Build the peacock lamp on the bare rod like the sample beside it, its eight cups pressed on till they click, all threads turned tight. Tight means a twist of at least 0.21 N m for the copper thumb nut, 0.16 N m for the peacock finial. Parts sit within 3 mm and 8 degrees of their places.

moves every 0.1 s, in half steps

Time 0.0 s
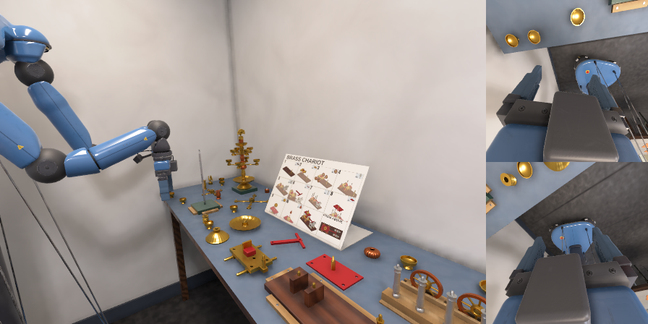C511 R427570453500600500518500402094e364528407 L383570562500600500518500402094e329535508

hold
R504498491500502500500
R511494480501504497495
R521488460501506493500
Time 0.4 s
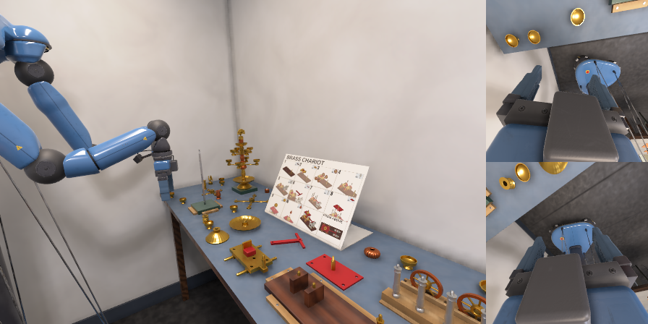C511 R429569450502600500516500401094e364528406 L384571562500600500518500402094e329535508

R533484440501510490489
R540482424501514490500
R543480418500516488487
R544480420500516488500
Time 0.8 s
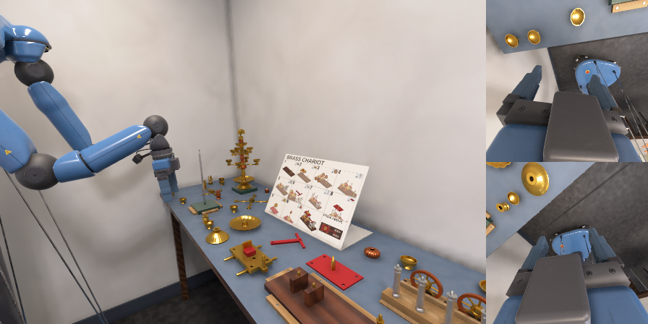C511 R438566434510600501506500400081e364530400 L384570561500600500518500402094e329535508

R542480423500514488500
R533482437500512491500
R524488457499508494500
R512494477500504496500
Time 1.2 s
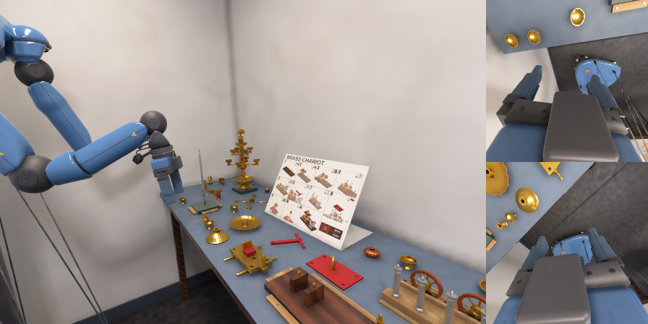C511 R444562421516599500498500400081e365531395 L384570561500600500518500402094e329535508

R505496493
R500498500
hold
hold
B501500501
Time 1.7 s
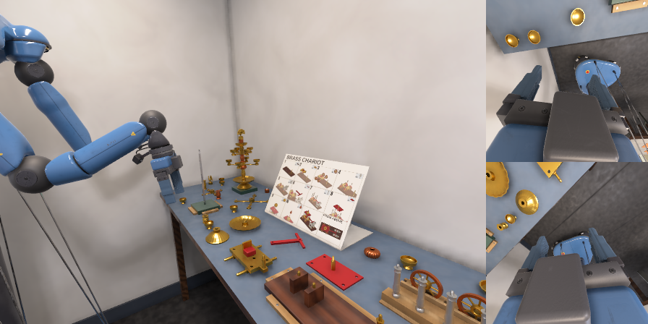C511 R445562421516599500498500400081e365531394 L384570562500600500518500402094e329535508

B505499505
B511498510
B516498516
B520498520
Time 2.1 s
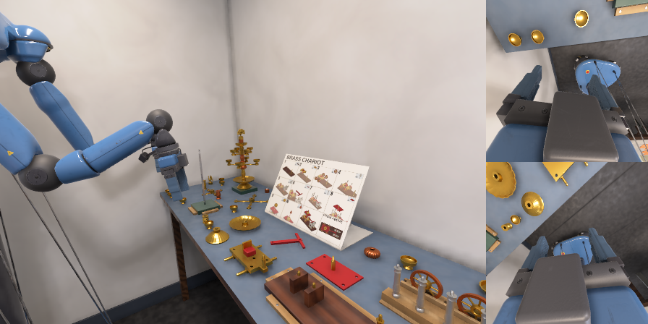C511 R450562427516599501501500400081e370531396 L383570565500600500522500402094e331535509

B524497524
B528496527
B530496530
B532496531
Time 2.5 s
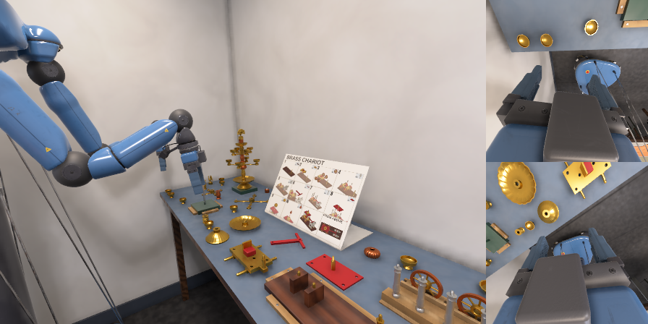C511 R462562441516599502510500400081e384531403 L384570573500600500530500405094e336535513

B533496532
B534496533
B533496533
B532496532
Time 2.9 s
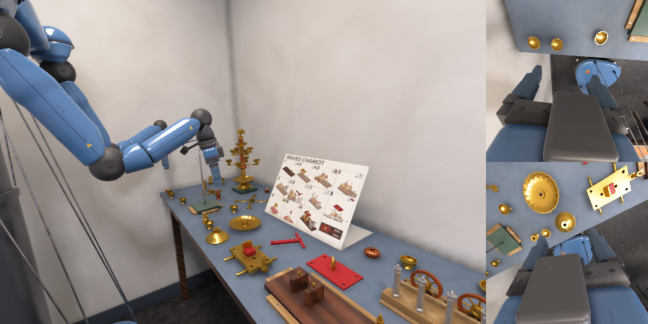C511 R475562459516599503520500402081e401531414 L384571582500600500540500408094e342535518

B530497530
B527497527
B523497523
B519497519
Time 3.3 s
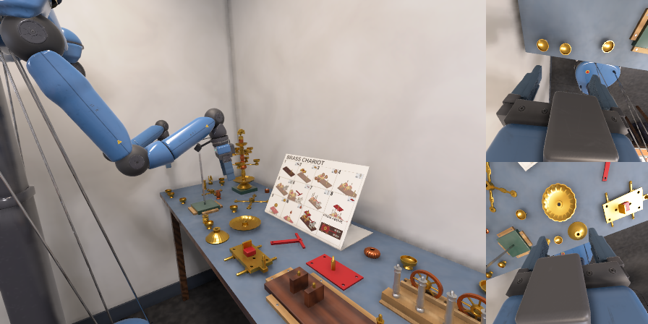C511 R484562474515599504528500404081e414531424 L384571590500600500547500412094e347535522

B515498515
B510499510
B505499505
hold
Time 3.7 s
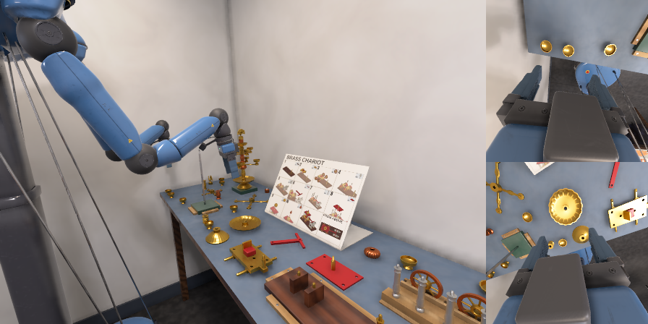C511 R487562480515599505530500405081e419531428 L383571593500600500549500413094e348535524

hold
hold
hold
hold
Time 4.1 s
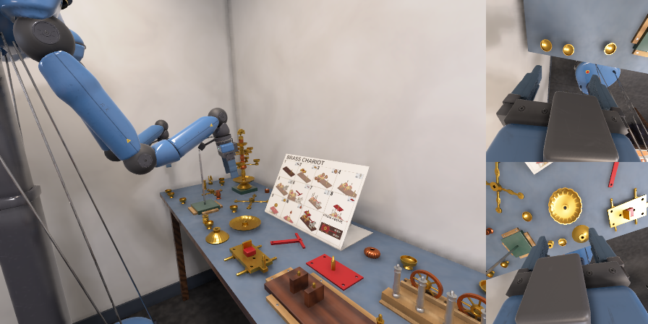C511 R486562479515599505530500405081e419531428 L383570592500600500549500413094e348535524

L503502498
L510504485501504497500
L521506468502508496497
L536512443505514493500
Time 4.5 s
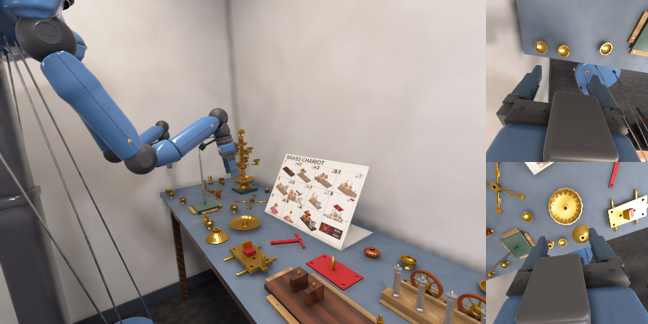C511 R486562479515599505530500405081e419531428 L386572587502600501545500411094e348536521

L550518421506518490493
L557520410505520488500
L560520411504520486494
L560522411504522486500
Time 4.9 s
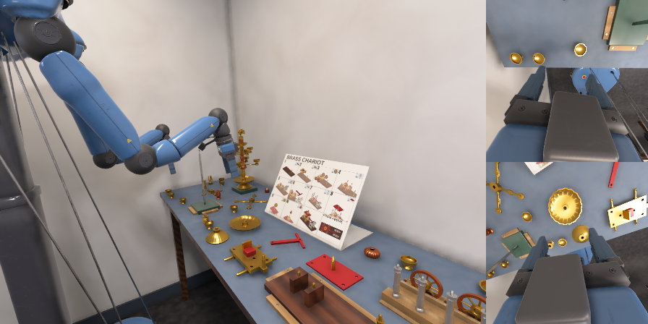C511 R486562479515599505530500405081e419531428 L399576568512599504531500405081e344540508

L559522409504522486494
L559522409501522486500
L559522409501522486494
L560520408501520486500
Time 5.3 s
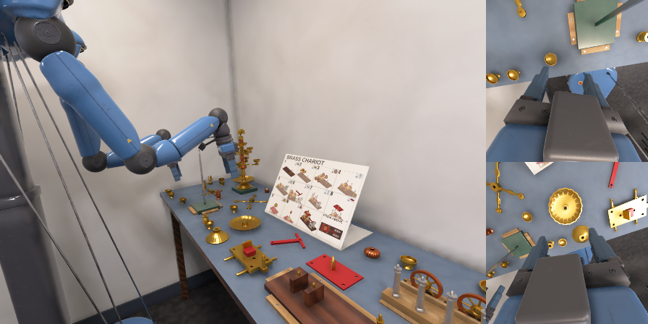C511 R486562479515599505530500405081e419531428 L412581548522597504515500401069e338541498

L560520408501520486494
L560520408501522486500
L560522408499522487496
L560522408498522485500
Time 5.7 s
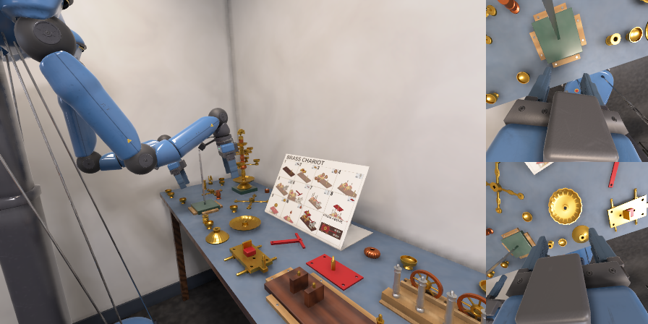C511 R486562479515599505530500405081e419531428 L425586527532595500498500400059e334541495

L560520406498522485496
L560520406498522485500
L560520406497522486497
L560520406497522486500
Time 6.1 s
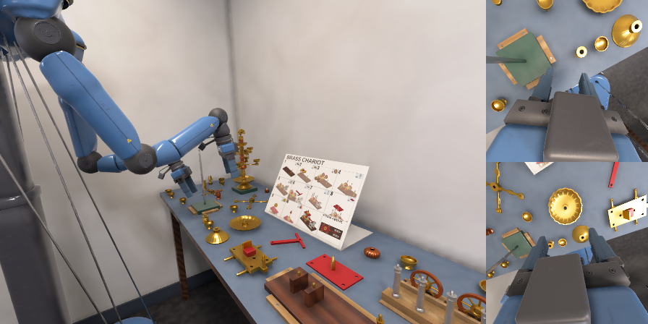C511 R486562479515599505530500405081e419531428 L438590506541591493482500402052e335541495

L561520405497520486497
L562520407497520486500
L560520406495522487500
L560518406494522485500
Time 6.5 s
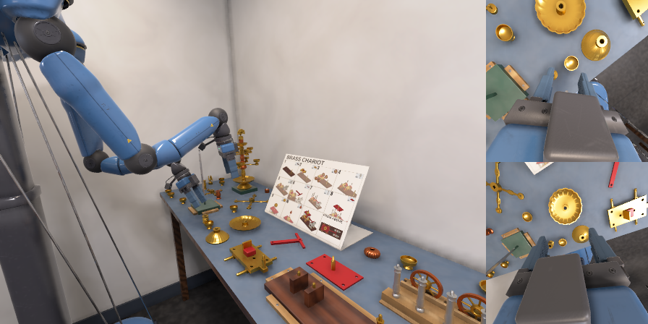C511 R486562479515599505530500405081e419531428 L451595486548586483466500406049e342541495

L560518406494522485500
L558520407493522488500
L555518414494520490497
L542512432495516491497
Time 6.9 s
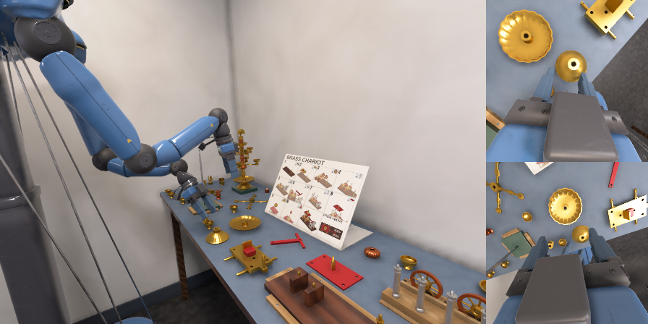C511 R486562479515599505530500405081e419531428 L463599466552581472452500412049e353539492

L530506455496510493497
L516502479498504497497
L505500493
hold
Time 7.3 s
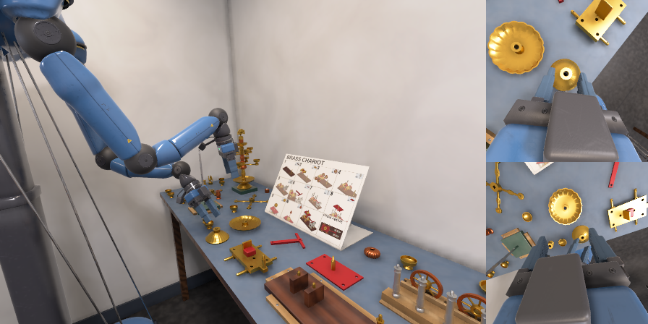C511 R486562479515599505530500405081e419531428 L466600462553579469450500414046e357538491

hold
hold
hold
L503510498500502500500
L507522496
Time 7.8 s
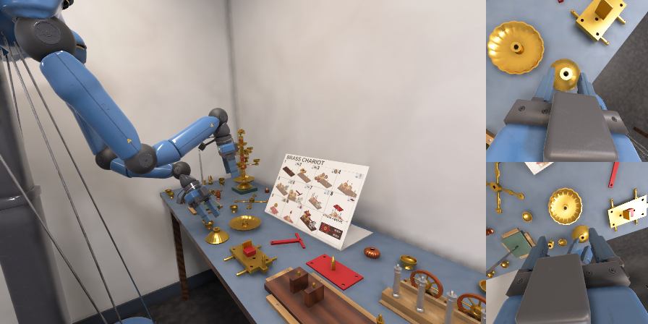C511 R486562479515599505530500405081e419531428 L466601461553579469449500414046e358538491

L512532493
L515538489
L513534490
L510522494
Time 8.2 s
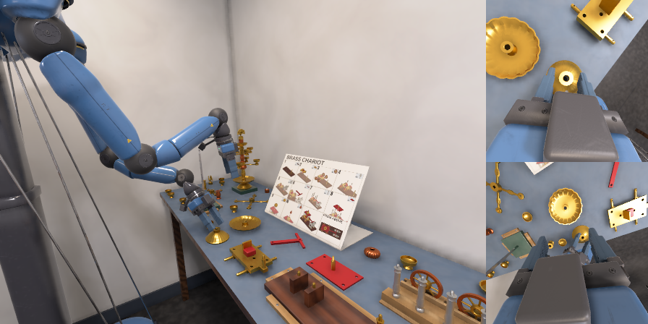C511 R486562479515599505530500405081e419531428 L469609460553579469449500414046e363536490

L503510498
L500502500
hold
hold
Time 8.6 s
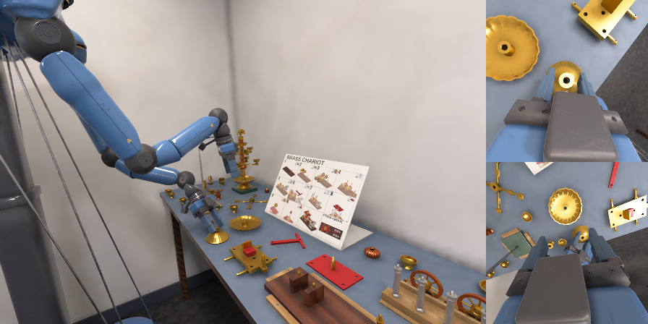C511 R486562479515599505530500405081e419531428 L469610459553579469449500414046e364536490

L500500500500500500472
hold
hold
L500498500
hold
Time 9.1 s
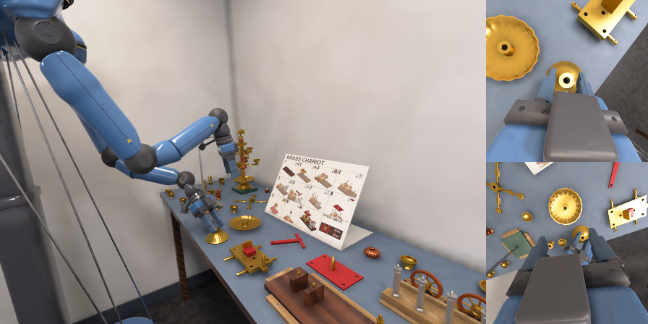C511 R486562479515599505530500405081e419531428 L470610459553579469449500414035e365536490

hold
hold
hold
L500496500500500500490
L499482498
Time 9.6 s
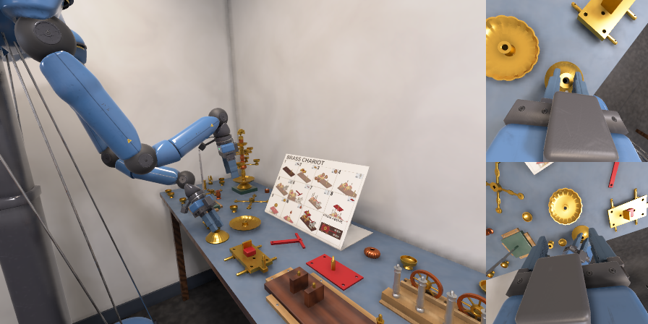C511 R486562479515599505530500405081e419531428 L470609459553579469449500414027e364536490

L498462501
L493442511501494497500
L485428522501488497500
L473422541500482500500
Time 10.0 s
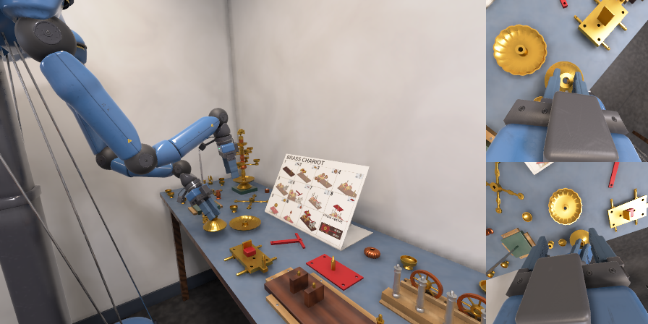C511 R486562479515599505530500405081e419531428 L467596463555579472454501411027e358538491

L465420556500476500500
L460422567499474498500
L457428570499472498500
L456432573500470500500
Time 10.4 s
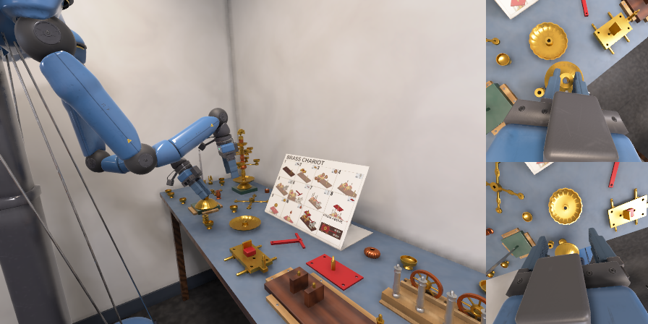C511 R486562479515599505530500405081e419531428 L458580478560579484473500404027e345541494

R500502500500500500497 L456434576500468500500
R503518501502498495500 L455438579500468500500
R505540502505494488500 L451440581500468500500
R510568501507490480500 L451442581500470500500
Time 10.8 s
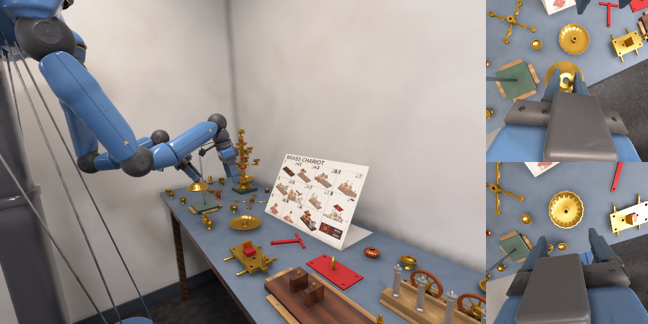C511 R487569480521597508533500406079e417532426 L447566495562579498497500400027e335541495

R514590504509488472500 L449442580500470500500
R515602505512486468471 L446444579500470500500
R515606505513484467465 L444446580502472499500
R516604505516486468500 L443446578502476499500
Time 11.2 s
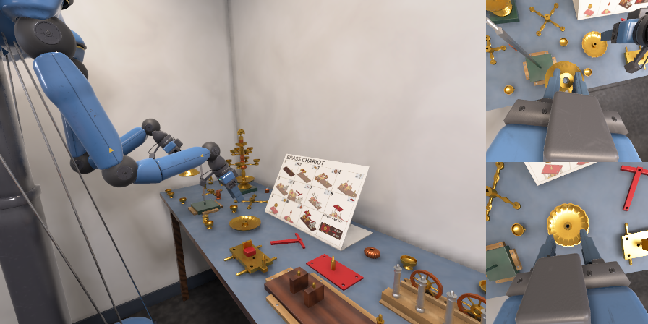C511 R491591481541589519543500410044e407537418 L435554512561578511518500402027e328541494

R515598505515486471493 L441446575501478502500
R511574503512490477500 L441446570501482502500
R506550503509494483500 L444450564500484500500
R504524502505496493500 L454460549500488500500
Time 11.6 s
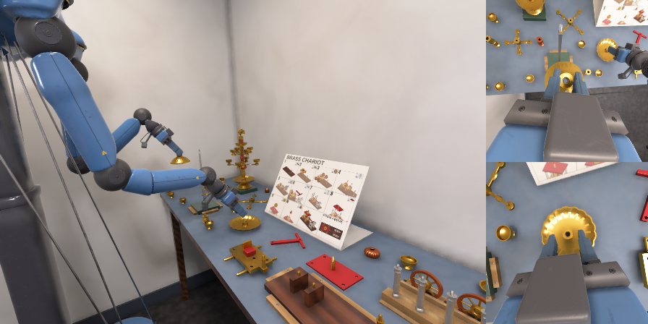C511 R493606482552580529549500413043e403539415 L423543527559579519531500405027e326541492

R500508500 L469474531500492500500
L484486516
hold
hold
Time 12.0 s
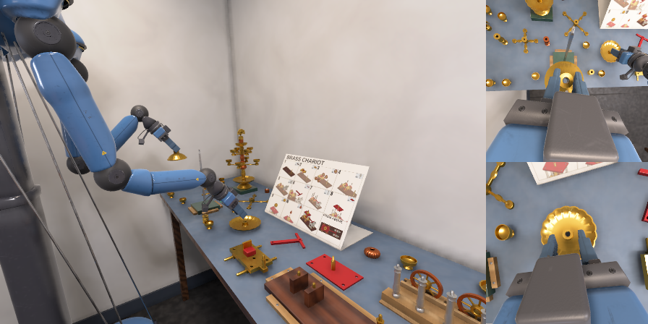C511 R493606482552580529549500413043e403539414 L420540530558579520533500406027e327541491

L502500499
R500500500 L502496499
R504508502 L505482502
R508520507501500497500 L512464505
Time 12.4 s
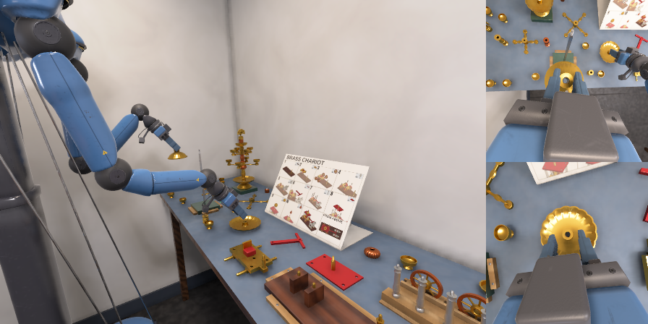C511 R493608482552580529549500413043e404539415 L421538530558579520533500406027e328541492

R514534508 L520442507
R517542509 L528430509501500502500
R517534509 L543446515
R510524506 L558470520
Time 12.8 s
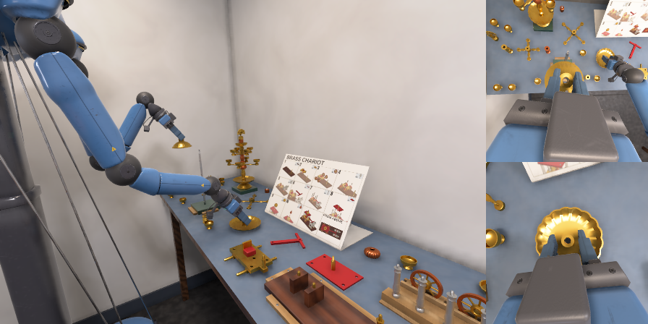C511 R497615484553580530549500413043e409537419 L428526533558579520533501406027e345540500

L569488525
R500500500 L575498526
L565506521
L548514516
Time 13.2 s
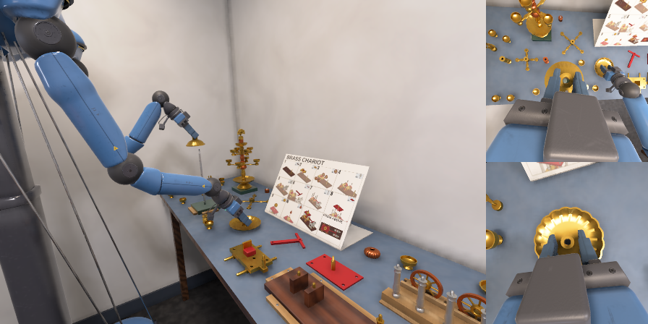C511 R497616484553580530549500413043e410536420 L443526538557579520533501406027e358537505

L528522509
L509528504
L500530500
L496530498
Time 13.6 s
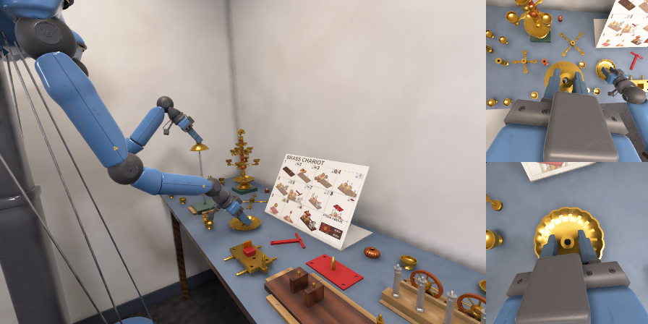C511 R497616484553580530549500413043e410536420 L446533539558579520533500406027e356538504

L496530498
L499530498
L500536500
L500546500
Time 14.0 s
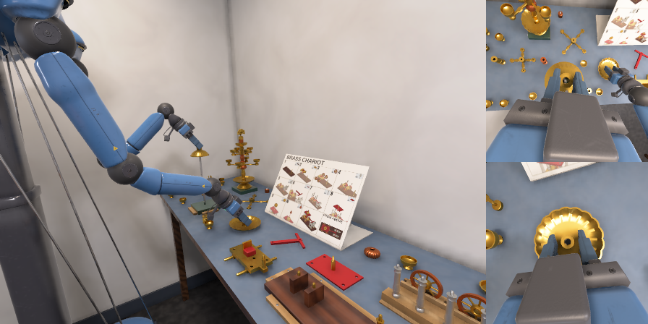C511 R497616484553580530549500413043e410536420 L446541539558579521533501406027e352539502

L500564500
L499580498
L499592498
L500592500
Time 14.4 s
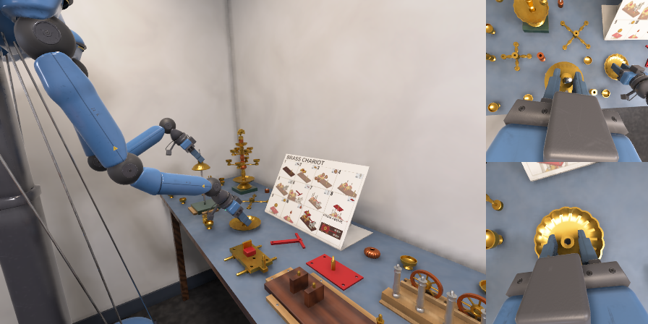C511 R497616484553580530549500413043e410536420 L446559539558579520533500406027e344541499

L500590500
L499590498
L499588498
L499590498
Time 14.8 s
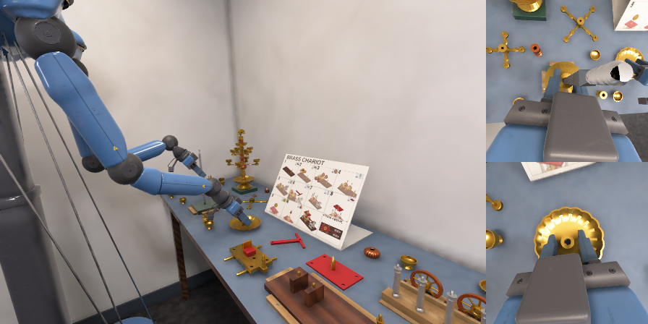C511 R497616484553580530549500413043e410536420 L446579539558579521533501406027e339541497

L499590498
L499588498
L499584498
L500576500
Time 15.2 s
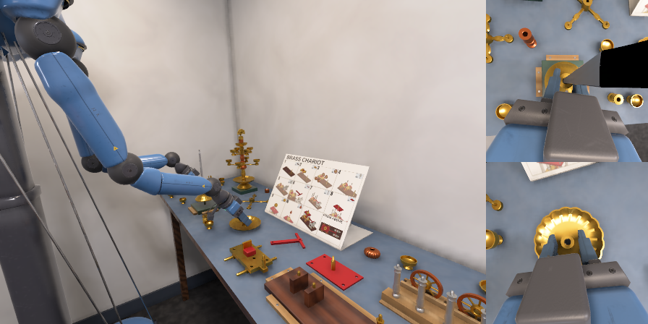C511 R497616484553580530549500413043e410536420 L446599539558579521533501406027e338541496

L500554500
L500530500500500500512
L499514498
hold
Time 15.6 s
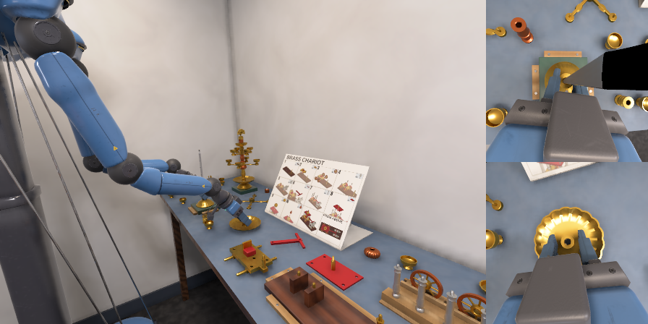C511 R497616484553580530549500413043e410536420 L446605539558579521533501406027e340541497

hold
R500500500
hold
hold
hold
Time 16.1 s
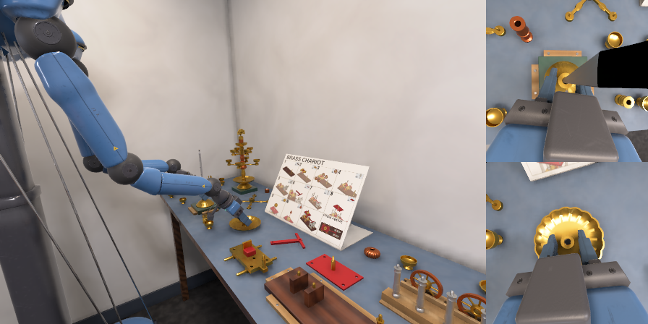C511 R497616484553580530549500413043e410536420 L446605539558579521533501406039e340541497

R500500500500500500471
hold
hold
hold
hold
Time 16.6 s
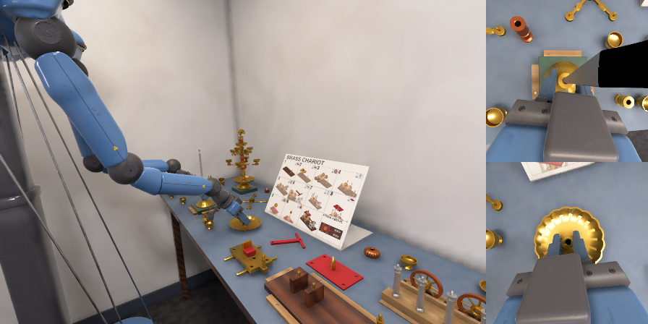C511 R497616484553580530549500413025e410536420 L446605539558579521533501406039e340541497

hold
R497490499500500500490 L495492498
R497474499501500502490 L485480495
R490450506501494502500 L473464492
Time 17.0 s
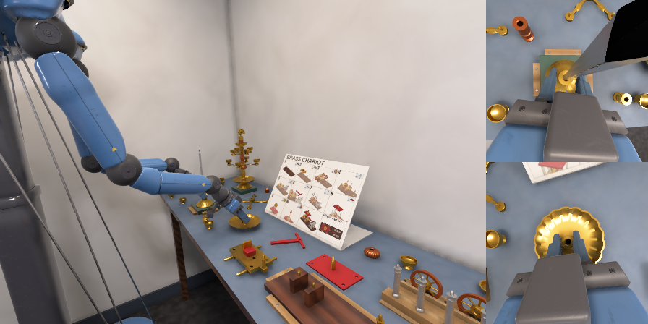C511 R497613484552580530550501413025e409537419 L444602538558579521533501406039e338541496

R470428512500488500500 L459450493
R451420519499482498500 L452448500
R440418525500478500500 L451454514500502500500
R435420528500474500500 L454468536500502500503
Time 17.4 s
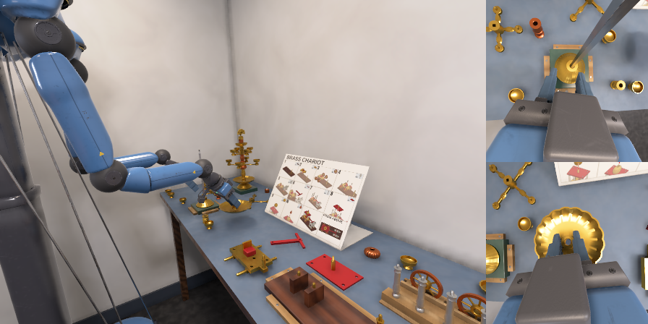C511 R485595489547580537562500421025e401539414 L433592540558579520532500405039e329541492

R433424531500472500500 L456480557
R432428534500472500500 L460490576499498503504
R430428535502472499500 L465500589499494503500
R426430535502470499500 L472508596499488503500
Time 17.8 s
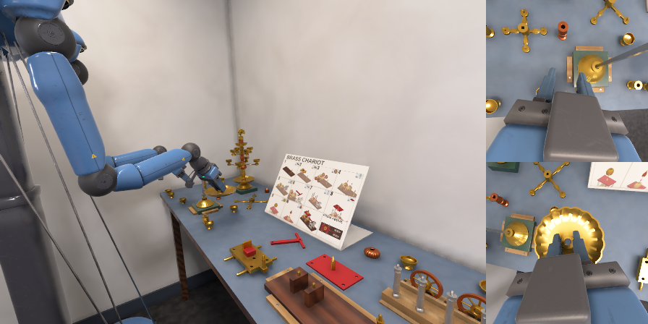C511 R470580496538580546577500436025e395540410 L425590557557580521535500406043e331541492

R427432537500470500500 L478512600498482505500
R426434540500470500500 L488512601498476505503
R427432542500472500500 L498512602498470505500
R426434540500474500500 L504512601497466506500
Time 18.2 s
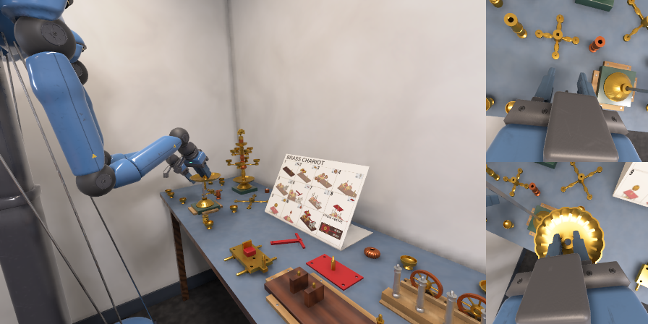C511 R454565504528580553589500454025e393541410 L423593580549582530552500415046e340541501

R426432540500478500500 L508510599497466506500
R428432536501484502500 L508508599497466506500
R433434531501490502500 L509508601497470506500
R443442525500494500500 L508508599498476504500
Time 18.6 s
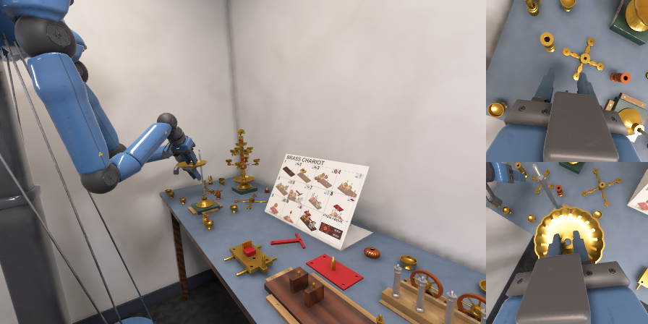C511 R438551511521580556593500464025e394540414 L426596602537585537571500429046e352537517

R459458517 L506508596499482503500
R475474509 L504506580499488503500
R490488503 L502502556500494500500
L501500530500498500500
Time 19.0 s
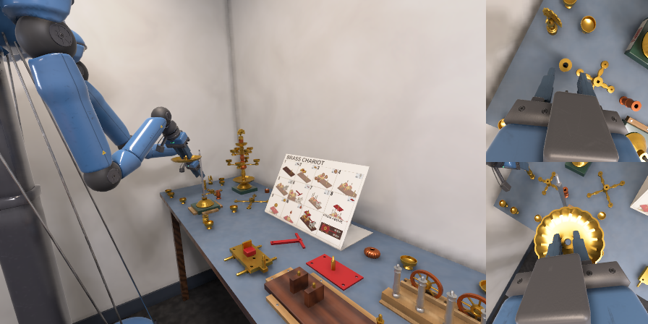C511 R434546513521580556594500465025e394539417 L426597618533586539576500435046e360529531

L499498510
hold
R499498498502500499500
L499500498
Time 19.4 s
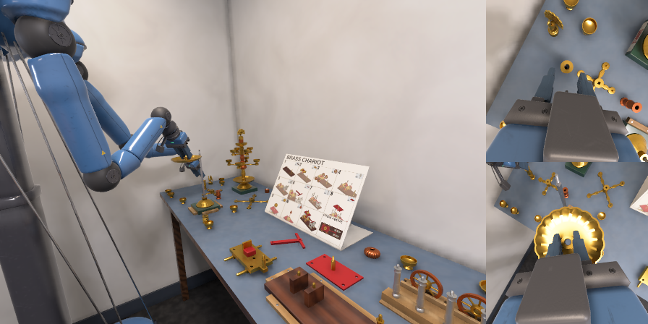C511 R434546513521580556594500465025e394540417 L426597619533586539576501435046e361528533

hold
hold
R501482506 L504510502
R504460511 L507522508
R507440521 L510534513
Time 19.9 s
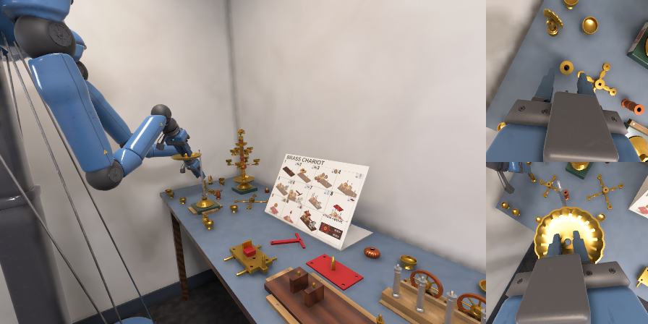C511 R435542514521580556594500465025e395539420 L427600619533586539576501435046e362527534

R511430528 L511540515
R516444544 L510534513
R522468559 L507522508
R526488570 L504510502
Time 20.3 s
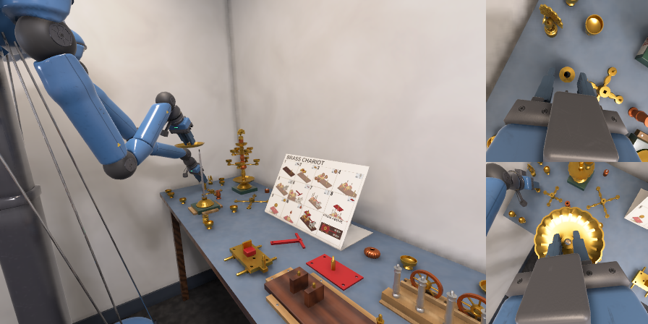C511 R438531524521580556594500465025e401534433 L429607622533586539576501435046e367521541

R528498574
R524504567
R519510554
R511520531
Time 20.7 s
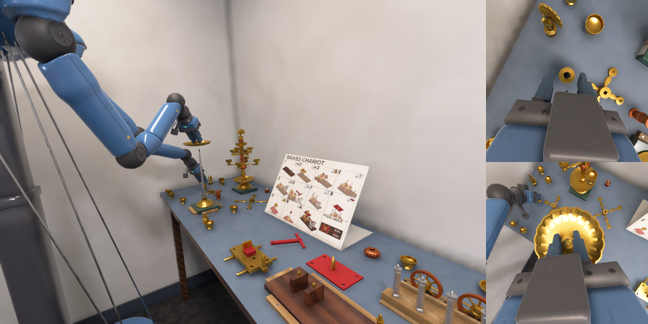C511 R444533539521580556594500465025e405528444 L429607622533586539576501435046e368520541

R504528511
R500532500
R498530497
R499528498
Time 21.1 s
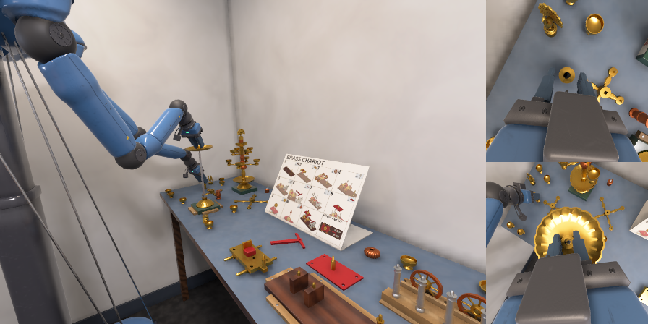C511 R445539540521580556594500465025e404529442 L429607622533586539576501435046e368520541

R499530498
R499536498
R499544498
R500562500
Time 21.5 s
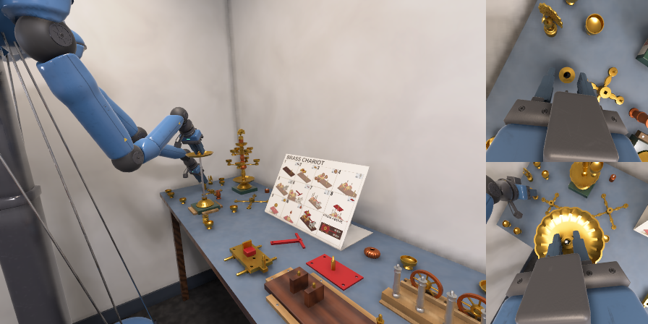C511 R444548540521580556594500465025e403531439 L429607622533586539576501435046e368520541

R499580498
R501590497
R501590497
R501590497
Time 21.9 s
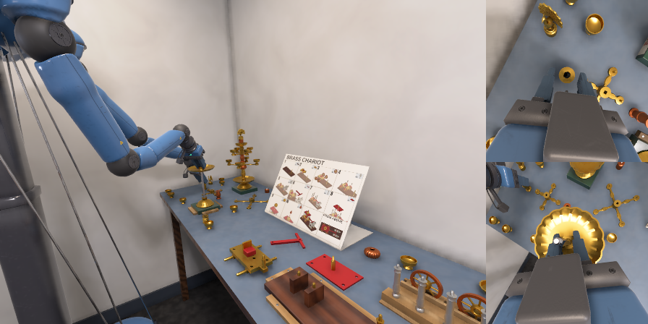C511 R444567540521580556594500465025e401533435 L429607622533586539576501435046e368520541

R499590498500500500500
R500592500
R500590500
R499584498
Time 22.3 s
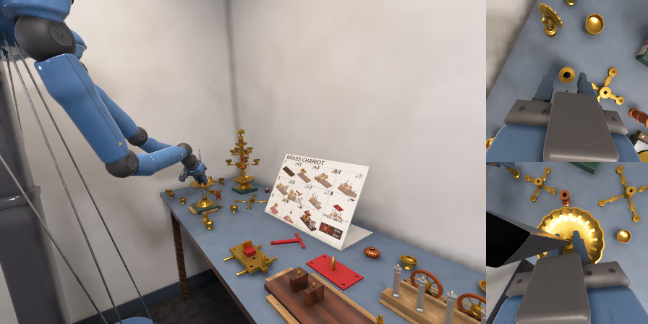C511 R444588540521580556594500465025e401534434 L429607622533586539576501435046e368520541

R501576497
R499554498
R499534498500500500510
R500514500
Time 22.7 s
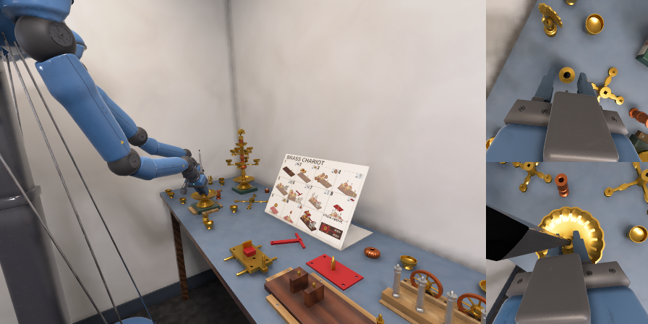C511 R444601540521580556594500465025e402533436 L429607622533586539576501435046e368520541

hold
hold
hold
hold
L500500500499500498472
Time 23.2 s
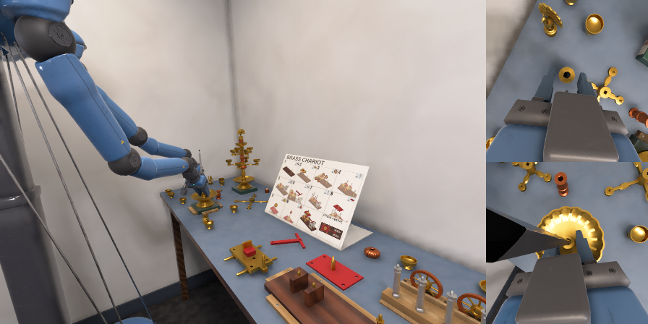C511 R445601540521580556594500465035e402533436 L429607622533586539576501435046e368520541

hold
R499500498
hold
hold
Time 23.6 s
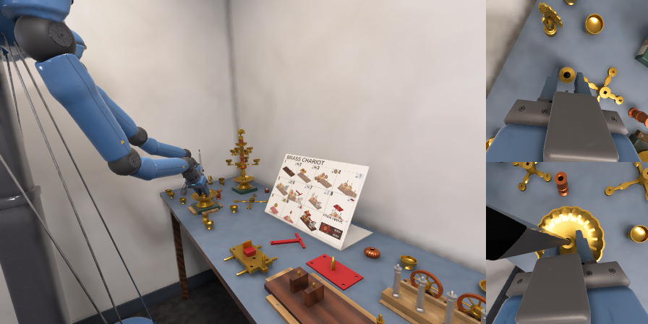C511 R444601540521580556594500465035e402533436 L429607622534586539576500435028e368520542

hold
hold
hold
R497492495 L500490500
R494478485 L498474501
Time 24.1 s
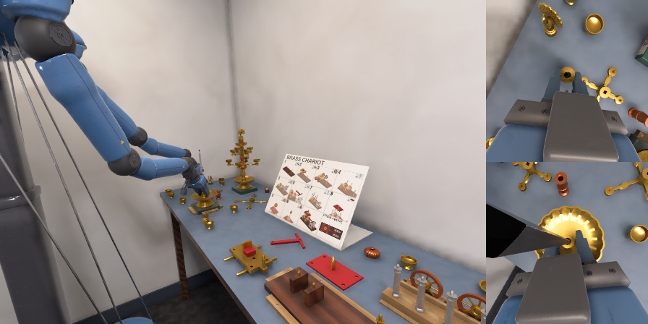C511 R444601540521580556594500465035e401533435 L429607622533586539576500435027e367521541

R491464473 L499448498502498499500
R492458461500502500500 L502424487
R501458444500508500503 L508410474502498499500
R516466427500518500500 L514406464500496500500
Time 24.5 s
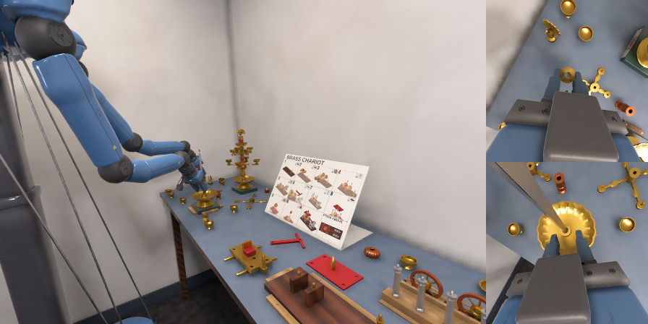C511 R443592531522580556593500463035e398537426 L430592620533586540577500436027e363527533

R530478412500524500506 L520410454500496500500
R542490405500528500500 L524414449
R549498403500532500509 L528416445
R551502404500534500500 L527418443500504500500
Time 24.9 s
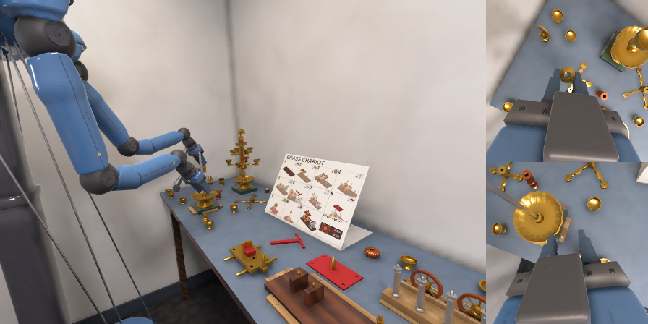C511 R452589511533580550583501444044e393540412 L435573609533585540578500437027e362531526

R553506403498532501503 L526418441500508500500
R556508404498532501500 L526416444500514500500
R560508406500532500503 L524414445500520500500
R560508408499530498500 L523412448500524500500
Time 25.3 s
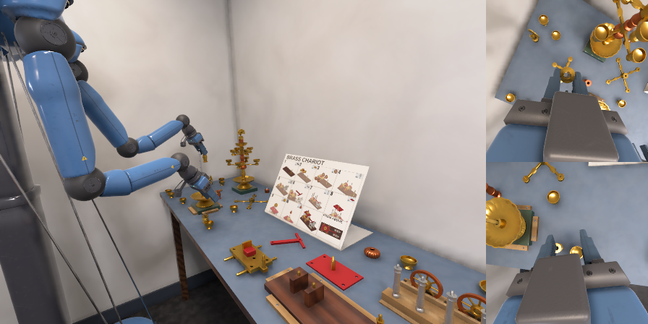C511 R464591490543581540567501426050e389541403 L440554596536585537571500430027e364531523

R561508410497526499500 L522410450500528500500
R565506412498524501500 L522408453500530500500
R569506415498522501505 L521408456500528500500
R570506417498520501500 L520410459499522498500
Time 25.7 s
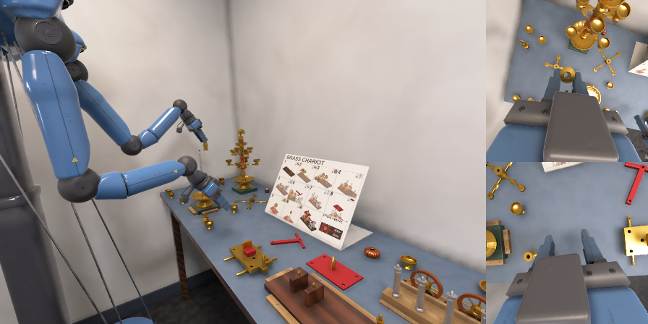C511 R478592470550581531552501414055e387541401 L444535586543585529555500417027e368529525

R571504418500516500500 L520424466497514499500
R571502418499512498500 L516446475498508501500
R569504419497508499500 L511466487
R569508419498506501500
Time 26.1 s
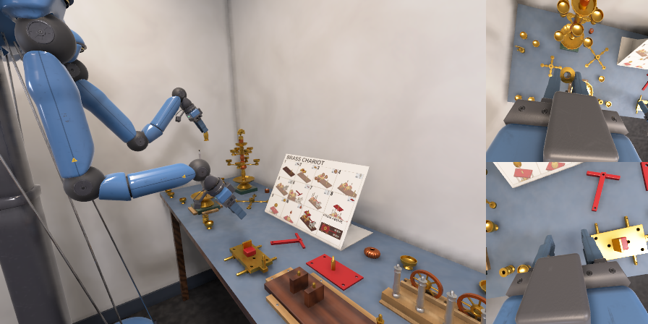C511 R494593452552581526544501410055e391541403 L447522580545586525550500413027e374525527

R566510419500504500503
R561512422
R551510432
R536508450 L499498498
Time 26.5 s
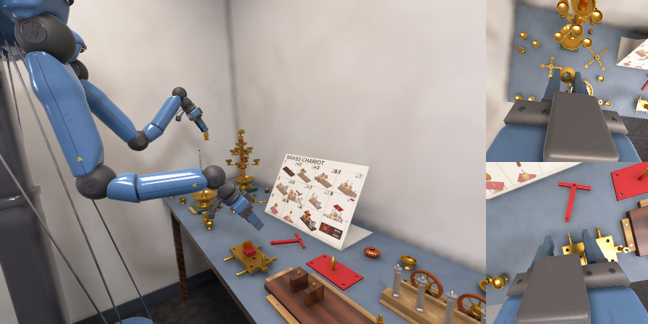C511 R507596435552581525542501409058e399540403 L447522580545586525549499413027e374525528

R520506470
R507502489
hold
R498498501
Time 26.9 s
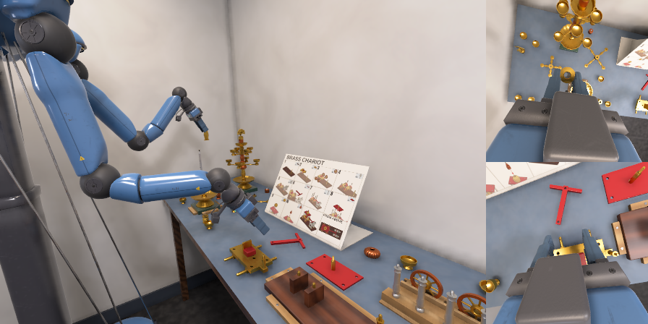C511 R510597431552581525542501409058e401540403 L447522580545586525550499413027e374525527

hold
hold
hold
L499498498
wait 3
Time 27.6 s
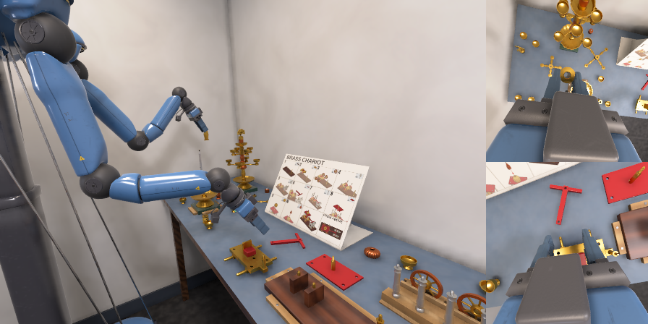C511 R510597431553581525542501409058e401540403 L447522580545586525550499413027e374525527

B499497502
B499491507
L499496498502500499500 B498483512
B498477516
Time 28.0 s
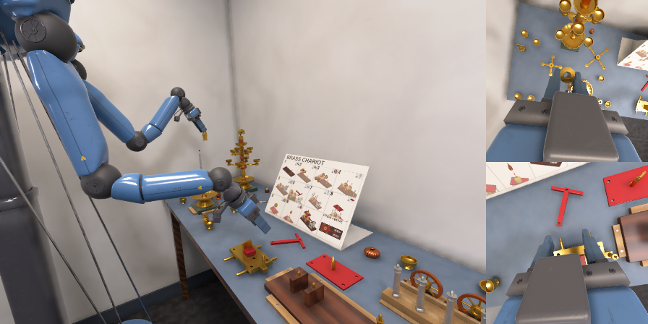C511 R512596432552581526544500410058e403540401 L445522579545586526552499414027e374525525

L502496492 B497471520
B497465524
B497460528
L501498497 B497456532
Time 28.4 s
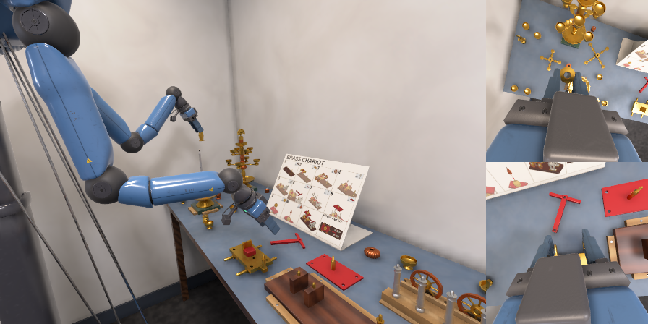C511 R519597430550581530551500414058e412540392 L441522571542585530558500419027e374525513

B497452535
B496449537
B496446538
B496444540
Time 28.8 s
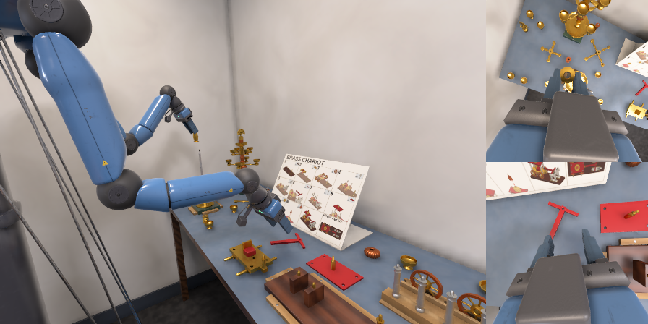C511 R529597429546581536561500421058e426540380 L435522561539585535567500426027e375525496

B496443541
B496443541
B496444540
B496445539
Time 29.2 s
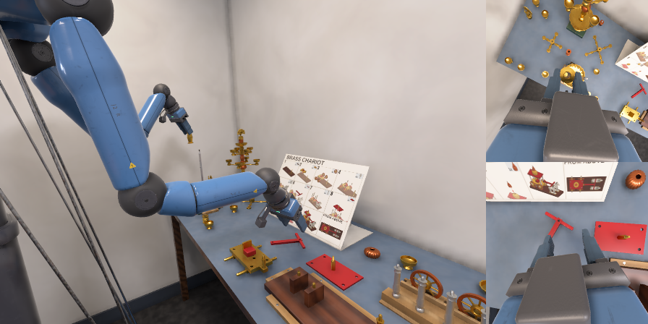C511 R540597430541581541570501429058e444540368 L430522548534585539576500435027e379525477

B496448537
B497450536
B497454533
B497458530
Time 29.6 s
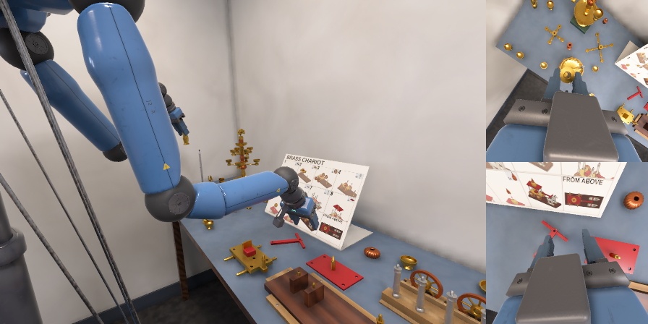C511 R549597432536581545578501437058e462540360 L428522538529585543583500444027e384525460

B497463526
B497468523
B497474519
B498481514
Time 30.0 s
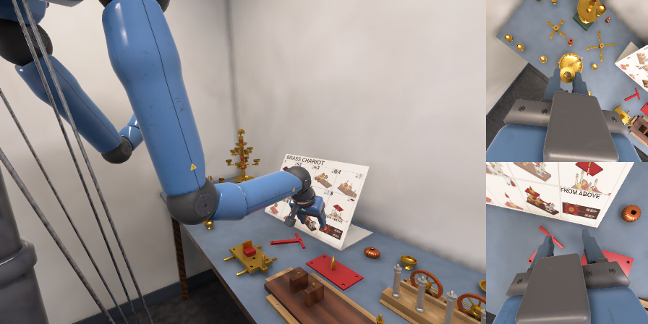C511 R555597433533581548582501442058e473540355 L427522531526585545586500449027e389525450

B499487509
B499494505
hold
hold
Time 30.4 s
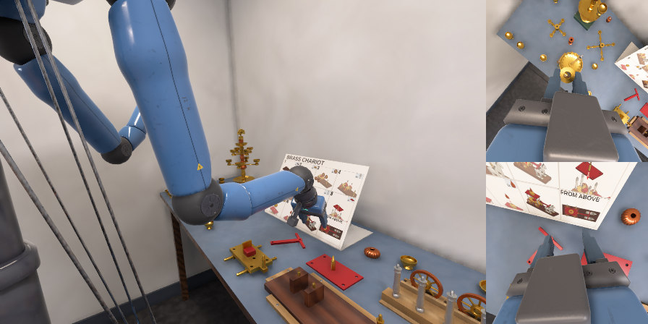C511 R556597434533581548582501443058e476540354 L426522530526585545587500450027e390525448

hold
hold
hold
R504500495
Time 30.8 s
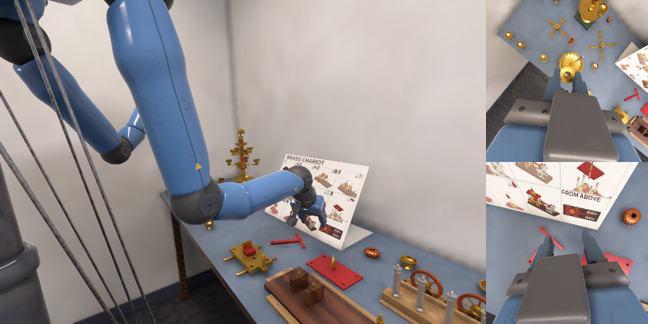C511 R556597434533581548582501443058e476540354 L426522530526585545587500450027e390525448

R515496487500506500500 L510498497
R529492474500512500503 L515498498501502502500
R550490458500512500500 L511498499
R568492441500508500505
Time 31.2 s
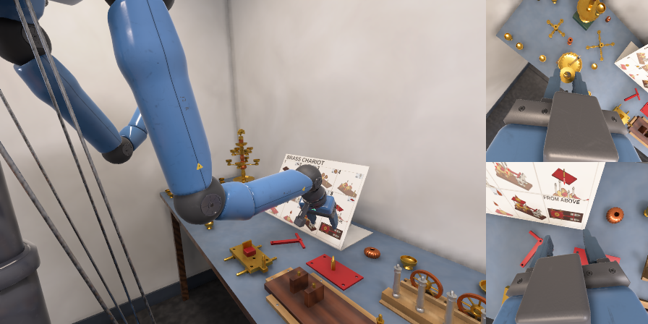C511 R564595427536581546578501437062e477540354 L428522530526586545586501450027e391525448

R575498430500508500500
R579506428500510500500
R577518438498512501500
R576526452497514499500
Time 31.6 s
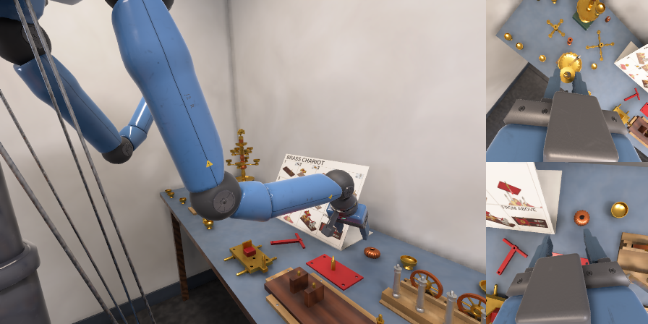C511 R581598412539582543573501432063e485539355 L428522530526585545586501450027e391525448

R567534476497516499500
R556538498500518500500
R542536513500514500500
R527528519499510498500
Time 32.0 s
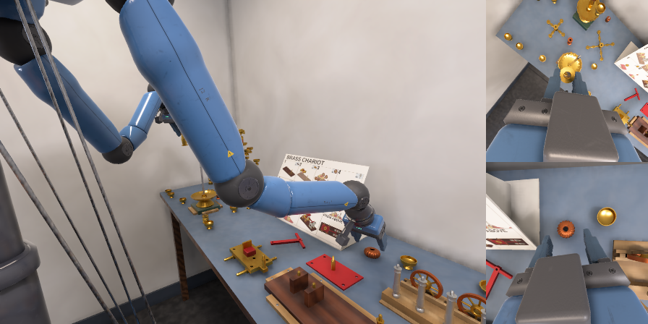C511 R593606412543582538565501424063e496535359 L428522530526586545586501450027e391525448

R512514514
hold
hold
hold
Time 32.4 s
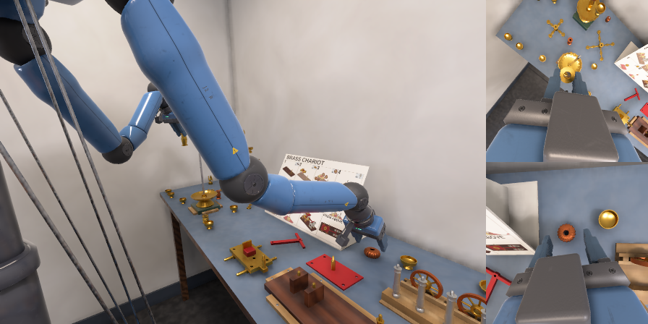C511 R594607414544582537564500423063e499533360 L428522530526586545586501450027e391525448

hold
hold
L501498502
L499498503
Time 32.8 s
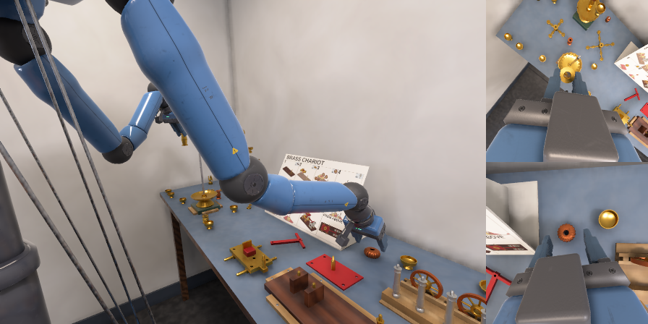C511 R594607414544582537564500423063e499533360 L428522530526586545586501450027e391525448

hold
hold
hold
R502510503 L516500507
R505522509499500503500 L536500519
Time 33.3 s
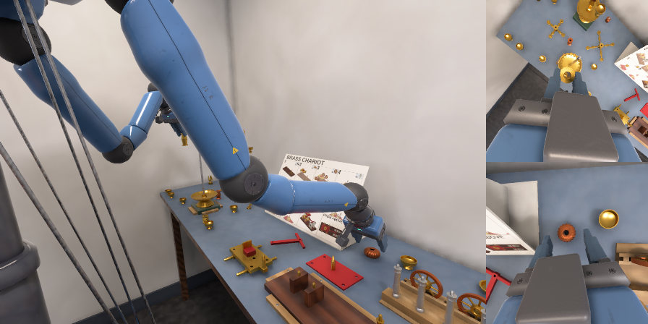C511 R594608414544582537564500423063e499533361 L429522531526586545586501450027e392524448

R512534514 L558502529497500499500
R516542516500500500500 L567504533
R513536511 L554512527
R508524507 L532522516
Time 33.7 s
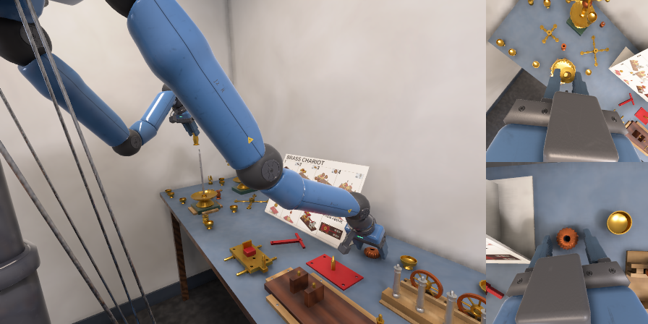C511 R597616417544582537564500423063e508528365 L442524537526586544586500450027e398519453

L513526506
L500528500
R496498498 L496528498
L498530497
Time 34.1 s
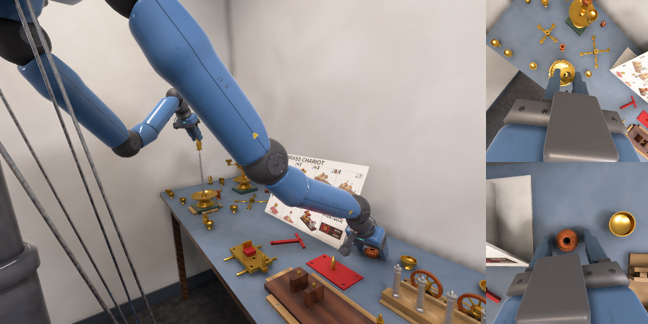C511 R597617417544582537564500423063e510526366 L444530538526586544586500450027e398521451

L502530499
L502534499
L500548500
L500566500
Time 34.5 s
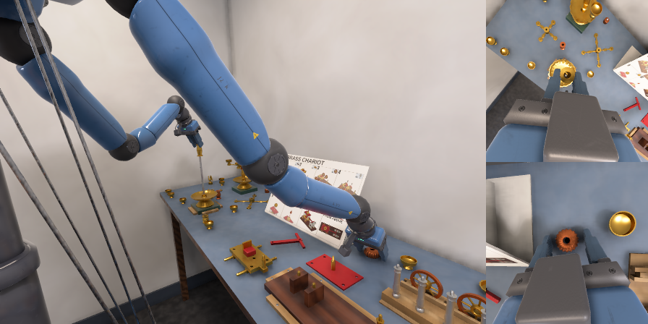C511 R597618417544582537564500423063e510526366 L444539538526586544586500450027e396523448

L499580498
L499594498
L500600500
L501594502
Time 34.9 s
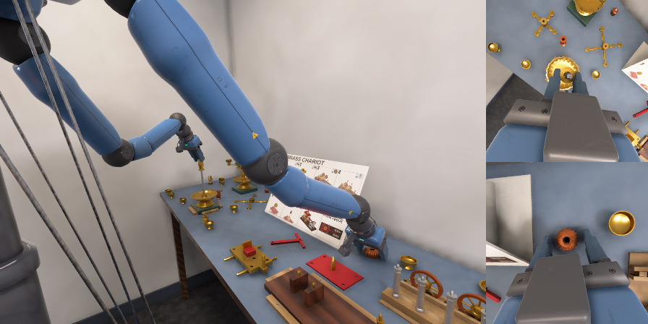C511 R597617417544582537564500423063e510526366 L444558538526586544586500450027e394527443

L500594500
R500500500 L500590500
L499586498
L499578498
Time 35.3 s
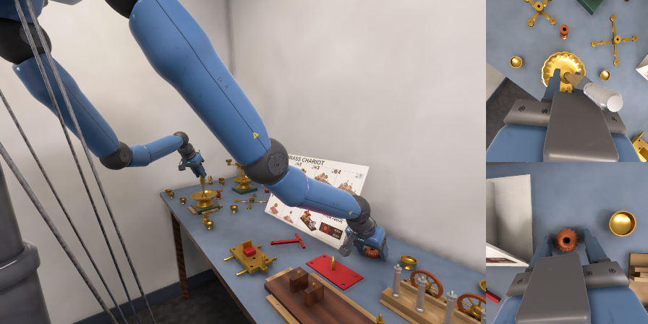C511 R597618417544582537564500423063e510526367 L444578538526586544586500450027e393528441

L499558498
L500534500500500500512
L500514500
hold
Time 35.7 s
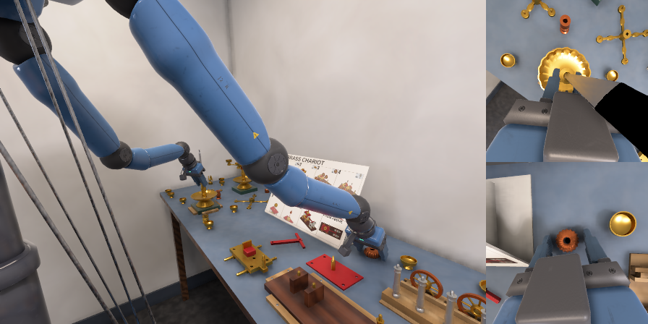C511 R597617417544582537564500423063e510526367 L444588538526586544586500450037e393528441

hold
hold
hold
hold
hold
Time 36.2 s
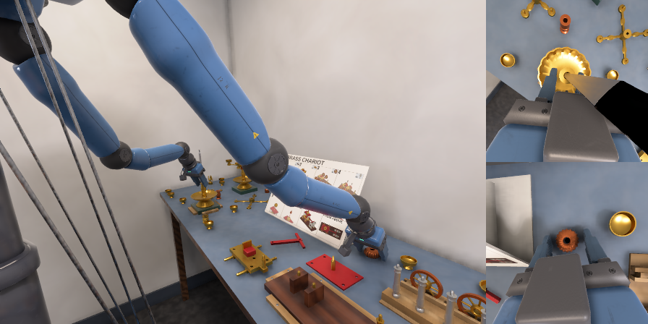C511 R597618417544582537564500423063e510526367 L444588538526586544586500450039e393528441

hold
R498498501
hold
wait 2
R499500498500500500474
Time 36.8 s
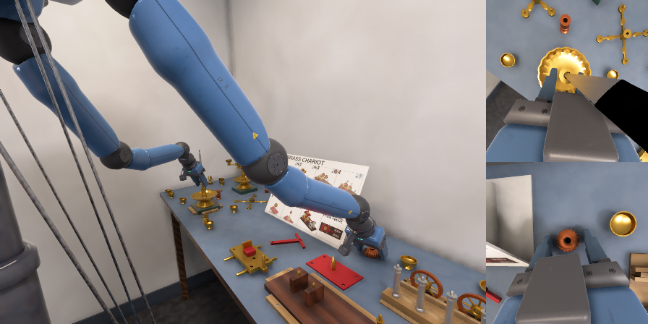C511 R597617417544582537564500423063e510526367 L444588538526586544586500450039e393528441

hold
hold
hold
hold
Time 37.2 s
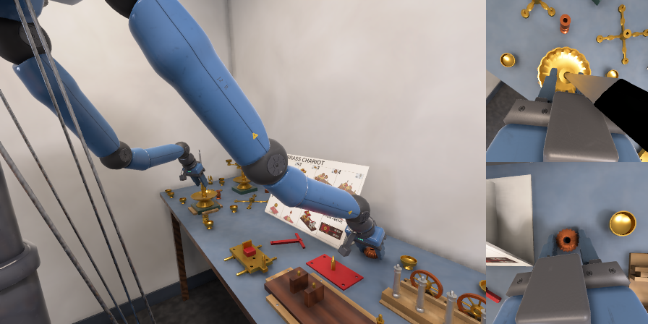C511 R597617417544582537564500423044e510527366 L444588538526586544586500450039e393528441

hold
R500490500500500500490 L498494497
R502474499500500500490 L494482490
R496452498 L489468481500500500504
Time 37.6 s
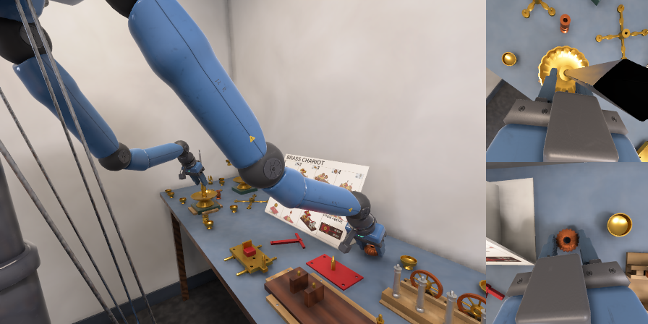C511 R597614417544582537564500423044e508528365 L443585537526586544586500450039e392529440

R485428495 L483456470500498500500
R468416493 L473472460498494501512
R449414492500498500500 L461508451497488502500
R435420495500496500500 L452536449497486502500
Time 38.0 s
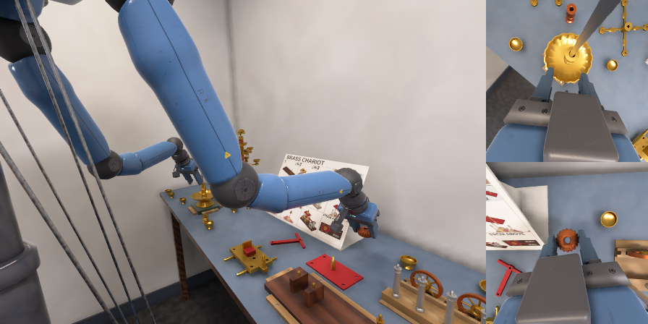C511 R588596415543582537565500424044e494535359 L436583527522587544589500455051e388534432

R427428498502496499500 L450546453497486502500
R421434503502494499500 L457542465497488502500
R415440509500494500500 L471532477
R415444516500492500500 L484520488500498500503
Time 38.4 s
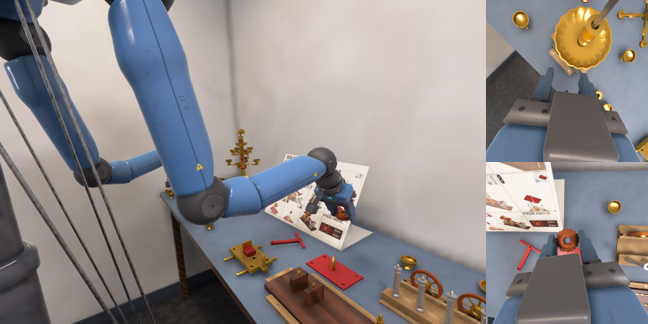C511 R570582416542582538567500426044e479540353 L428591521519588544592500461051e383537423

R414448526500490500500 L494510497
R416452539500486500500
R419456548500484500500
R420458553501484502500
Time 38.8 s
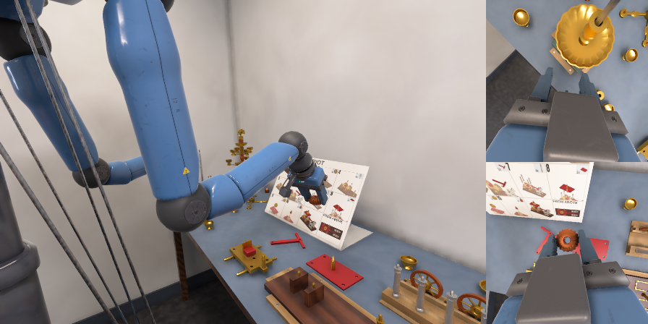C511 R552571425538582542574500433044e471541350 L428592520518588544592500461054e383538422

R419456555501482502500
R416454550500480500500
R414452542502480499500
R415452532503480501500
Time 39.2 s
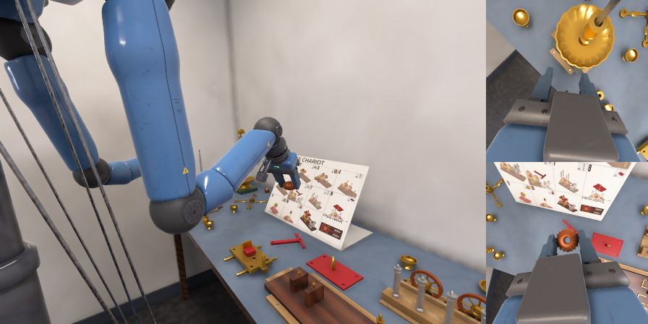C511 R534561434532582547583500444044e468541349 L428592521518588544592500461054e383538422

R415450521501480502500 L499498498
R427456509500484500500
R447468505500490500500
R470480503501494502500
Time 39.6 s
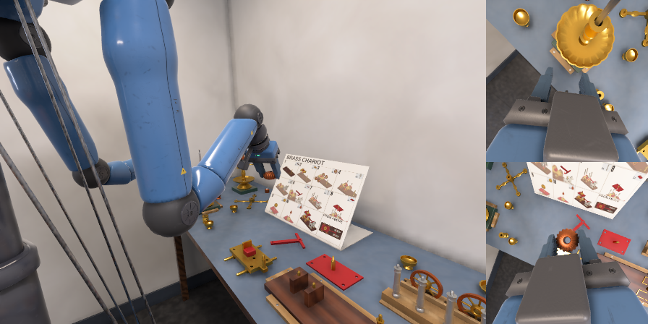C511 R520553436527582550588500452044e466541347 L428592520518588544592500461054e383538422

R489492501
R498500501500498500500
R500500500
hold
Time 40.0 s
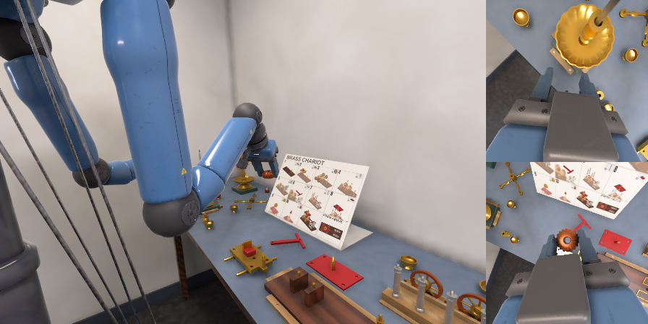C511 R519552436527582551589500453044e466541346 L428592520518588544592500461054e383538422

B501502500
B504508500
B509516500
B514524500
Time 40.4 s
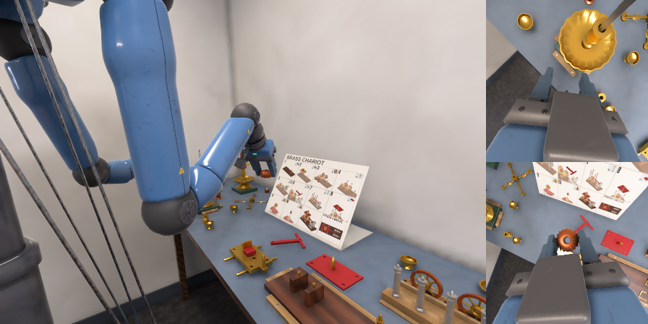C511 R517552440526582551589501454044e464541350 L426591524518588545592500461054e381538425

B519532500
B523539500
B526545500
B528549500
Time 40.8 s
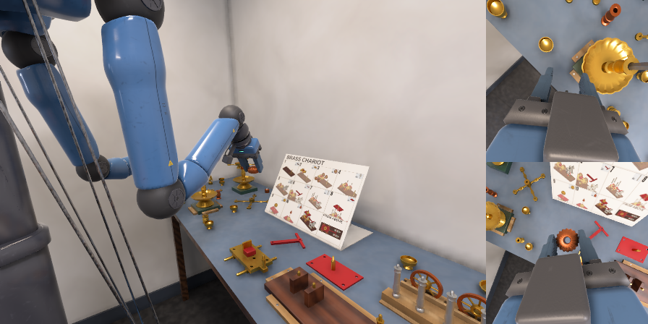C511 R506552459526582551589500453044e454541366 L415592543518588544592500461054e371538442

B531553499
B532556499
B533558500
B534558500
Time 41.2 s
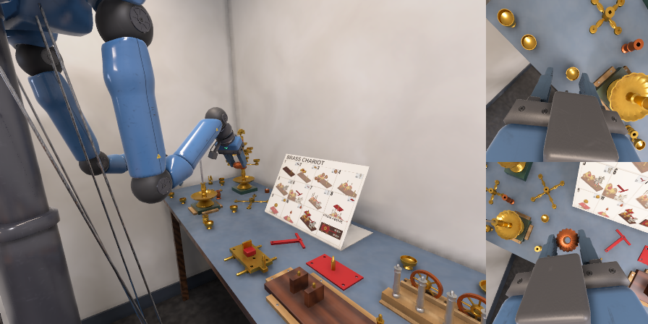C511 R492552484527582551588500453044e440541391 L400592568518588544592500461054e357538467

B534558500
B533556500
B531553500
B528549499
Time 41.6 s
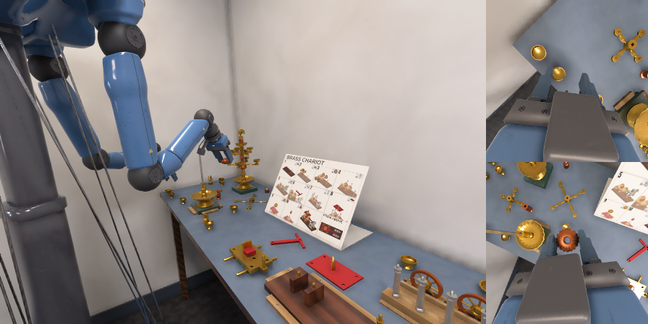C511 R478552509527582550588500453044e426541416 L386592593519588544592500461054e343538492

B525544499
B522538500
B518531500
B514524500
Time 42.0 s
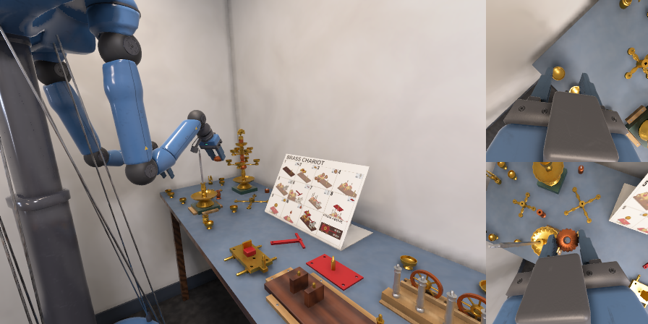C511 R468552525527582550588500453044e416541433 L377592609519588544592500461054e333538509

B509516500
B505508500
hold
hold
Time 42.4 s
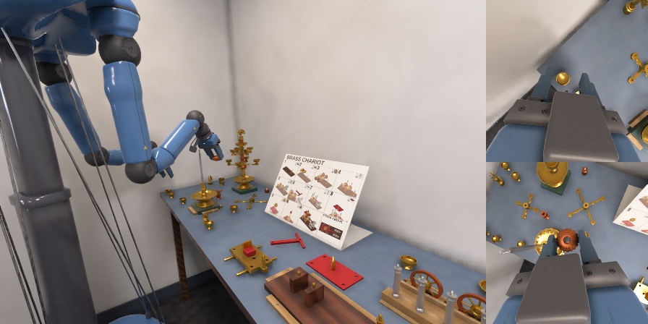C511 R467552528527582550588500453044e413541438 L376592612519588544592500461054e330538514

hold
hold
hold
R498496504 B500500500
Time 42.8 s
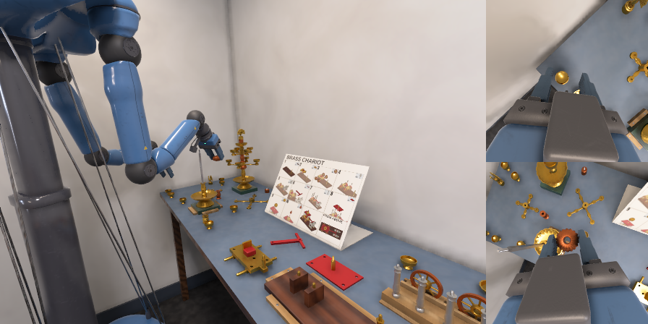C511 R467552527527582551588500453044e414541438 L376592612519588544592500461054e331538514

R493486504
R488472502500498500500
R476452498500494500500
R460438498500490500500
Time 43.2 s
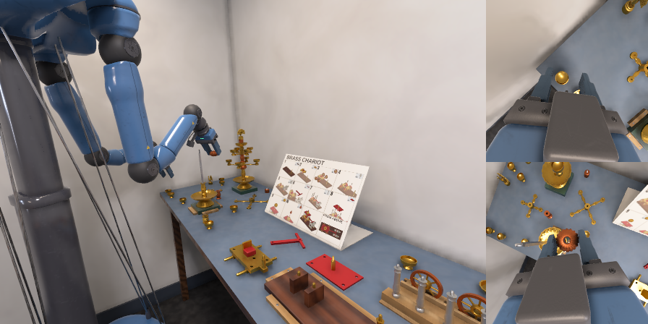C511 R463544527525582551590500456044e415541440 L376592612519588544592500461054e331538514

R441436501500488500500
R431440507500490500500
R428452518500492500500
R430466526500492500500
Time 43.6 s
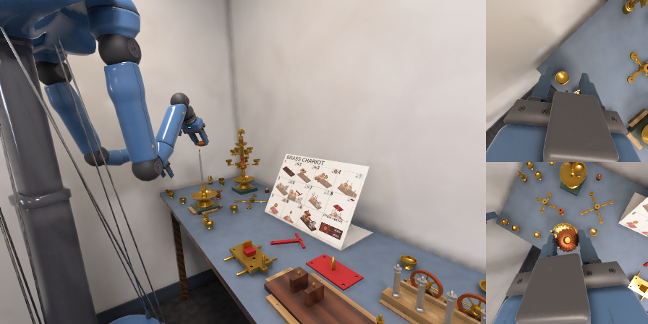C511 R448533530522582553593499462044e416541445 L376592612519588544592500461054e331538514

R448482525501494502500
R468496521501494502500
R485502511
R495500503
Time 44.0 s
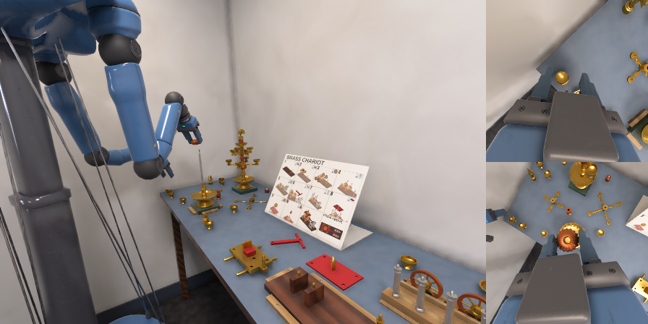C511 R442532534520582554594500465044e416541448 L376592612519588544592500461054e331538514

hold
hold
R505506513
R511516528
R511524528
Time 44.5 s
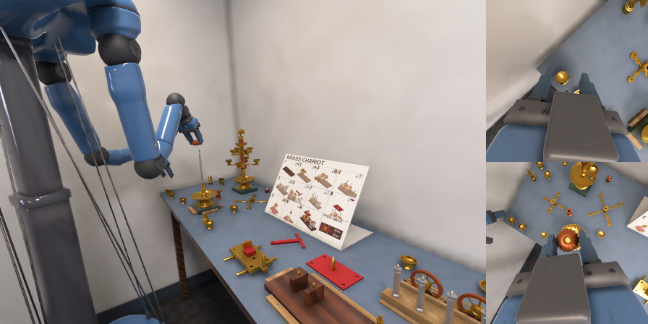C511 R443534537520582554594500465044e416540449 L376592612519588544592500461054e331538514

R509528520
R505530509
R501528502
R499528498
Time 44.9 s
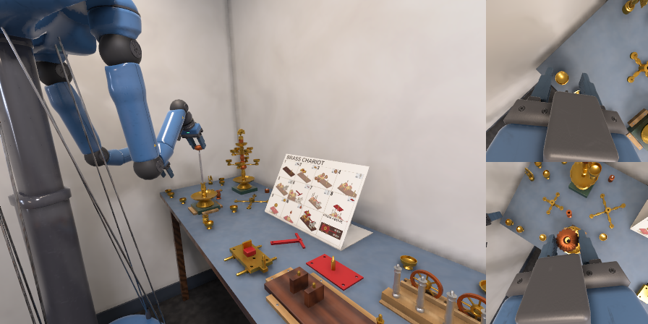C511 R444540540520582554594500465044e416541447 L376592612519588544592500461054e331538514

R499530498
R499536498
R499546498
R500566500
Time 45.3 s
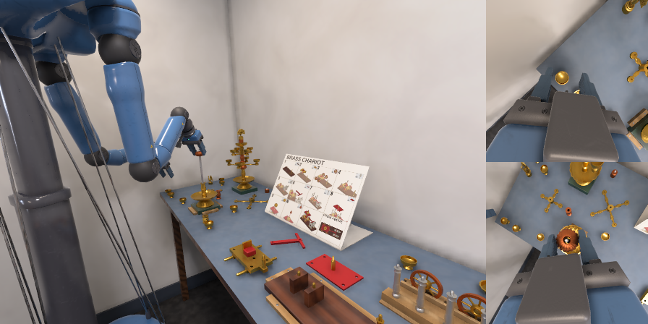C511 R444549540520582554594500465044e414541442 L376592612519588544592500461054e331538514

R500582500
R500590500
R500592500
R499588498
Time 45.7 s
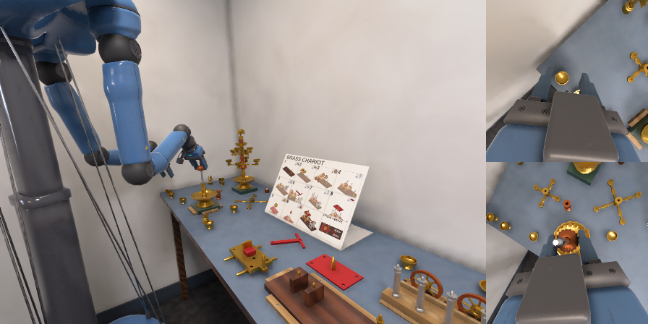C511 R444568540520582554594500465043e412541434 L376592612519588544592500461054e331538514

R499580498
R500558500
R500536500500500500514
R499516498
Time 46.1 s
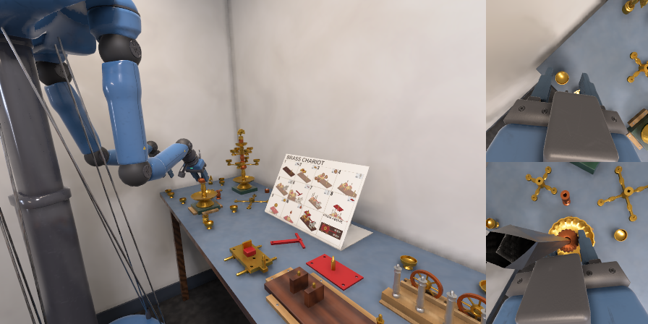C511 R444582540520582554594500465043e411541431 L376592612519588544592500461054e331538514

R499504498
hold
hold
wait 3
R502498499
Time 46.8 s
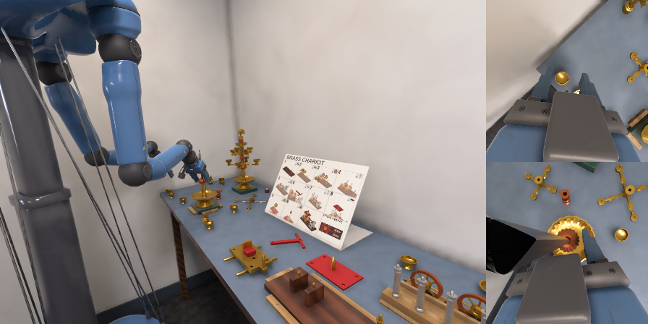C511 R444583540520582554594500465057e411541431 L376592612519588544592500461054e331538514

hold
hold
hold
R497484490
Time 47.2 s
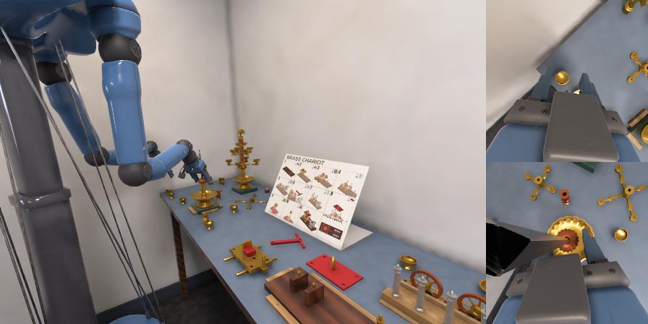C511 R444582539520582554594500465057e411541431 L376592612519588544592500461054e331538514

R493470479
R493460467500498500500
R500458459500492500497
R517472453500484500500
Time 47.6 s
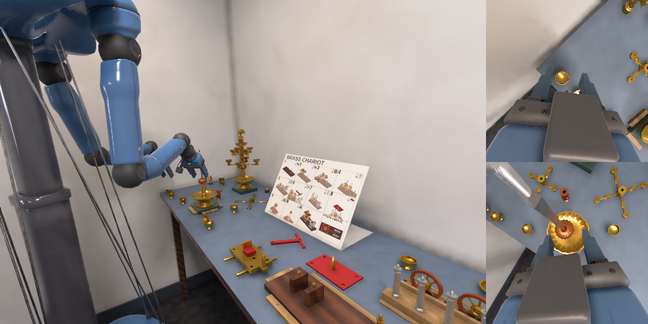C511 R444574532517582555595500470057e410541426 L376592612519588544592500461054e331538514

R538492453500476500500
R555512459500474500500
R566528467500476500500
R573540484499484498495
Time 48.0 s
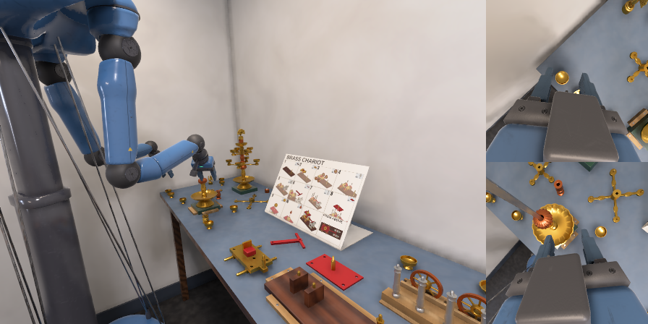C511 R456578523507582557599501487050e405540425 L376592612519588544592500461054e331538514

R576550500499494498493
R577556523500506500500
R577558539500518500500
R578556548501524497500
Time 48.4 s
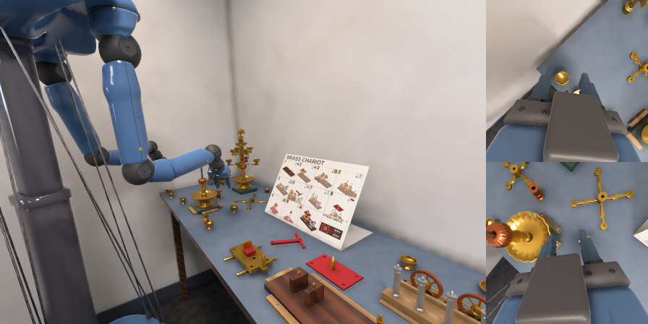C511 R474590529510582557598501481047e412541436 L376592612519588544592500461054e331538514

R578552552501526497500
R580548556499526498500
R582544555502526499500
R582538552502524499500
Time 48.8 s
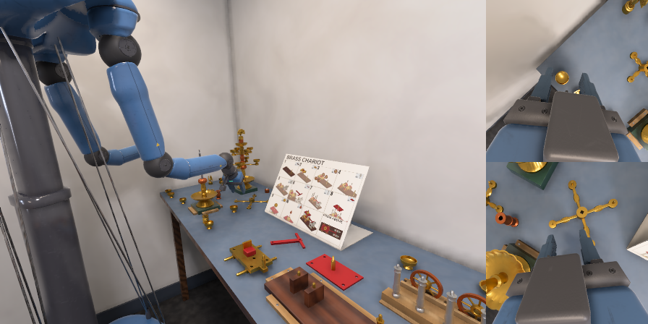C511 R492601541521581554593501463047e424540449 L376592612519588544592500461054e331538514

R580532547502520499500
R564522535501514497500
R542514522501508497500
R520504511
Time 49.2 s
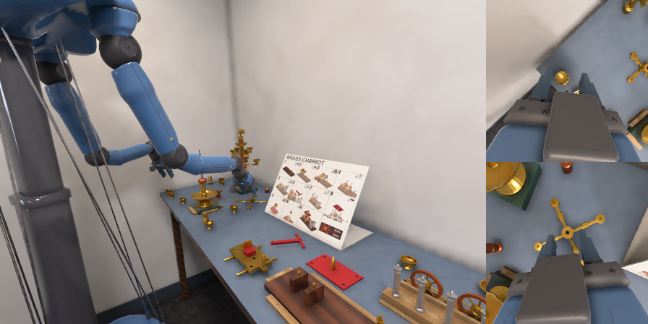C511 R504606547527581553589500455047e435535460 L376592612519588544592500461054e331538514

hold
hold
R497500499
hold
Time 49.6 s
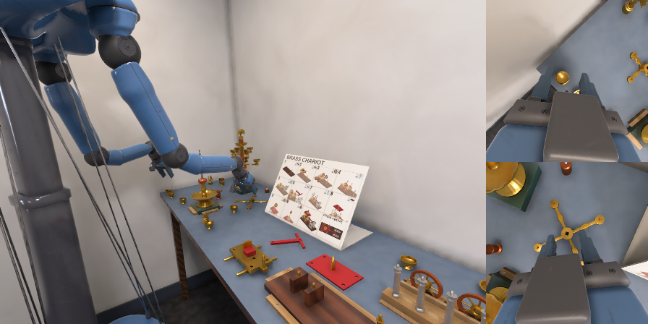C511 R504606548527580553589500455047e436535461 L376592612519588544592500461054e331538514

hold
hold
R500502500
hold
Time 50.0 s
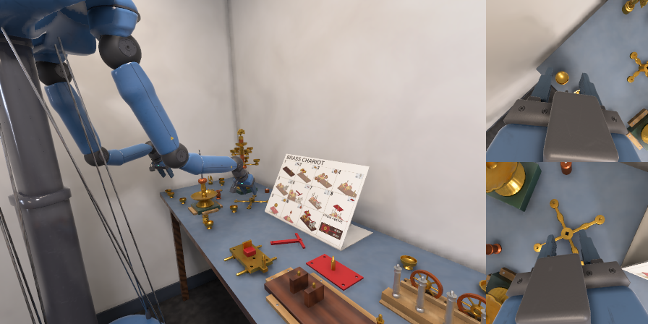C511 R504606548527580553589500455047e436535461 L376592612519588544592500461054e331538514

hold
R500498500
hold
R500504504
R503516510
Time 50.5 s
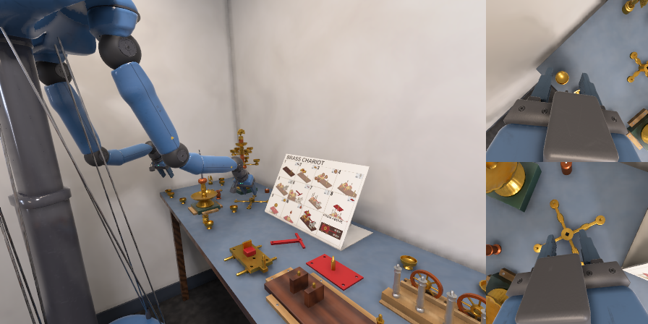C511 R504607548527580553589500455047e436535461 L376592612519588544592500461054e331538514

R503528514501502502500
R508538518
R508538518
R508530514
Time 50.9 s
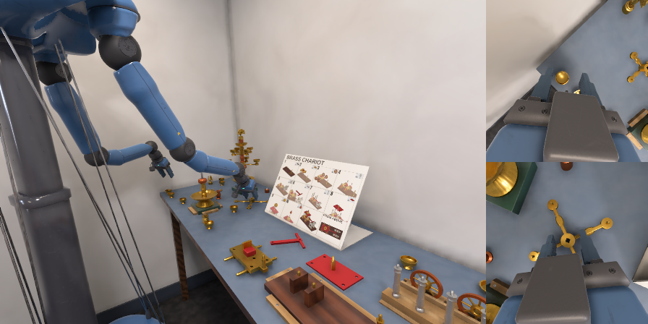C511 R506615552527580553589501454047e442531468 L376592612519588544592500461054e331538514

R504518507
hold
hold
hold
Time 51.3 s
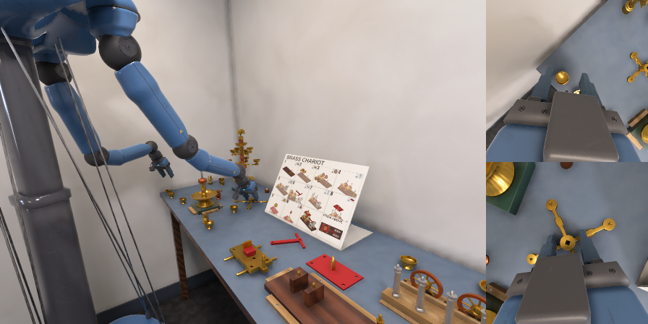C511 R506616553527580553589501454047e444529470 L376592612519588544592500461054e331538514

hold
hold
R500500500500500500472
hold
hold
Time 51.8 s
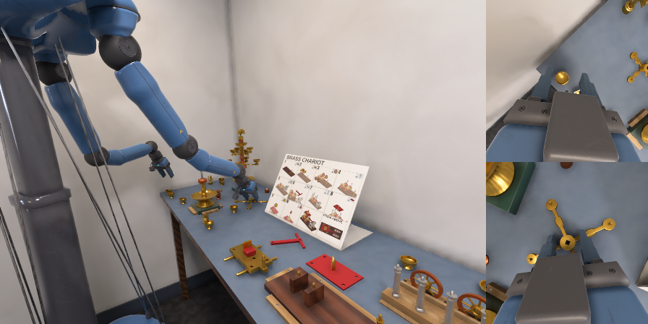C511 R506616553527580553589501454047e444529470 L376592612519588544592500461054e331538514

hold
hold
hold
R500496500500500500490 L499502498
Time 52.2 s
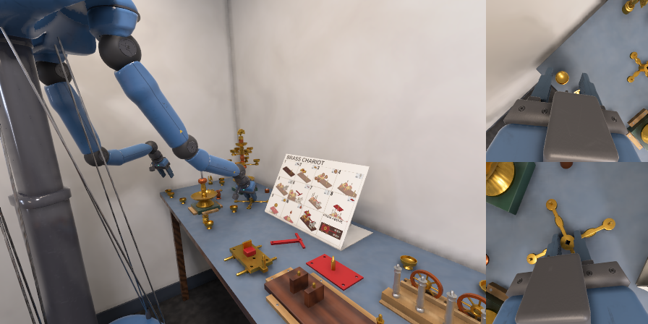C511 R506616553527580553589501454028e444529470 L376592612519588544592500461054e331538514

R500482500500498500490 L497512495
R499462498 L492526491500498500504
R497434495499504498500 L487542485498496501500
R491412492499510498500 L485552481498494501500
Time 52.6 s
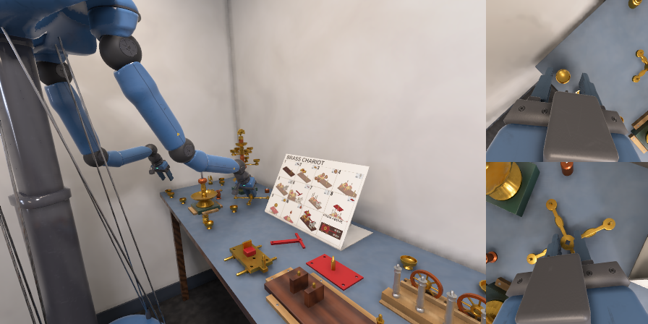C511 R506608552527581552589500454028e440532466 L375597610518588544593500463054e330538512

R484400488500516500500 L486548483
R477398488502520499500 L490534487500496500500
R472400488502524499500 L494516494
R470402487500528500500 L498504497
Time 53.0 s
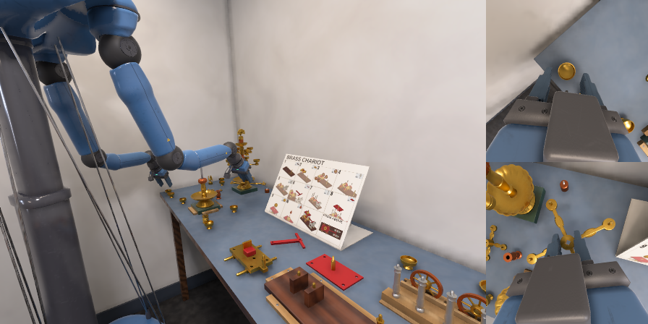C511 R501587549535581548581500441028e431537459 L373605607516588544594500465058e329539510

R465404488500528500500
R458404487500526500500
R454406487500524500500
R450408489502520499500
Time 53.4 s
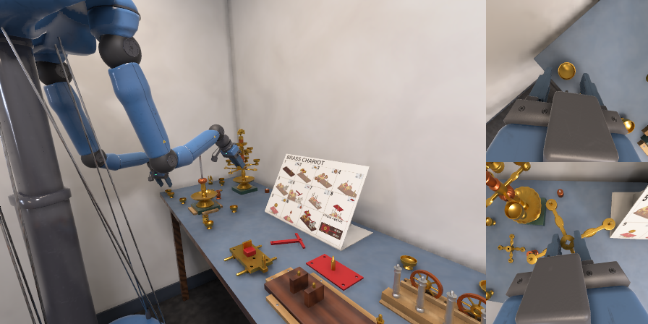C511 R493566546544581539567499426028e426538457 L373605607516588544594500465058e329539510

R445412492502514499500
R441416497501508502500
R434418501501498502500
R427422505500488500500
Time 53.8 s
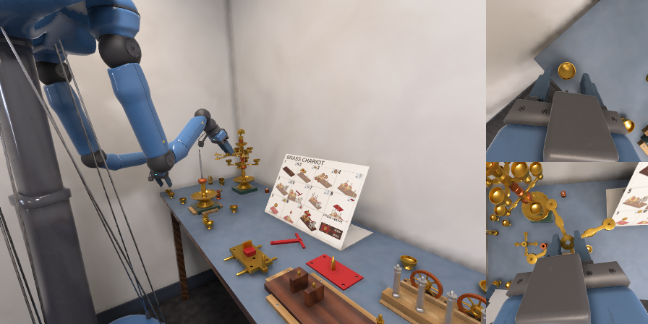C511 R480547545546580538563500422028e423538459 L373605607516588544594500465058e329539510

R420430504500478500500
R414436503500470500500
R408448492500466500500
R405462483500466500500
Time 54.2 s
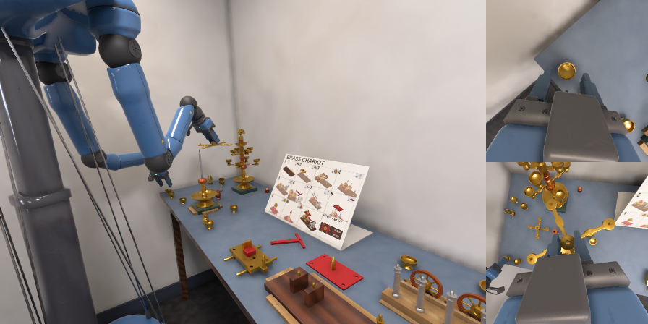C511 R461534544538580546577500436028e420538459 L373605607516588544594500465058e329539510

R409476469500472500500
R416488461500480500500
R437496462500488500500
R459500473
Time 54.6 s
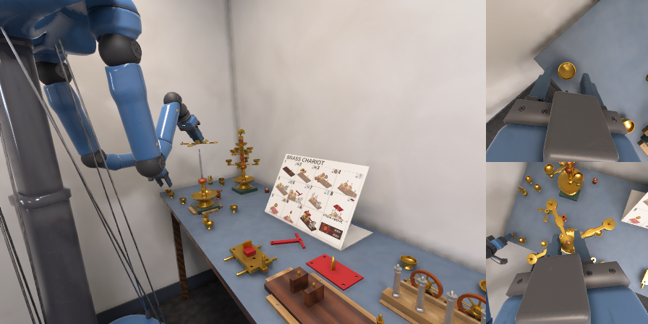C511 R444531537531580551586500449028e416540451 L372605607516588544594500465058e329539510

R480500486
hold
hold
hold
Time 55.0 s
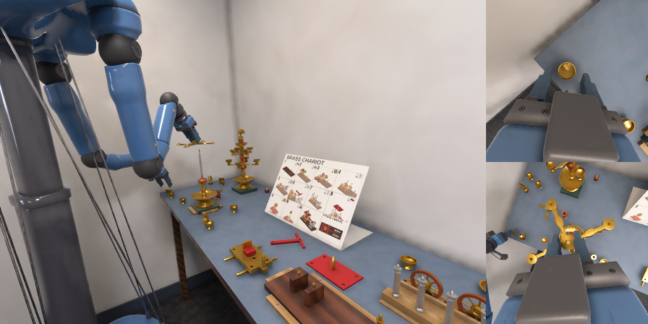C511 R442531535530580551586500449028e415540449 L373605607516588544594500465058e329539510

hold
R497498499
hold
hold
hold
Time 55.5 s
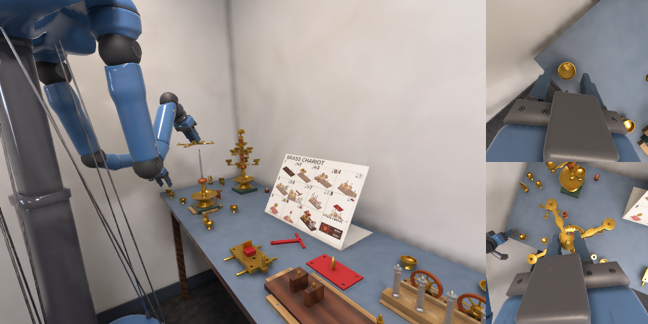C511 R442531535530580551586500449028e415540449 L372605607516588544594500465058e329539510

R507504512 L504510502
R513512523 L507522508
R516518523500502500500 L506532515
R513524518 L505538518
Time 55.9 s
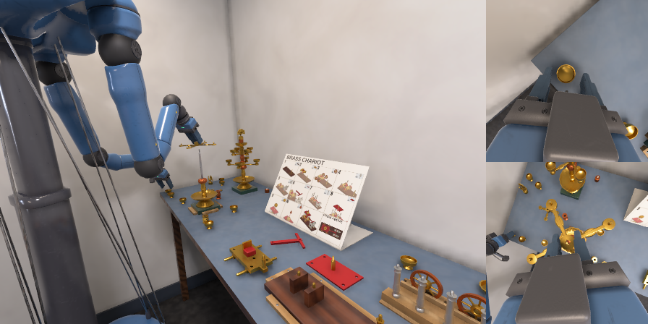C511 R444533539530581551586500449028e415540451 L374610609516588544594500465058e331538513

R506528510 L506534515
R502528503 L505524509
R499526498
R498526497 L499500498
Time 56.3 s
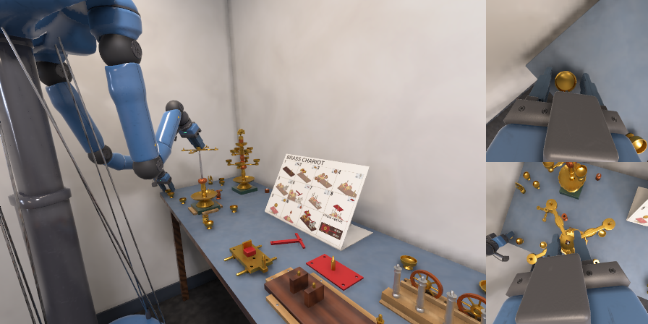C511 R445540540531581551586500448028e415541448 L375615611516588544594500465058e333536517

R499530498
R500534500
R499550498
R499568498
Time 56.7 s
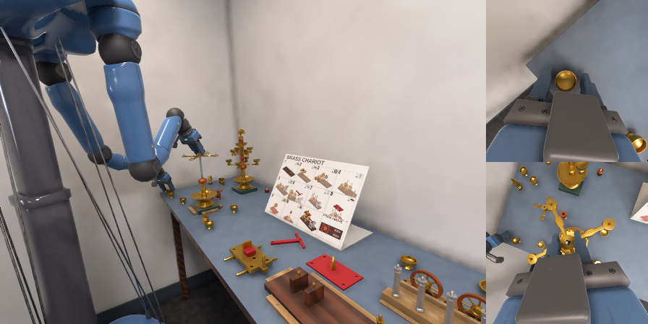C511 R445549540531581551586500448028e414541442 L374615611516588544594500465058e332536517

R500580500 L500500500
R499582498
R499580498
R499574498
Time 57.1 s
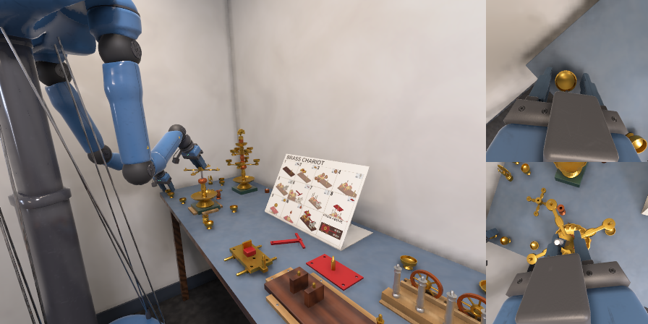C511 R445567540531580551586500448028e413541435 L374615611516588544594500465058e333536517

R500552500
R500532500500500500512
R499514498
hold
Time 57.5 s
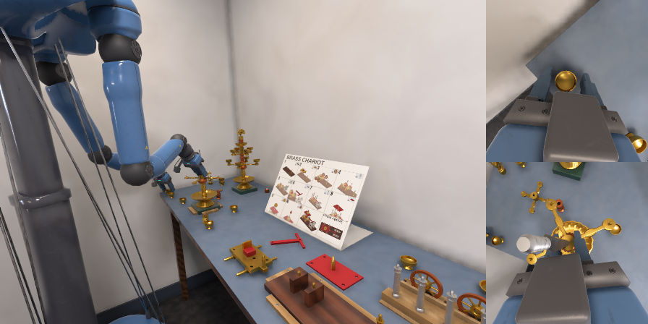C511 R445575540531580551586500448029e412541433 L374615611516588544594500465058e333536517

hold
hold
hold
hold
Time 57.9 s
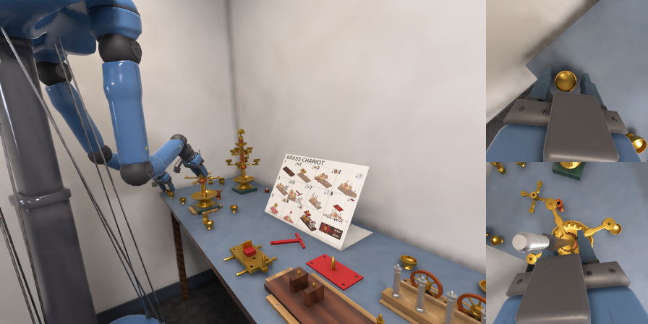C511 R445576540531580551586500448040e412541433 L375615611516588544594500465058e333536517

R500498500 L499500498500500500472
hold
L500498500
hold
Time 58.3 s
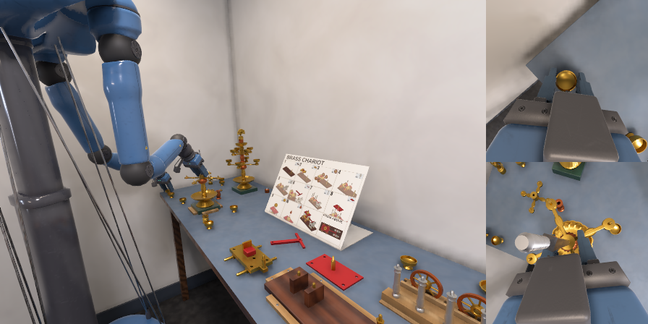C511 R445575540531580551586500448040e412541433 L374615611516588544594500465040e333536517

hold
L500500500
R499498498 L500496500500500500490
R495486491 L500482500
R489472481 L499462498500502500500
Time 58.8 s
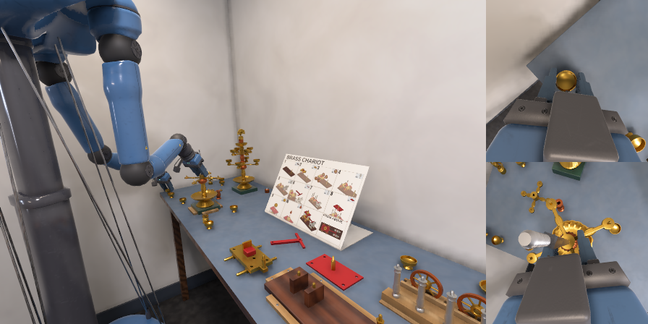C511 R444574540531580551586500448040e412541432 L375614611516588544594500465040e332536517

R486460467498498501500 L507438489502506499500
R488458451497496502508 L518418476502510499500
R506470437493494504500 L532414459500514500500
R528490429491492505513 L542418449500518500500
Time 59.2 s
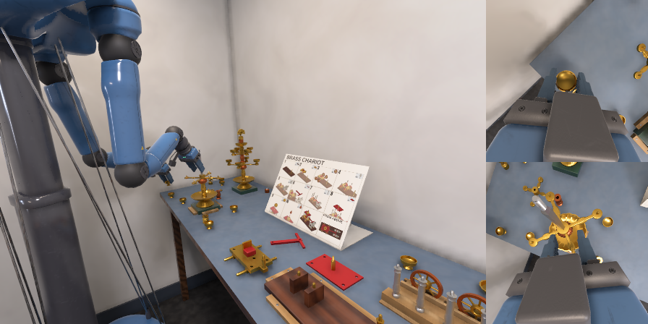C511 R443566530528582549587500451040e410541425 L378597606520588543591500459040e330539510

R554510433491496505500 L551426439500522500500
R570524442493500504516 L556432433498524501500
R584532457497504502500 L560440431498524501500
R589540470498510501500 L561446429500524500500
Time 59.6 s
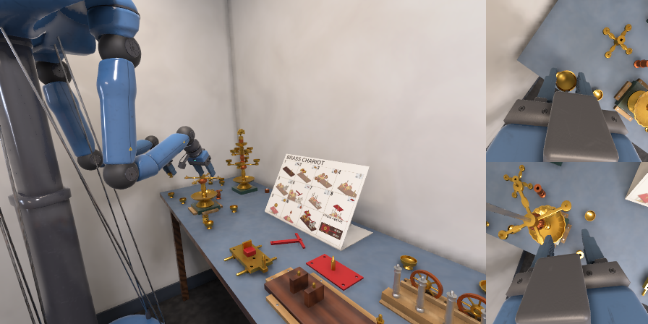C511 R457571517524585546588501452056e405540422 L390582592526588539583500444040e329540504

R585550484497514499500 L562452423500524500500
R579560494497516499500 L563458421499524498500
R567574505498516501500 L566462419499524498500
R554584513497514502503 L568466418498524501500
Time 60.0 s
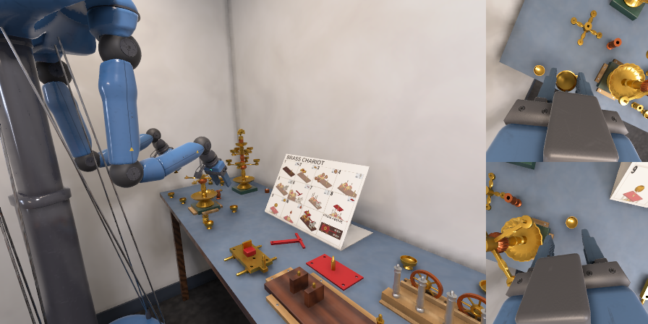C511 R475584515528586542582501443056e407541429 L404572575533588534572500430040e329540500

R537588520496514500500 L567474416498524501500
R523584524496512500500 L567480416499526498500
R510566522497508502500 L565488417499526498500
R502544515497504502500 L560496420500522500500
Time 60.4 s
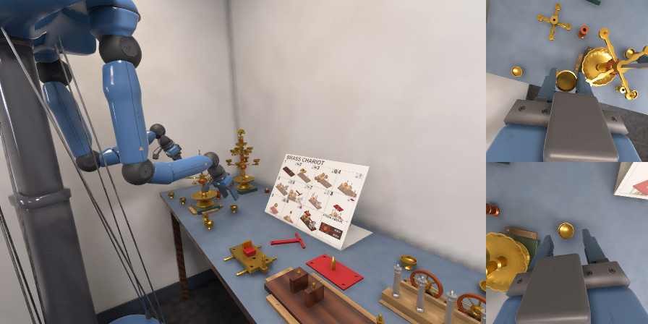C511 R481602519530588537577500436059e413541436 L418568556539588527557500418040e332540498

R498522508498502501500 L544504436500518500500
L528510456499512498500
L513508479499506498500
hold
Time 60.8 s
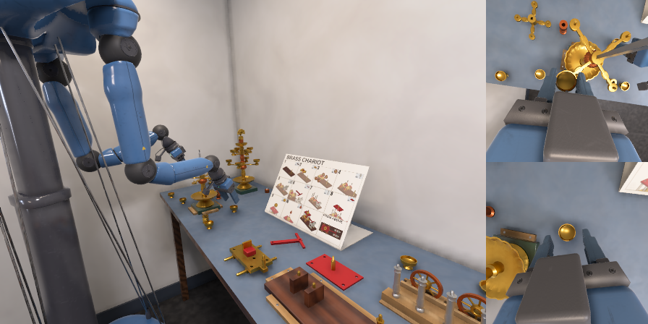C511 R481605520530588536576500435059e413541437 L425569546541588523549500413040e333540497

hold
hold
hold
hold
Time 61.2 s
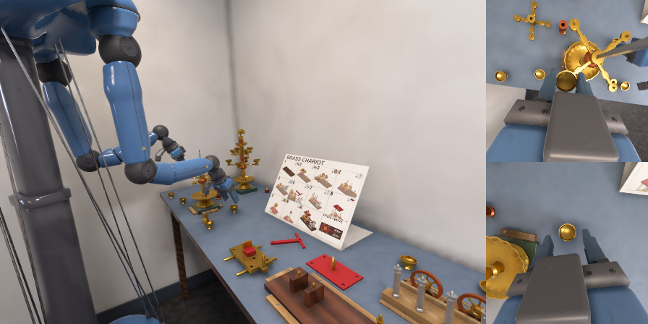C511 R481605520530588536576500435059e413541437 L425569546541588523549500413040e333540497

R504510502 L499506498499500503500
R508524509 L498512497
R511536515 L499516498
R513542515 L498516501
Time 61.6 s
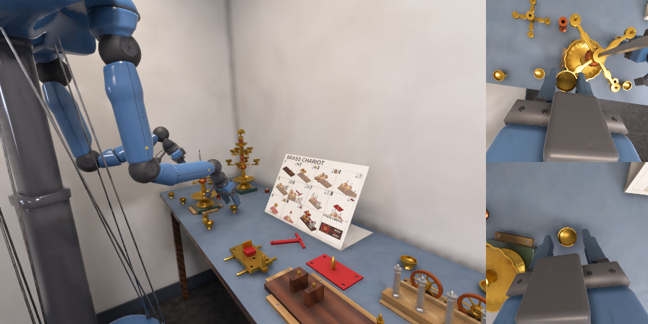C511 R482611522530588536576500435059e416541440 L425572546540589523549500413040e332540497

R511536512 L500508500
R508524509 L500504500500500500510
R503512505 L500500500500500500506
hold
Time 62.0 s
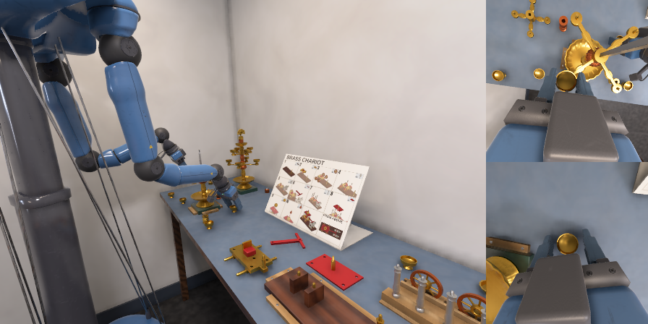C511 R484615524530588536576500435059e418541443 L425573546540589523549500413040e332540497

hold
hold
hold
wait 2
R502498499500500500471 L502492499
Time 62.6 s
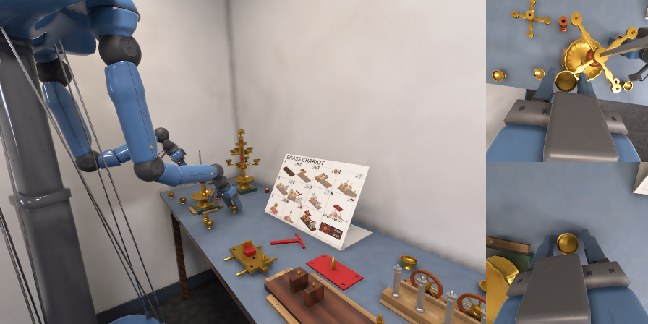C511 R484615524530588536576500435059e418541443 L425573546540589523549500413046e332540497

L503482501
R500500500 L504478502
L502482503
L501490502
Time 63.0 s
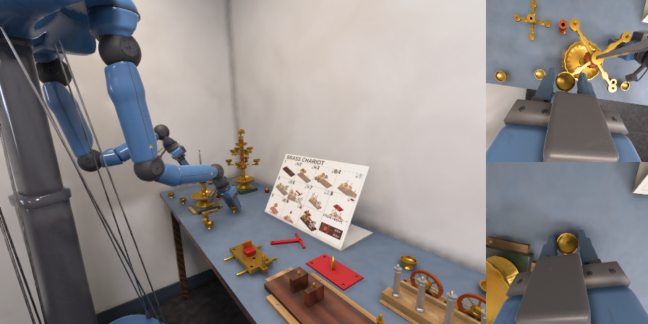C511 R484615524530588536576500435040e418541443 L425569546540589523549500413046e334540498

L500496500
hold
L500500500500500500485
hold
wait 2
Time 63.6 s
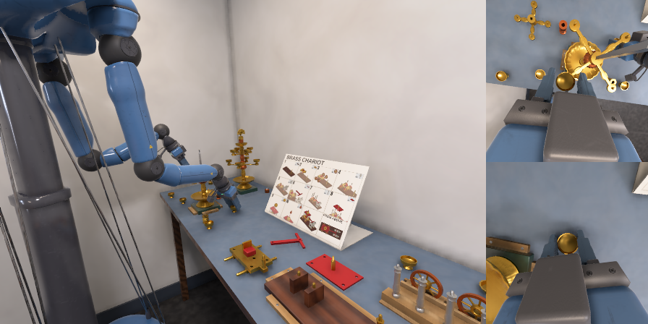C511 R484615524530588536576500435039e418541443 L426568546540589523549500413043e334540498

hold
hold
L499500498
L499508498
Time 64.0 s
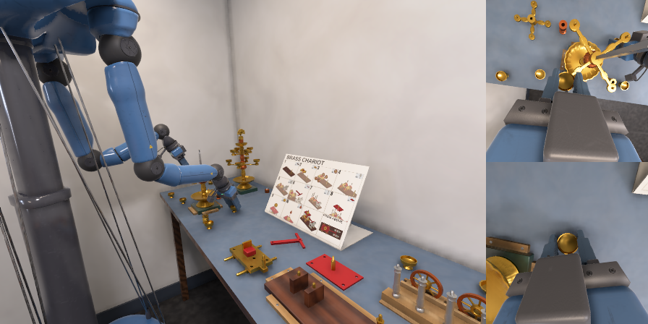C511 R484615524530588536576500435039e418541443 L425568546540589523549500413031e334540498

L500518500
L498524501
L497528502
L497534502
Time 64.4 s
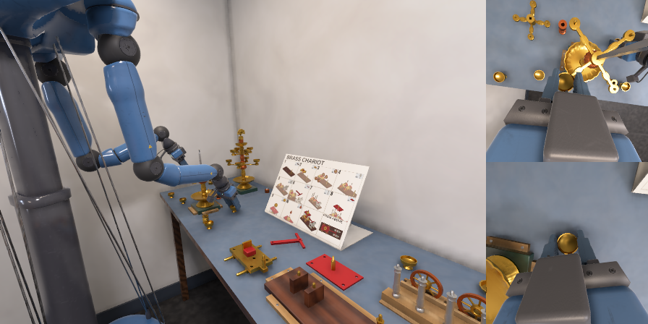C511 R484615524530588536576500435039e418541443 L426570546542588523549500413031e333540497

L497540502
L498542504
L498540504
L497530502
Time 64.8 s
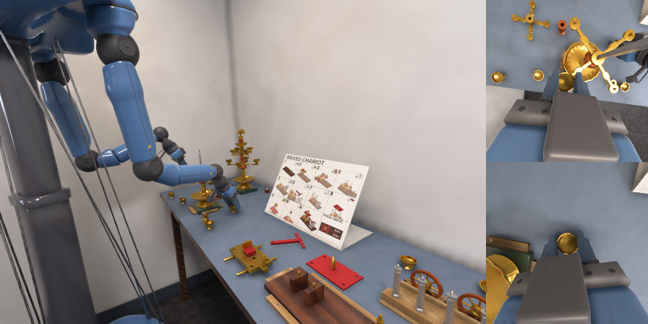C511 R483615524530588536576500435039e418541443 L425571546543587523549499413031e332540497

L497516502
L496498500
L495480498
L496468498
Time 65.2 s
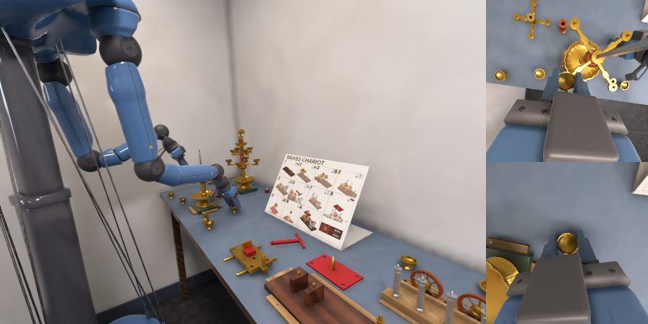C511 R484615524530588536576500435039e418541443 L425568546541589522549499413031e333540498

L496470498
L499484498
hold
hold
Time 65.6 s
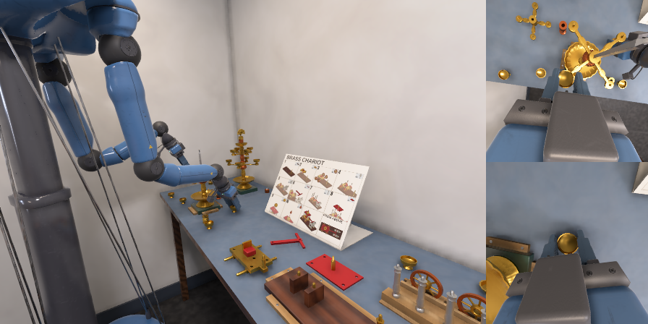C511 R484615524530588536576500435039e418541443 L425565546540589523549500413031e334540498

hold
hold
R499480498 L489488497
R501456497 L473480497500502500508
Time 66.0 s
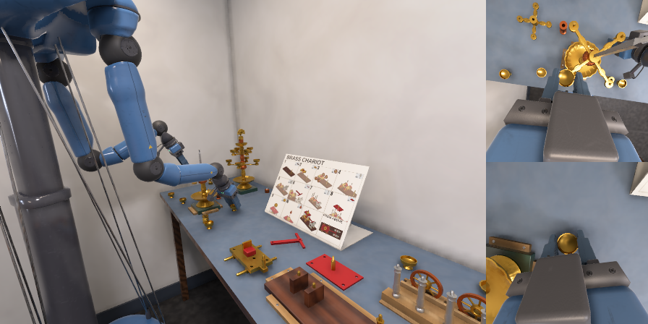C511 R484612524530588536576500435039e418541443 L423563545540589523549500413031e334540498

R505430488500492500500 L447492505500506500500
R507410480500482500500 L424512516500508500515
R502398483500480500500 L419534523500508500500
R495394491500482500500 L425554526500504500515
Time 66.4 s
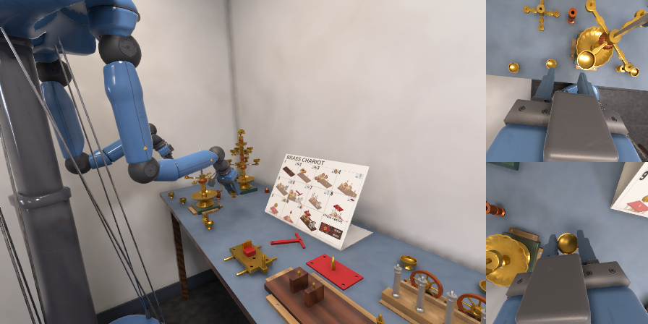C511 R485592521526588539583500445039e415541439 L408568549542589520544500410051e323541493

R484396504 L444568527500498500500
R473400518500496500500 L465580527500492500504
R462412531 L488590528501486502500
R453428538 L504598528501480502500
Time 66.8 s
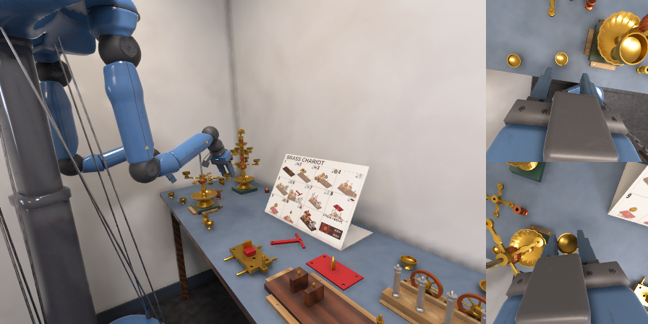C511 R478571525525588540585500448039e416541440 L401586555540589523551500414055e318541489

R449454543 L518598527502478499500
R449478543501498502500 L524590526502478499503
R455500537 L524566521500482500500
R465510527501496502500 L519540517500488500500
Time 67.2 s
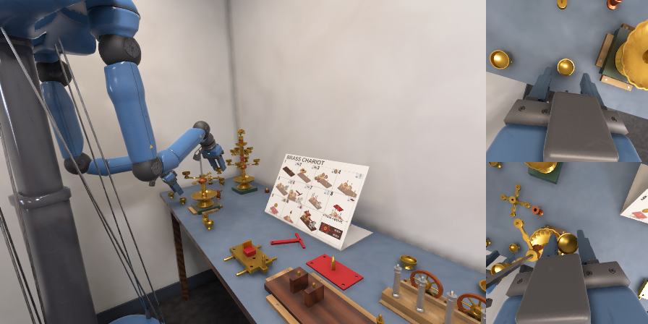C511 R467568533524588540586500448039e417541443 L406604561536589529563500422058e323541493

R482508513 L510516510
R495502503 L504502502
L502498499
hold
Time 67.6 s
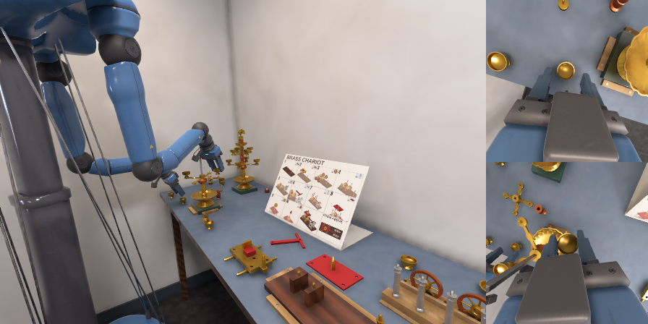C511 R466569534523588541586501449039e416541443 L407605561536589530564500423058e324541494

L500500500
hold
hold
L501500502
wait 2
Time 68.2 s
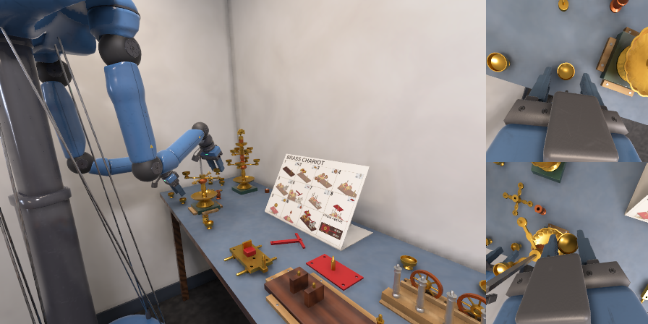C511 R466569534523588541586501449039e416541443 L407605562536589530564500423058e325541495

hold
R501508502499500498500 L501512502
R502516503 L506524506
R501518502 L510534510
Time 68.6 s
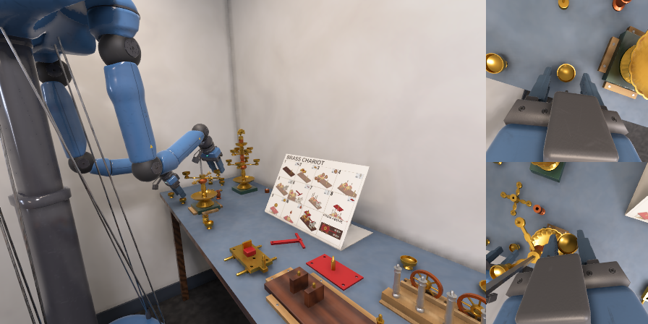C511 R466571535524588541586500449039e416541443 L408609563536589530564500423058e326541495

R501516502 L513538511
R500510500 L512532509
R499502498500500500510 L508524507
R499500498500500500507
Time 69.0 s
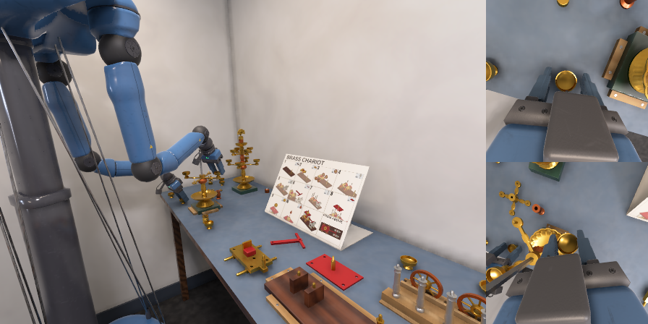C511 R466573535524588541586500449039e416541443 L410615565536589530564500423058e330540499

L500502500
hold
hold
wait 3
R501490502 L500500500500500500472
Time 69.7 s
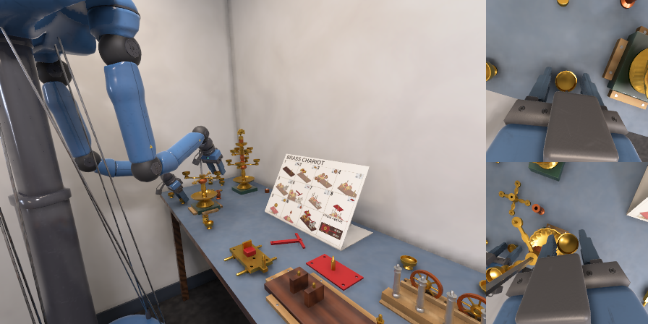C511 R466573535524588541586500449046e416541443 L410615565536589530564500423058e330540499

R501482502
R501478502
R501480502
R501488502
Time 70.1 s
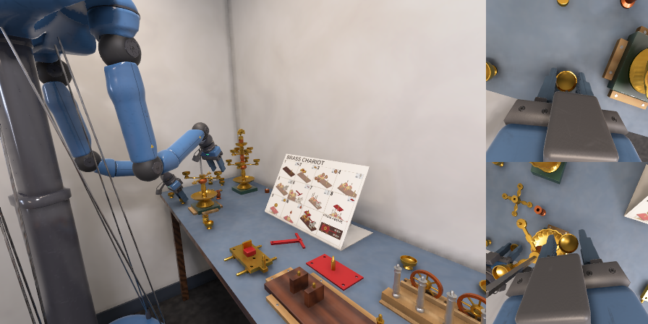C511 R467569535524588541586500449046e417541444 L410615565536589530564500423040e330540499

hold
hold
R500500500500500500485
hold
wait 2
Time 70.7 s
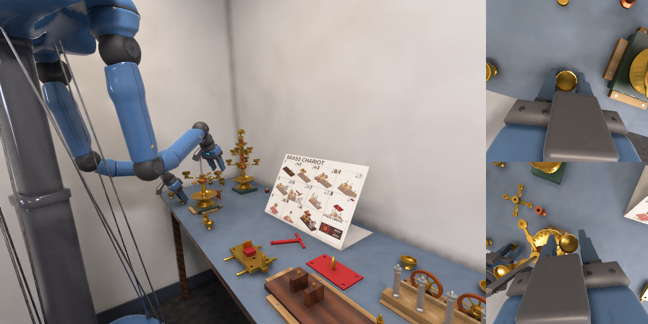C511 R467568535524588541586500449038e417541444 L410615565536589530564500423040e330540499

hold
hold
hold
R500508500
R502516499
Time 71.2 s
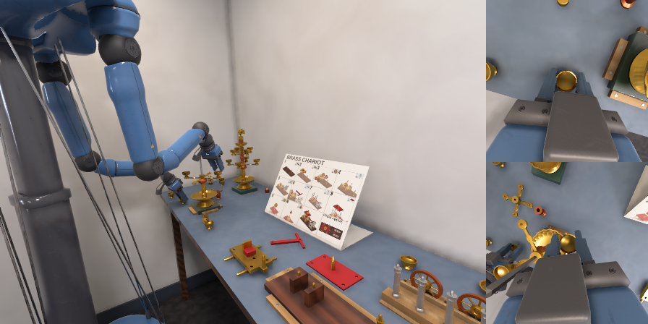C511 R467569536524588541586500449031e417541444 L410615565536589530564500423040e330540499

R502522499
R502526499
R502532499
R503538498
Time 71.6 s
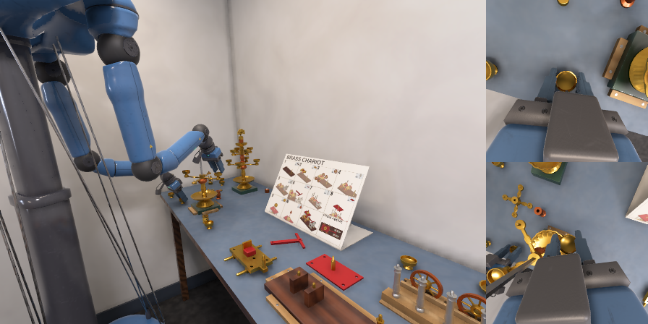C511 R467570536524587542586500449031e417541443 L410615564536588530564500423040e330540499

R503538498
hold
R502528499
R501516497
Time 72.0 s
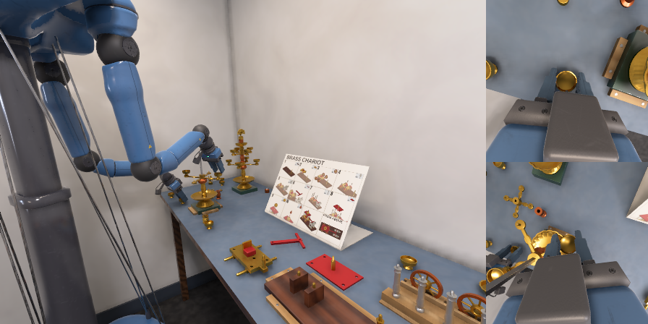C511 R467571536524587543586502449031e417541443 L410615564536588530564500423040e330540499

R498498497493500499500
R497480495
R495468496
R495470496
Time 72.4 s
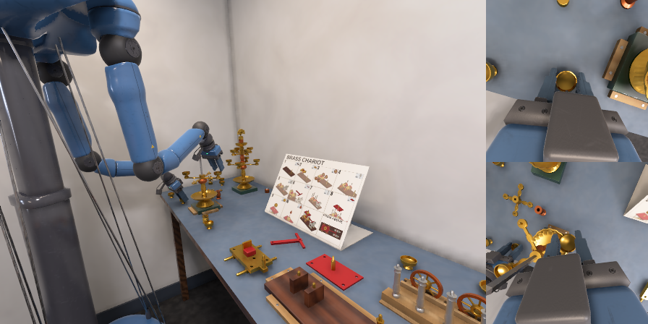C511 R466567535523588541586500449031e417541444 L410615565536589530564500423040e330541499

R496484498
hold
hold
hold
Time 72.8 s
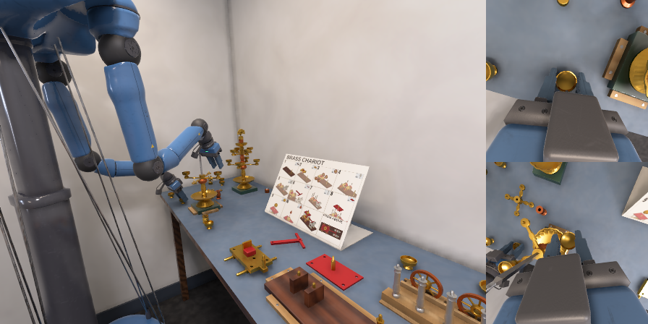C511 R466565535524588540586500449031e417541444 L410615565536589530564500423040e330540499

hold
R499484489500502500500 L500482500
R496472472500504500500 L499462498502500499500
R501480444500510500500 L491442484502506499500
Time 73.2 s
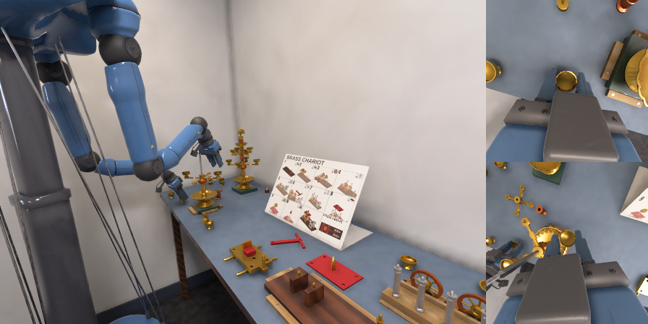C511 R466562532524588540586500448031e417541443 L410611565536588530564500423040e329541498

R510492416500516500500 L483428466500514500500
R520504406500522500500 L479420450499520498500
R529514410500524500500 L480418440499524498500
R531512434500518500500 L486418434500524500500
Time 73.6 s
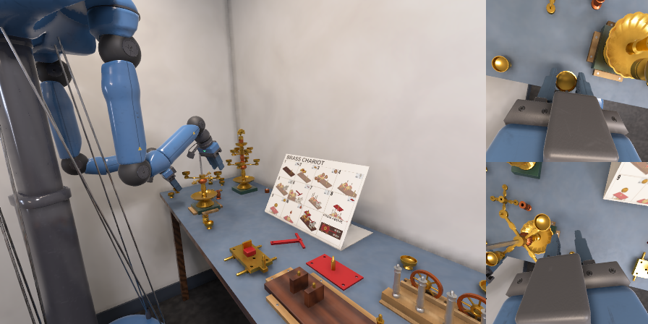C511 R470563513530588536577500436031e410541432 L406594555541588525552500415040e320541491

R526506460499510498500 L495418434500524500500
R515504482 L507418436498524501500
L520418438498522501500
L536424438498522501500
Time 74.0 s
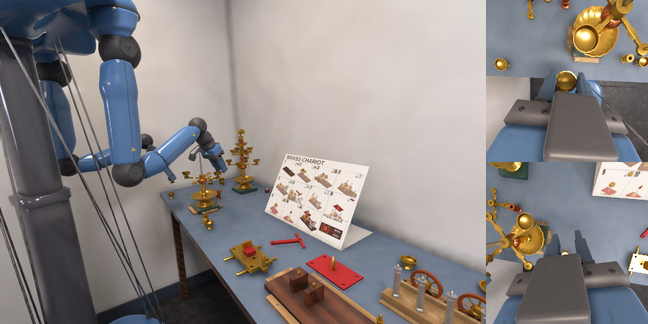C511 R473564507532588534574500433031e407541430 L407576541544588518537500407040e315541488

L550432437500526500500
L562448439500528500500
L572468445500532500500
L578488451497534499500
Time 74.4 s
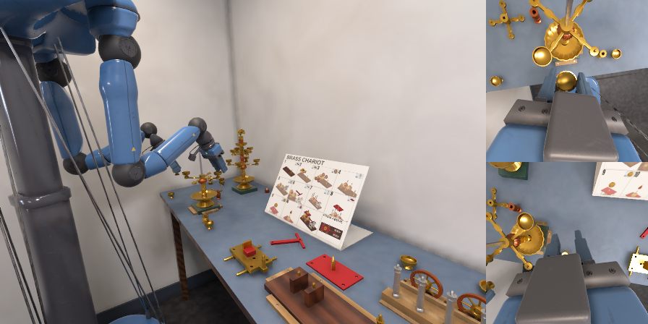C511 R473563507532588534574499433031e407541430 L420565528546588509517501401040e324541493

L579502457497536499500
L575512462500536500500
L567520469500534500500
L551520476499526498500
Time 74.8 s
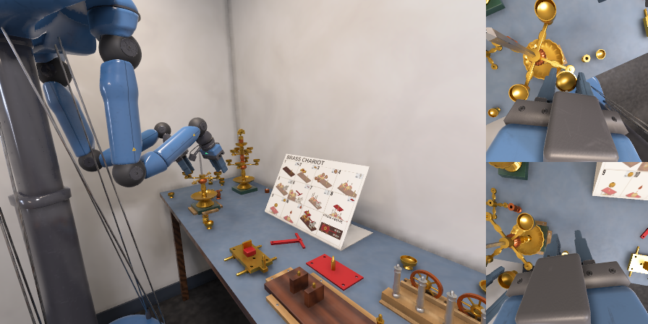C511 R473564508532588534574499433031e407541430 L436567519546588495490500401040e337539497

L533514486499516498500
L517506493500508500500
L503502498500502500500
hold
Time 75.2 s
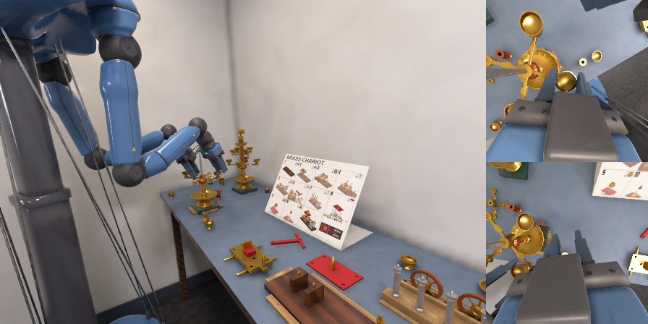C511 R473564508532588534574499433031e407541430 L441569517546588491482500402040e341539498

hold
L497506499
L495512498
L495516498
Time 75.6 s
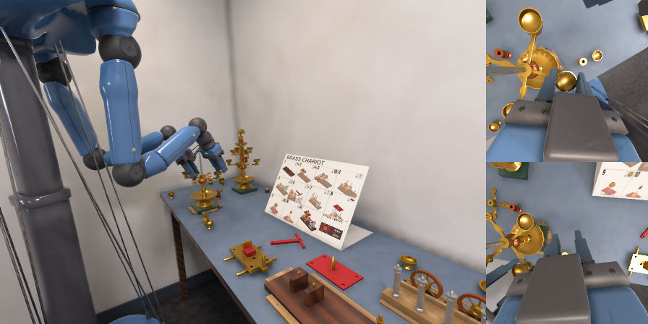C511 R473564508532588534574499433031e407541430 L440570517546588492482500402040e340539497

L497516499500500500510
L500510500500500500506
hold
hold
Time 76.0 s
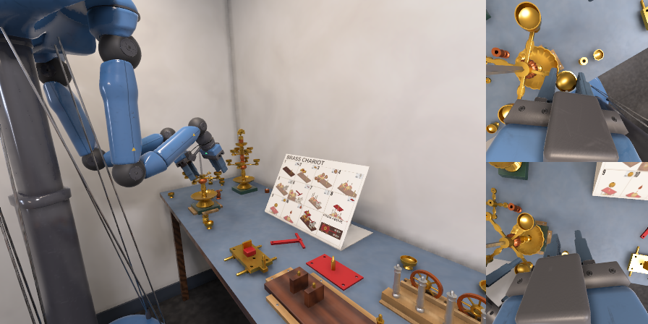C511 R473563507532588534574499433031e407541430 L440573517546588492482500402040e339539497

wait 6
L499498498
hold
hold
hold
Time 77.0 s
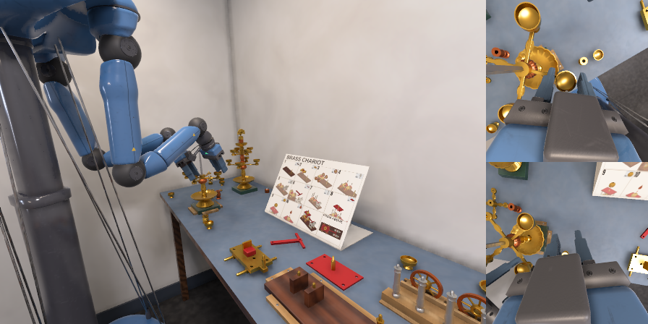C511 R473564508532588534574499433031e407541430 L440573517546588492482500402046e339539497

L501490502
L503482501
L503478498
L502480499
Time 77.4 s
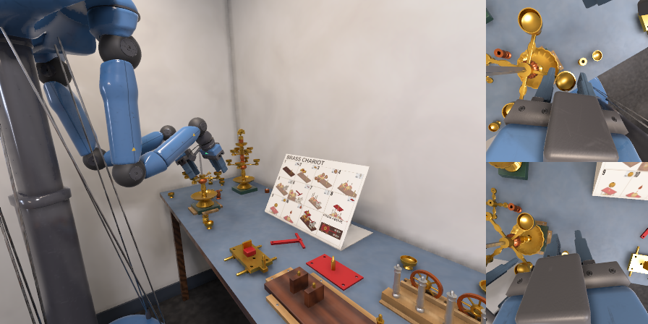C511 R473564508532588534574499433031e407541430 L441569517546588492482500402046e340539497

L502488499
hold
L500498500
L500498500500500500485
L500500500
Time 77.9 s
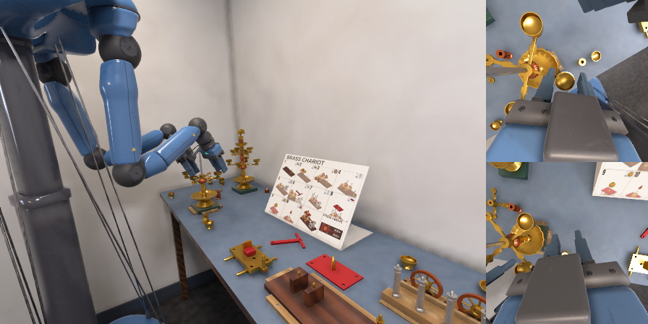C511 R473564508532588534574499433031e407541430 L441568517546588492482500402046e341539498

L500500500
hold
L500500500
L500508500
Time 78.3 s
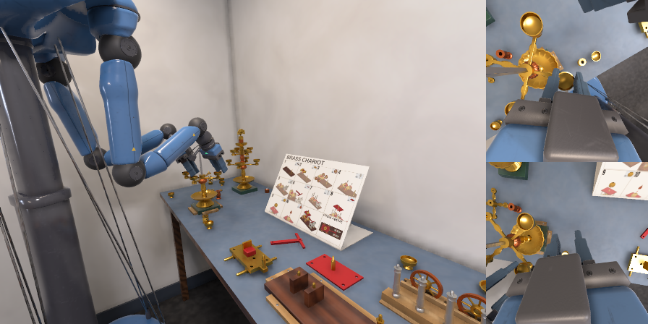C511 R473564508532588534574499433031e407541430 L441568517546588492482500402031e341539498

L500518500
L499524498
L498526497
L498534497
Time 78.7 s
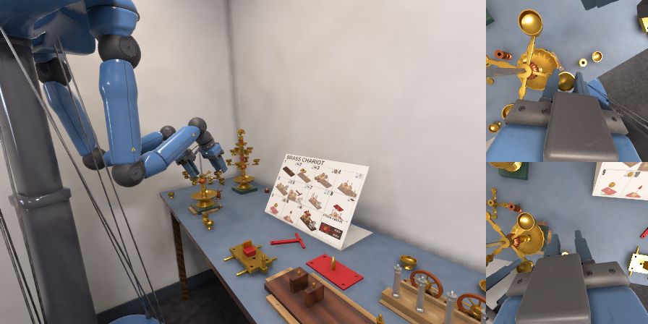C511 R473563507532588534574499433031e407541430 L441570517548588492482501402031e340539497

L498540497
L496540498
L497538499
L497528499
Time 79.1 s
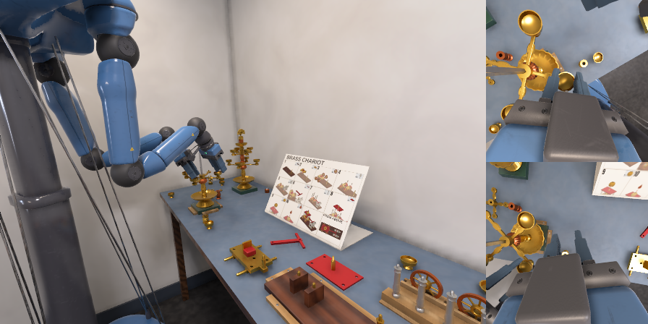C511 R473563507532588535574499433031e407541430 L441571516549587494482503402031e339539497

L496516500
L494496501
L492478502
L494468501
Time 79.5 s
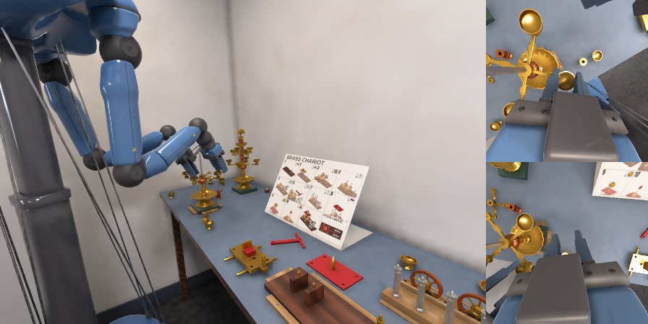C511 R474564508532588534574499433031e407541430 L440569517546588492482501402031e340539497

L496470500
L497484499
L500494500
hold
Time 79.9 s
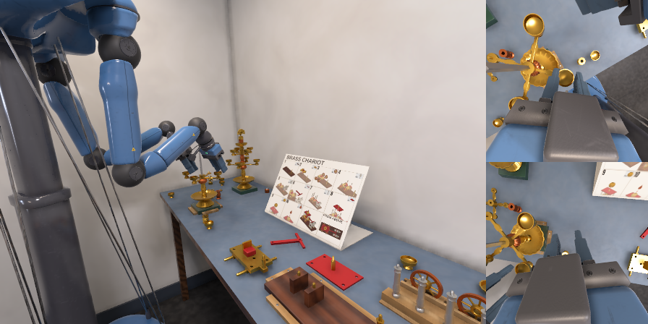C511 R473563507532588534574499433031e407541430 L440565517546588492482500402031e341539498

hold
hold
hold
L489486501
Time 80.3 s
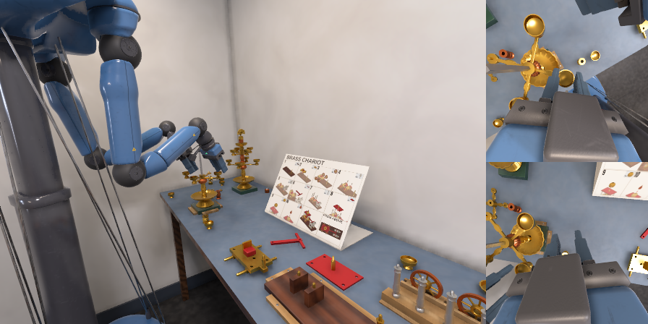C511 R473564508532588534574499433031e407541430 L440565517546588492482500402031e341539498

L477474508500496500503
L457474525500488500500
L437478543500482500505
L423486555500476500500
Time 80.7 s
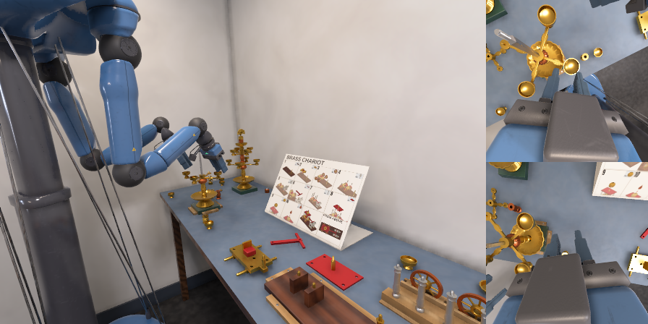C511 R474564507532588534574500433031e407541430 L431559522547588495490500400031e335540497

L416498562501472502507
L415506565501470502500
L416510564500470500500
L416514562500470500500
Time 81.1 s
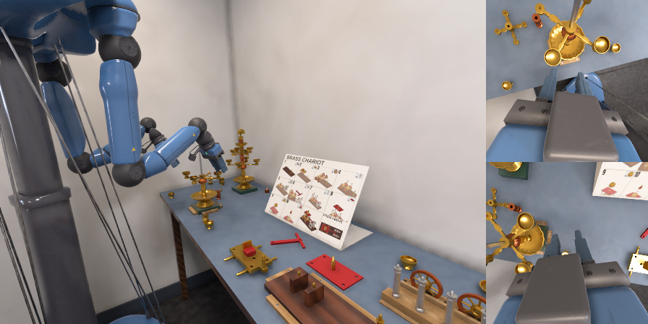C511 R473563508532588534574499433031e407541430 L412560536547588505512500401038e324541493

L416518562501470502504
L416524562501470502500
L416530562501472502500
L418534563501472502500
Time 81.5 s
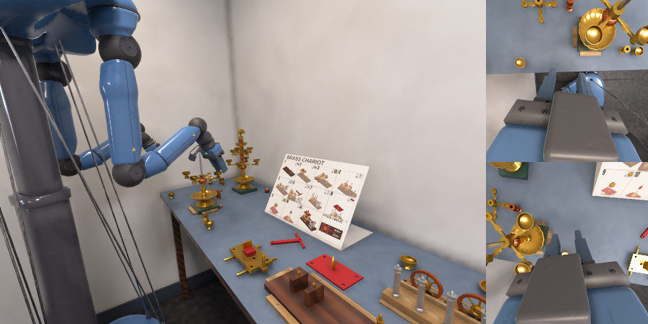C511 R473563507532588534574499433031e407541430 L394565550544588515534500406042e316541487

L421536563500472500500
L425538566502472499500
L427542569503470501503
L430542572501468502500
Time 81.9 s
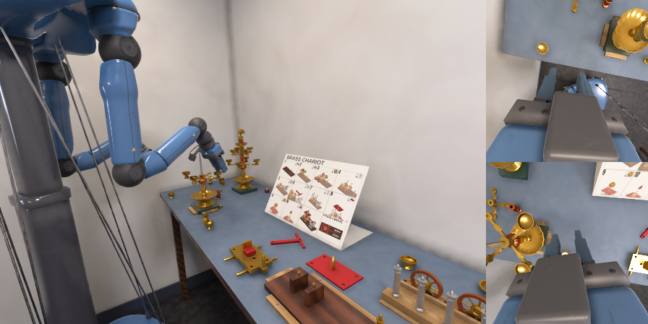C511 R473563507532588534574499433031e407541430 L377573564540588525553500415042e315541482

L434542574501466502500
L439540578501466502500
L446538575501468502500
L459528558501474502500
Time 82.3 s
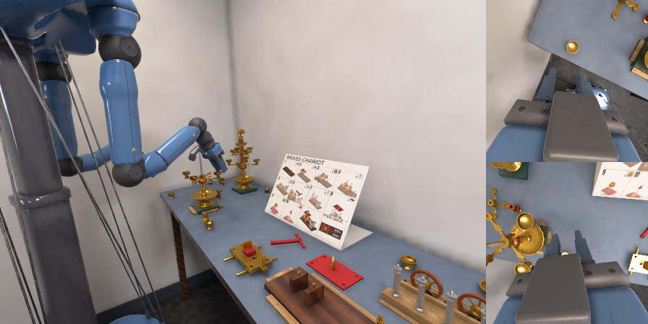C511 R473563508532588534574499433031e407541430 L363582580533588534572500431042e318541486

L473518538501482502500
L488508519500490500500
L497502506
L500500500
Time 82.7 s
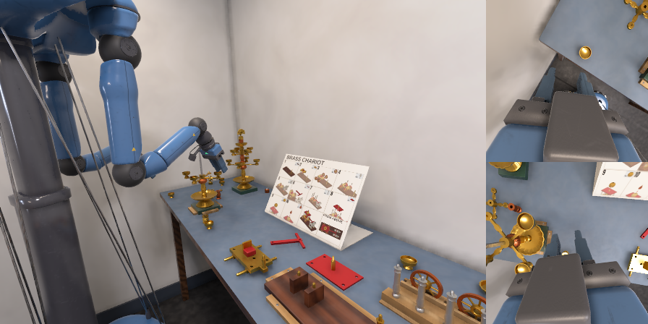C511 R473564508532588534574499433031e407541430 L360584586529588536578500438045e319541488

hold
hold
hold
B500501498
B502505490
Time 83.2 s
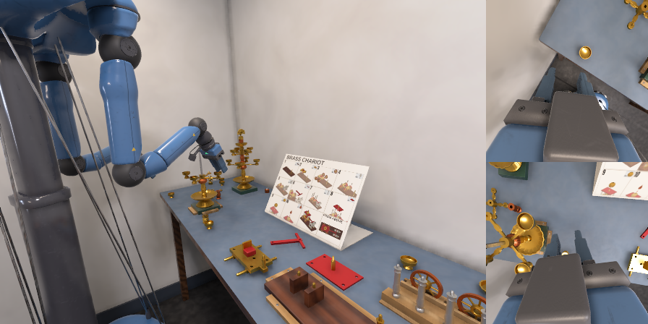C511 R473564507532588534574499432031e407541430 L360584586529588536578500437045e319541488

B504510479
B506515469
B507520460
B509524450
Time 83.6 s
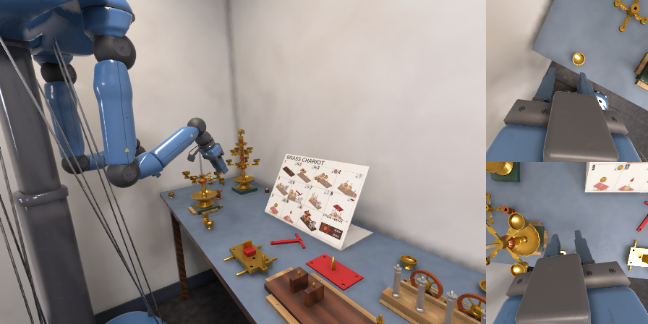C511 R475564501535588531567500426031e402541430 L369584589532588534572500431045e319541497

B511528442
B513531436
B514533431
B515535426
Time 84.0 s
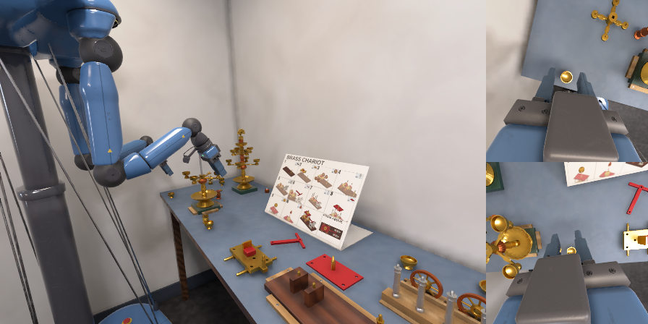C511 R474563489541588524552500414031e389541434 L387584596538588527557500418045e321541515

B516536423
B516537422
B516536423
B515535425
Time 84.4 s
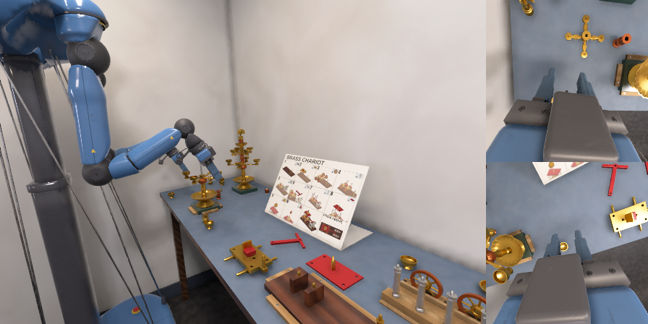C511 R472563475545588514530499405031e376541441 L412584600544588517536500407045e328541536

B515534428
B513532433
B512529439
B510525447
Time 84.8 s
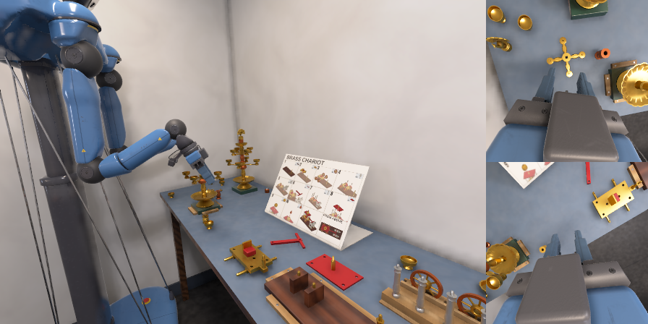C511 R466563463547588504510499400031e365541450 L434584597546588507516500401045e339541552

B508521455
B506517465
B505512474
B503507485
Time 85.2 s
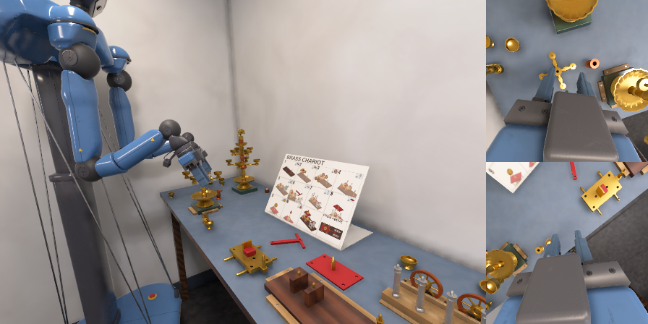C511 R463563457547588499498499400031e361541455 L446584594547588502505500400045e346541560

hold
hold
hold
hold
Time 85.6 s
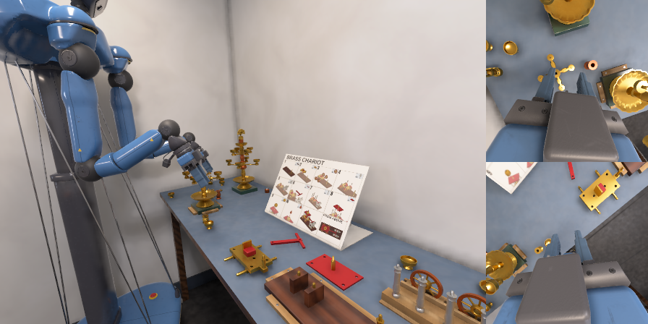C511 R462564456547588498497499400031e360541456 L447584593547588502504500400045e347541561

hold
hold
R499512510500502500500 L510498517500494500500
R495528519500504500508 L522498538500486500500
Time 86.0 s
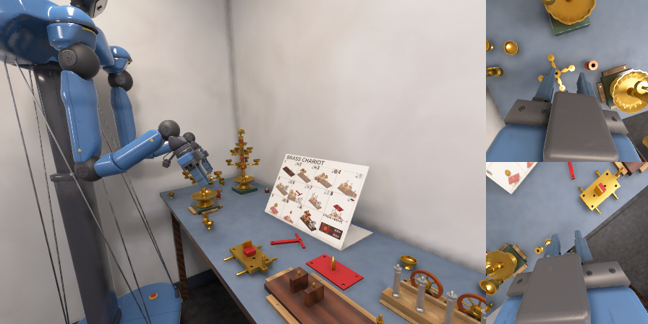C511 R462564457547588498497499400031e360541456 L448584595547588503506500400045e348541561

R489550529500504500500 L530500566500478500500
R486566540500506500518 L532502588500474500505
R484576548500508500500 L522508603500474500500
R484580553500510500510 L511516609500474500510
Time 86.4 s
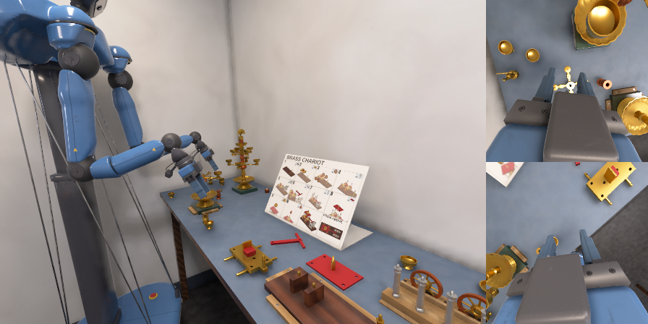C511 R460578466547588495492499400049e355540453 L454585613546588511523500403050e358541567

R482580554500510500500 L505524610500476500500
R483578551502508499500 L503532606500478500503
R484576548502508499500 L507542602503476501500
R485572546503508501500 L509550596503472501500
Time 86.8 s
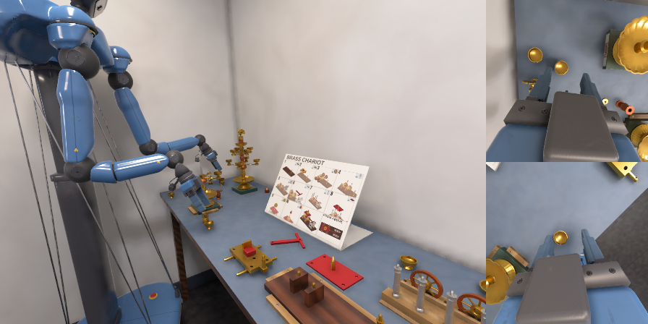C511 R456596477547588492485499401055e355540450 L455592637543588519541500409058e367538576

R488554535 L500554590500468500500
R492534523500502500503 L490554584500466500500
R495516512500502500500 L487544562502472499500
L487530542502482499500
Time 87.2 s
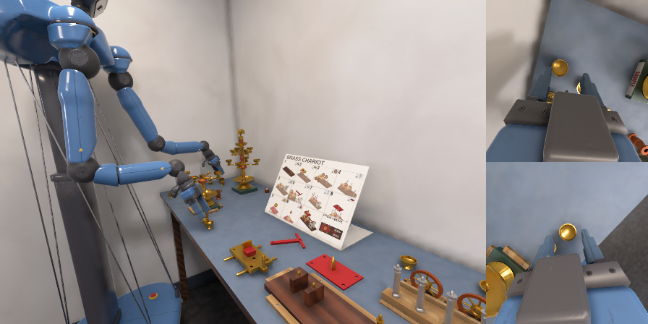C511 R454605483546588491482500402055e358540450 L454603654537588528560499420058e375534585

R499500498 L490514519
L498502504501498502500
hold
hold
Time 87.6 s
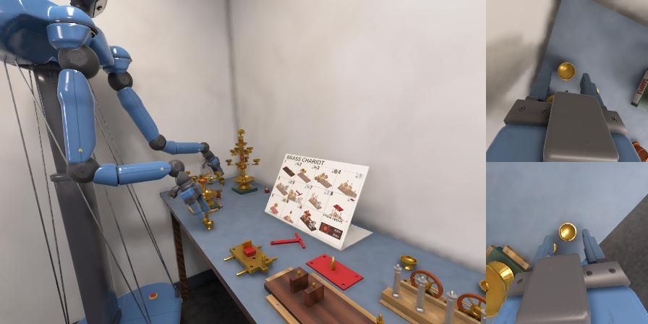C511 R454605483546588491482500402058e358540450 L453605657536589530563500423058e376534587

hold
hold
R506510499 L502510503
R512522498 L506522506501498497500
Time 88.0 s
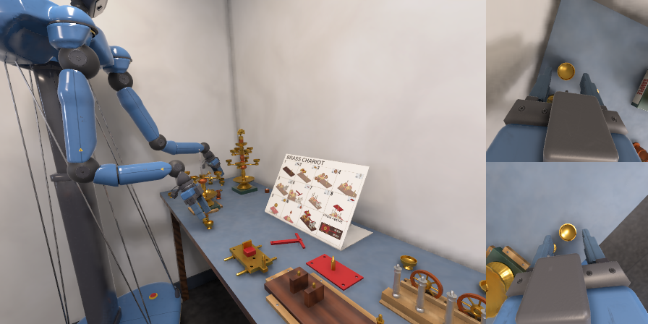C511 R454606483546588491482500402058e358540450 L454606657536589529563500423058e376533587

R519534496 L512534509
R520540495 L516540512
R517536497 L514534513
R511524499 L508522507
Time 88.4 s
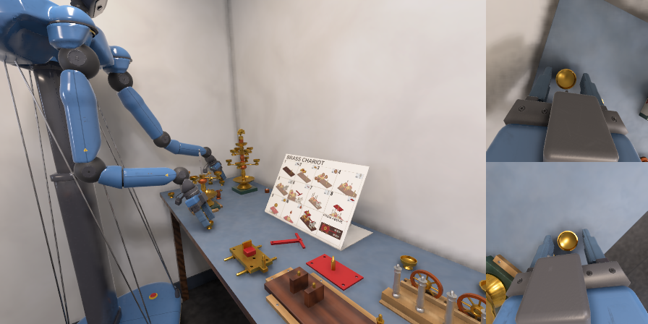C511 R459614482546588491482500402058e362541453 L457614660537588530564500423058e381530592

R503512498 L504510502
hold
hold
R500498500
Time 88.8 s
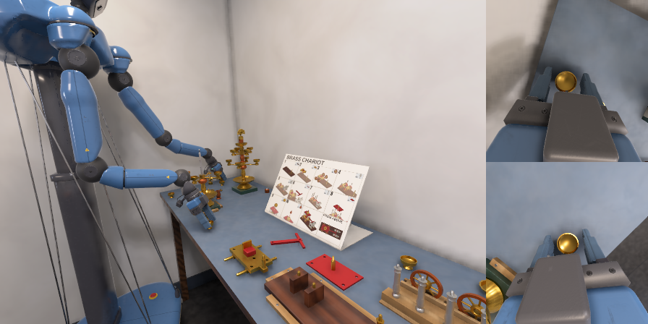C511 R459615482546588491482500402058e363541453 L457615660537588530564500423058e383529593

hold
hold
hold
R502500499
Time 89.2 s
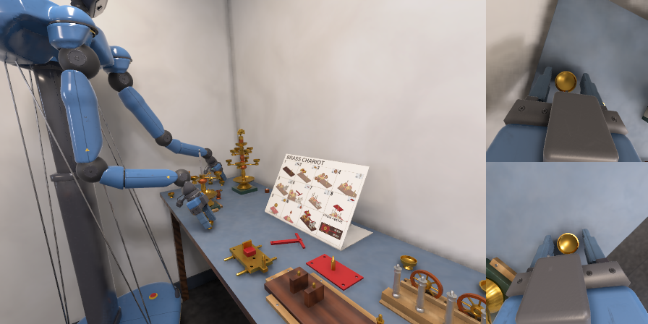C511 R459615482546588491482500402058e363541453 L457615660537588530564500423058e383529593

hold
hold
hold
R500498500500500500472 L500500500500500500472
hold
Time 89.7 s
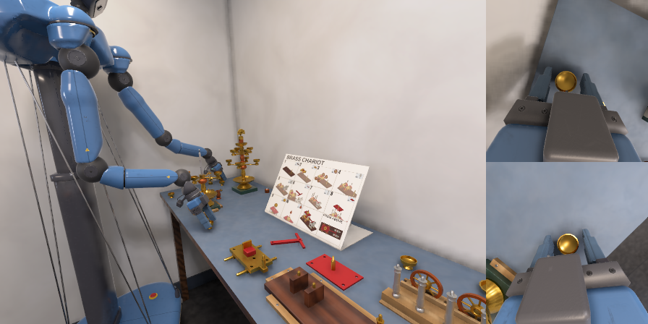C511 R459615482546588491482500402058e363541453 L457615660537588530564500423058e383529593

hold
hold
hold
hold
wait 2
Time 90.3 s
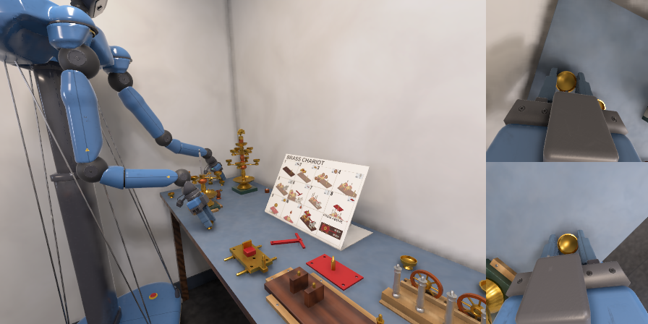C511 R459615482546588491482500402040e363541453 L457615660537588530564500423038e383529593

R500492500 L498490501
R497478499 L498472501499500503500
R495458503500498500500 L499456494499502503500
R494434510500492500500 L499442482500504500500
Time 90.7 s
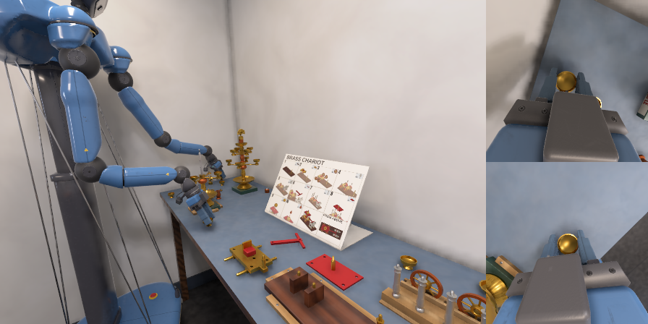C511 R459610482546588492482500402040e362541452 L457610660536589530563500423038e381530591

R492420518500484500500 L498432464500506500500
R488416528500476500500 L498430444500508500500
R489418529500470500500 L497434426500510500500
R489424525500470500500 L498440416500512500500
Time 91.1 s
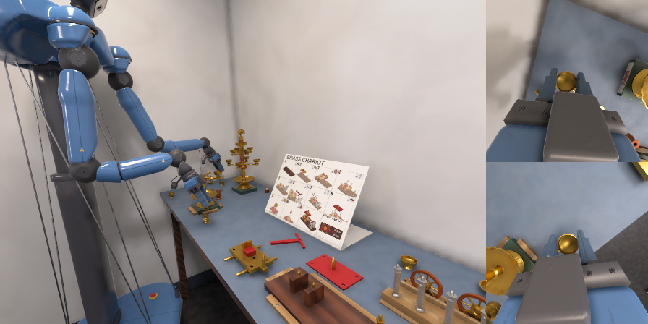C511 R457592487547588500500500400040e358541450 L456595648537589528559500419038e373536581

R490438519500476500500 L497446410500514500500
R494456513500484500500 L496452408500516500500
R495474507500492500500 L495456406500518500500
R498488501 L494456404500520500500
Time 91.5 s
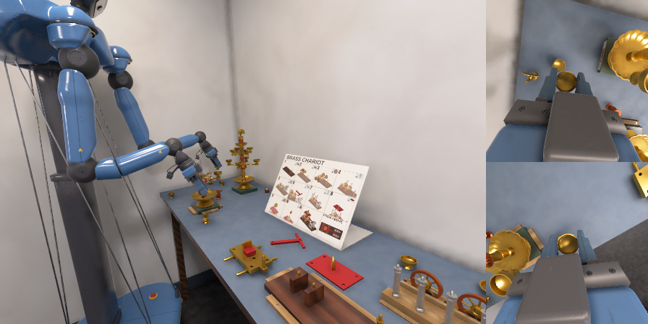C511 R455582490547588506513500401040e358540450 L455584628540588524549501413038e364540572

R500496500 L491458404500522500500
L490460402498522501500
L490460402498524501500
L490462402499526498500
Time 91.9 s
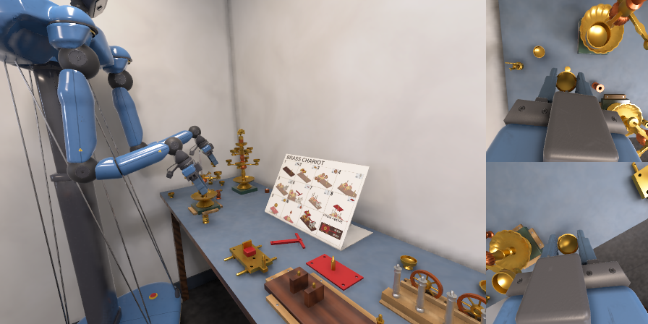C511 R455581490547588506513500401040e358540450 L453574607543589517534501406038e356541565

L489464400499526498500
L488468399498526501500
L492472397498528501500
L494480396500528500500
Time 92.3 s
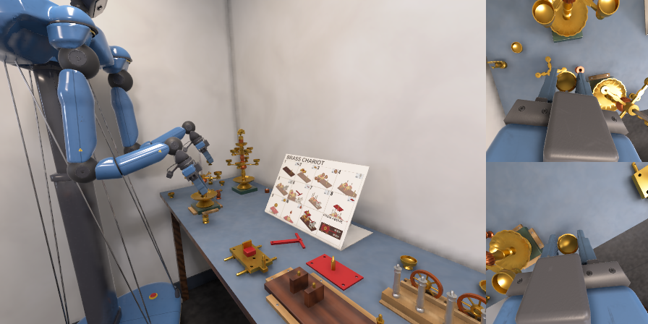C511 R455581490547588506513500401040e358540450 L450567585546588508515501401038e350541562

R500500500 L499490397500524500500
L504504401498520501500
L509514419498514501500
L511518443
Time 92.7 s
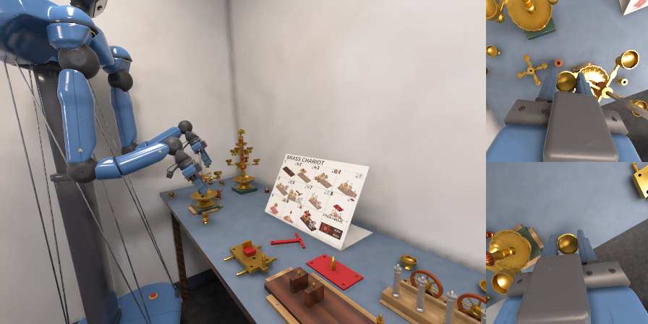C511 R455581490547588506513500401040e358540450 L451567564546589501500501400038e348541562

L509514467499504498500
L504506486
hold
hold
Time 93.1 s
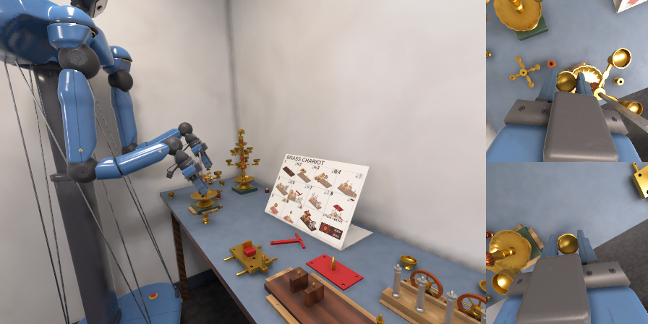C511 R455581490547588506513500401040e358540450 L452569560547588500499500400038e348541562

hold
hold
hold
R499500498
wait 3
L502506499
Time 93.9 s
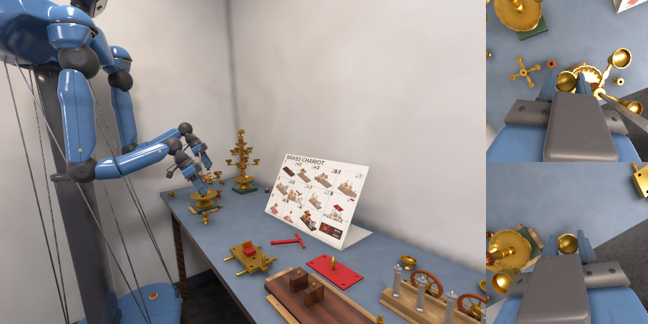C511 R455581490547588506513500401040e357540450 L452569560547588500499501400038e348541562

L503514501498500501500
L503518501
L500516500500500500510
L500510500500500500508
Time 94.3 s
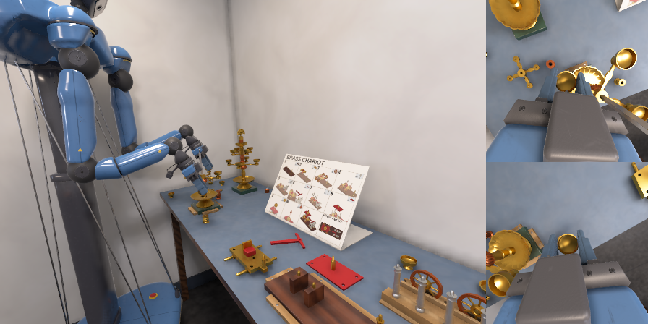C511 R455581490547588506513500401040e357540450 L452572560547588499499500400038e348541562

hold
hold
hold
hold
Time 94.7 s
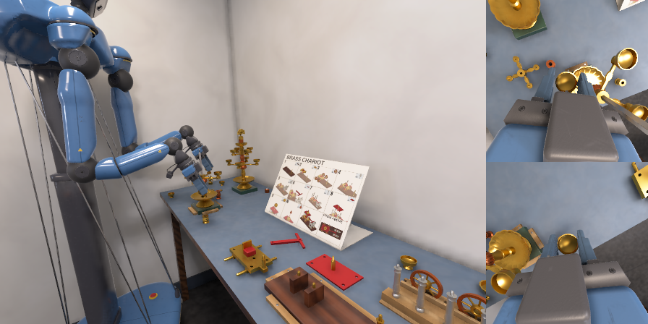C511 R455582490547588506513500401040e357540450 L452573560546589499499500400046e348541562

hold
hold
L500490500
L500482500
L502478499
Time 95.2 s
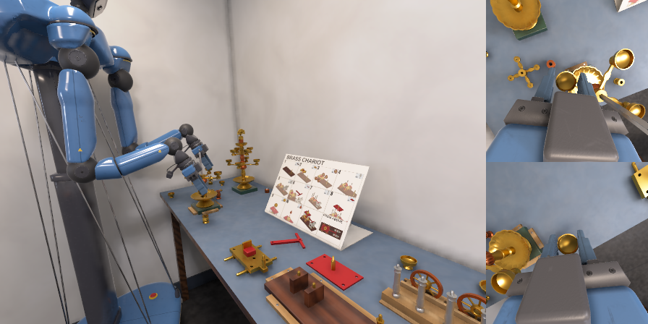C511 R455581490547588506513500401040e357540450 L452570560546589499499500400046e348541562

L503480501
L501488502
L500496500
hold
L500500500500500500485
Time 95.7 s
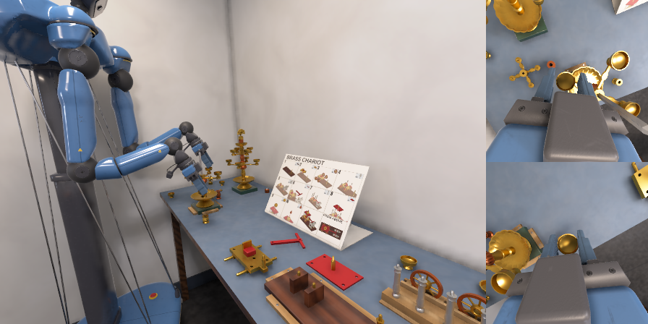C511 R455581490547588506513500401040e357540450 L453568560546589499499500400046e350541562

hold
hold
hold
hold
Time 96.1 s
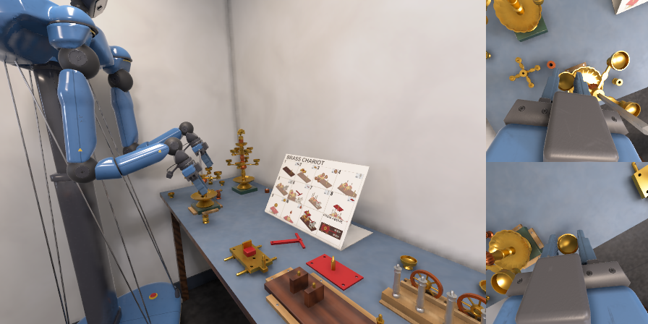C511 R455581490547588506513500401040e357540450 L453568560546589499499500400031e350541562

L500508500
L500518500
L501524502
L499526503
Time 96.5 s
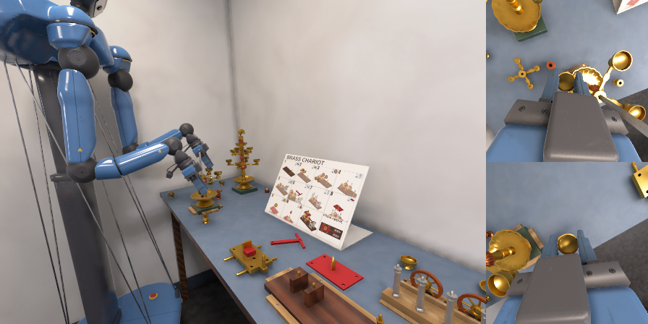C511 R455581490547588506513500401040e357540450 L453570560547588499499499400031e349541562

L498534504
L500540504
L500542504
L500540504
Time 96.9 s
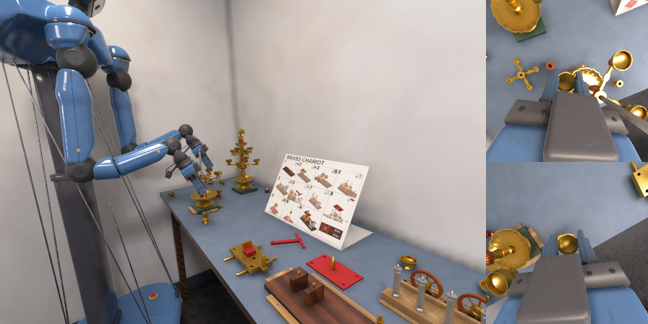C511 R454581490547588506513500401040e357540450 L453571560549587498499498400031e348541562

L499530503
L497516502
L495498503
L494480501
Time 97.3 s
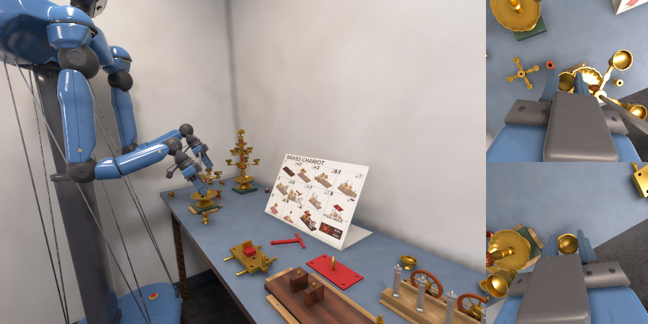C511 R455582490547588506513500401040e357541450 L453570560547588498499498400031e348541562

L493468499
L495470498
L496482498
hold
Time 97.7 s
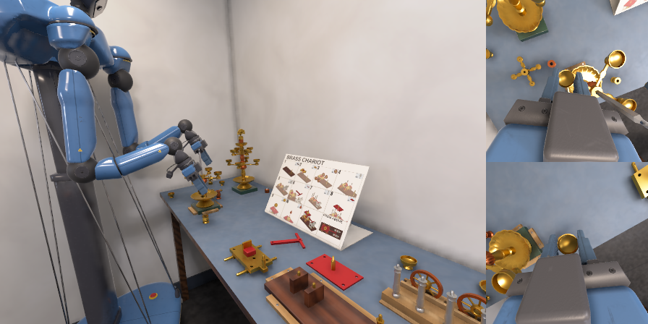C511 R455581490547588506513500401040e357540450 L451565560546589499499500400031e350541562

hold
hold
hold
L493488508
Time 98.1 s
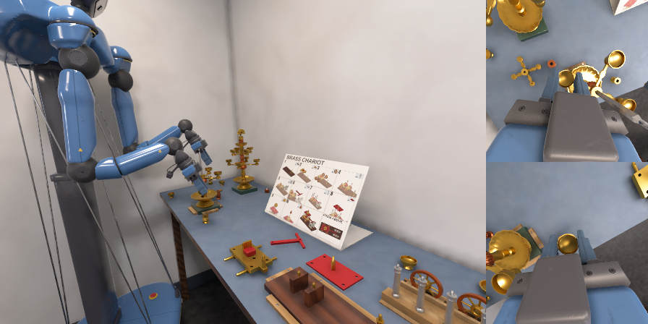C511 R455581490547588506513500401040e357540450 L452565560546589499499500400031e350541562

L489480520501506497505
L491490549500516496500
L495506576499524494509
L498528586499528494500
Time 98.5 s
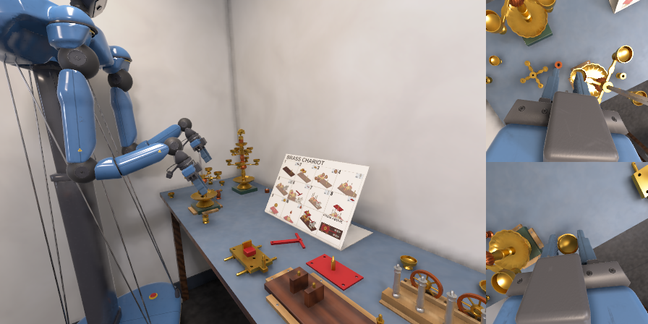C511 R455581490547588506513500401040e357540450 L450563570549587494488500401031e348541562

L499546579501526493512
L498562557501522493500
L495576532499518494503
L495590507500514496500
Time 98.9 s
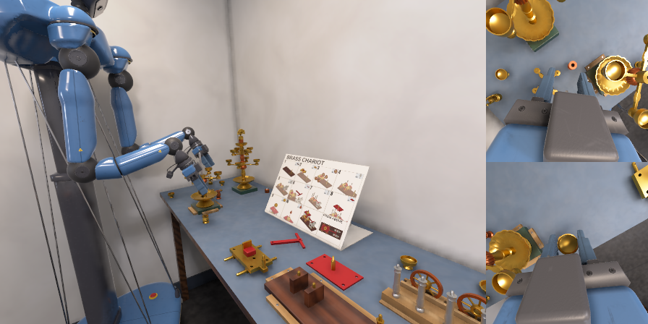C511 R455581490547588506513500401040e357540450 L450576583551584484470499405046e347541561

L499600489501510497500
L506602474501506497500
L514592464
L520566463499500498500
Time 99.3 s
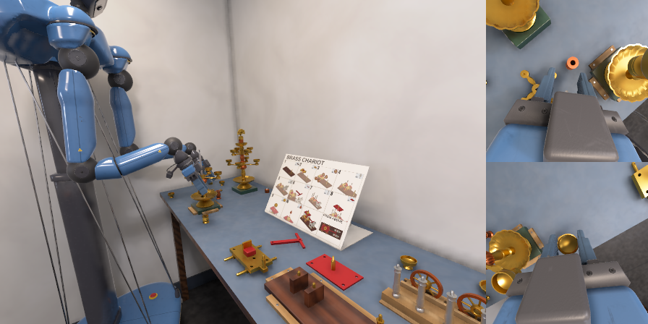C511 R455581490547588506513500401040e357540450 L451598578552583481465500406046e346541561

L523538471
L512518484
hold
L500498500
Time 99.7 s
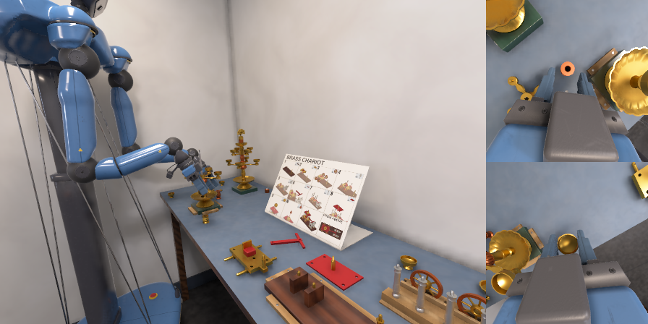C511 R455582490547588506513500401040e357540450 L454604574552583481465500406046e348541562

L500498500
L502500499
L505510497500502500500
L511522496
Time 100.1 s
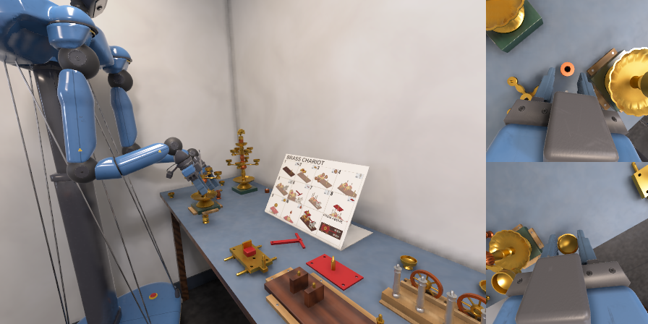C511 R455581490547588506513500401040e357540450 L454604574552583480465500406046e349541562

L517534493
L517540493
L515534494
L510524497
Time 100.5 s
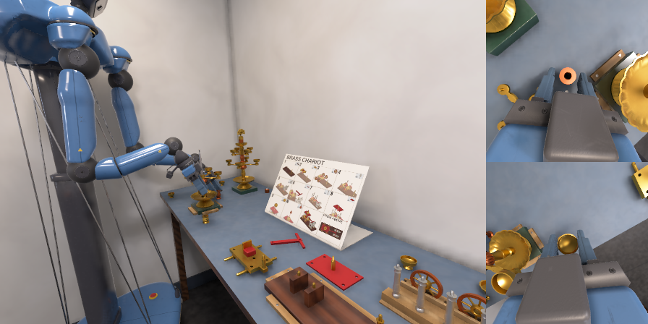C511 R455581490547588506513500401040e357540450 L458612573552583480465500406046e354541563

L503512498
hold
hold
hold
L500500500500500500472
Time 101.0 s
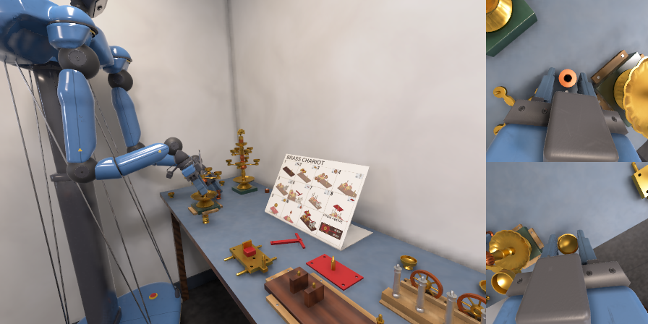C511 R455581490547588506513500401040e357540450 L459614573552583480465500406046e355541563

hold
hold
hold
hold
hold
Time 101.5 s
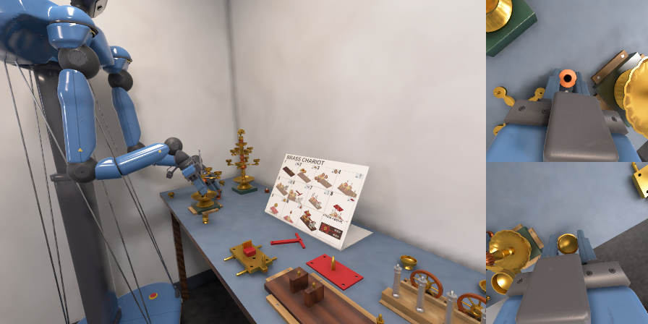C511 R455581490547588506513500401040e357540450 L459614573552583480465500406028e355541563

L500496500500500500490
L498484501
L494468501502500499500
L476460507502504499500
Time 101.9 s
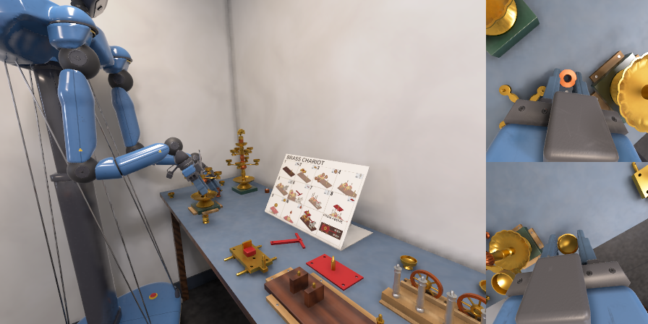C511 R455582490547588506513500401040e357540450 L458609573552583481464501407028e353541563

L458456515500508500500
L445446524500510500500
L439438530500510500500
L454432528500510500500
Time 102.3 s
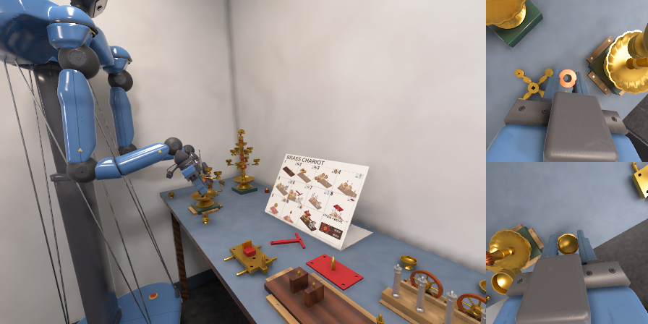C511 R455581490547588506513500401040e357540450 L445597578551583477458501409028e344541560

L475426525500508500500
L500416521
L519408517
L534404511
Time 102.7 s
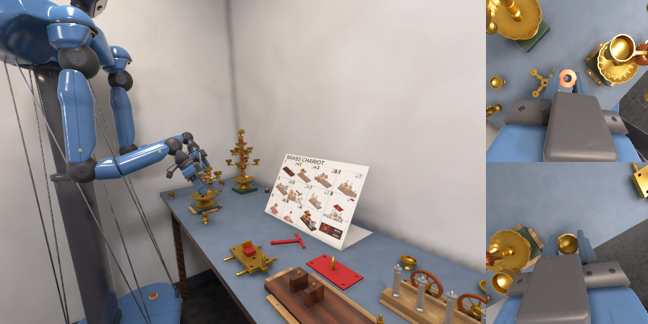C511 R455581490547588506513500401040e357540450 L446578583550583476455501411028e345541560

L543404503498498501500
L547406494498494501500
L545406486500492500500
L540406473500492500500
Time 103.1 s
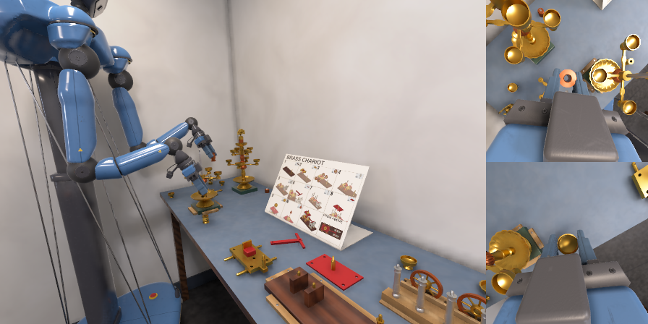C511 R455582490547588506513500401040e357540450 L456557581551583478460500409028e357541565

L534408462500490500500
L522416450499488498500
L508424438499488498500
L491434427500488500500
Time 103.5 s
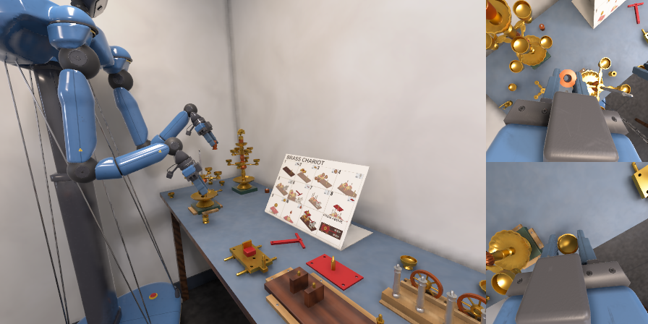C511 R455582490547588506513500401040e357540450 L460539569553583483468501405028e366540566

L477444419500488500500
L465458414499488498500
L455468413499490498500
L448478417498490501500
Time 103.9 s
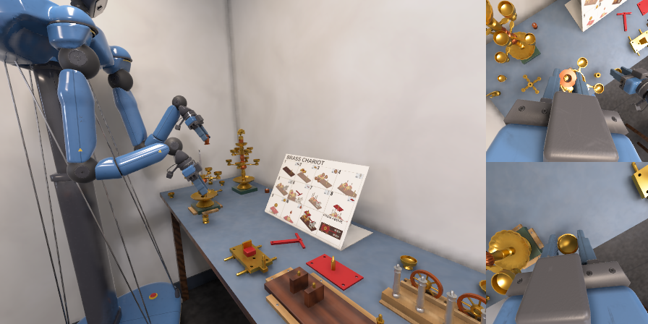C511 R455582490547588506513500401040e357540450 L451531550555583488477501403028e365540561

L449484423498492501500
L460492442500494500500
L472496463500496500500
L485498481
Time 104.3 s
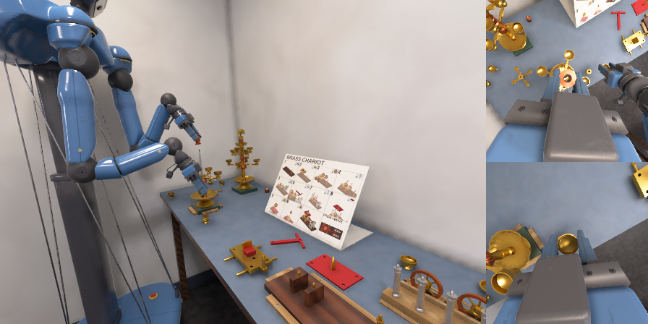C511 R455581490547588506513500401040e357540450 L443529539555583490482501402028e361541559

hold
hold
hold
L506512499
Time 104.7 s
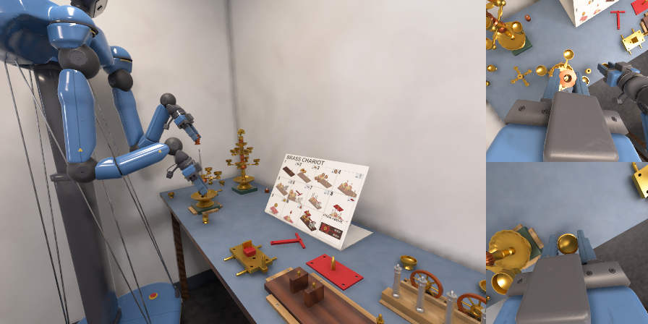C511 R455581490547588506513500401040e357540450 L443529539555583490481500402028e360541559

L510522497
L508528498
L503528498
L500528500
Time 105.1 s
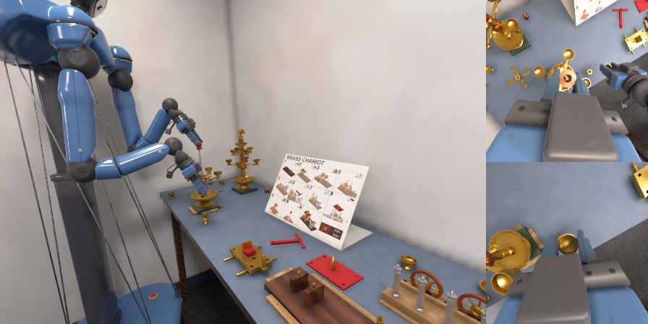C511 R455582490547588506513500401040e357540450 L445536538555583490481500402028e357541560

L498528501
L498528501
L500530500
L500538500
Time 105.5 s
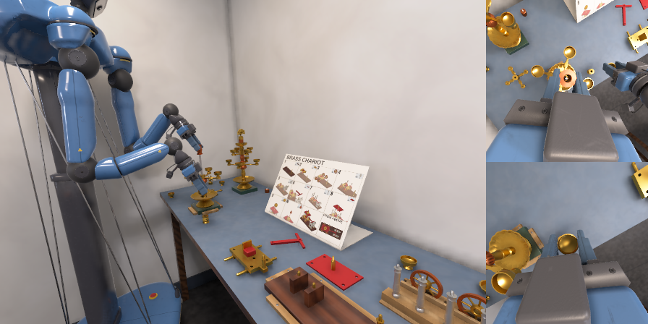C511 R455581490547588506513500401040e357540450 L445543538555583490481500402028e352541561

L500550500
L500566500
L500578500
L500580500
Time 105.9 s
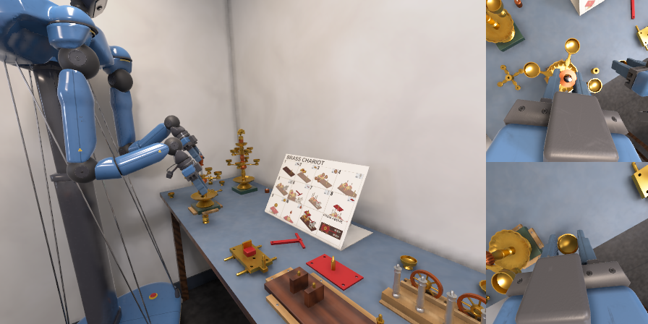C511 R455581490547588506513500401040e357540450 L445558538555583490481500402028e343541564

L500572500
L500552500
L500532500498500501511
L500514500
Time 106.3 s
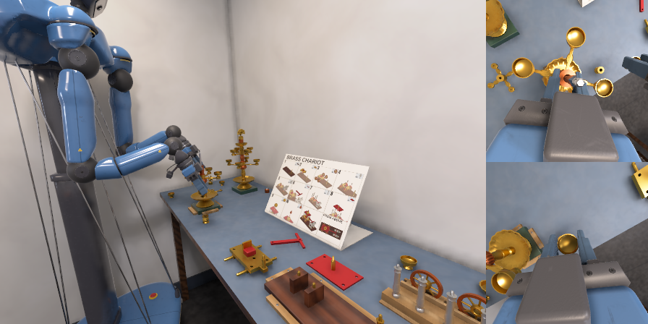C511 R455581490547588506513500401040e357540450 L445568538555583489481500402028e339541565

hold
hold
hold
hold
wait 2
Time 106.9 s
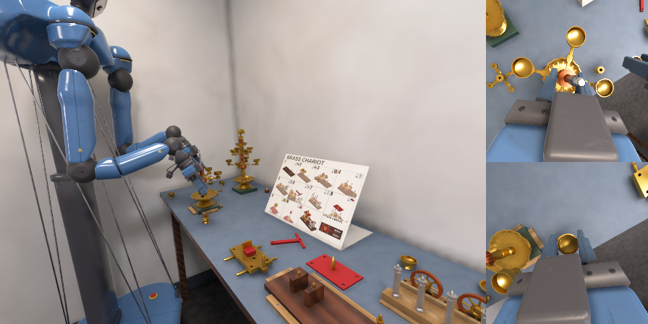C511 R455582490547588506513500401040e357540450 L445568538555583489481500402039e338541565

hold
hold
hold
hold
L490486503
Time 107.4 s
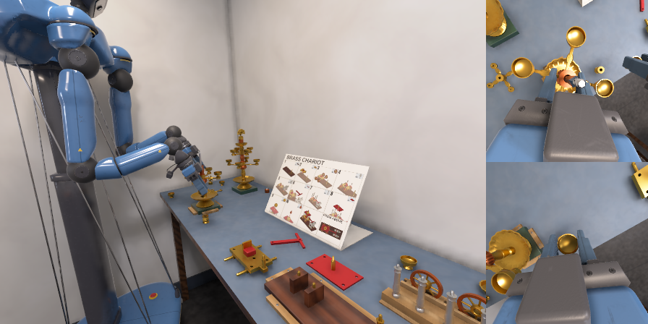C511 R455581490547588506513500401040e357540450 L445568538554583489481500402039e339541565

L480472505
L473464509
L472464516500502500500
L472480536500508500500
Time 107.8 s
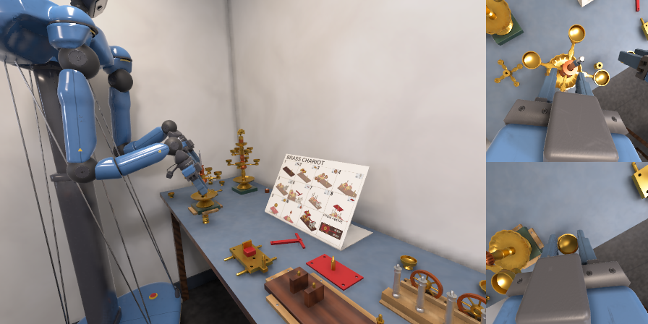C511 R455581490547588506513500401040e357540450 L439561541554583488480500402039e335540565

L475498558500512500503
L481516575500512500500
L487532586502512499504
L490544591502510499500
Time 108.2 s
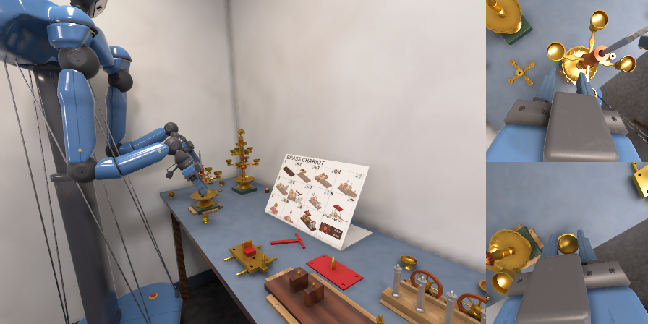C511 R455581490547588506513500401040e357540450 L435566559553583483471500404043e328539561

L493550589500508500500
L496556585500502500500
L498560582501494497500
L502568577501484497500
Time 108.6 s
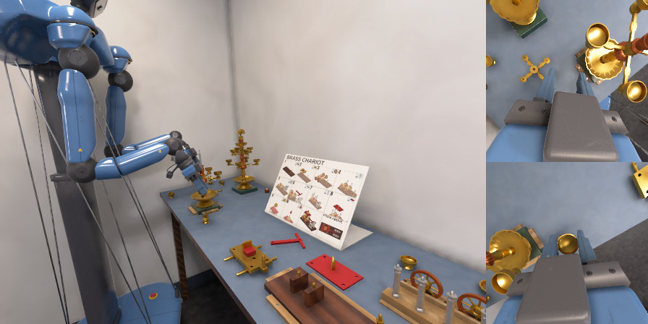C511 R455581490547588506513500401040e357540450 L434578577555582483472499404043e330539553

L508574574502478499503
L513578568502472499500
L518580564501468497500
L525576560501472497500
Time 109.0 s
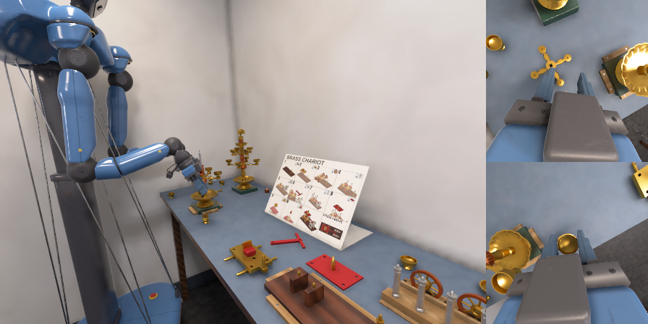C511 R455581490547588506513500401040e357540450 L437596592558581495492499400046e335540553

L527570556501478497500
L522554543502484499500
L516534528
L508514514
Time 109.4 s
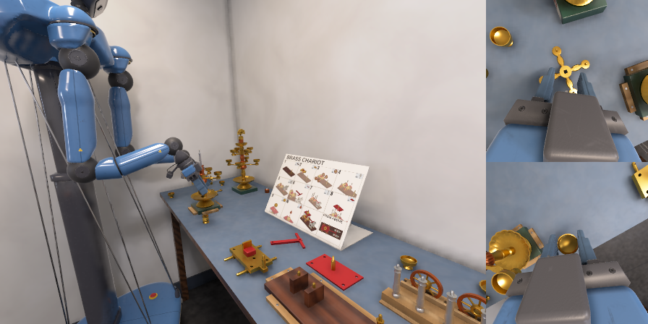C511 R455582490547588506513500401040e357540450 L442606600559581500501500400046e342541557

L502502503500498500500
hold
hold
hold
hold
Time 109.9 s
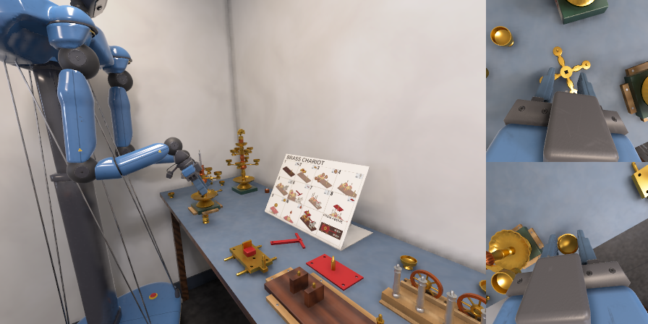C511 R455581490547588506513500401040e357540450 L442606600559581501502500400046e342541557

L506512499
L511524499502500499500
L516534500
L519538501
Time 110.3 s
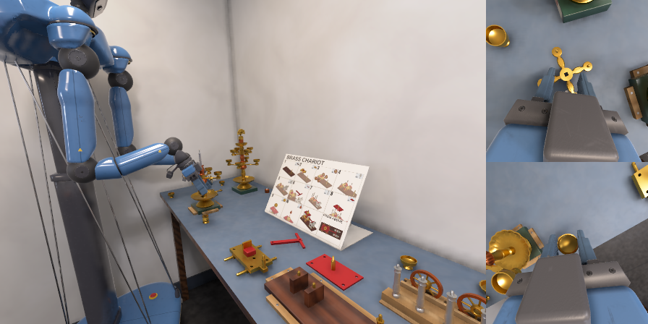C511 R455581490547588506513500401040e357540450 L444611600559580501502500400046e344541559

L518532499
L511524499
L504512500
L500504500
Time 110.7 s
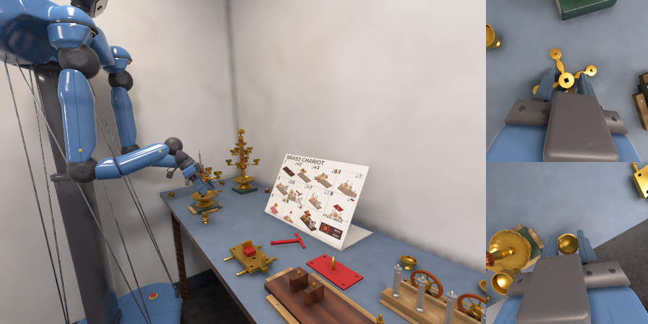C511 R455582490547588506513500401040e357540450 L447617600559580501502500400046e348541561

hold
hold
L500498500500500500473
hold
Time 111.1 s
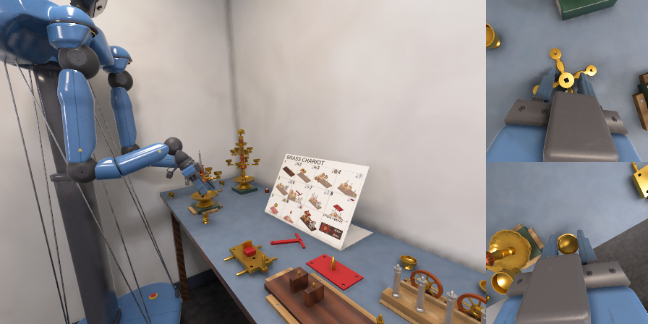C511 R455581490547588506513500401040e357540450 L447616600560580501502500400046e348541561

L500500500
hold
hold
hold
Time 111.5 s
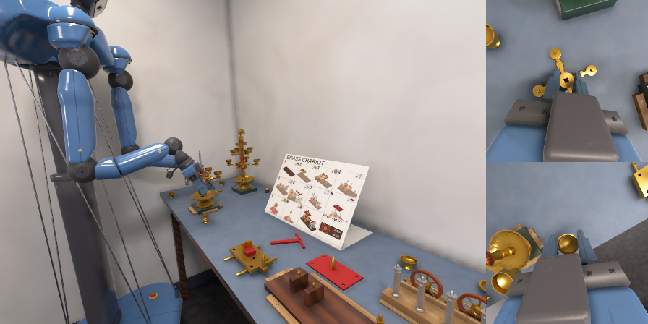C511 R455581490547588506513500401040e357540450 L447617600559580501502500400028e348541561

L500490500500500500490
L500472500500500500490
L497448499500498500500
L495422498500496500500
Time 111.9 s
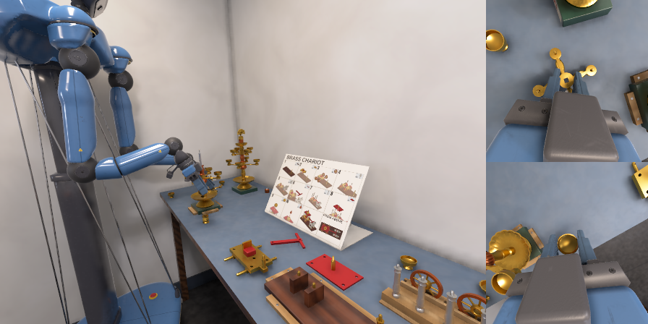C511 R455582490547588506513500401040e357540450 L447608600559581502503500400028e346541560

L488404495500494500500
L479398491500488500500
L472400486500482500500
L464406477499478498500
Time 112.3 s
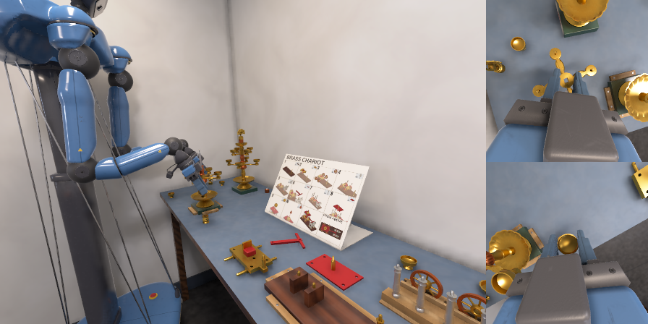C511 R455582490547588506513500401040e357540450 L441586598558581508514500401028e338540556

L464410465499476498500
L469414453500478500500
L483414445500486500500
L497414442500494500500
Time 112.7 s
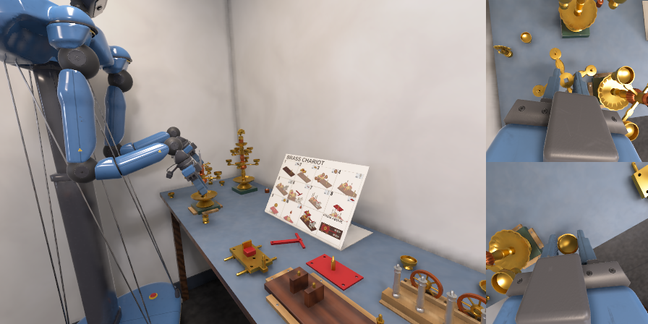C511 R455581490547588506513500401040e357540450 L436567587557581516527500404028e328539555

L509416439500500500500
L520416438500506500500
L526418437499512498500
L530420435499514498500
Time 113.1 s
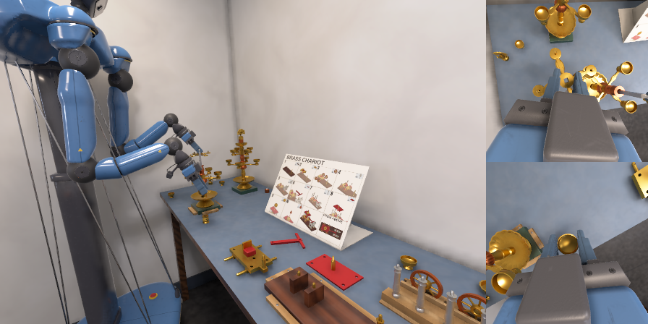C511 R455581490547588506513500401040e357540450 L439549574558580513522500403028e334540560

L530422432500516500500
L532424427500518500500
L531432420500520500500
L525442414498520501500
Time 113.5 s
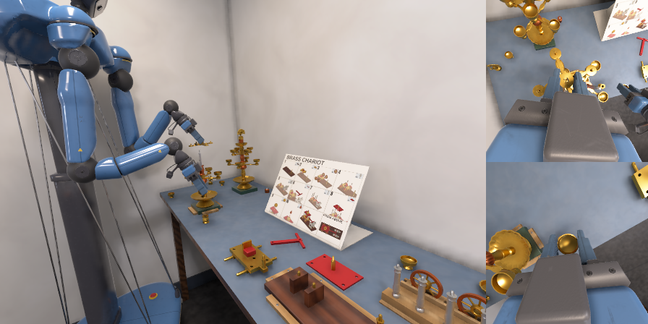C511 R455581490547588506513500401040e357540450 L446534557559580506509500400028e351541562

L516460415498518501500
L506480418500514500500
L497496430500510500500
L492506449499508498500
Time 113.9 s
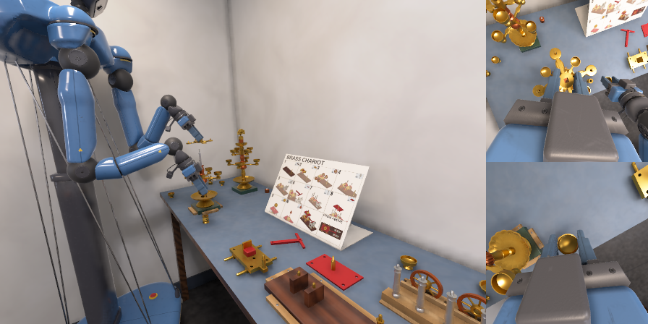C511 R455582490547588506513500401040e357540450 L446530541559581500500500400028e360541559

L492508470
L496506489
L499502498
hold
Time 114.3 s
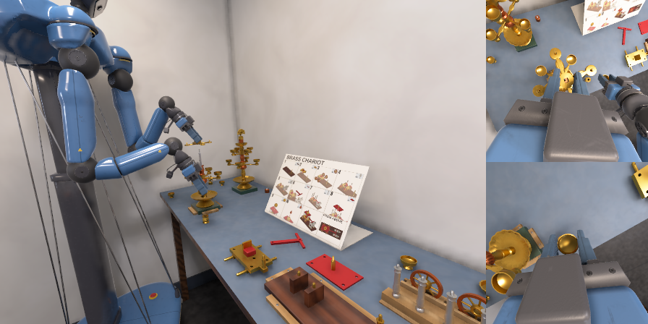C511 R455581490547588506513500401040e357540450 L446531538559580499499500400028e358541559

hold
L500510500
L499522498
L497526499500502500500
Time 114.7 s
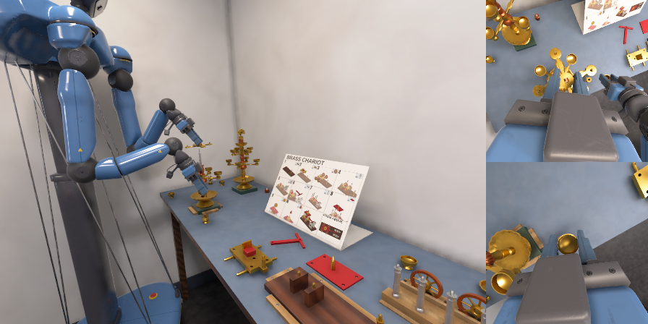C511 R455582490547588506513500401040e357540450 L446535538559580499499500400028e356541559

L498526501
L501528502
L500528500
L497526499
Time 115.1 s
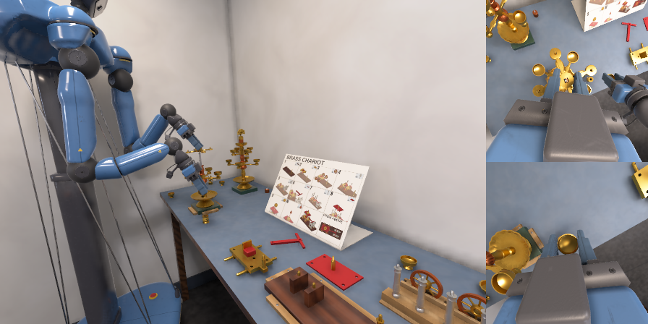C511 R455582490547588506513500401040e357540450 L446541538559581499498500400028e351541561

L500526500
L500532500
L497542499
L500554500
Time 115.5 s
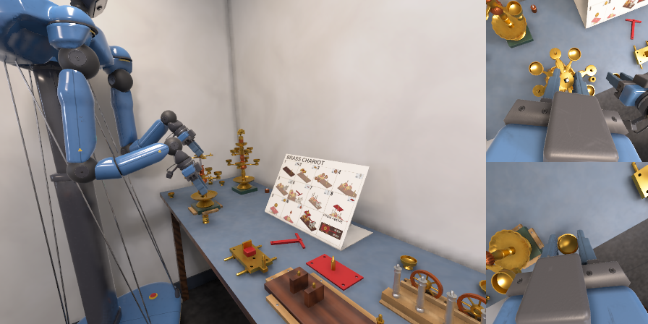C511 R455581490547588506513500401040e357540450 L446550538559580499498500400028e346541563

L500558500
L500544500
L500528500500500500512
L500512500
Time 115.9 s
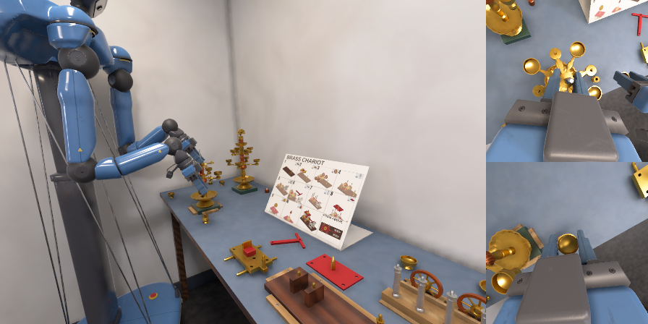C511 R455581490547588506513500401040e357540450 L446559538559580499498500400028e341541565

hold
hold
hold
hold
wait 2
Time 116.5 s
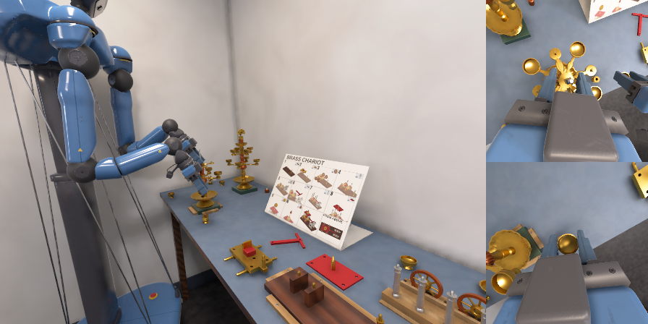C511 R455582490547588506513500401040e357540450 L446559538559581499498500400040e341541565

R502482499500498500500 L488486500
R505464502500496500500 L475468500
R509442516500488500500 L464456505
R510426534500480500500 L459456512501500502503
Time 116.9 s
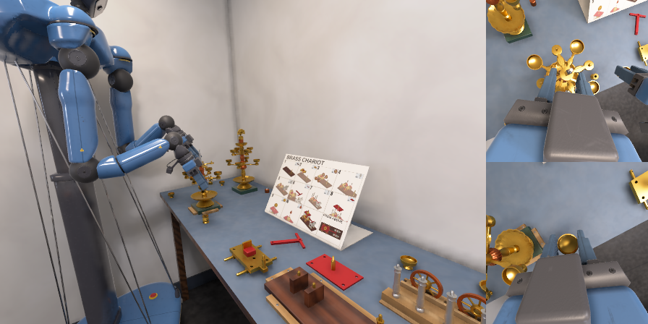C511 R456574491546588508517500402040e360541451 L441553539559580499498500400040e339541566

R503422549500474500500 L457470529
R493424561501468502500 L459488546499498503507
R478432566501466502500 L465508568500496504500
R461438566500466500500 L472524588500494504506
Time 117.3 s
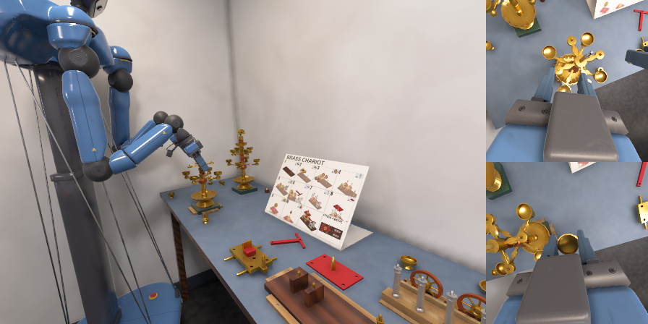C511 R454558504543588518539500408040e368541456 L432550549557582500499500400047e330539567

R446446563500468500500 L482536598500490504500
R434456563500470500500 L493542601501486506500
R432472562500470500500 L506544600501482506500
R436486562501470502500 L519544602500478504504
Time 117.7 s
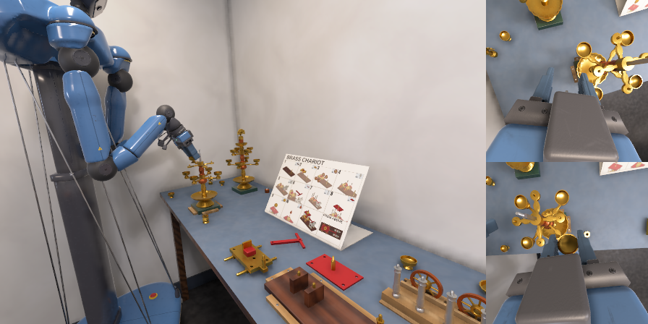C511 R441548518538588527560499420040e370541457 L430558571554584505509500400050e325538559

R450502563501472502500 L530544601500474504500
R467516560501474502500 L536542599500470504500
R482522549501480502500 L542542598498468505500
R490520535500486500500 L545542596498468505503
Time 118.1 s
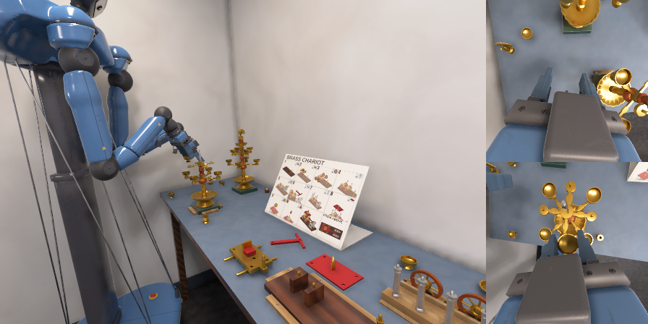C511 R433550530531589534574500433040e371541459 L438568593549586515530499405054e337540558

R496512518 L545544592500470504500
L543548588500470504500
L542554586499472503500
L540560583501474502500
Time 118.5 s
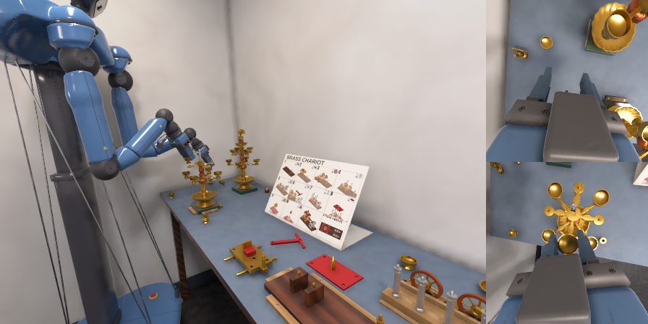C511 R432552533531588535576500435040e371541459 L447579612542588524550500413057e352541563

L536568579501478502500
L532572576501482502500
L526576570500486500500
L521574562500490500500
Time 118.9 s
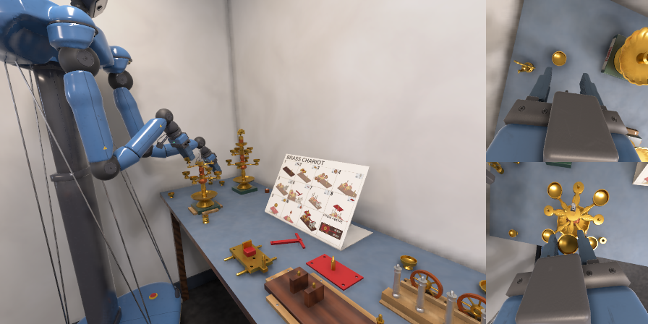C511 R433552533531588535576500435040e371541459 L453595629537588529562500421057e363540571

L516560544
L509540527
L505520513
hold
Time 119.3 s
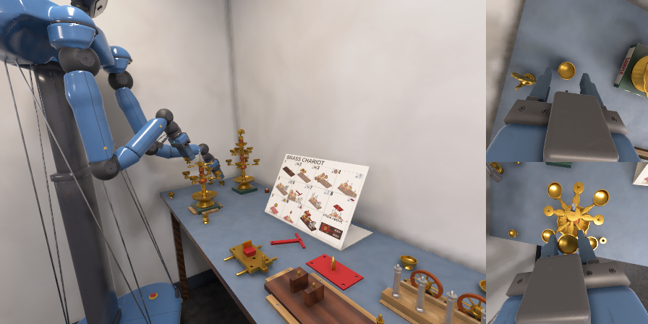C511 R433552533531588535576500435040e371541459 L455605637536588530563500423057e369538575

hold
hold
hold
hold
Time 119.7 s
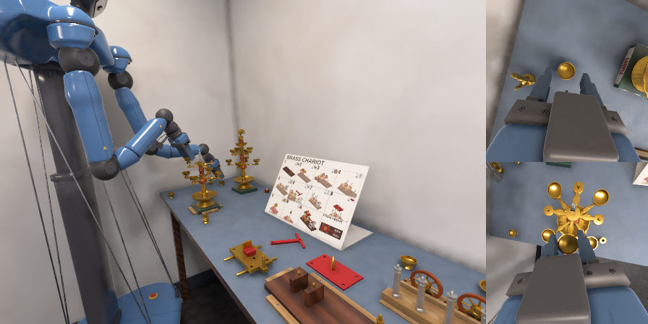C511 R432552533531588535576500435040e371541459 L456605636536588530563500422057e369538575

R502506503 L504510502
R504514507 L507522505500498500500
R503516505 L512534509
R501516502503500501500 L516540512
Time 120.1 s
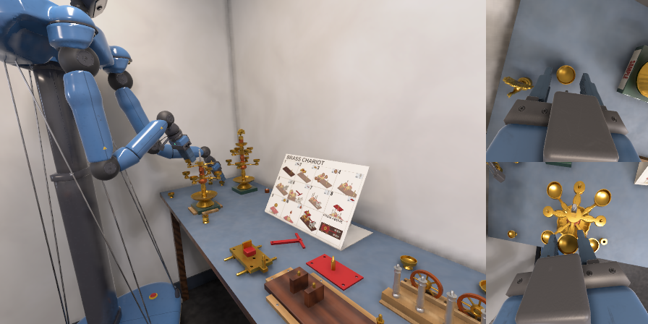C511 R433555534531588535576500435040e371541459 L458611638536588530564500423057e372537577

R500510500 L513534511
R500504500500500500510 L508522507
R500500500499500498506 L504510502
L500504500
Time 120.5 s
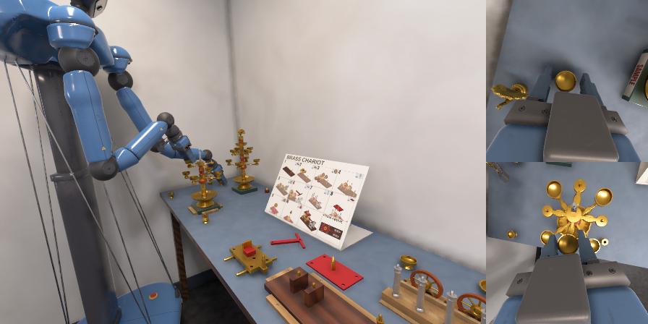C511 R433555534531588536576500435048e370541458 L459615639536588530564500423057e376535580

hold
hold
hold
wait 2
R500490500 L500498500500500500473
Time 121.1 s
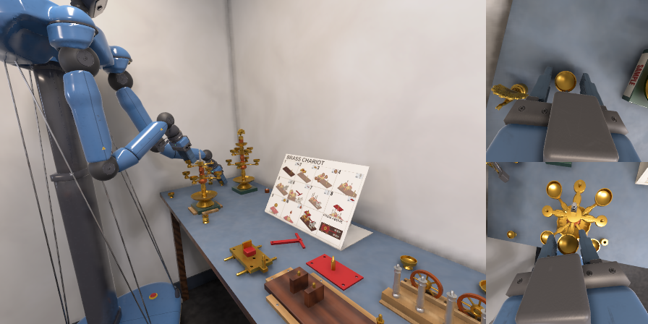C511 R433555534531588536576500435046e370541458 L459615639536588530564500423057e376535580

R500482500
R500480500 L500500500
R500482500
R500488500
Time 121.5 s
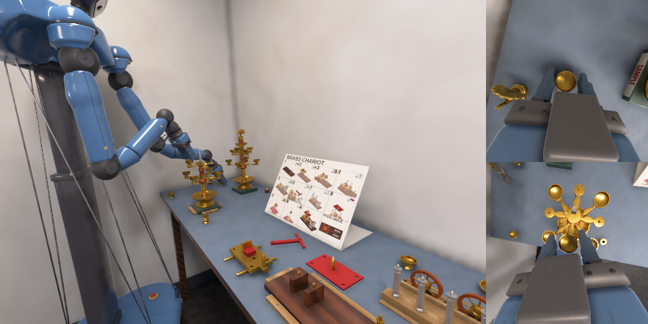C511 R433551534531588536576500435046e372541460 L459615639536588530564500423040e376535580

hold
hold
R500500500500500500485
hold
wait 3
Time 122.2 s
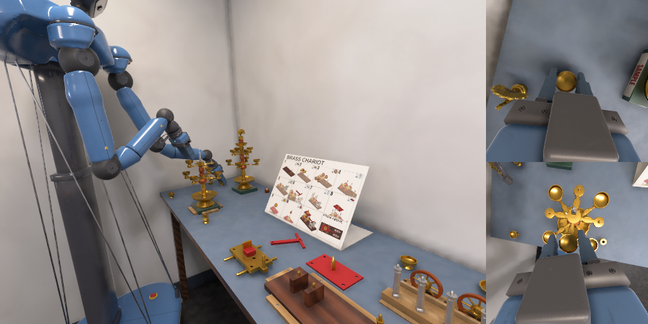C511 R433551534531588536576500435034e372541460 L459615639536588530564500423039e376535580

hold
hold
R500508500
R500516500
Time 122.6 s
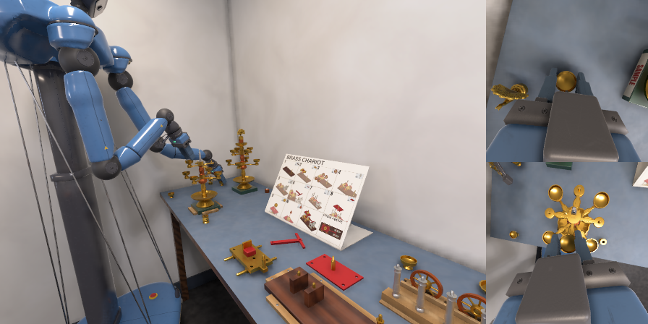C511 R433552534531588536576500435031e372541460 L459615639536588530564500423039e376535580

R497520499
R497526499
R497534499
R498540501
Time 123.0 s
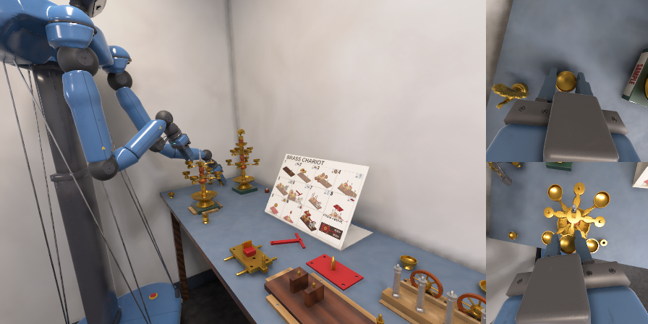C511 R433553534533587537576499434031e371541458 L459615639536588530564500423039e376535580

hold
R500536500497498506500
R499520498 L504502502
R498500497
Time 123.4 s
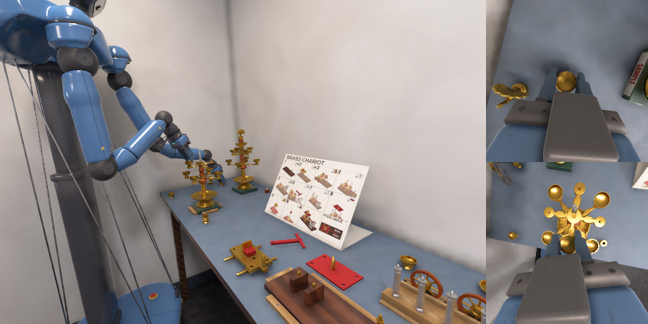C511 R433553534533587537576499435030e371541458 L459615639536588530564500423038e376535580

R497482495
R495466496
R496472498
R497488499
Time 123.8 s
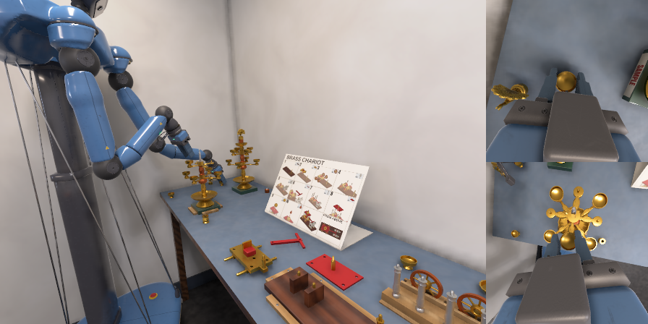C511 R433548533531588536576500435031e373541461 L459615639536588530564500423038e376535580

hold
hold
hold
hold
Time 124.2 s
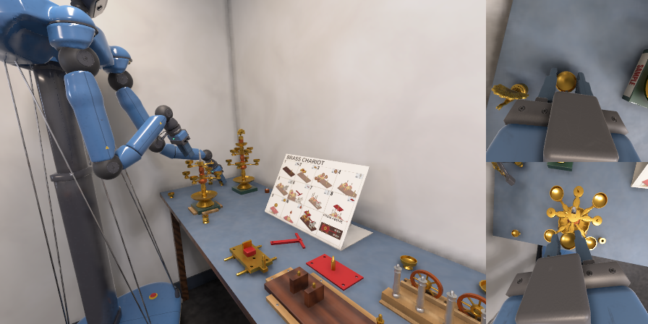C511 R433548533530588536576500435031e373541461 L459615639536588530564500423038e376535580

R496488493 L500482500
R496478481500502500503 L498460501500502500500
R504480459500508500500 L501434497
R513490438500514500505 L506414494499504498500
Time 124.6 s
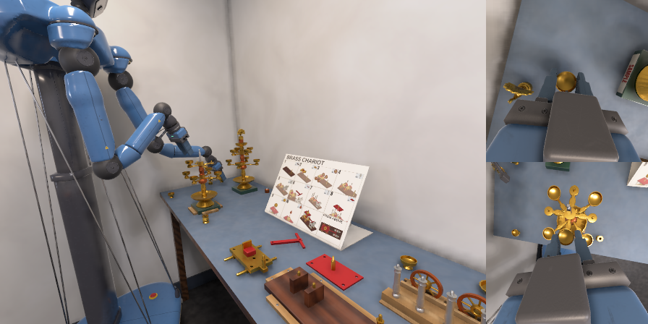C511 R433545529531588535574500433031e372541460 L459607639536588530563500422038e374536578

R523498415500520500500 L515402489500508500500
R531506402500524500500 L517400486500512500500
R537512399500524500500 L522398483500516500500
R539514399498526501505 L525400483500520500500
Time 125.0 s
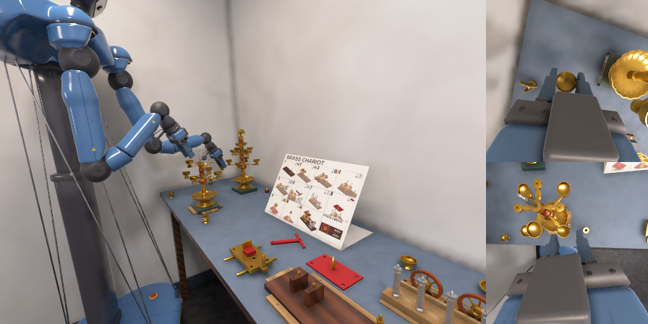C511 R439546508536588530562501422036e365541453 L463585636539588526556500417038e373537577

R539516402497526499500 L527400487500524500500
R539518402499526498500 L530402488498526501500
R539518399500526500500 L534402483498526501500
R541520398499526498504 L537404477500522500500
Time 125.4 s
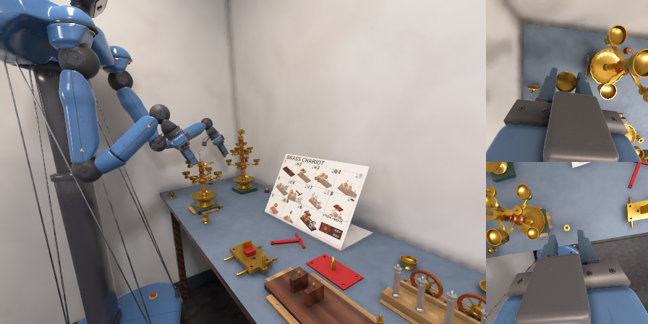C511 R447549486541588523546501411041e359541453 L469563633543588518539500408038e379534581

R541520398497526499500 L540410473500520500500
R539520399498526501500 L539418471500518500500
R539520399500526500500 L530438476500514500500
R539520399499526498504 L519460485500508500500
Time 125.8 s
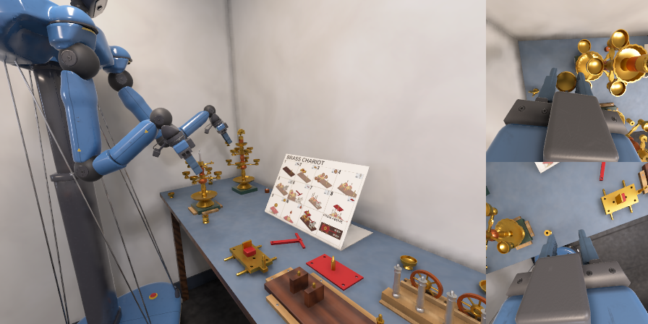C511 R456554464545588515528502404045e360541456 L477545627545588513527500404038e389529584

R539520399497526499500 L509480492
R538520400497526499500 L503492498
R539520399497526499500
R538520398500526500504
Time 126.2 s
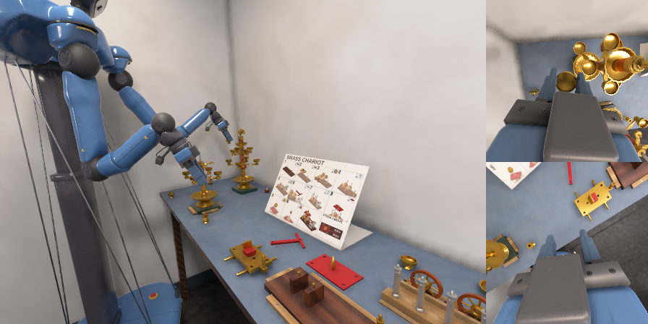C511 R464558442547588505509501400049e367541456 L479543626545588512525500403038e390528585

R538518398500526500500
R540518397497526499500
R539518399497526499500
R539516399500526500503
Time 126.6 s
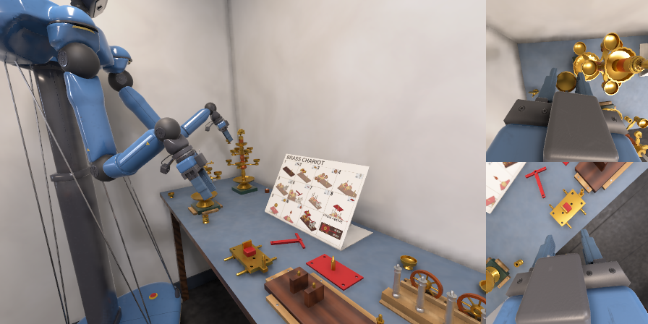C511 R472562420547588496490501401053e377541452 L479543626545588512526500403038e390528585

R538516398500526500500
R536516397497526499500
R537516399497526499500
R537514399500526500500
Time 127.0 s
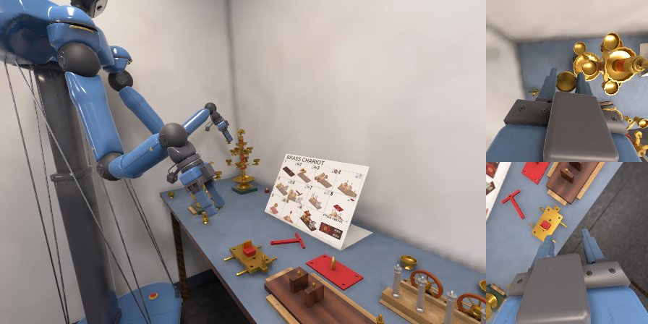C511 R480566398545588487471501404056e388538444 L479543626545588512526500403038e390528585

R537514399500526500500
R536514397497526499503
R537514399497526499500
R537512399500526500500
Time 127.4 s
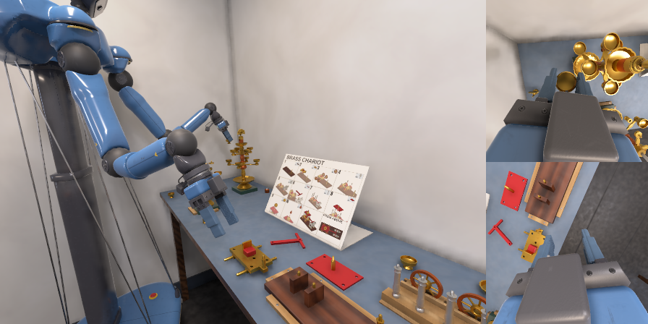C511 R488570375542588478453501412056e400533434 L479543626545588512526500403038e390528585

R536512401500524500500
R533512408498522501500
R524508429497518499500
R517504453499512498500
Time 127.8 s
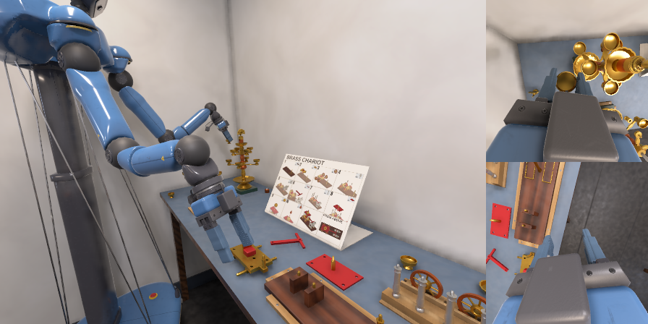C511 R495573356537588472439500421059e410524423 L479543626545588512526500403038e390528585

R509500476500506500500
hold
hold
hold
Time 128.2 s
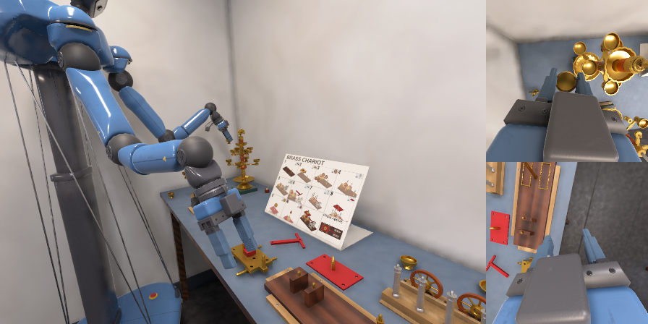C511 R496573353537588471437501422059e412522421 L479543626545588512526500403038e390528585

hold
hold
B500499501
B499495504
B498491508
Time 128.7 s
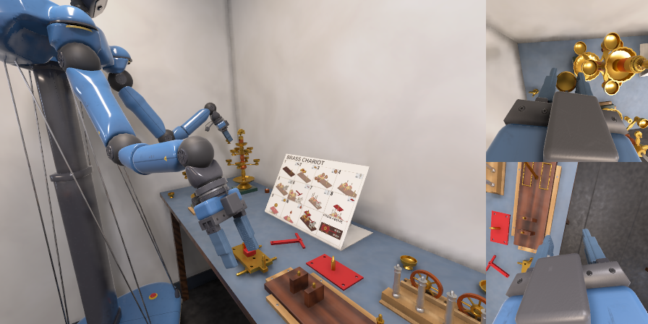C511 R497572353537588471437500422059e413522420 L478543626545588512526500403038e390528584

B497486512
B497481516
B496477520
B495473524
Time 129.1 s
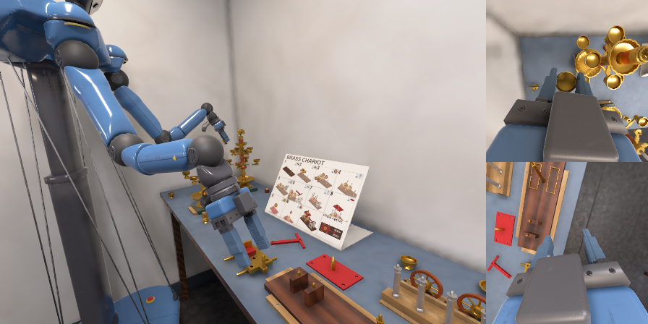C511 R504572353538588473441500419059e417522416 L472543625545588514531500405038e386528579

B495469527
B494465531
B494462534
B493459537
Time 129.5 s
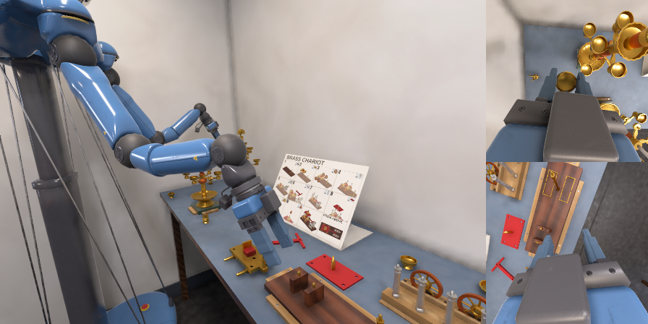C511 R518572354540588476449500414059e425522408 L461543621543588518539500408038e379528567

B493456539
B493453542
B493451544
B492449545
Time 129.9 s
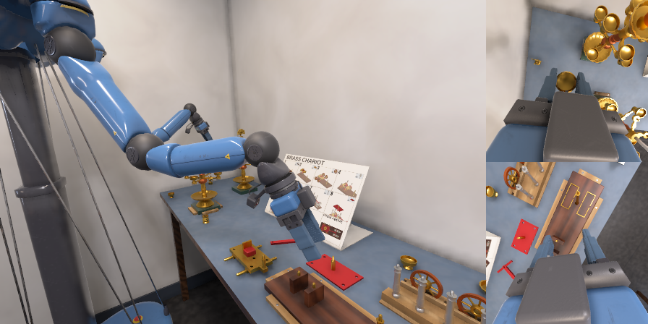C511 R537572357543588482461500408059e438522399 L446543615540588524551500414038e372528551

B492448546
B492447548
B492446548
B492446548
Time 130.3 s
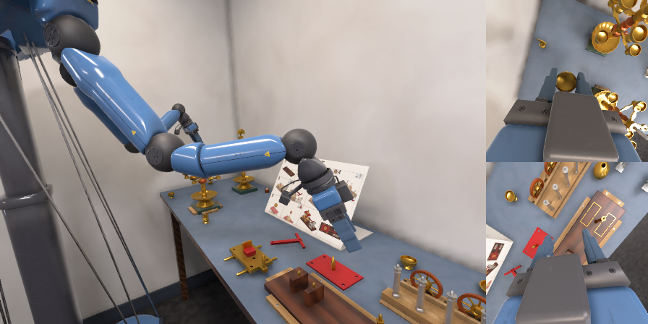C511 R558573363545588488474500403059e454522391 L430543606536588529563500422038e367528532

B492446548
B492447548
B492448546
B492450545
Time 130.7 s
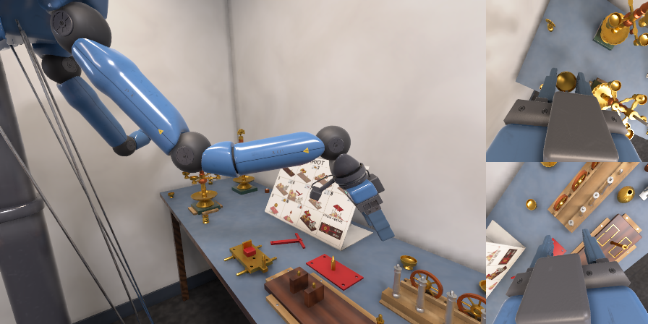C511 R578573373546588495489501401059e471522385 L416543594532588535574500432038e364528512

B492451544
B493453542
B493456539
B493459536
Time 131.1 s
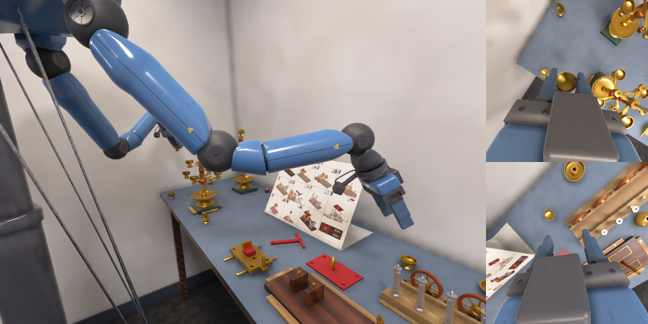C511 R594573384547588501502501400059e487522382 L405543582527588538582500442038e364528494

B494462534
B495466531
B495470527
B495474523
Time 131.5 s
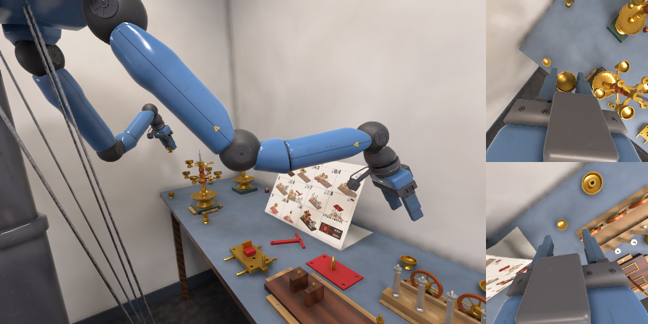C511 R605573393546588506511501401059e498522381 L398543572523588541587500450038e366528480

B496478520
B497482516
B497486512
B498491508
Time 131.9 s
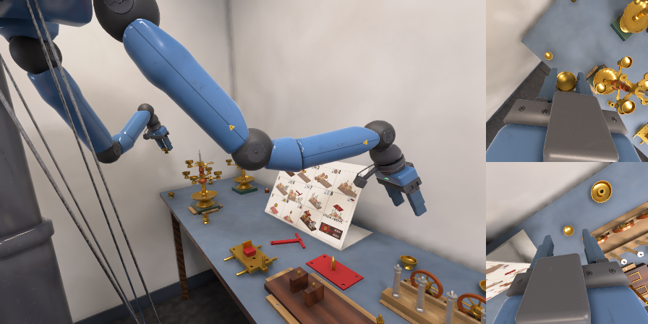C511 R611573399546588508517501401059e505522381 L395543567521588542589500455038e367528473

B499496504
hold
hold
R498500501 L498502501
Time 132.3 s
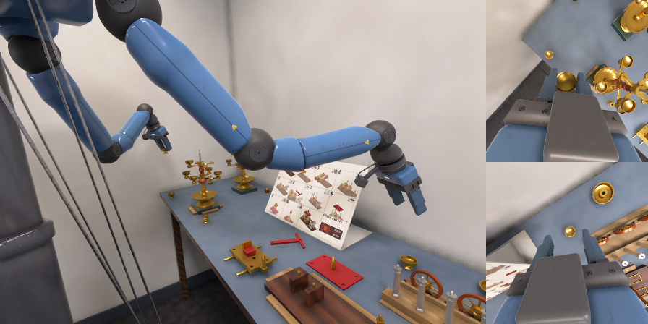C511 R611573400546588508517500401059e505522381 L394543566521588542590500456038e367528472

R500508500e500510500 L500508500e500510500
R502522499e500524500 L501522497e500524500
R502536499e500536500 L501534497e500536500
R500546500e500540500 L500544500e499542498
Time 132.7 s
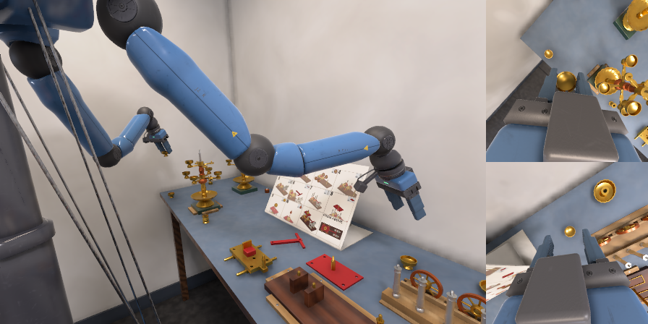C511 R611578400546588508517501401059e505527381 L394548566521588542590500456038e367533472

R500552500e500542500 L500552500e500544496
R498546501e500542500 L498548501e499542498
R499538498e500540500 L500540500e500540500
R499536498e500540500 L500536500e501538502
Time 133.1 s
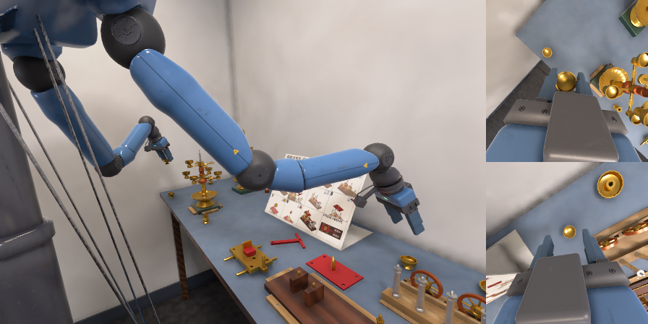C511 R611588400546588508517500401059e505536381 L394558566521588542590500456038e367542472

R500540500e500540500 L499538498e500540500
R500540500e500540500 L499538498e500540500
R500538500e500540500 L500538500e500540500
R500538500e500540500 L500538500e501540502
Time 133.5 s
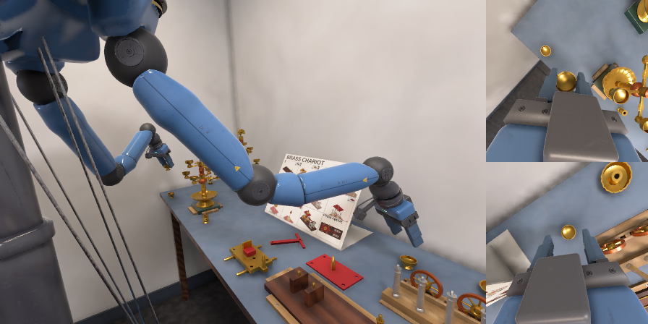C511 R611597400546588508517500401059e505545381 L394567566521588542590500456038e367551472

R500538500e500540500 L500538500e501540502
R500534500e500540500 L500534500e501540502
R499524498e500538500 L500524500e501534506
R499510498
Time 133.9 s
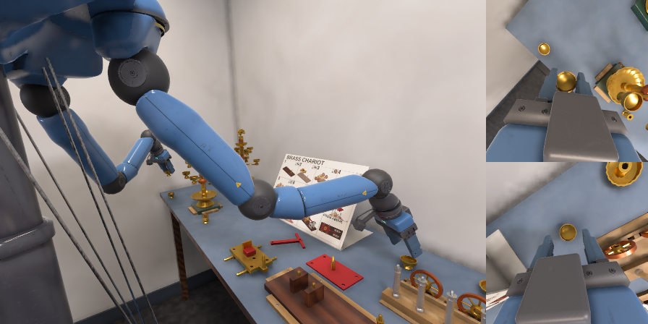C511 R611604400546588508517500401059e505554381 L394575566521588542590500456038e367560472

hold
hold
L499502498
hold
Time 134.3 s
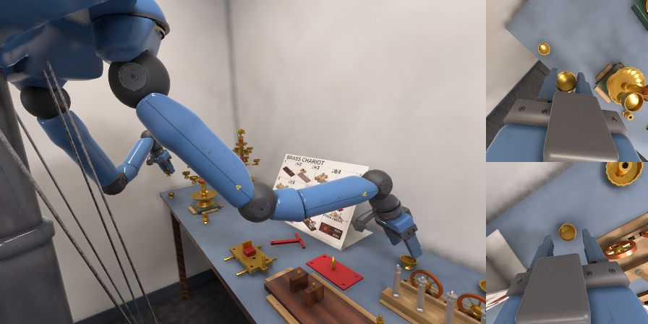C511 R611604400546588508517500401059e505554381 L394575566521588542590500456038e367560472

L502500499
R500502500 L510486497500502500500
R500502500 L521470493500506500500
R500502500 L540450489500512500500
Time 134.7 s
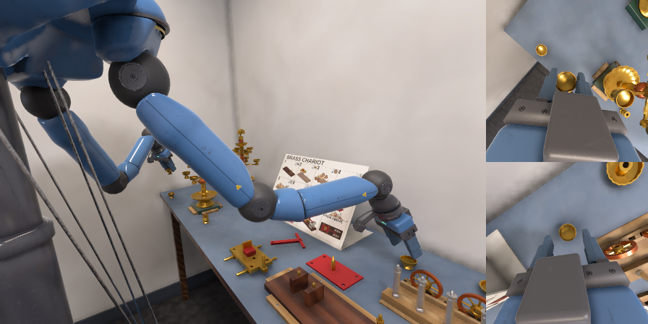C511 R611605400546588508517500401059e505554381 L398570565522588541588500453038e368559473

L557436484500516500500
L572430477500520500500
R500500500 L581432477500522500500
L587442476500524500500
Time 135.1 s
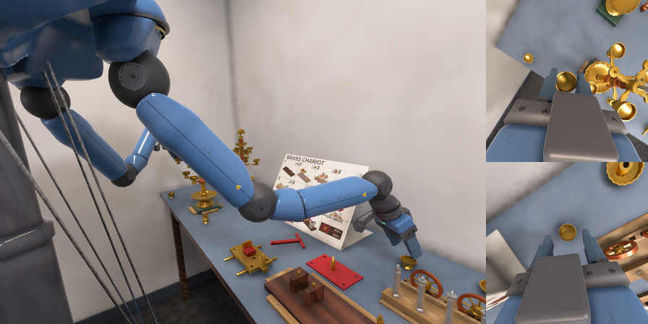C511 R611605400546588508517500401059e505554381 L414555560528588538580501440038e375554479

L593454473500524500500
L594472472499526498500
L592488471499526498500
L572502477500520500500
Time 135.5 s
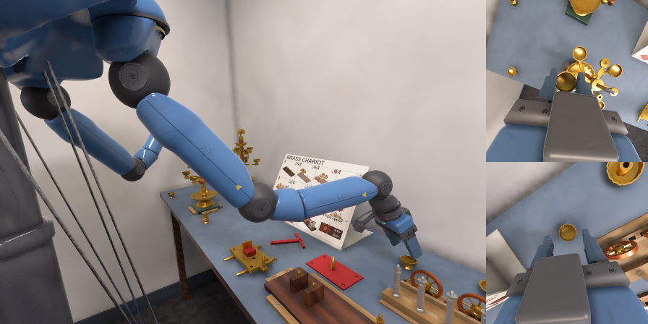C511 R611605400546588508517500401059e505554381 L434550554535588531567500426038e385550481

L548512484500512500500
L524510493
L506504499500502500500
hold
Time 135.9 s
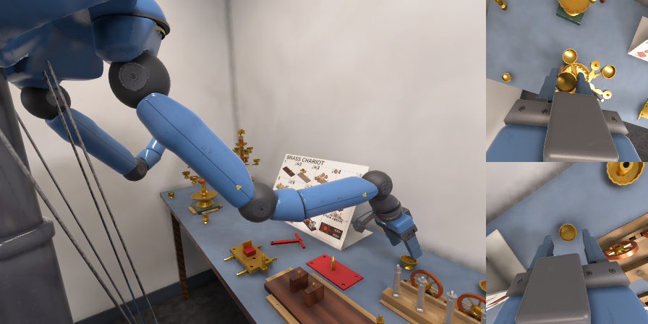C511 R611605400546588508517500401059e505554381 L439552553536589530564500423038e387549480

hold
hold
hold
R504510500499502498500 L499506498502500499500
R512522500 L496512498
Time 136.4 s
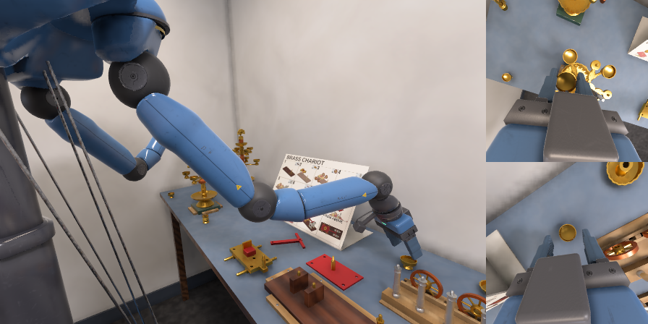C511 R612606400546588508517500401059e506554381 L439553553536588530564500423038e387550480

R517534502 L496514498
R520540503 L499514498
R518534504
R511524503 L500502500499500498510
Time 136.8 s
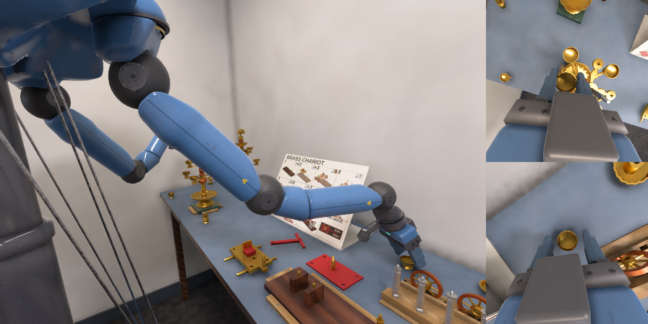C511 R616614400547588508516500401059e510550382 L439556553536588531564501423038e386551478

R504512500 L500500500499500498508
R500502500
hold
hold
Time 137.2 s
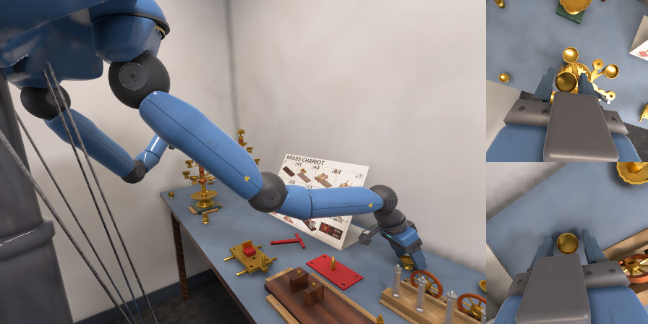C511 R616615401547588508516500401059e511549382 L439556553537588530564500423046e386551478

hold
hold
hold
R500498500498500501471 L500490500
L500482500
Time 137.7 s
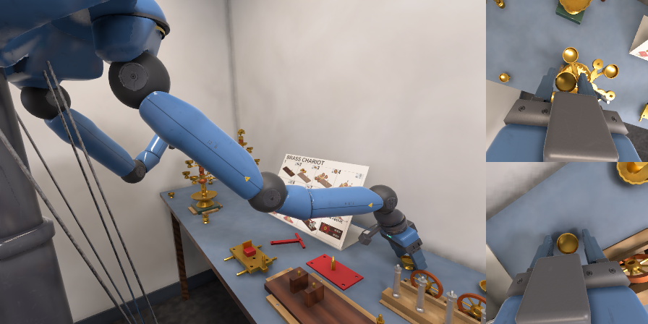C511 R616615401546588507516499401059e512549383 L439555553537588530564500423046e386551479

R500498500500500500500 L501478502
L503480501
R499500498
L499496498
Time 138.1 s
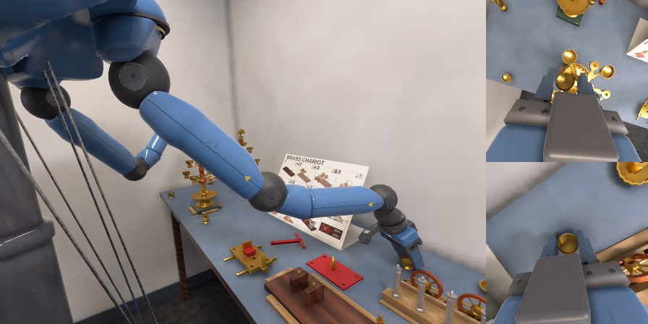C511 R616615401546588507516499401040e512549383 L439551553537588530564500423046e387549480

L497498499500500500485
hold
R500500500 L500500500
hold
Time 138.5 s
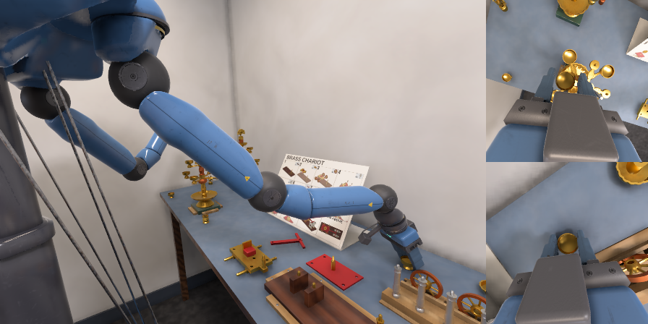C511 R616615400546588507516499401039e512549382 L439551553537588530564500423039e387549480

hold
hold
L500502500
L500508500
L499516503
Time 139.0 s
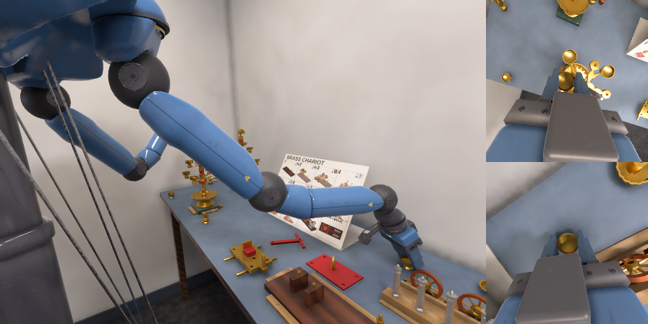C511 R616615400546588507516499401039e512549382 L439552553537588530564500423031e387549480

L499522503
L498530501
L499538503
L500544504
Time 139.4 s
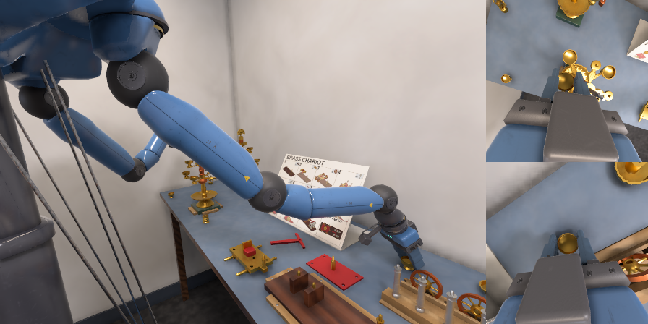C511 R616615400546588508516500401039e512548383 L439553553538587532564500423031e386550479

L500544504
hold
L499534503
L498522501
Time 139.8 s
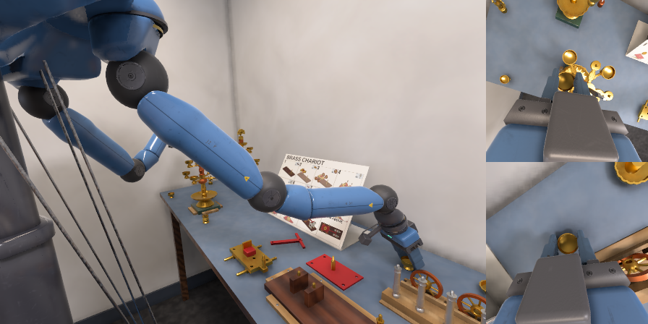C511 R616615400546588508516500401039e512548382 L439553553539587531564499423031e386550479

L497504499
L498486497
L497474495
L497470495
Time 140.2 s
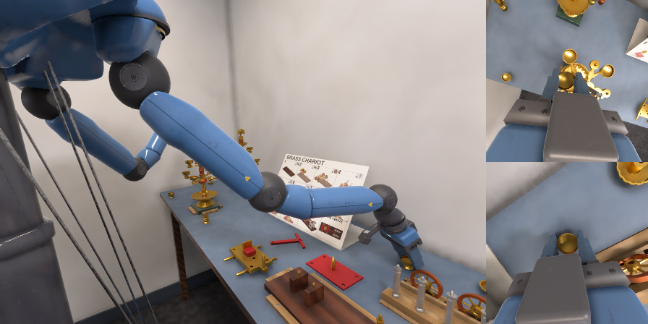C511 R616615401546588507516499401039e512549383 L438550553537588530564499423031e387549481

L498482497
hold
L500500500
hold
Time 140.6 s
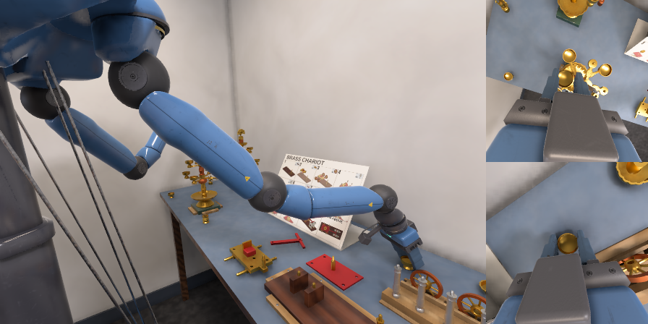C511 R616615400546588507516499401039e512549382 L438548552537588530564500423031e388548481

R500498500 L500498500
R500486500 L494488501500498500500
R498470501501498502500 L487480510500494500507
R483464507501494502500 L478488538500484500500
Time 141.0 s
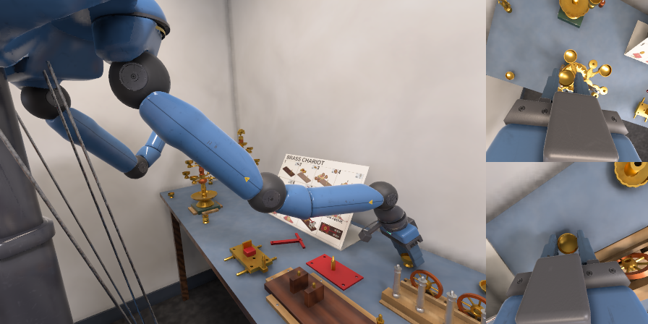C511 R616612401546589508517500401039e511549382 L437546553536588531565500424031e388547483

R467462514500490500500 L470502568500476500516
R443454525498484501500 L462518586500472500500
R426444533498478501500 L454532588500470500507
R416444539498476501500 L446544575500474500500
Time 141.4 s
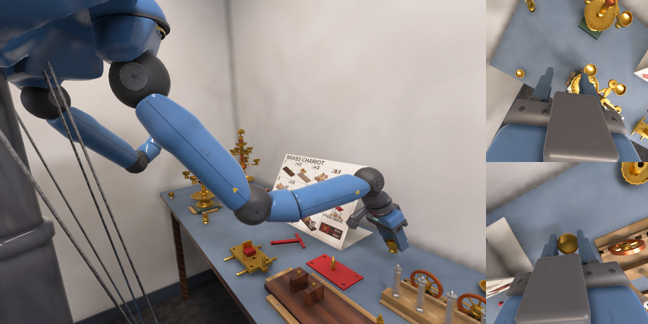C511 R605602406544589512528499404039e501557382 L429549570529588537579499439053e385543488

R414446542499474503500 L441552554503482501503
R413450545499472503500 L435564535503486501500
R413454549501472502500 L429574524500486500500
R413458557501472502500 L428580518500486500500
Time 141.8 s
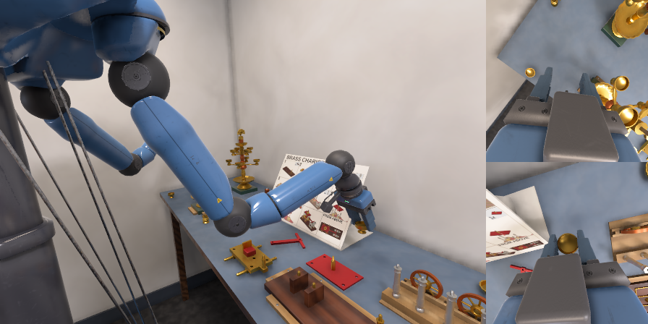C511 R586591416541589521547499412039e489564383 L415563579524588540586500449056e378546488

R416460562498472501500 L429582517502486499500
R418464567498472501500 L433582515502484499500
R421468572501470502500 L434582517500480500503
R423470576501470502500 L435584519501478502500
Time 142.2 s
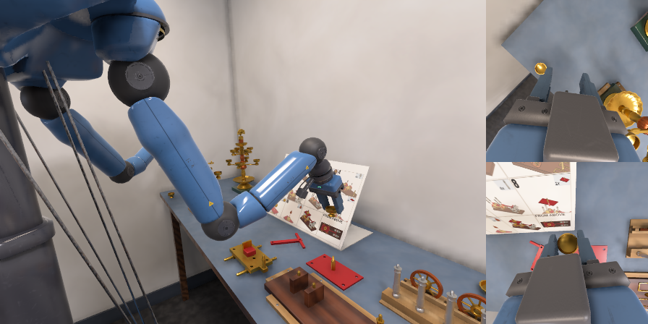C511 R567582430535589528565498424039e482566385 L400581583519588543592499461056e371552483

R424474577500472500500 L436584518501478502500
R425476582500472500500 L436582518500478500500
R426476584501470502500 L441576517500480500500
R427476583501470502500 L455560514500484500500
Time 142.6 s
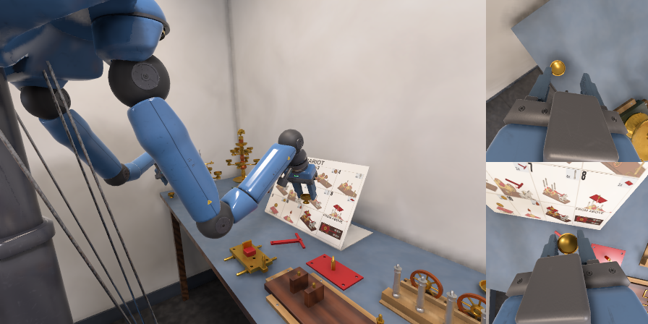C511 R551577447528589535580498440039e478567390 L386600588511588546597500476059e367554482

R428476580502470499500 L471538510500488500500
R425476579503470501500 L487518505
R425478579501472502500
R425476579500472500500 L500498500
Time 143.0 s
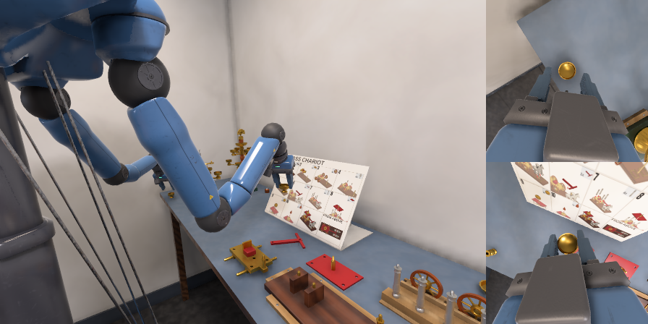C511 R534572465520589541591499459039e476566396 L382605589509588546598500482059e366553483

R425476579500470500500
R424476577501470502500
R425476579503470501500
R424476577503470501500
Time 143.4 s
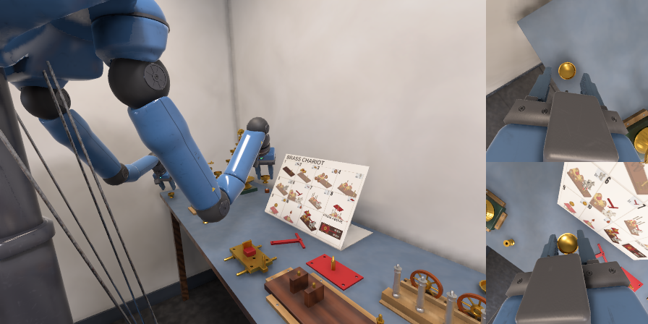C511 R518567483510589544598499480039e475563405 L382605589509588546598500481059e366553483

R424476577501470502500
R424476577500468500500
R424476577500468500500
R424476577501470502500
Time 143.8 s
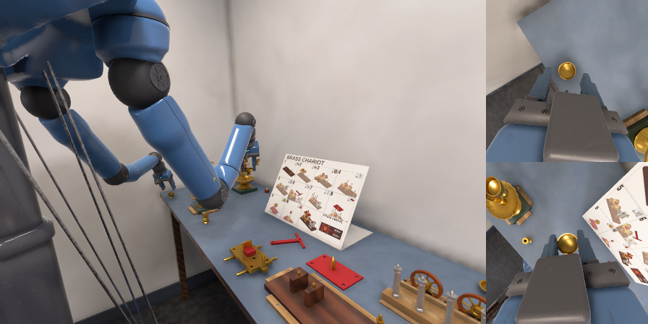C511 R501562500499589545600499504039e473558417 L382605589509588546598500481059e366553483

R426476576501470502500
R425478575503470501500
R423478576503470501500
R423476576500468500500
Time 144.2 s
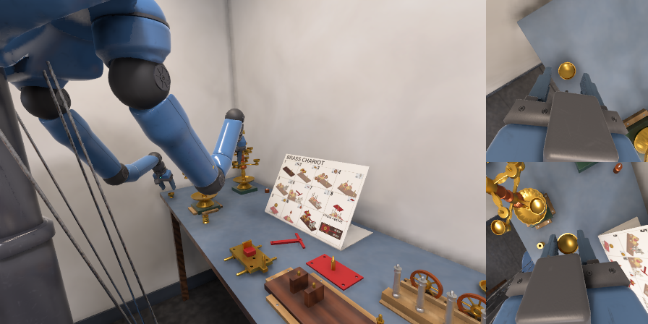C511 R484557518488589544596500527039e470550429 L382605589509588546598500481059e366553483

R425476575500468500500
R426478576503470501500
R426480576503470501500
R427486574501470502500
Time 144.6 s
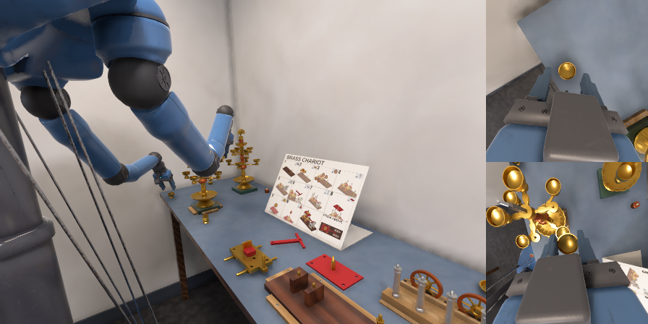C511 R467552535478589540587500549039e466538442 L382605589509588546598500481059e366553483

R429492570500472500500
R446498554502480499500
R465500536503488501500
R484500516501494502500
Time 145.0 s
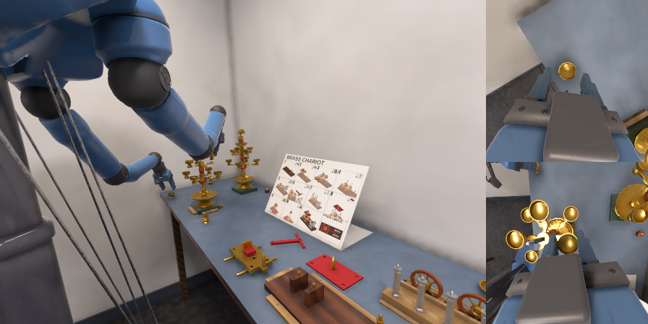C511 R455552547471589536578500563039e461526451 L382605589509588546598500481059e366553483

hold
hold
hold
R503508501 L502510503
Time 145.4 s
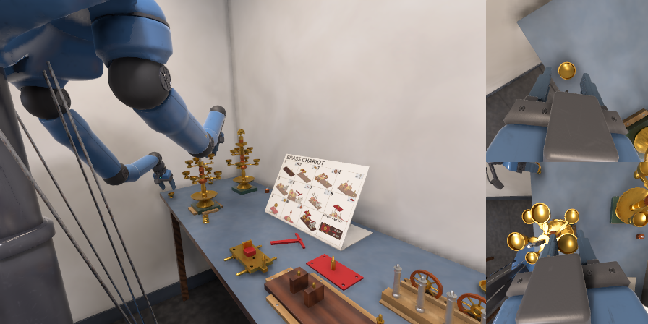C511 R455552547470588536577500564039e461525451 L383605589509588546598500481059e366553483

R503516501 L503522510501498502500
R503518501 L504534516
R503516501 L506540519
R502510499502500499500 L504534516
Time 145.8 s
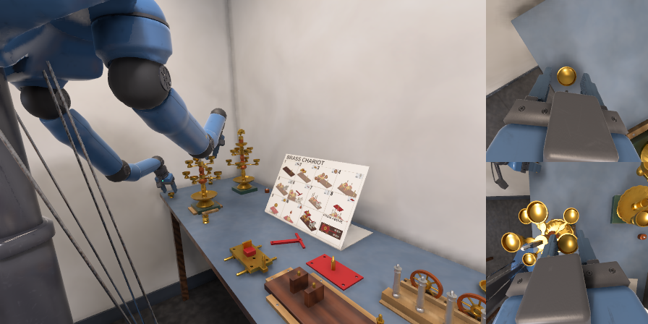C511 R455555548470589536577500564039e462526451 L383612592508588546598501482059e367550487

R502502499502500499510 L501522511
R502500499500500500507 L500510504
hold
R500500500
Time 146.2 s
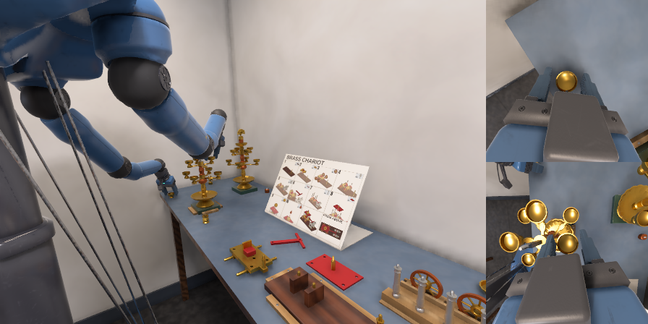C511 R455556548470588536577500564049e462526450 L384615594508588547598501482059e367548489

hold
hold
L500500500
hold
hold
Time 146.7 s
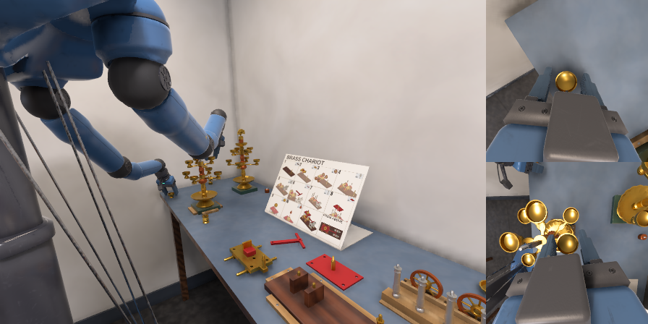C511 R455556548470588536577500564046e462526450 L384615594508588547598501482059e367547489

hold
R500490500 L500498500500500500472
R498482501
R498478501
R498482501 L499500498
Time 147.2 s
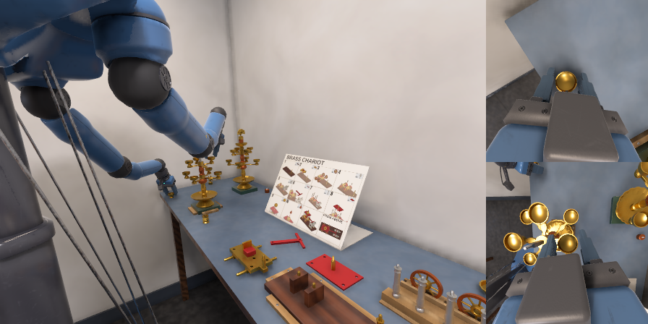C511 R455553548470588536577500564046e462525451 L384615594508588547598501482041e367547489

R500488500
R500496500
hold
R500500500500500500485
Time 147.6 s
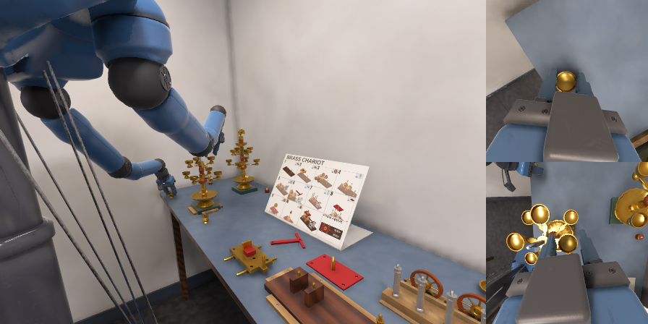C511 R455551548470588536577500564046e462524452 L384615594508588547598501482040e367547489

hold
hold
hold
hold
R500506500
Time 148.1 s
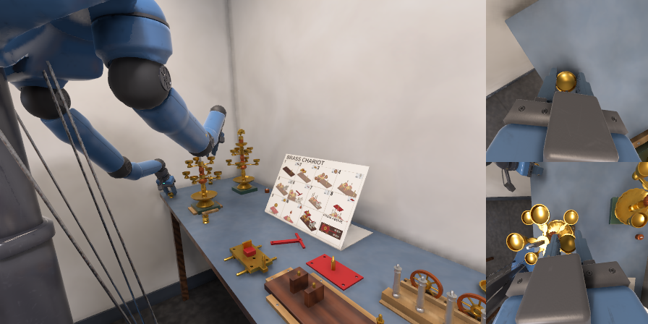C511 R455551548470588536577500564031e462524452 L384615594508588547598501482040e367547489

R500516500
R500522500
R503528501
R503534501
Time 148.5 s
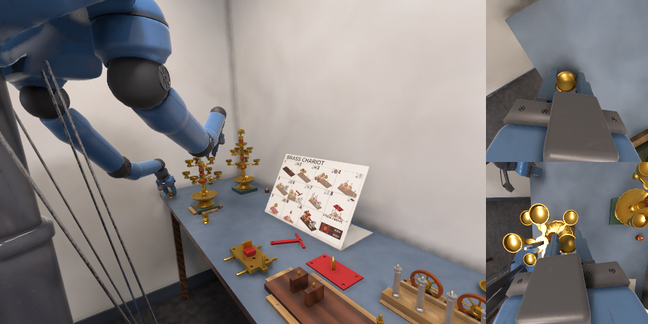C511 R455553548470588537577499564031e462525451 L384615593508588547598501482040e367547489

R501540502
R501540502
R502536499
R502520499
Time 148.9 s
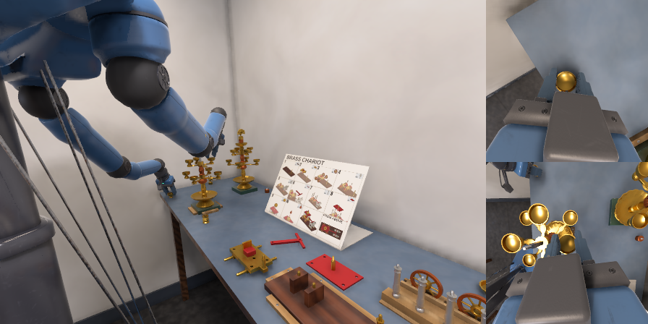C511 R455553548470587538577499564031e462525451 L383615593508588547598501482040e367547489

R502500496
R503480494
R502466495
R500472496
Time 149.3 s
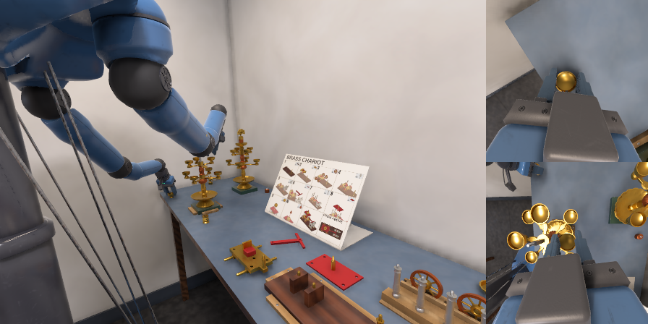C511 R456549548470588536577500564031e462524452 L384615594508588547598501482040e367548489

hold
hold
hold
hold
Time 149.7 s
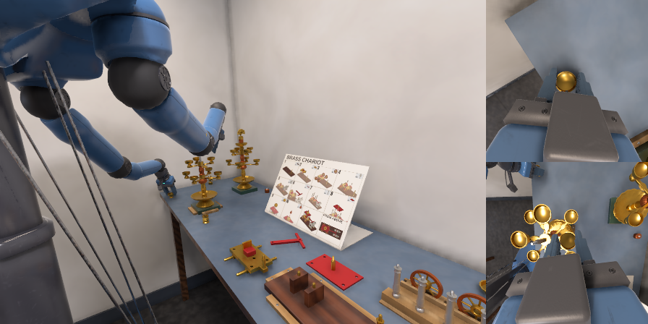C511 R455548547470588536577500564031e462524452 L384615594508588547598501482040e367547489

hold
R507488492 L502480499
R518478483500504500500 L503458498499502498500
R540478468502514499500 L516436496499504498500
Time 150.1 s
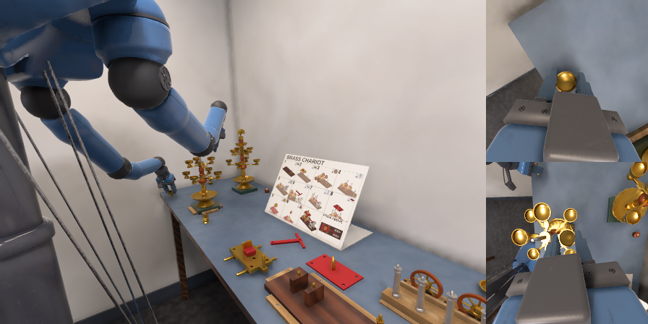C511 R457546546471588536578500563031e463525451 L384611594509588546598500482040e367548488

R561486454503522501500 L532418491500508500500
R579494441501530502500 L552410486500512500500
R590500435501534502500 L565412484500514500500
R591506434501536502500 L574418481500516500500
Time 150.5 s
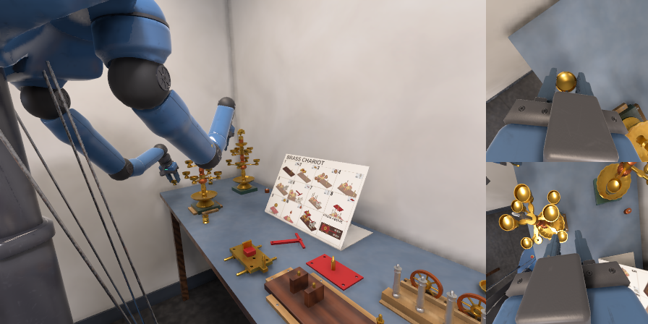C511 R473544534479588544590499544031e469535443 L394592591512588546596500474040e370549487

R590510435500538500500 L576422480500518500500
R590510435500538500500 L578424479500518500500
R589510433500538500500 L580426475500516500500
R590510432500538500500 L583430471498514501500
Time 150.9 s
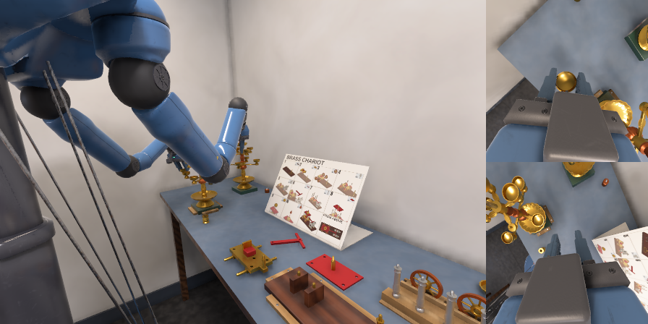C511 R493546519492587548599500517031e475545433 L412576586518588544592500461040e377547487

R590512432500538500503 L583430471500514500500
R589514431500538500500 L583432469499512498500
R588514432502538499500 L582432467499508498500
R585512431502538499500 L579434462
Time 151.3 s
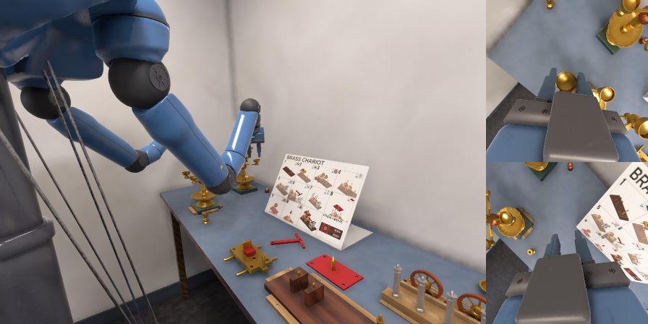C511 R513549504506587550599500488031e480551423 L430561579522588542589500454040e387542489

R585512431502538499500 L578436456500500500500
R584512429502538499500 L575442446500494500500
R585512427500538500500 L573446438500490500500
R585514427500538500500 L571456430500492500500
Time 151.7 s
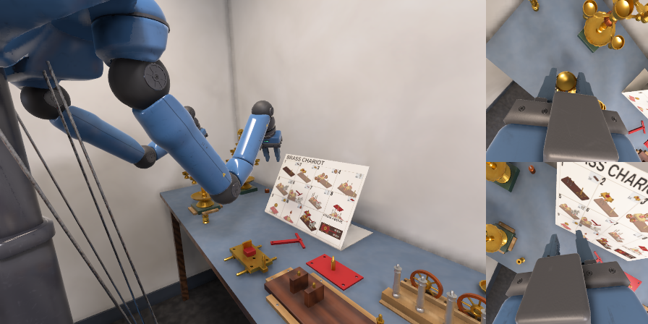C511 R532552488520586547591500460034e484555414 L447548568520588543590500457040e397538486

R584512425501538497500 L570462425
R581512424501538497500 L571468423500504500500
R579512425502538499500 L573470422500510500500
R578512423500538500500 L576474423498516501500
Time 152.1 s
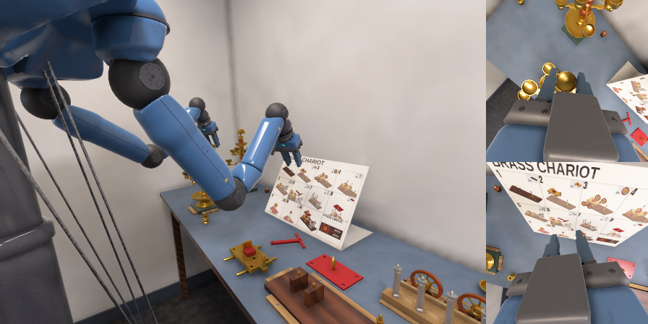C511 R550555472534585540576500435034e487557407 L463540551521588542589500455040e407537479

R577512422499536498500 L578476423498522501500
R576512420501538497500 L581476424500526500500
R575512418501538497500 L582476426499530498500
R574510416501538497500 L580478427499532498500
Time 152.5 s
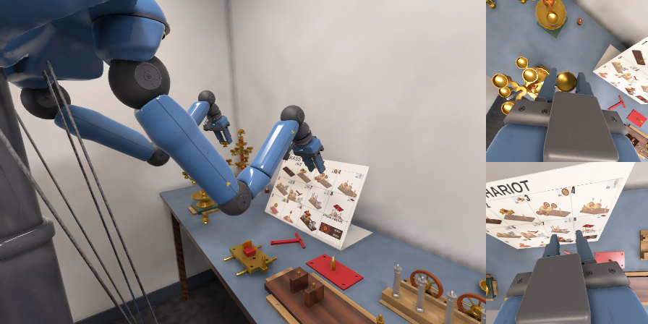C511 R568558454544585529554500416034e491558401 L481535534528588537579500439040e416534473

R572510416499538498500 L576478431500530500500
R569510415499538498500 L560482448500524500500
R568510413501538497500 L540488466499518498500
R567510411501538497500 L521494484499510498500
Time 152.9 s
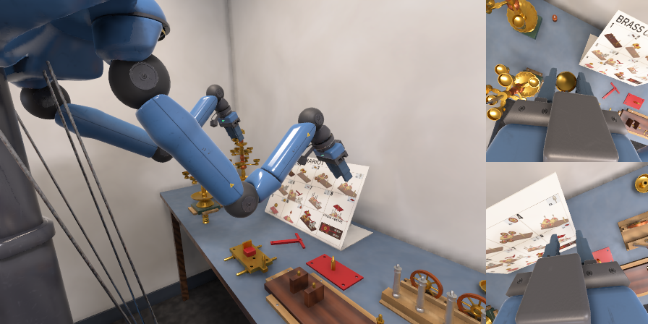C511 R583560435552584515528500404034e496557396 L494531522535588531566500425040e422530469

R563510409499538498500
R560510408499538498500
R560508406501538497500
R558508403501538497500
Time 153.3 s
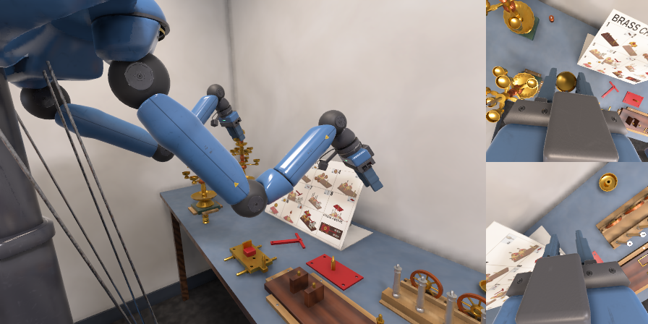C511 R597562414555584499499500400034e501555391 L495531522536588530565500424040e422529469

R555510402499538498500
R552508401499538498500
R548508399499536498500
R547508397499536498500
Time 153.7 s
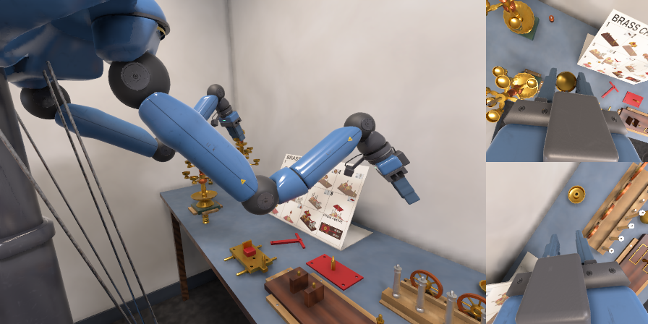C511 R609565392553583483470500405034e508551385 L495531521536588530565500424040e422530469

R545508396499538498500
R541508394499538498500
R536508394499536498500
R533506396499534498500
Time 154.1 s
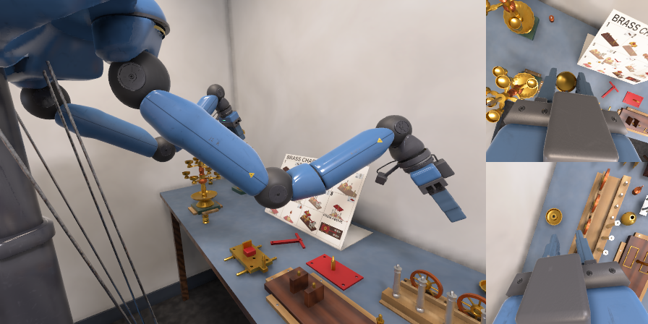C511 R619567369547583469444500417034e516545379 L495531521536588530565500424040e422530469

R528506404499532498500
R519504425499526498500
R513502449499516498500
R506500474499508498500
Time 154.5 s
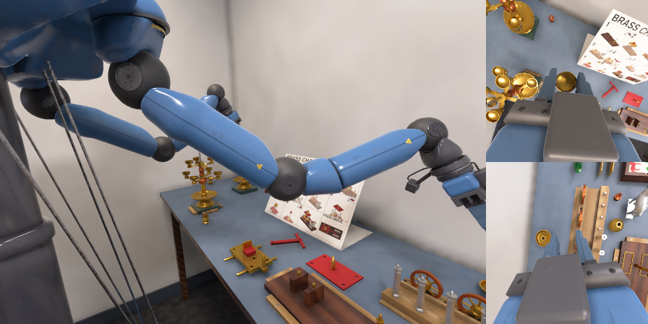C511 R623568351540582460429500429034e522538373 L495531521536588531565500424040e422530469

hold
hold
hold
hold
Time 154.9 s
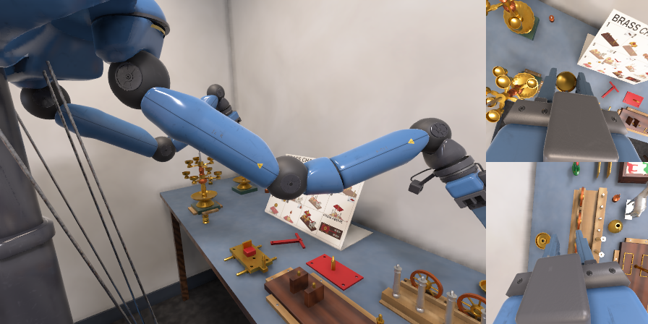C511 R624568351540582459429500430034e522538373 L495531522536588530565500424040e422529469

hold
B499498502
B495494507
B490487513
B485481520
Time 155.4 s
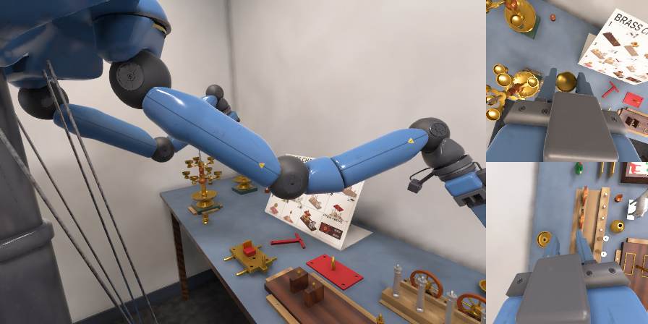C511 R625568353541582460430500429034e523538373 L493531521535588531567499426040e422529467

B481476526
B478471530
B476468533
B475467535
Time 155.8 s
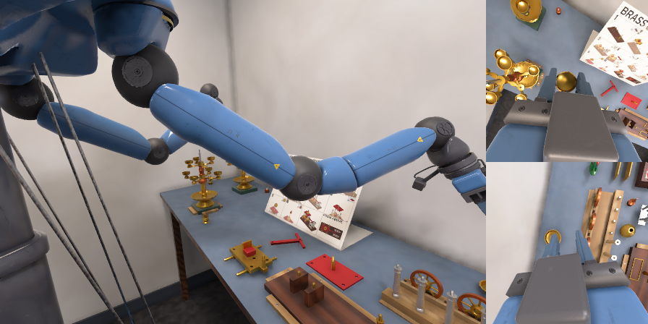C511 R633568359545582464437500423034e530538370 L487531514532588534573500432040e420529455

B475467535
B476468534
B477471532
B480474528
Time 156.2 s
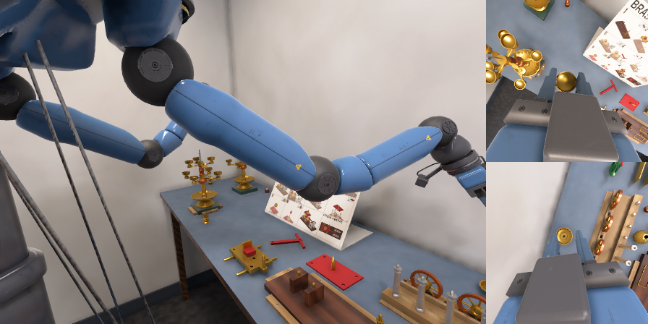C511 R642568368548582469445500416034e537538368 L479531507528588538580500440040e419530441

B484479522
B488485516
B493492510
hold
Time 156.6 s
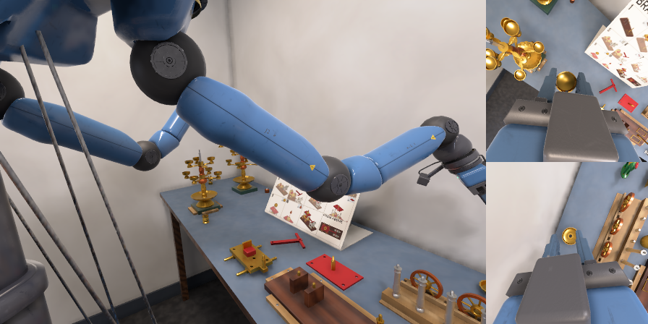C511 R646569372550582471450500414034e541538367 L476531502526588539583500444040e419530433

hold
hold
hold
hold
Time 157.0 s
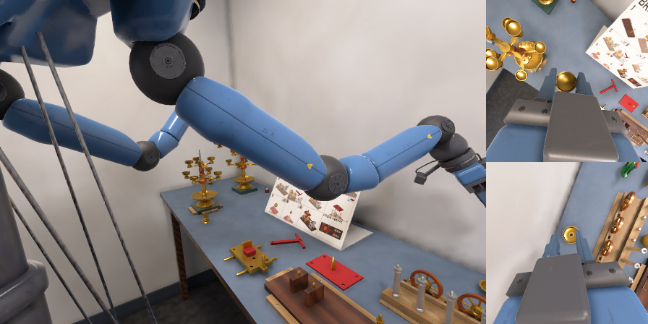C511 R645568373550582471450500413034e541538368 L475531504526588539583499445040e419530434

hold
hold
hold
hold
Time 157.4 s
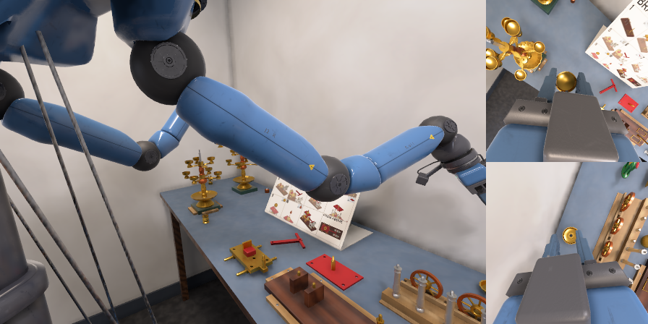C511 R645568372550582471450500414034e541538367 L476531503526588539583500444040e419529434

R498500501 L498500501
R500508500e500508500 L500508500e500508500
R499520498e500522500 L499520498e500522500
R499532498e500534500 L499532498e500534500
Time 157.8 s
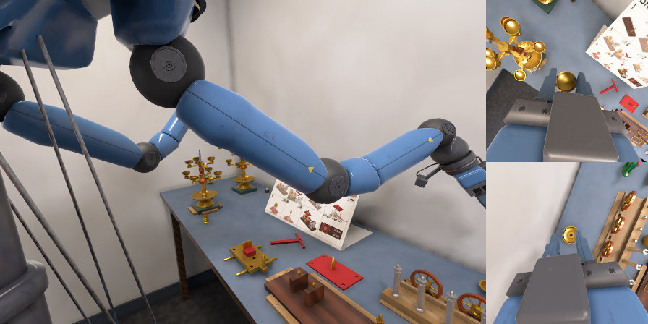C511 R645571373550582471450500414034e541540367 L475533503526588539583500445040e419532434

R500542500e500540500 L500542500e499542498
R500552500e500542500 L500552500e498548497
R500548500e500542500 L500548500e499544498
R500540500e500540500 L500540500e500540500
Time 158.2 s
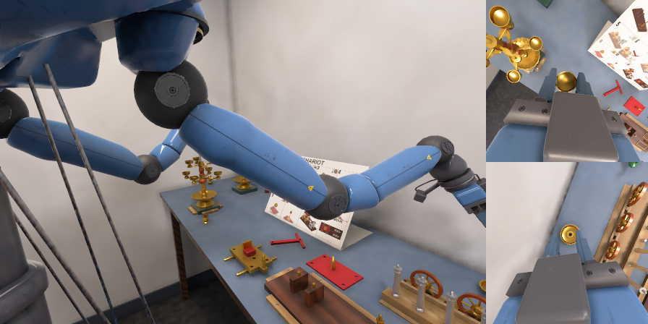C511 R645581373550582471450500414034e541550367 L476544503526588539583500445040e419542433

R500536500e500540500 L499536498e500538500
R500538500e500540500 L499538498e500540500
R500538500e500540500 L500540500e500540500
R500538500e500540500 L500538500e500540500
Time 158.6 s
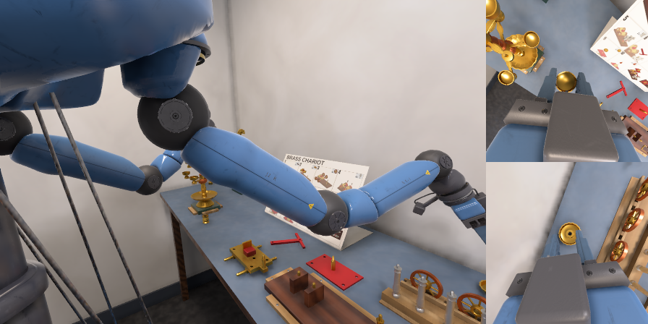C511 R645590373550582471450500414034e541558367 L476553503526588539583500444040e419551433

R500538500e500540500 L500536500e500538500
R499538498e500540500 L499538498e500540500
R499538498e500540500 L499538498e500540500
R499538498e500540500 L500538500e500540500
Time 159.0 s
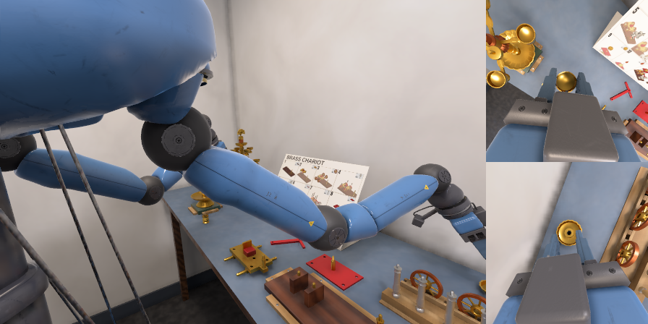C511 R645599373550582471450500414034e541567367 L476562503526588539583500445040e419559433

R500538500e500540500 L500536500e501538502
R500532500e501538502 L500532500e501536502
R500520500e503530501 L500522500e502528503
hold
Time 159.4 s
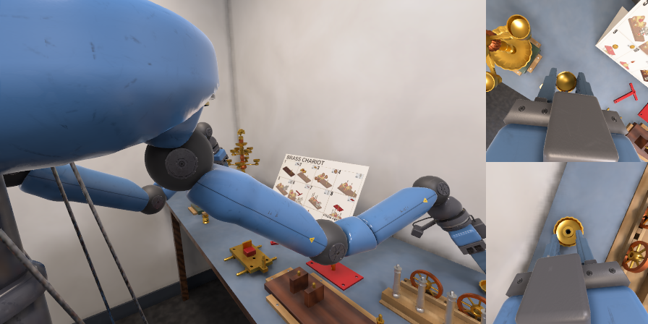C511 R645606373550582471450500414034e541575367 L476569503526588539583500444040e419567433

L497500499
hold
hold
hold
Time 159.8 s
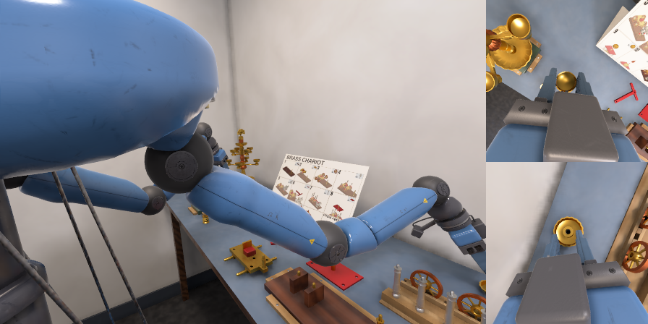C511 R645606373550582471450500414034e541576367 L475568503526588539583500444040e419567434

R502502499 L495484507500498500500
R504504495 L486466515500496500500
L471444530500492500500
L457432543500488500500
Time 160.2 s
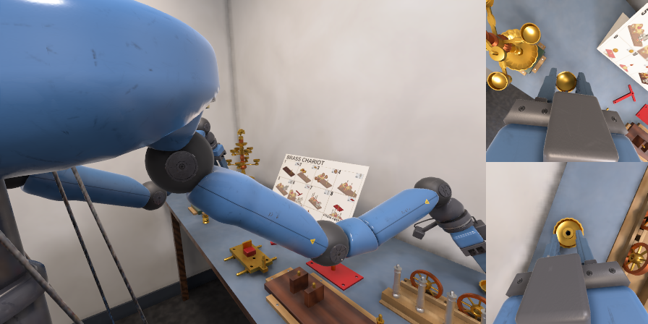C511 R646606372550582471450500414034e542575367 L472562507525588540585500447040e419562437

L448430555500486500500
L441442561500484500500
L436466569501482502500
L437490568501482502500
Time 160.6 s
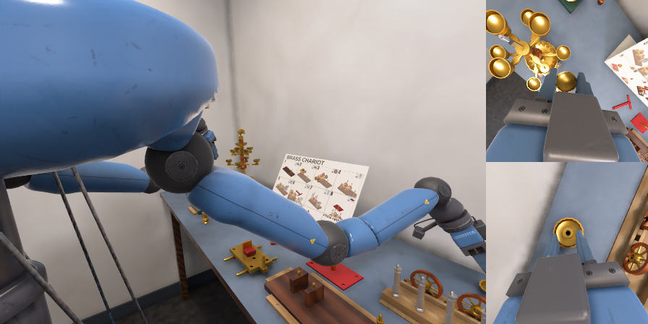C511 R646606372550582471450500414034e541575367 L460550520520588542591500458040e415551446

L451508551500486500500
L469516531502490499500
L486514512
L497506502
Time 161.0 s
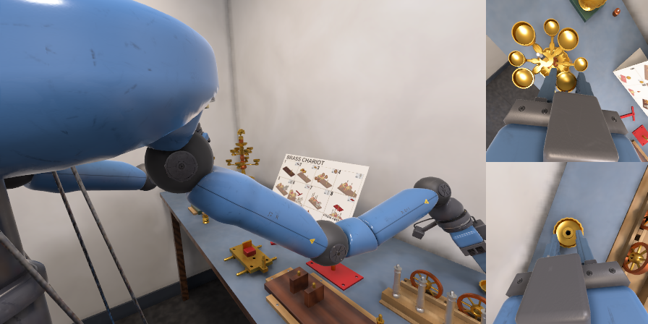C511 R646606372550582471450500414034e541575367 L452552528516588544594500465040e411551449

hold
hold
R507510496 L497504499
R511522491501502502500 L496510498
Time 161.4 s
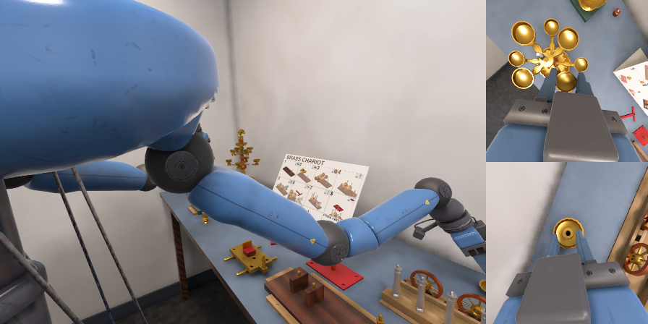C511 R646607372550582471450500414034e542575367 L452553528516588544594500465040e411551449

R516532488 L496514498
R521536488500500500500 L499514498498500501500
R514532492 L500508500
R505524497 L500502500500500500510
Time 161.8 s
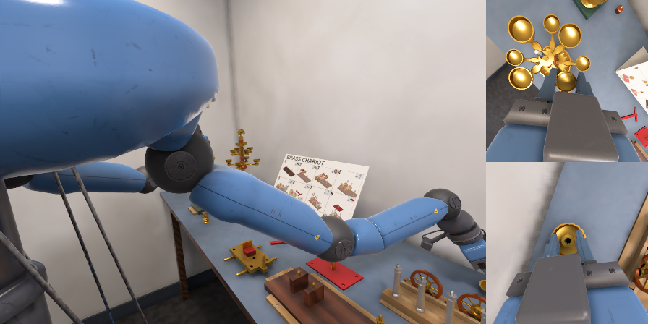C511 R650615369549582471449500414034e544572366 L452555528516589544594500465040e411553448

R500512500 L499500498500500500506
R499502498
hold
R500500500
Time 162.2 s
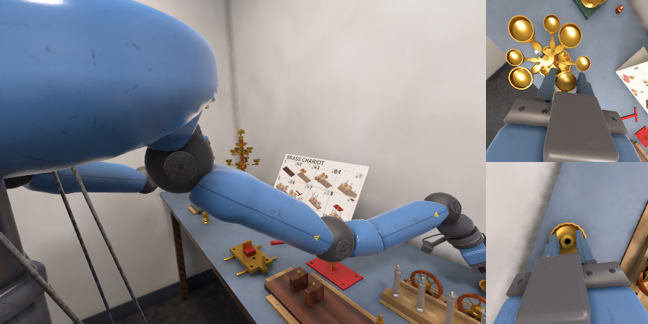C511 R650616369549582471449500414034e544572366 L452555528516589544594500465046e411553448

hold
hold
hold
R499500498500500500479 L498490501
L501482502
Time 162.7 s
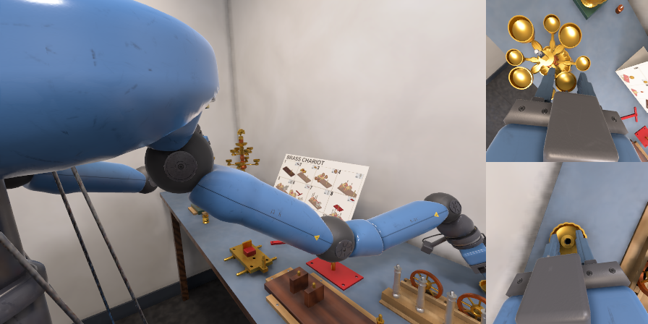C511 R650616369549582471449500414034e544572366 L452555528516589544594500465046e411552448

L501478502
R500498500 L500480500
L500488500
L500496500
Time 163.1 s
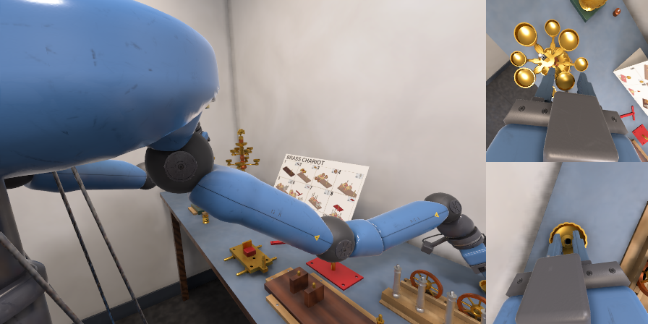C511 R650616369549582471449500414023e544572366 L452551528516589544594500465046e411550449

hold
L498500501500500500485
hold
hold
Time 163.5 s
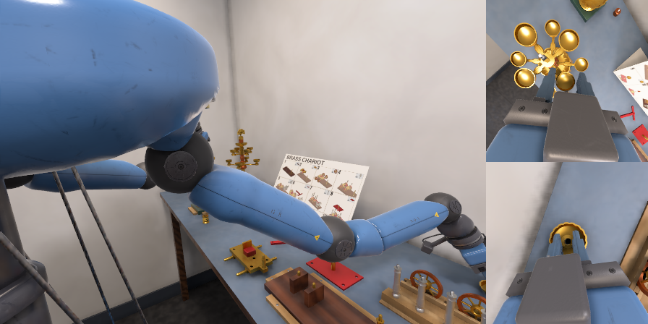C511 R650616369549582471449500414023e544572366 L452551529516589543594500465036e411549449

L499498498
L499500498
L499508498
L502516499
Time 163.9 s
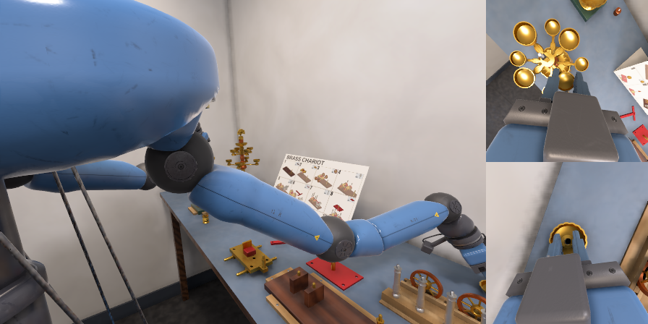C511 R650616369549582471449500414023e544572366 L452552528516589544594500465031e411550449

L502522499
L502528499
L500536500
L501542502
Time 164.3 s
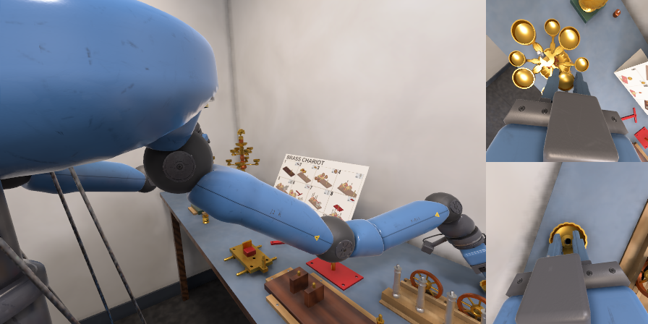C511 R650616369549582471449500414023e544572366 L452553528516587546594501465031e411552448

R500502504 L503542501
hold
L501530502494500501500
L500518500
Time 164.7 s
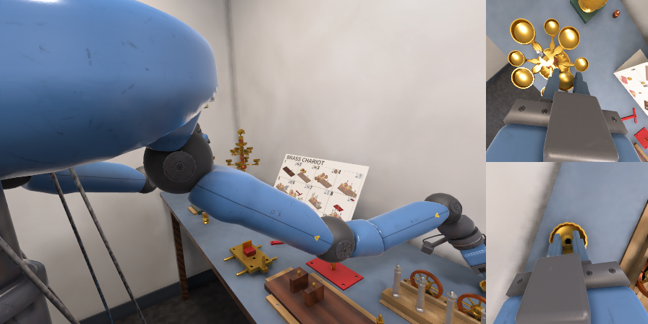C511 R650616369549582471449500414023e544572366 L452553528517587546594500465030e411553448

L499500498
L496482498
L496472498
L498470497
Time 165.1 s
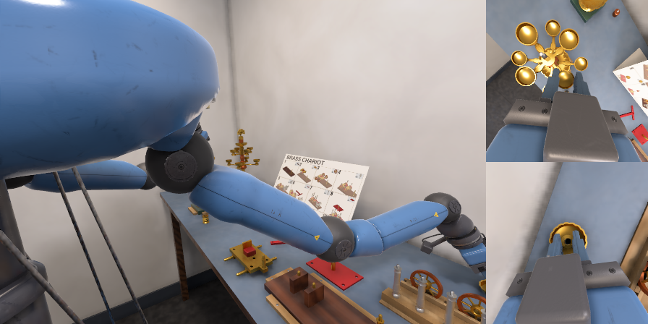C511 R650616369549582471449500414023e544572366 L452549528516588544594500465031e412550449

L498482497
hold
hold
hold
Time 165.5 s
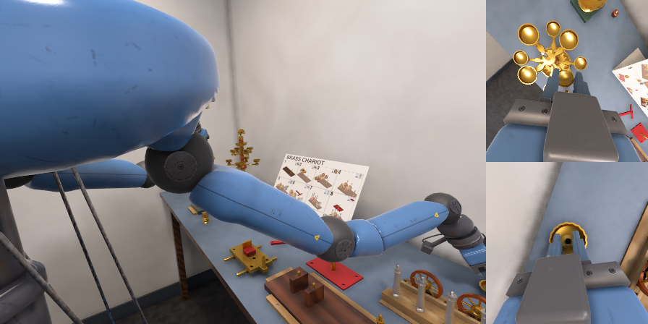C511 R650616369549582471449500414023e544572366 L451548528516588544594500465031e412548450

R500480500 L503486494
R497458499500498500500 L510476485502502499505
R498432501500494500500 L536478478505502497500
R498412505500488500500 L562490472508502498508
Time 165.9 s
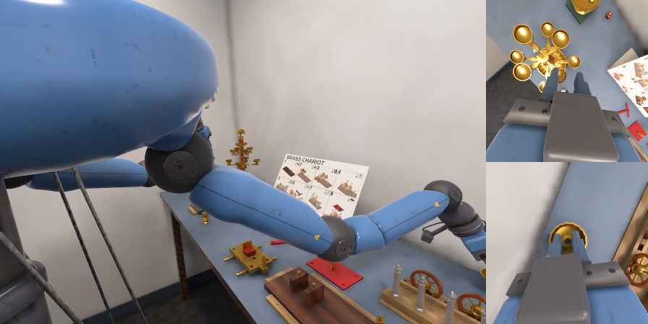C511 R650605370550582473452500412023e544572366 L457544524518587546593500464039e414547449

R498398513500480500500 L568508466510500497500
R495396519500474500500 L561526461510496497503
R491396528500472500500 L543542457508490498500
R487400537500468500500 L523554452505484497500
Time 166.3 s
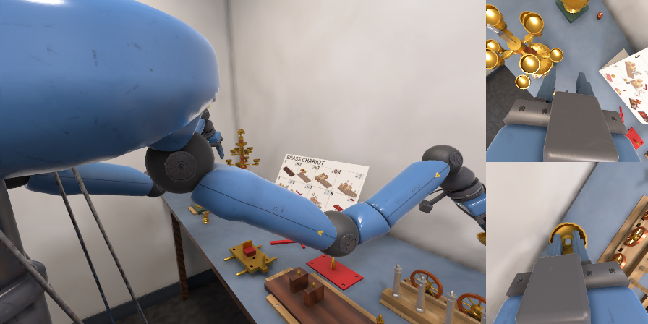C511 R648583375555582483471500404023e546569366 L469551515517584552595500469042e421554441

R481404548500466500500 L505568449505478497500
R478408554500464500500 L490580446506474499503
R473418561500464500500 L479586447504472500500
R468426569500464500500 L473586449502472499500
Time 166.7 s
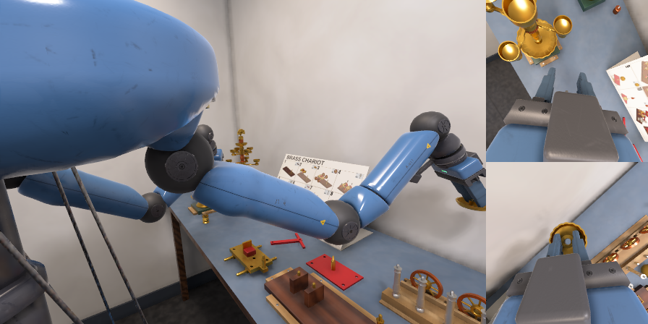C511 R643564388557582499498500400023e548564369 L466568504507581558599500489045e420572429

R463432576500464500500 L467586454500474500500
R460438580500464500500 L463588459500476500500
R456448585500466500500 L461588464501476502500
R454454588500466500500 L462590469501478502503
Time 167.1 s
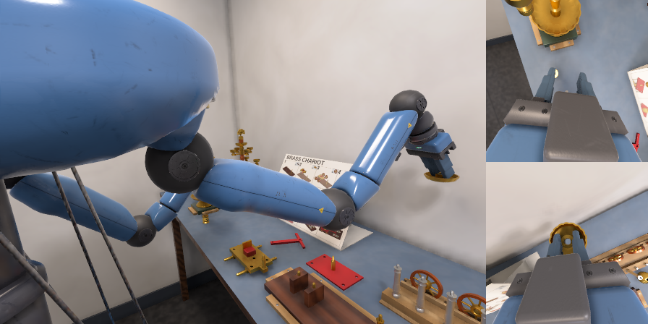C511 R634551406555582514525500403023e549560376 L458588495495581559600500508045e414586418

R453462591500468500500 L462590478500482500500
R451466592500470500500 L464584489498486501500
R448470594500470500500 L472566500500490500500
R447474592501470502500 L483544503
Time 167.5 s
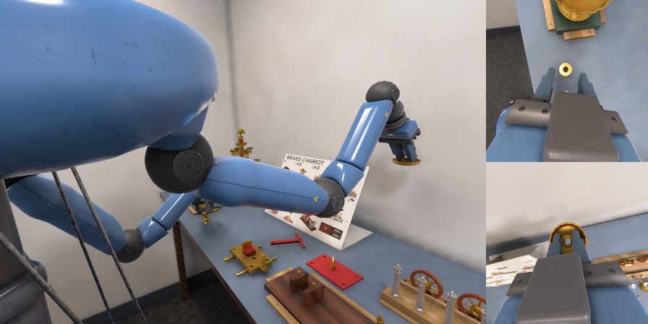C511 R623544427551582526547499412023e547556385 L452605493490581558599500517048e406594411

R447478592503472501500 L492520502
R444482592502472499500
R443482590500474500500
R441484591500474500500
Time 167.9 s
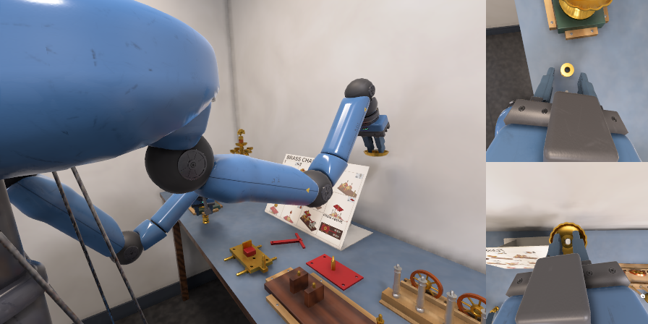C511 R611540447544582537564500423023e543553395 L451606493490581558599500517048e405595410

R439486590500474500500 L500500500
R438488588500476500500
R437488587500476500500
R434488586500476500500
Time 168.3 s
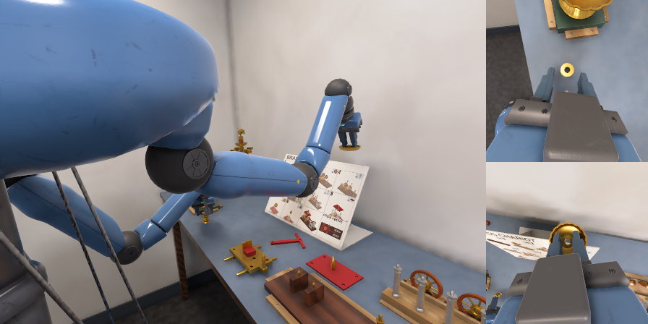C511 R597538467536582544578499437023e537549404 L451606493490581558599500517048e405595410

R432490582502478499500
R429490582503480501500
R426490581501480502500
R424490577500480500500
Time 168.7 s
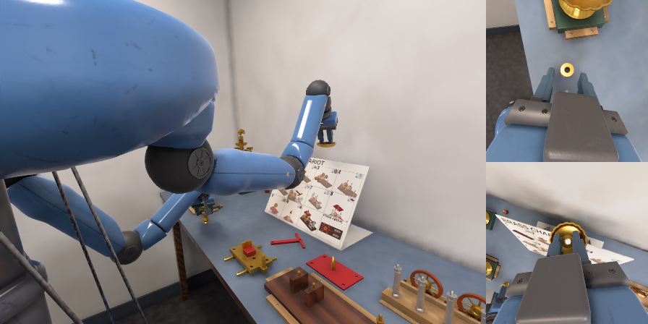C511 R581536485528582549587500450023e529546413 L451606493490581558599500517048e405595410

R422492574500482500500
R420492571500482500500
R417492568502482499500
R414490563502484499500
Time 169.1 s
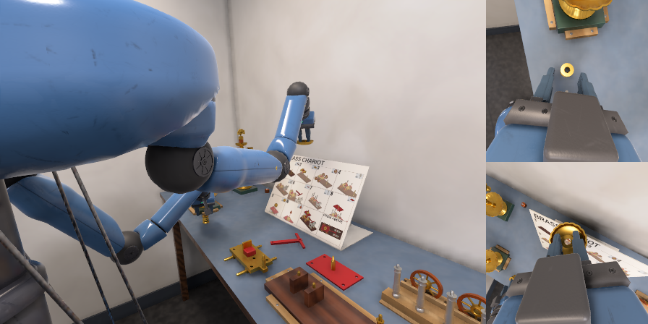C511 R563534501522582553593500462023e521542421 L451606493490581558599500517048e405595410

R411490558500486500500
R408490552500488500500
R405490547500490500500
R401490540501490502500
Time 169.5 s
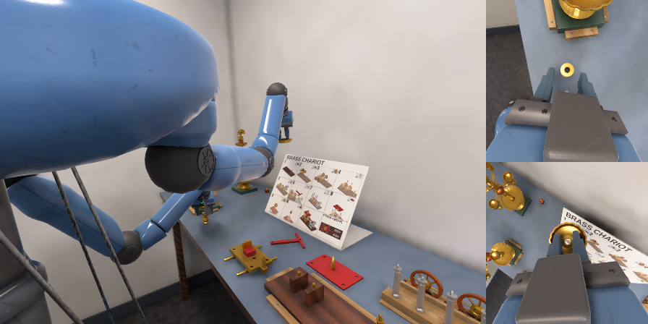C511 R542533513517582554595500470023e510540427 L451606493490581558599500517048e405595410

R402488530501492502500
R407488523500496500500
R427490514500498500500
R452492504
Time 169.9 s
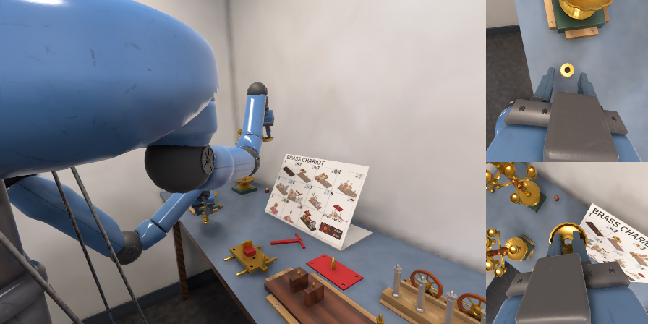C511 R524530517515582555596500473023e499540431 L451606493490581558599500517048e405595410

R477496499
hold
hold
hold
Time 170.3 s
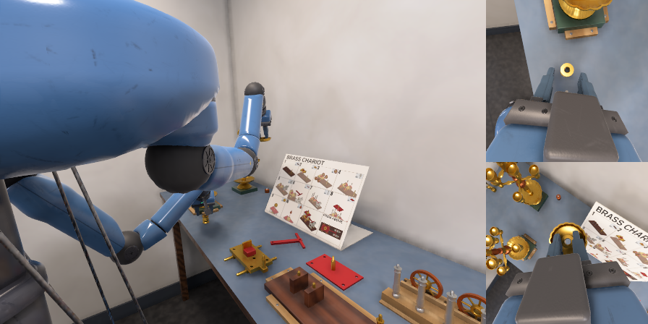C511 R522530517515582555596500473023e498540432 L451606493490581558599500517048e405595410

L499510503
L499522510
L497534515
L496538518
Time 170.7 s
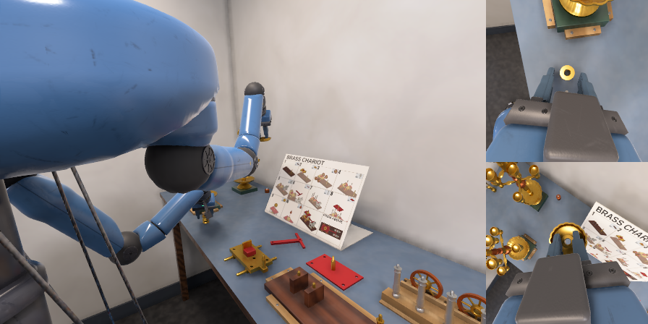C511 R522530517515582555596500473023e498540432 L451612496490581558599500517048e404595410

L497534515
L499524510
L499512503
L500502500
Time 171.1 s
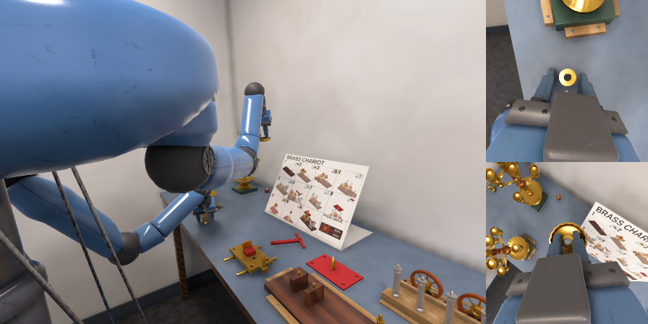C511 R522530517515582555596500473023e498540432 L451616498490581558599500517048e403596410

hold
hold
L500500500498500501471
hold
hold
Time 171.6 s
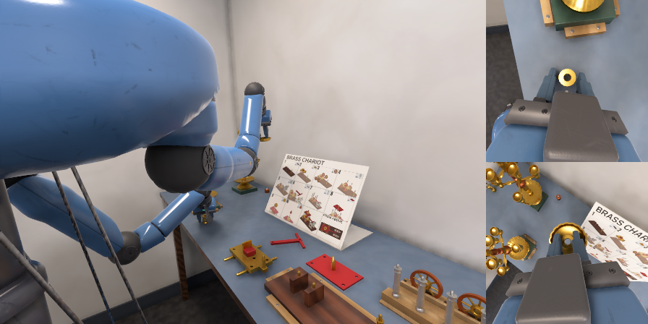C511 R522530517515582555596500473023e498540432 L451617498490581557599501517035e404596411

hold
hold
hold
L499494498502500499490
L500480500500500500490
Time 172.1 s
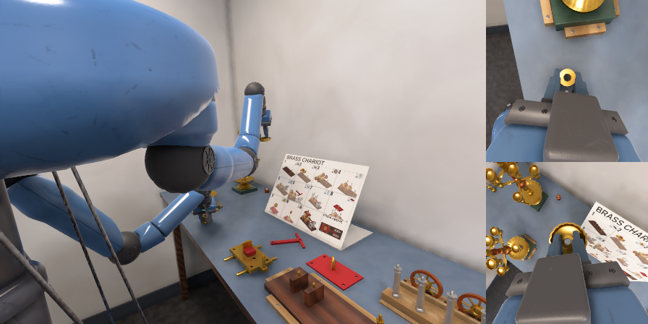C511 R522530517515582555596500473023e498540432 L451616498490581558599500517026e403596410

L503462501500502500500
L511436507500506500500
L522416515500510500500
L533406522500516500500
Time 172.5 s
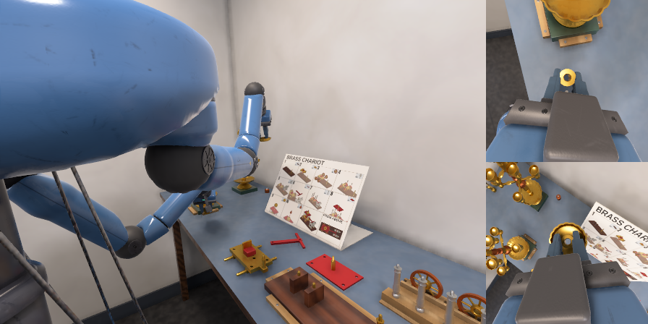C511 R522530517515582555596500473023e498540432 L453603500493581558599500512026e407592415

L542408529500522500500
L545410534500522500500
L544410537500522500500
L542408538500520500500
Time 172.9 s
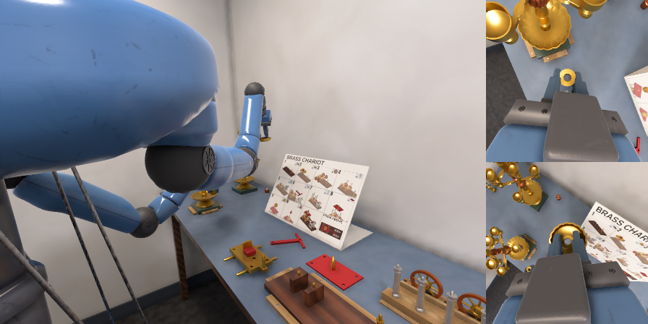C511 R523530517515582555596500473023e498540432 L463583507502581558600500496026e416580425

L536408539502516499500
L530406541
L521406541500504500500
L509404541500498500500
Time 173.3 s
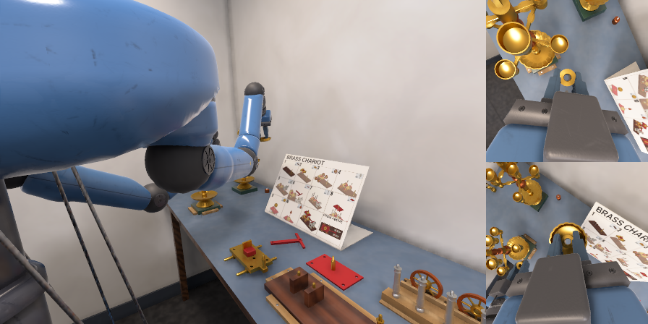C511 R523530517515582555596500473023e498540432 L470563516506581558599501488026e422562434

L498402540502492499500
L484404541502490499500
L471410542500492500500
L455420542
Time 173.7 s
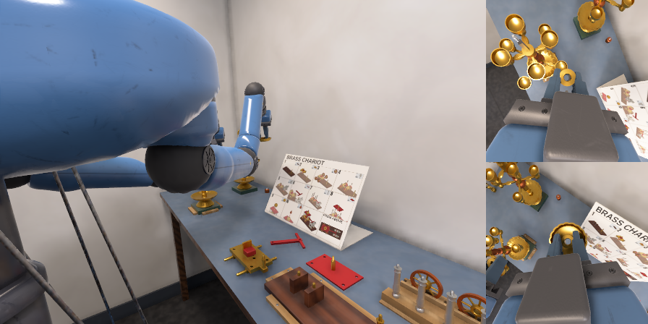C511 R523530517515582555596500473023e498540432 L467542526503581558600501495026e424543443

L444432543500504500500
L436454541502514499500
L434470538502524499500
L438486533500530500500
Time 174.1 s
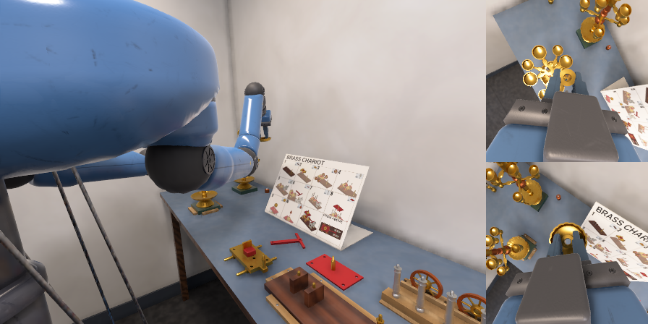C511 R522530517515582555596500473023e498540432 L453532535509581558599500485026e416537450

L444496527500530500500
L460502518500524500500
L476502511500518500500
L490502503
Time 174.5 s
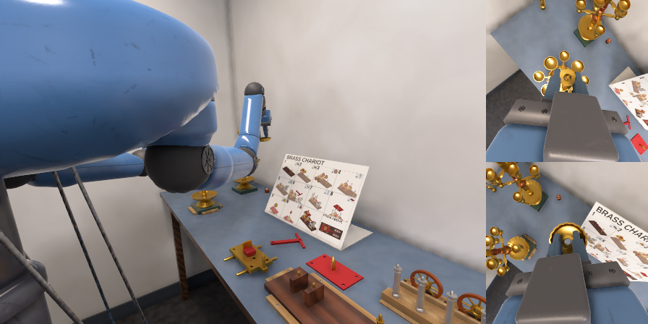C511 R522530517515582555596500473023e498540432 L444532539520581555594500466026e407539455

hold
hold
hold
L502510499
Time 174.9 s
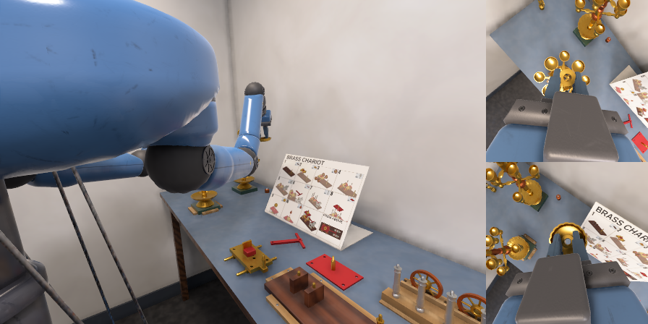C511 R523530517515582555596500473023e498540432 L444532539520581555594500466026e407539455

L502522499502500499500
L499528498
L499530498
L499530498
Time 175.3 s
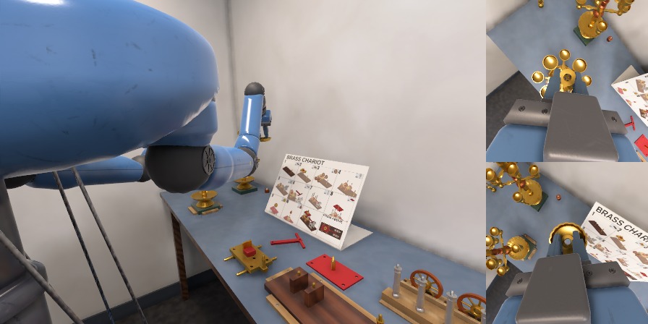C511 R522530517515582555596500473023e498540432 L444538539520581555594500466026e407544454

L499528498
L500526500
L500530500
L499540498
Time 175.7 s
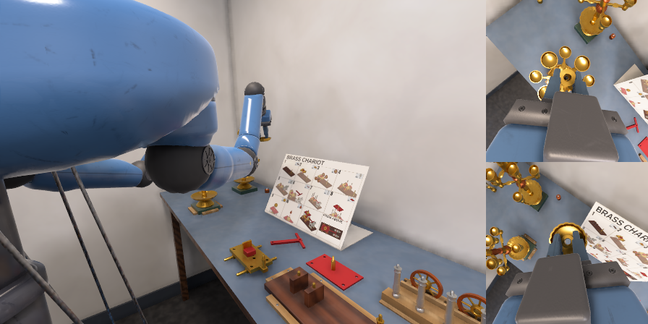C511 R522530517515582555596500473023e498540432 L444544539520581555594500466026e406549453

L501552502
L501542502
L500528500500500500513
L500514500
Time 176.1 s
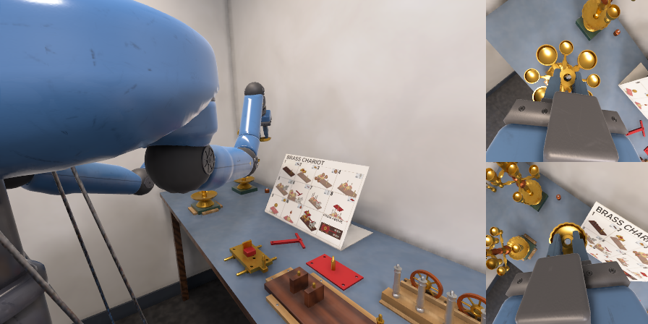C511 R522530517515582555596500473023e498540432 L444553539520581555594500466026e405555450

hold
R500500500
hold
hold
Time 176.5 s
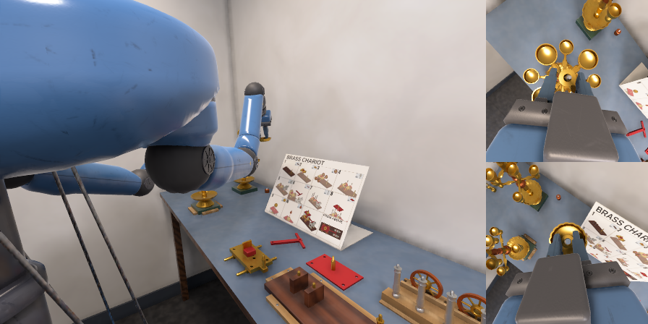C511 R522530517515582555596500473023e498540432 L444554539520581555594500466039e405556450

hold
hold
hold
R481498504500496500500 L497484490
R459498512500492500500 L491468480
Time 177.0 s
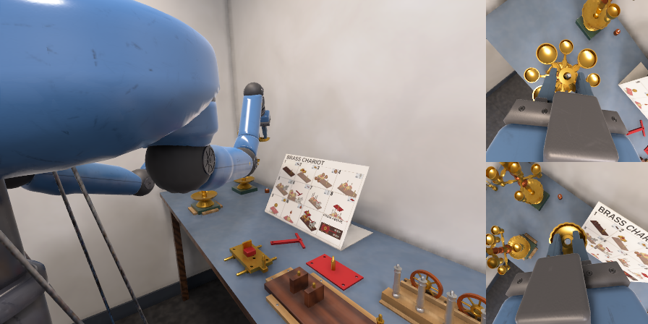C511 R520531518514582555597500475023e497540432 L444552538520581555594500466039e405556450

R430498519500490500500 L484448468500502500500
R406498526500486500500 L474438462500502500503
R396498527502484499500 L464446472500504500500
R392498529502482499500 L456462488498506501505
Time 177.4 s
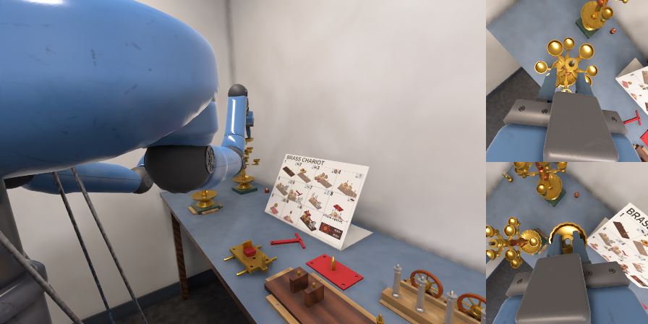C511 R500530524508582557599500486023e488539434 L438540532521581555593500463039e404554452

R393500531500482500500 L445482508498508501500
R393498531500484500500 L434502526498510501509
R392498532500484500500 L424524536496512500500
R391498530500482500500 L422540537496510500503
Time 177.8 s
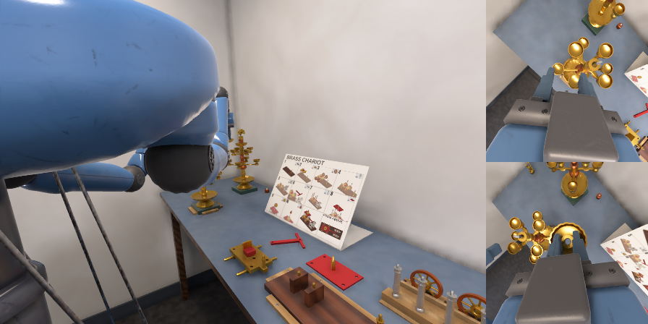C511 R476531531501582557600500499023e475535437 L423542538525582551590500456051e394553456

R392498529500482500500 L427548521
R394498528501484502500 L438552501498500501503
R397498526501484502500 L448562477497494502500
R404498525500484500500 L452574460498488504500
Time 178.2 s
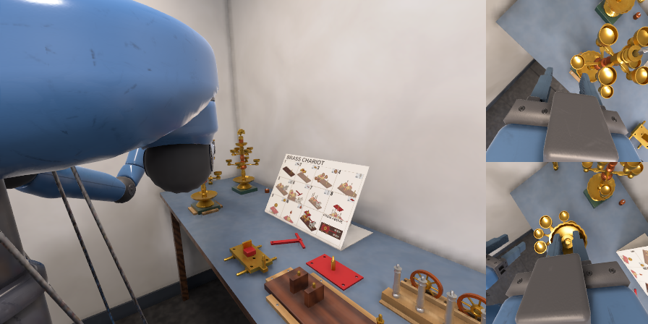C511 R453531538494582556599500512023e464527437 L409556536523583550591500458054e385562454

R426496519500488500500 L458584462499488503500
R450496513503492501500 L465584471500492500500
R476498507 L475566484
R494498501500498500500 L485546495498498501500
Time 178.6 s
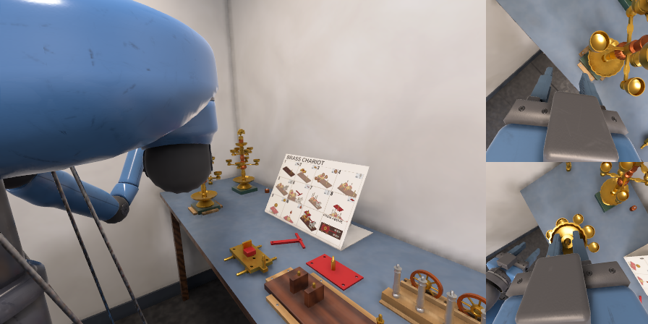C511 R443530540491582557599500517023e459520437 L402572531521583551593500462054e381577444

L495522498
hold
L500498500
hold
R500502500
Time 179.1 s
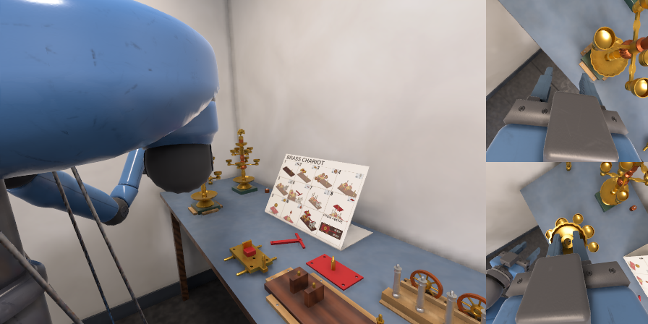C511 R443530540491582556599500517023e459519437 L402574531520584551593500463054e380578443

R503512501
R503522501501500502500
R503528501
R502530499
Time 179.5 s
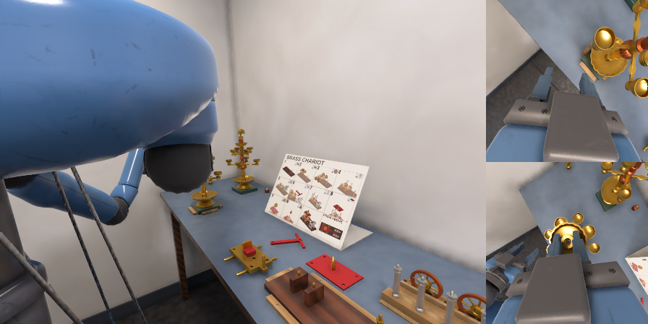C511 R444535540490582557599500517023e459524437 L402574531520584551593500463054e380578443

R499528498
R499526498
R499526498
R500526500
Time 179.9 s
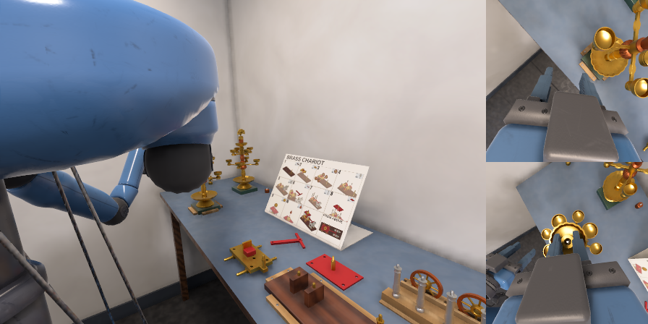C511 R444541540490582557599500517023e460530436 L402574531520584551593500463054e380578443

R500522500
R499520498500500500511
R500512500
R500502500
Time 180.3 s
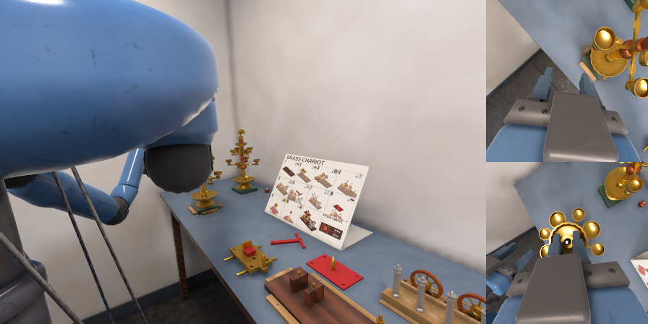C511 R443545540490582557599500517023e460533436 L402574531520584551593500463054e380578443

hold
hold
hold
hold
hold
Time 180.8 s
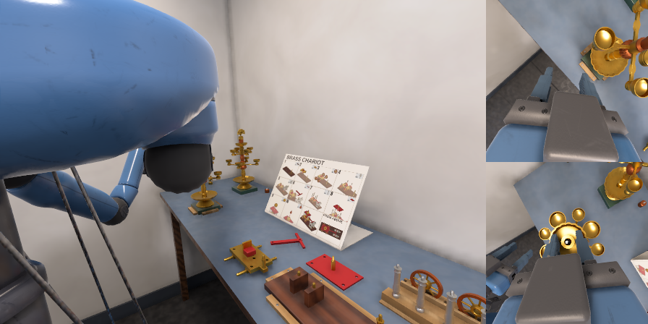C511 R444545540490582557599500517034e460533436 L402574531520584551593500463054e380578443

R503486489 L506484503500502500500
R505468476 L514464508500506500500
R511450466 L527440515500510500500
R521438460 L537422520500514500500
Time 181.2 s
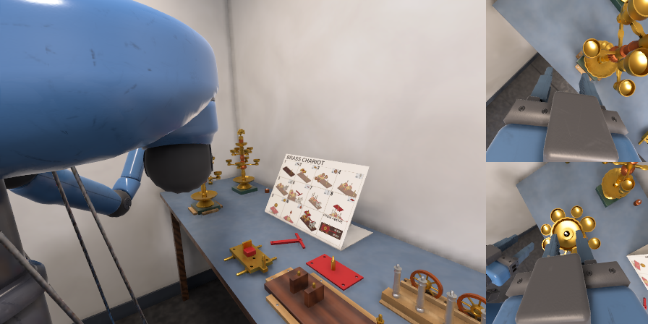C511 R445538535490582557599500517034e460534436 L406564534523584549590500457054e382573448

R542430460500502500500 L544412525498516501500
R563430464500504500500 L548410528498516501503
R578434472497506499500 L552412530500516500500
R587440476497506499500 L555416533500518500504
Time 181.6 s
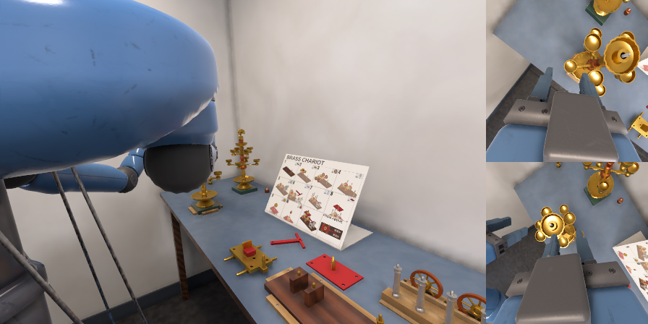C511 R460523528492582557599500514034e466531437 L417545541528585545584500446054e387554457

R591442483500506500500 L563420533500518500500
R593448486500506500503 L568426530500518500506
R594450488497504499500 L575438526500518500500
R595450490497504499500 L583450520500520500503
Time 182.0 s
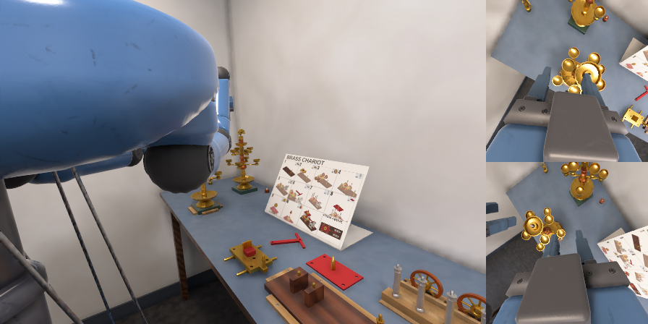C511 R480512525494583556599500510037e478523438 L433530547534585540576500435064e393530462

R593446493498506501500 L587464503500518500500
R589444495 L591476485500516500500
R585440495499502498500 L591486466500516500500
R579442494 L589492450500516500503
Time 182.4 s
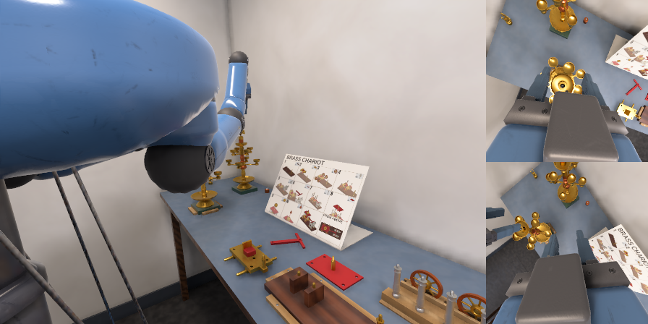C511 R500499524496583555600500507037e489508436 L452525542538586534567500425067e402516460

R560456496 L584498438500514500500
R540472498500500500500 L581502431500514500500
R521486500 L576508427500516500500
L572512425500516500500
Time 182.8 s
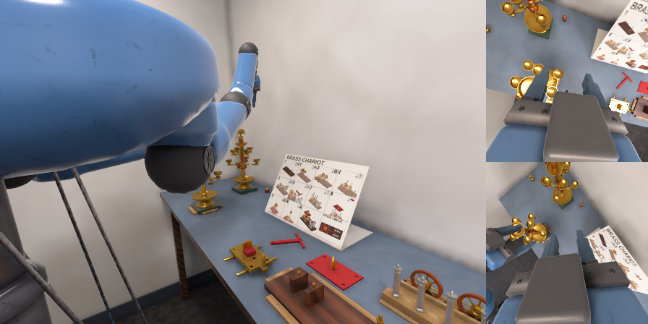C511 R508494523496583555600500507037e495497432 L470526527542586530558500418067e412523455

L568516422498516501500
L567520420498516501503
L565528424498518501500
L557534431498520501500
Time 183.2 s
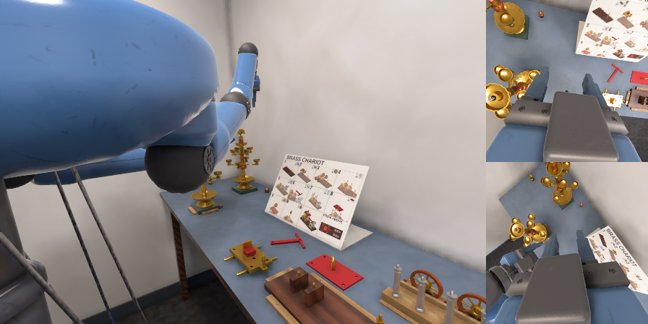C511 R508494523496583555600500507037e495497432 L485532510545586524546500411070e421532448

L540532449498518501500
L524526470500514500500
L511516487500510500500
hold
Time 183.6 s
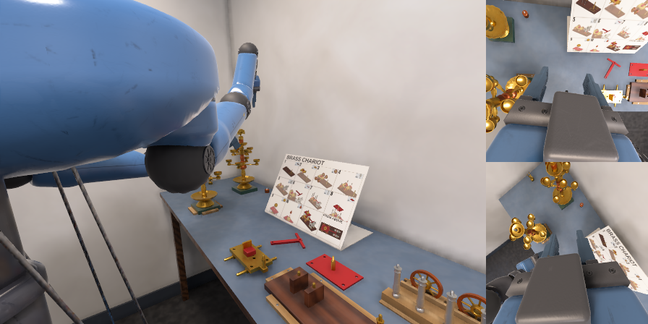C511 R508494523496583555600500507037e495497432 L490537504546586519538500407070e424537445

hold
hold
hold
B501501499
B503503499
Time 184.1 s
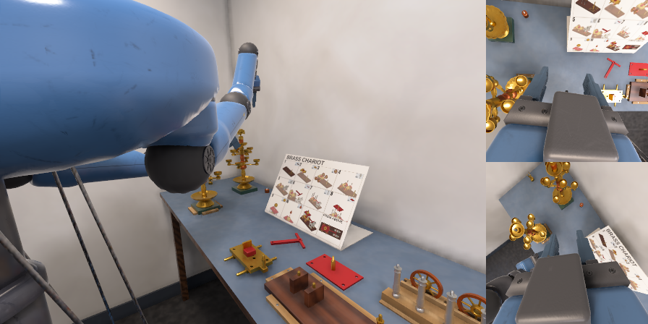C511 R508494523496583555600500507037e495497432 L490537504546586519538500407070e424537445

B505506498
B508508497
B510510496
B512512495
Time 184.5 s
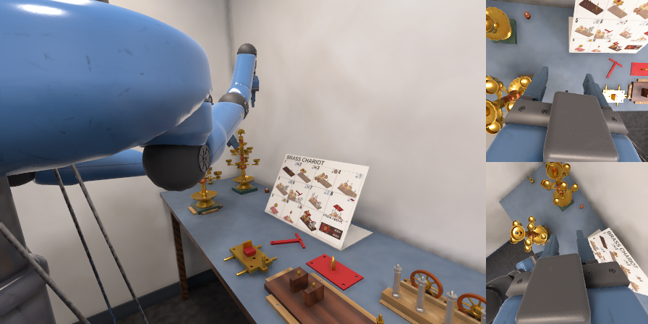C511 R507494527497583555600500506037e493497436 L489537508547586519537500407070e423537449

B514515495
B516516494
B517518493
B519520492
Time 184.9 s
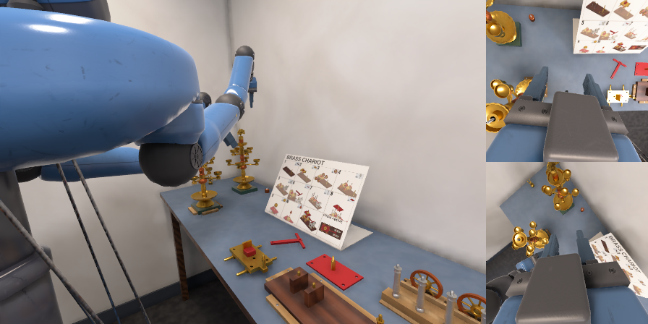C511 R505494534498583555600500504037e490497443 L487537516547586518535500406070e420537457

B521522492
B523523491
B524525490
B526526490
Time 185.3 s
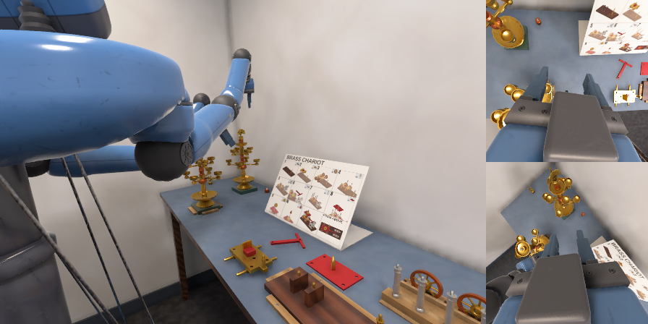C511 R503494544499583555600500501037e485497453 L484537526547586516532500405070e416537469

B527527490
B528528489
B528530488
B529530488
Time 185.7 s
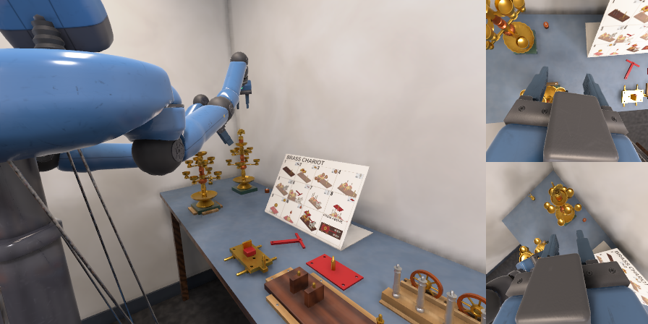C511 R501494557501583555600500498037e480497466 L481537539548586515529500404070e411537484

B530531489
B530531489
B531532488
B531532487
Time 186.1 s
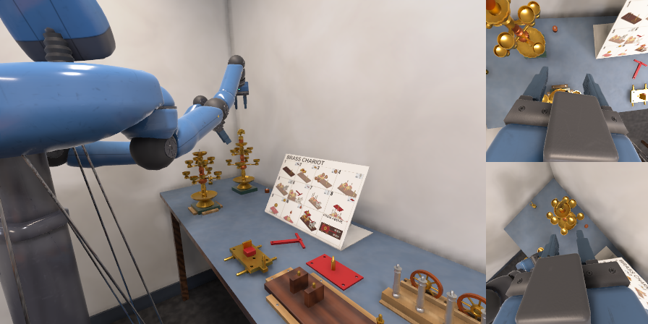C511 R499494570503583555600500494037e475497480 L479537554549586513526500403070e406537501

B531531487
B531531488
B531531488
B530531488
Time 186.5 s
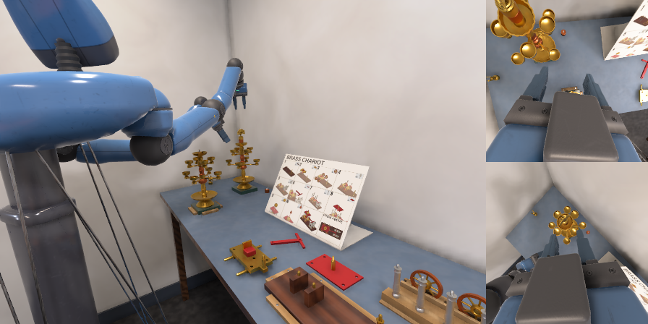C511 R498494584505583555600500490037e470497494 L477537568549586511522500402070e403537518

B529530489
B528529489
B527528489
B526527490
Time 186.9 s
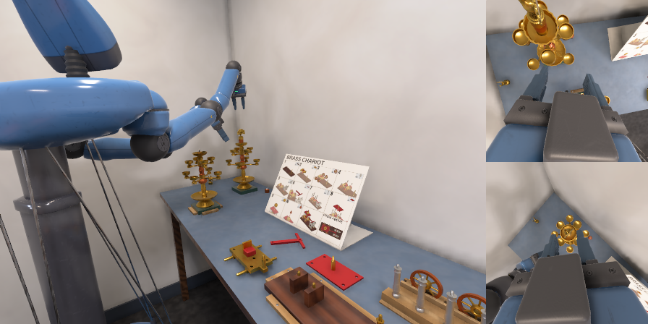C511 R497494596507583555599500487037e467497508 L476537581549586509519500402070e400537534

B525526490
B524524490
B522523491
B520521492
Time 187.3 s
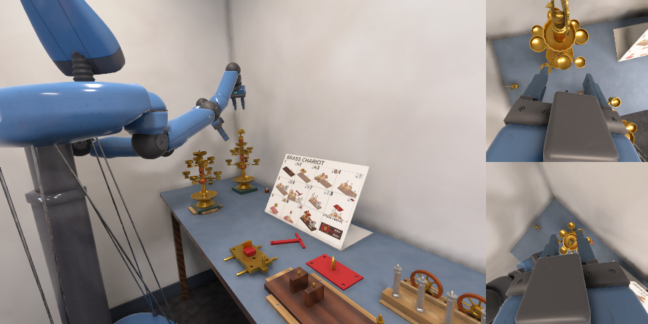C511 R497494607509583554599500484037e464497520 L475537592550586508516500401070e398537548

B519520493
B517518493
B515516494
B513513495
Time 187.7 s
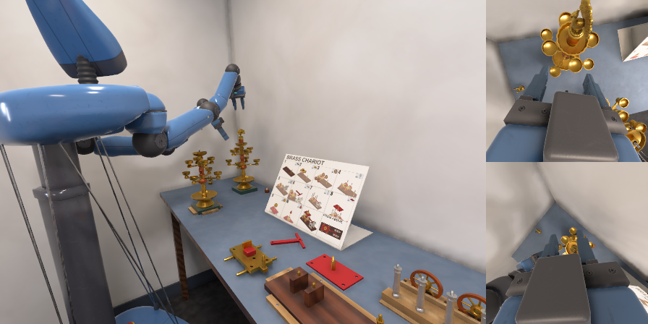C511 R497494614510583554598500482037e462497528 L475537600550586507514500401070e396537558

B512511496
B509509496
B507507497
B505505498
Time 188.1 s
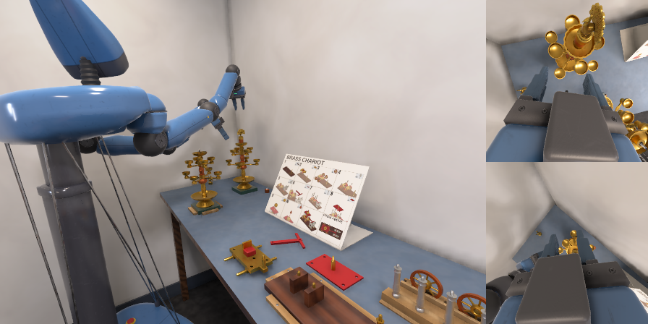C511 R497494618510583554598500481037e461497533 L475537604550586506513500401070e396537563

B503503499
hold
hold
hold
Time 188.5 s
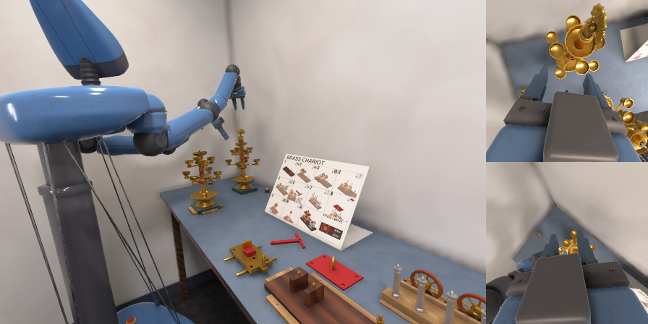C511 R497494618510583554598500481037e461497534 L475537604550586506513500401070e396537564

R500508512 L489510504
R500518525 L476524514500498500500
R510528526500498500500 L462544531500492500500
R525532516500498500503 L456560544500488500500
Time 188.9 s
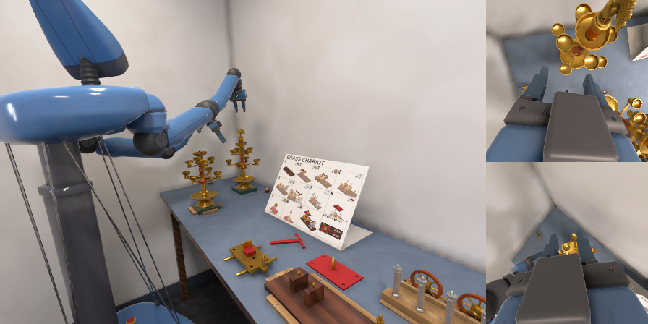C511 R499499622510583554598500482037e460495533 L469544609550586509517500401070e393543565

R546536492500496500500 L455572551500484500500
R561542470500494500504 L458576551500482500500
R567548453500494500500 L456574552500480500500
R566550442500492500504 L454572553501480502500
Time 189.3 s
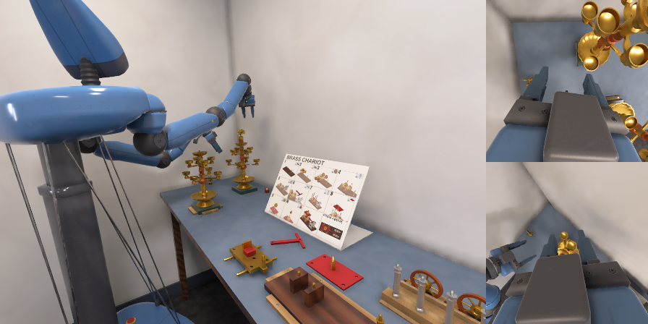C511 R512509615508584554599500486042e468503531 L459560621548586515530500405070e385556568

R558554437500490500500 L449572552501482502500
R549558433498490501500 L445570552500484500500
R538568433497492499500 L445570552500486500500
R528574436497490499500 L449570552500488500500
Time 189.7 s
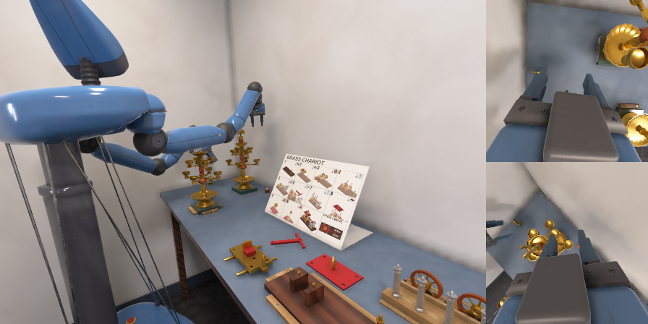C511 R522523601504584554600500493042e478522525 L447576632546587521541500409070e376566569

R518582442497488502503 L453574552500490500500
R511582450497490502500 L459570549500492500500
R504552470497494499500 L473542529
R500516491
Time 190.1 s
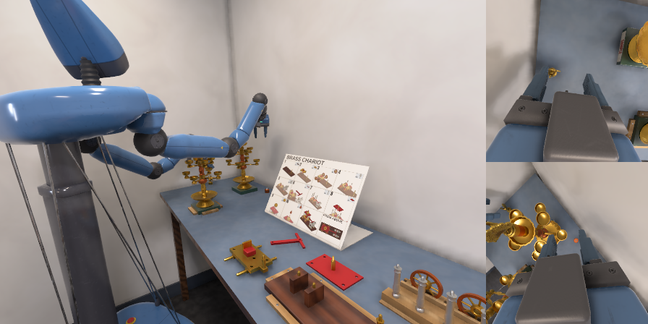C511 R524536592501585553600500499045e481539519 L440588641545587523545500411070e370572570

R499498498500500500500
L499498498
R501500497 L500502500
R506514494 L497512502500498500500
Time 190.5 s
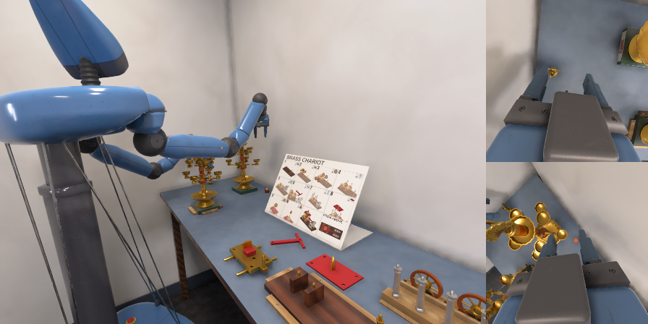C511 R525537592500585553600500499045e481539519 L440589641545587523545500411070e370572570

R512530489 L491524505500496500500
R518552478500496500500 L482540517
R521572472500490500500 L477550529
R517588474498486501500 L481538531
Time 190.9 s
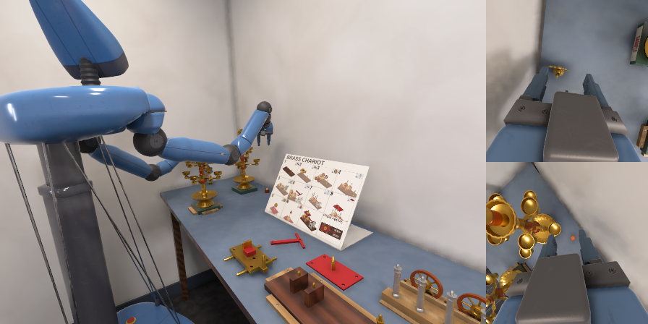C511 R529550587498585553600500504045e482547515 L436598645544587523547500412070e367574570

R514594476497482499500 L490522527
R508596477497478499500 L497508515
R501598477496476500500 L498500505
R496598481495478498500
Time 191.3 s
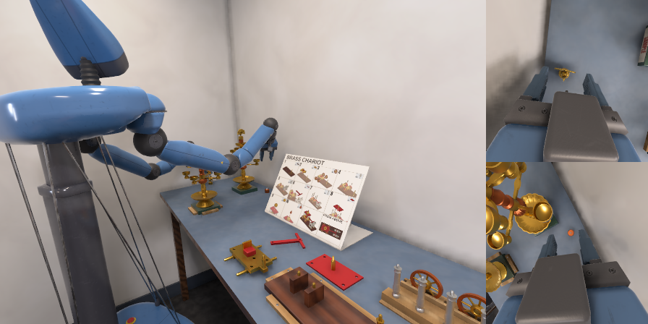C511 R530572582489586549598500521045e481557509 L435599648544587523547500412070e366573572

R497598486495480498500
R500598491495484498500
R504598495497488499500
R507596501499492498500
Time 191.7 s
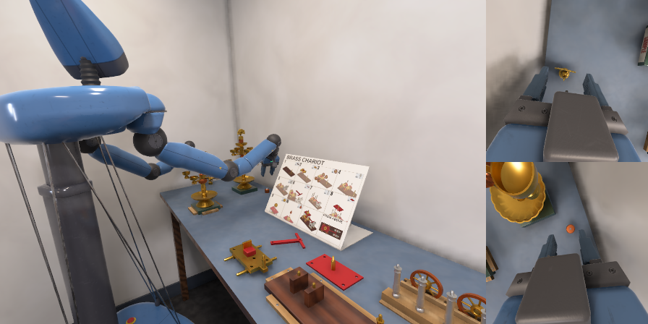C511 R530594581484588545595500532045e479564507 L435599648544587524547500412070e366573572

R508588502499494498500
R506564503
R504542502
R501520502500500500500
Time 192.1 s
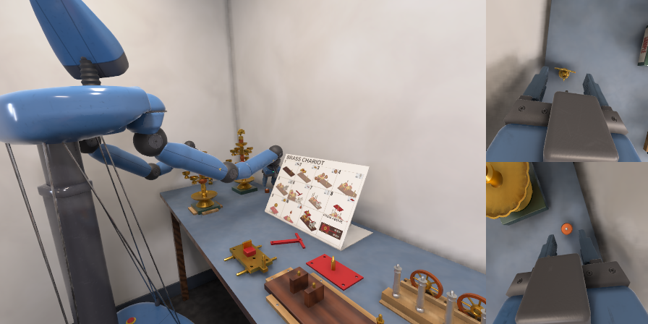C511 R531607581484588544594500534045e479565506 L435599648544587524547500412070e366573572

hold
hold
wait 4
R498498501
hold
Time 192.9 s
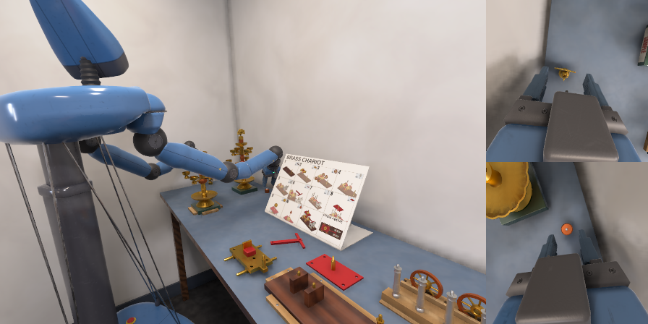C511 R531607582484588544594500534045e479565506 L435599648544587524547500412070e366573572

hold
hold
R498510505 L501506502500506500500
R495524512499500498500 L504514502500512500500
R494536517 L506522506500516500500
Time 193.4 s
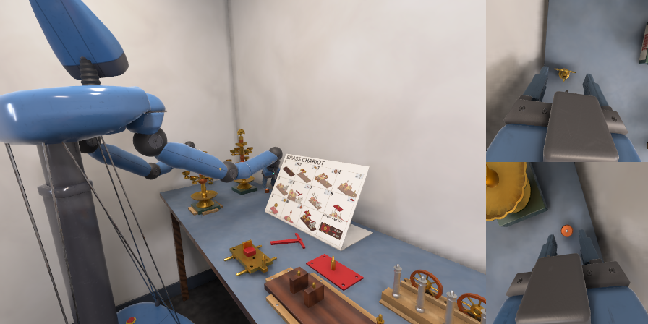C511 R531610583484588544594500534045e478565507 L436601649545587521543500410070e366572573

R493542520 L507530508500516500500
R494536517 L511542507500510500500
R495524512 L515552505500504500500
R498512505 L514546504
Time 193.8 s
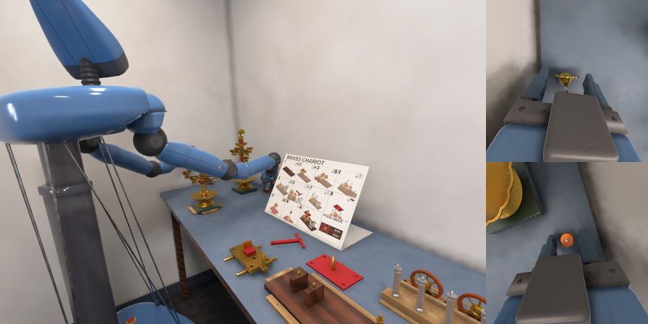C511 R529617587484588544594500534045e478563509 L438610650547587517535500406070e366570574

L511532503
L505516502
hold
hold
hold
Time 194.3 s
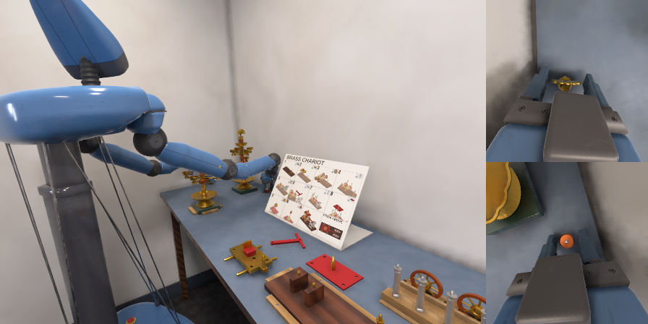C511 R529618587484588544594500534045e478563509 L440615651547587518535500406070e367569574

hold
R499500498500500500472 L500498500500500500472
hold
hold
R500498500
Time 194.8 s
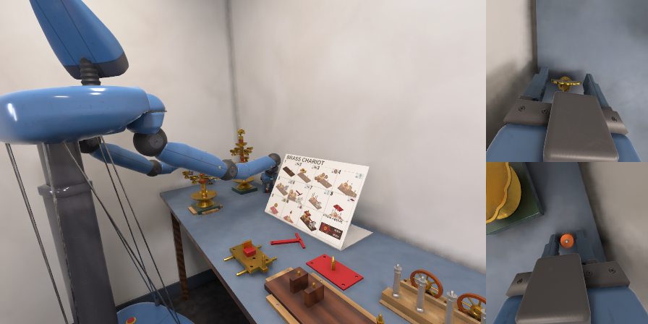C511 R529618587484588544594500534030e478563509 L440615651547587518535500406070e367569575

hold
hold
hold
L499500498
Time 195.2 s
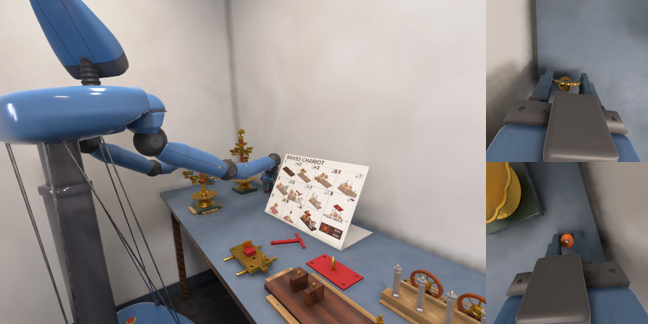C511 R529618587484588544594500534027e478563509 L440615651547587518535500406052e367569575

hold
hold
R500490500 L500490500
R500478500 L500476500
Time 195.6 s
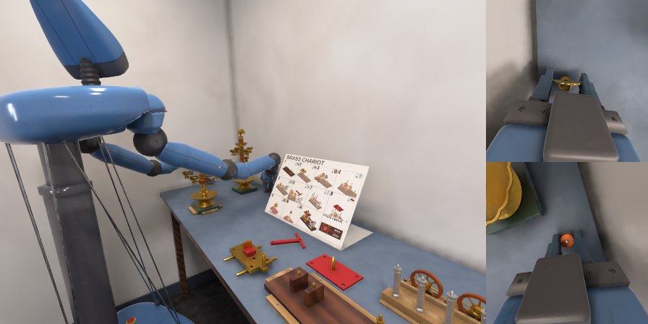C511 R529617587484588544594500534027e478563509 L440614651547587517535500406052e367569575

R494466490501498502500 L495462491500496500500
R480458470 L487456473500490500500
R467462454 L480460452500484500500
R454474448 L469466430500478500500
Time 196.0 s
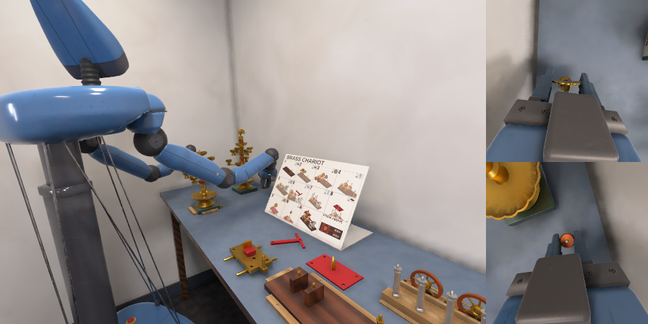C511 R525609580484588544594500535027e475571505 L436605644545587522544500410052e366575570

R453482453 L460474417500472500500
R463484468 L455482413500470500500
R477488483 L450490411498472501500
R489494493 L444496414498476501500
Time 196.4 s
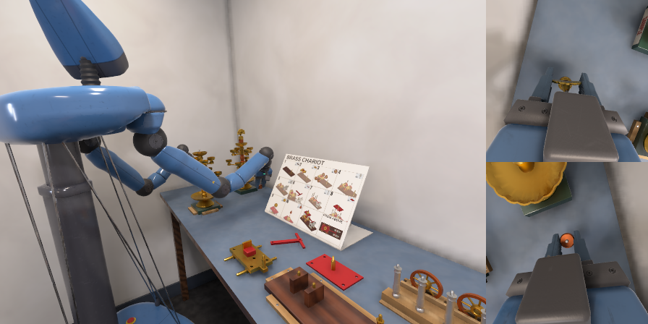C511 R518606574483588544594500535027e469581500 L426601625539587531562500422052e360591555

L439500417500480500500
L430506422500486500500
L430508425498492501500
L437506425498496501500
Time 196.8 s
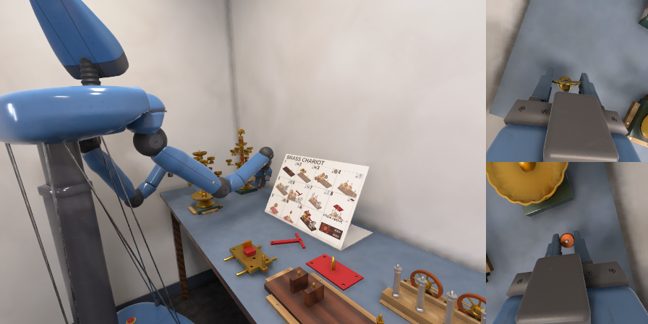C511 R518606574483588544594501535027e469581500 L411602608536587535569500428052e351601542

L449504430500496500500
L466500448500496500500
L479500468498498501500
L492500486498498501500
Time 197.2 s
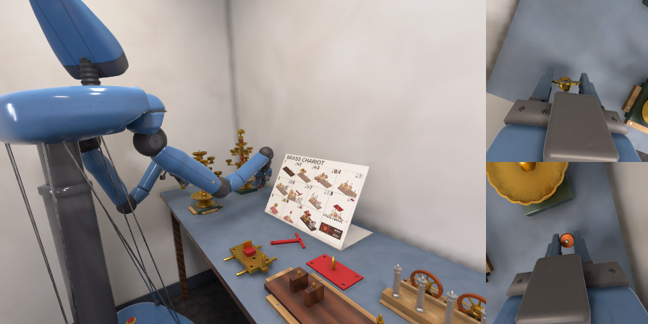C511 R518606574483588544594500535027e469581500 L404603598535587535571500429052e344606533

hold
hold
hold
L499496498
R500490500e500492500 L499490498e500492500
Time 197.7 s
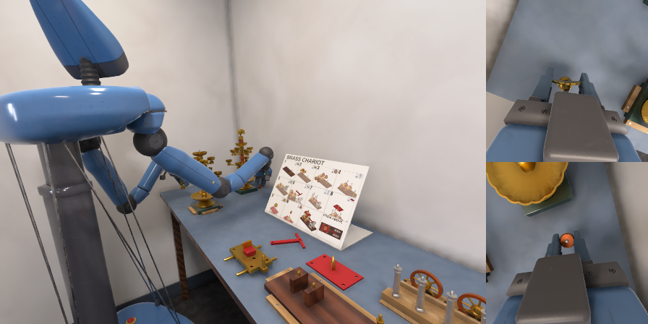C511 R518606574483588544594500535027e469581500 L404603598535587535571500430052e344606533

R500480500e500480500 L500480500e499480498
R500468500e500470500 L500470500e499470498
R499460498e500464500 L499462498e500464500
R499452498e500460500 L499452498e502460503
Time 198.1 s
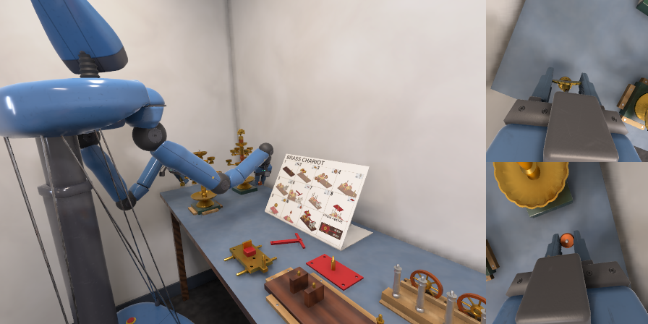C511 R518600574483588544594500535027e469575500 L404597598535587535571500430052e344600533

R499448498e501458502 L500448500e506456506
R500454500e501458502 L500454500e502458503
R500460500e500460500 L499460498e500460500
R500460500e500462500 L499460498e499462498
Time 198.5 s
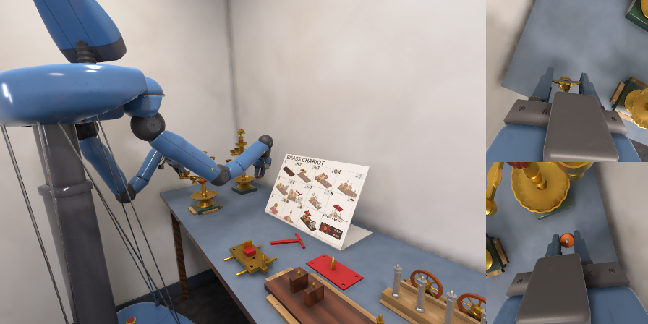C511 R518590574483588544594500535027e470565500 L404586598535587535571500430052e345590534

R499458498e500460500 L500458500e501460502
R499460498e500460500 L498460501e500460500
R499460498e500460500 L497460499e500460500
R500460500e500460500 L499460498e499460498
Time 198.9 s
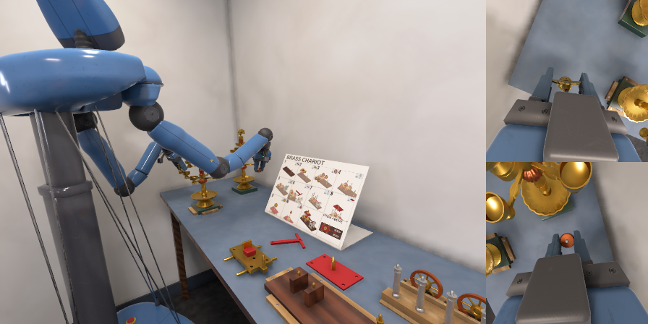C511 R518581574483588544594501535027e470557500 L404577598535587535571500430052e345582534

R500458500e500460500 L499458498e500460500
R500460500e498460501 L500460500e500460500
R499458498e500460500 L500458500e500460500
R499458498e500460500 L499458498e500460500
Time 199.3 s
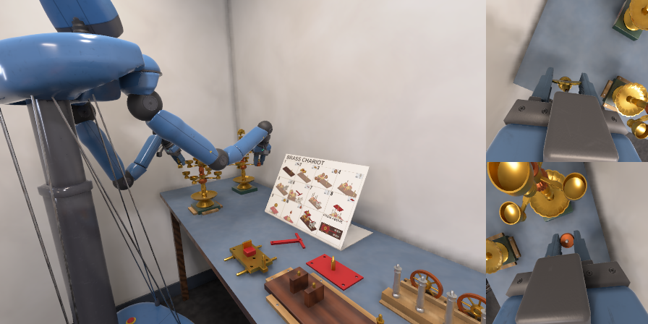C511 R518572574483588544594500535027e470548500 L404569598535587535571500430052e345573534

R499458498e500460500 L499458498e500460500
R500458500e500460500 L499460498e500460500
R500460500e498460501 L500460500e499460498
R500458500e498460501 L500458500e500458500
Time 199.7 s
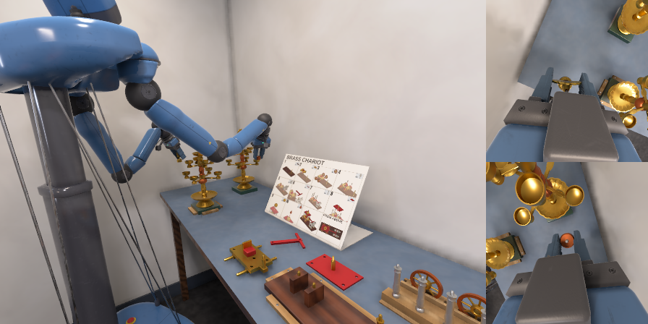C511 R518563574483588544594500535027e470539500 L404560598535587535571500430052e345564534

R499458498e498460501 L500458500e500460500
R499458498e500460500 L499458498e500460500
R499462498e498462501 L499462498e499460498
R500468500e497462499 L499468498e495462496
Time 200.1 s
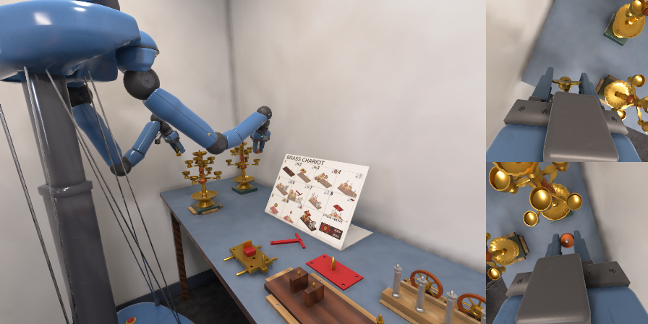C511 R518554574483588544594500535027e469530500 L404551598535587535571500430052e345555534

R500478500e497470499 L500478500e494470494
R500488500 L500488500e496484498
hold
hold
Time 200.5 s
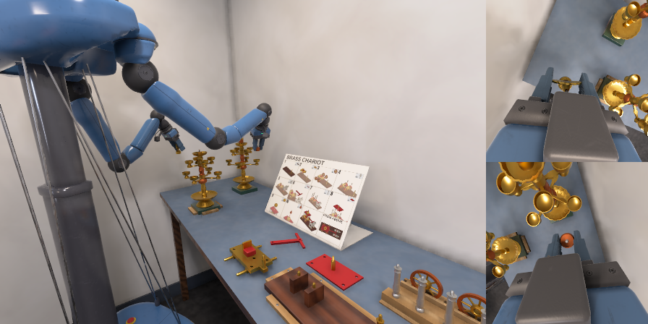C511 R518552574483588544594500535027e469526500 L404548598535587535571500430052e344551533

hold
hold
hold
B497502496
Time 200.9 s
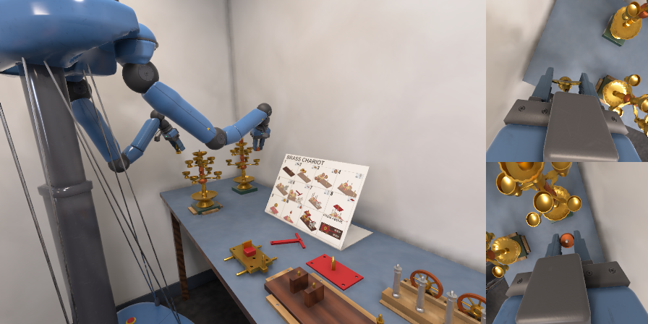C511 R518552574483588544594500535027e469526500 L405548598535587535571500430052e344551533

B489506486
R496496498 B478511472
B467517459
R491488489 B459522449
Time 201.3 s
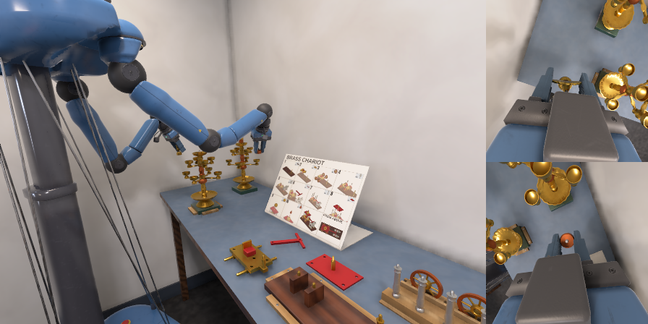C511 R518553552487588545597501526027e463526486 L408549587538587531564500423052e341551529

L490490490 B452526440
B448529434
B446531431
B447531431
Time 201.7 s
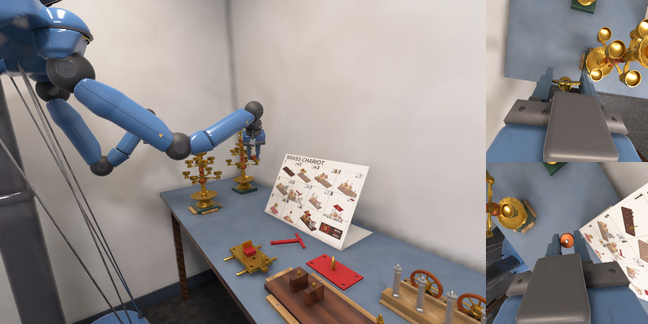C511 R507551505497588547600500505027e442526453 L407548561544587524547500412052e331551520

B450529434
B455526440
B461522448
B468517458
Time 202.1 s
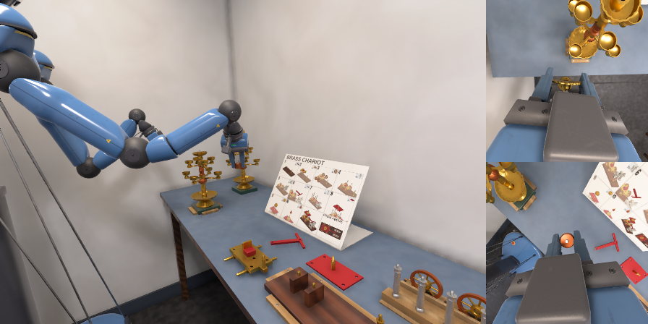C511 R492551468506588547599500488027e417526427 L402548541548587515531500405052e321551513

B477511471
B488506485
hold
hold
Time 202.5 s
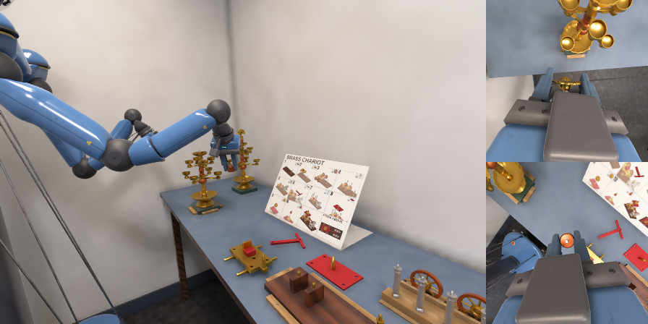C511 R487551460508588547599500484027e409526420 L401548537548587513527500404052e317551511

hold
hold
hold
hold
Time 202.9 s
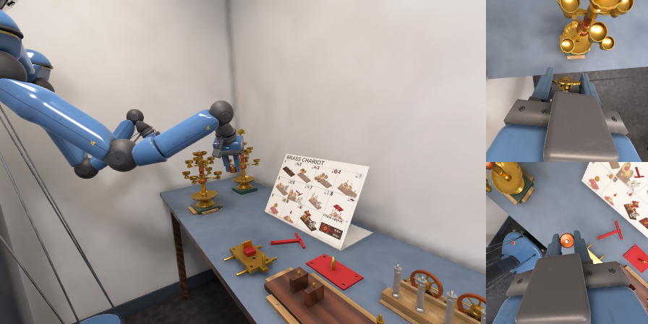C511 R488552460507588547599501484027e409526420 L402548537548587513527500404052e317551511

hold
hold
hold
hold
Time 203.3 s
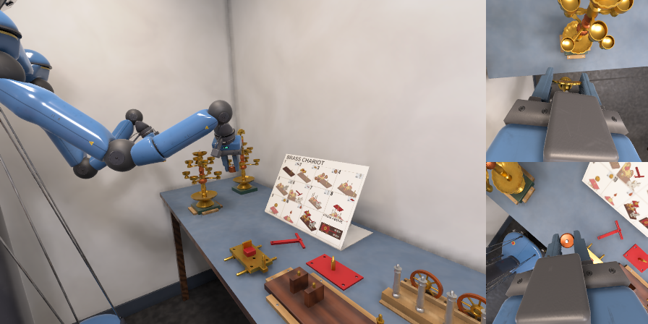C511 R488552460507588547599500484027e409526420 L402548537548587513527500404052e317551511

R494496517
R484490537500502500500
R472486564500508500500
R463484585500514500500
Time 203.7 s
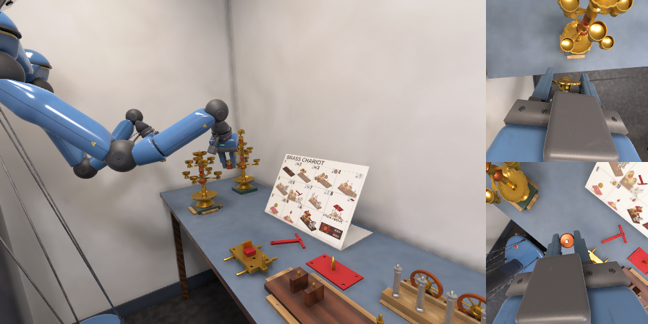C511 R484550471509588546598501480027e407527424 L402548537548587513527500404052e317551511

R459484594500518500500
R456482596500520500500
R452480594500522500500
R450478590500518500500
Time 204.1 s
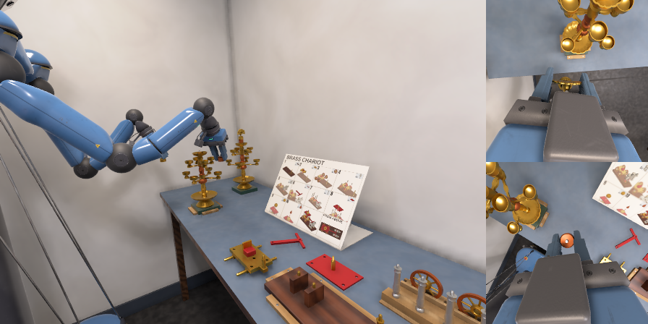C511 R474546492516588544593500464027e401530434 L402548537548587513527500404052e317551511

R446474588
R445470589502498499500
R442466588502486499500
R441466586500476500500
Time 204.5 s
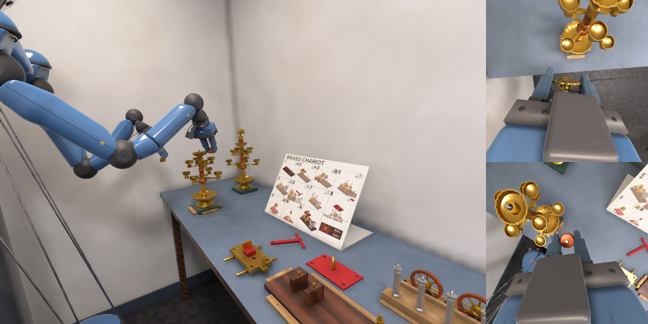C511 R462539512515588545595500469027e397529445 L402548537548587513527500404052e317551511

R442468588500476500500
R443470590501482502500
R444474587501488502500
R448474582500494500500
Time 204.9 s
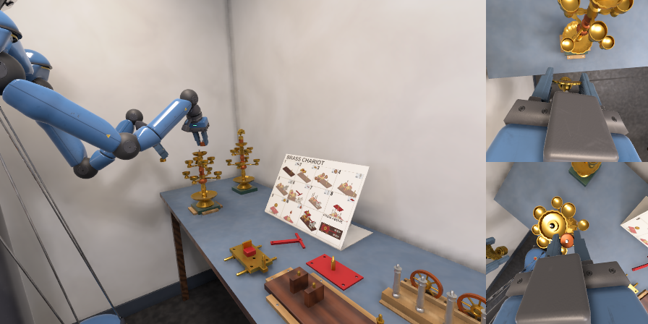C511 R450534531508588546598501481027e395523456 L402548537548587513527500404052e317551511

R460480564
R473488541502498499500
R488494519
R498498504
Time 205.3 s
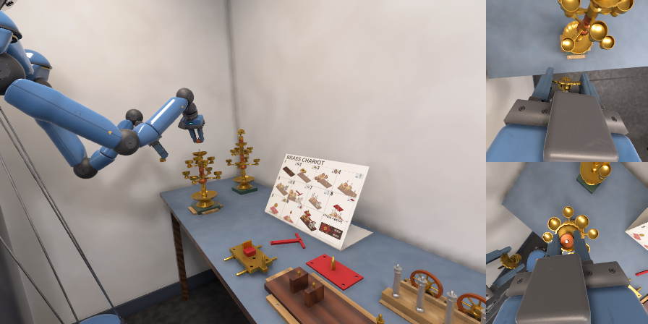C511 R445532539508588547598500482027e392520462 L402548538548587513527500404052e317551511

R501498497
hold
hold
hold
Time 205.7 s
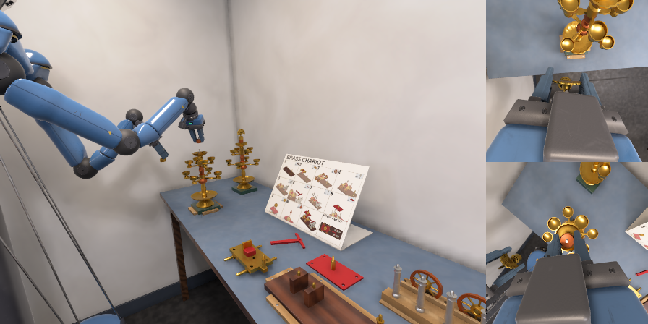C511 R445531539508588547598500482027e392520461 L402548537548587513527500404052e317551511

hold
hold
hold
R497512499498500501500
R495526498
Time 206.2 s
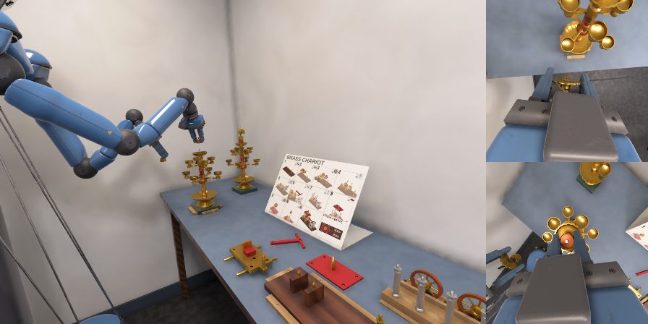C511 R445533539508588546598500482027e392520461 L402548537548587513527500404052e317551511

R496530500
R497526499
R497520499
R497518499
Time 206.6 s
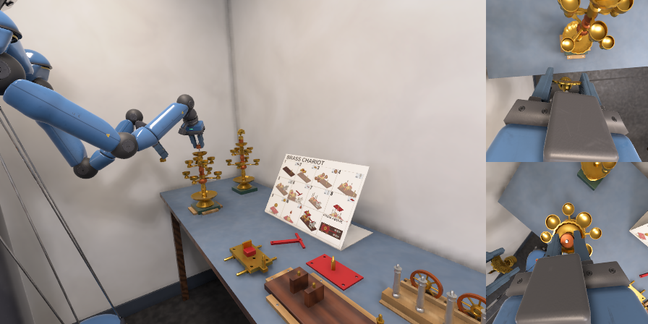C511 R444539539508589546598501482027e390523460 L402548537548587513527500404052e317551511

R500514500
R500514500500500500512
hold
R499502498
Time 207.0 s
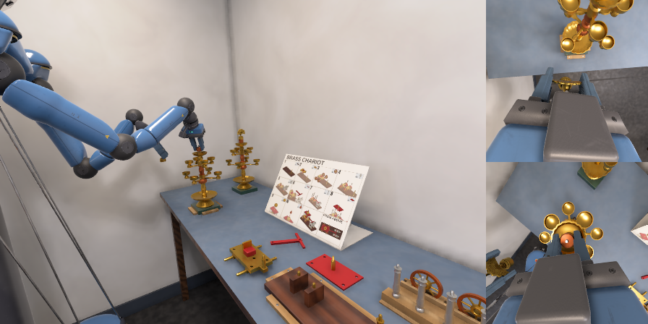C511 R444542539508588546598500482027e390524459 L402548537548587513527500404052e317551511

hold
hold
hold
hold
hold
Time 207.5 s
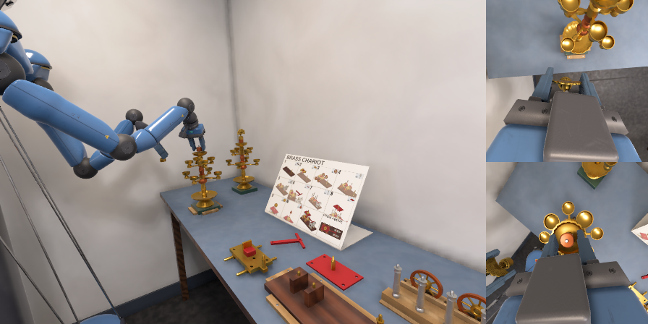C511 R444542539508589546598501482039e390524459 L402548537548587513527500404052e317551511

hold
hold
R498482492
R496466484
R497456479496504500500
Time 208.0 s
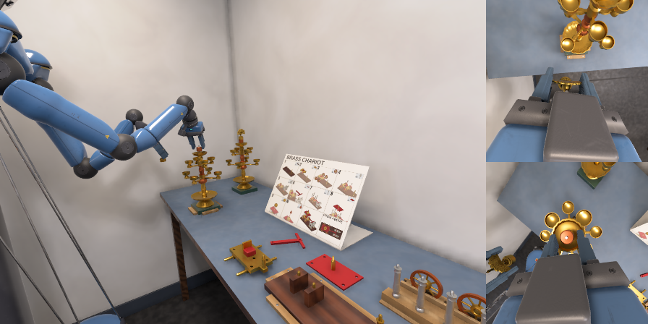C511 R444538538508588546598500482039e390524459 L402548537548587513527500404052e317551511

R497452479488506502504
R499460489480506505500
R503476501471506505506
R501492511465502506500
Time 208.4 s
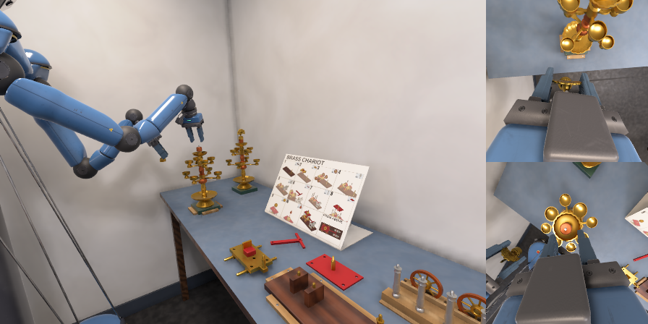C511 R444530535507594532597500477045e393515465 L402548537548587513527500404052e317551511

R498504517465498508500
R500516516467494507500
R500522512469492506500
R500518504477496504500
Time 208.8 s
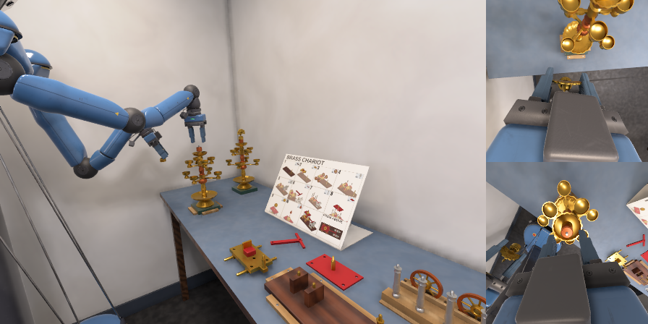C511 R444533538501600507598500481045e395499475 L402548538548587513527500404052e317551511

R500512500485498502500
R499506498491498500500
R499502498
hold
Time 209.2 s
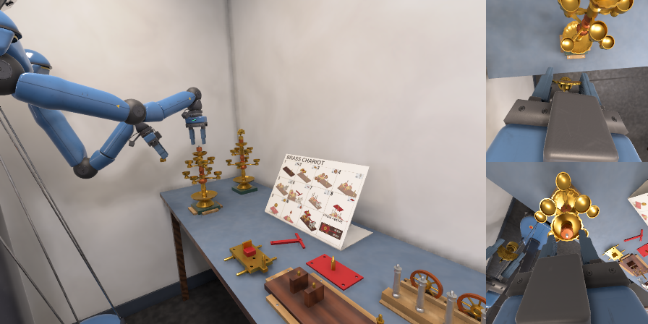C511 R444535538500600499598500482045e396493477 L402548537548587513527500404052e317551511

hold
hold
R500514500
R500528500
R500534500503502501500
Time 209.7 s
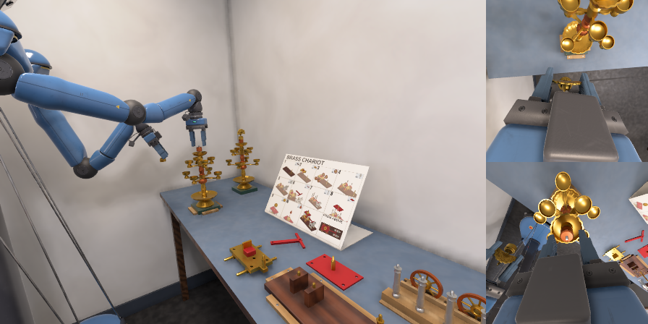C511 R444538538500600499598500482045e396494477 L402548537548587513527500404052e317551511

R500530500
R499518498
hold
hold
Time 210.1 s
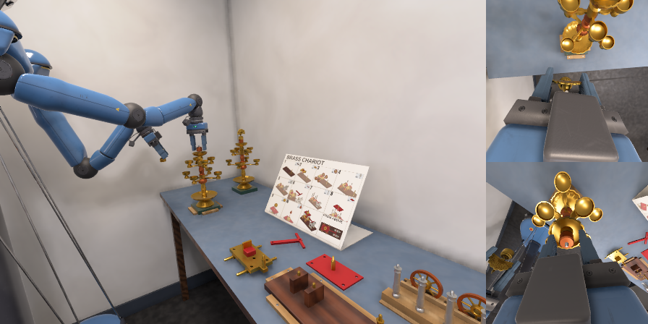C511 R444543538500600500598500481045e395496476 L402548537548587513527500404052e317551511

R498498501500500500473
hold
hold
hold
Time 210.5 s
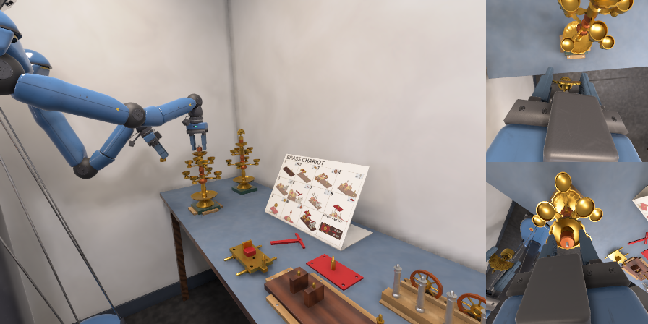C511 R444543539500600500598500481038e395496476 L402548537548587513527500404052e317551511

hold
hold
R502500499500506500500
R502500499500542500500
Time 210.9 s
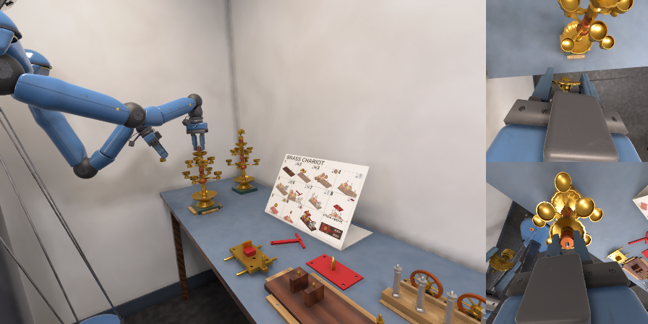C511 R444543539499600500598501480027e395496476 L402548537548587513527500404052e317551511

R502500499500580500500
R502500499500596500500
R500500500500598500500
R500500500500598500500
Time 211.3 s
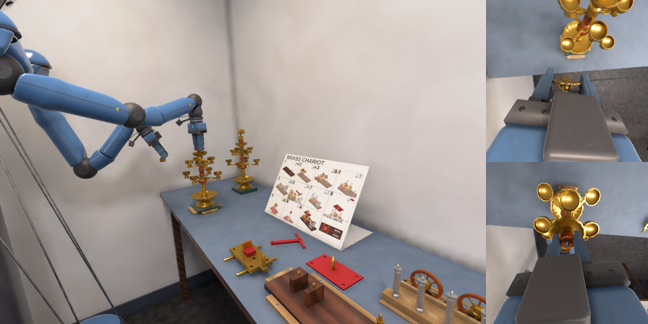C511 R444543539500600500564500423027e395496476 L402548537548587513527500404052e317551511

R500500500500600500500
R500500500500600500500
R500500500500600500500
R500500500500600500500
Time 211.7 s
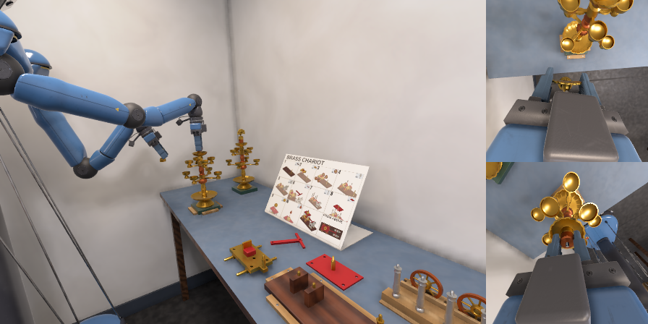C511 R444543538500600500493500400027e395496476 L402548537548587513527500404052e317551511

R500500500500598500500
R500500500500598500500
R500500500500600500500
R500500500500600500500
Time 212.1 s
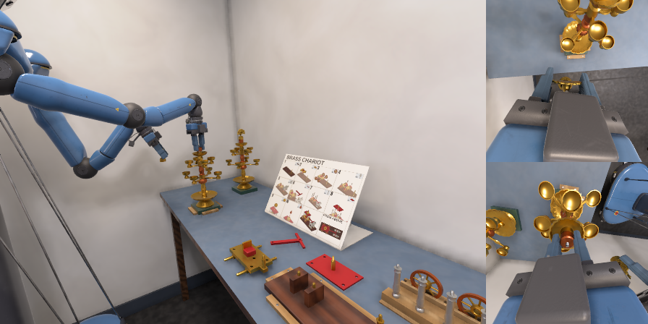C511 R444543538500600500427500432027e395496476 L402548537548587513527500404052e317551511

R500500500500600500500
R500500500500600500500
R500500500500600500500
R500500500500600500500
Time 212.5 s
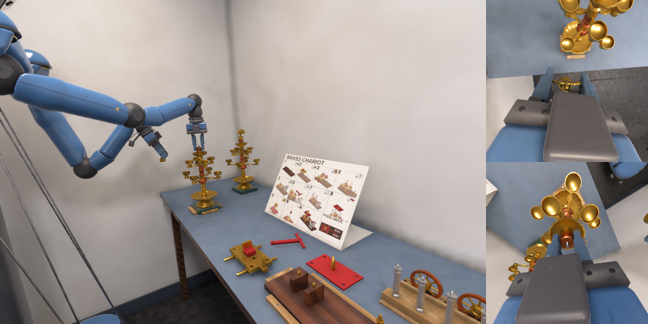C511 R444543538500600500400500501027e395496476 L402548537548587513527500404052e317551511

R500500500500592500510
R500500500500556500509
R502500499500520500500
hold
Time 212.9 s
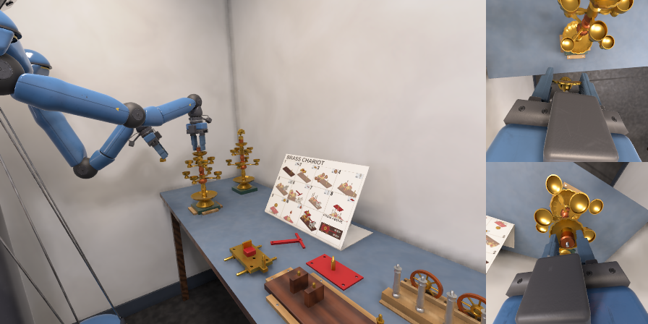C511 R444543538500600500410500544037e395496476 L402548537548587513527500404052e317551511

R500498500500492500500
R498498501500452500500
R498498501500412500500
R499500498500394500500
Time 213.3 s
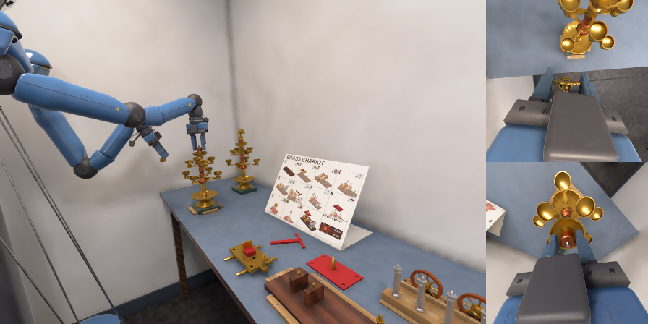C511 R444543539500600500401500511036e395496476 L402548537548587513527500404052e317551511

R499500498500390500500
R500500500500390500500
R500498500500390500500
R500498500500390500500
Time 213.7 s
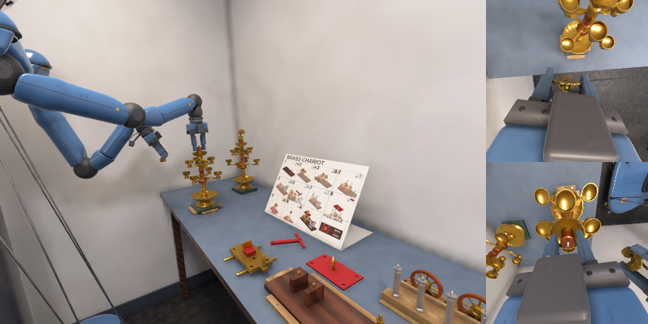C511 R444543538501600500425500433036e395496476 L402548537548587513527500404052e317551511

R499500498500390500500
R499500498500390500500
R499498498500390500500
R500498500500392500500
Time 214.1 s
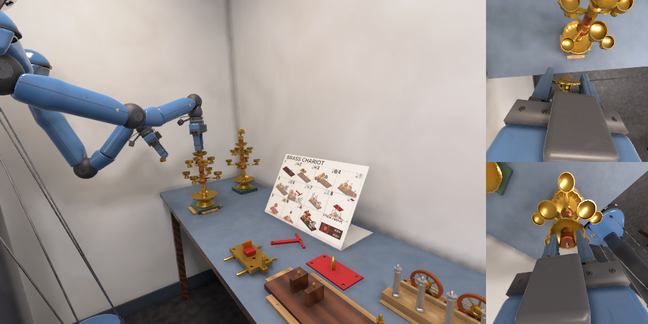C511 R444543538501600500500500400036e395497476 L402548537548587513527500404052e317551511

R498500501500392500500
R498500501500390500500
R499500498500390500500
R499498498500390500500
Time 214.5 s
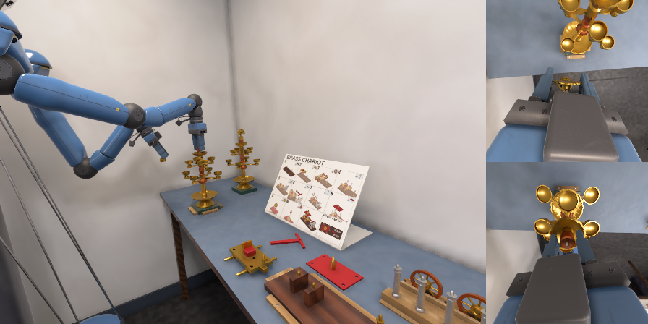C511 R444543539500600501574501432036e395497476 L402548537548587513527500404052e317551511

R499498498500390500500
R500500500500390500500
R500500500499390498500
R500498500499390498500
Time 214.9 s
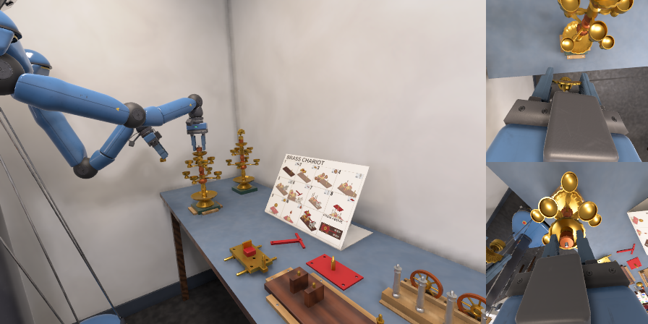C511 R444543538500600500600500510036e395496476 L402548537548587513527500404052e317551511

R497498499500392500500
R499498498500392500500
R499500498500390500500
R500498500500390500500
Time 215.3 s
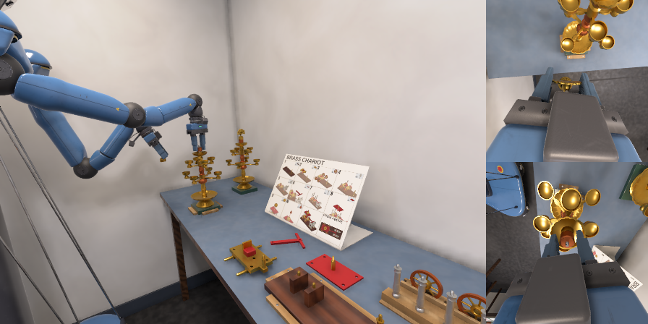C511 R444543538499600500560500580036e395496476 L402548537548587513527500404052e317551511

R500498500500390500500
R500500500500390500500
R498500501500390500500
R500500500500390500500
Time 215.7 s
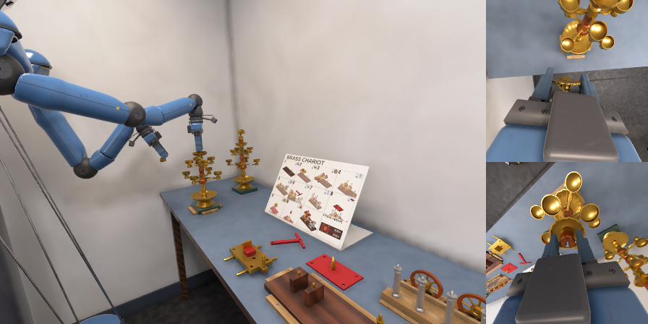C511 R444543538500600499480500598036e395495476 L402548537548587513527500404052e317551511

R499500498500398500500
R499498498500438500500
R499498498500478500500
hold
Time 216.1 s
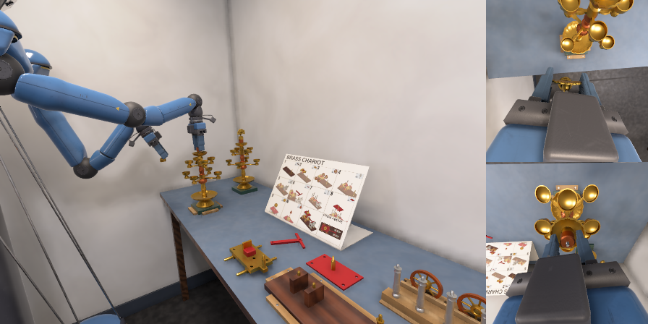C511 R444543538500600499436501577036e395496476 L402548537548587513527500404052e317551511

R500500500500500500482
hold
hold
hold
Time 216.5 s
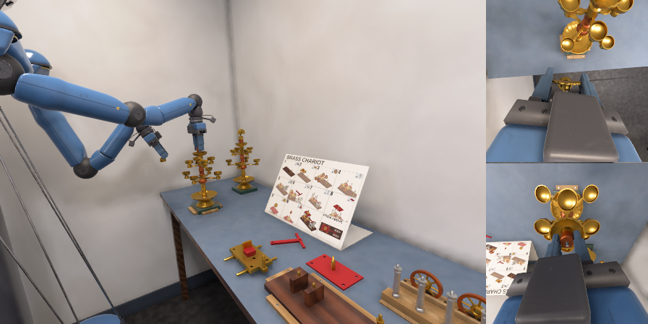C511 R444543539500600499436501577027e395495476 L402548537548587513527500404052e317551511

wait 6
R501500497
hold
hold
R501500497500548500500
R501500497500594500500
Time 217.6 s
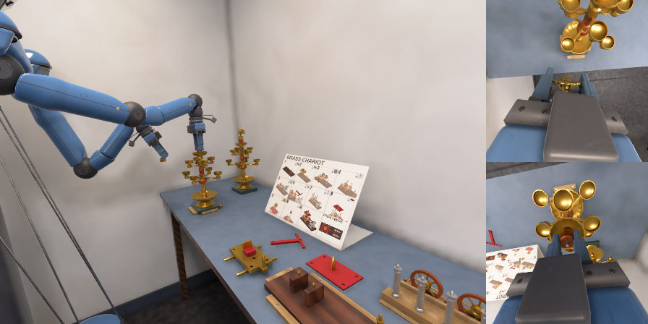C511 R444543539500600499457500590027e395495476 L402548538548587513527500404052e317551511

R501500497500608500500
R501500497500610500500
R501500497500610500500
R501500497500610500500
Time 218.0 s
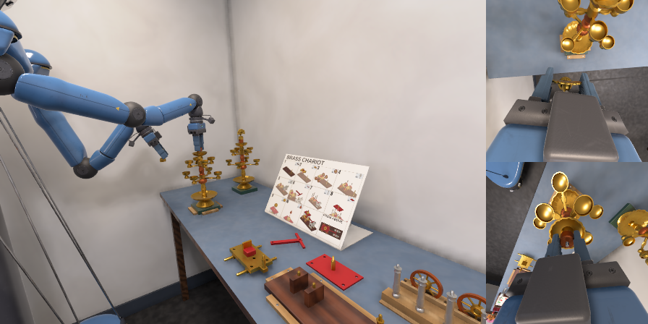C511 R444543538499600500537501593027e395496476 L402548537548587513527500404052e317551511

R501500497500610500500
R502500499500612500500
R502500499500612500500
R502500499499610498500
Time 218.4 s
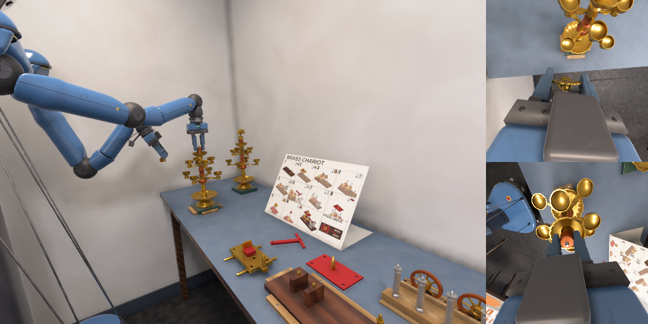C511 R444543538499600500594501534027e395496476 L401548537548587513527500404052e317551511

R502500499500610500500
R502500499500610500500
R502500499500612500500
R502500499500610500500
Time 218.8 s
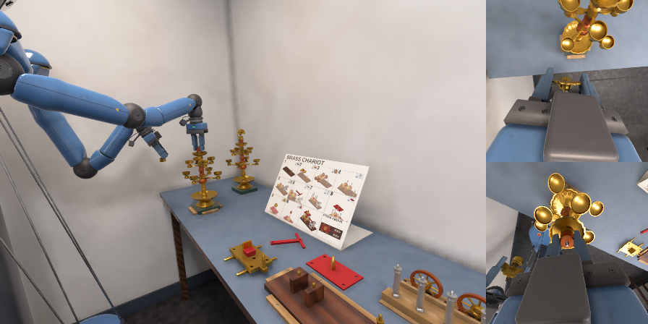C511 R444543538500600501588501453027e395497476 L401548537548587513527500404052e317551511

R502500499500610500500
R503500498500610500500
R503500498500610500500
R503500498500612500500
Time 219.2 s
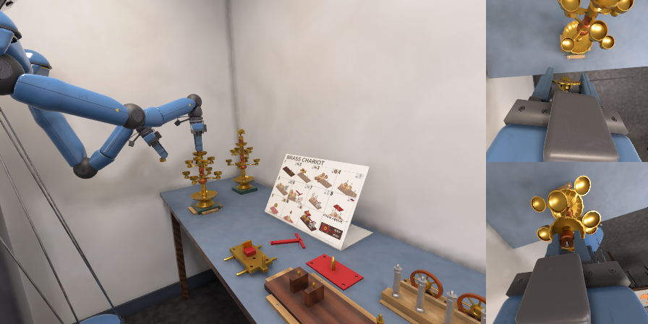C511 R444543538500600501525501403027e395497476 L401548537548587513527500404052e317551511

R503500498500612500500
R503500498500610500500
R503500498500610500500
R503500498500612500500
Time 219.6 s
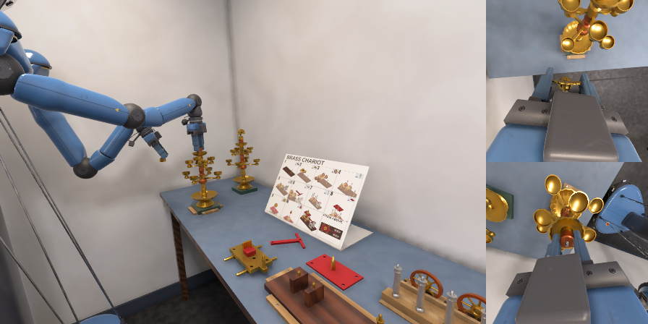C511 R444543539500600500445500417027e395497476 L401548537548587513527500404052e317551511

R503500498500612500500
R502500496500610500500
R502500496500610500500
R502500496500610500500
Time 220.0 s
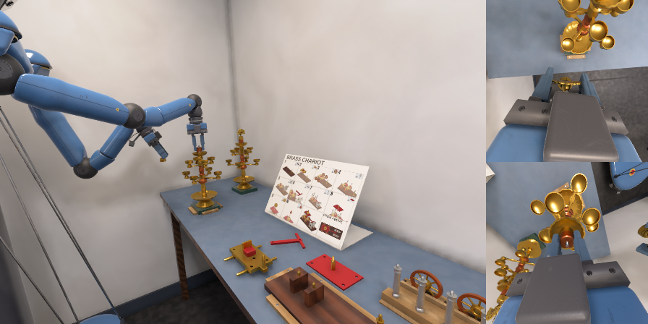C511 R444543539501600500401500485027e395497476 L402548538548587513527500404052e317551511

R502500496500610500500
R502500496500604500510
R502500496500564500509
R502498496500522500500
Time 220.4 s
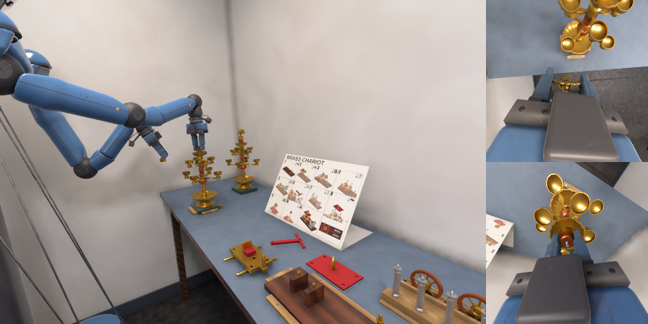C511 R444543538500600499410501543035e395496476 L402548538548587513527500404052e317551511

hold
R499498498500492500500
R498500501500454500500
R498500501500412500500
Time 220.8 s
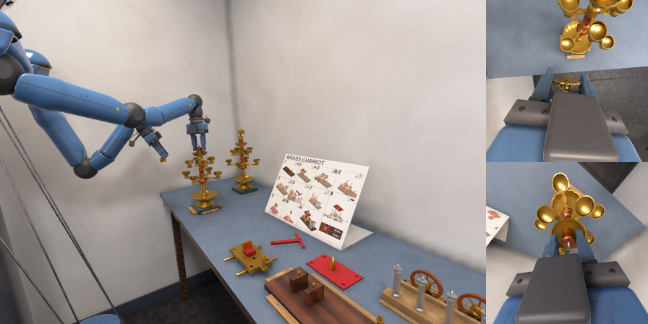C511 R444543538500600499402500521036e395496476 L402548537548587513527500404052e317551511

R498498501500394500500
R500498500500392500500
R500498500500390500500
R499500498500390500500
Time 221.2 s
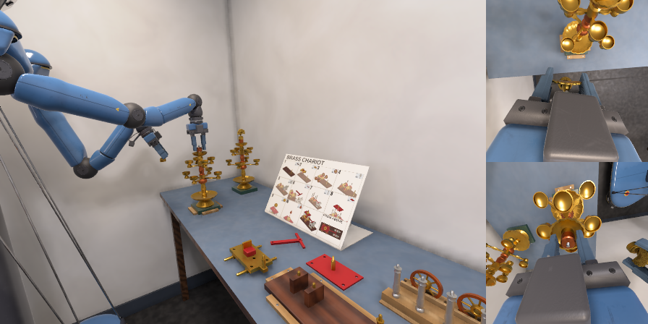C511 R444543538501600500419500442036e395496476 L402548537548587513527500404052e317551511

R499500498500390500500
R500500500500390500500
R500498500500390500500
R497498499500390500500
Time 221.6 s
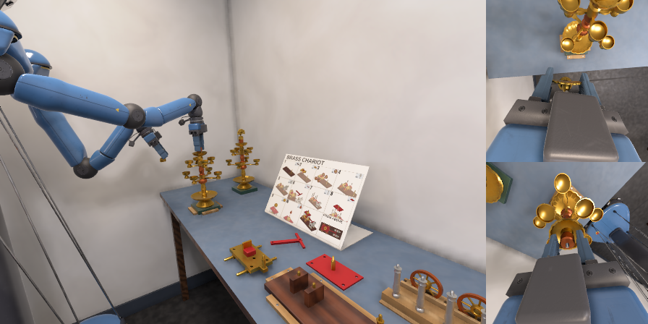C511 R444543538501600501489501401036e395497476 L402548537548587513527500404052e317551511

R497500499500390500500
R499500498498390501500
R500500500500390500500
R500498500500392500500
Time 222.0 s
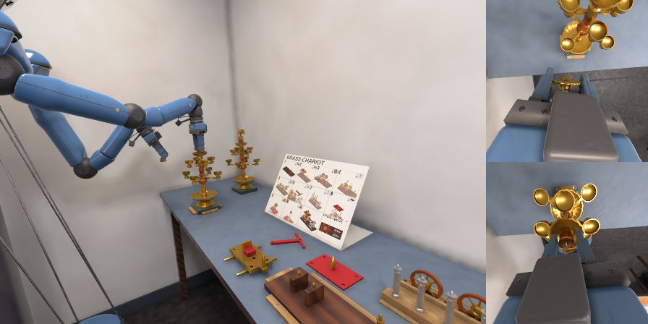C511 R444543538500600501566501425036e395497476 L402548537548587513527500404052e317551511

R499498498500392500500
R499498498500390500500
R500500500500390500500
R500500500500390500500
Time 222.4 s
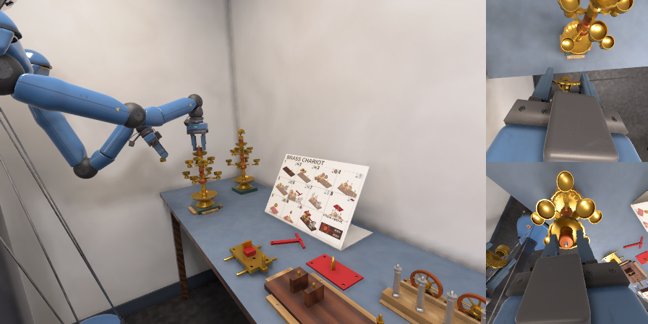C511 R444543538499600500600501499036e395496476 L402548537548587513527500404052e317551511

R498498501500390500500
R498498501500390500500
R499498498500390500500
R499500498500390500500
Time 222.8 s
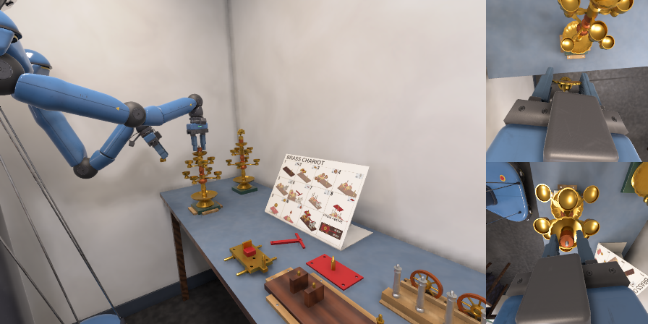C511 R444543538499600500568501574036e396496476 L402548537548587513527500404052e317551511

R499500498502390499500
R500500500502390499500
R500500500500392500500
R500498500500390500500
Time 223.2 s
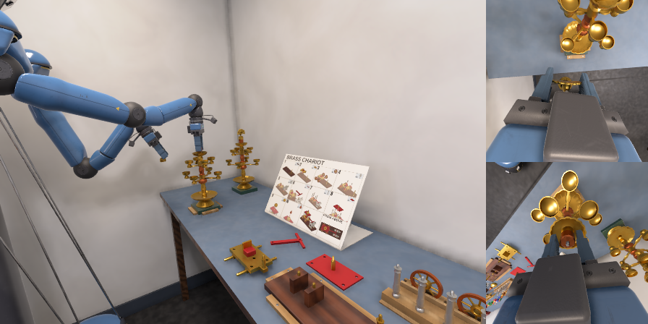C511 R444543538499600500491500600036e395496476 L402548537548587513527500404052e317551511

R500498500500390500500
R499500498500398500500
R499498498500436500500
hold
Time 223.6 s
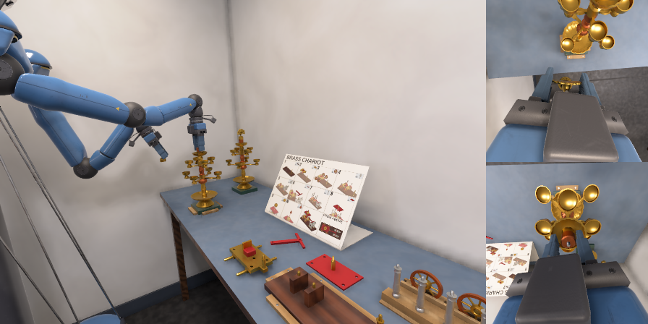C511 R444543538500600499436500577036e395496476 L402548537548587513527500404052e317551511

hold
R498500501502500499482
hold
hold
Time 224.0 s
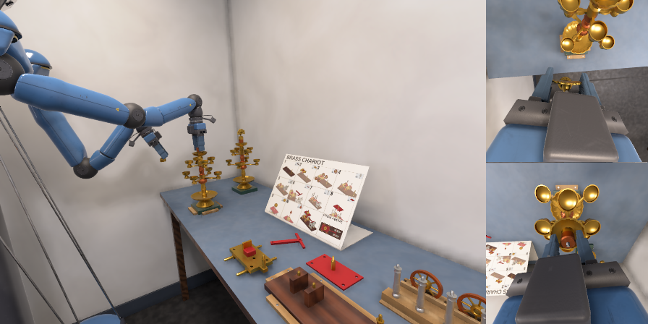C511 R444543538500600500436500577036e395497476 L402548537548587513527500404052e317551511

hold
hold
hold
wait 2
R501498497500548500500
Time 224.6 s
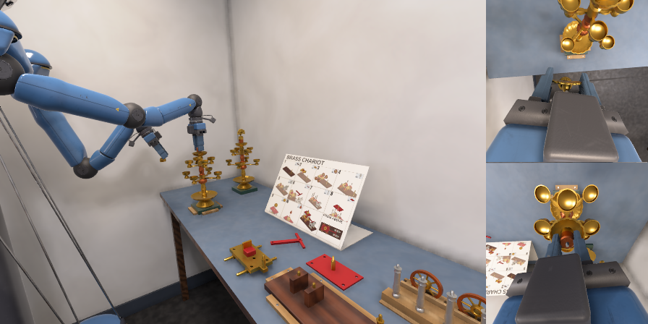C511 R444543538500600500436500577027e395496476 L402548537548587513527500404052e317551511

R501498497500594500500
R501498497500608500500
R501498497500610500500
R501498497500610500500
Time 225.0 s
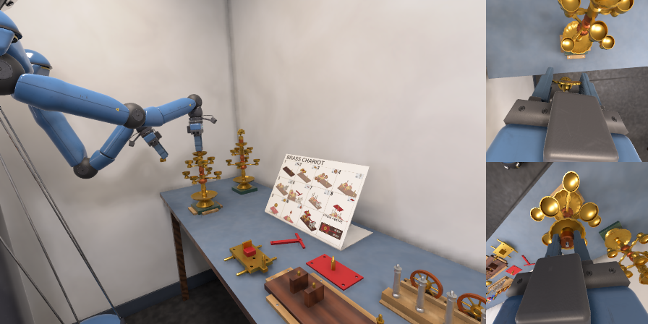C511 R444543538500600500507500600027e395497476 L402548538548587513527500404052e317551511

R501498497500610500500
R501498497500610500500
R502498499500610500500
R502498499500610500500
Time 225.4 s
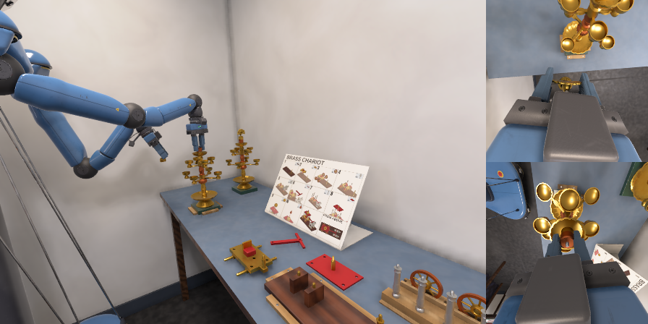C511 R444543538500600500579500562027e395496476 L402548537548587513527500404052e317551511

R502498499500610500500
R502498499500612500500
R502498499500612500500
R502498499500610500500
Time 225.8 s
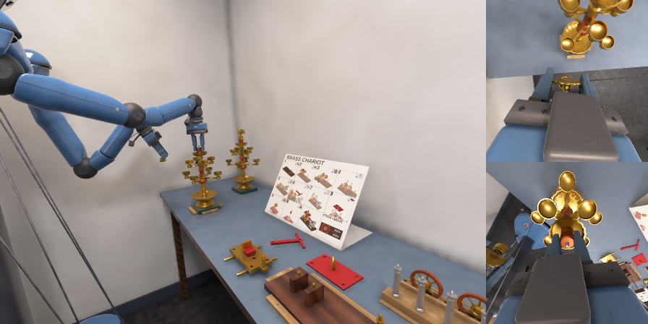C511 R444543538500600500598500482027e395496476 L402548537548587513527500404052e317551511

R502498499500610500500
R502498499500610500500
R503498498502610499500
R503498498502610499500
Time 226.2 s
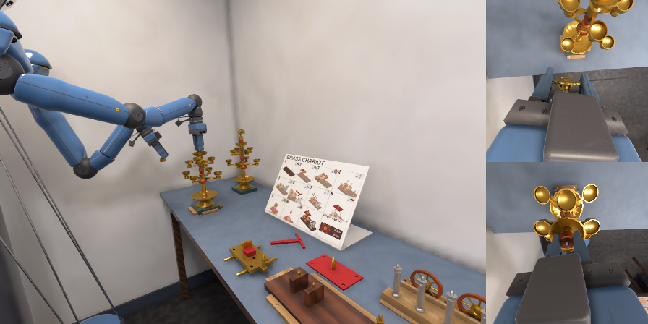C511 R444543538500600500553500415027e395497476 L402548537548587513527500404052e317551511

R503498498500610500500
R503498498500610500500
R503498498500612500500
R503498498500612500500
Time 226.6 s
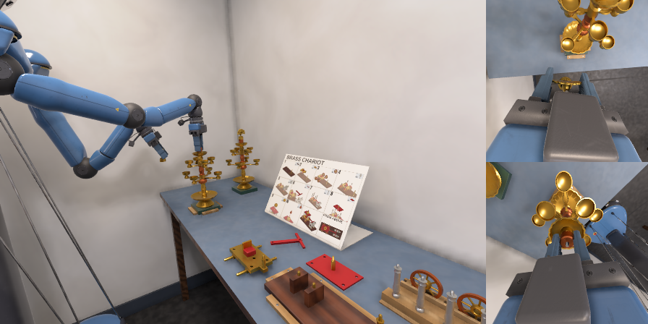C511 R444543538500600500473500404027e395497476 L401548537548587513527500404052e317551511

R503498498500610500500
R503498498500610500500
R503498498499610498500
R502498496499610498500
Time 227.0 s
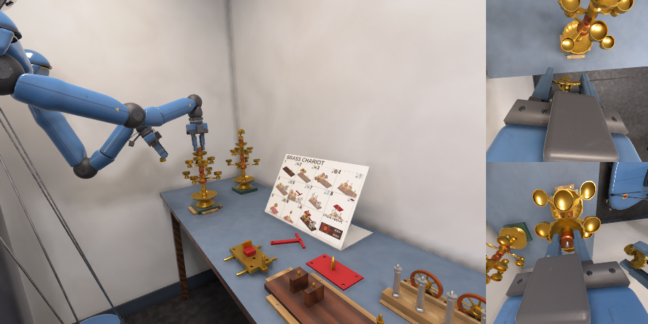C511 R444543538500600500410500455027e395496476 L401548537548587513527500404052e317551511

R502498496500612500500
R502498496500612500500
R502498496500602500510
R502498496500564500509
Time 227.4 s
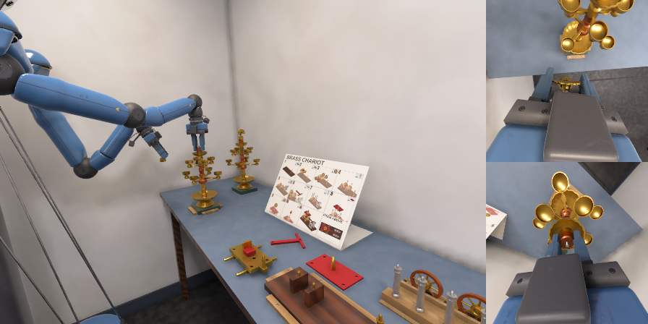C511 R444543538500600500406500535027e395496476 L402548538548587513527500404052e317551511

hold
hold
R500500500500492500500
R498500501500454500500
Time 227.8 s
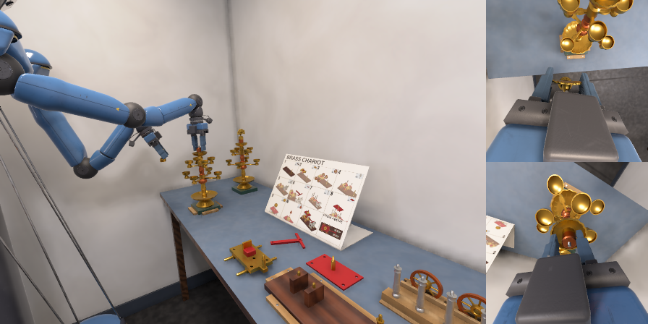C511 R444543538500600500409500542036e395496476 L402548537548587513527500404052e317551511

R497498502500412500500
R498500501500394500500
R500500500500392500500
R499498498500390500500
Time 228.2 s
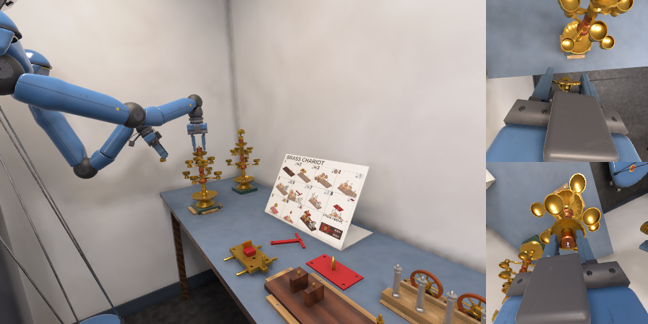C511 R444543538500600500405500470036e395496476 L402548537548587513527500404052e317551511

R499498498500390500500
R499500498500390500500
R500500500500390500500
R500500500500390500500
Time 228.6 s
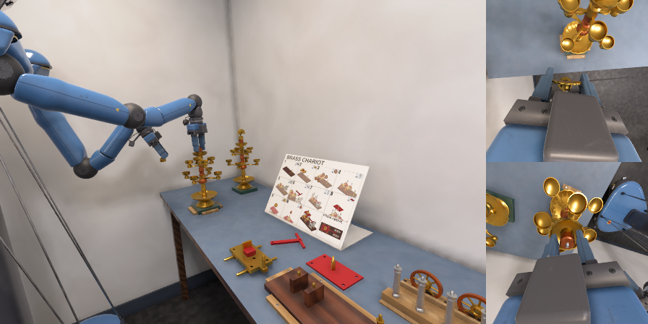C511 R444543538500600500459500409036e395497476 L402548537548587513527500404052e317551511

R500498500500390500500
R499498498500390500500
R499498498500390500500
R499500498500390500500
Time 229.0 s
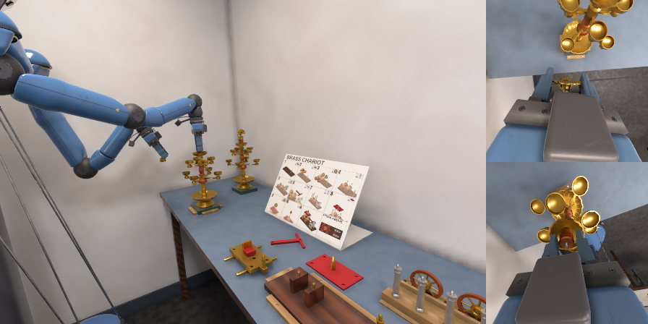C511 R444543538500600500540500408036e395497476 L402548537548587513527500404052e317551511

R498500501500392500500
R498500501500390500500
R500498500500390500500
R499498498500390500500
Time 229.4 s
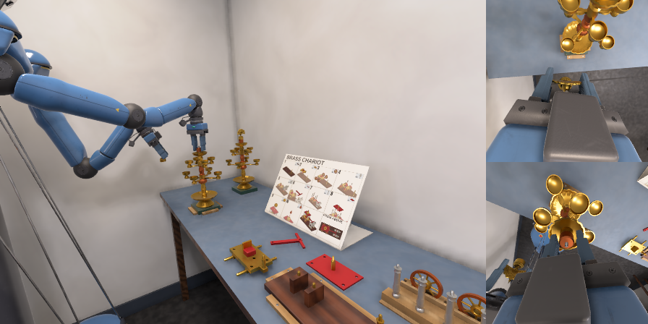C511 R444543538500600501595500468036e395497476 L402548537548587513527500404052e317551511

R499500498500390500500
R499500498500392500500
R500498500500390500500
R500498500499390498500
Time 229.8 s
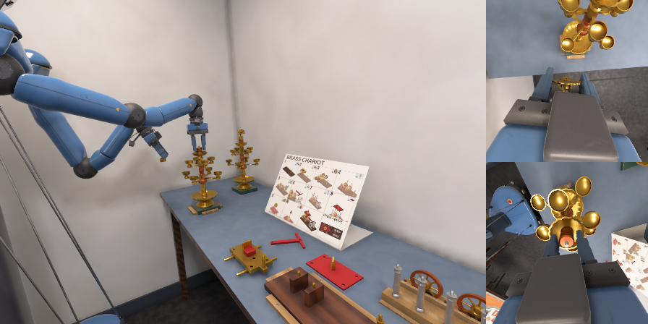C511 R444543538499600500587501549036e396496476 L402548537548587513527500404052e317551511

R500498500499390498500
R498500501500390500500
R498498501500390500500
R499500498500390500500
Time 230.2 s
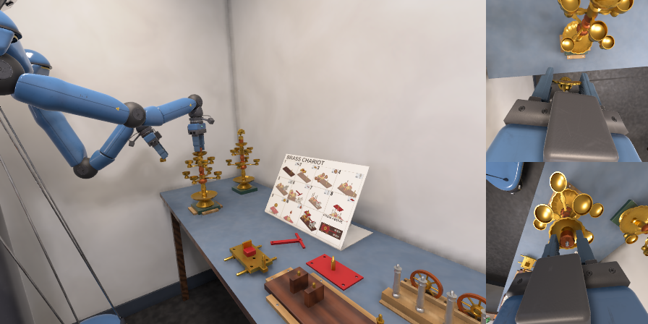C511 R444543538500600500522501598036e395496476 L402548537548587513527500404052e317551511

R499500498500392500500
R499500498500392500500
R500498500500398500500
R500498500500436500500
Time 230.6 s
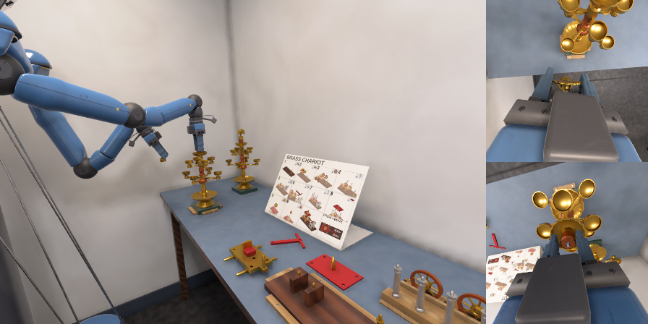C511 R444543538500600499444501583036e395496476 L402548537548587513527500404052e317551511

R500498500500478500500
hold
R499500498500500500482
hold
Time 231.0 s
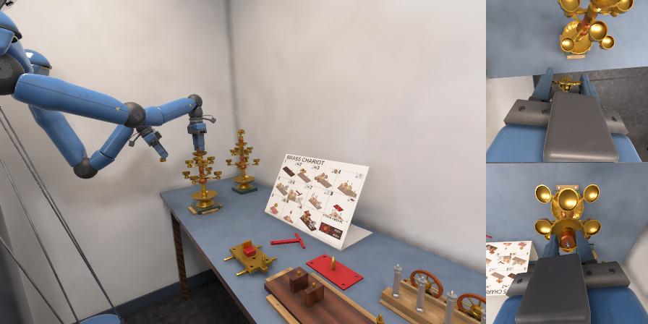C511 R444543538500600499436501577036e395496476 L402548537548587513527500404052e317551511

hold
R500498500
hold
hold
hold
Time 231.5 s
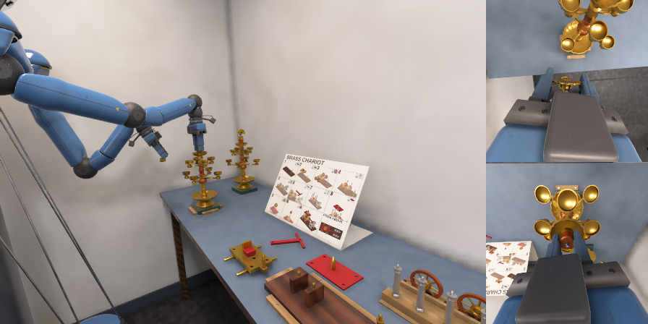C511 R444543538500600499436501577027e395496476 L402548538548587513527500404052e317551511

hold
R502498499500548500500
R502498499500594500500
R501498497500608500500
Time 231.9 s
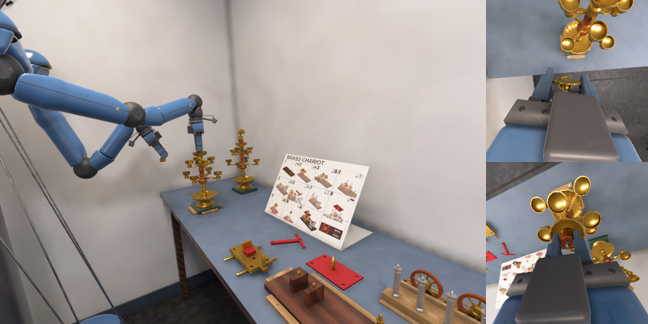C511 R444543538500600499475501597027e395496476 L402548537548587513527500404052e317551511

R501498497500610500500
R501498497500612500500
R501498497500612500500
R502498499500612500500
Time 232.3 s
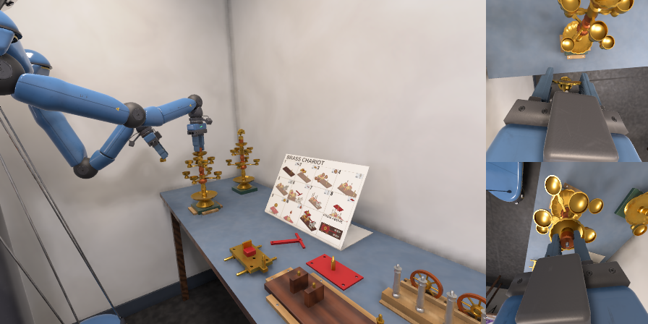C511 R444543538499600500555501583027e395496476 L402548537548587513527500404052e317551511

R502498499500612500500
R503498498500612500500
R503498498500610500500
R501498497500610500500
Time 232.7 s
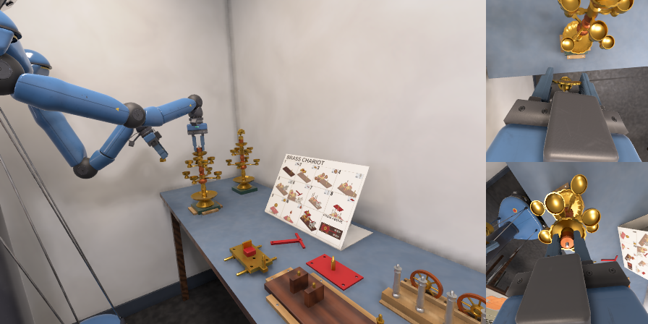C511 R444543538499600500599501515027e395496476 L401548537548587513527500404052e317551511

R501498497500612500500
R502498499500612500500
R502498499500612500500
R502498499500612500500
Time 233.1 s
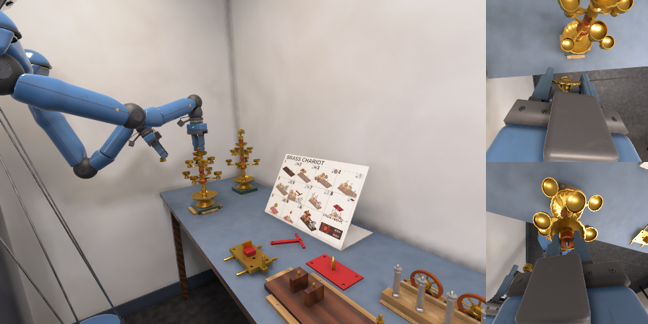C511 R444544538500600501577501436027e395497476 L402548537548587513527500404052e317551511

R503498498500612500500
R502498496500612500500
R501498497500612500500
R502498499500612500500
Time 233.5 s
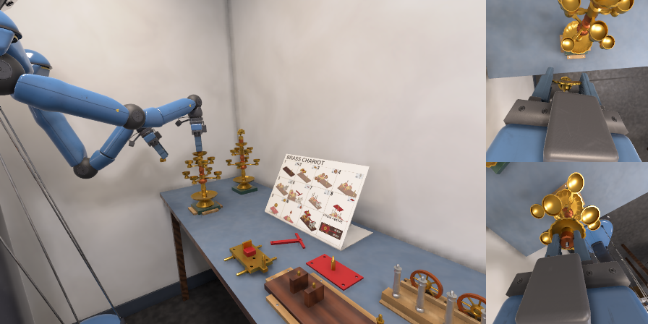C511 R444544538500600501504501400027e395498476 L402548538548587513527500404052e317551511

R502498499500612500500
R502498499500610500500
R503498498500610500500
R502498496500610500500
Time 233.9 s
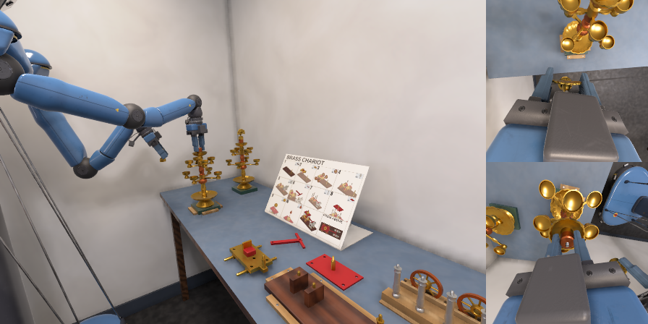C511 R444544538501600500429501430027e395497476 L402548537548587513527500404052e317551511

R502498496500612500500
R501498497500612500500
R502498499500610500500
R502498499500610500500
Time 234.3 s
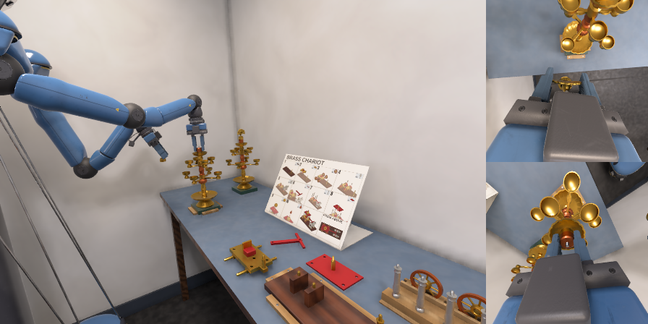C511 R444544538500600500400501506027e395497476 L402548537548587513527500404052e317551511

R501498497500604500510
R502498496500564500509
R503498498500522500500
hold
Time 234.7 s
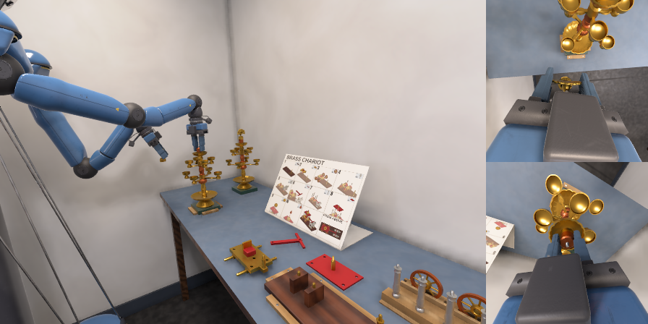C511 R444544538500600499410501544033e395496476 L402548537548587513527500404052e317551511

hold
hold
R498500501500492500500
R497498499500454500500
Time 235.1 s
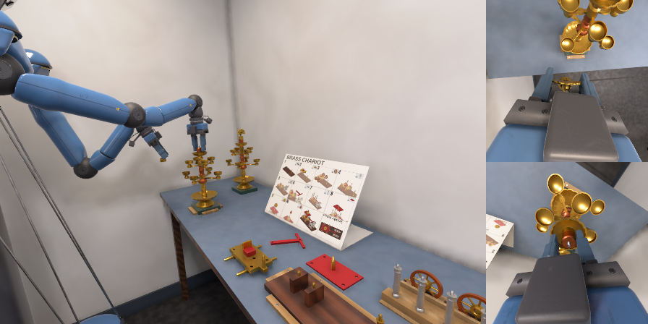C511 R444544538500600499407500538036e395496476 L402548537548587513527500404052e317551511

R497498499500412500500
R497498499500394500500
R500500500500390500500
R500500500500390500500
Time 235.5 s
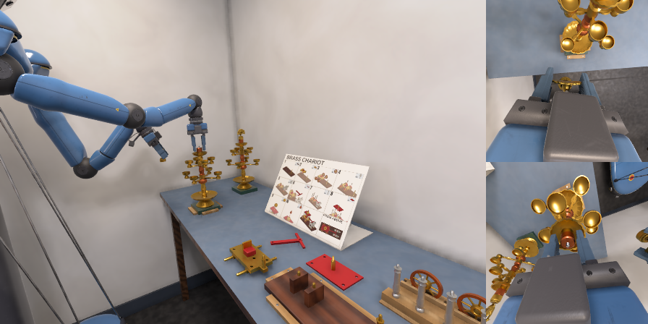C511 R444544538501600500408500460036e395497476 L402548537548587513527500404052e317551511

R500500500500390500500
R500500500500390500500
R499498498500392500500
R499498498500392500500
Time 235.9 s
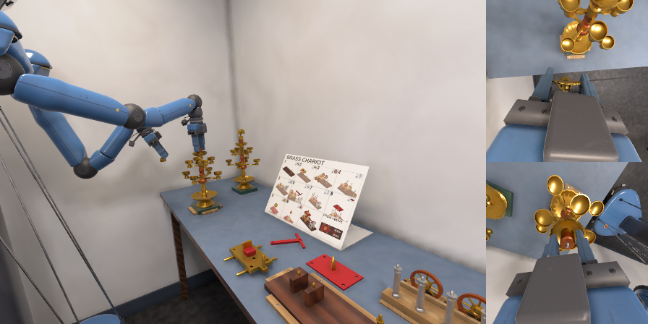C511 R444543538501600500468501405036e395497476 L402548537548587513527500404052e317551511

R499500498500390500500
R500500500500390500500
R498500501500390500500
R498498501500390500500
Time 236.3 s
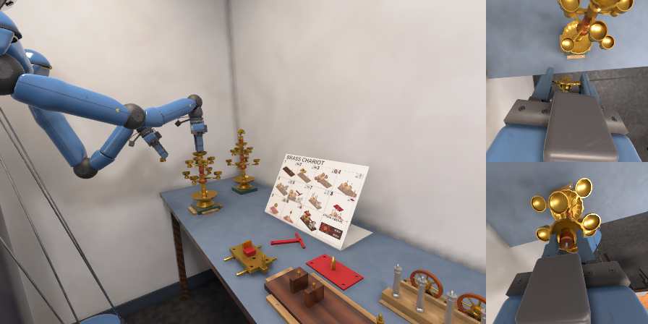C511 R444544538500600501549501413036e395497476 L402548537548587513527500404052e317551511

R499498498500390500500
R499498498500390500500
R499500498499390498500
R500500500499390498500
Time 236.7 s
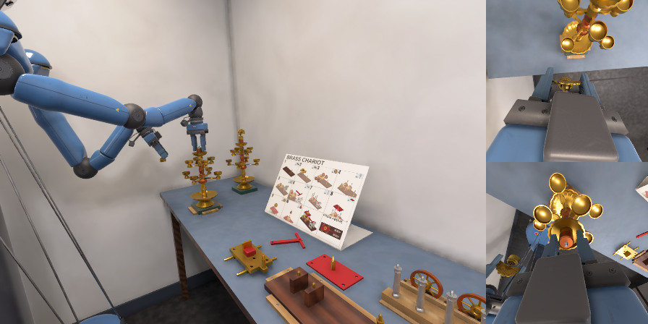C511 R444544538500600501598500478036e395497476 L402548537548587513527500404052e317551511

R498500501500390500500
R500498500500390500500
R499498498500390500500
R499498498500392500500
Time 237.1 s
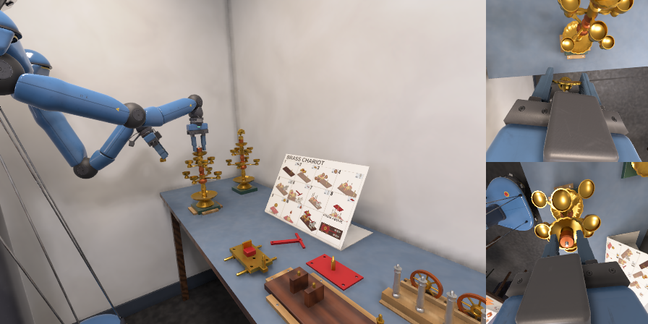C511 R444544538499600500581501558036e395496476 L402548537548587513527500404052e317551511

R500498500500390500500
R500498500500390500500
R500500500500390500500
R499500498500390500500
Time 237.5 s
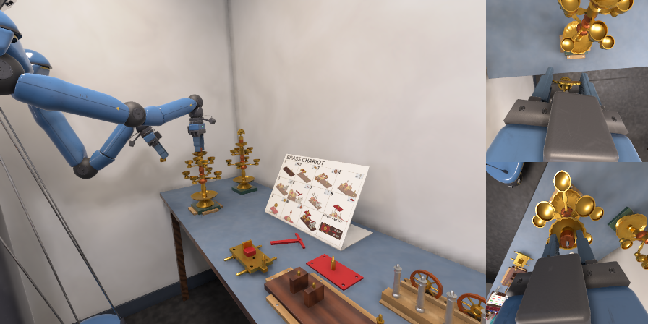C511 R444544538499600499511501599036e396495476 L402548537548587513527500404052e317551511

R499498498502392499500
R498500501502390499500
R500500500500398500500
R500498500500436500500
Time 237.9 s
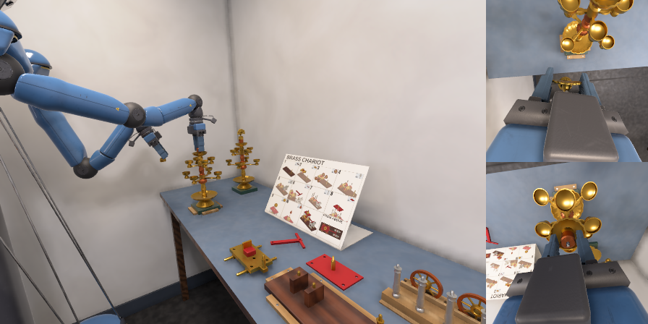C511 R444543538500600500439500580036e395496476 L402548537548587513527500404052e317551511

hold
hold
R499500498500500500481
hold
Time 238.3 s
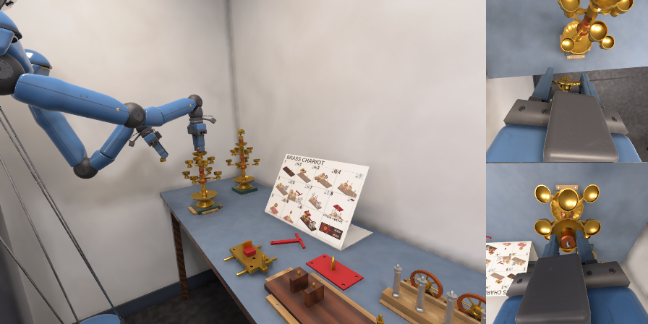C511 R444544538500600500436500577036e395496476 L402548537548587513527500404052e317551511

hold
R500498500
hold
hold
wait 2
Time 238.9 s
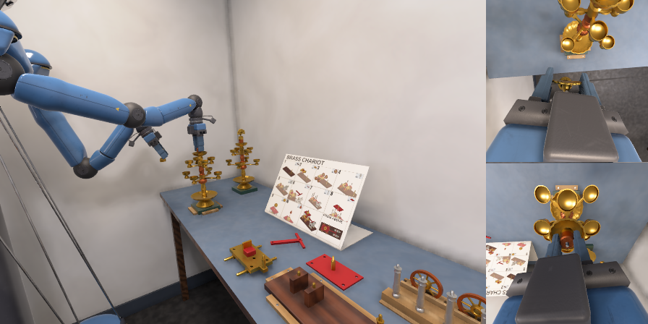C511 R444544538500600500436500577027e395496476 L402548538548587513527500404052e317551511

R501498497500548500500
R501498497500594500500
R501498497500608500500
R501498497500610500500
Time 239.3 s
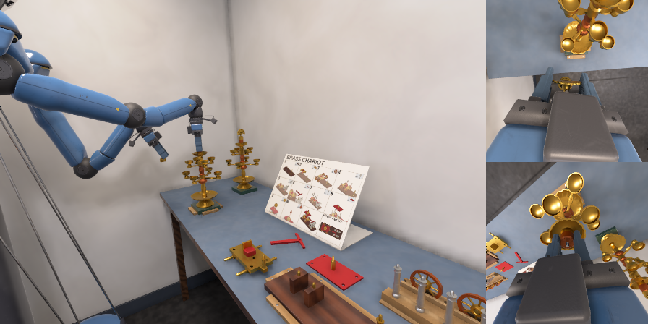C511 R444544538500600500496500600027e395496476 L402548538548587513527500404052e317551511

R501498497500610500500
R501498497500610500500
R501498497500612500500
R501498497500612500500
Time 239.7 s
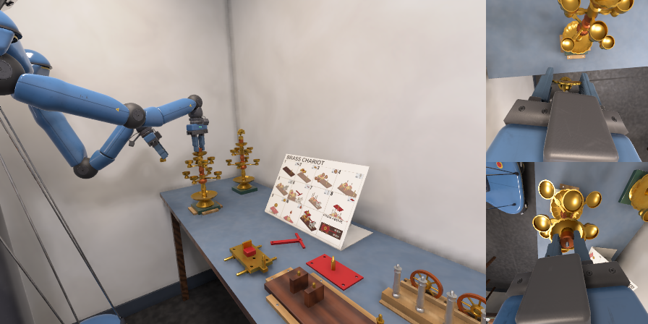C511 R444544538499600500571500570027e395497476 L402548537548587513527500404052e317551511

R502498499500610500500
R502498499500610500500
R502498499500612500500
R502498499500610500500
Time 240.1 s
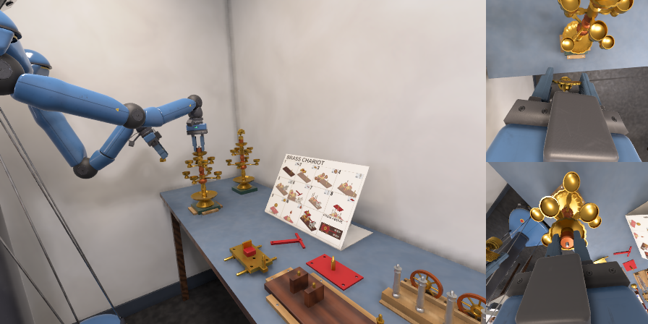C511 R444544538500600500600500494027e395497476 L402548537548587513527500404052e317551511

R502498499500610500500
R502498499500610500500
R502498499500610500500
R502498499500610500500
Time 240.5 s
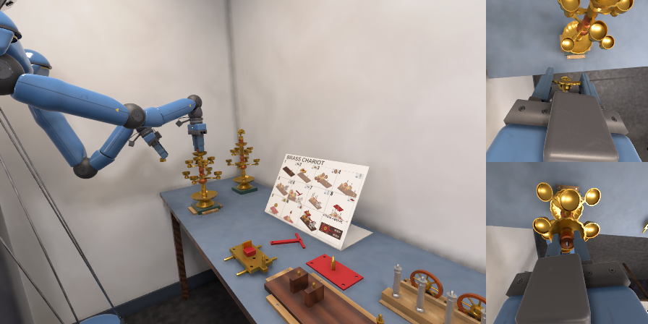C511 R444544538500600500563500422027e395497476 L402548537548587513527500404052e317551511

R502498499500612500500
R503498498500610500500
R503498498500610500500
R503498498500612500500
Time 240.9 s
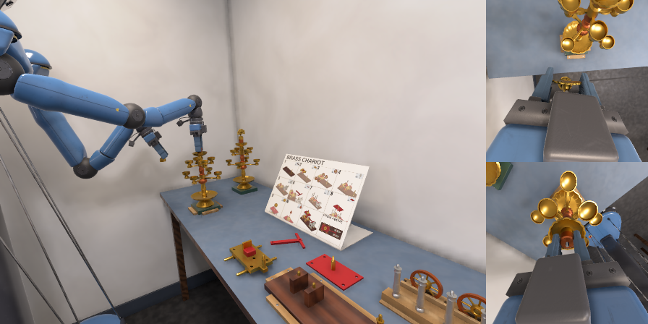C511 R444544538500600500485500401027e395497476 L401548537548587513527500404052e317551511

R503498498500612500500
R503498498500612500500
R503498498500612500500
R503498498500606500500
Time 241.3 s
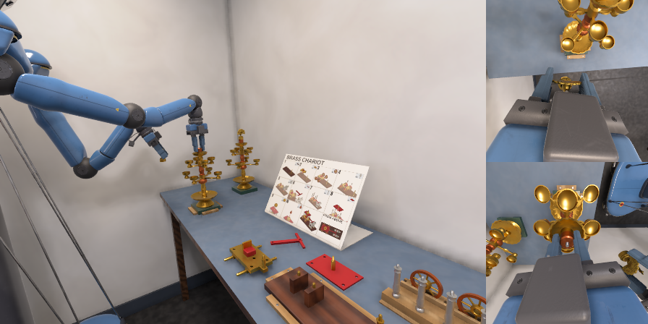C511 R444544538500600500417500444027e395497476 L402548537548587513527500404052e317551511

R502498496500584500500
R501498497499560498500
R502498499499538498500
R502498499500522500500
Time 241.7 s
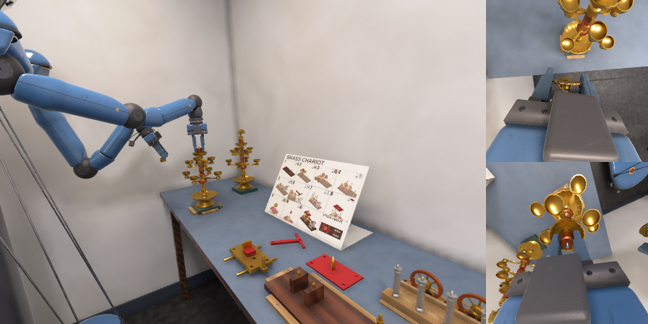C511 R444544538500600499402500479027e395497476 L402548537548587513527500404052e317551511

R502498499502512499500
hold
hold
R503498501500502500515
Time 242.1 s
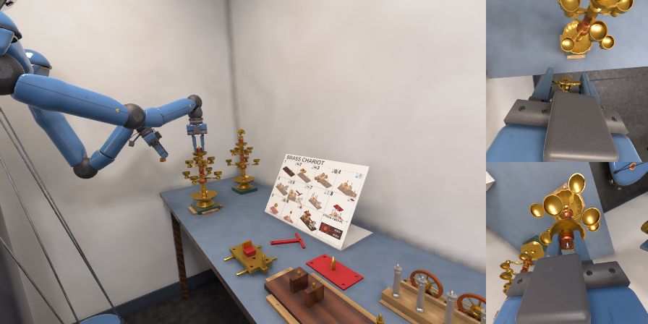C511 R444544538500600500402500482027e395497476 L402548537548587513527500404052e317551511

hold
hold
hold
R500498500500502500500
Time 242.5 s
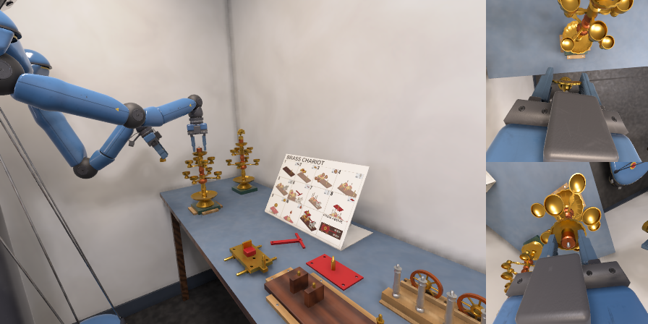C511 R444544538500600500402500483042e395496476 L402548537548587513527500404052e317551511

hold
R497496499 L500498500
R497480499 L512496505500496500500
R499464498 L529492511500492500500
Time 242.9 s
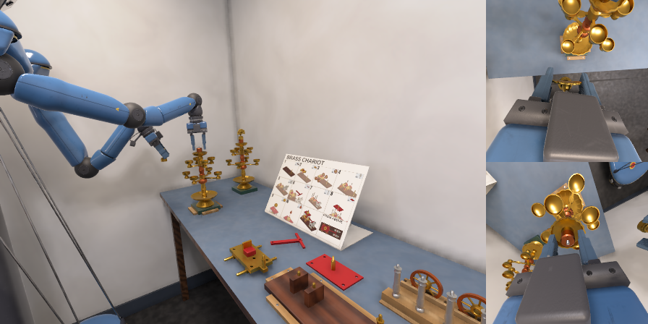C511 R444541538500600500401500483042e395496476 L404548538547587514529500404052e318550512

R507452496500502500500 L547480514500482500500
R517446490500506500500 L558472513500472500500
R540446473500512500500 L556470498500470500500
R561452454500520500500 L549476481502470499500
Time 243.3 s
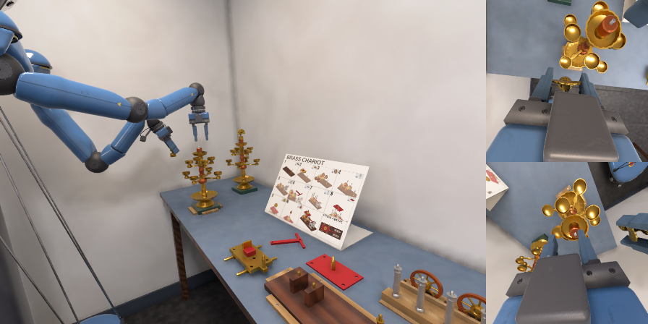C511 R450530534501600500401501490042e398491476 L416542540543587523547500412052e330545513

R574464440500524500500 L536488478502476499500
R578472430500526500500 L524500482500486500500
R575484425500526500500 L513502490499494498500
R569494424500524500500
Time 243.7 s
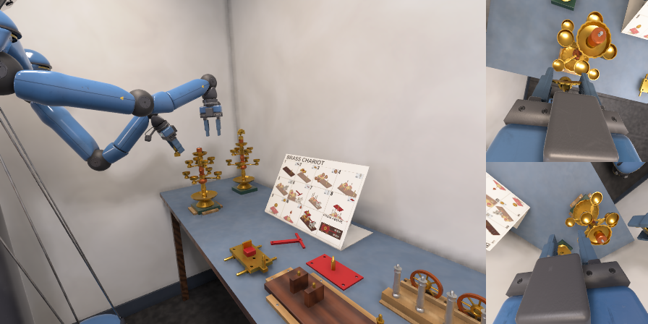C511 R467525518500600500400500509042e408486469 L421542536541587528556500417052e336542510

R563506421498522501500
R557516415500518500500
R553526410499514498500
R547530409499512498500
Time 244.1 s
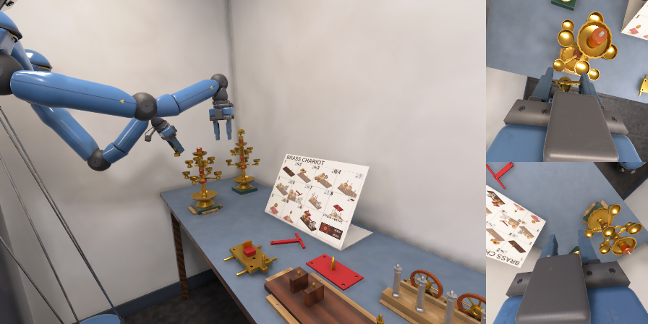C511 R480529500500600500403500522042e415490458 L420542537542587527556500417052e335543510

R546532414500508500500
R543534422500506500500
R534528442
R524518461
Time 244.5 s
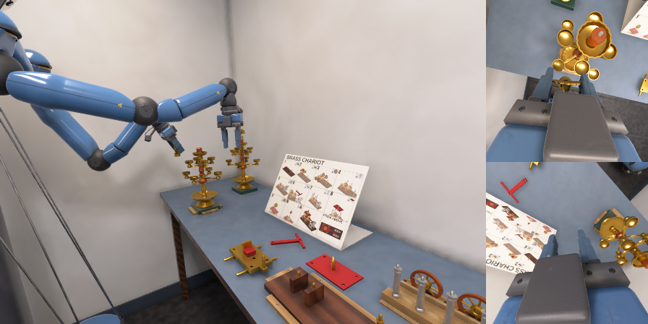C511 R488536484500600500403500526042e419494449 L420542536542587528556500417052e335543510

R512508481
R502500495
hold
hold
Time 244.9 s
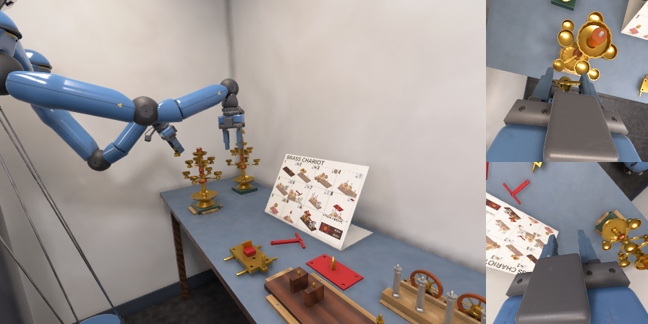C511 R489536483500600500403500526042e419494448 L420542536542587527556500417052e335543510

hold
hold
R500494500 L500494500
R500482500e500480500 L500480500e502482499
R500464500e500464500 L497464499e500464500
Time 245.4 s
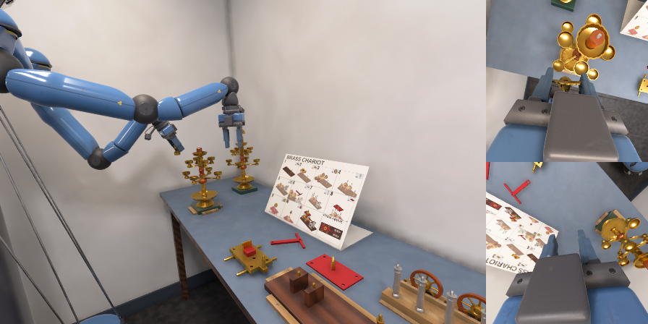C511 R490533483500600500403500526042e419493448 L421539537542587528556500417052e336541510

R497452499e500456500 L497452499e502456499
R496450498e500456500 L497450499e504456500
R497452499e500456500 L499452498e504456500
R500464500e500460500 L499464498e497460499
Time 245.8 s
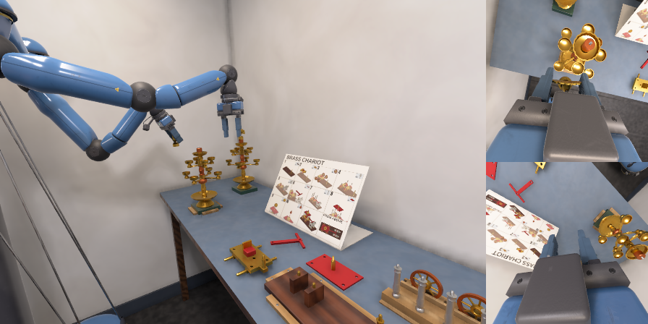C511 R489523483500600500403500526042e420483448 L420529536542587528556500417052e336531510

R500482500e500474500 L500482500e495474498
hold
hold
hold
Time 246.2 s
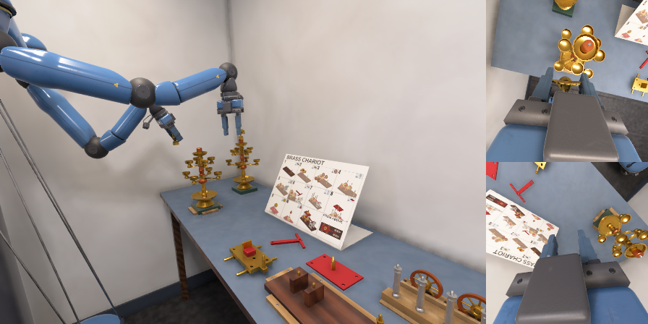C511 R489522483500600500403500526042e419480448 L420528536541587527556500417052e335528510

R500498500
hold
L510492501
L524486505500498500500
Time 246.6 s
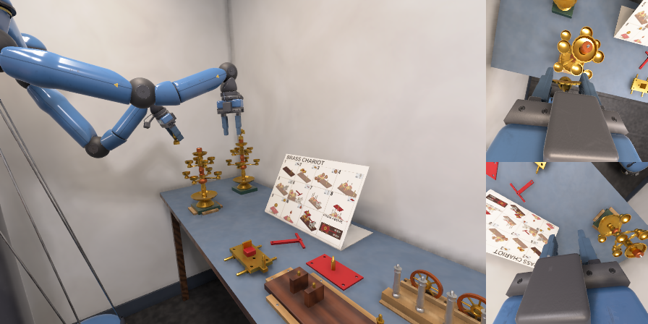C511 R489522483500600500403500526042e419480448 L422527537541587528556500417052e336528510

L549484509500496500500
L575486510500492500500
L587488515502490499500
L588492521502488499500
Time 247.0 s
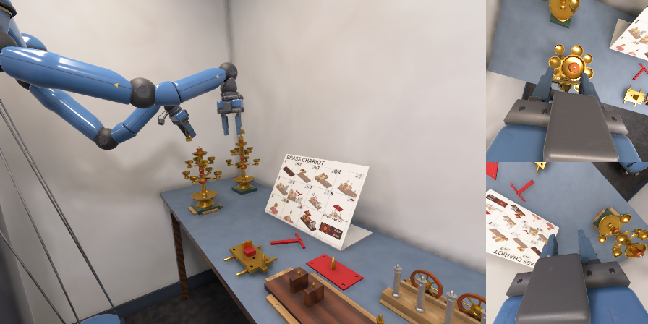C511 R489522483500600500403500526042e419480448 L438525540539587531561500421052e347519511

L572498517500492500500
L550502506500496500500
L526502501
hold
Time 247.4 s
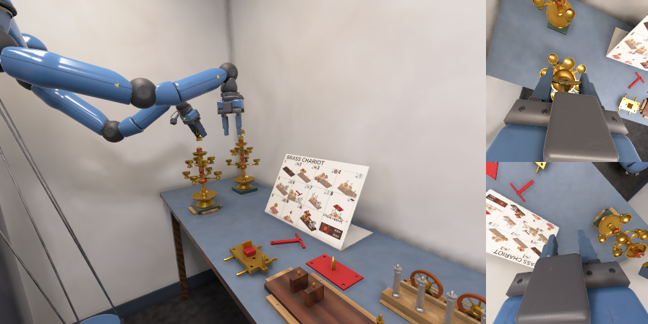C511 R490522483500600500403500526042e419480448 L448526542538587532564501423052e355511512

hold
hold
L496514498
L494528494
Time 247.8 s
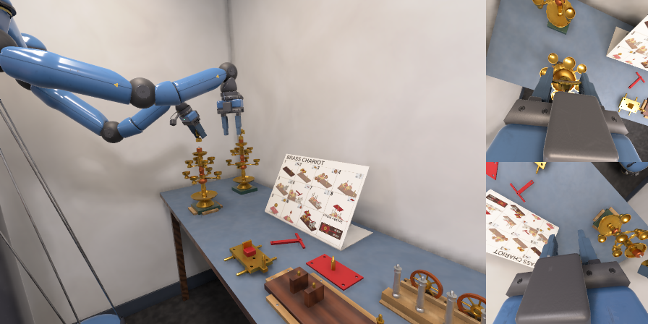C511 R489522483500600500403500526042e419480448 L447528541538587532563501423052e355512512

L494528494
L496520498501500497500
L496518500
L497514499500500500512
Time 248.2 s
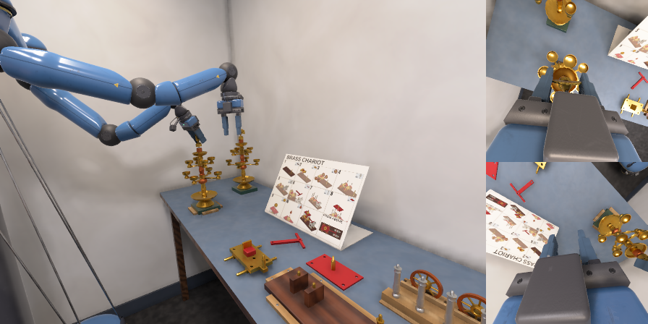C511 R489522483500600500403500526042e419480448 L447533541539586532563500423052e352515511

L499506498
L499502498
hold
hold
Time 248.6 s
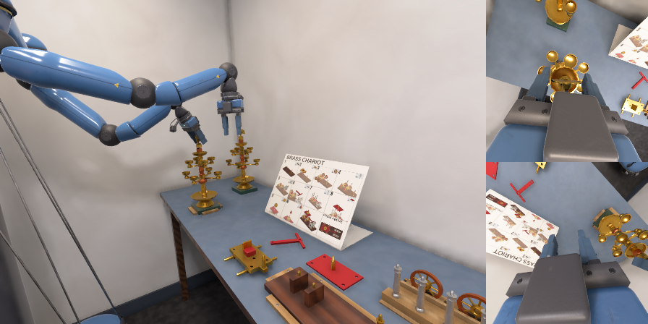C511 R489522483500600500403500526042e419480448 L447533541539587532563500423064e352515511

hold
hold
hold
hold
hold
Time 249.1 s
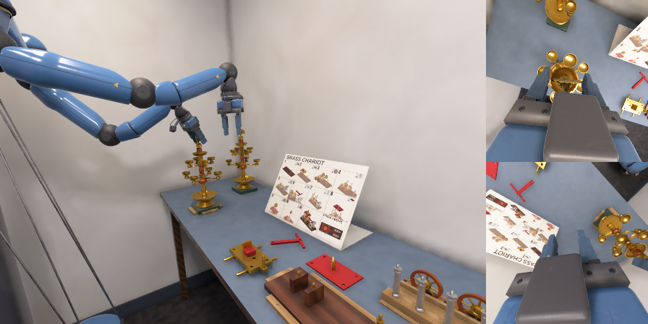C511 R489522483500600500403500526042e419480448 L447533541539587532563500423064e352515511

L493484495
L487468489
L482450485498498501500
L481440488494498506503
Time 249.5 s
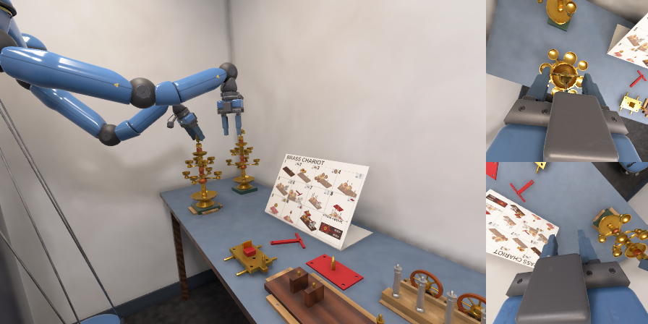C511 R489522483500600500403500526042e419480448 L444527539538587532564500423064e352515511

L497442502489500513500
L513450518484500521505
L522456522482500524500
L520464519480500525500
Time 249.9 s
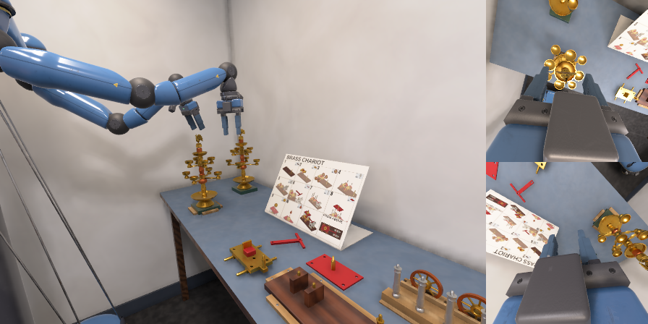C511 R489522483500600500403500526042e419480448 L446516541526594522564500423069e363501516

L509484508481500523500
L497510495483500519500
L489542485483500519500
L486562483482500522500
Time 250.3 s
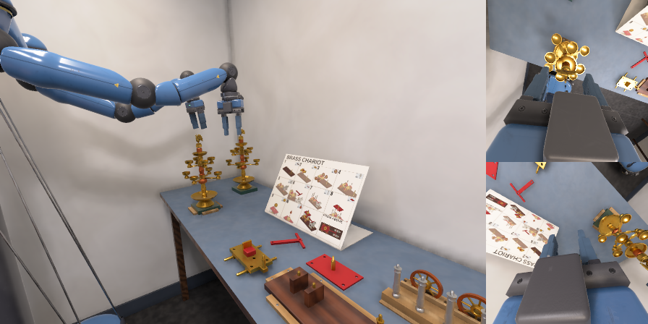C511 R489522483500600500403500526042e419480448 L447518541510599508564500423069e369490520

L486558487485500518500
L491542492490500510500
L495522496496500505500
hold
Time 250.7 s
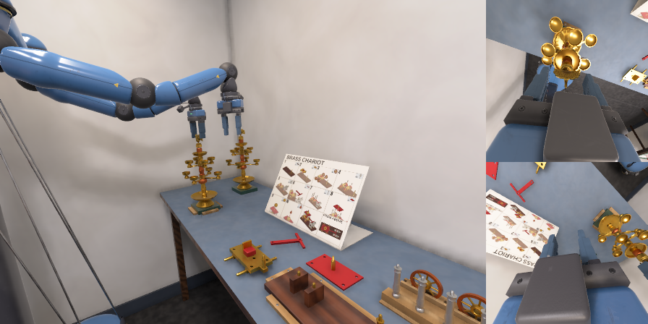C511 R489522483500600500403500526042e419480448 L444528539500600500564501423069e369489521

hold
hold
hold
L500500500
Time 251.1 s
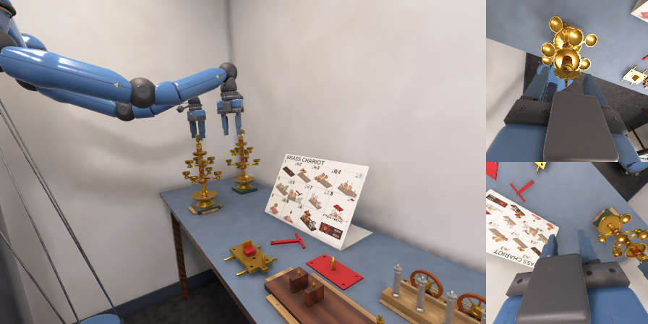C511 R489522483500600500403500526042e419480448 L444528539500600501564501423069e369489521

L501508502500502500500
L501520502500506500500
L500530500498506501500
L499534498498506501500
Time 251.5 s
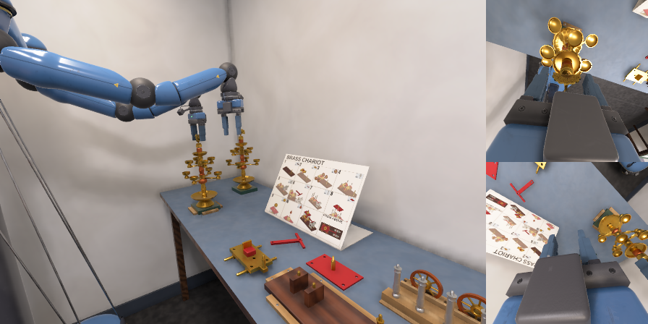C511 R489522483500600500403500526042e419480448 L445532539500600500562500421069e369490521

L500524500500506500500
L500512500
hold
hold
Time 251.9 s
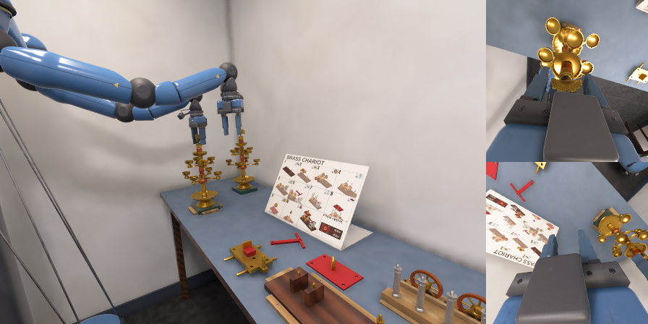C511 R489522483500600500403500526042e419480448 L445535539499600500559500420069e368491521

L499498498499500498474
hold
hold
hold
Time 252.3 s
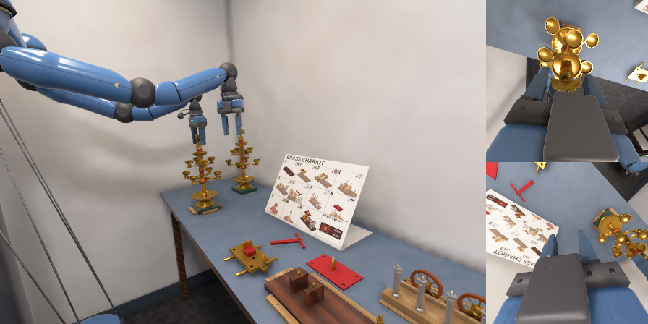C511 R489522483500600500403500526042e419480448 L445535539500600500559500420069e368491521

hold
hold
hold
hold
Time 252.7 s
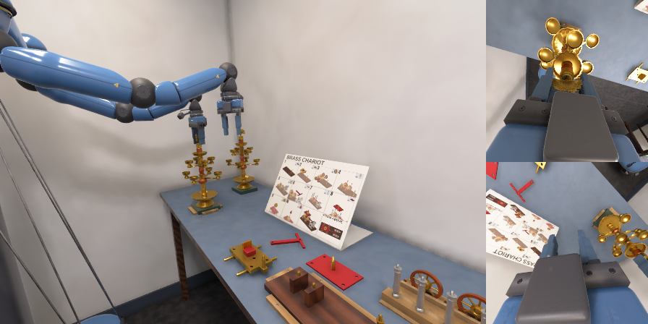C511 R489522483500600500403500526042e419480448 L445535539500600500559500420052e368491521

L501498497501524502500
L501500497501570502500
L500500496500600500500
L500498496500608500500
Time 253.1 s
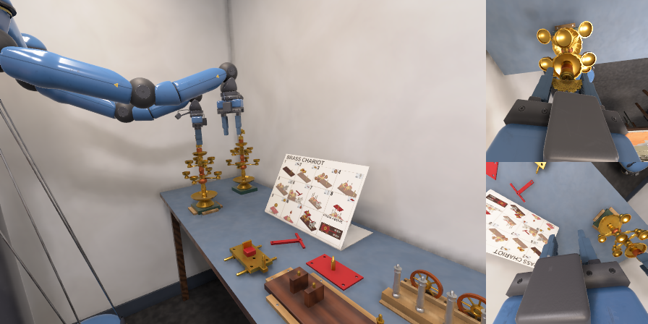C511 R489522483500600500403500526042e419480448 L445535539500600500508500400052e368491521

L498498497500610500500
L498498497500610500500
L496500498502608499500
L496500498502610499500
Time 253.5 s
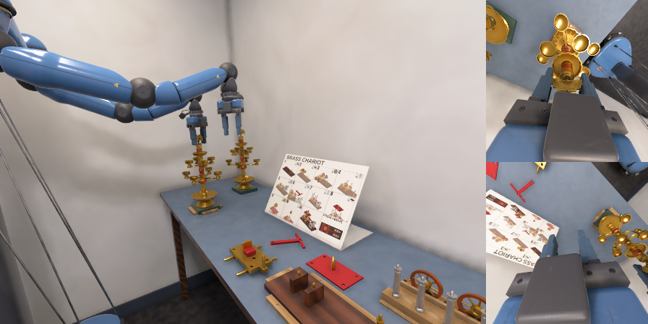C511 R489522483500600500403500526042e419480448 L445535538500600500432500427052e368491520

L497500499500610500500
L496498500500608500500
L497498502502608499500
L497498502500610500500
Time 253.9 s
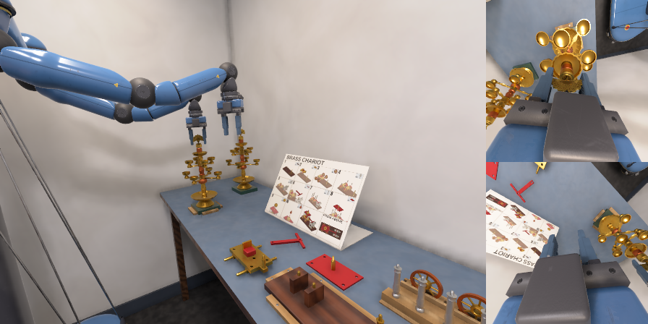C511 R489522483500600500403500526042e419480448 L444535537499600500400499501052e368492520

L498500504500610500500
L498500505500610500500
L498500505500610500500
L499500507499608498500
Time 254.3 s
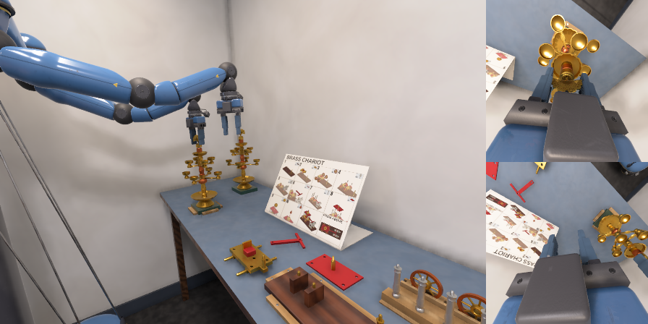C511 R489522483500600500403500526042e419480448 L443535538500600500434500575052e367493520

L501498506500584500511
L503498505500540500500
L502500503499510498500
hold
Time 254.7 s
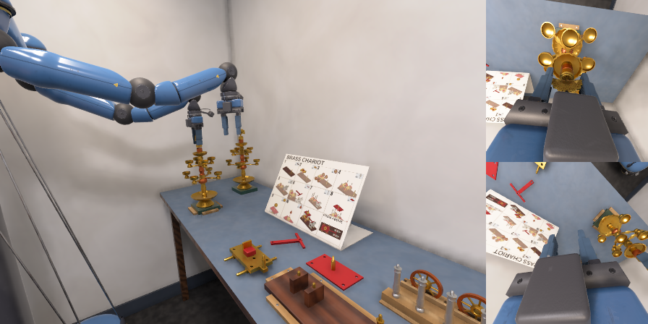C511 R489522483500600500403500526042e419480448 L443535538500600500458500591055e367493520

hold
hold
L500498500500476500500
L500498500500434500500
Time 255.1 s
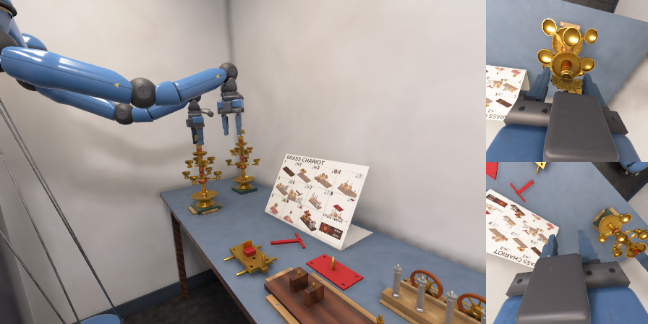C511 R489522483500600500403500526042e419480448 L443535538500600500445500584063e367493520

L499498498500406500500
L497498499500398500500
L497500499500398500500
L500500500500398500500
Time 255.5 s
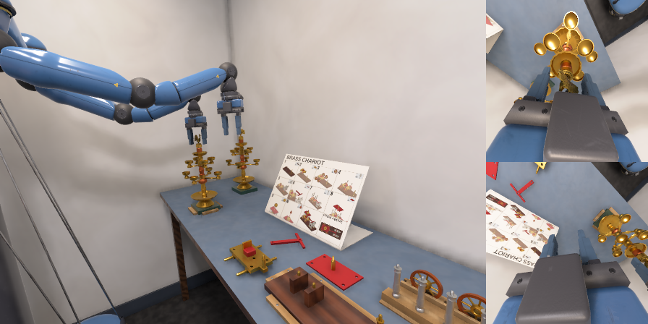C511 R489522483500600500403500526042e419480448 L443535538500600500402500522063e367493520

L500500500500398500500
L500498500500396500500
L500498500500396500500
L500498500500398500500
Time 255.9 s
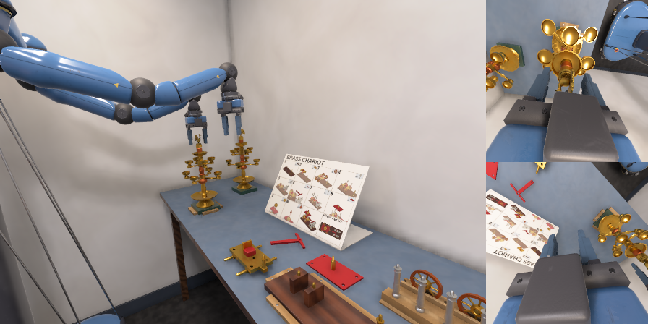C511 R489522483500600500403500526042e419480448 L443535538500600500416500446063e367493521

L497500499500398500500
L497500499500396500500
L500500500500398500500
L500498500500398500500
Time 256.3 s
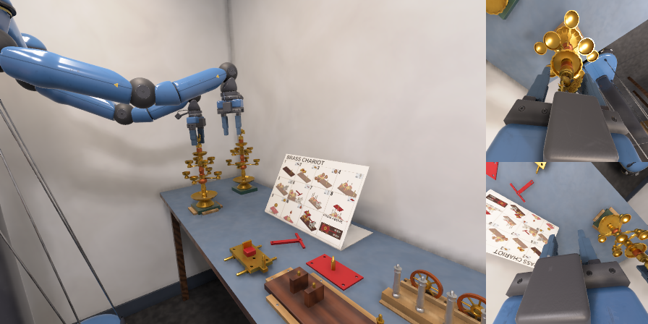C511 R489522483500600500403500526042e419480448 L443535538500600500478500402063e367493520

L500498500500398500500
L499500498500396500500
L499500498500420500500
L498500501500462500500
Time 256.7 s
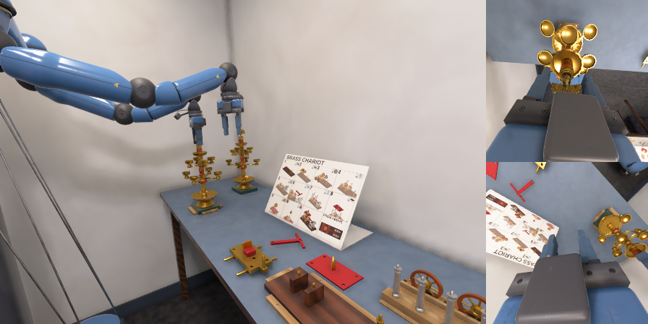C511 R489522483500600500403500526042e419480448 L443535538500600500542500409063e367493520

hold
L500498500
L499498498500502500480
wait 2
L500500500
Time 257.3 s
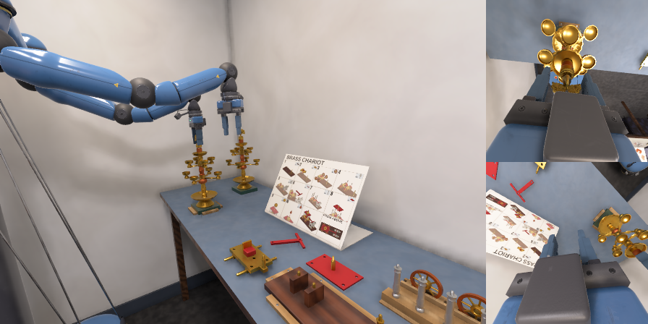C511 R489522483500600500403500526042e419480448 L443535538500600500542500409063e367493520

hold
hold
hold
hold
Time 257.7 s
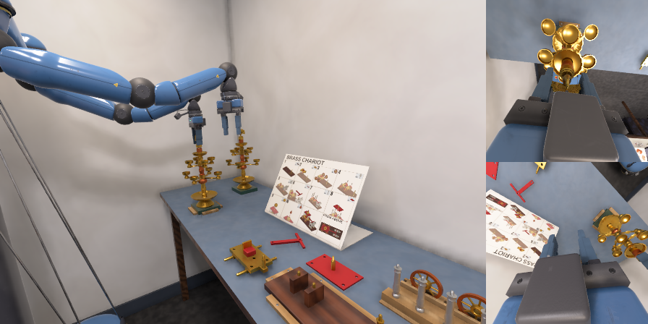C511 R489522483500600500403500526042e419480448 L443535538500600500542500409052e367493520

L501500502500522500500
L502500503500564500500
L500500504498594501500
L502500503500604500500
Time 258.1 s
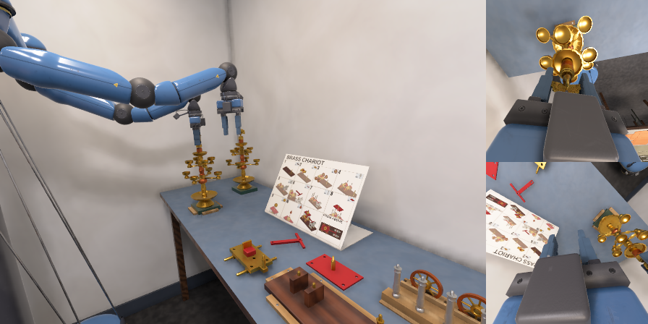C511 R489522483500600500403500526042e419480448 L443535538500600500502500400052e367493520

L502500503500604500500
L502500503498604501500
L504500502500604500500
L504500502500604500500
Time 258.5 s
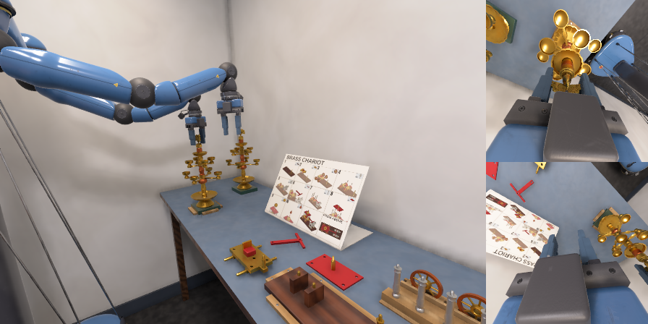C511 R489522483500600500403500526042e419480448 L443535539500600501431500428052e367493521

L504500502498604501500
L504500502500604500500
L505500502500604500500
L504500500500604500500
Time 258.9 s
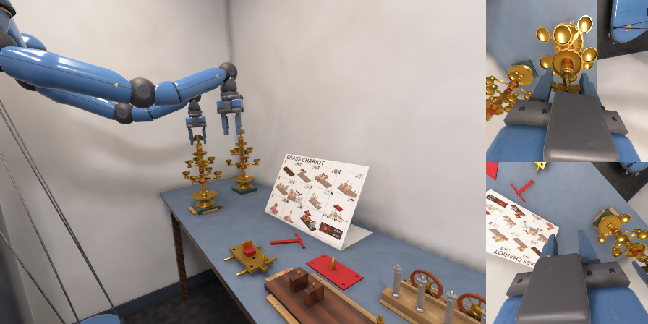C511 R489522483500600500403500526042e419480448 L444535539500600500400500498052e367492521

L504500500500604500500
L504500500501604502500
L503500498501602502500
L503500498501602502500
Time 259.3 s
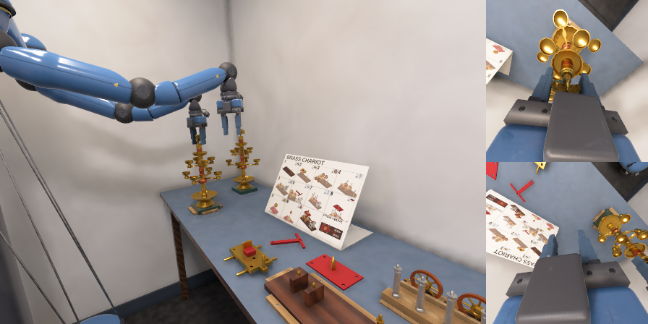C511 R489522483500600500403500526042e419480448 L444535539500600500428500569052e368491521

L502500499501580502500
L502500499501538502500
hold
hold
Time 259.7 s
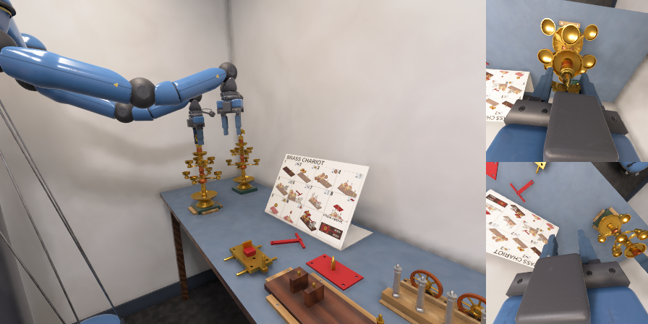C511 R489522483500600500403500526042e419480448 L445535539500600500458500591052e368491521

L500500500500500500511
hold
hold
hold
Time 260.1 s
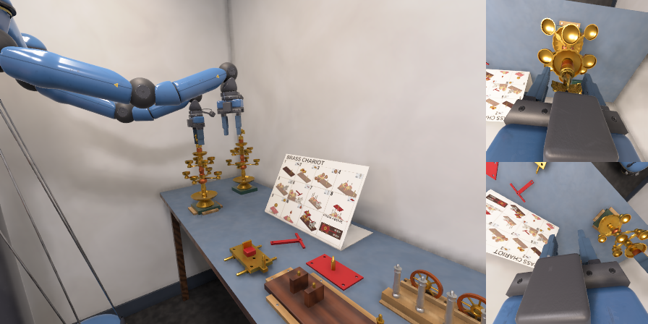C511 R489522483500600500403500526042e419480448 L445535539500600500458500591063e368491521

L500498500500492500500
L498498501500456500500
L498498501500418500500
L497500499500400500500
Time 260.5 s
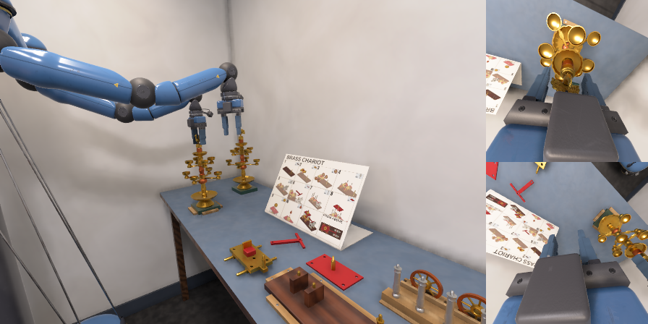C511 R489522483500600500403500526042e419480448 L445535539500600500431500572063e368491521

L499500498500398500500
L500500500501398502500
L500498500501396502500
L500498500500396500500
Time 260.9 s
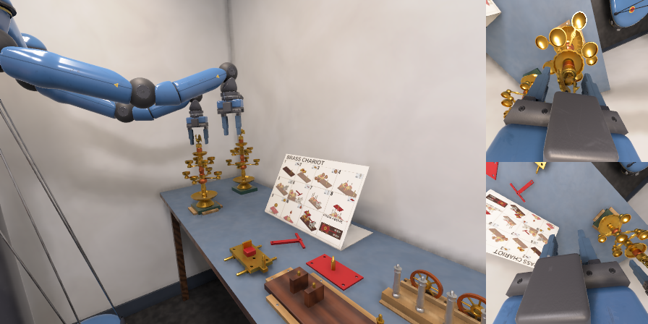C511 R489522483500600500403500526042e419480448 L445535539500600500400500502063e368491521

L499500498500398500500
L497500499500398500500
L498498501500396500500
L500498500500396500500
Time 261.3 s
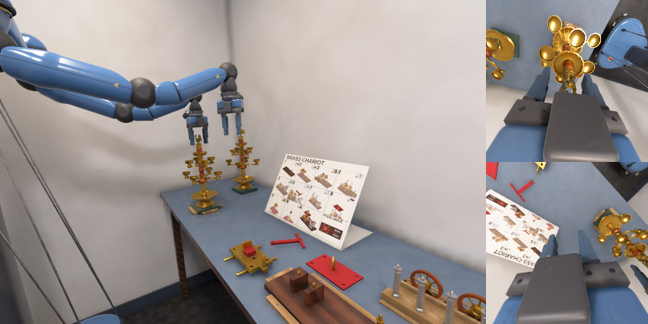C511 R489522483500600500403500526042e419480448 L445535539500600500428500431063e368491521

L500500500500398500500
L499500498500398500500
L500500500500396500500
L500498500500398500500
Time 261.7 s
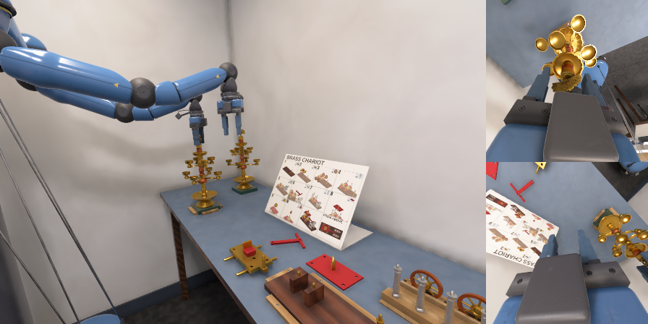C511 R489522483500600500403500526042e419480448 L445535539500600500498500400063e368491521

L498498501500404500500
L497500499500440500500
L499500498500480500500
hold
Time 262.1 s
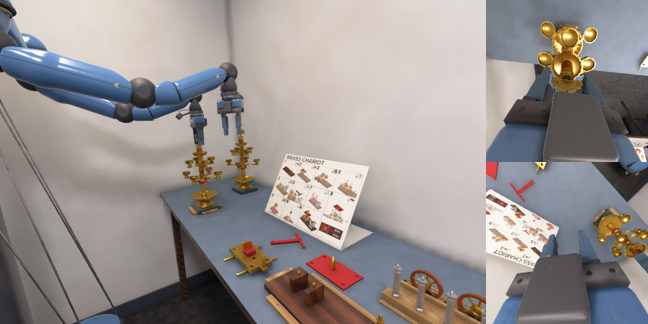C511 R489522483500600500403500526042e419480448 L445535539500600500543500410063e368491521

L500498500500500500479
hold
hold
hold
hold
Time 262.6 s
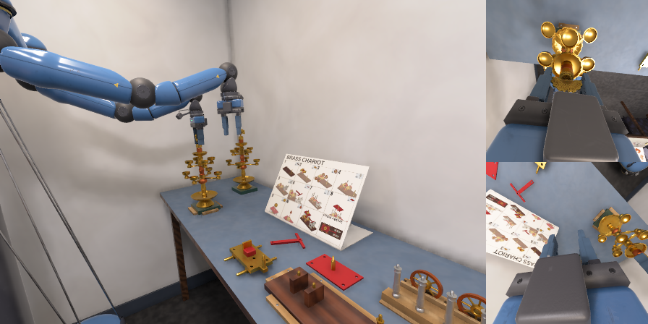C511 R489522483500600500403500526042e419480448 L445535539500600500543500410053e368491521

hold
L499500498500508500500
L499500498500544500500
L499500498500582500500
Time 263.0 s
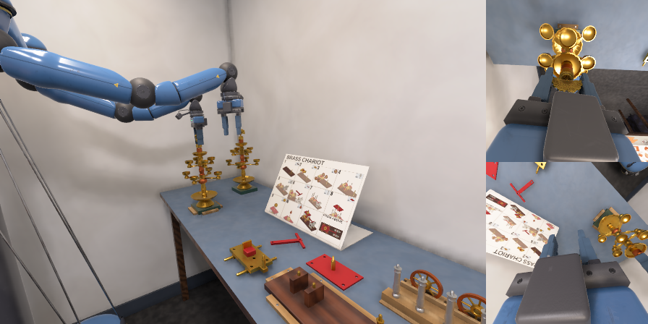C511 R489522483500600500403500526042e419480448 L445535539500600500529500404052e368491521

L499500498500600500500
L498500497500602500500
L499500498500602500500
L497500499500604500500
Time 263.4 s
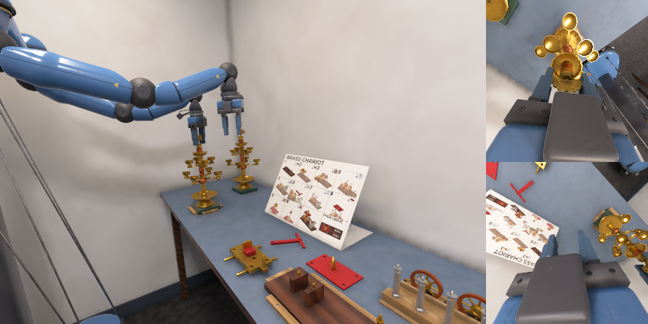C511 R489522483500600500403500526042e419480448 L445535538500600500455500411052e368491521

L497500499500604500500
L497500499500602500500
L497500502500602500500
L497500502500604500500
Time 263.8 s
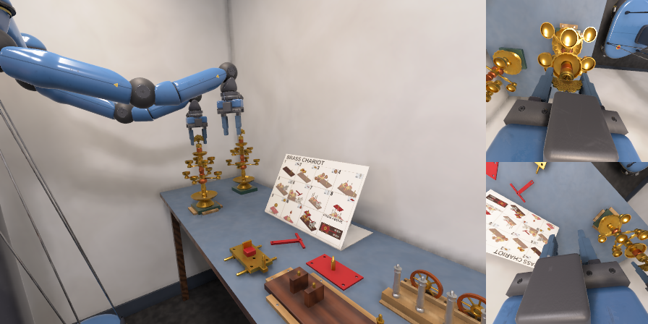C511 R489522483500600500403500526042e419480448 L444535537500600500405500469052e368492520

L498500504500604500500
L498500504500602500500
L498500504500602500500
L498500505500604500500
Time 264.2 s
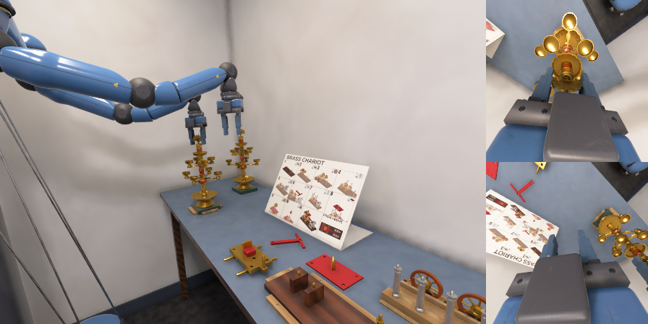C511 R489522483500600500403500526042e419480448 L443535537500600500411500546052e367493520

L500500504500602500500
L500500504500596500511
L500500504500560500500
L502500503
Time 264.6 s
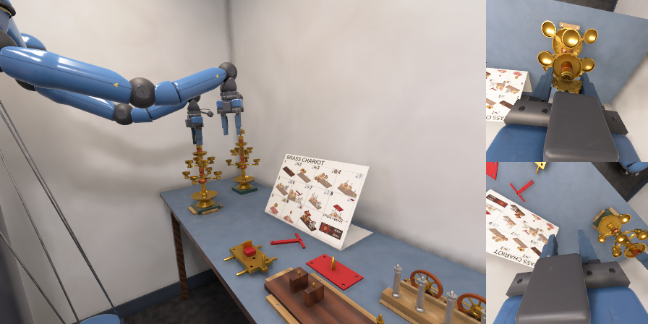C511 R489522483500600500403500526042e419480448 L443535538500600500457500590052e367493520

L504500502500502500500
hold
L501500502
L498498501500492500500
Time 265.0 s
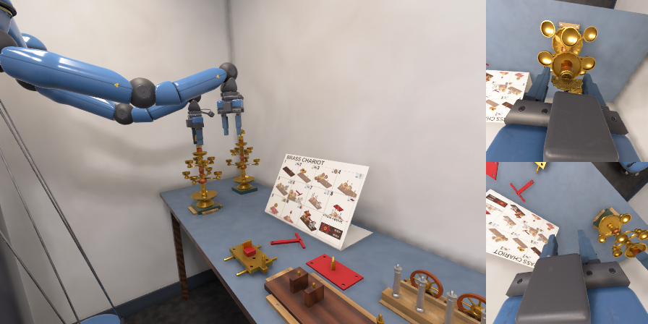C511 R489522483500600500403500526042e419480448 L444536538500600500458500591063e367493520

L497498499500456500500
L499498498500418500500
L499500498500400500500
L500500500500398500500
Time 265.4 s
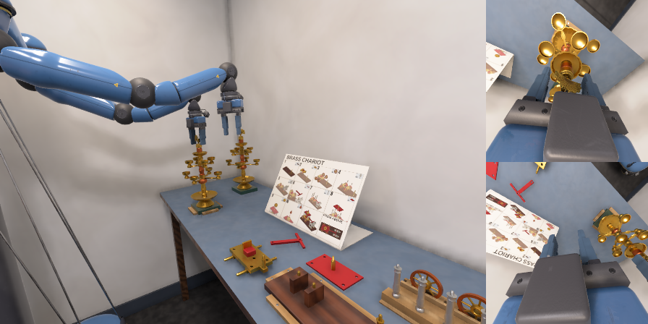C511 R489522483500600500403500526042e419480448 L443535538500600500418500557063e367493520

L500500500500398500500
L500498500500396500500
L497498499500396500500
L497498499500398500500
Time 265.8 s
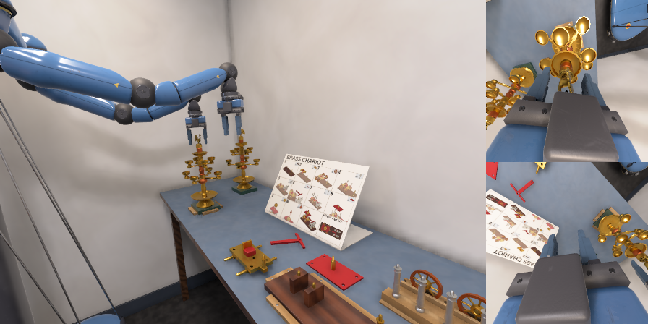C511 R489522483500600500403500526042e419480448 L443535538500600500402500482063e367493520

L500500500500398500500
L500500500500398500500
L500500500500398500500
L500500500500396500500
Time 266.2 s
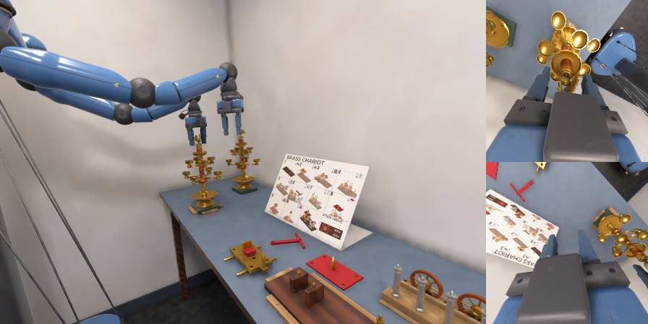C511 R489522483500600500403500526042e419480448 L443536538500600500442500418063e367493520

L500498500500396500500
L499498498500398500500
L497498499500398500500
L497500499500404500500
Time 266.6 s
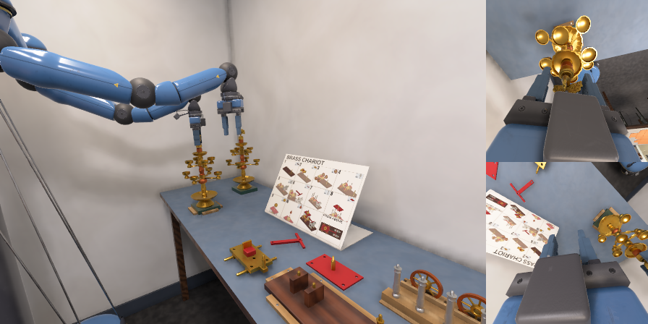C511 R489522483500600500403500526042e419480448 L443535538500600500517500402063e367493520

L500500500500440500500
hold
hold
L498500501500500500480
hold
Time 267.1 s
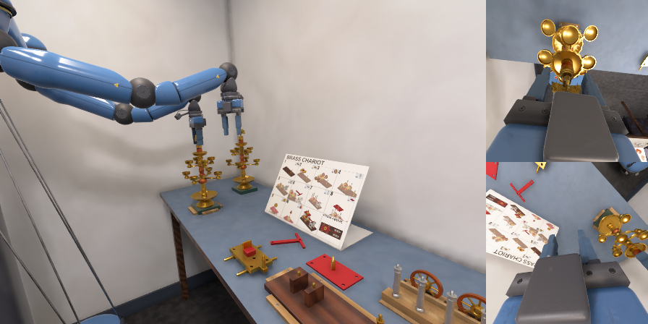C511 R489522483500600500403500526042e419480448 L443536538500600500543500410063e367493520

hold
L499498498
hold
hold
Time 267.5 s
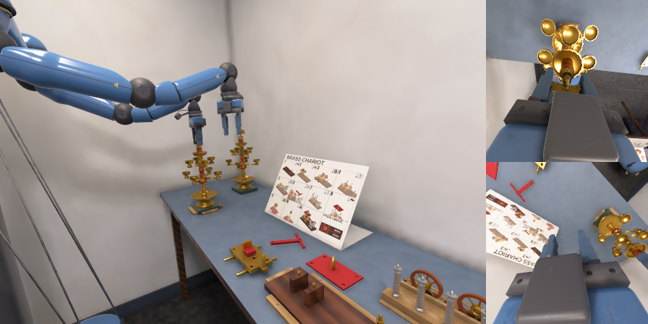C511 R489522483500600500403500526042e419480448 L443535538500600500543500410052e367493520

hold
hold
L498500501500544500500
L499500503500588500500
L499500503500602500500
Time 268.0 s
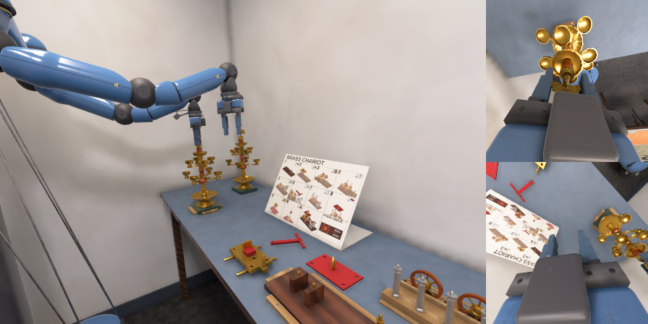C511 R489522483500600500403500526042e419480448 L443535538500600500502500400052e367493520

L500500504500602500500
L500500504500602500500
L500500504500602500500
L502500503500604500500
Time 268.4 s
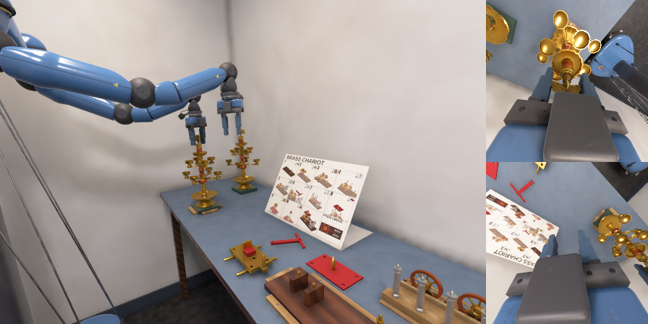C511 R489522483500600500403500526042e419480448 L443536539500600500431500428052e367493521

L502500503500604500500
L502500503500602500500
L504500502500602500500
L504500502500602500500
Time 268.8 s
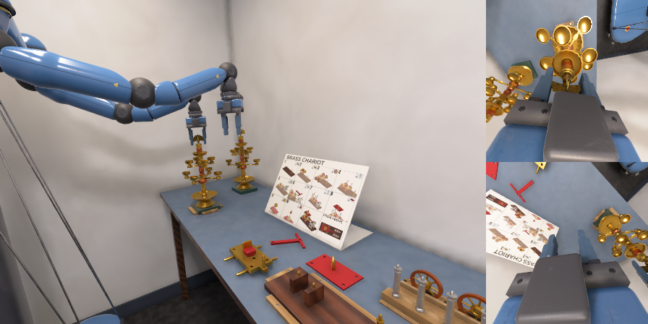C511 R489522483500600500403500526042e419480448 L444536539500600500400500498052e367492521

L504500502500604500500
L504500502500604500500
L503500501500602500500
L504500500500602500500
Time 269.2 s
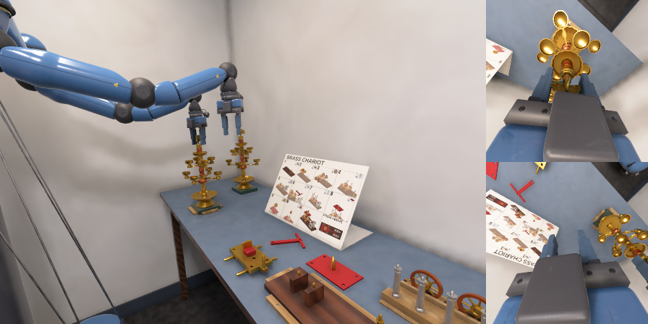C511 R489522483500600500403500526042e419480448 L444536539500600500428500569052e368492521

L504500500500596500511
L503500501502560499500
L503500501502520499500
hold
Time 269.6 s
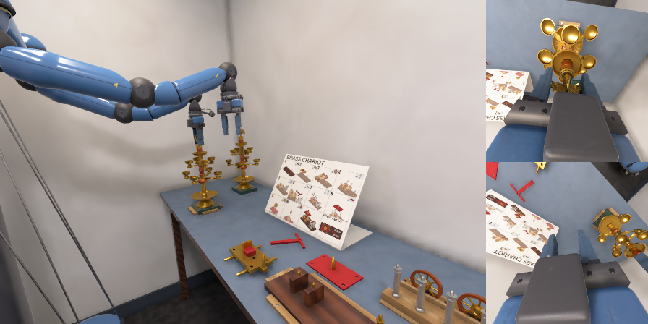C511 R489522483500600500403500526042e419480448 L445536539501600500458500591062e368492521

hold
hold
L499498498500494500500
L497498499500458500500
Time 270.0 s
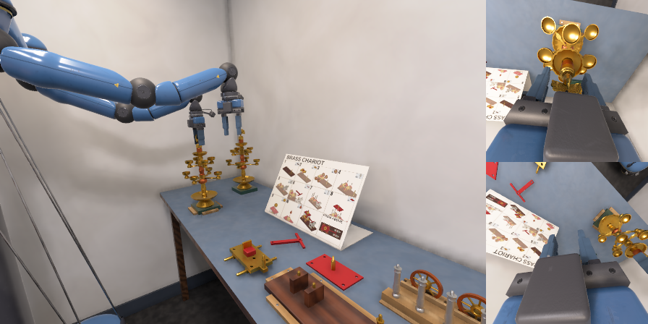C511 R489522483500600500403500526042e419480448 L445536539500600500452500588063e368491521

L497498499500418500500
L498498501500400500500
L500500500500398500500
L500500500500396500500
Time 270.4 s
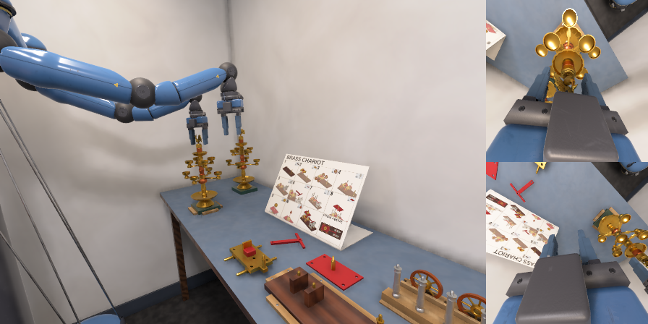C511 R489522483500600500403500526042e419480448 L445536539500600500405500531063e368491521

L500500500500396500500
L499498498500398500500
L499498498500398500500
L499498498500396500500
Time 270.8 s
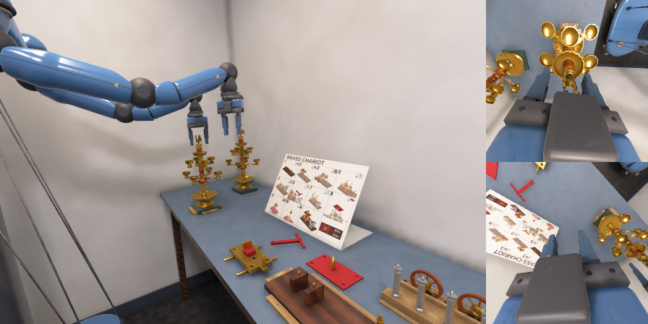C511 R489522483500600500403500526042e419480448 L445536539500600500411500455063e368491521

L498500501500396500500
L498500501500398500500
L500500500500398500500
L500498500500398500500
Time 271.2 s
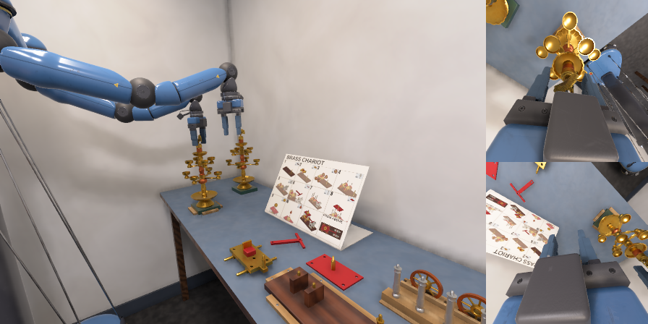C511 R489522483500600500403500526042e419480448 L445536539500600500469500405063e368491521

L500498500500398500500
L499500498500396500500
L499500498500404500500
L497500499500442500500
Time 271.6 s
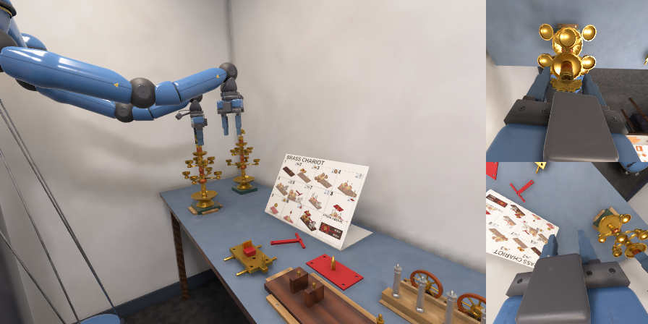C511 R489522483500600500403500526042e419480448 L445536539500600500539500408063e368491521

L498498501500480500500
hold
L500498500500500500479
hold
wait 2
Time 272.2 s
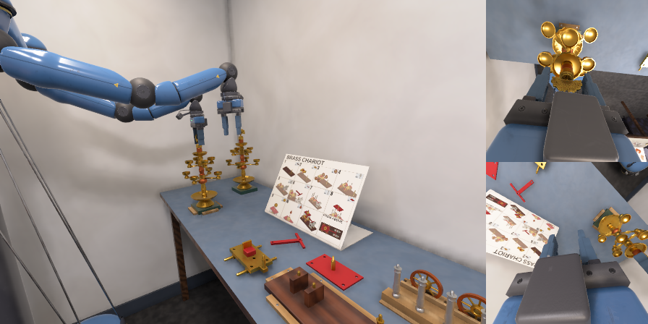C511 R489522483500600500403500526042e419480448 L445536539499600500543500410063e368491521

hold
hold
L500500500500508500500
L499500498500544500500
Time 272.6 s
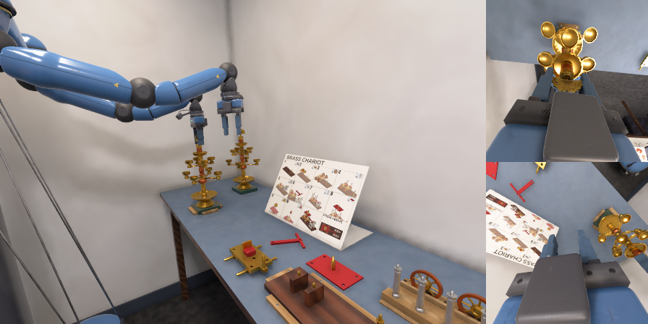C511 R489522483500600500403500526042e419480448 L445535539499600500540500409052e368490521

L499500498500582500500
L499500498500598500500
L498500497500602500500
L499500498500604500500
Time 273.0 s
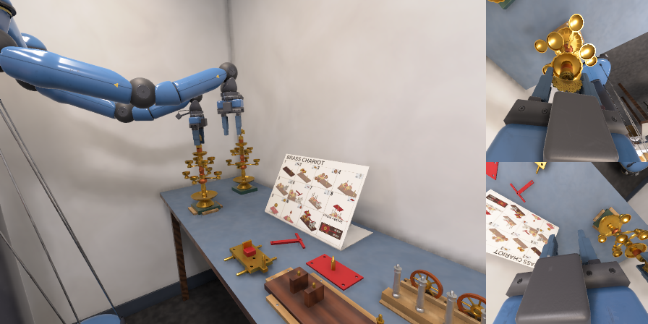C511 R489522483500600500403500526042e419480448 L445536538500600500473500404052e368491520

L497500499500604500500
L497500499500602500500
L497500499500602500500
L497500502500604500500
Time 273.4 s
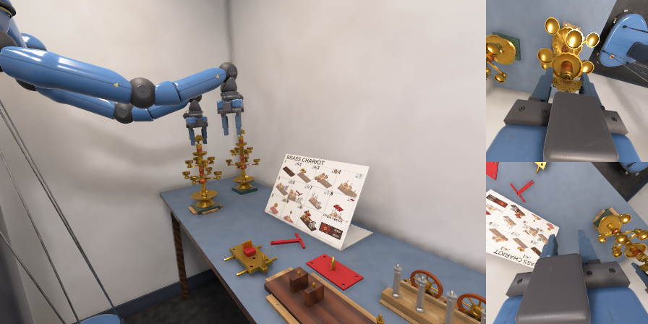C511 R489522483500600500403500526042e419480448 L444536538500600500413500451052e368492520

L497500502500604500500
L497500502500602500500
L498500504500602500500
L498500504500604500500
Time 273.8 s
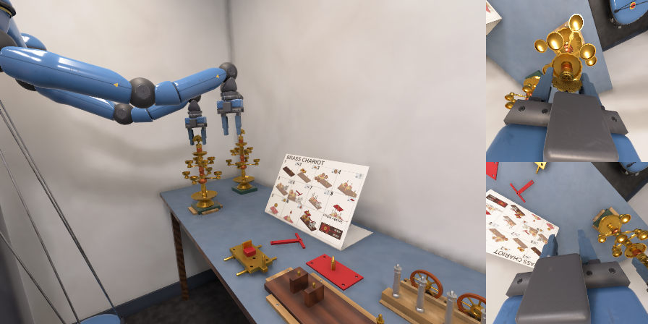C511 R489522483500600500403500526042e419480448 L444536537500600500404500527052e367493520

L498500505500604500500
L500500504500602500500
L500500504500596500500
L500500504500560500500
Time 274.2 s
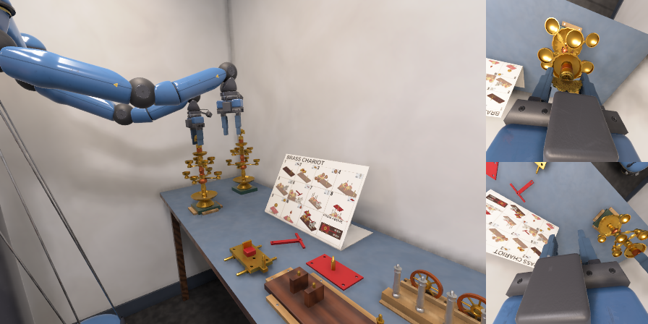C511 R489522483500600500403500526042e419480448 L443536538500600500449500586052e367494520

L502500503
hold
L504500502500500500500
hold
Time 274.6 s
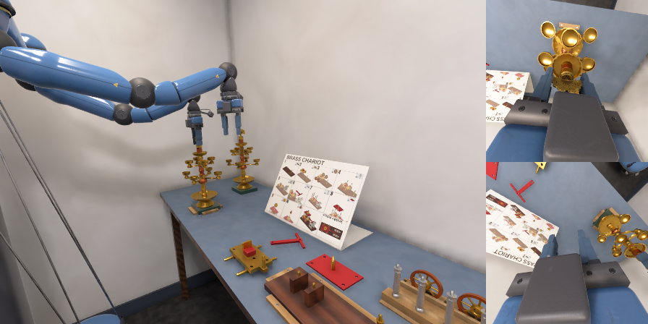C511 R489522483500600500403500526042e419480448 L443536538500600500458500591052e367494520

L502500503500500500511
hold
hold
hold
hold
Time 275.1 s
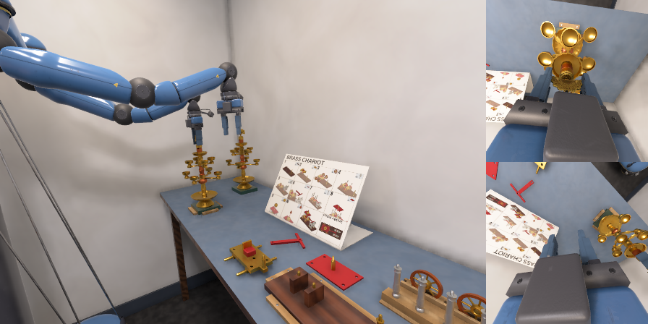C511 R489522483500600500403500526042e419480448 L443536538500600500458500591063e367494521

hold
L499498498500492500500
L499498498500456500500
L499498498500416500500
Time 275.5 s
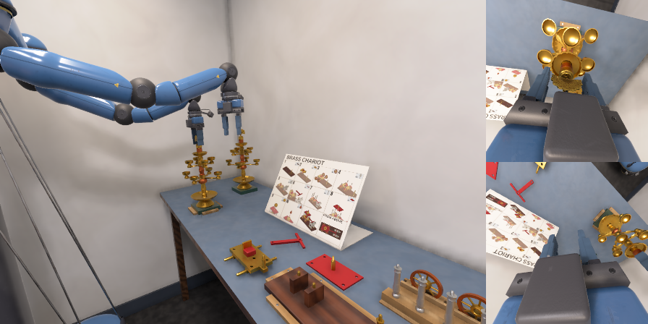C511 R489522483500600500403500526042e419480448 L443536538500600500445500584063e367493521

L499498498500400500500
L500500500500398500500
L500500500500398500500
L500500500500398500500
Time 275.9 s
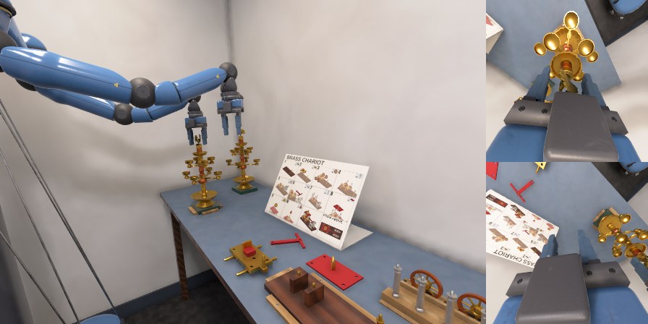C511 R489522483500600500403500526042e419480448 L443536538500600500402500522063e367493520

L499500498500396500500
L497500499500396500500
L498498501500398500500
L500498500500398500500
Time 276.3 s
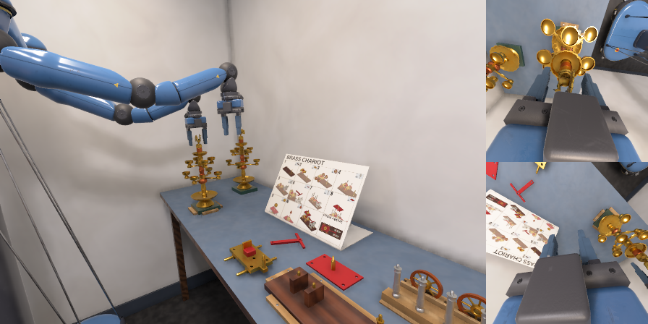C511 R489522483500600500403500526042e419480448 L443536538500600500416500446063e367493520

L500498500500396500500
L500500500500396500500
L500500500500398500500
L499500498500398500500
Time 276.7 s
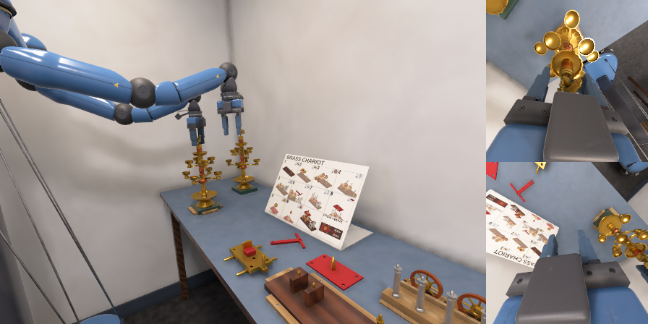C511 R489522483500600500403500526042e419480448 L443536538500600500478500402063e367493520

L499498498500398500500
L498498501500404500500
L498500501500440500500
hold
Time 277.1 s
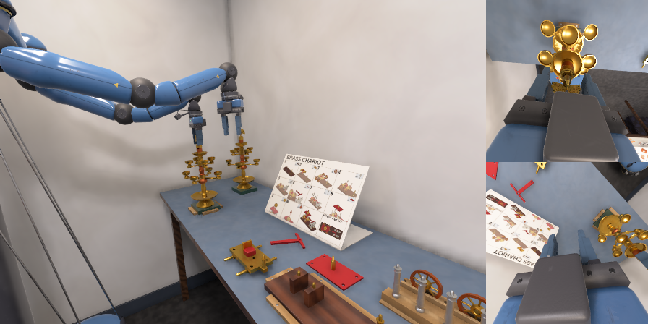C511 R489522483500600500403500526042e419480448 L443536538500600500541500409063e367493520

hold
L500498500500500500479
hold
hold
hold
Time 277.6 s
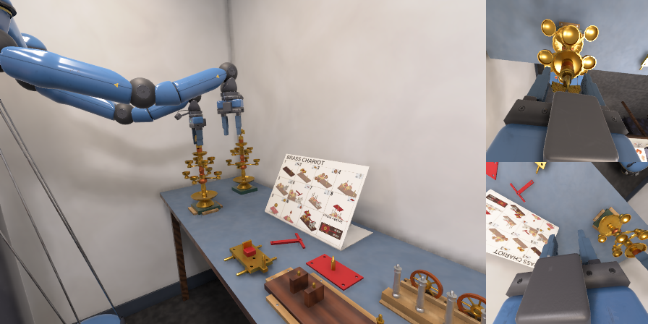C511 R489522483500600500403500526042e419480448 L443536538500600500542500409055e367493520

hold
hold
L500500500499506498500
L498500501500542500500
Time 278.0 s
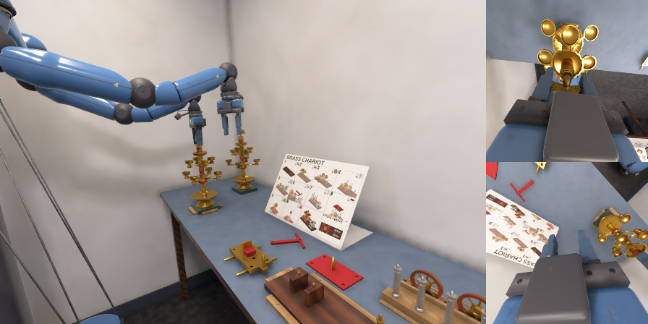C511 R489522483500600500403500526042e419480448 L443536538500600500541500409052e367493520

L498500501500582500500
L499500503498600501500
L499500503498604501500
L499500503500604500500
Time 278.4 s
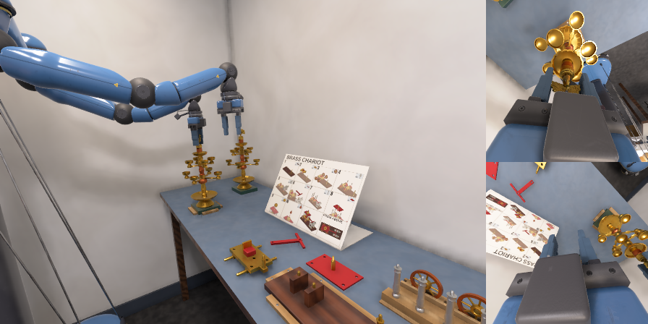C511 R489522483500600500403500526042e419480448 L443536539500600500472500404052e367493521

L500500504500602500500
L500500504498602501500
L502500503500602500500
L502500503500604500500
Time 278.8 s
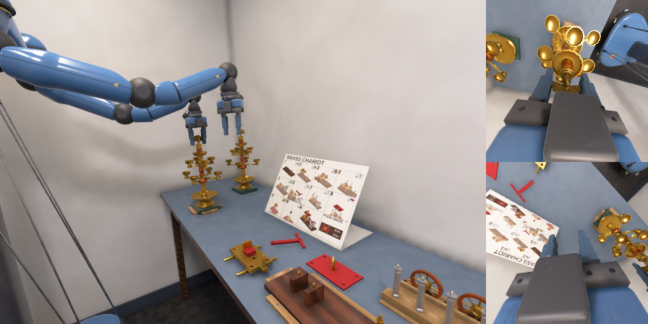C511 R489522483500600500403500526042e419480448 L444536539500600500413500451052e367493521

L502500503500604500500
L504500502501602502500
L504500502501602502500
L503500501500604500500
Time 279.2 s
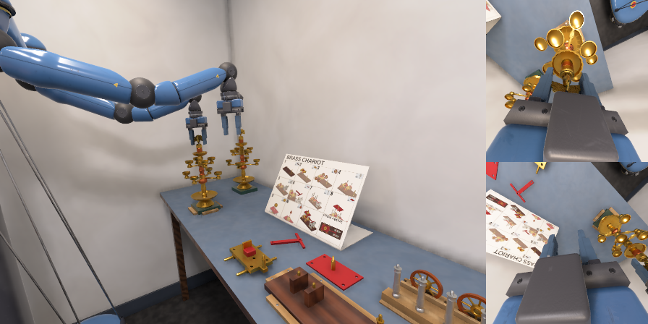C511 R489522483500600500403500526042e419480448 L444536539500600500404500527052e367492521

L503500501500602500500
L503500501501602502500
L503500501501596502511
L503500501501560502500
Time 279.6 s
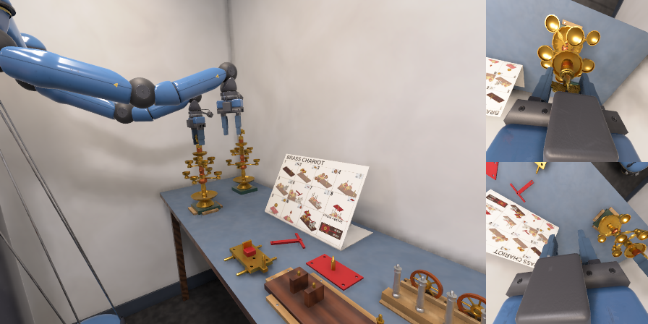C511 R489522483500600500403500526042e419480448 L444536539500600500449501586052e368492521

L503500501501522502500
hold
hold
hold
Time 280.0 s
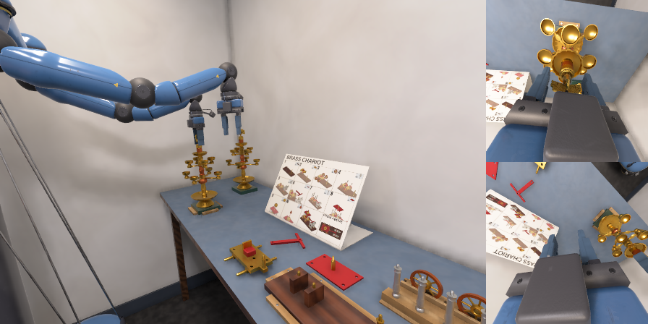C511 R489522483500600500403500526042e419480448 L445536539500600500458500591063e368491521

L500498500500492500500
L497498499500456500500
L497498499502416499500
L497498499502400499500
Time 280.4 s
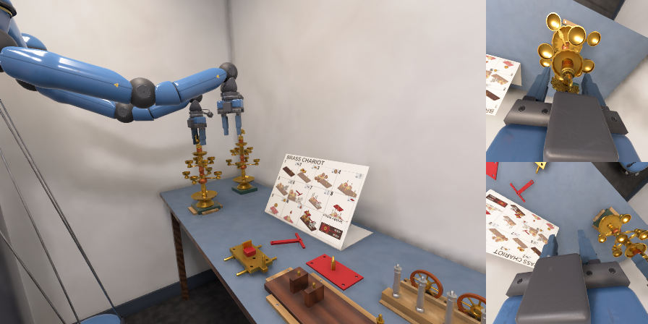C511 R489522483500600500403500526042e419480448 L445536539500600500431500572063e368491521

L500500500500398500500
L500500500500398500500
L500500500500396500500
L500500500500396500500
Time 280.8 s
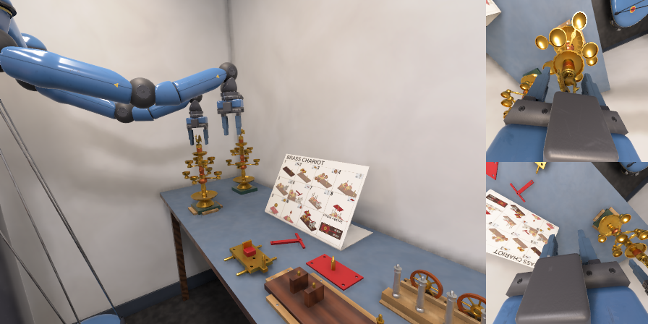C511 R489522483500600500403500526042e419480448 L445536539500600500400500502063e368491521

L500498500500398500500
L497498499500398500500
L497498499500398500500
L500500500500396500500
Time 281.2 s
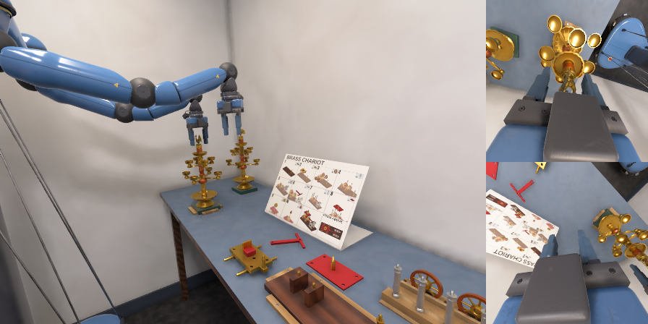C511 R489522483500600500403500526042e419480448 L445536539500600500428500431063e368491521

L500500500500398500500
L500500500500398500500
L500500500500396500500
L499498498500396500500
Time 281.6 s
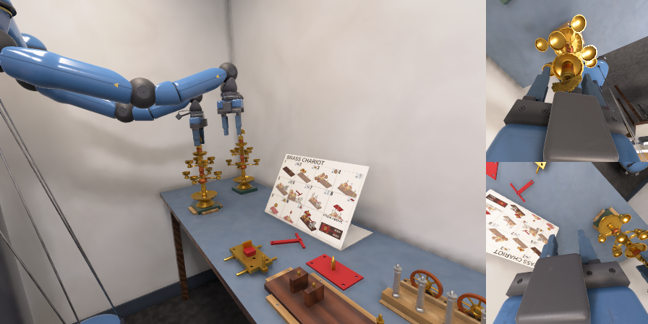C511 R489522483500600500403500526042e419480448 L445536539500600500498500400063e368491521

L497498499500404500500
L497500499500442500500
L500500500500480500500
hold
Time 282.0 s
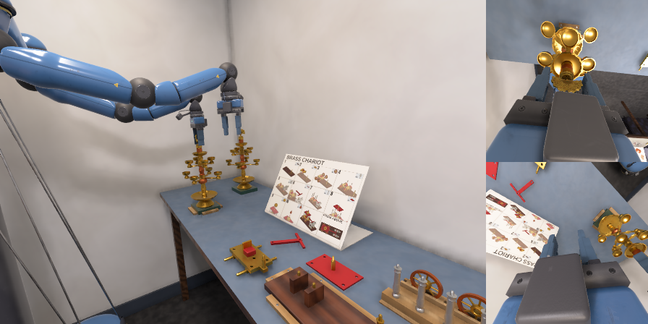C511 R489522483500600500403500526042e419480448 L445536539500600500543500410063e368491521

L500498500500500500479
hold
hold
hold
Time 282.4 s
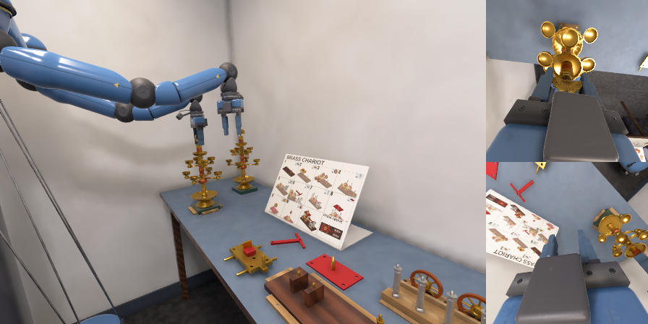C511 R489522483500600500403500526042e419480448 L445536539499600500543500410052e368491521

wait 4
L497498499
hold
hold
hold
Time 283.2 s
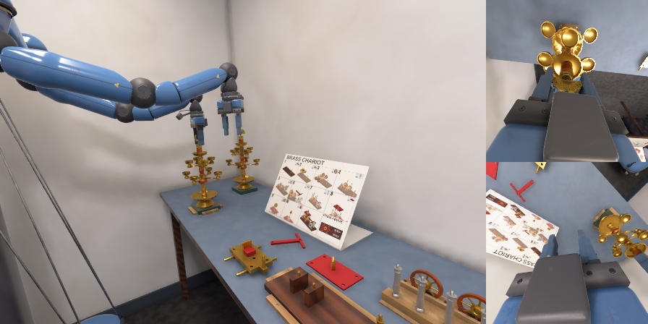C511 R490522483500600500403500526042e419480448 L445536539500600500543500410052e368491521

L496498498500544500500
L498498497500588500500
L498498497500602500500
L496498498500604500500
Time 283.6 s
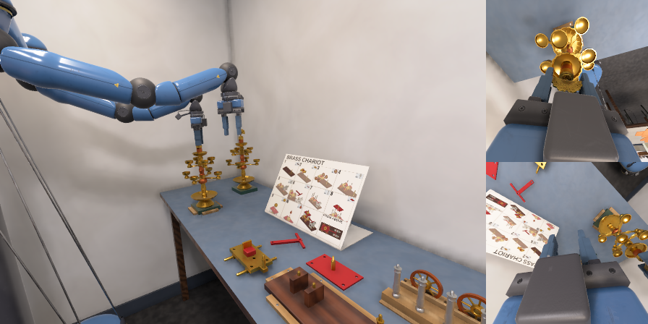C511 R490522483500600500403500526042e419480448 L445536538500600500492500400052e368491521

L496498498500604500500
L496498498500604500500
L496498500500602500500
L496498500500602500500
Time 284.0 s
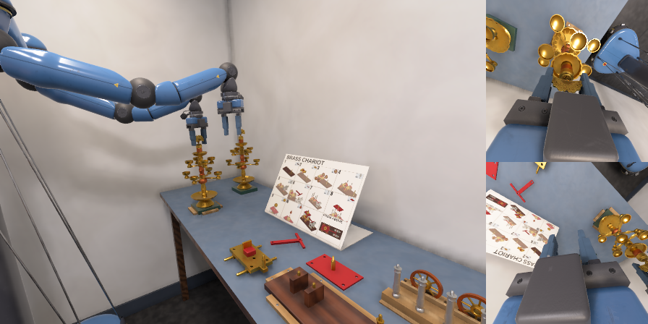C511 R489522483500600500403500526042e419480448 L444536538500600500424500435052e368492520

L496498500500602500500
L497498502500604500500
L497498502500604500500
L497498502500602500500
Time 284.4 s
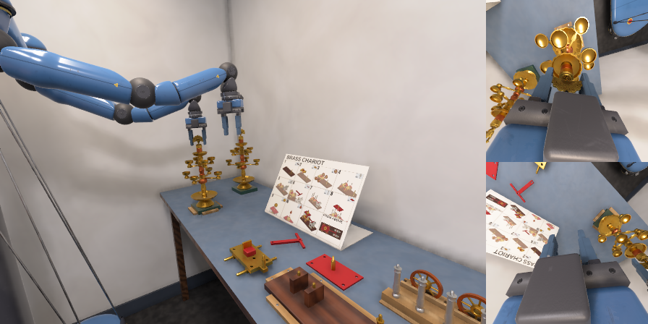C511 R489522483500600500403500526042e419480448 L444536537500600500400500508052e367493520

L498498504500602500500
L498498504500604500500
L498498505500602500500
L500498504500596500511
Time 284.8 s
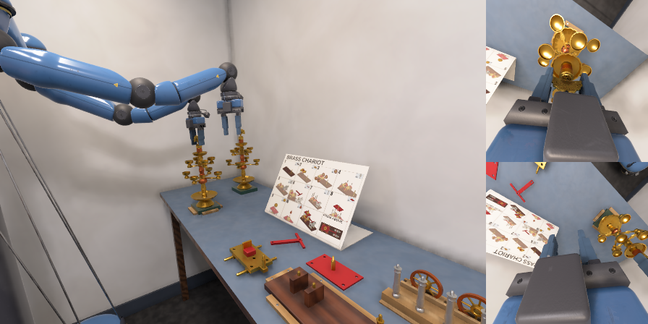C511 R489522483500600500403500526042e419480448 L443536538500600500435500576052e367494520

L500498504500560500500
L501498502500520500500
hold
hold
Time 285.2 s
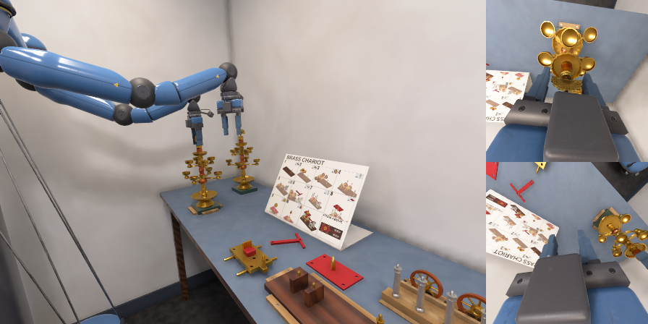C511 R489522483500600500403500526042e419480448 L443536538501600500458500591063e367494520

L500500500
L500500500500492500500
L497498499500456500500
L497498499500418500500
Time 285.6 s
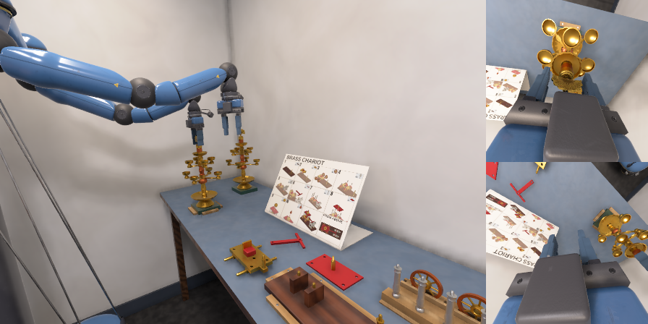C511 R489522483500600500403500526042e419480448 L443536538500600500445500583063e367494520

L500500500500400500500
L500500500500398500500
L500500500500398500500
L499500498500398500500
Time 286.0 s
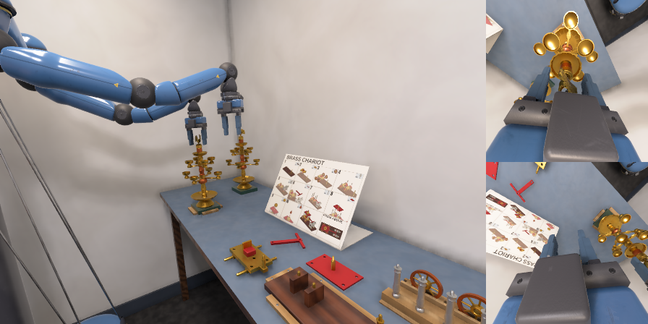C511 R489522483500600500403500526042e419480448 L443536538500600500402500522063e367494520

L499498498500396500500
L498498501500396500500
L498498501500398500500
L500500500500398500500
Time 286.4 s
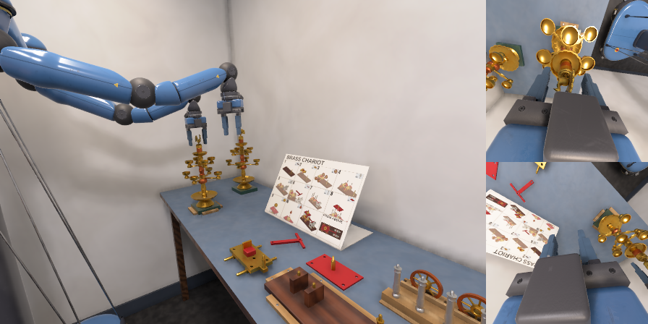C511 R489522483500600500403500526042e419480448 L443536538500600500416500446063e367494520

L500500500500398500500
L499500498500396500500
L499498498500396500500
L499498498500398500500
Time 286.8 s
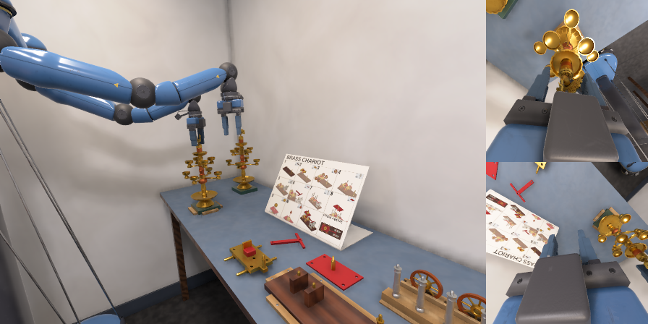C511 R489522483500600500403500526042e419480448 L443536538500600500479500402063e367493520

L500498500500398500500
L498500501500404500500
L498500501500440500500
hold
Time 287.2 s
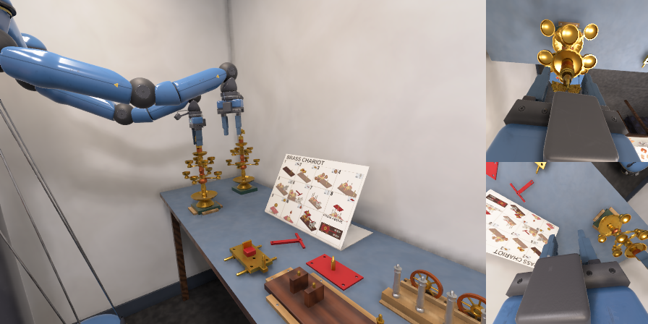C511 R489522483500600500403500526042e419480448 L443536538500600500542500409063e367493520

hold
L500498500500500500479
hold
hold
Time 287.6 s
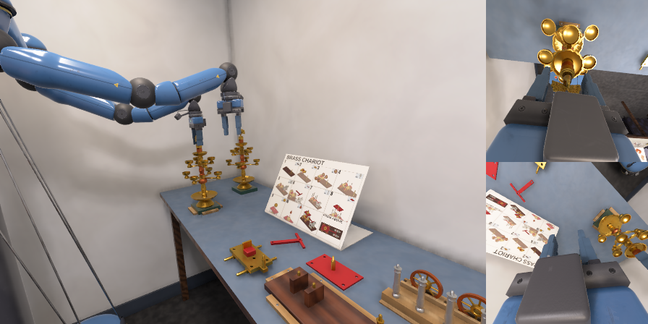C511 R489522483500600500403500526042e419480448 L443536538500600500543500410063e367493520

L499500498
hold
hold
L498500501499508498500
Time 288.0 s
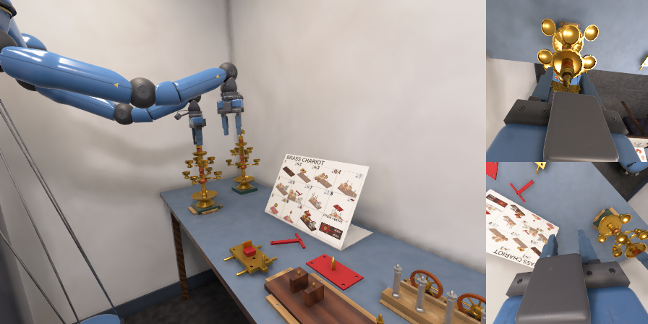C511 R489522483500600500403500526042e419480448 L443536538500600500542500409052e367493520

L498500501500546500500
L498500501500588500500
L499500503500606500500
L499500503500608500500
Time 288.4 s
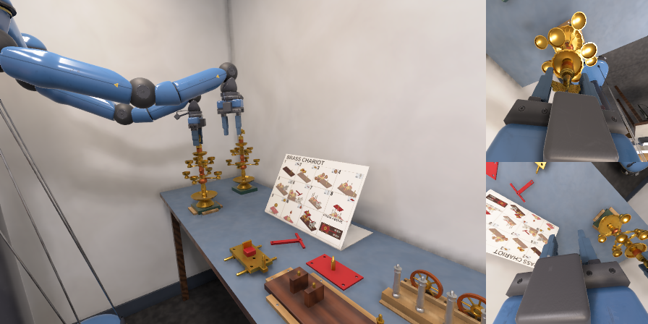C511 R489522483500600500403500526042e419480448 L443536539500600500478500402052e367493521

L499500503500608500500
L499500503500608500500
L501500502500610500500
L501500502500610500500
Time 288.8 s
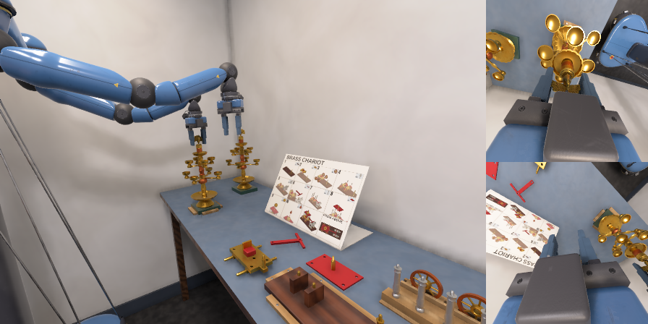C511 R489522483500600500403500526042e419480448 L444536539500600500413500450052e367493521

L501500502500610500500
L501500502501608502500
L503500501501608502500
L503500501500610500500
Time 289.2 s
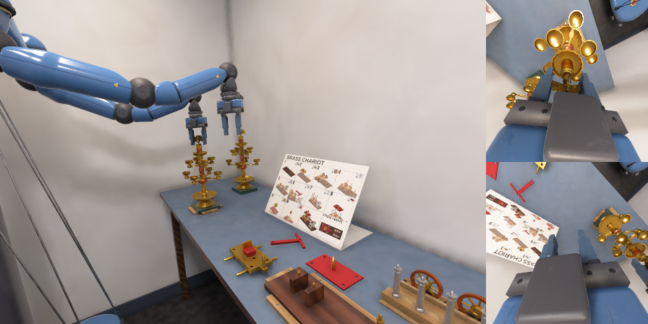C511 R489522483500600500403500526042e419480448 L444536539500600500405500530052e367492521

L502500499500610500500
L502500499501604502500
L502500499501584502500
L500500500500558500500
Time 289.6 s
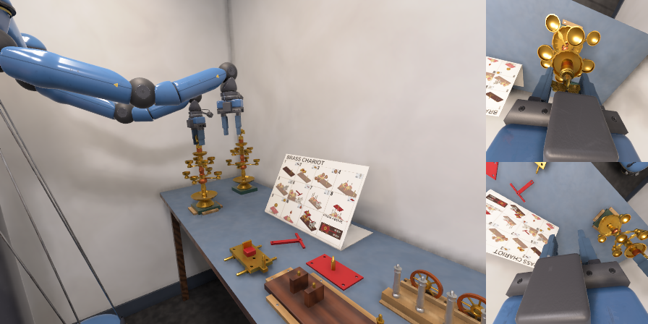C511 R489522483500600500403500526042e419480448 L444536539500600500445500583052e368492521

L500500500500538500500
L500500500501522502500
L501500502501512502500
hold
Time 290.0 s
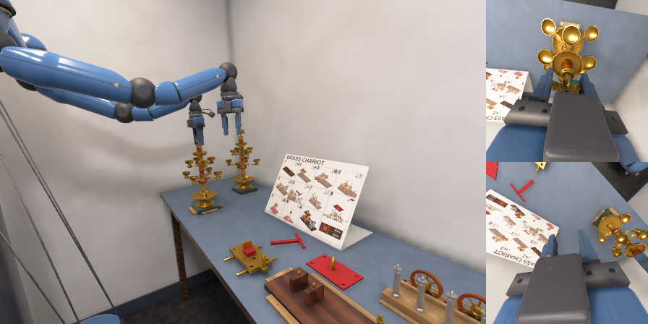C511 R489522483500600500403500526042e419480448 L444536539500600500456500590052e368491521

hold
hold
L500500500502504499517
hold
hold
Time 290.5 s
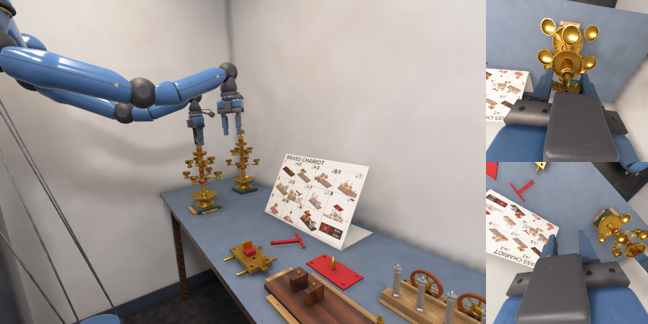C511 R489522483500600500403500526042e419480448 L444536539500600500457500590053e368492521

hold
hold
L500500500500500500500
L500488500
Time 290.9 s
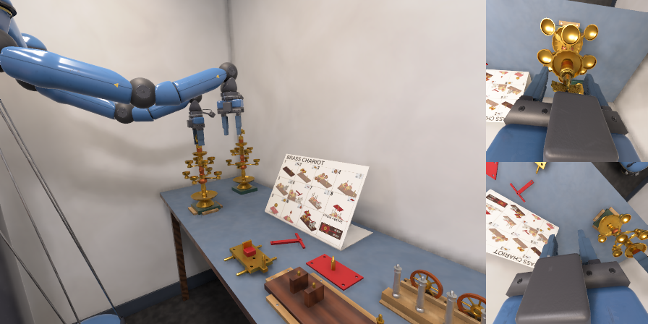C511 R489522483500600500403500526042e419480448 L445536539500600500458500591069e368492521

L498470501
L498448501
L500426500
L505422502502496495506
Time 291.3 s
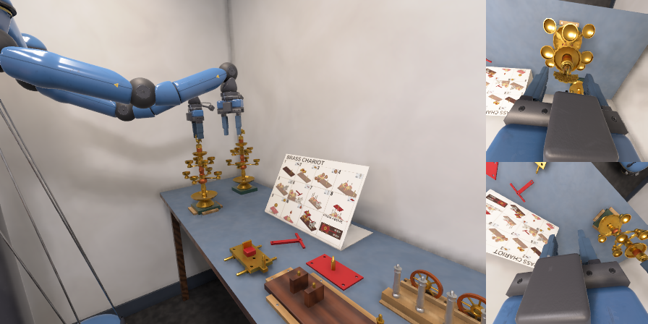C511 R489522483500600500403500526042e419480448 L445525539500600500457500591069e369488521

L512432505505490484500
L510450506507488475512
L502464503508488470500
L487480501511492466513
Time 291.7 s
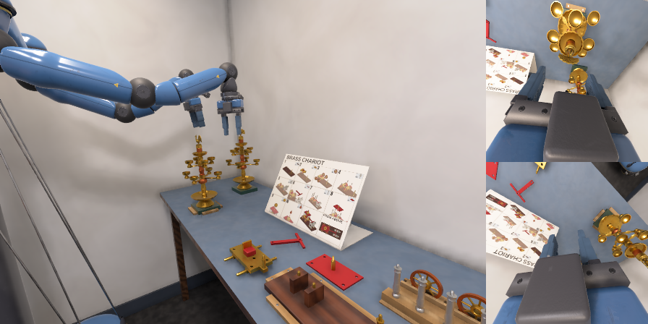C511 R489522483500600500403500526042e419480448 L446513540517598505451504587081e367493521

L470492496512494465500
L453506490512498465503
L434518485512502465500
L419528479511506466503
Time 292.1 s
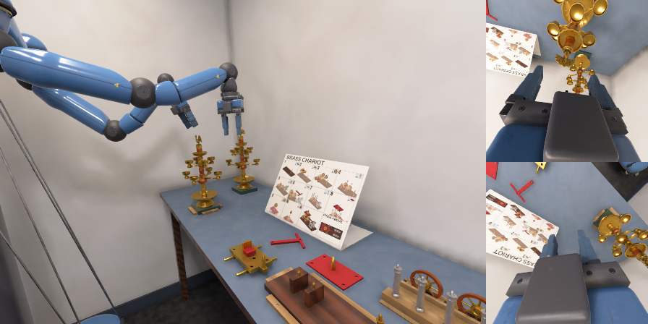C511 R489522483500600500403500526042e419480448 L437514538543589515451509587090e352514516

L411532477509510467500
L407528474510510469500
L407524474509510472500
L420514476506508478500
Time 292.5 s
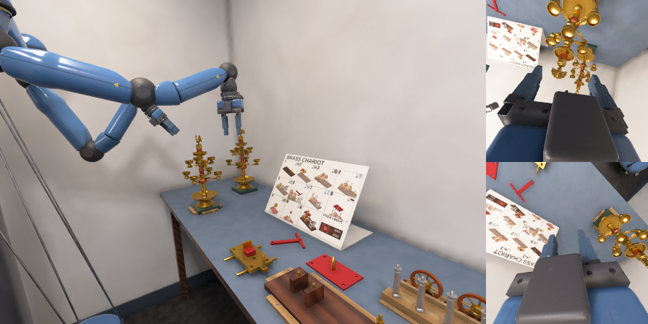C511 R489522483500600500403500526042e419480448 L416520533564575517460514591093e325533510

L444498483502506487500
L469492490502504495500
hold
hold
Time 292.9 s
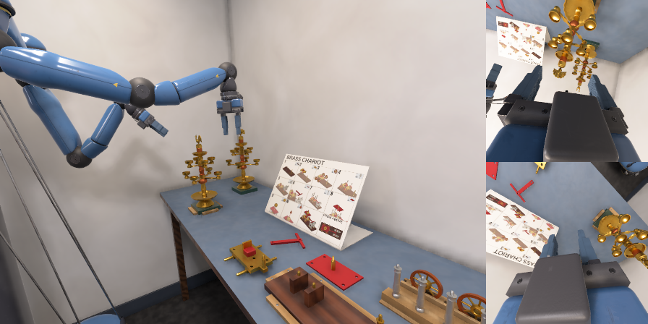C511 R489522483500600500403500526042e419480448 L408520530569570516464515592093e315537508

hold
hold
L497498499
hold
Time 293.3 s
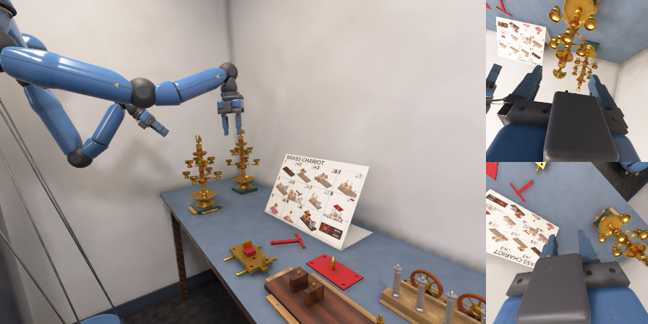C511 R489522483500600500403500526042e419480448 L408520530569571516464515592093e315537508

hold
L500500500
hold
hold
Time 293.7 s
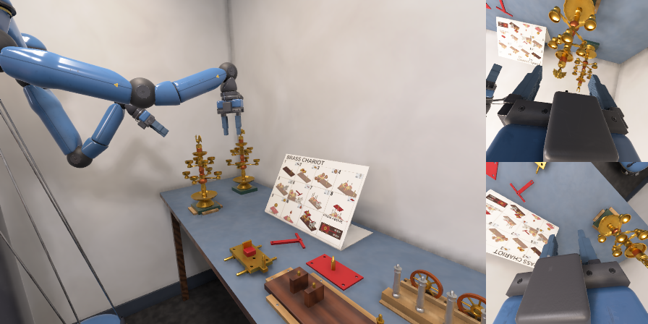C511 R489522483500600500403500526042e419480448 L408520530569571516464515592093e315537508

hold
hold
hold
hold
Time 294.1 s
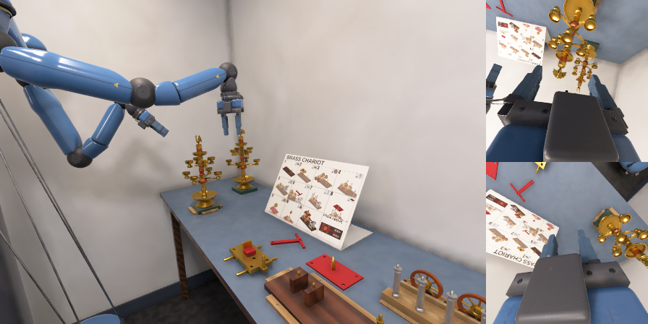C511 R489522483500600500403500526042e419480448 L408520530569571516464515592093e315537508

hold
hold
hold
hold
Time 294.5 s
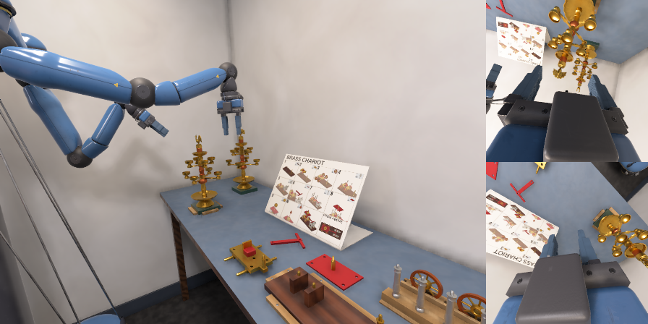C511 R489522483500600500403500526042e419480448 L408520530569571516464515592093e315537508

done
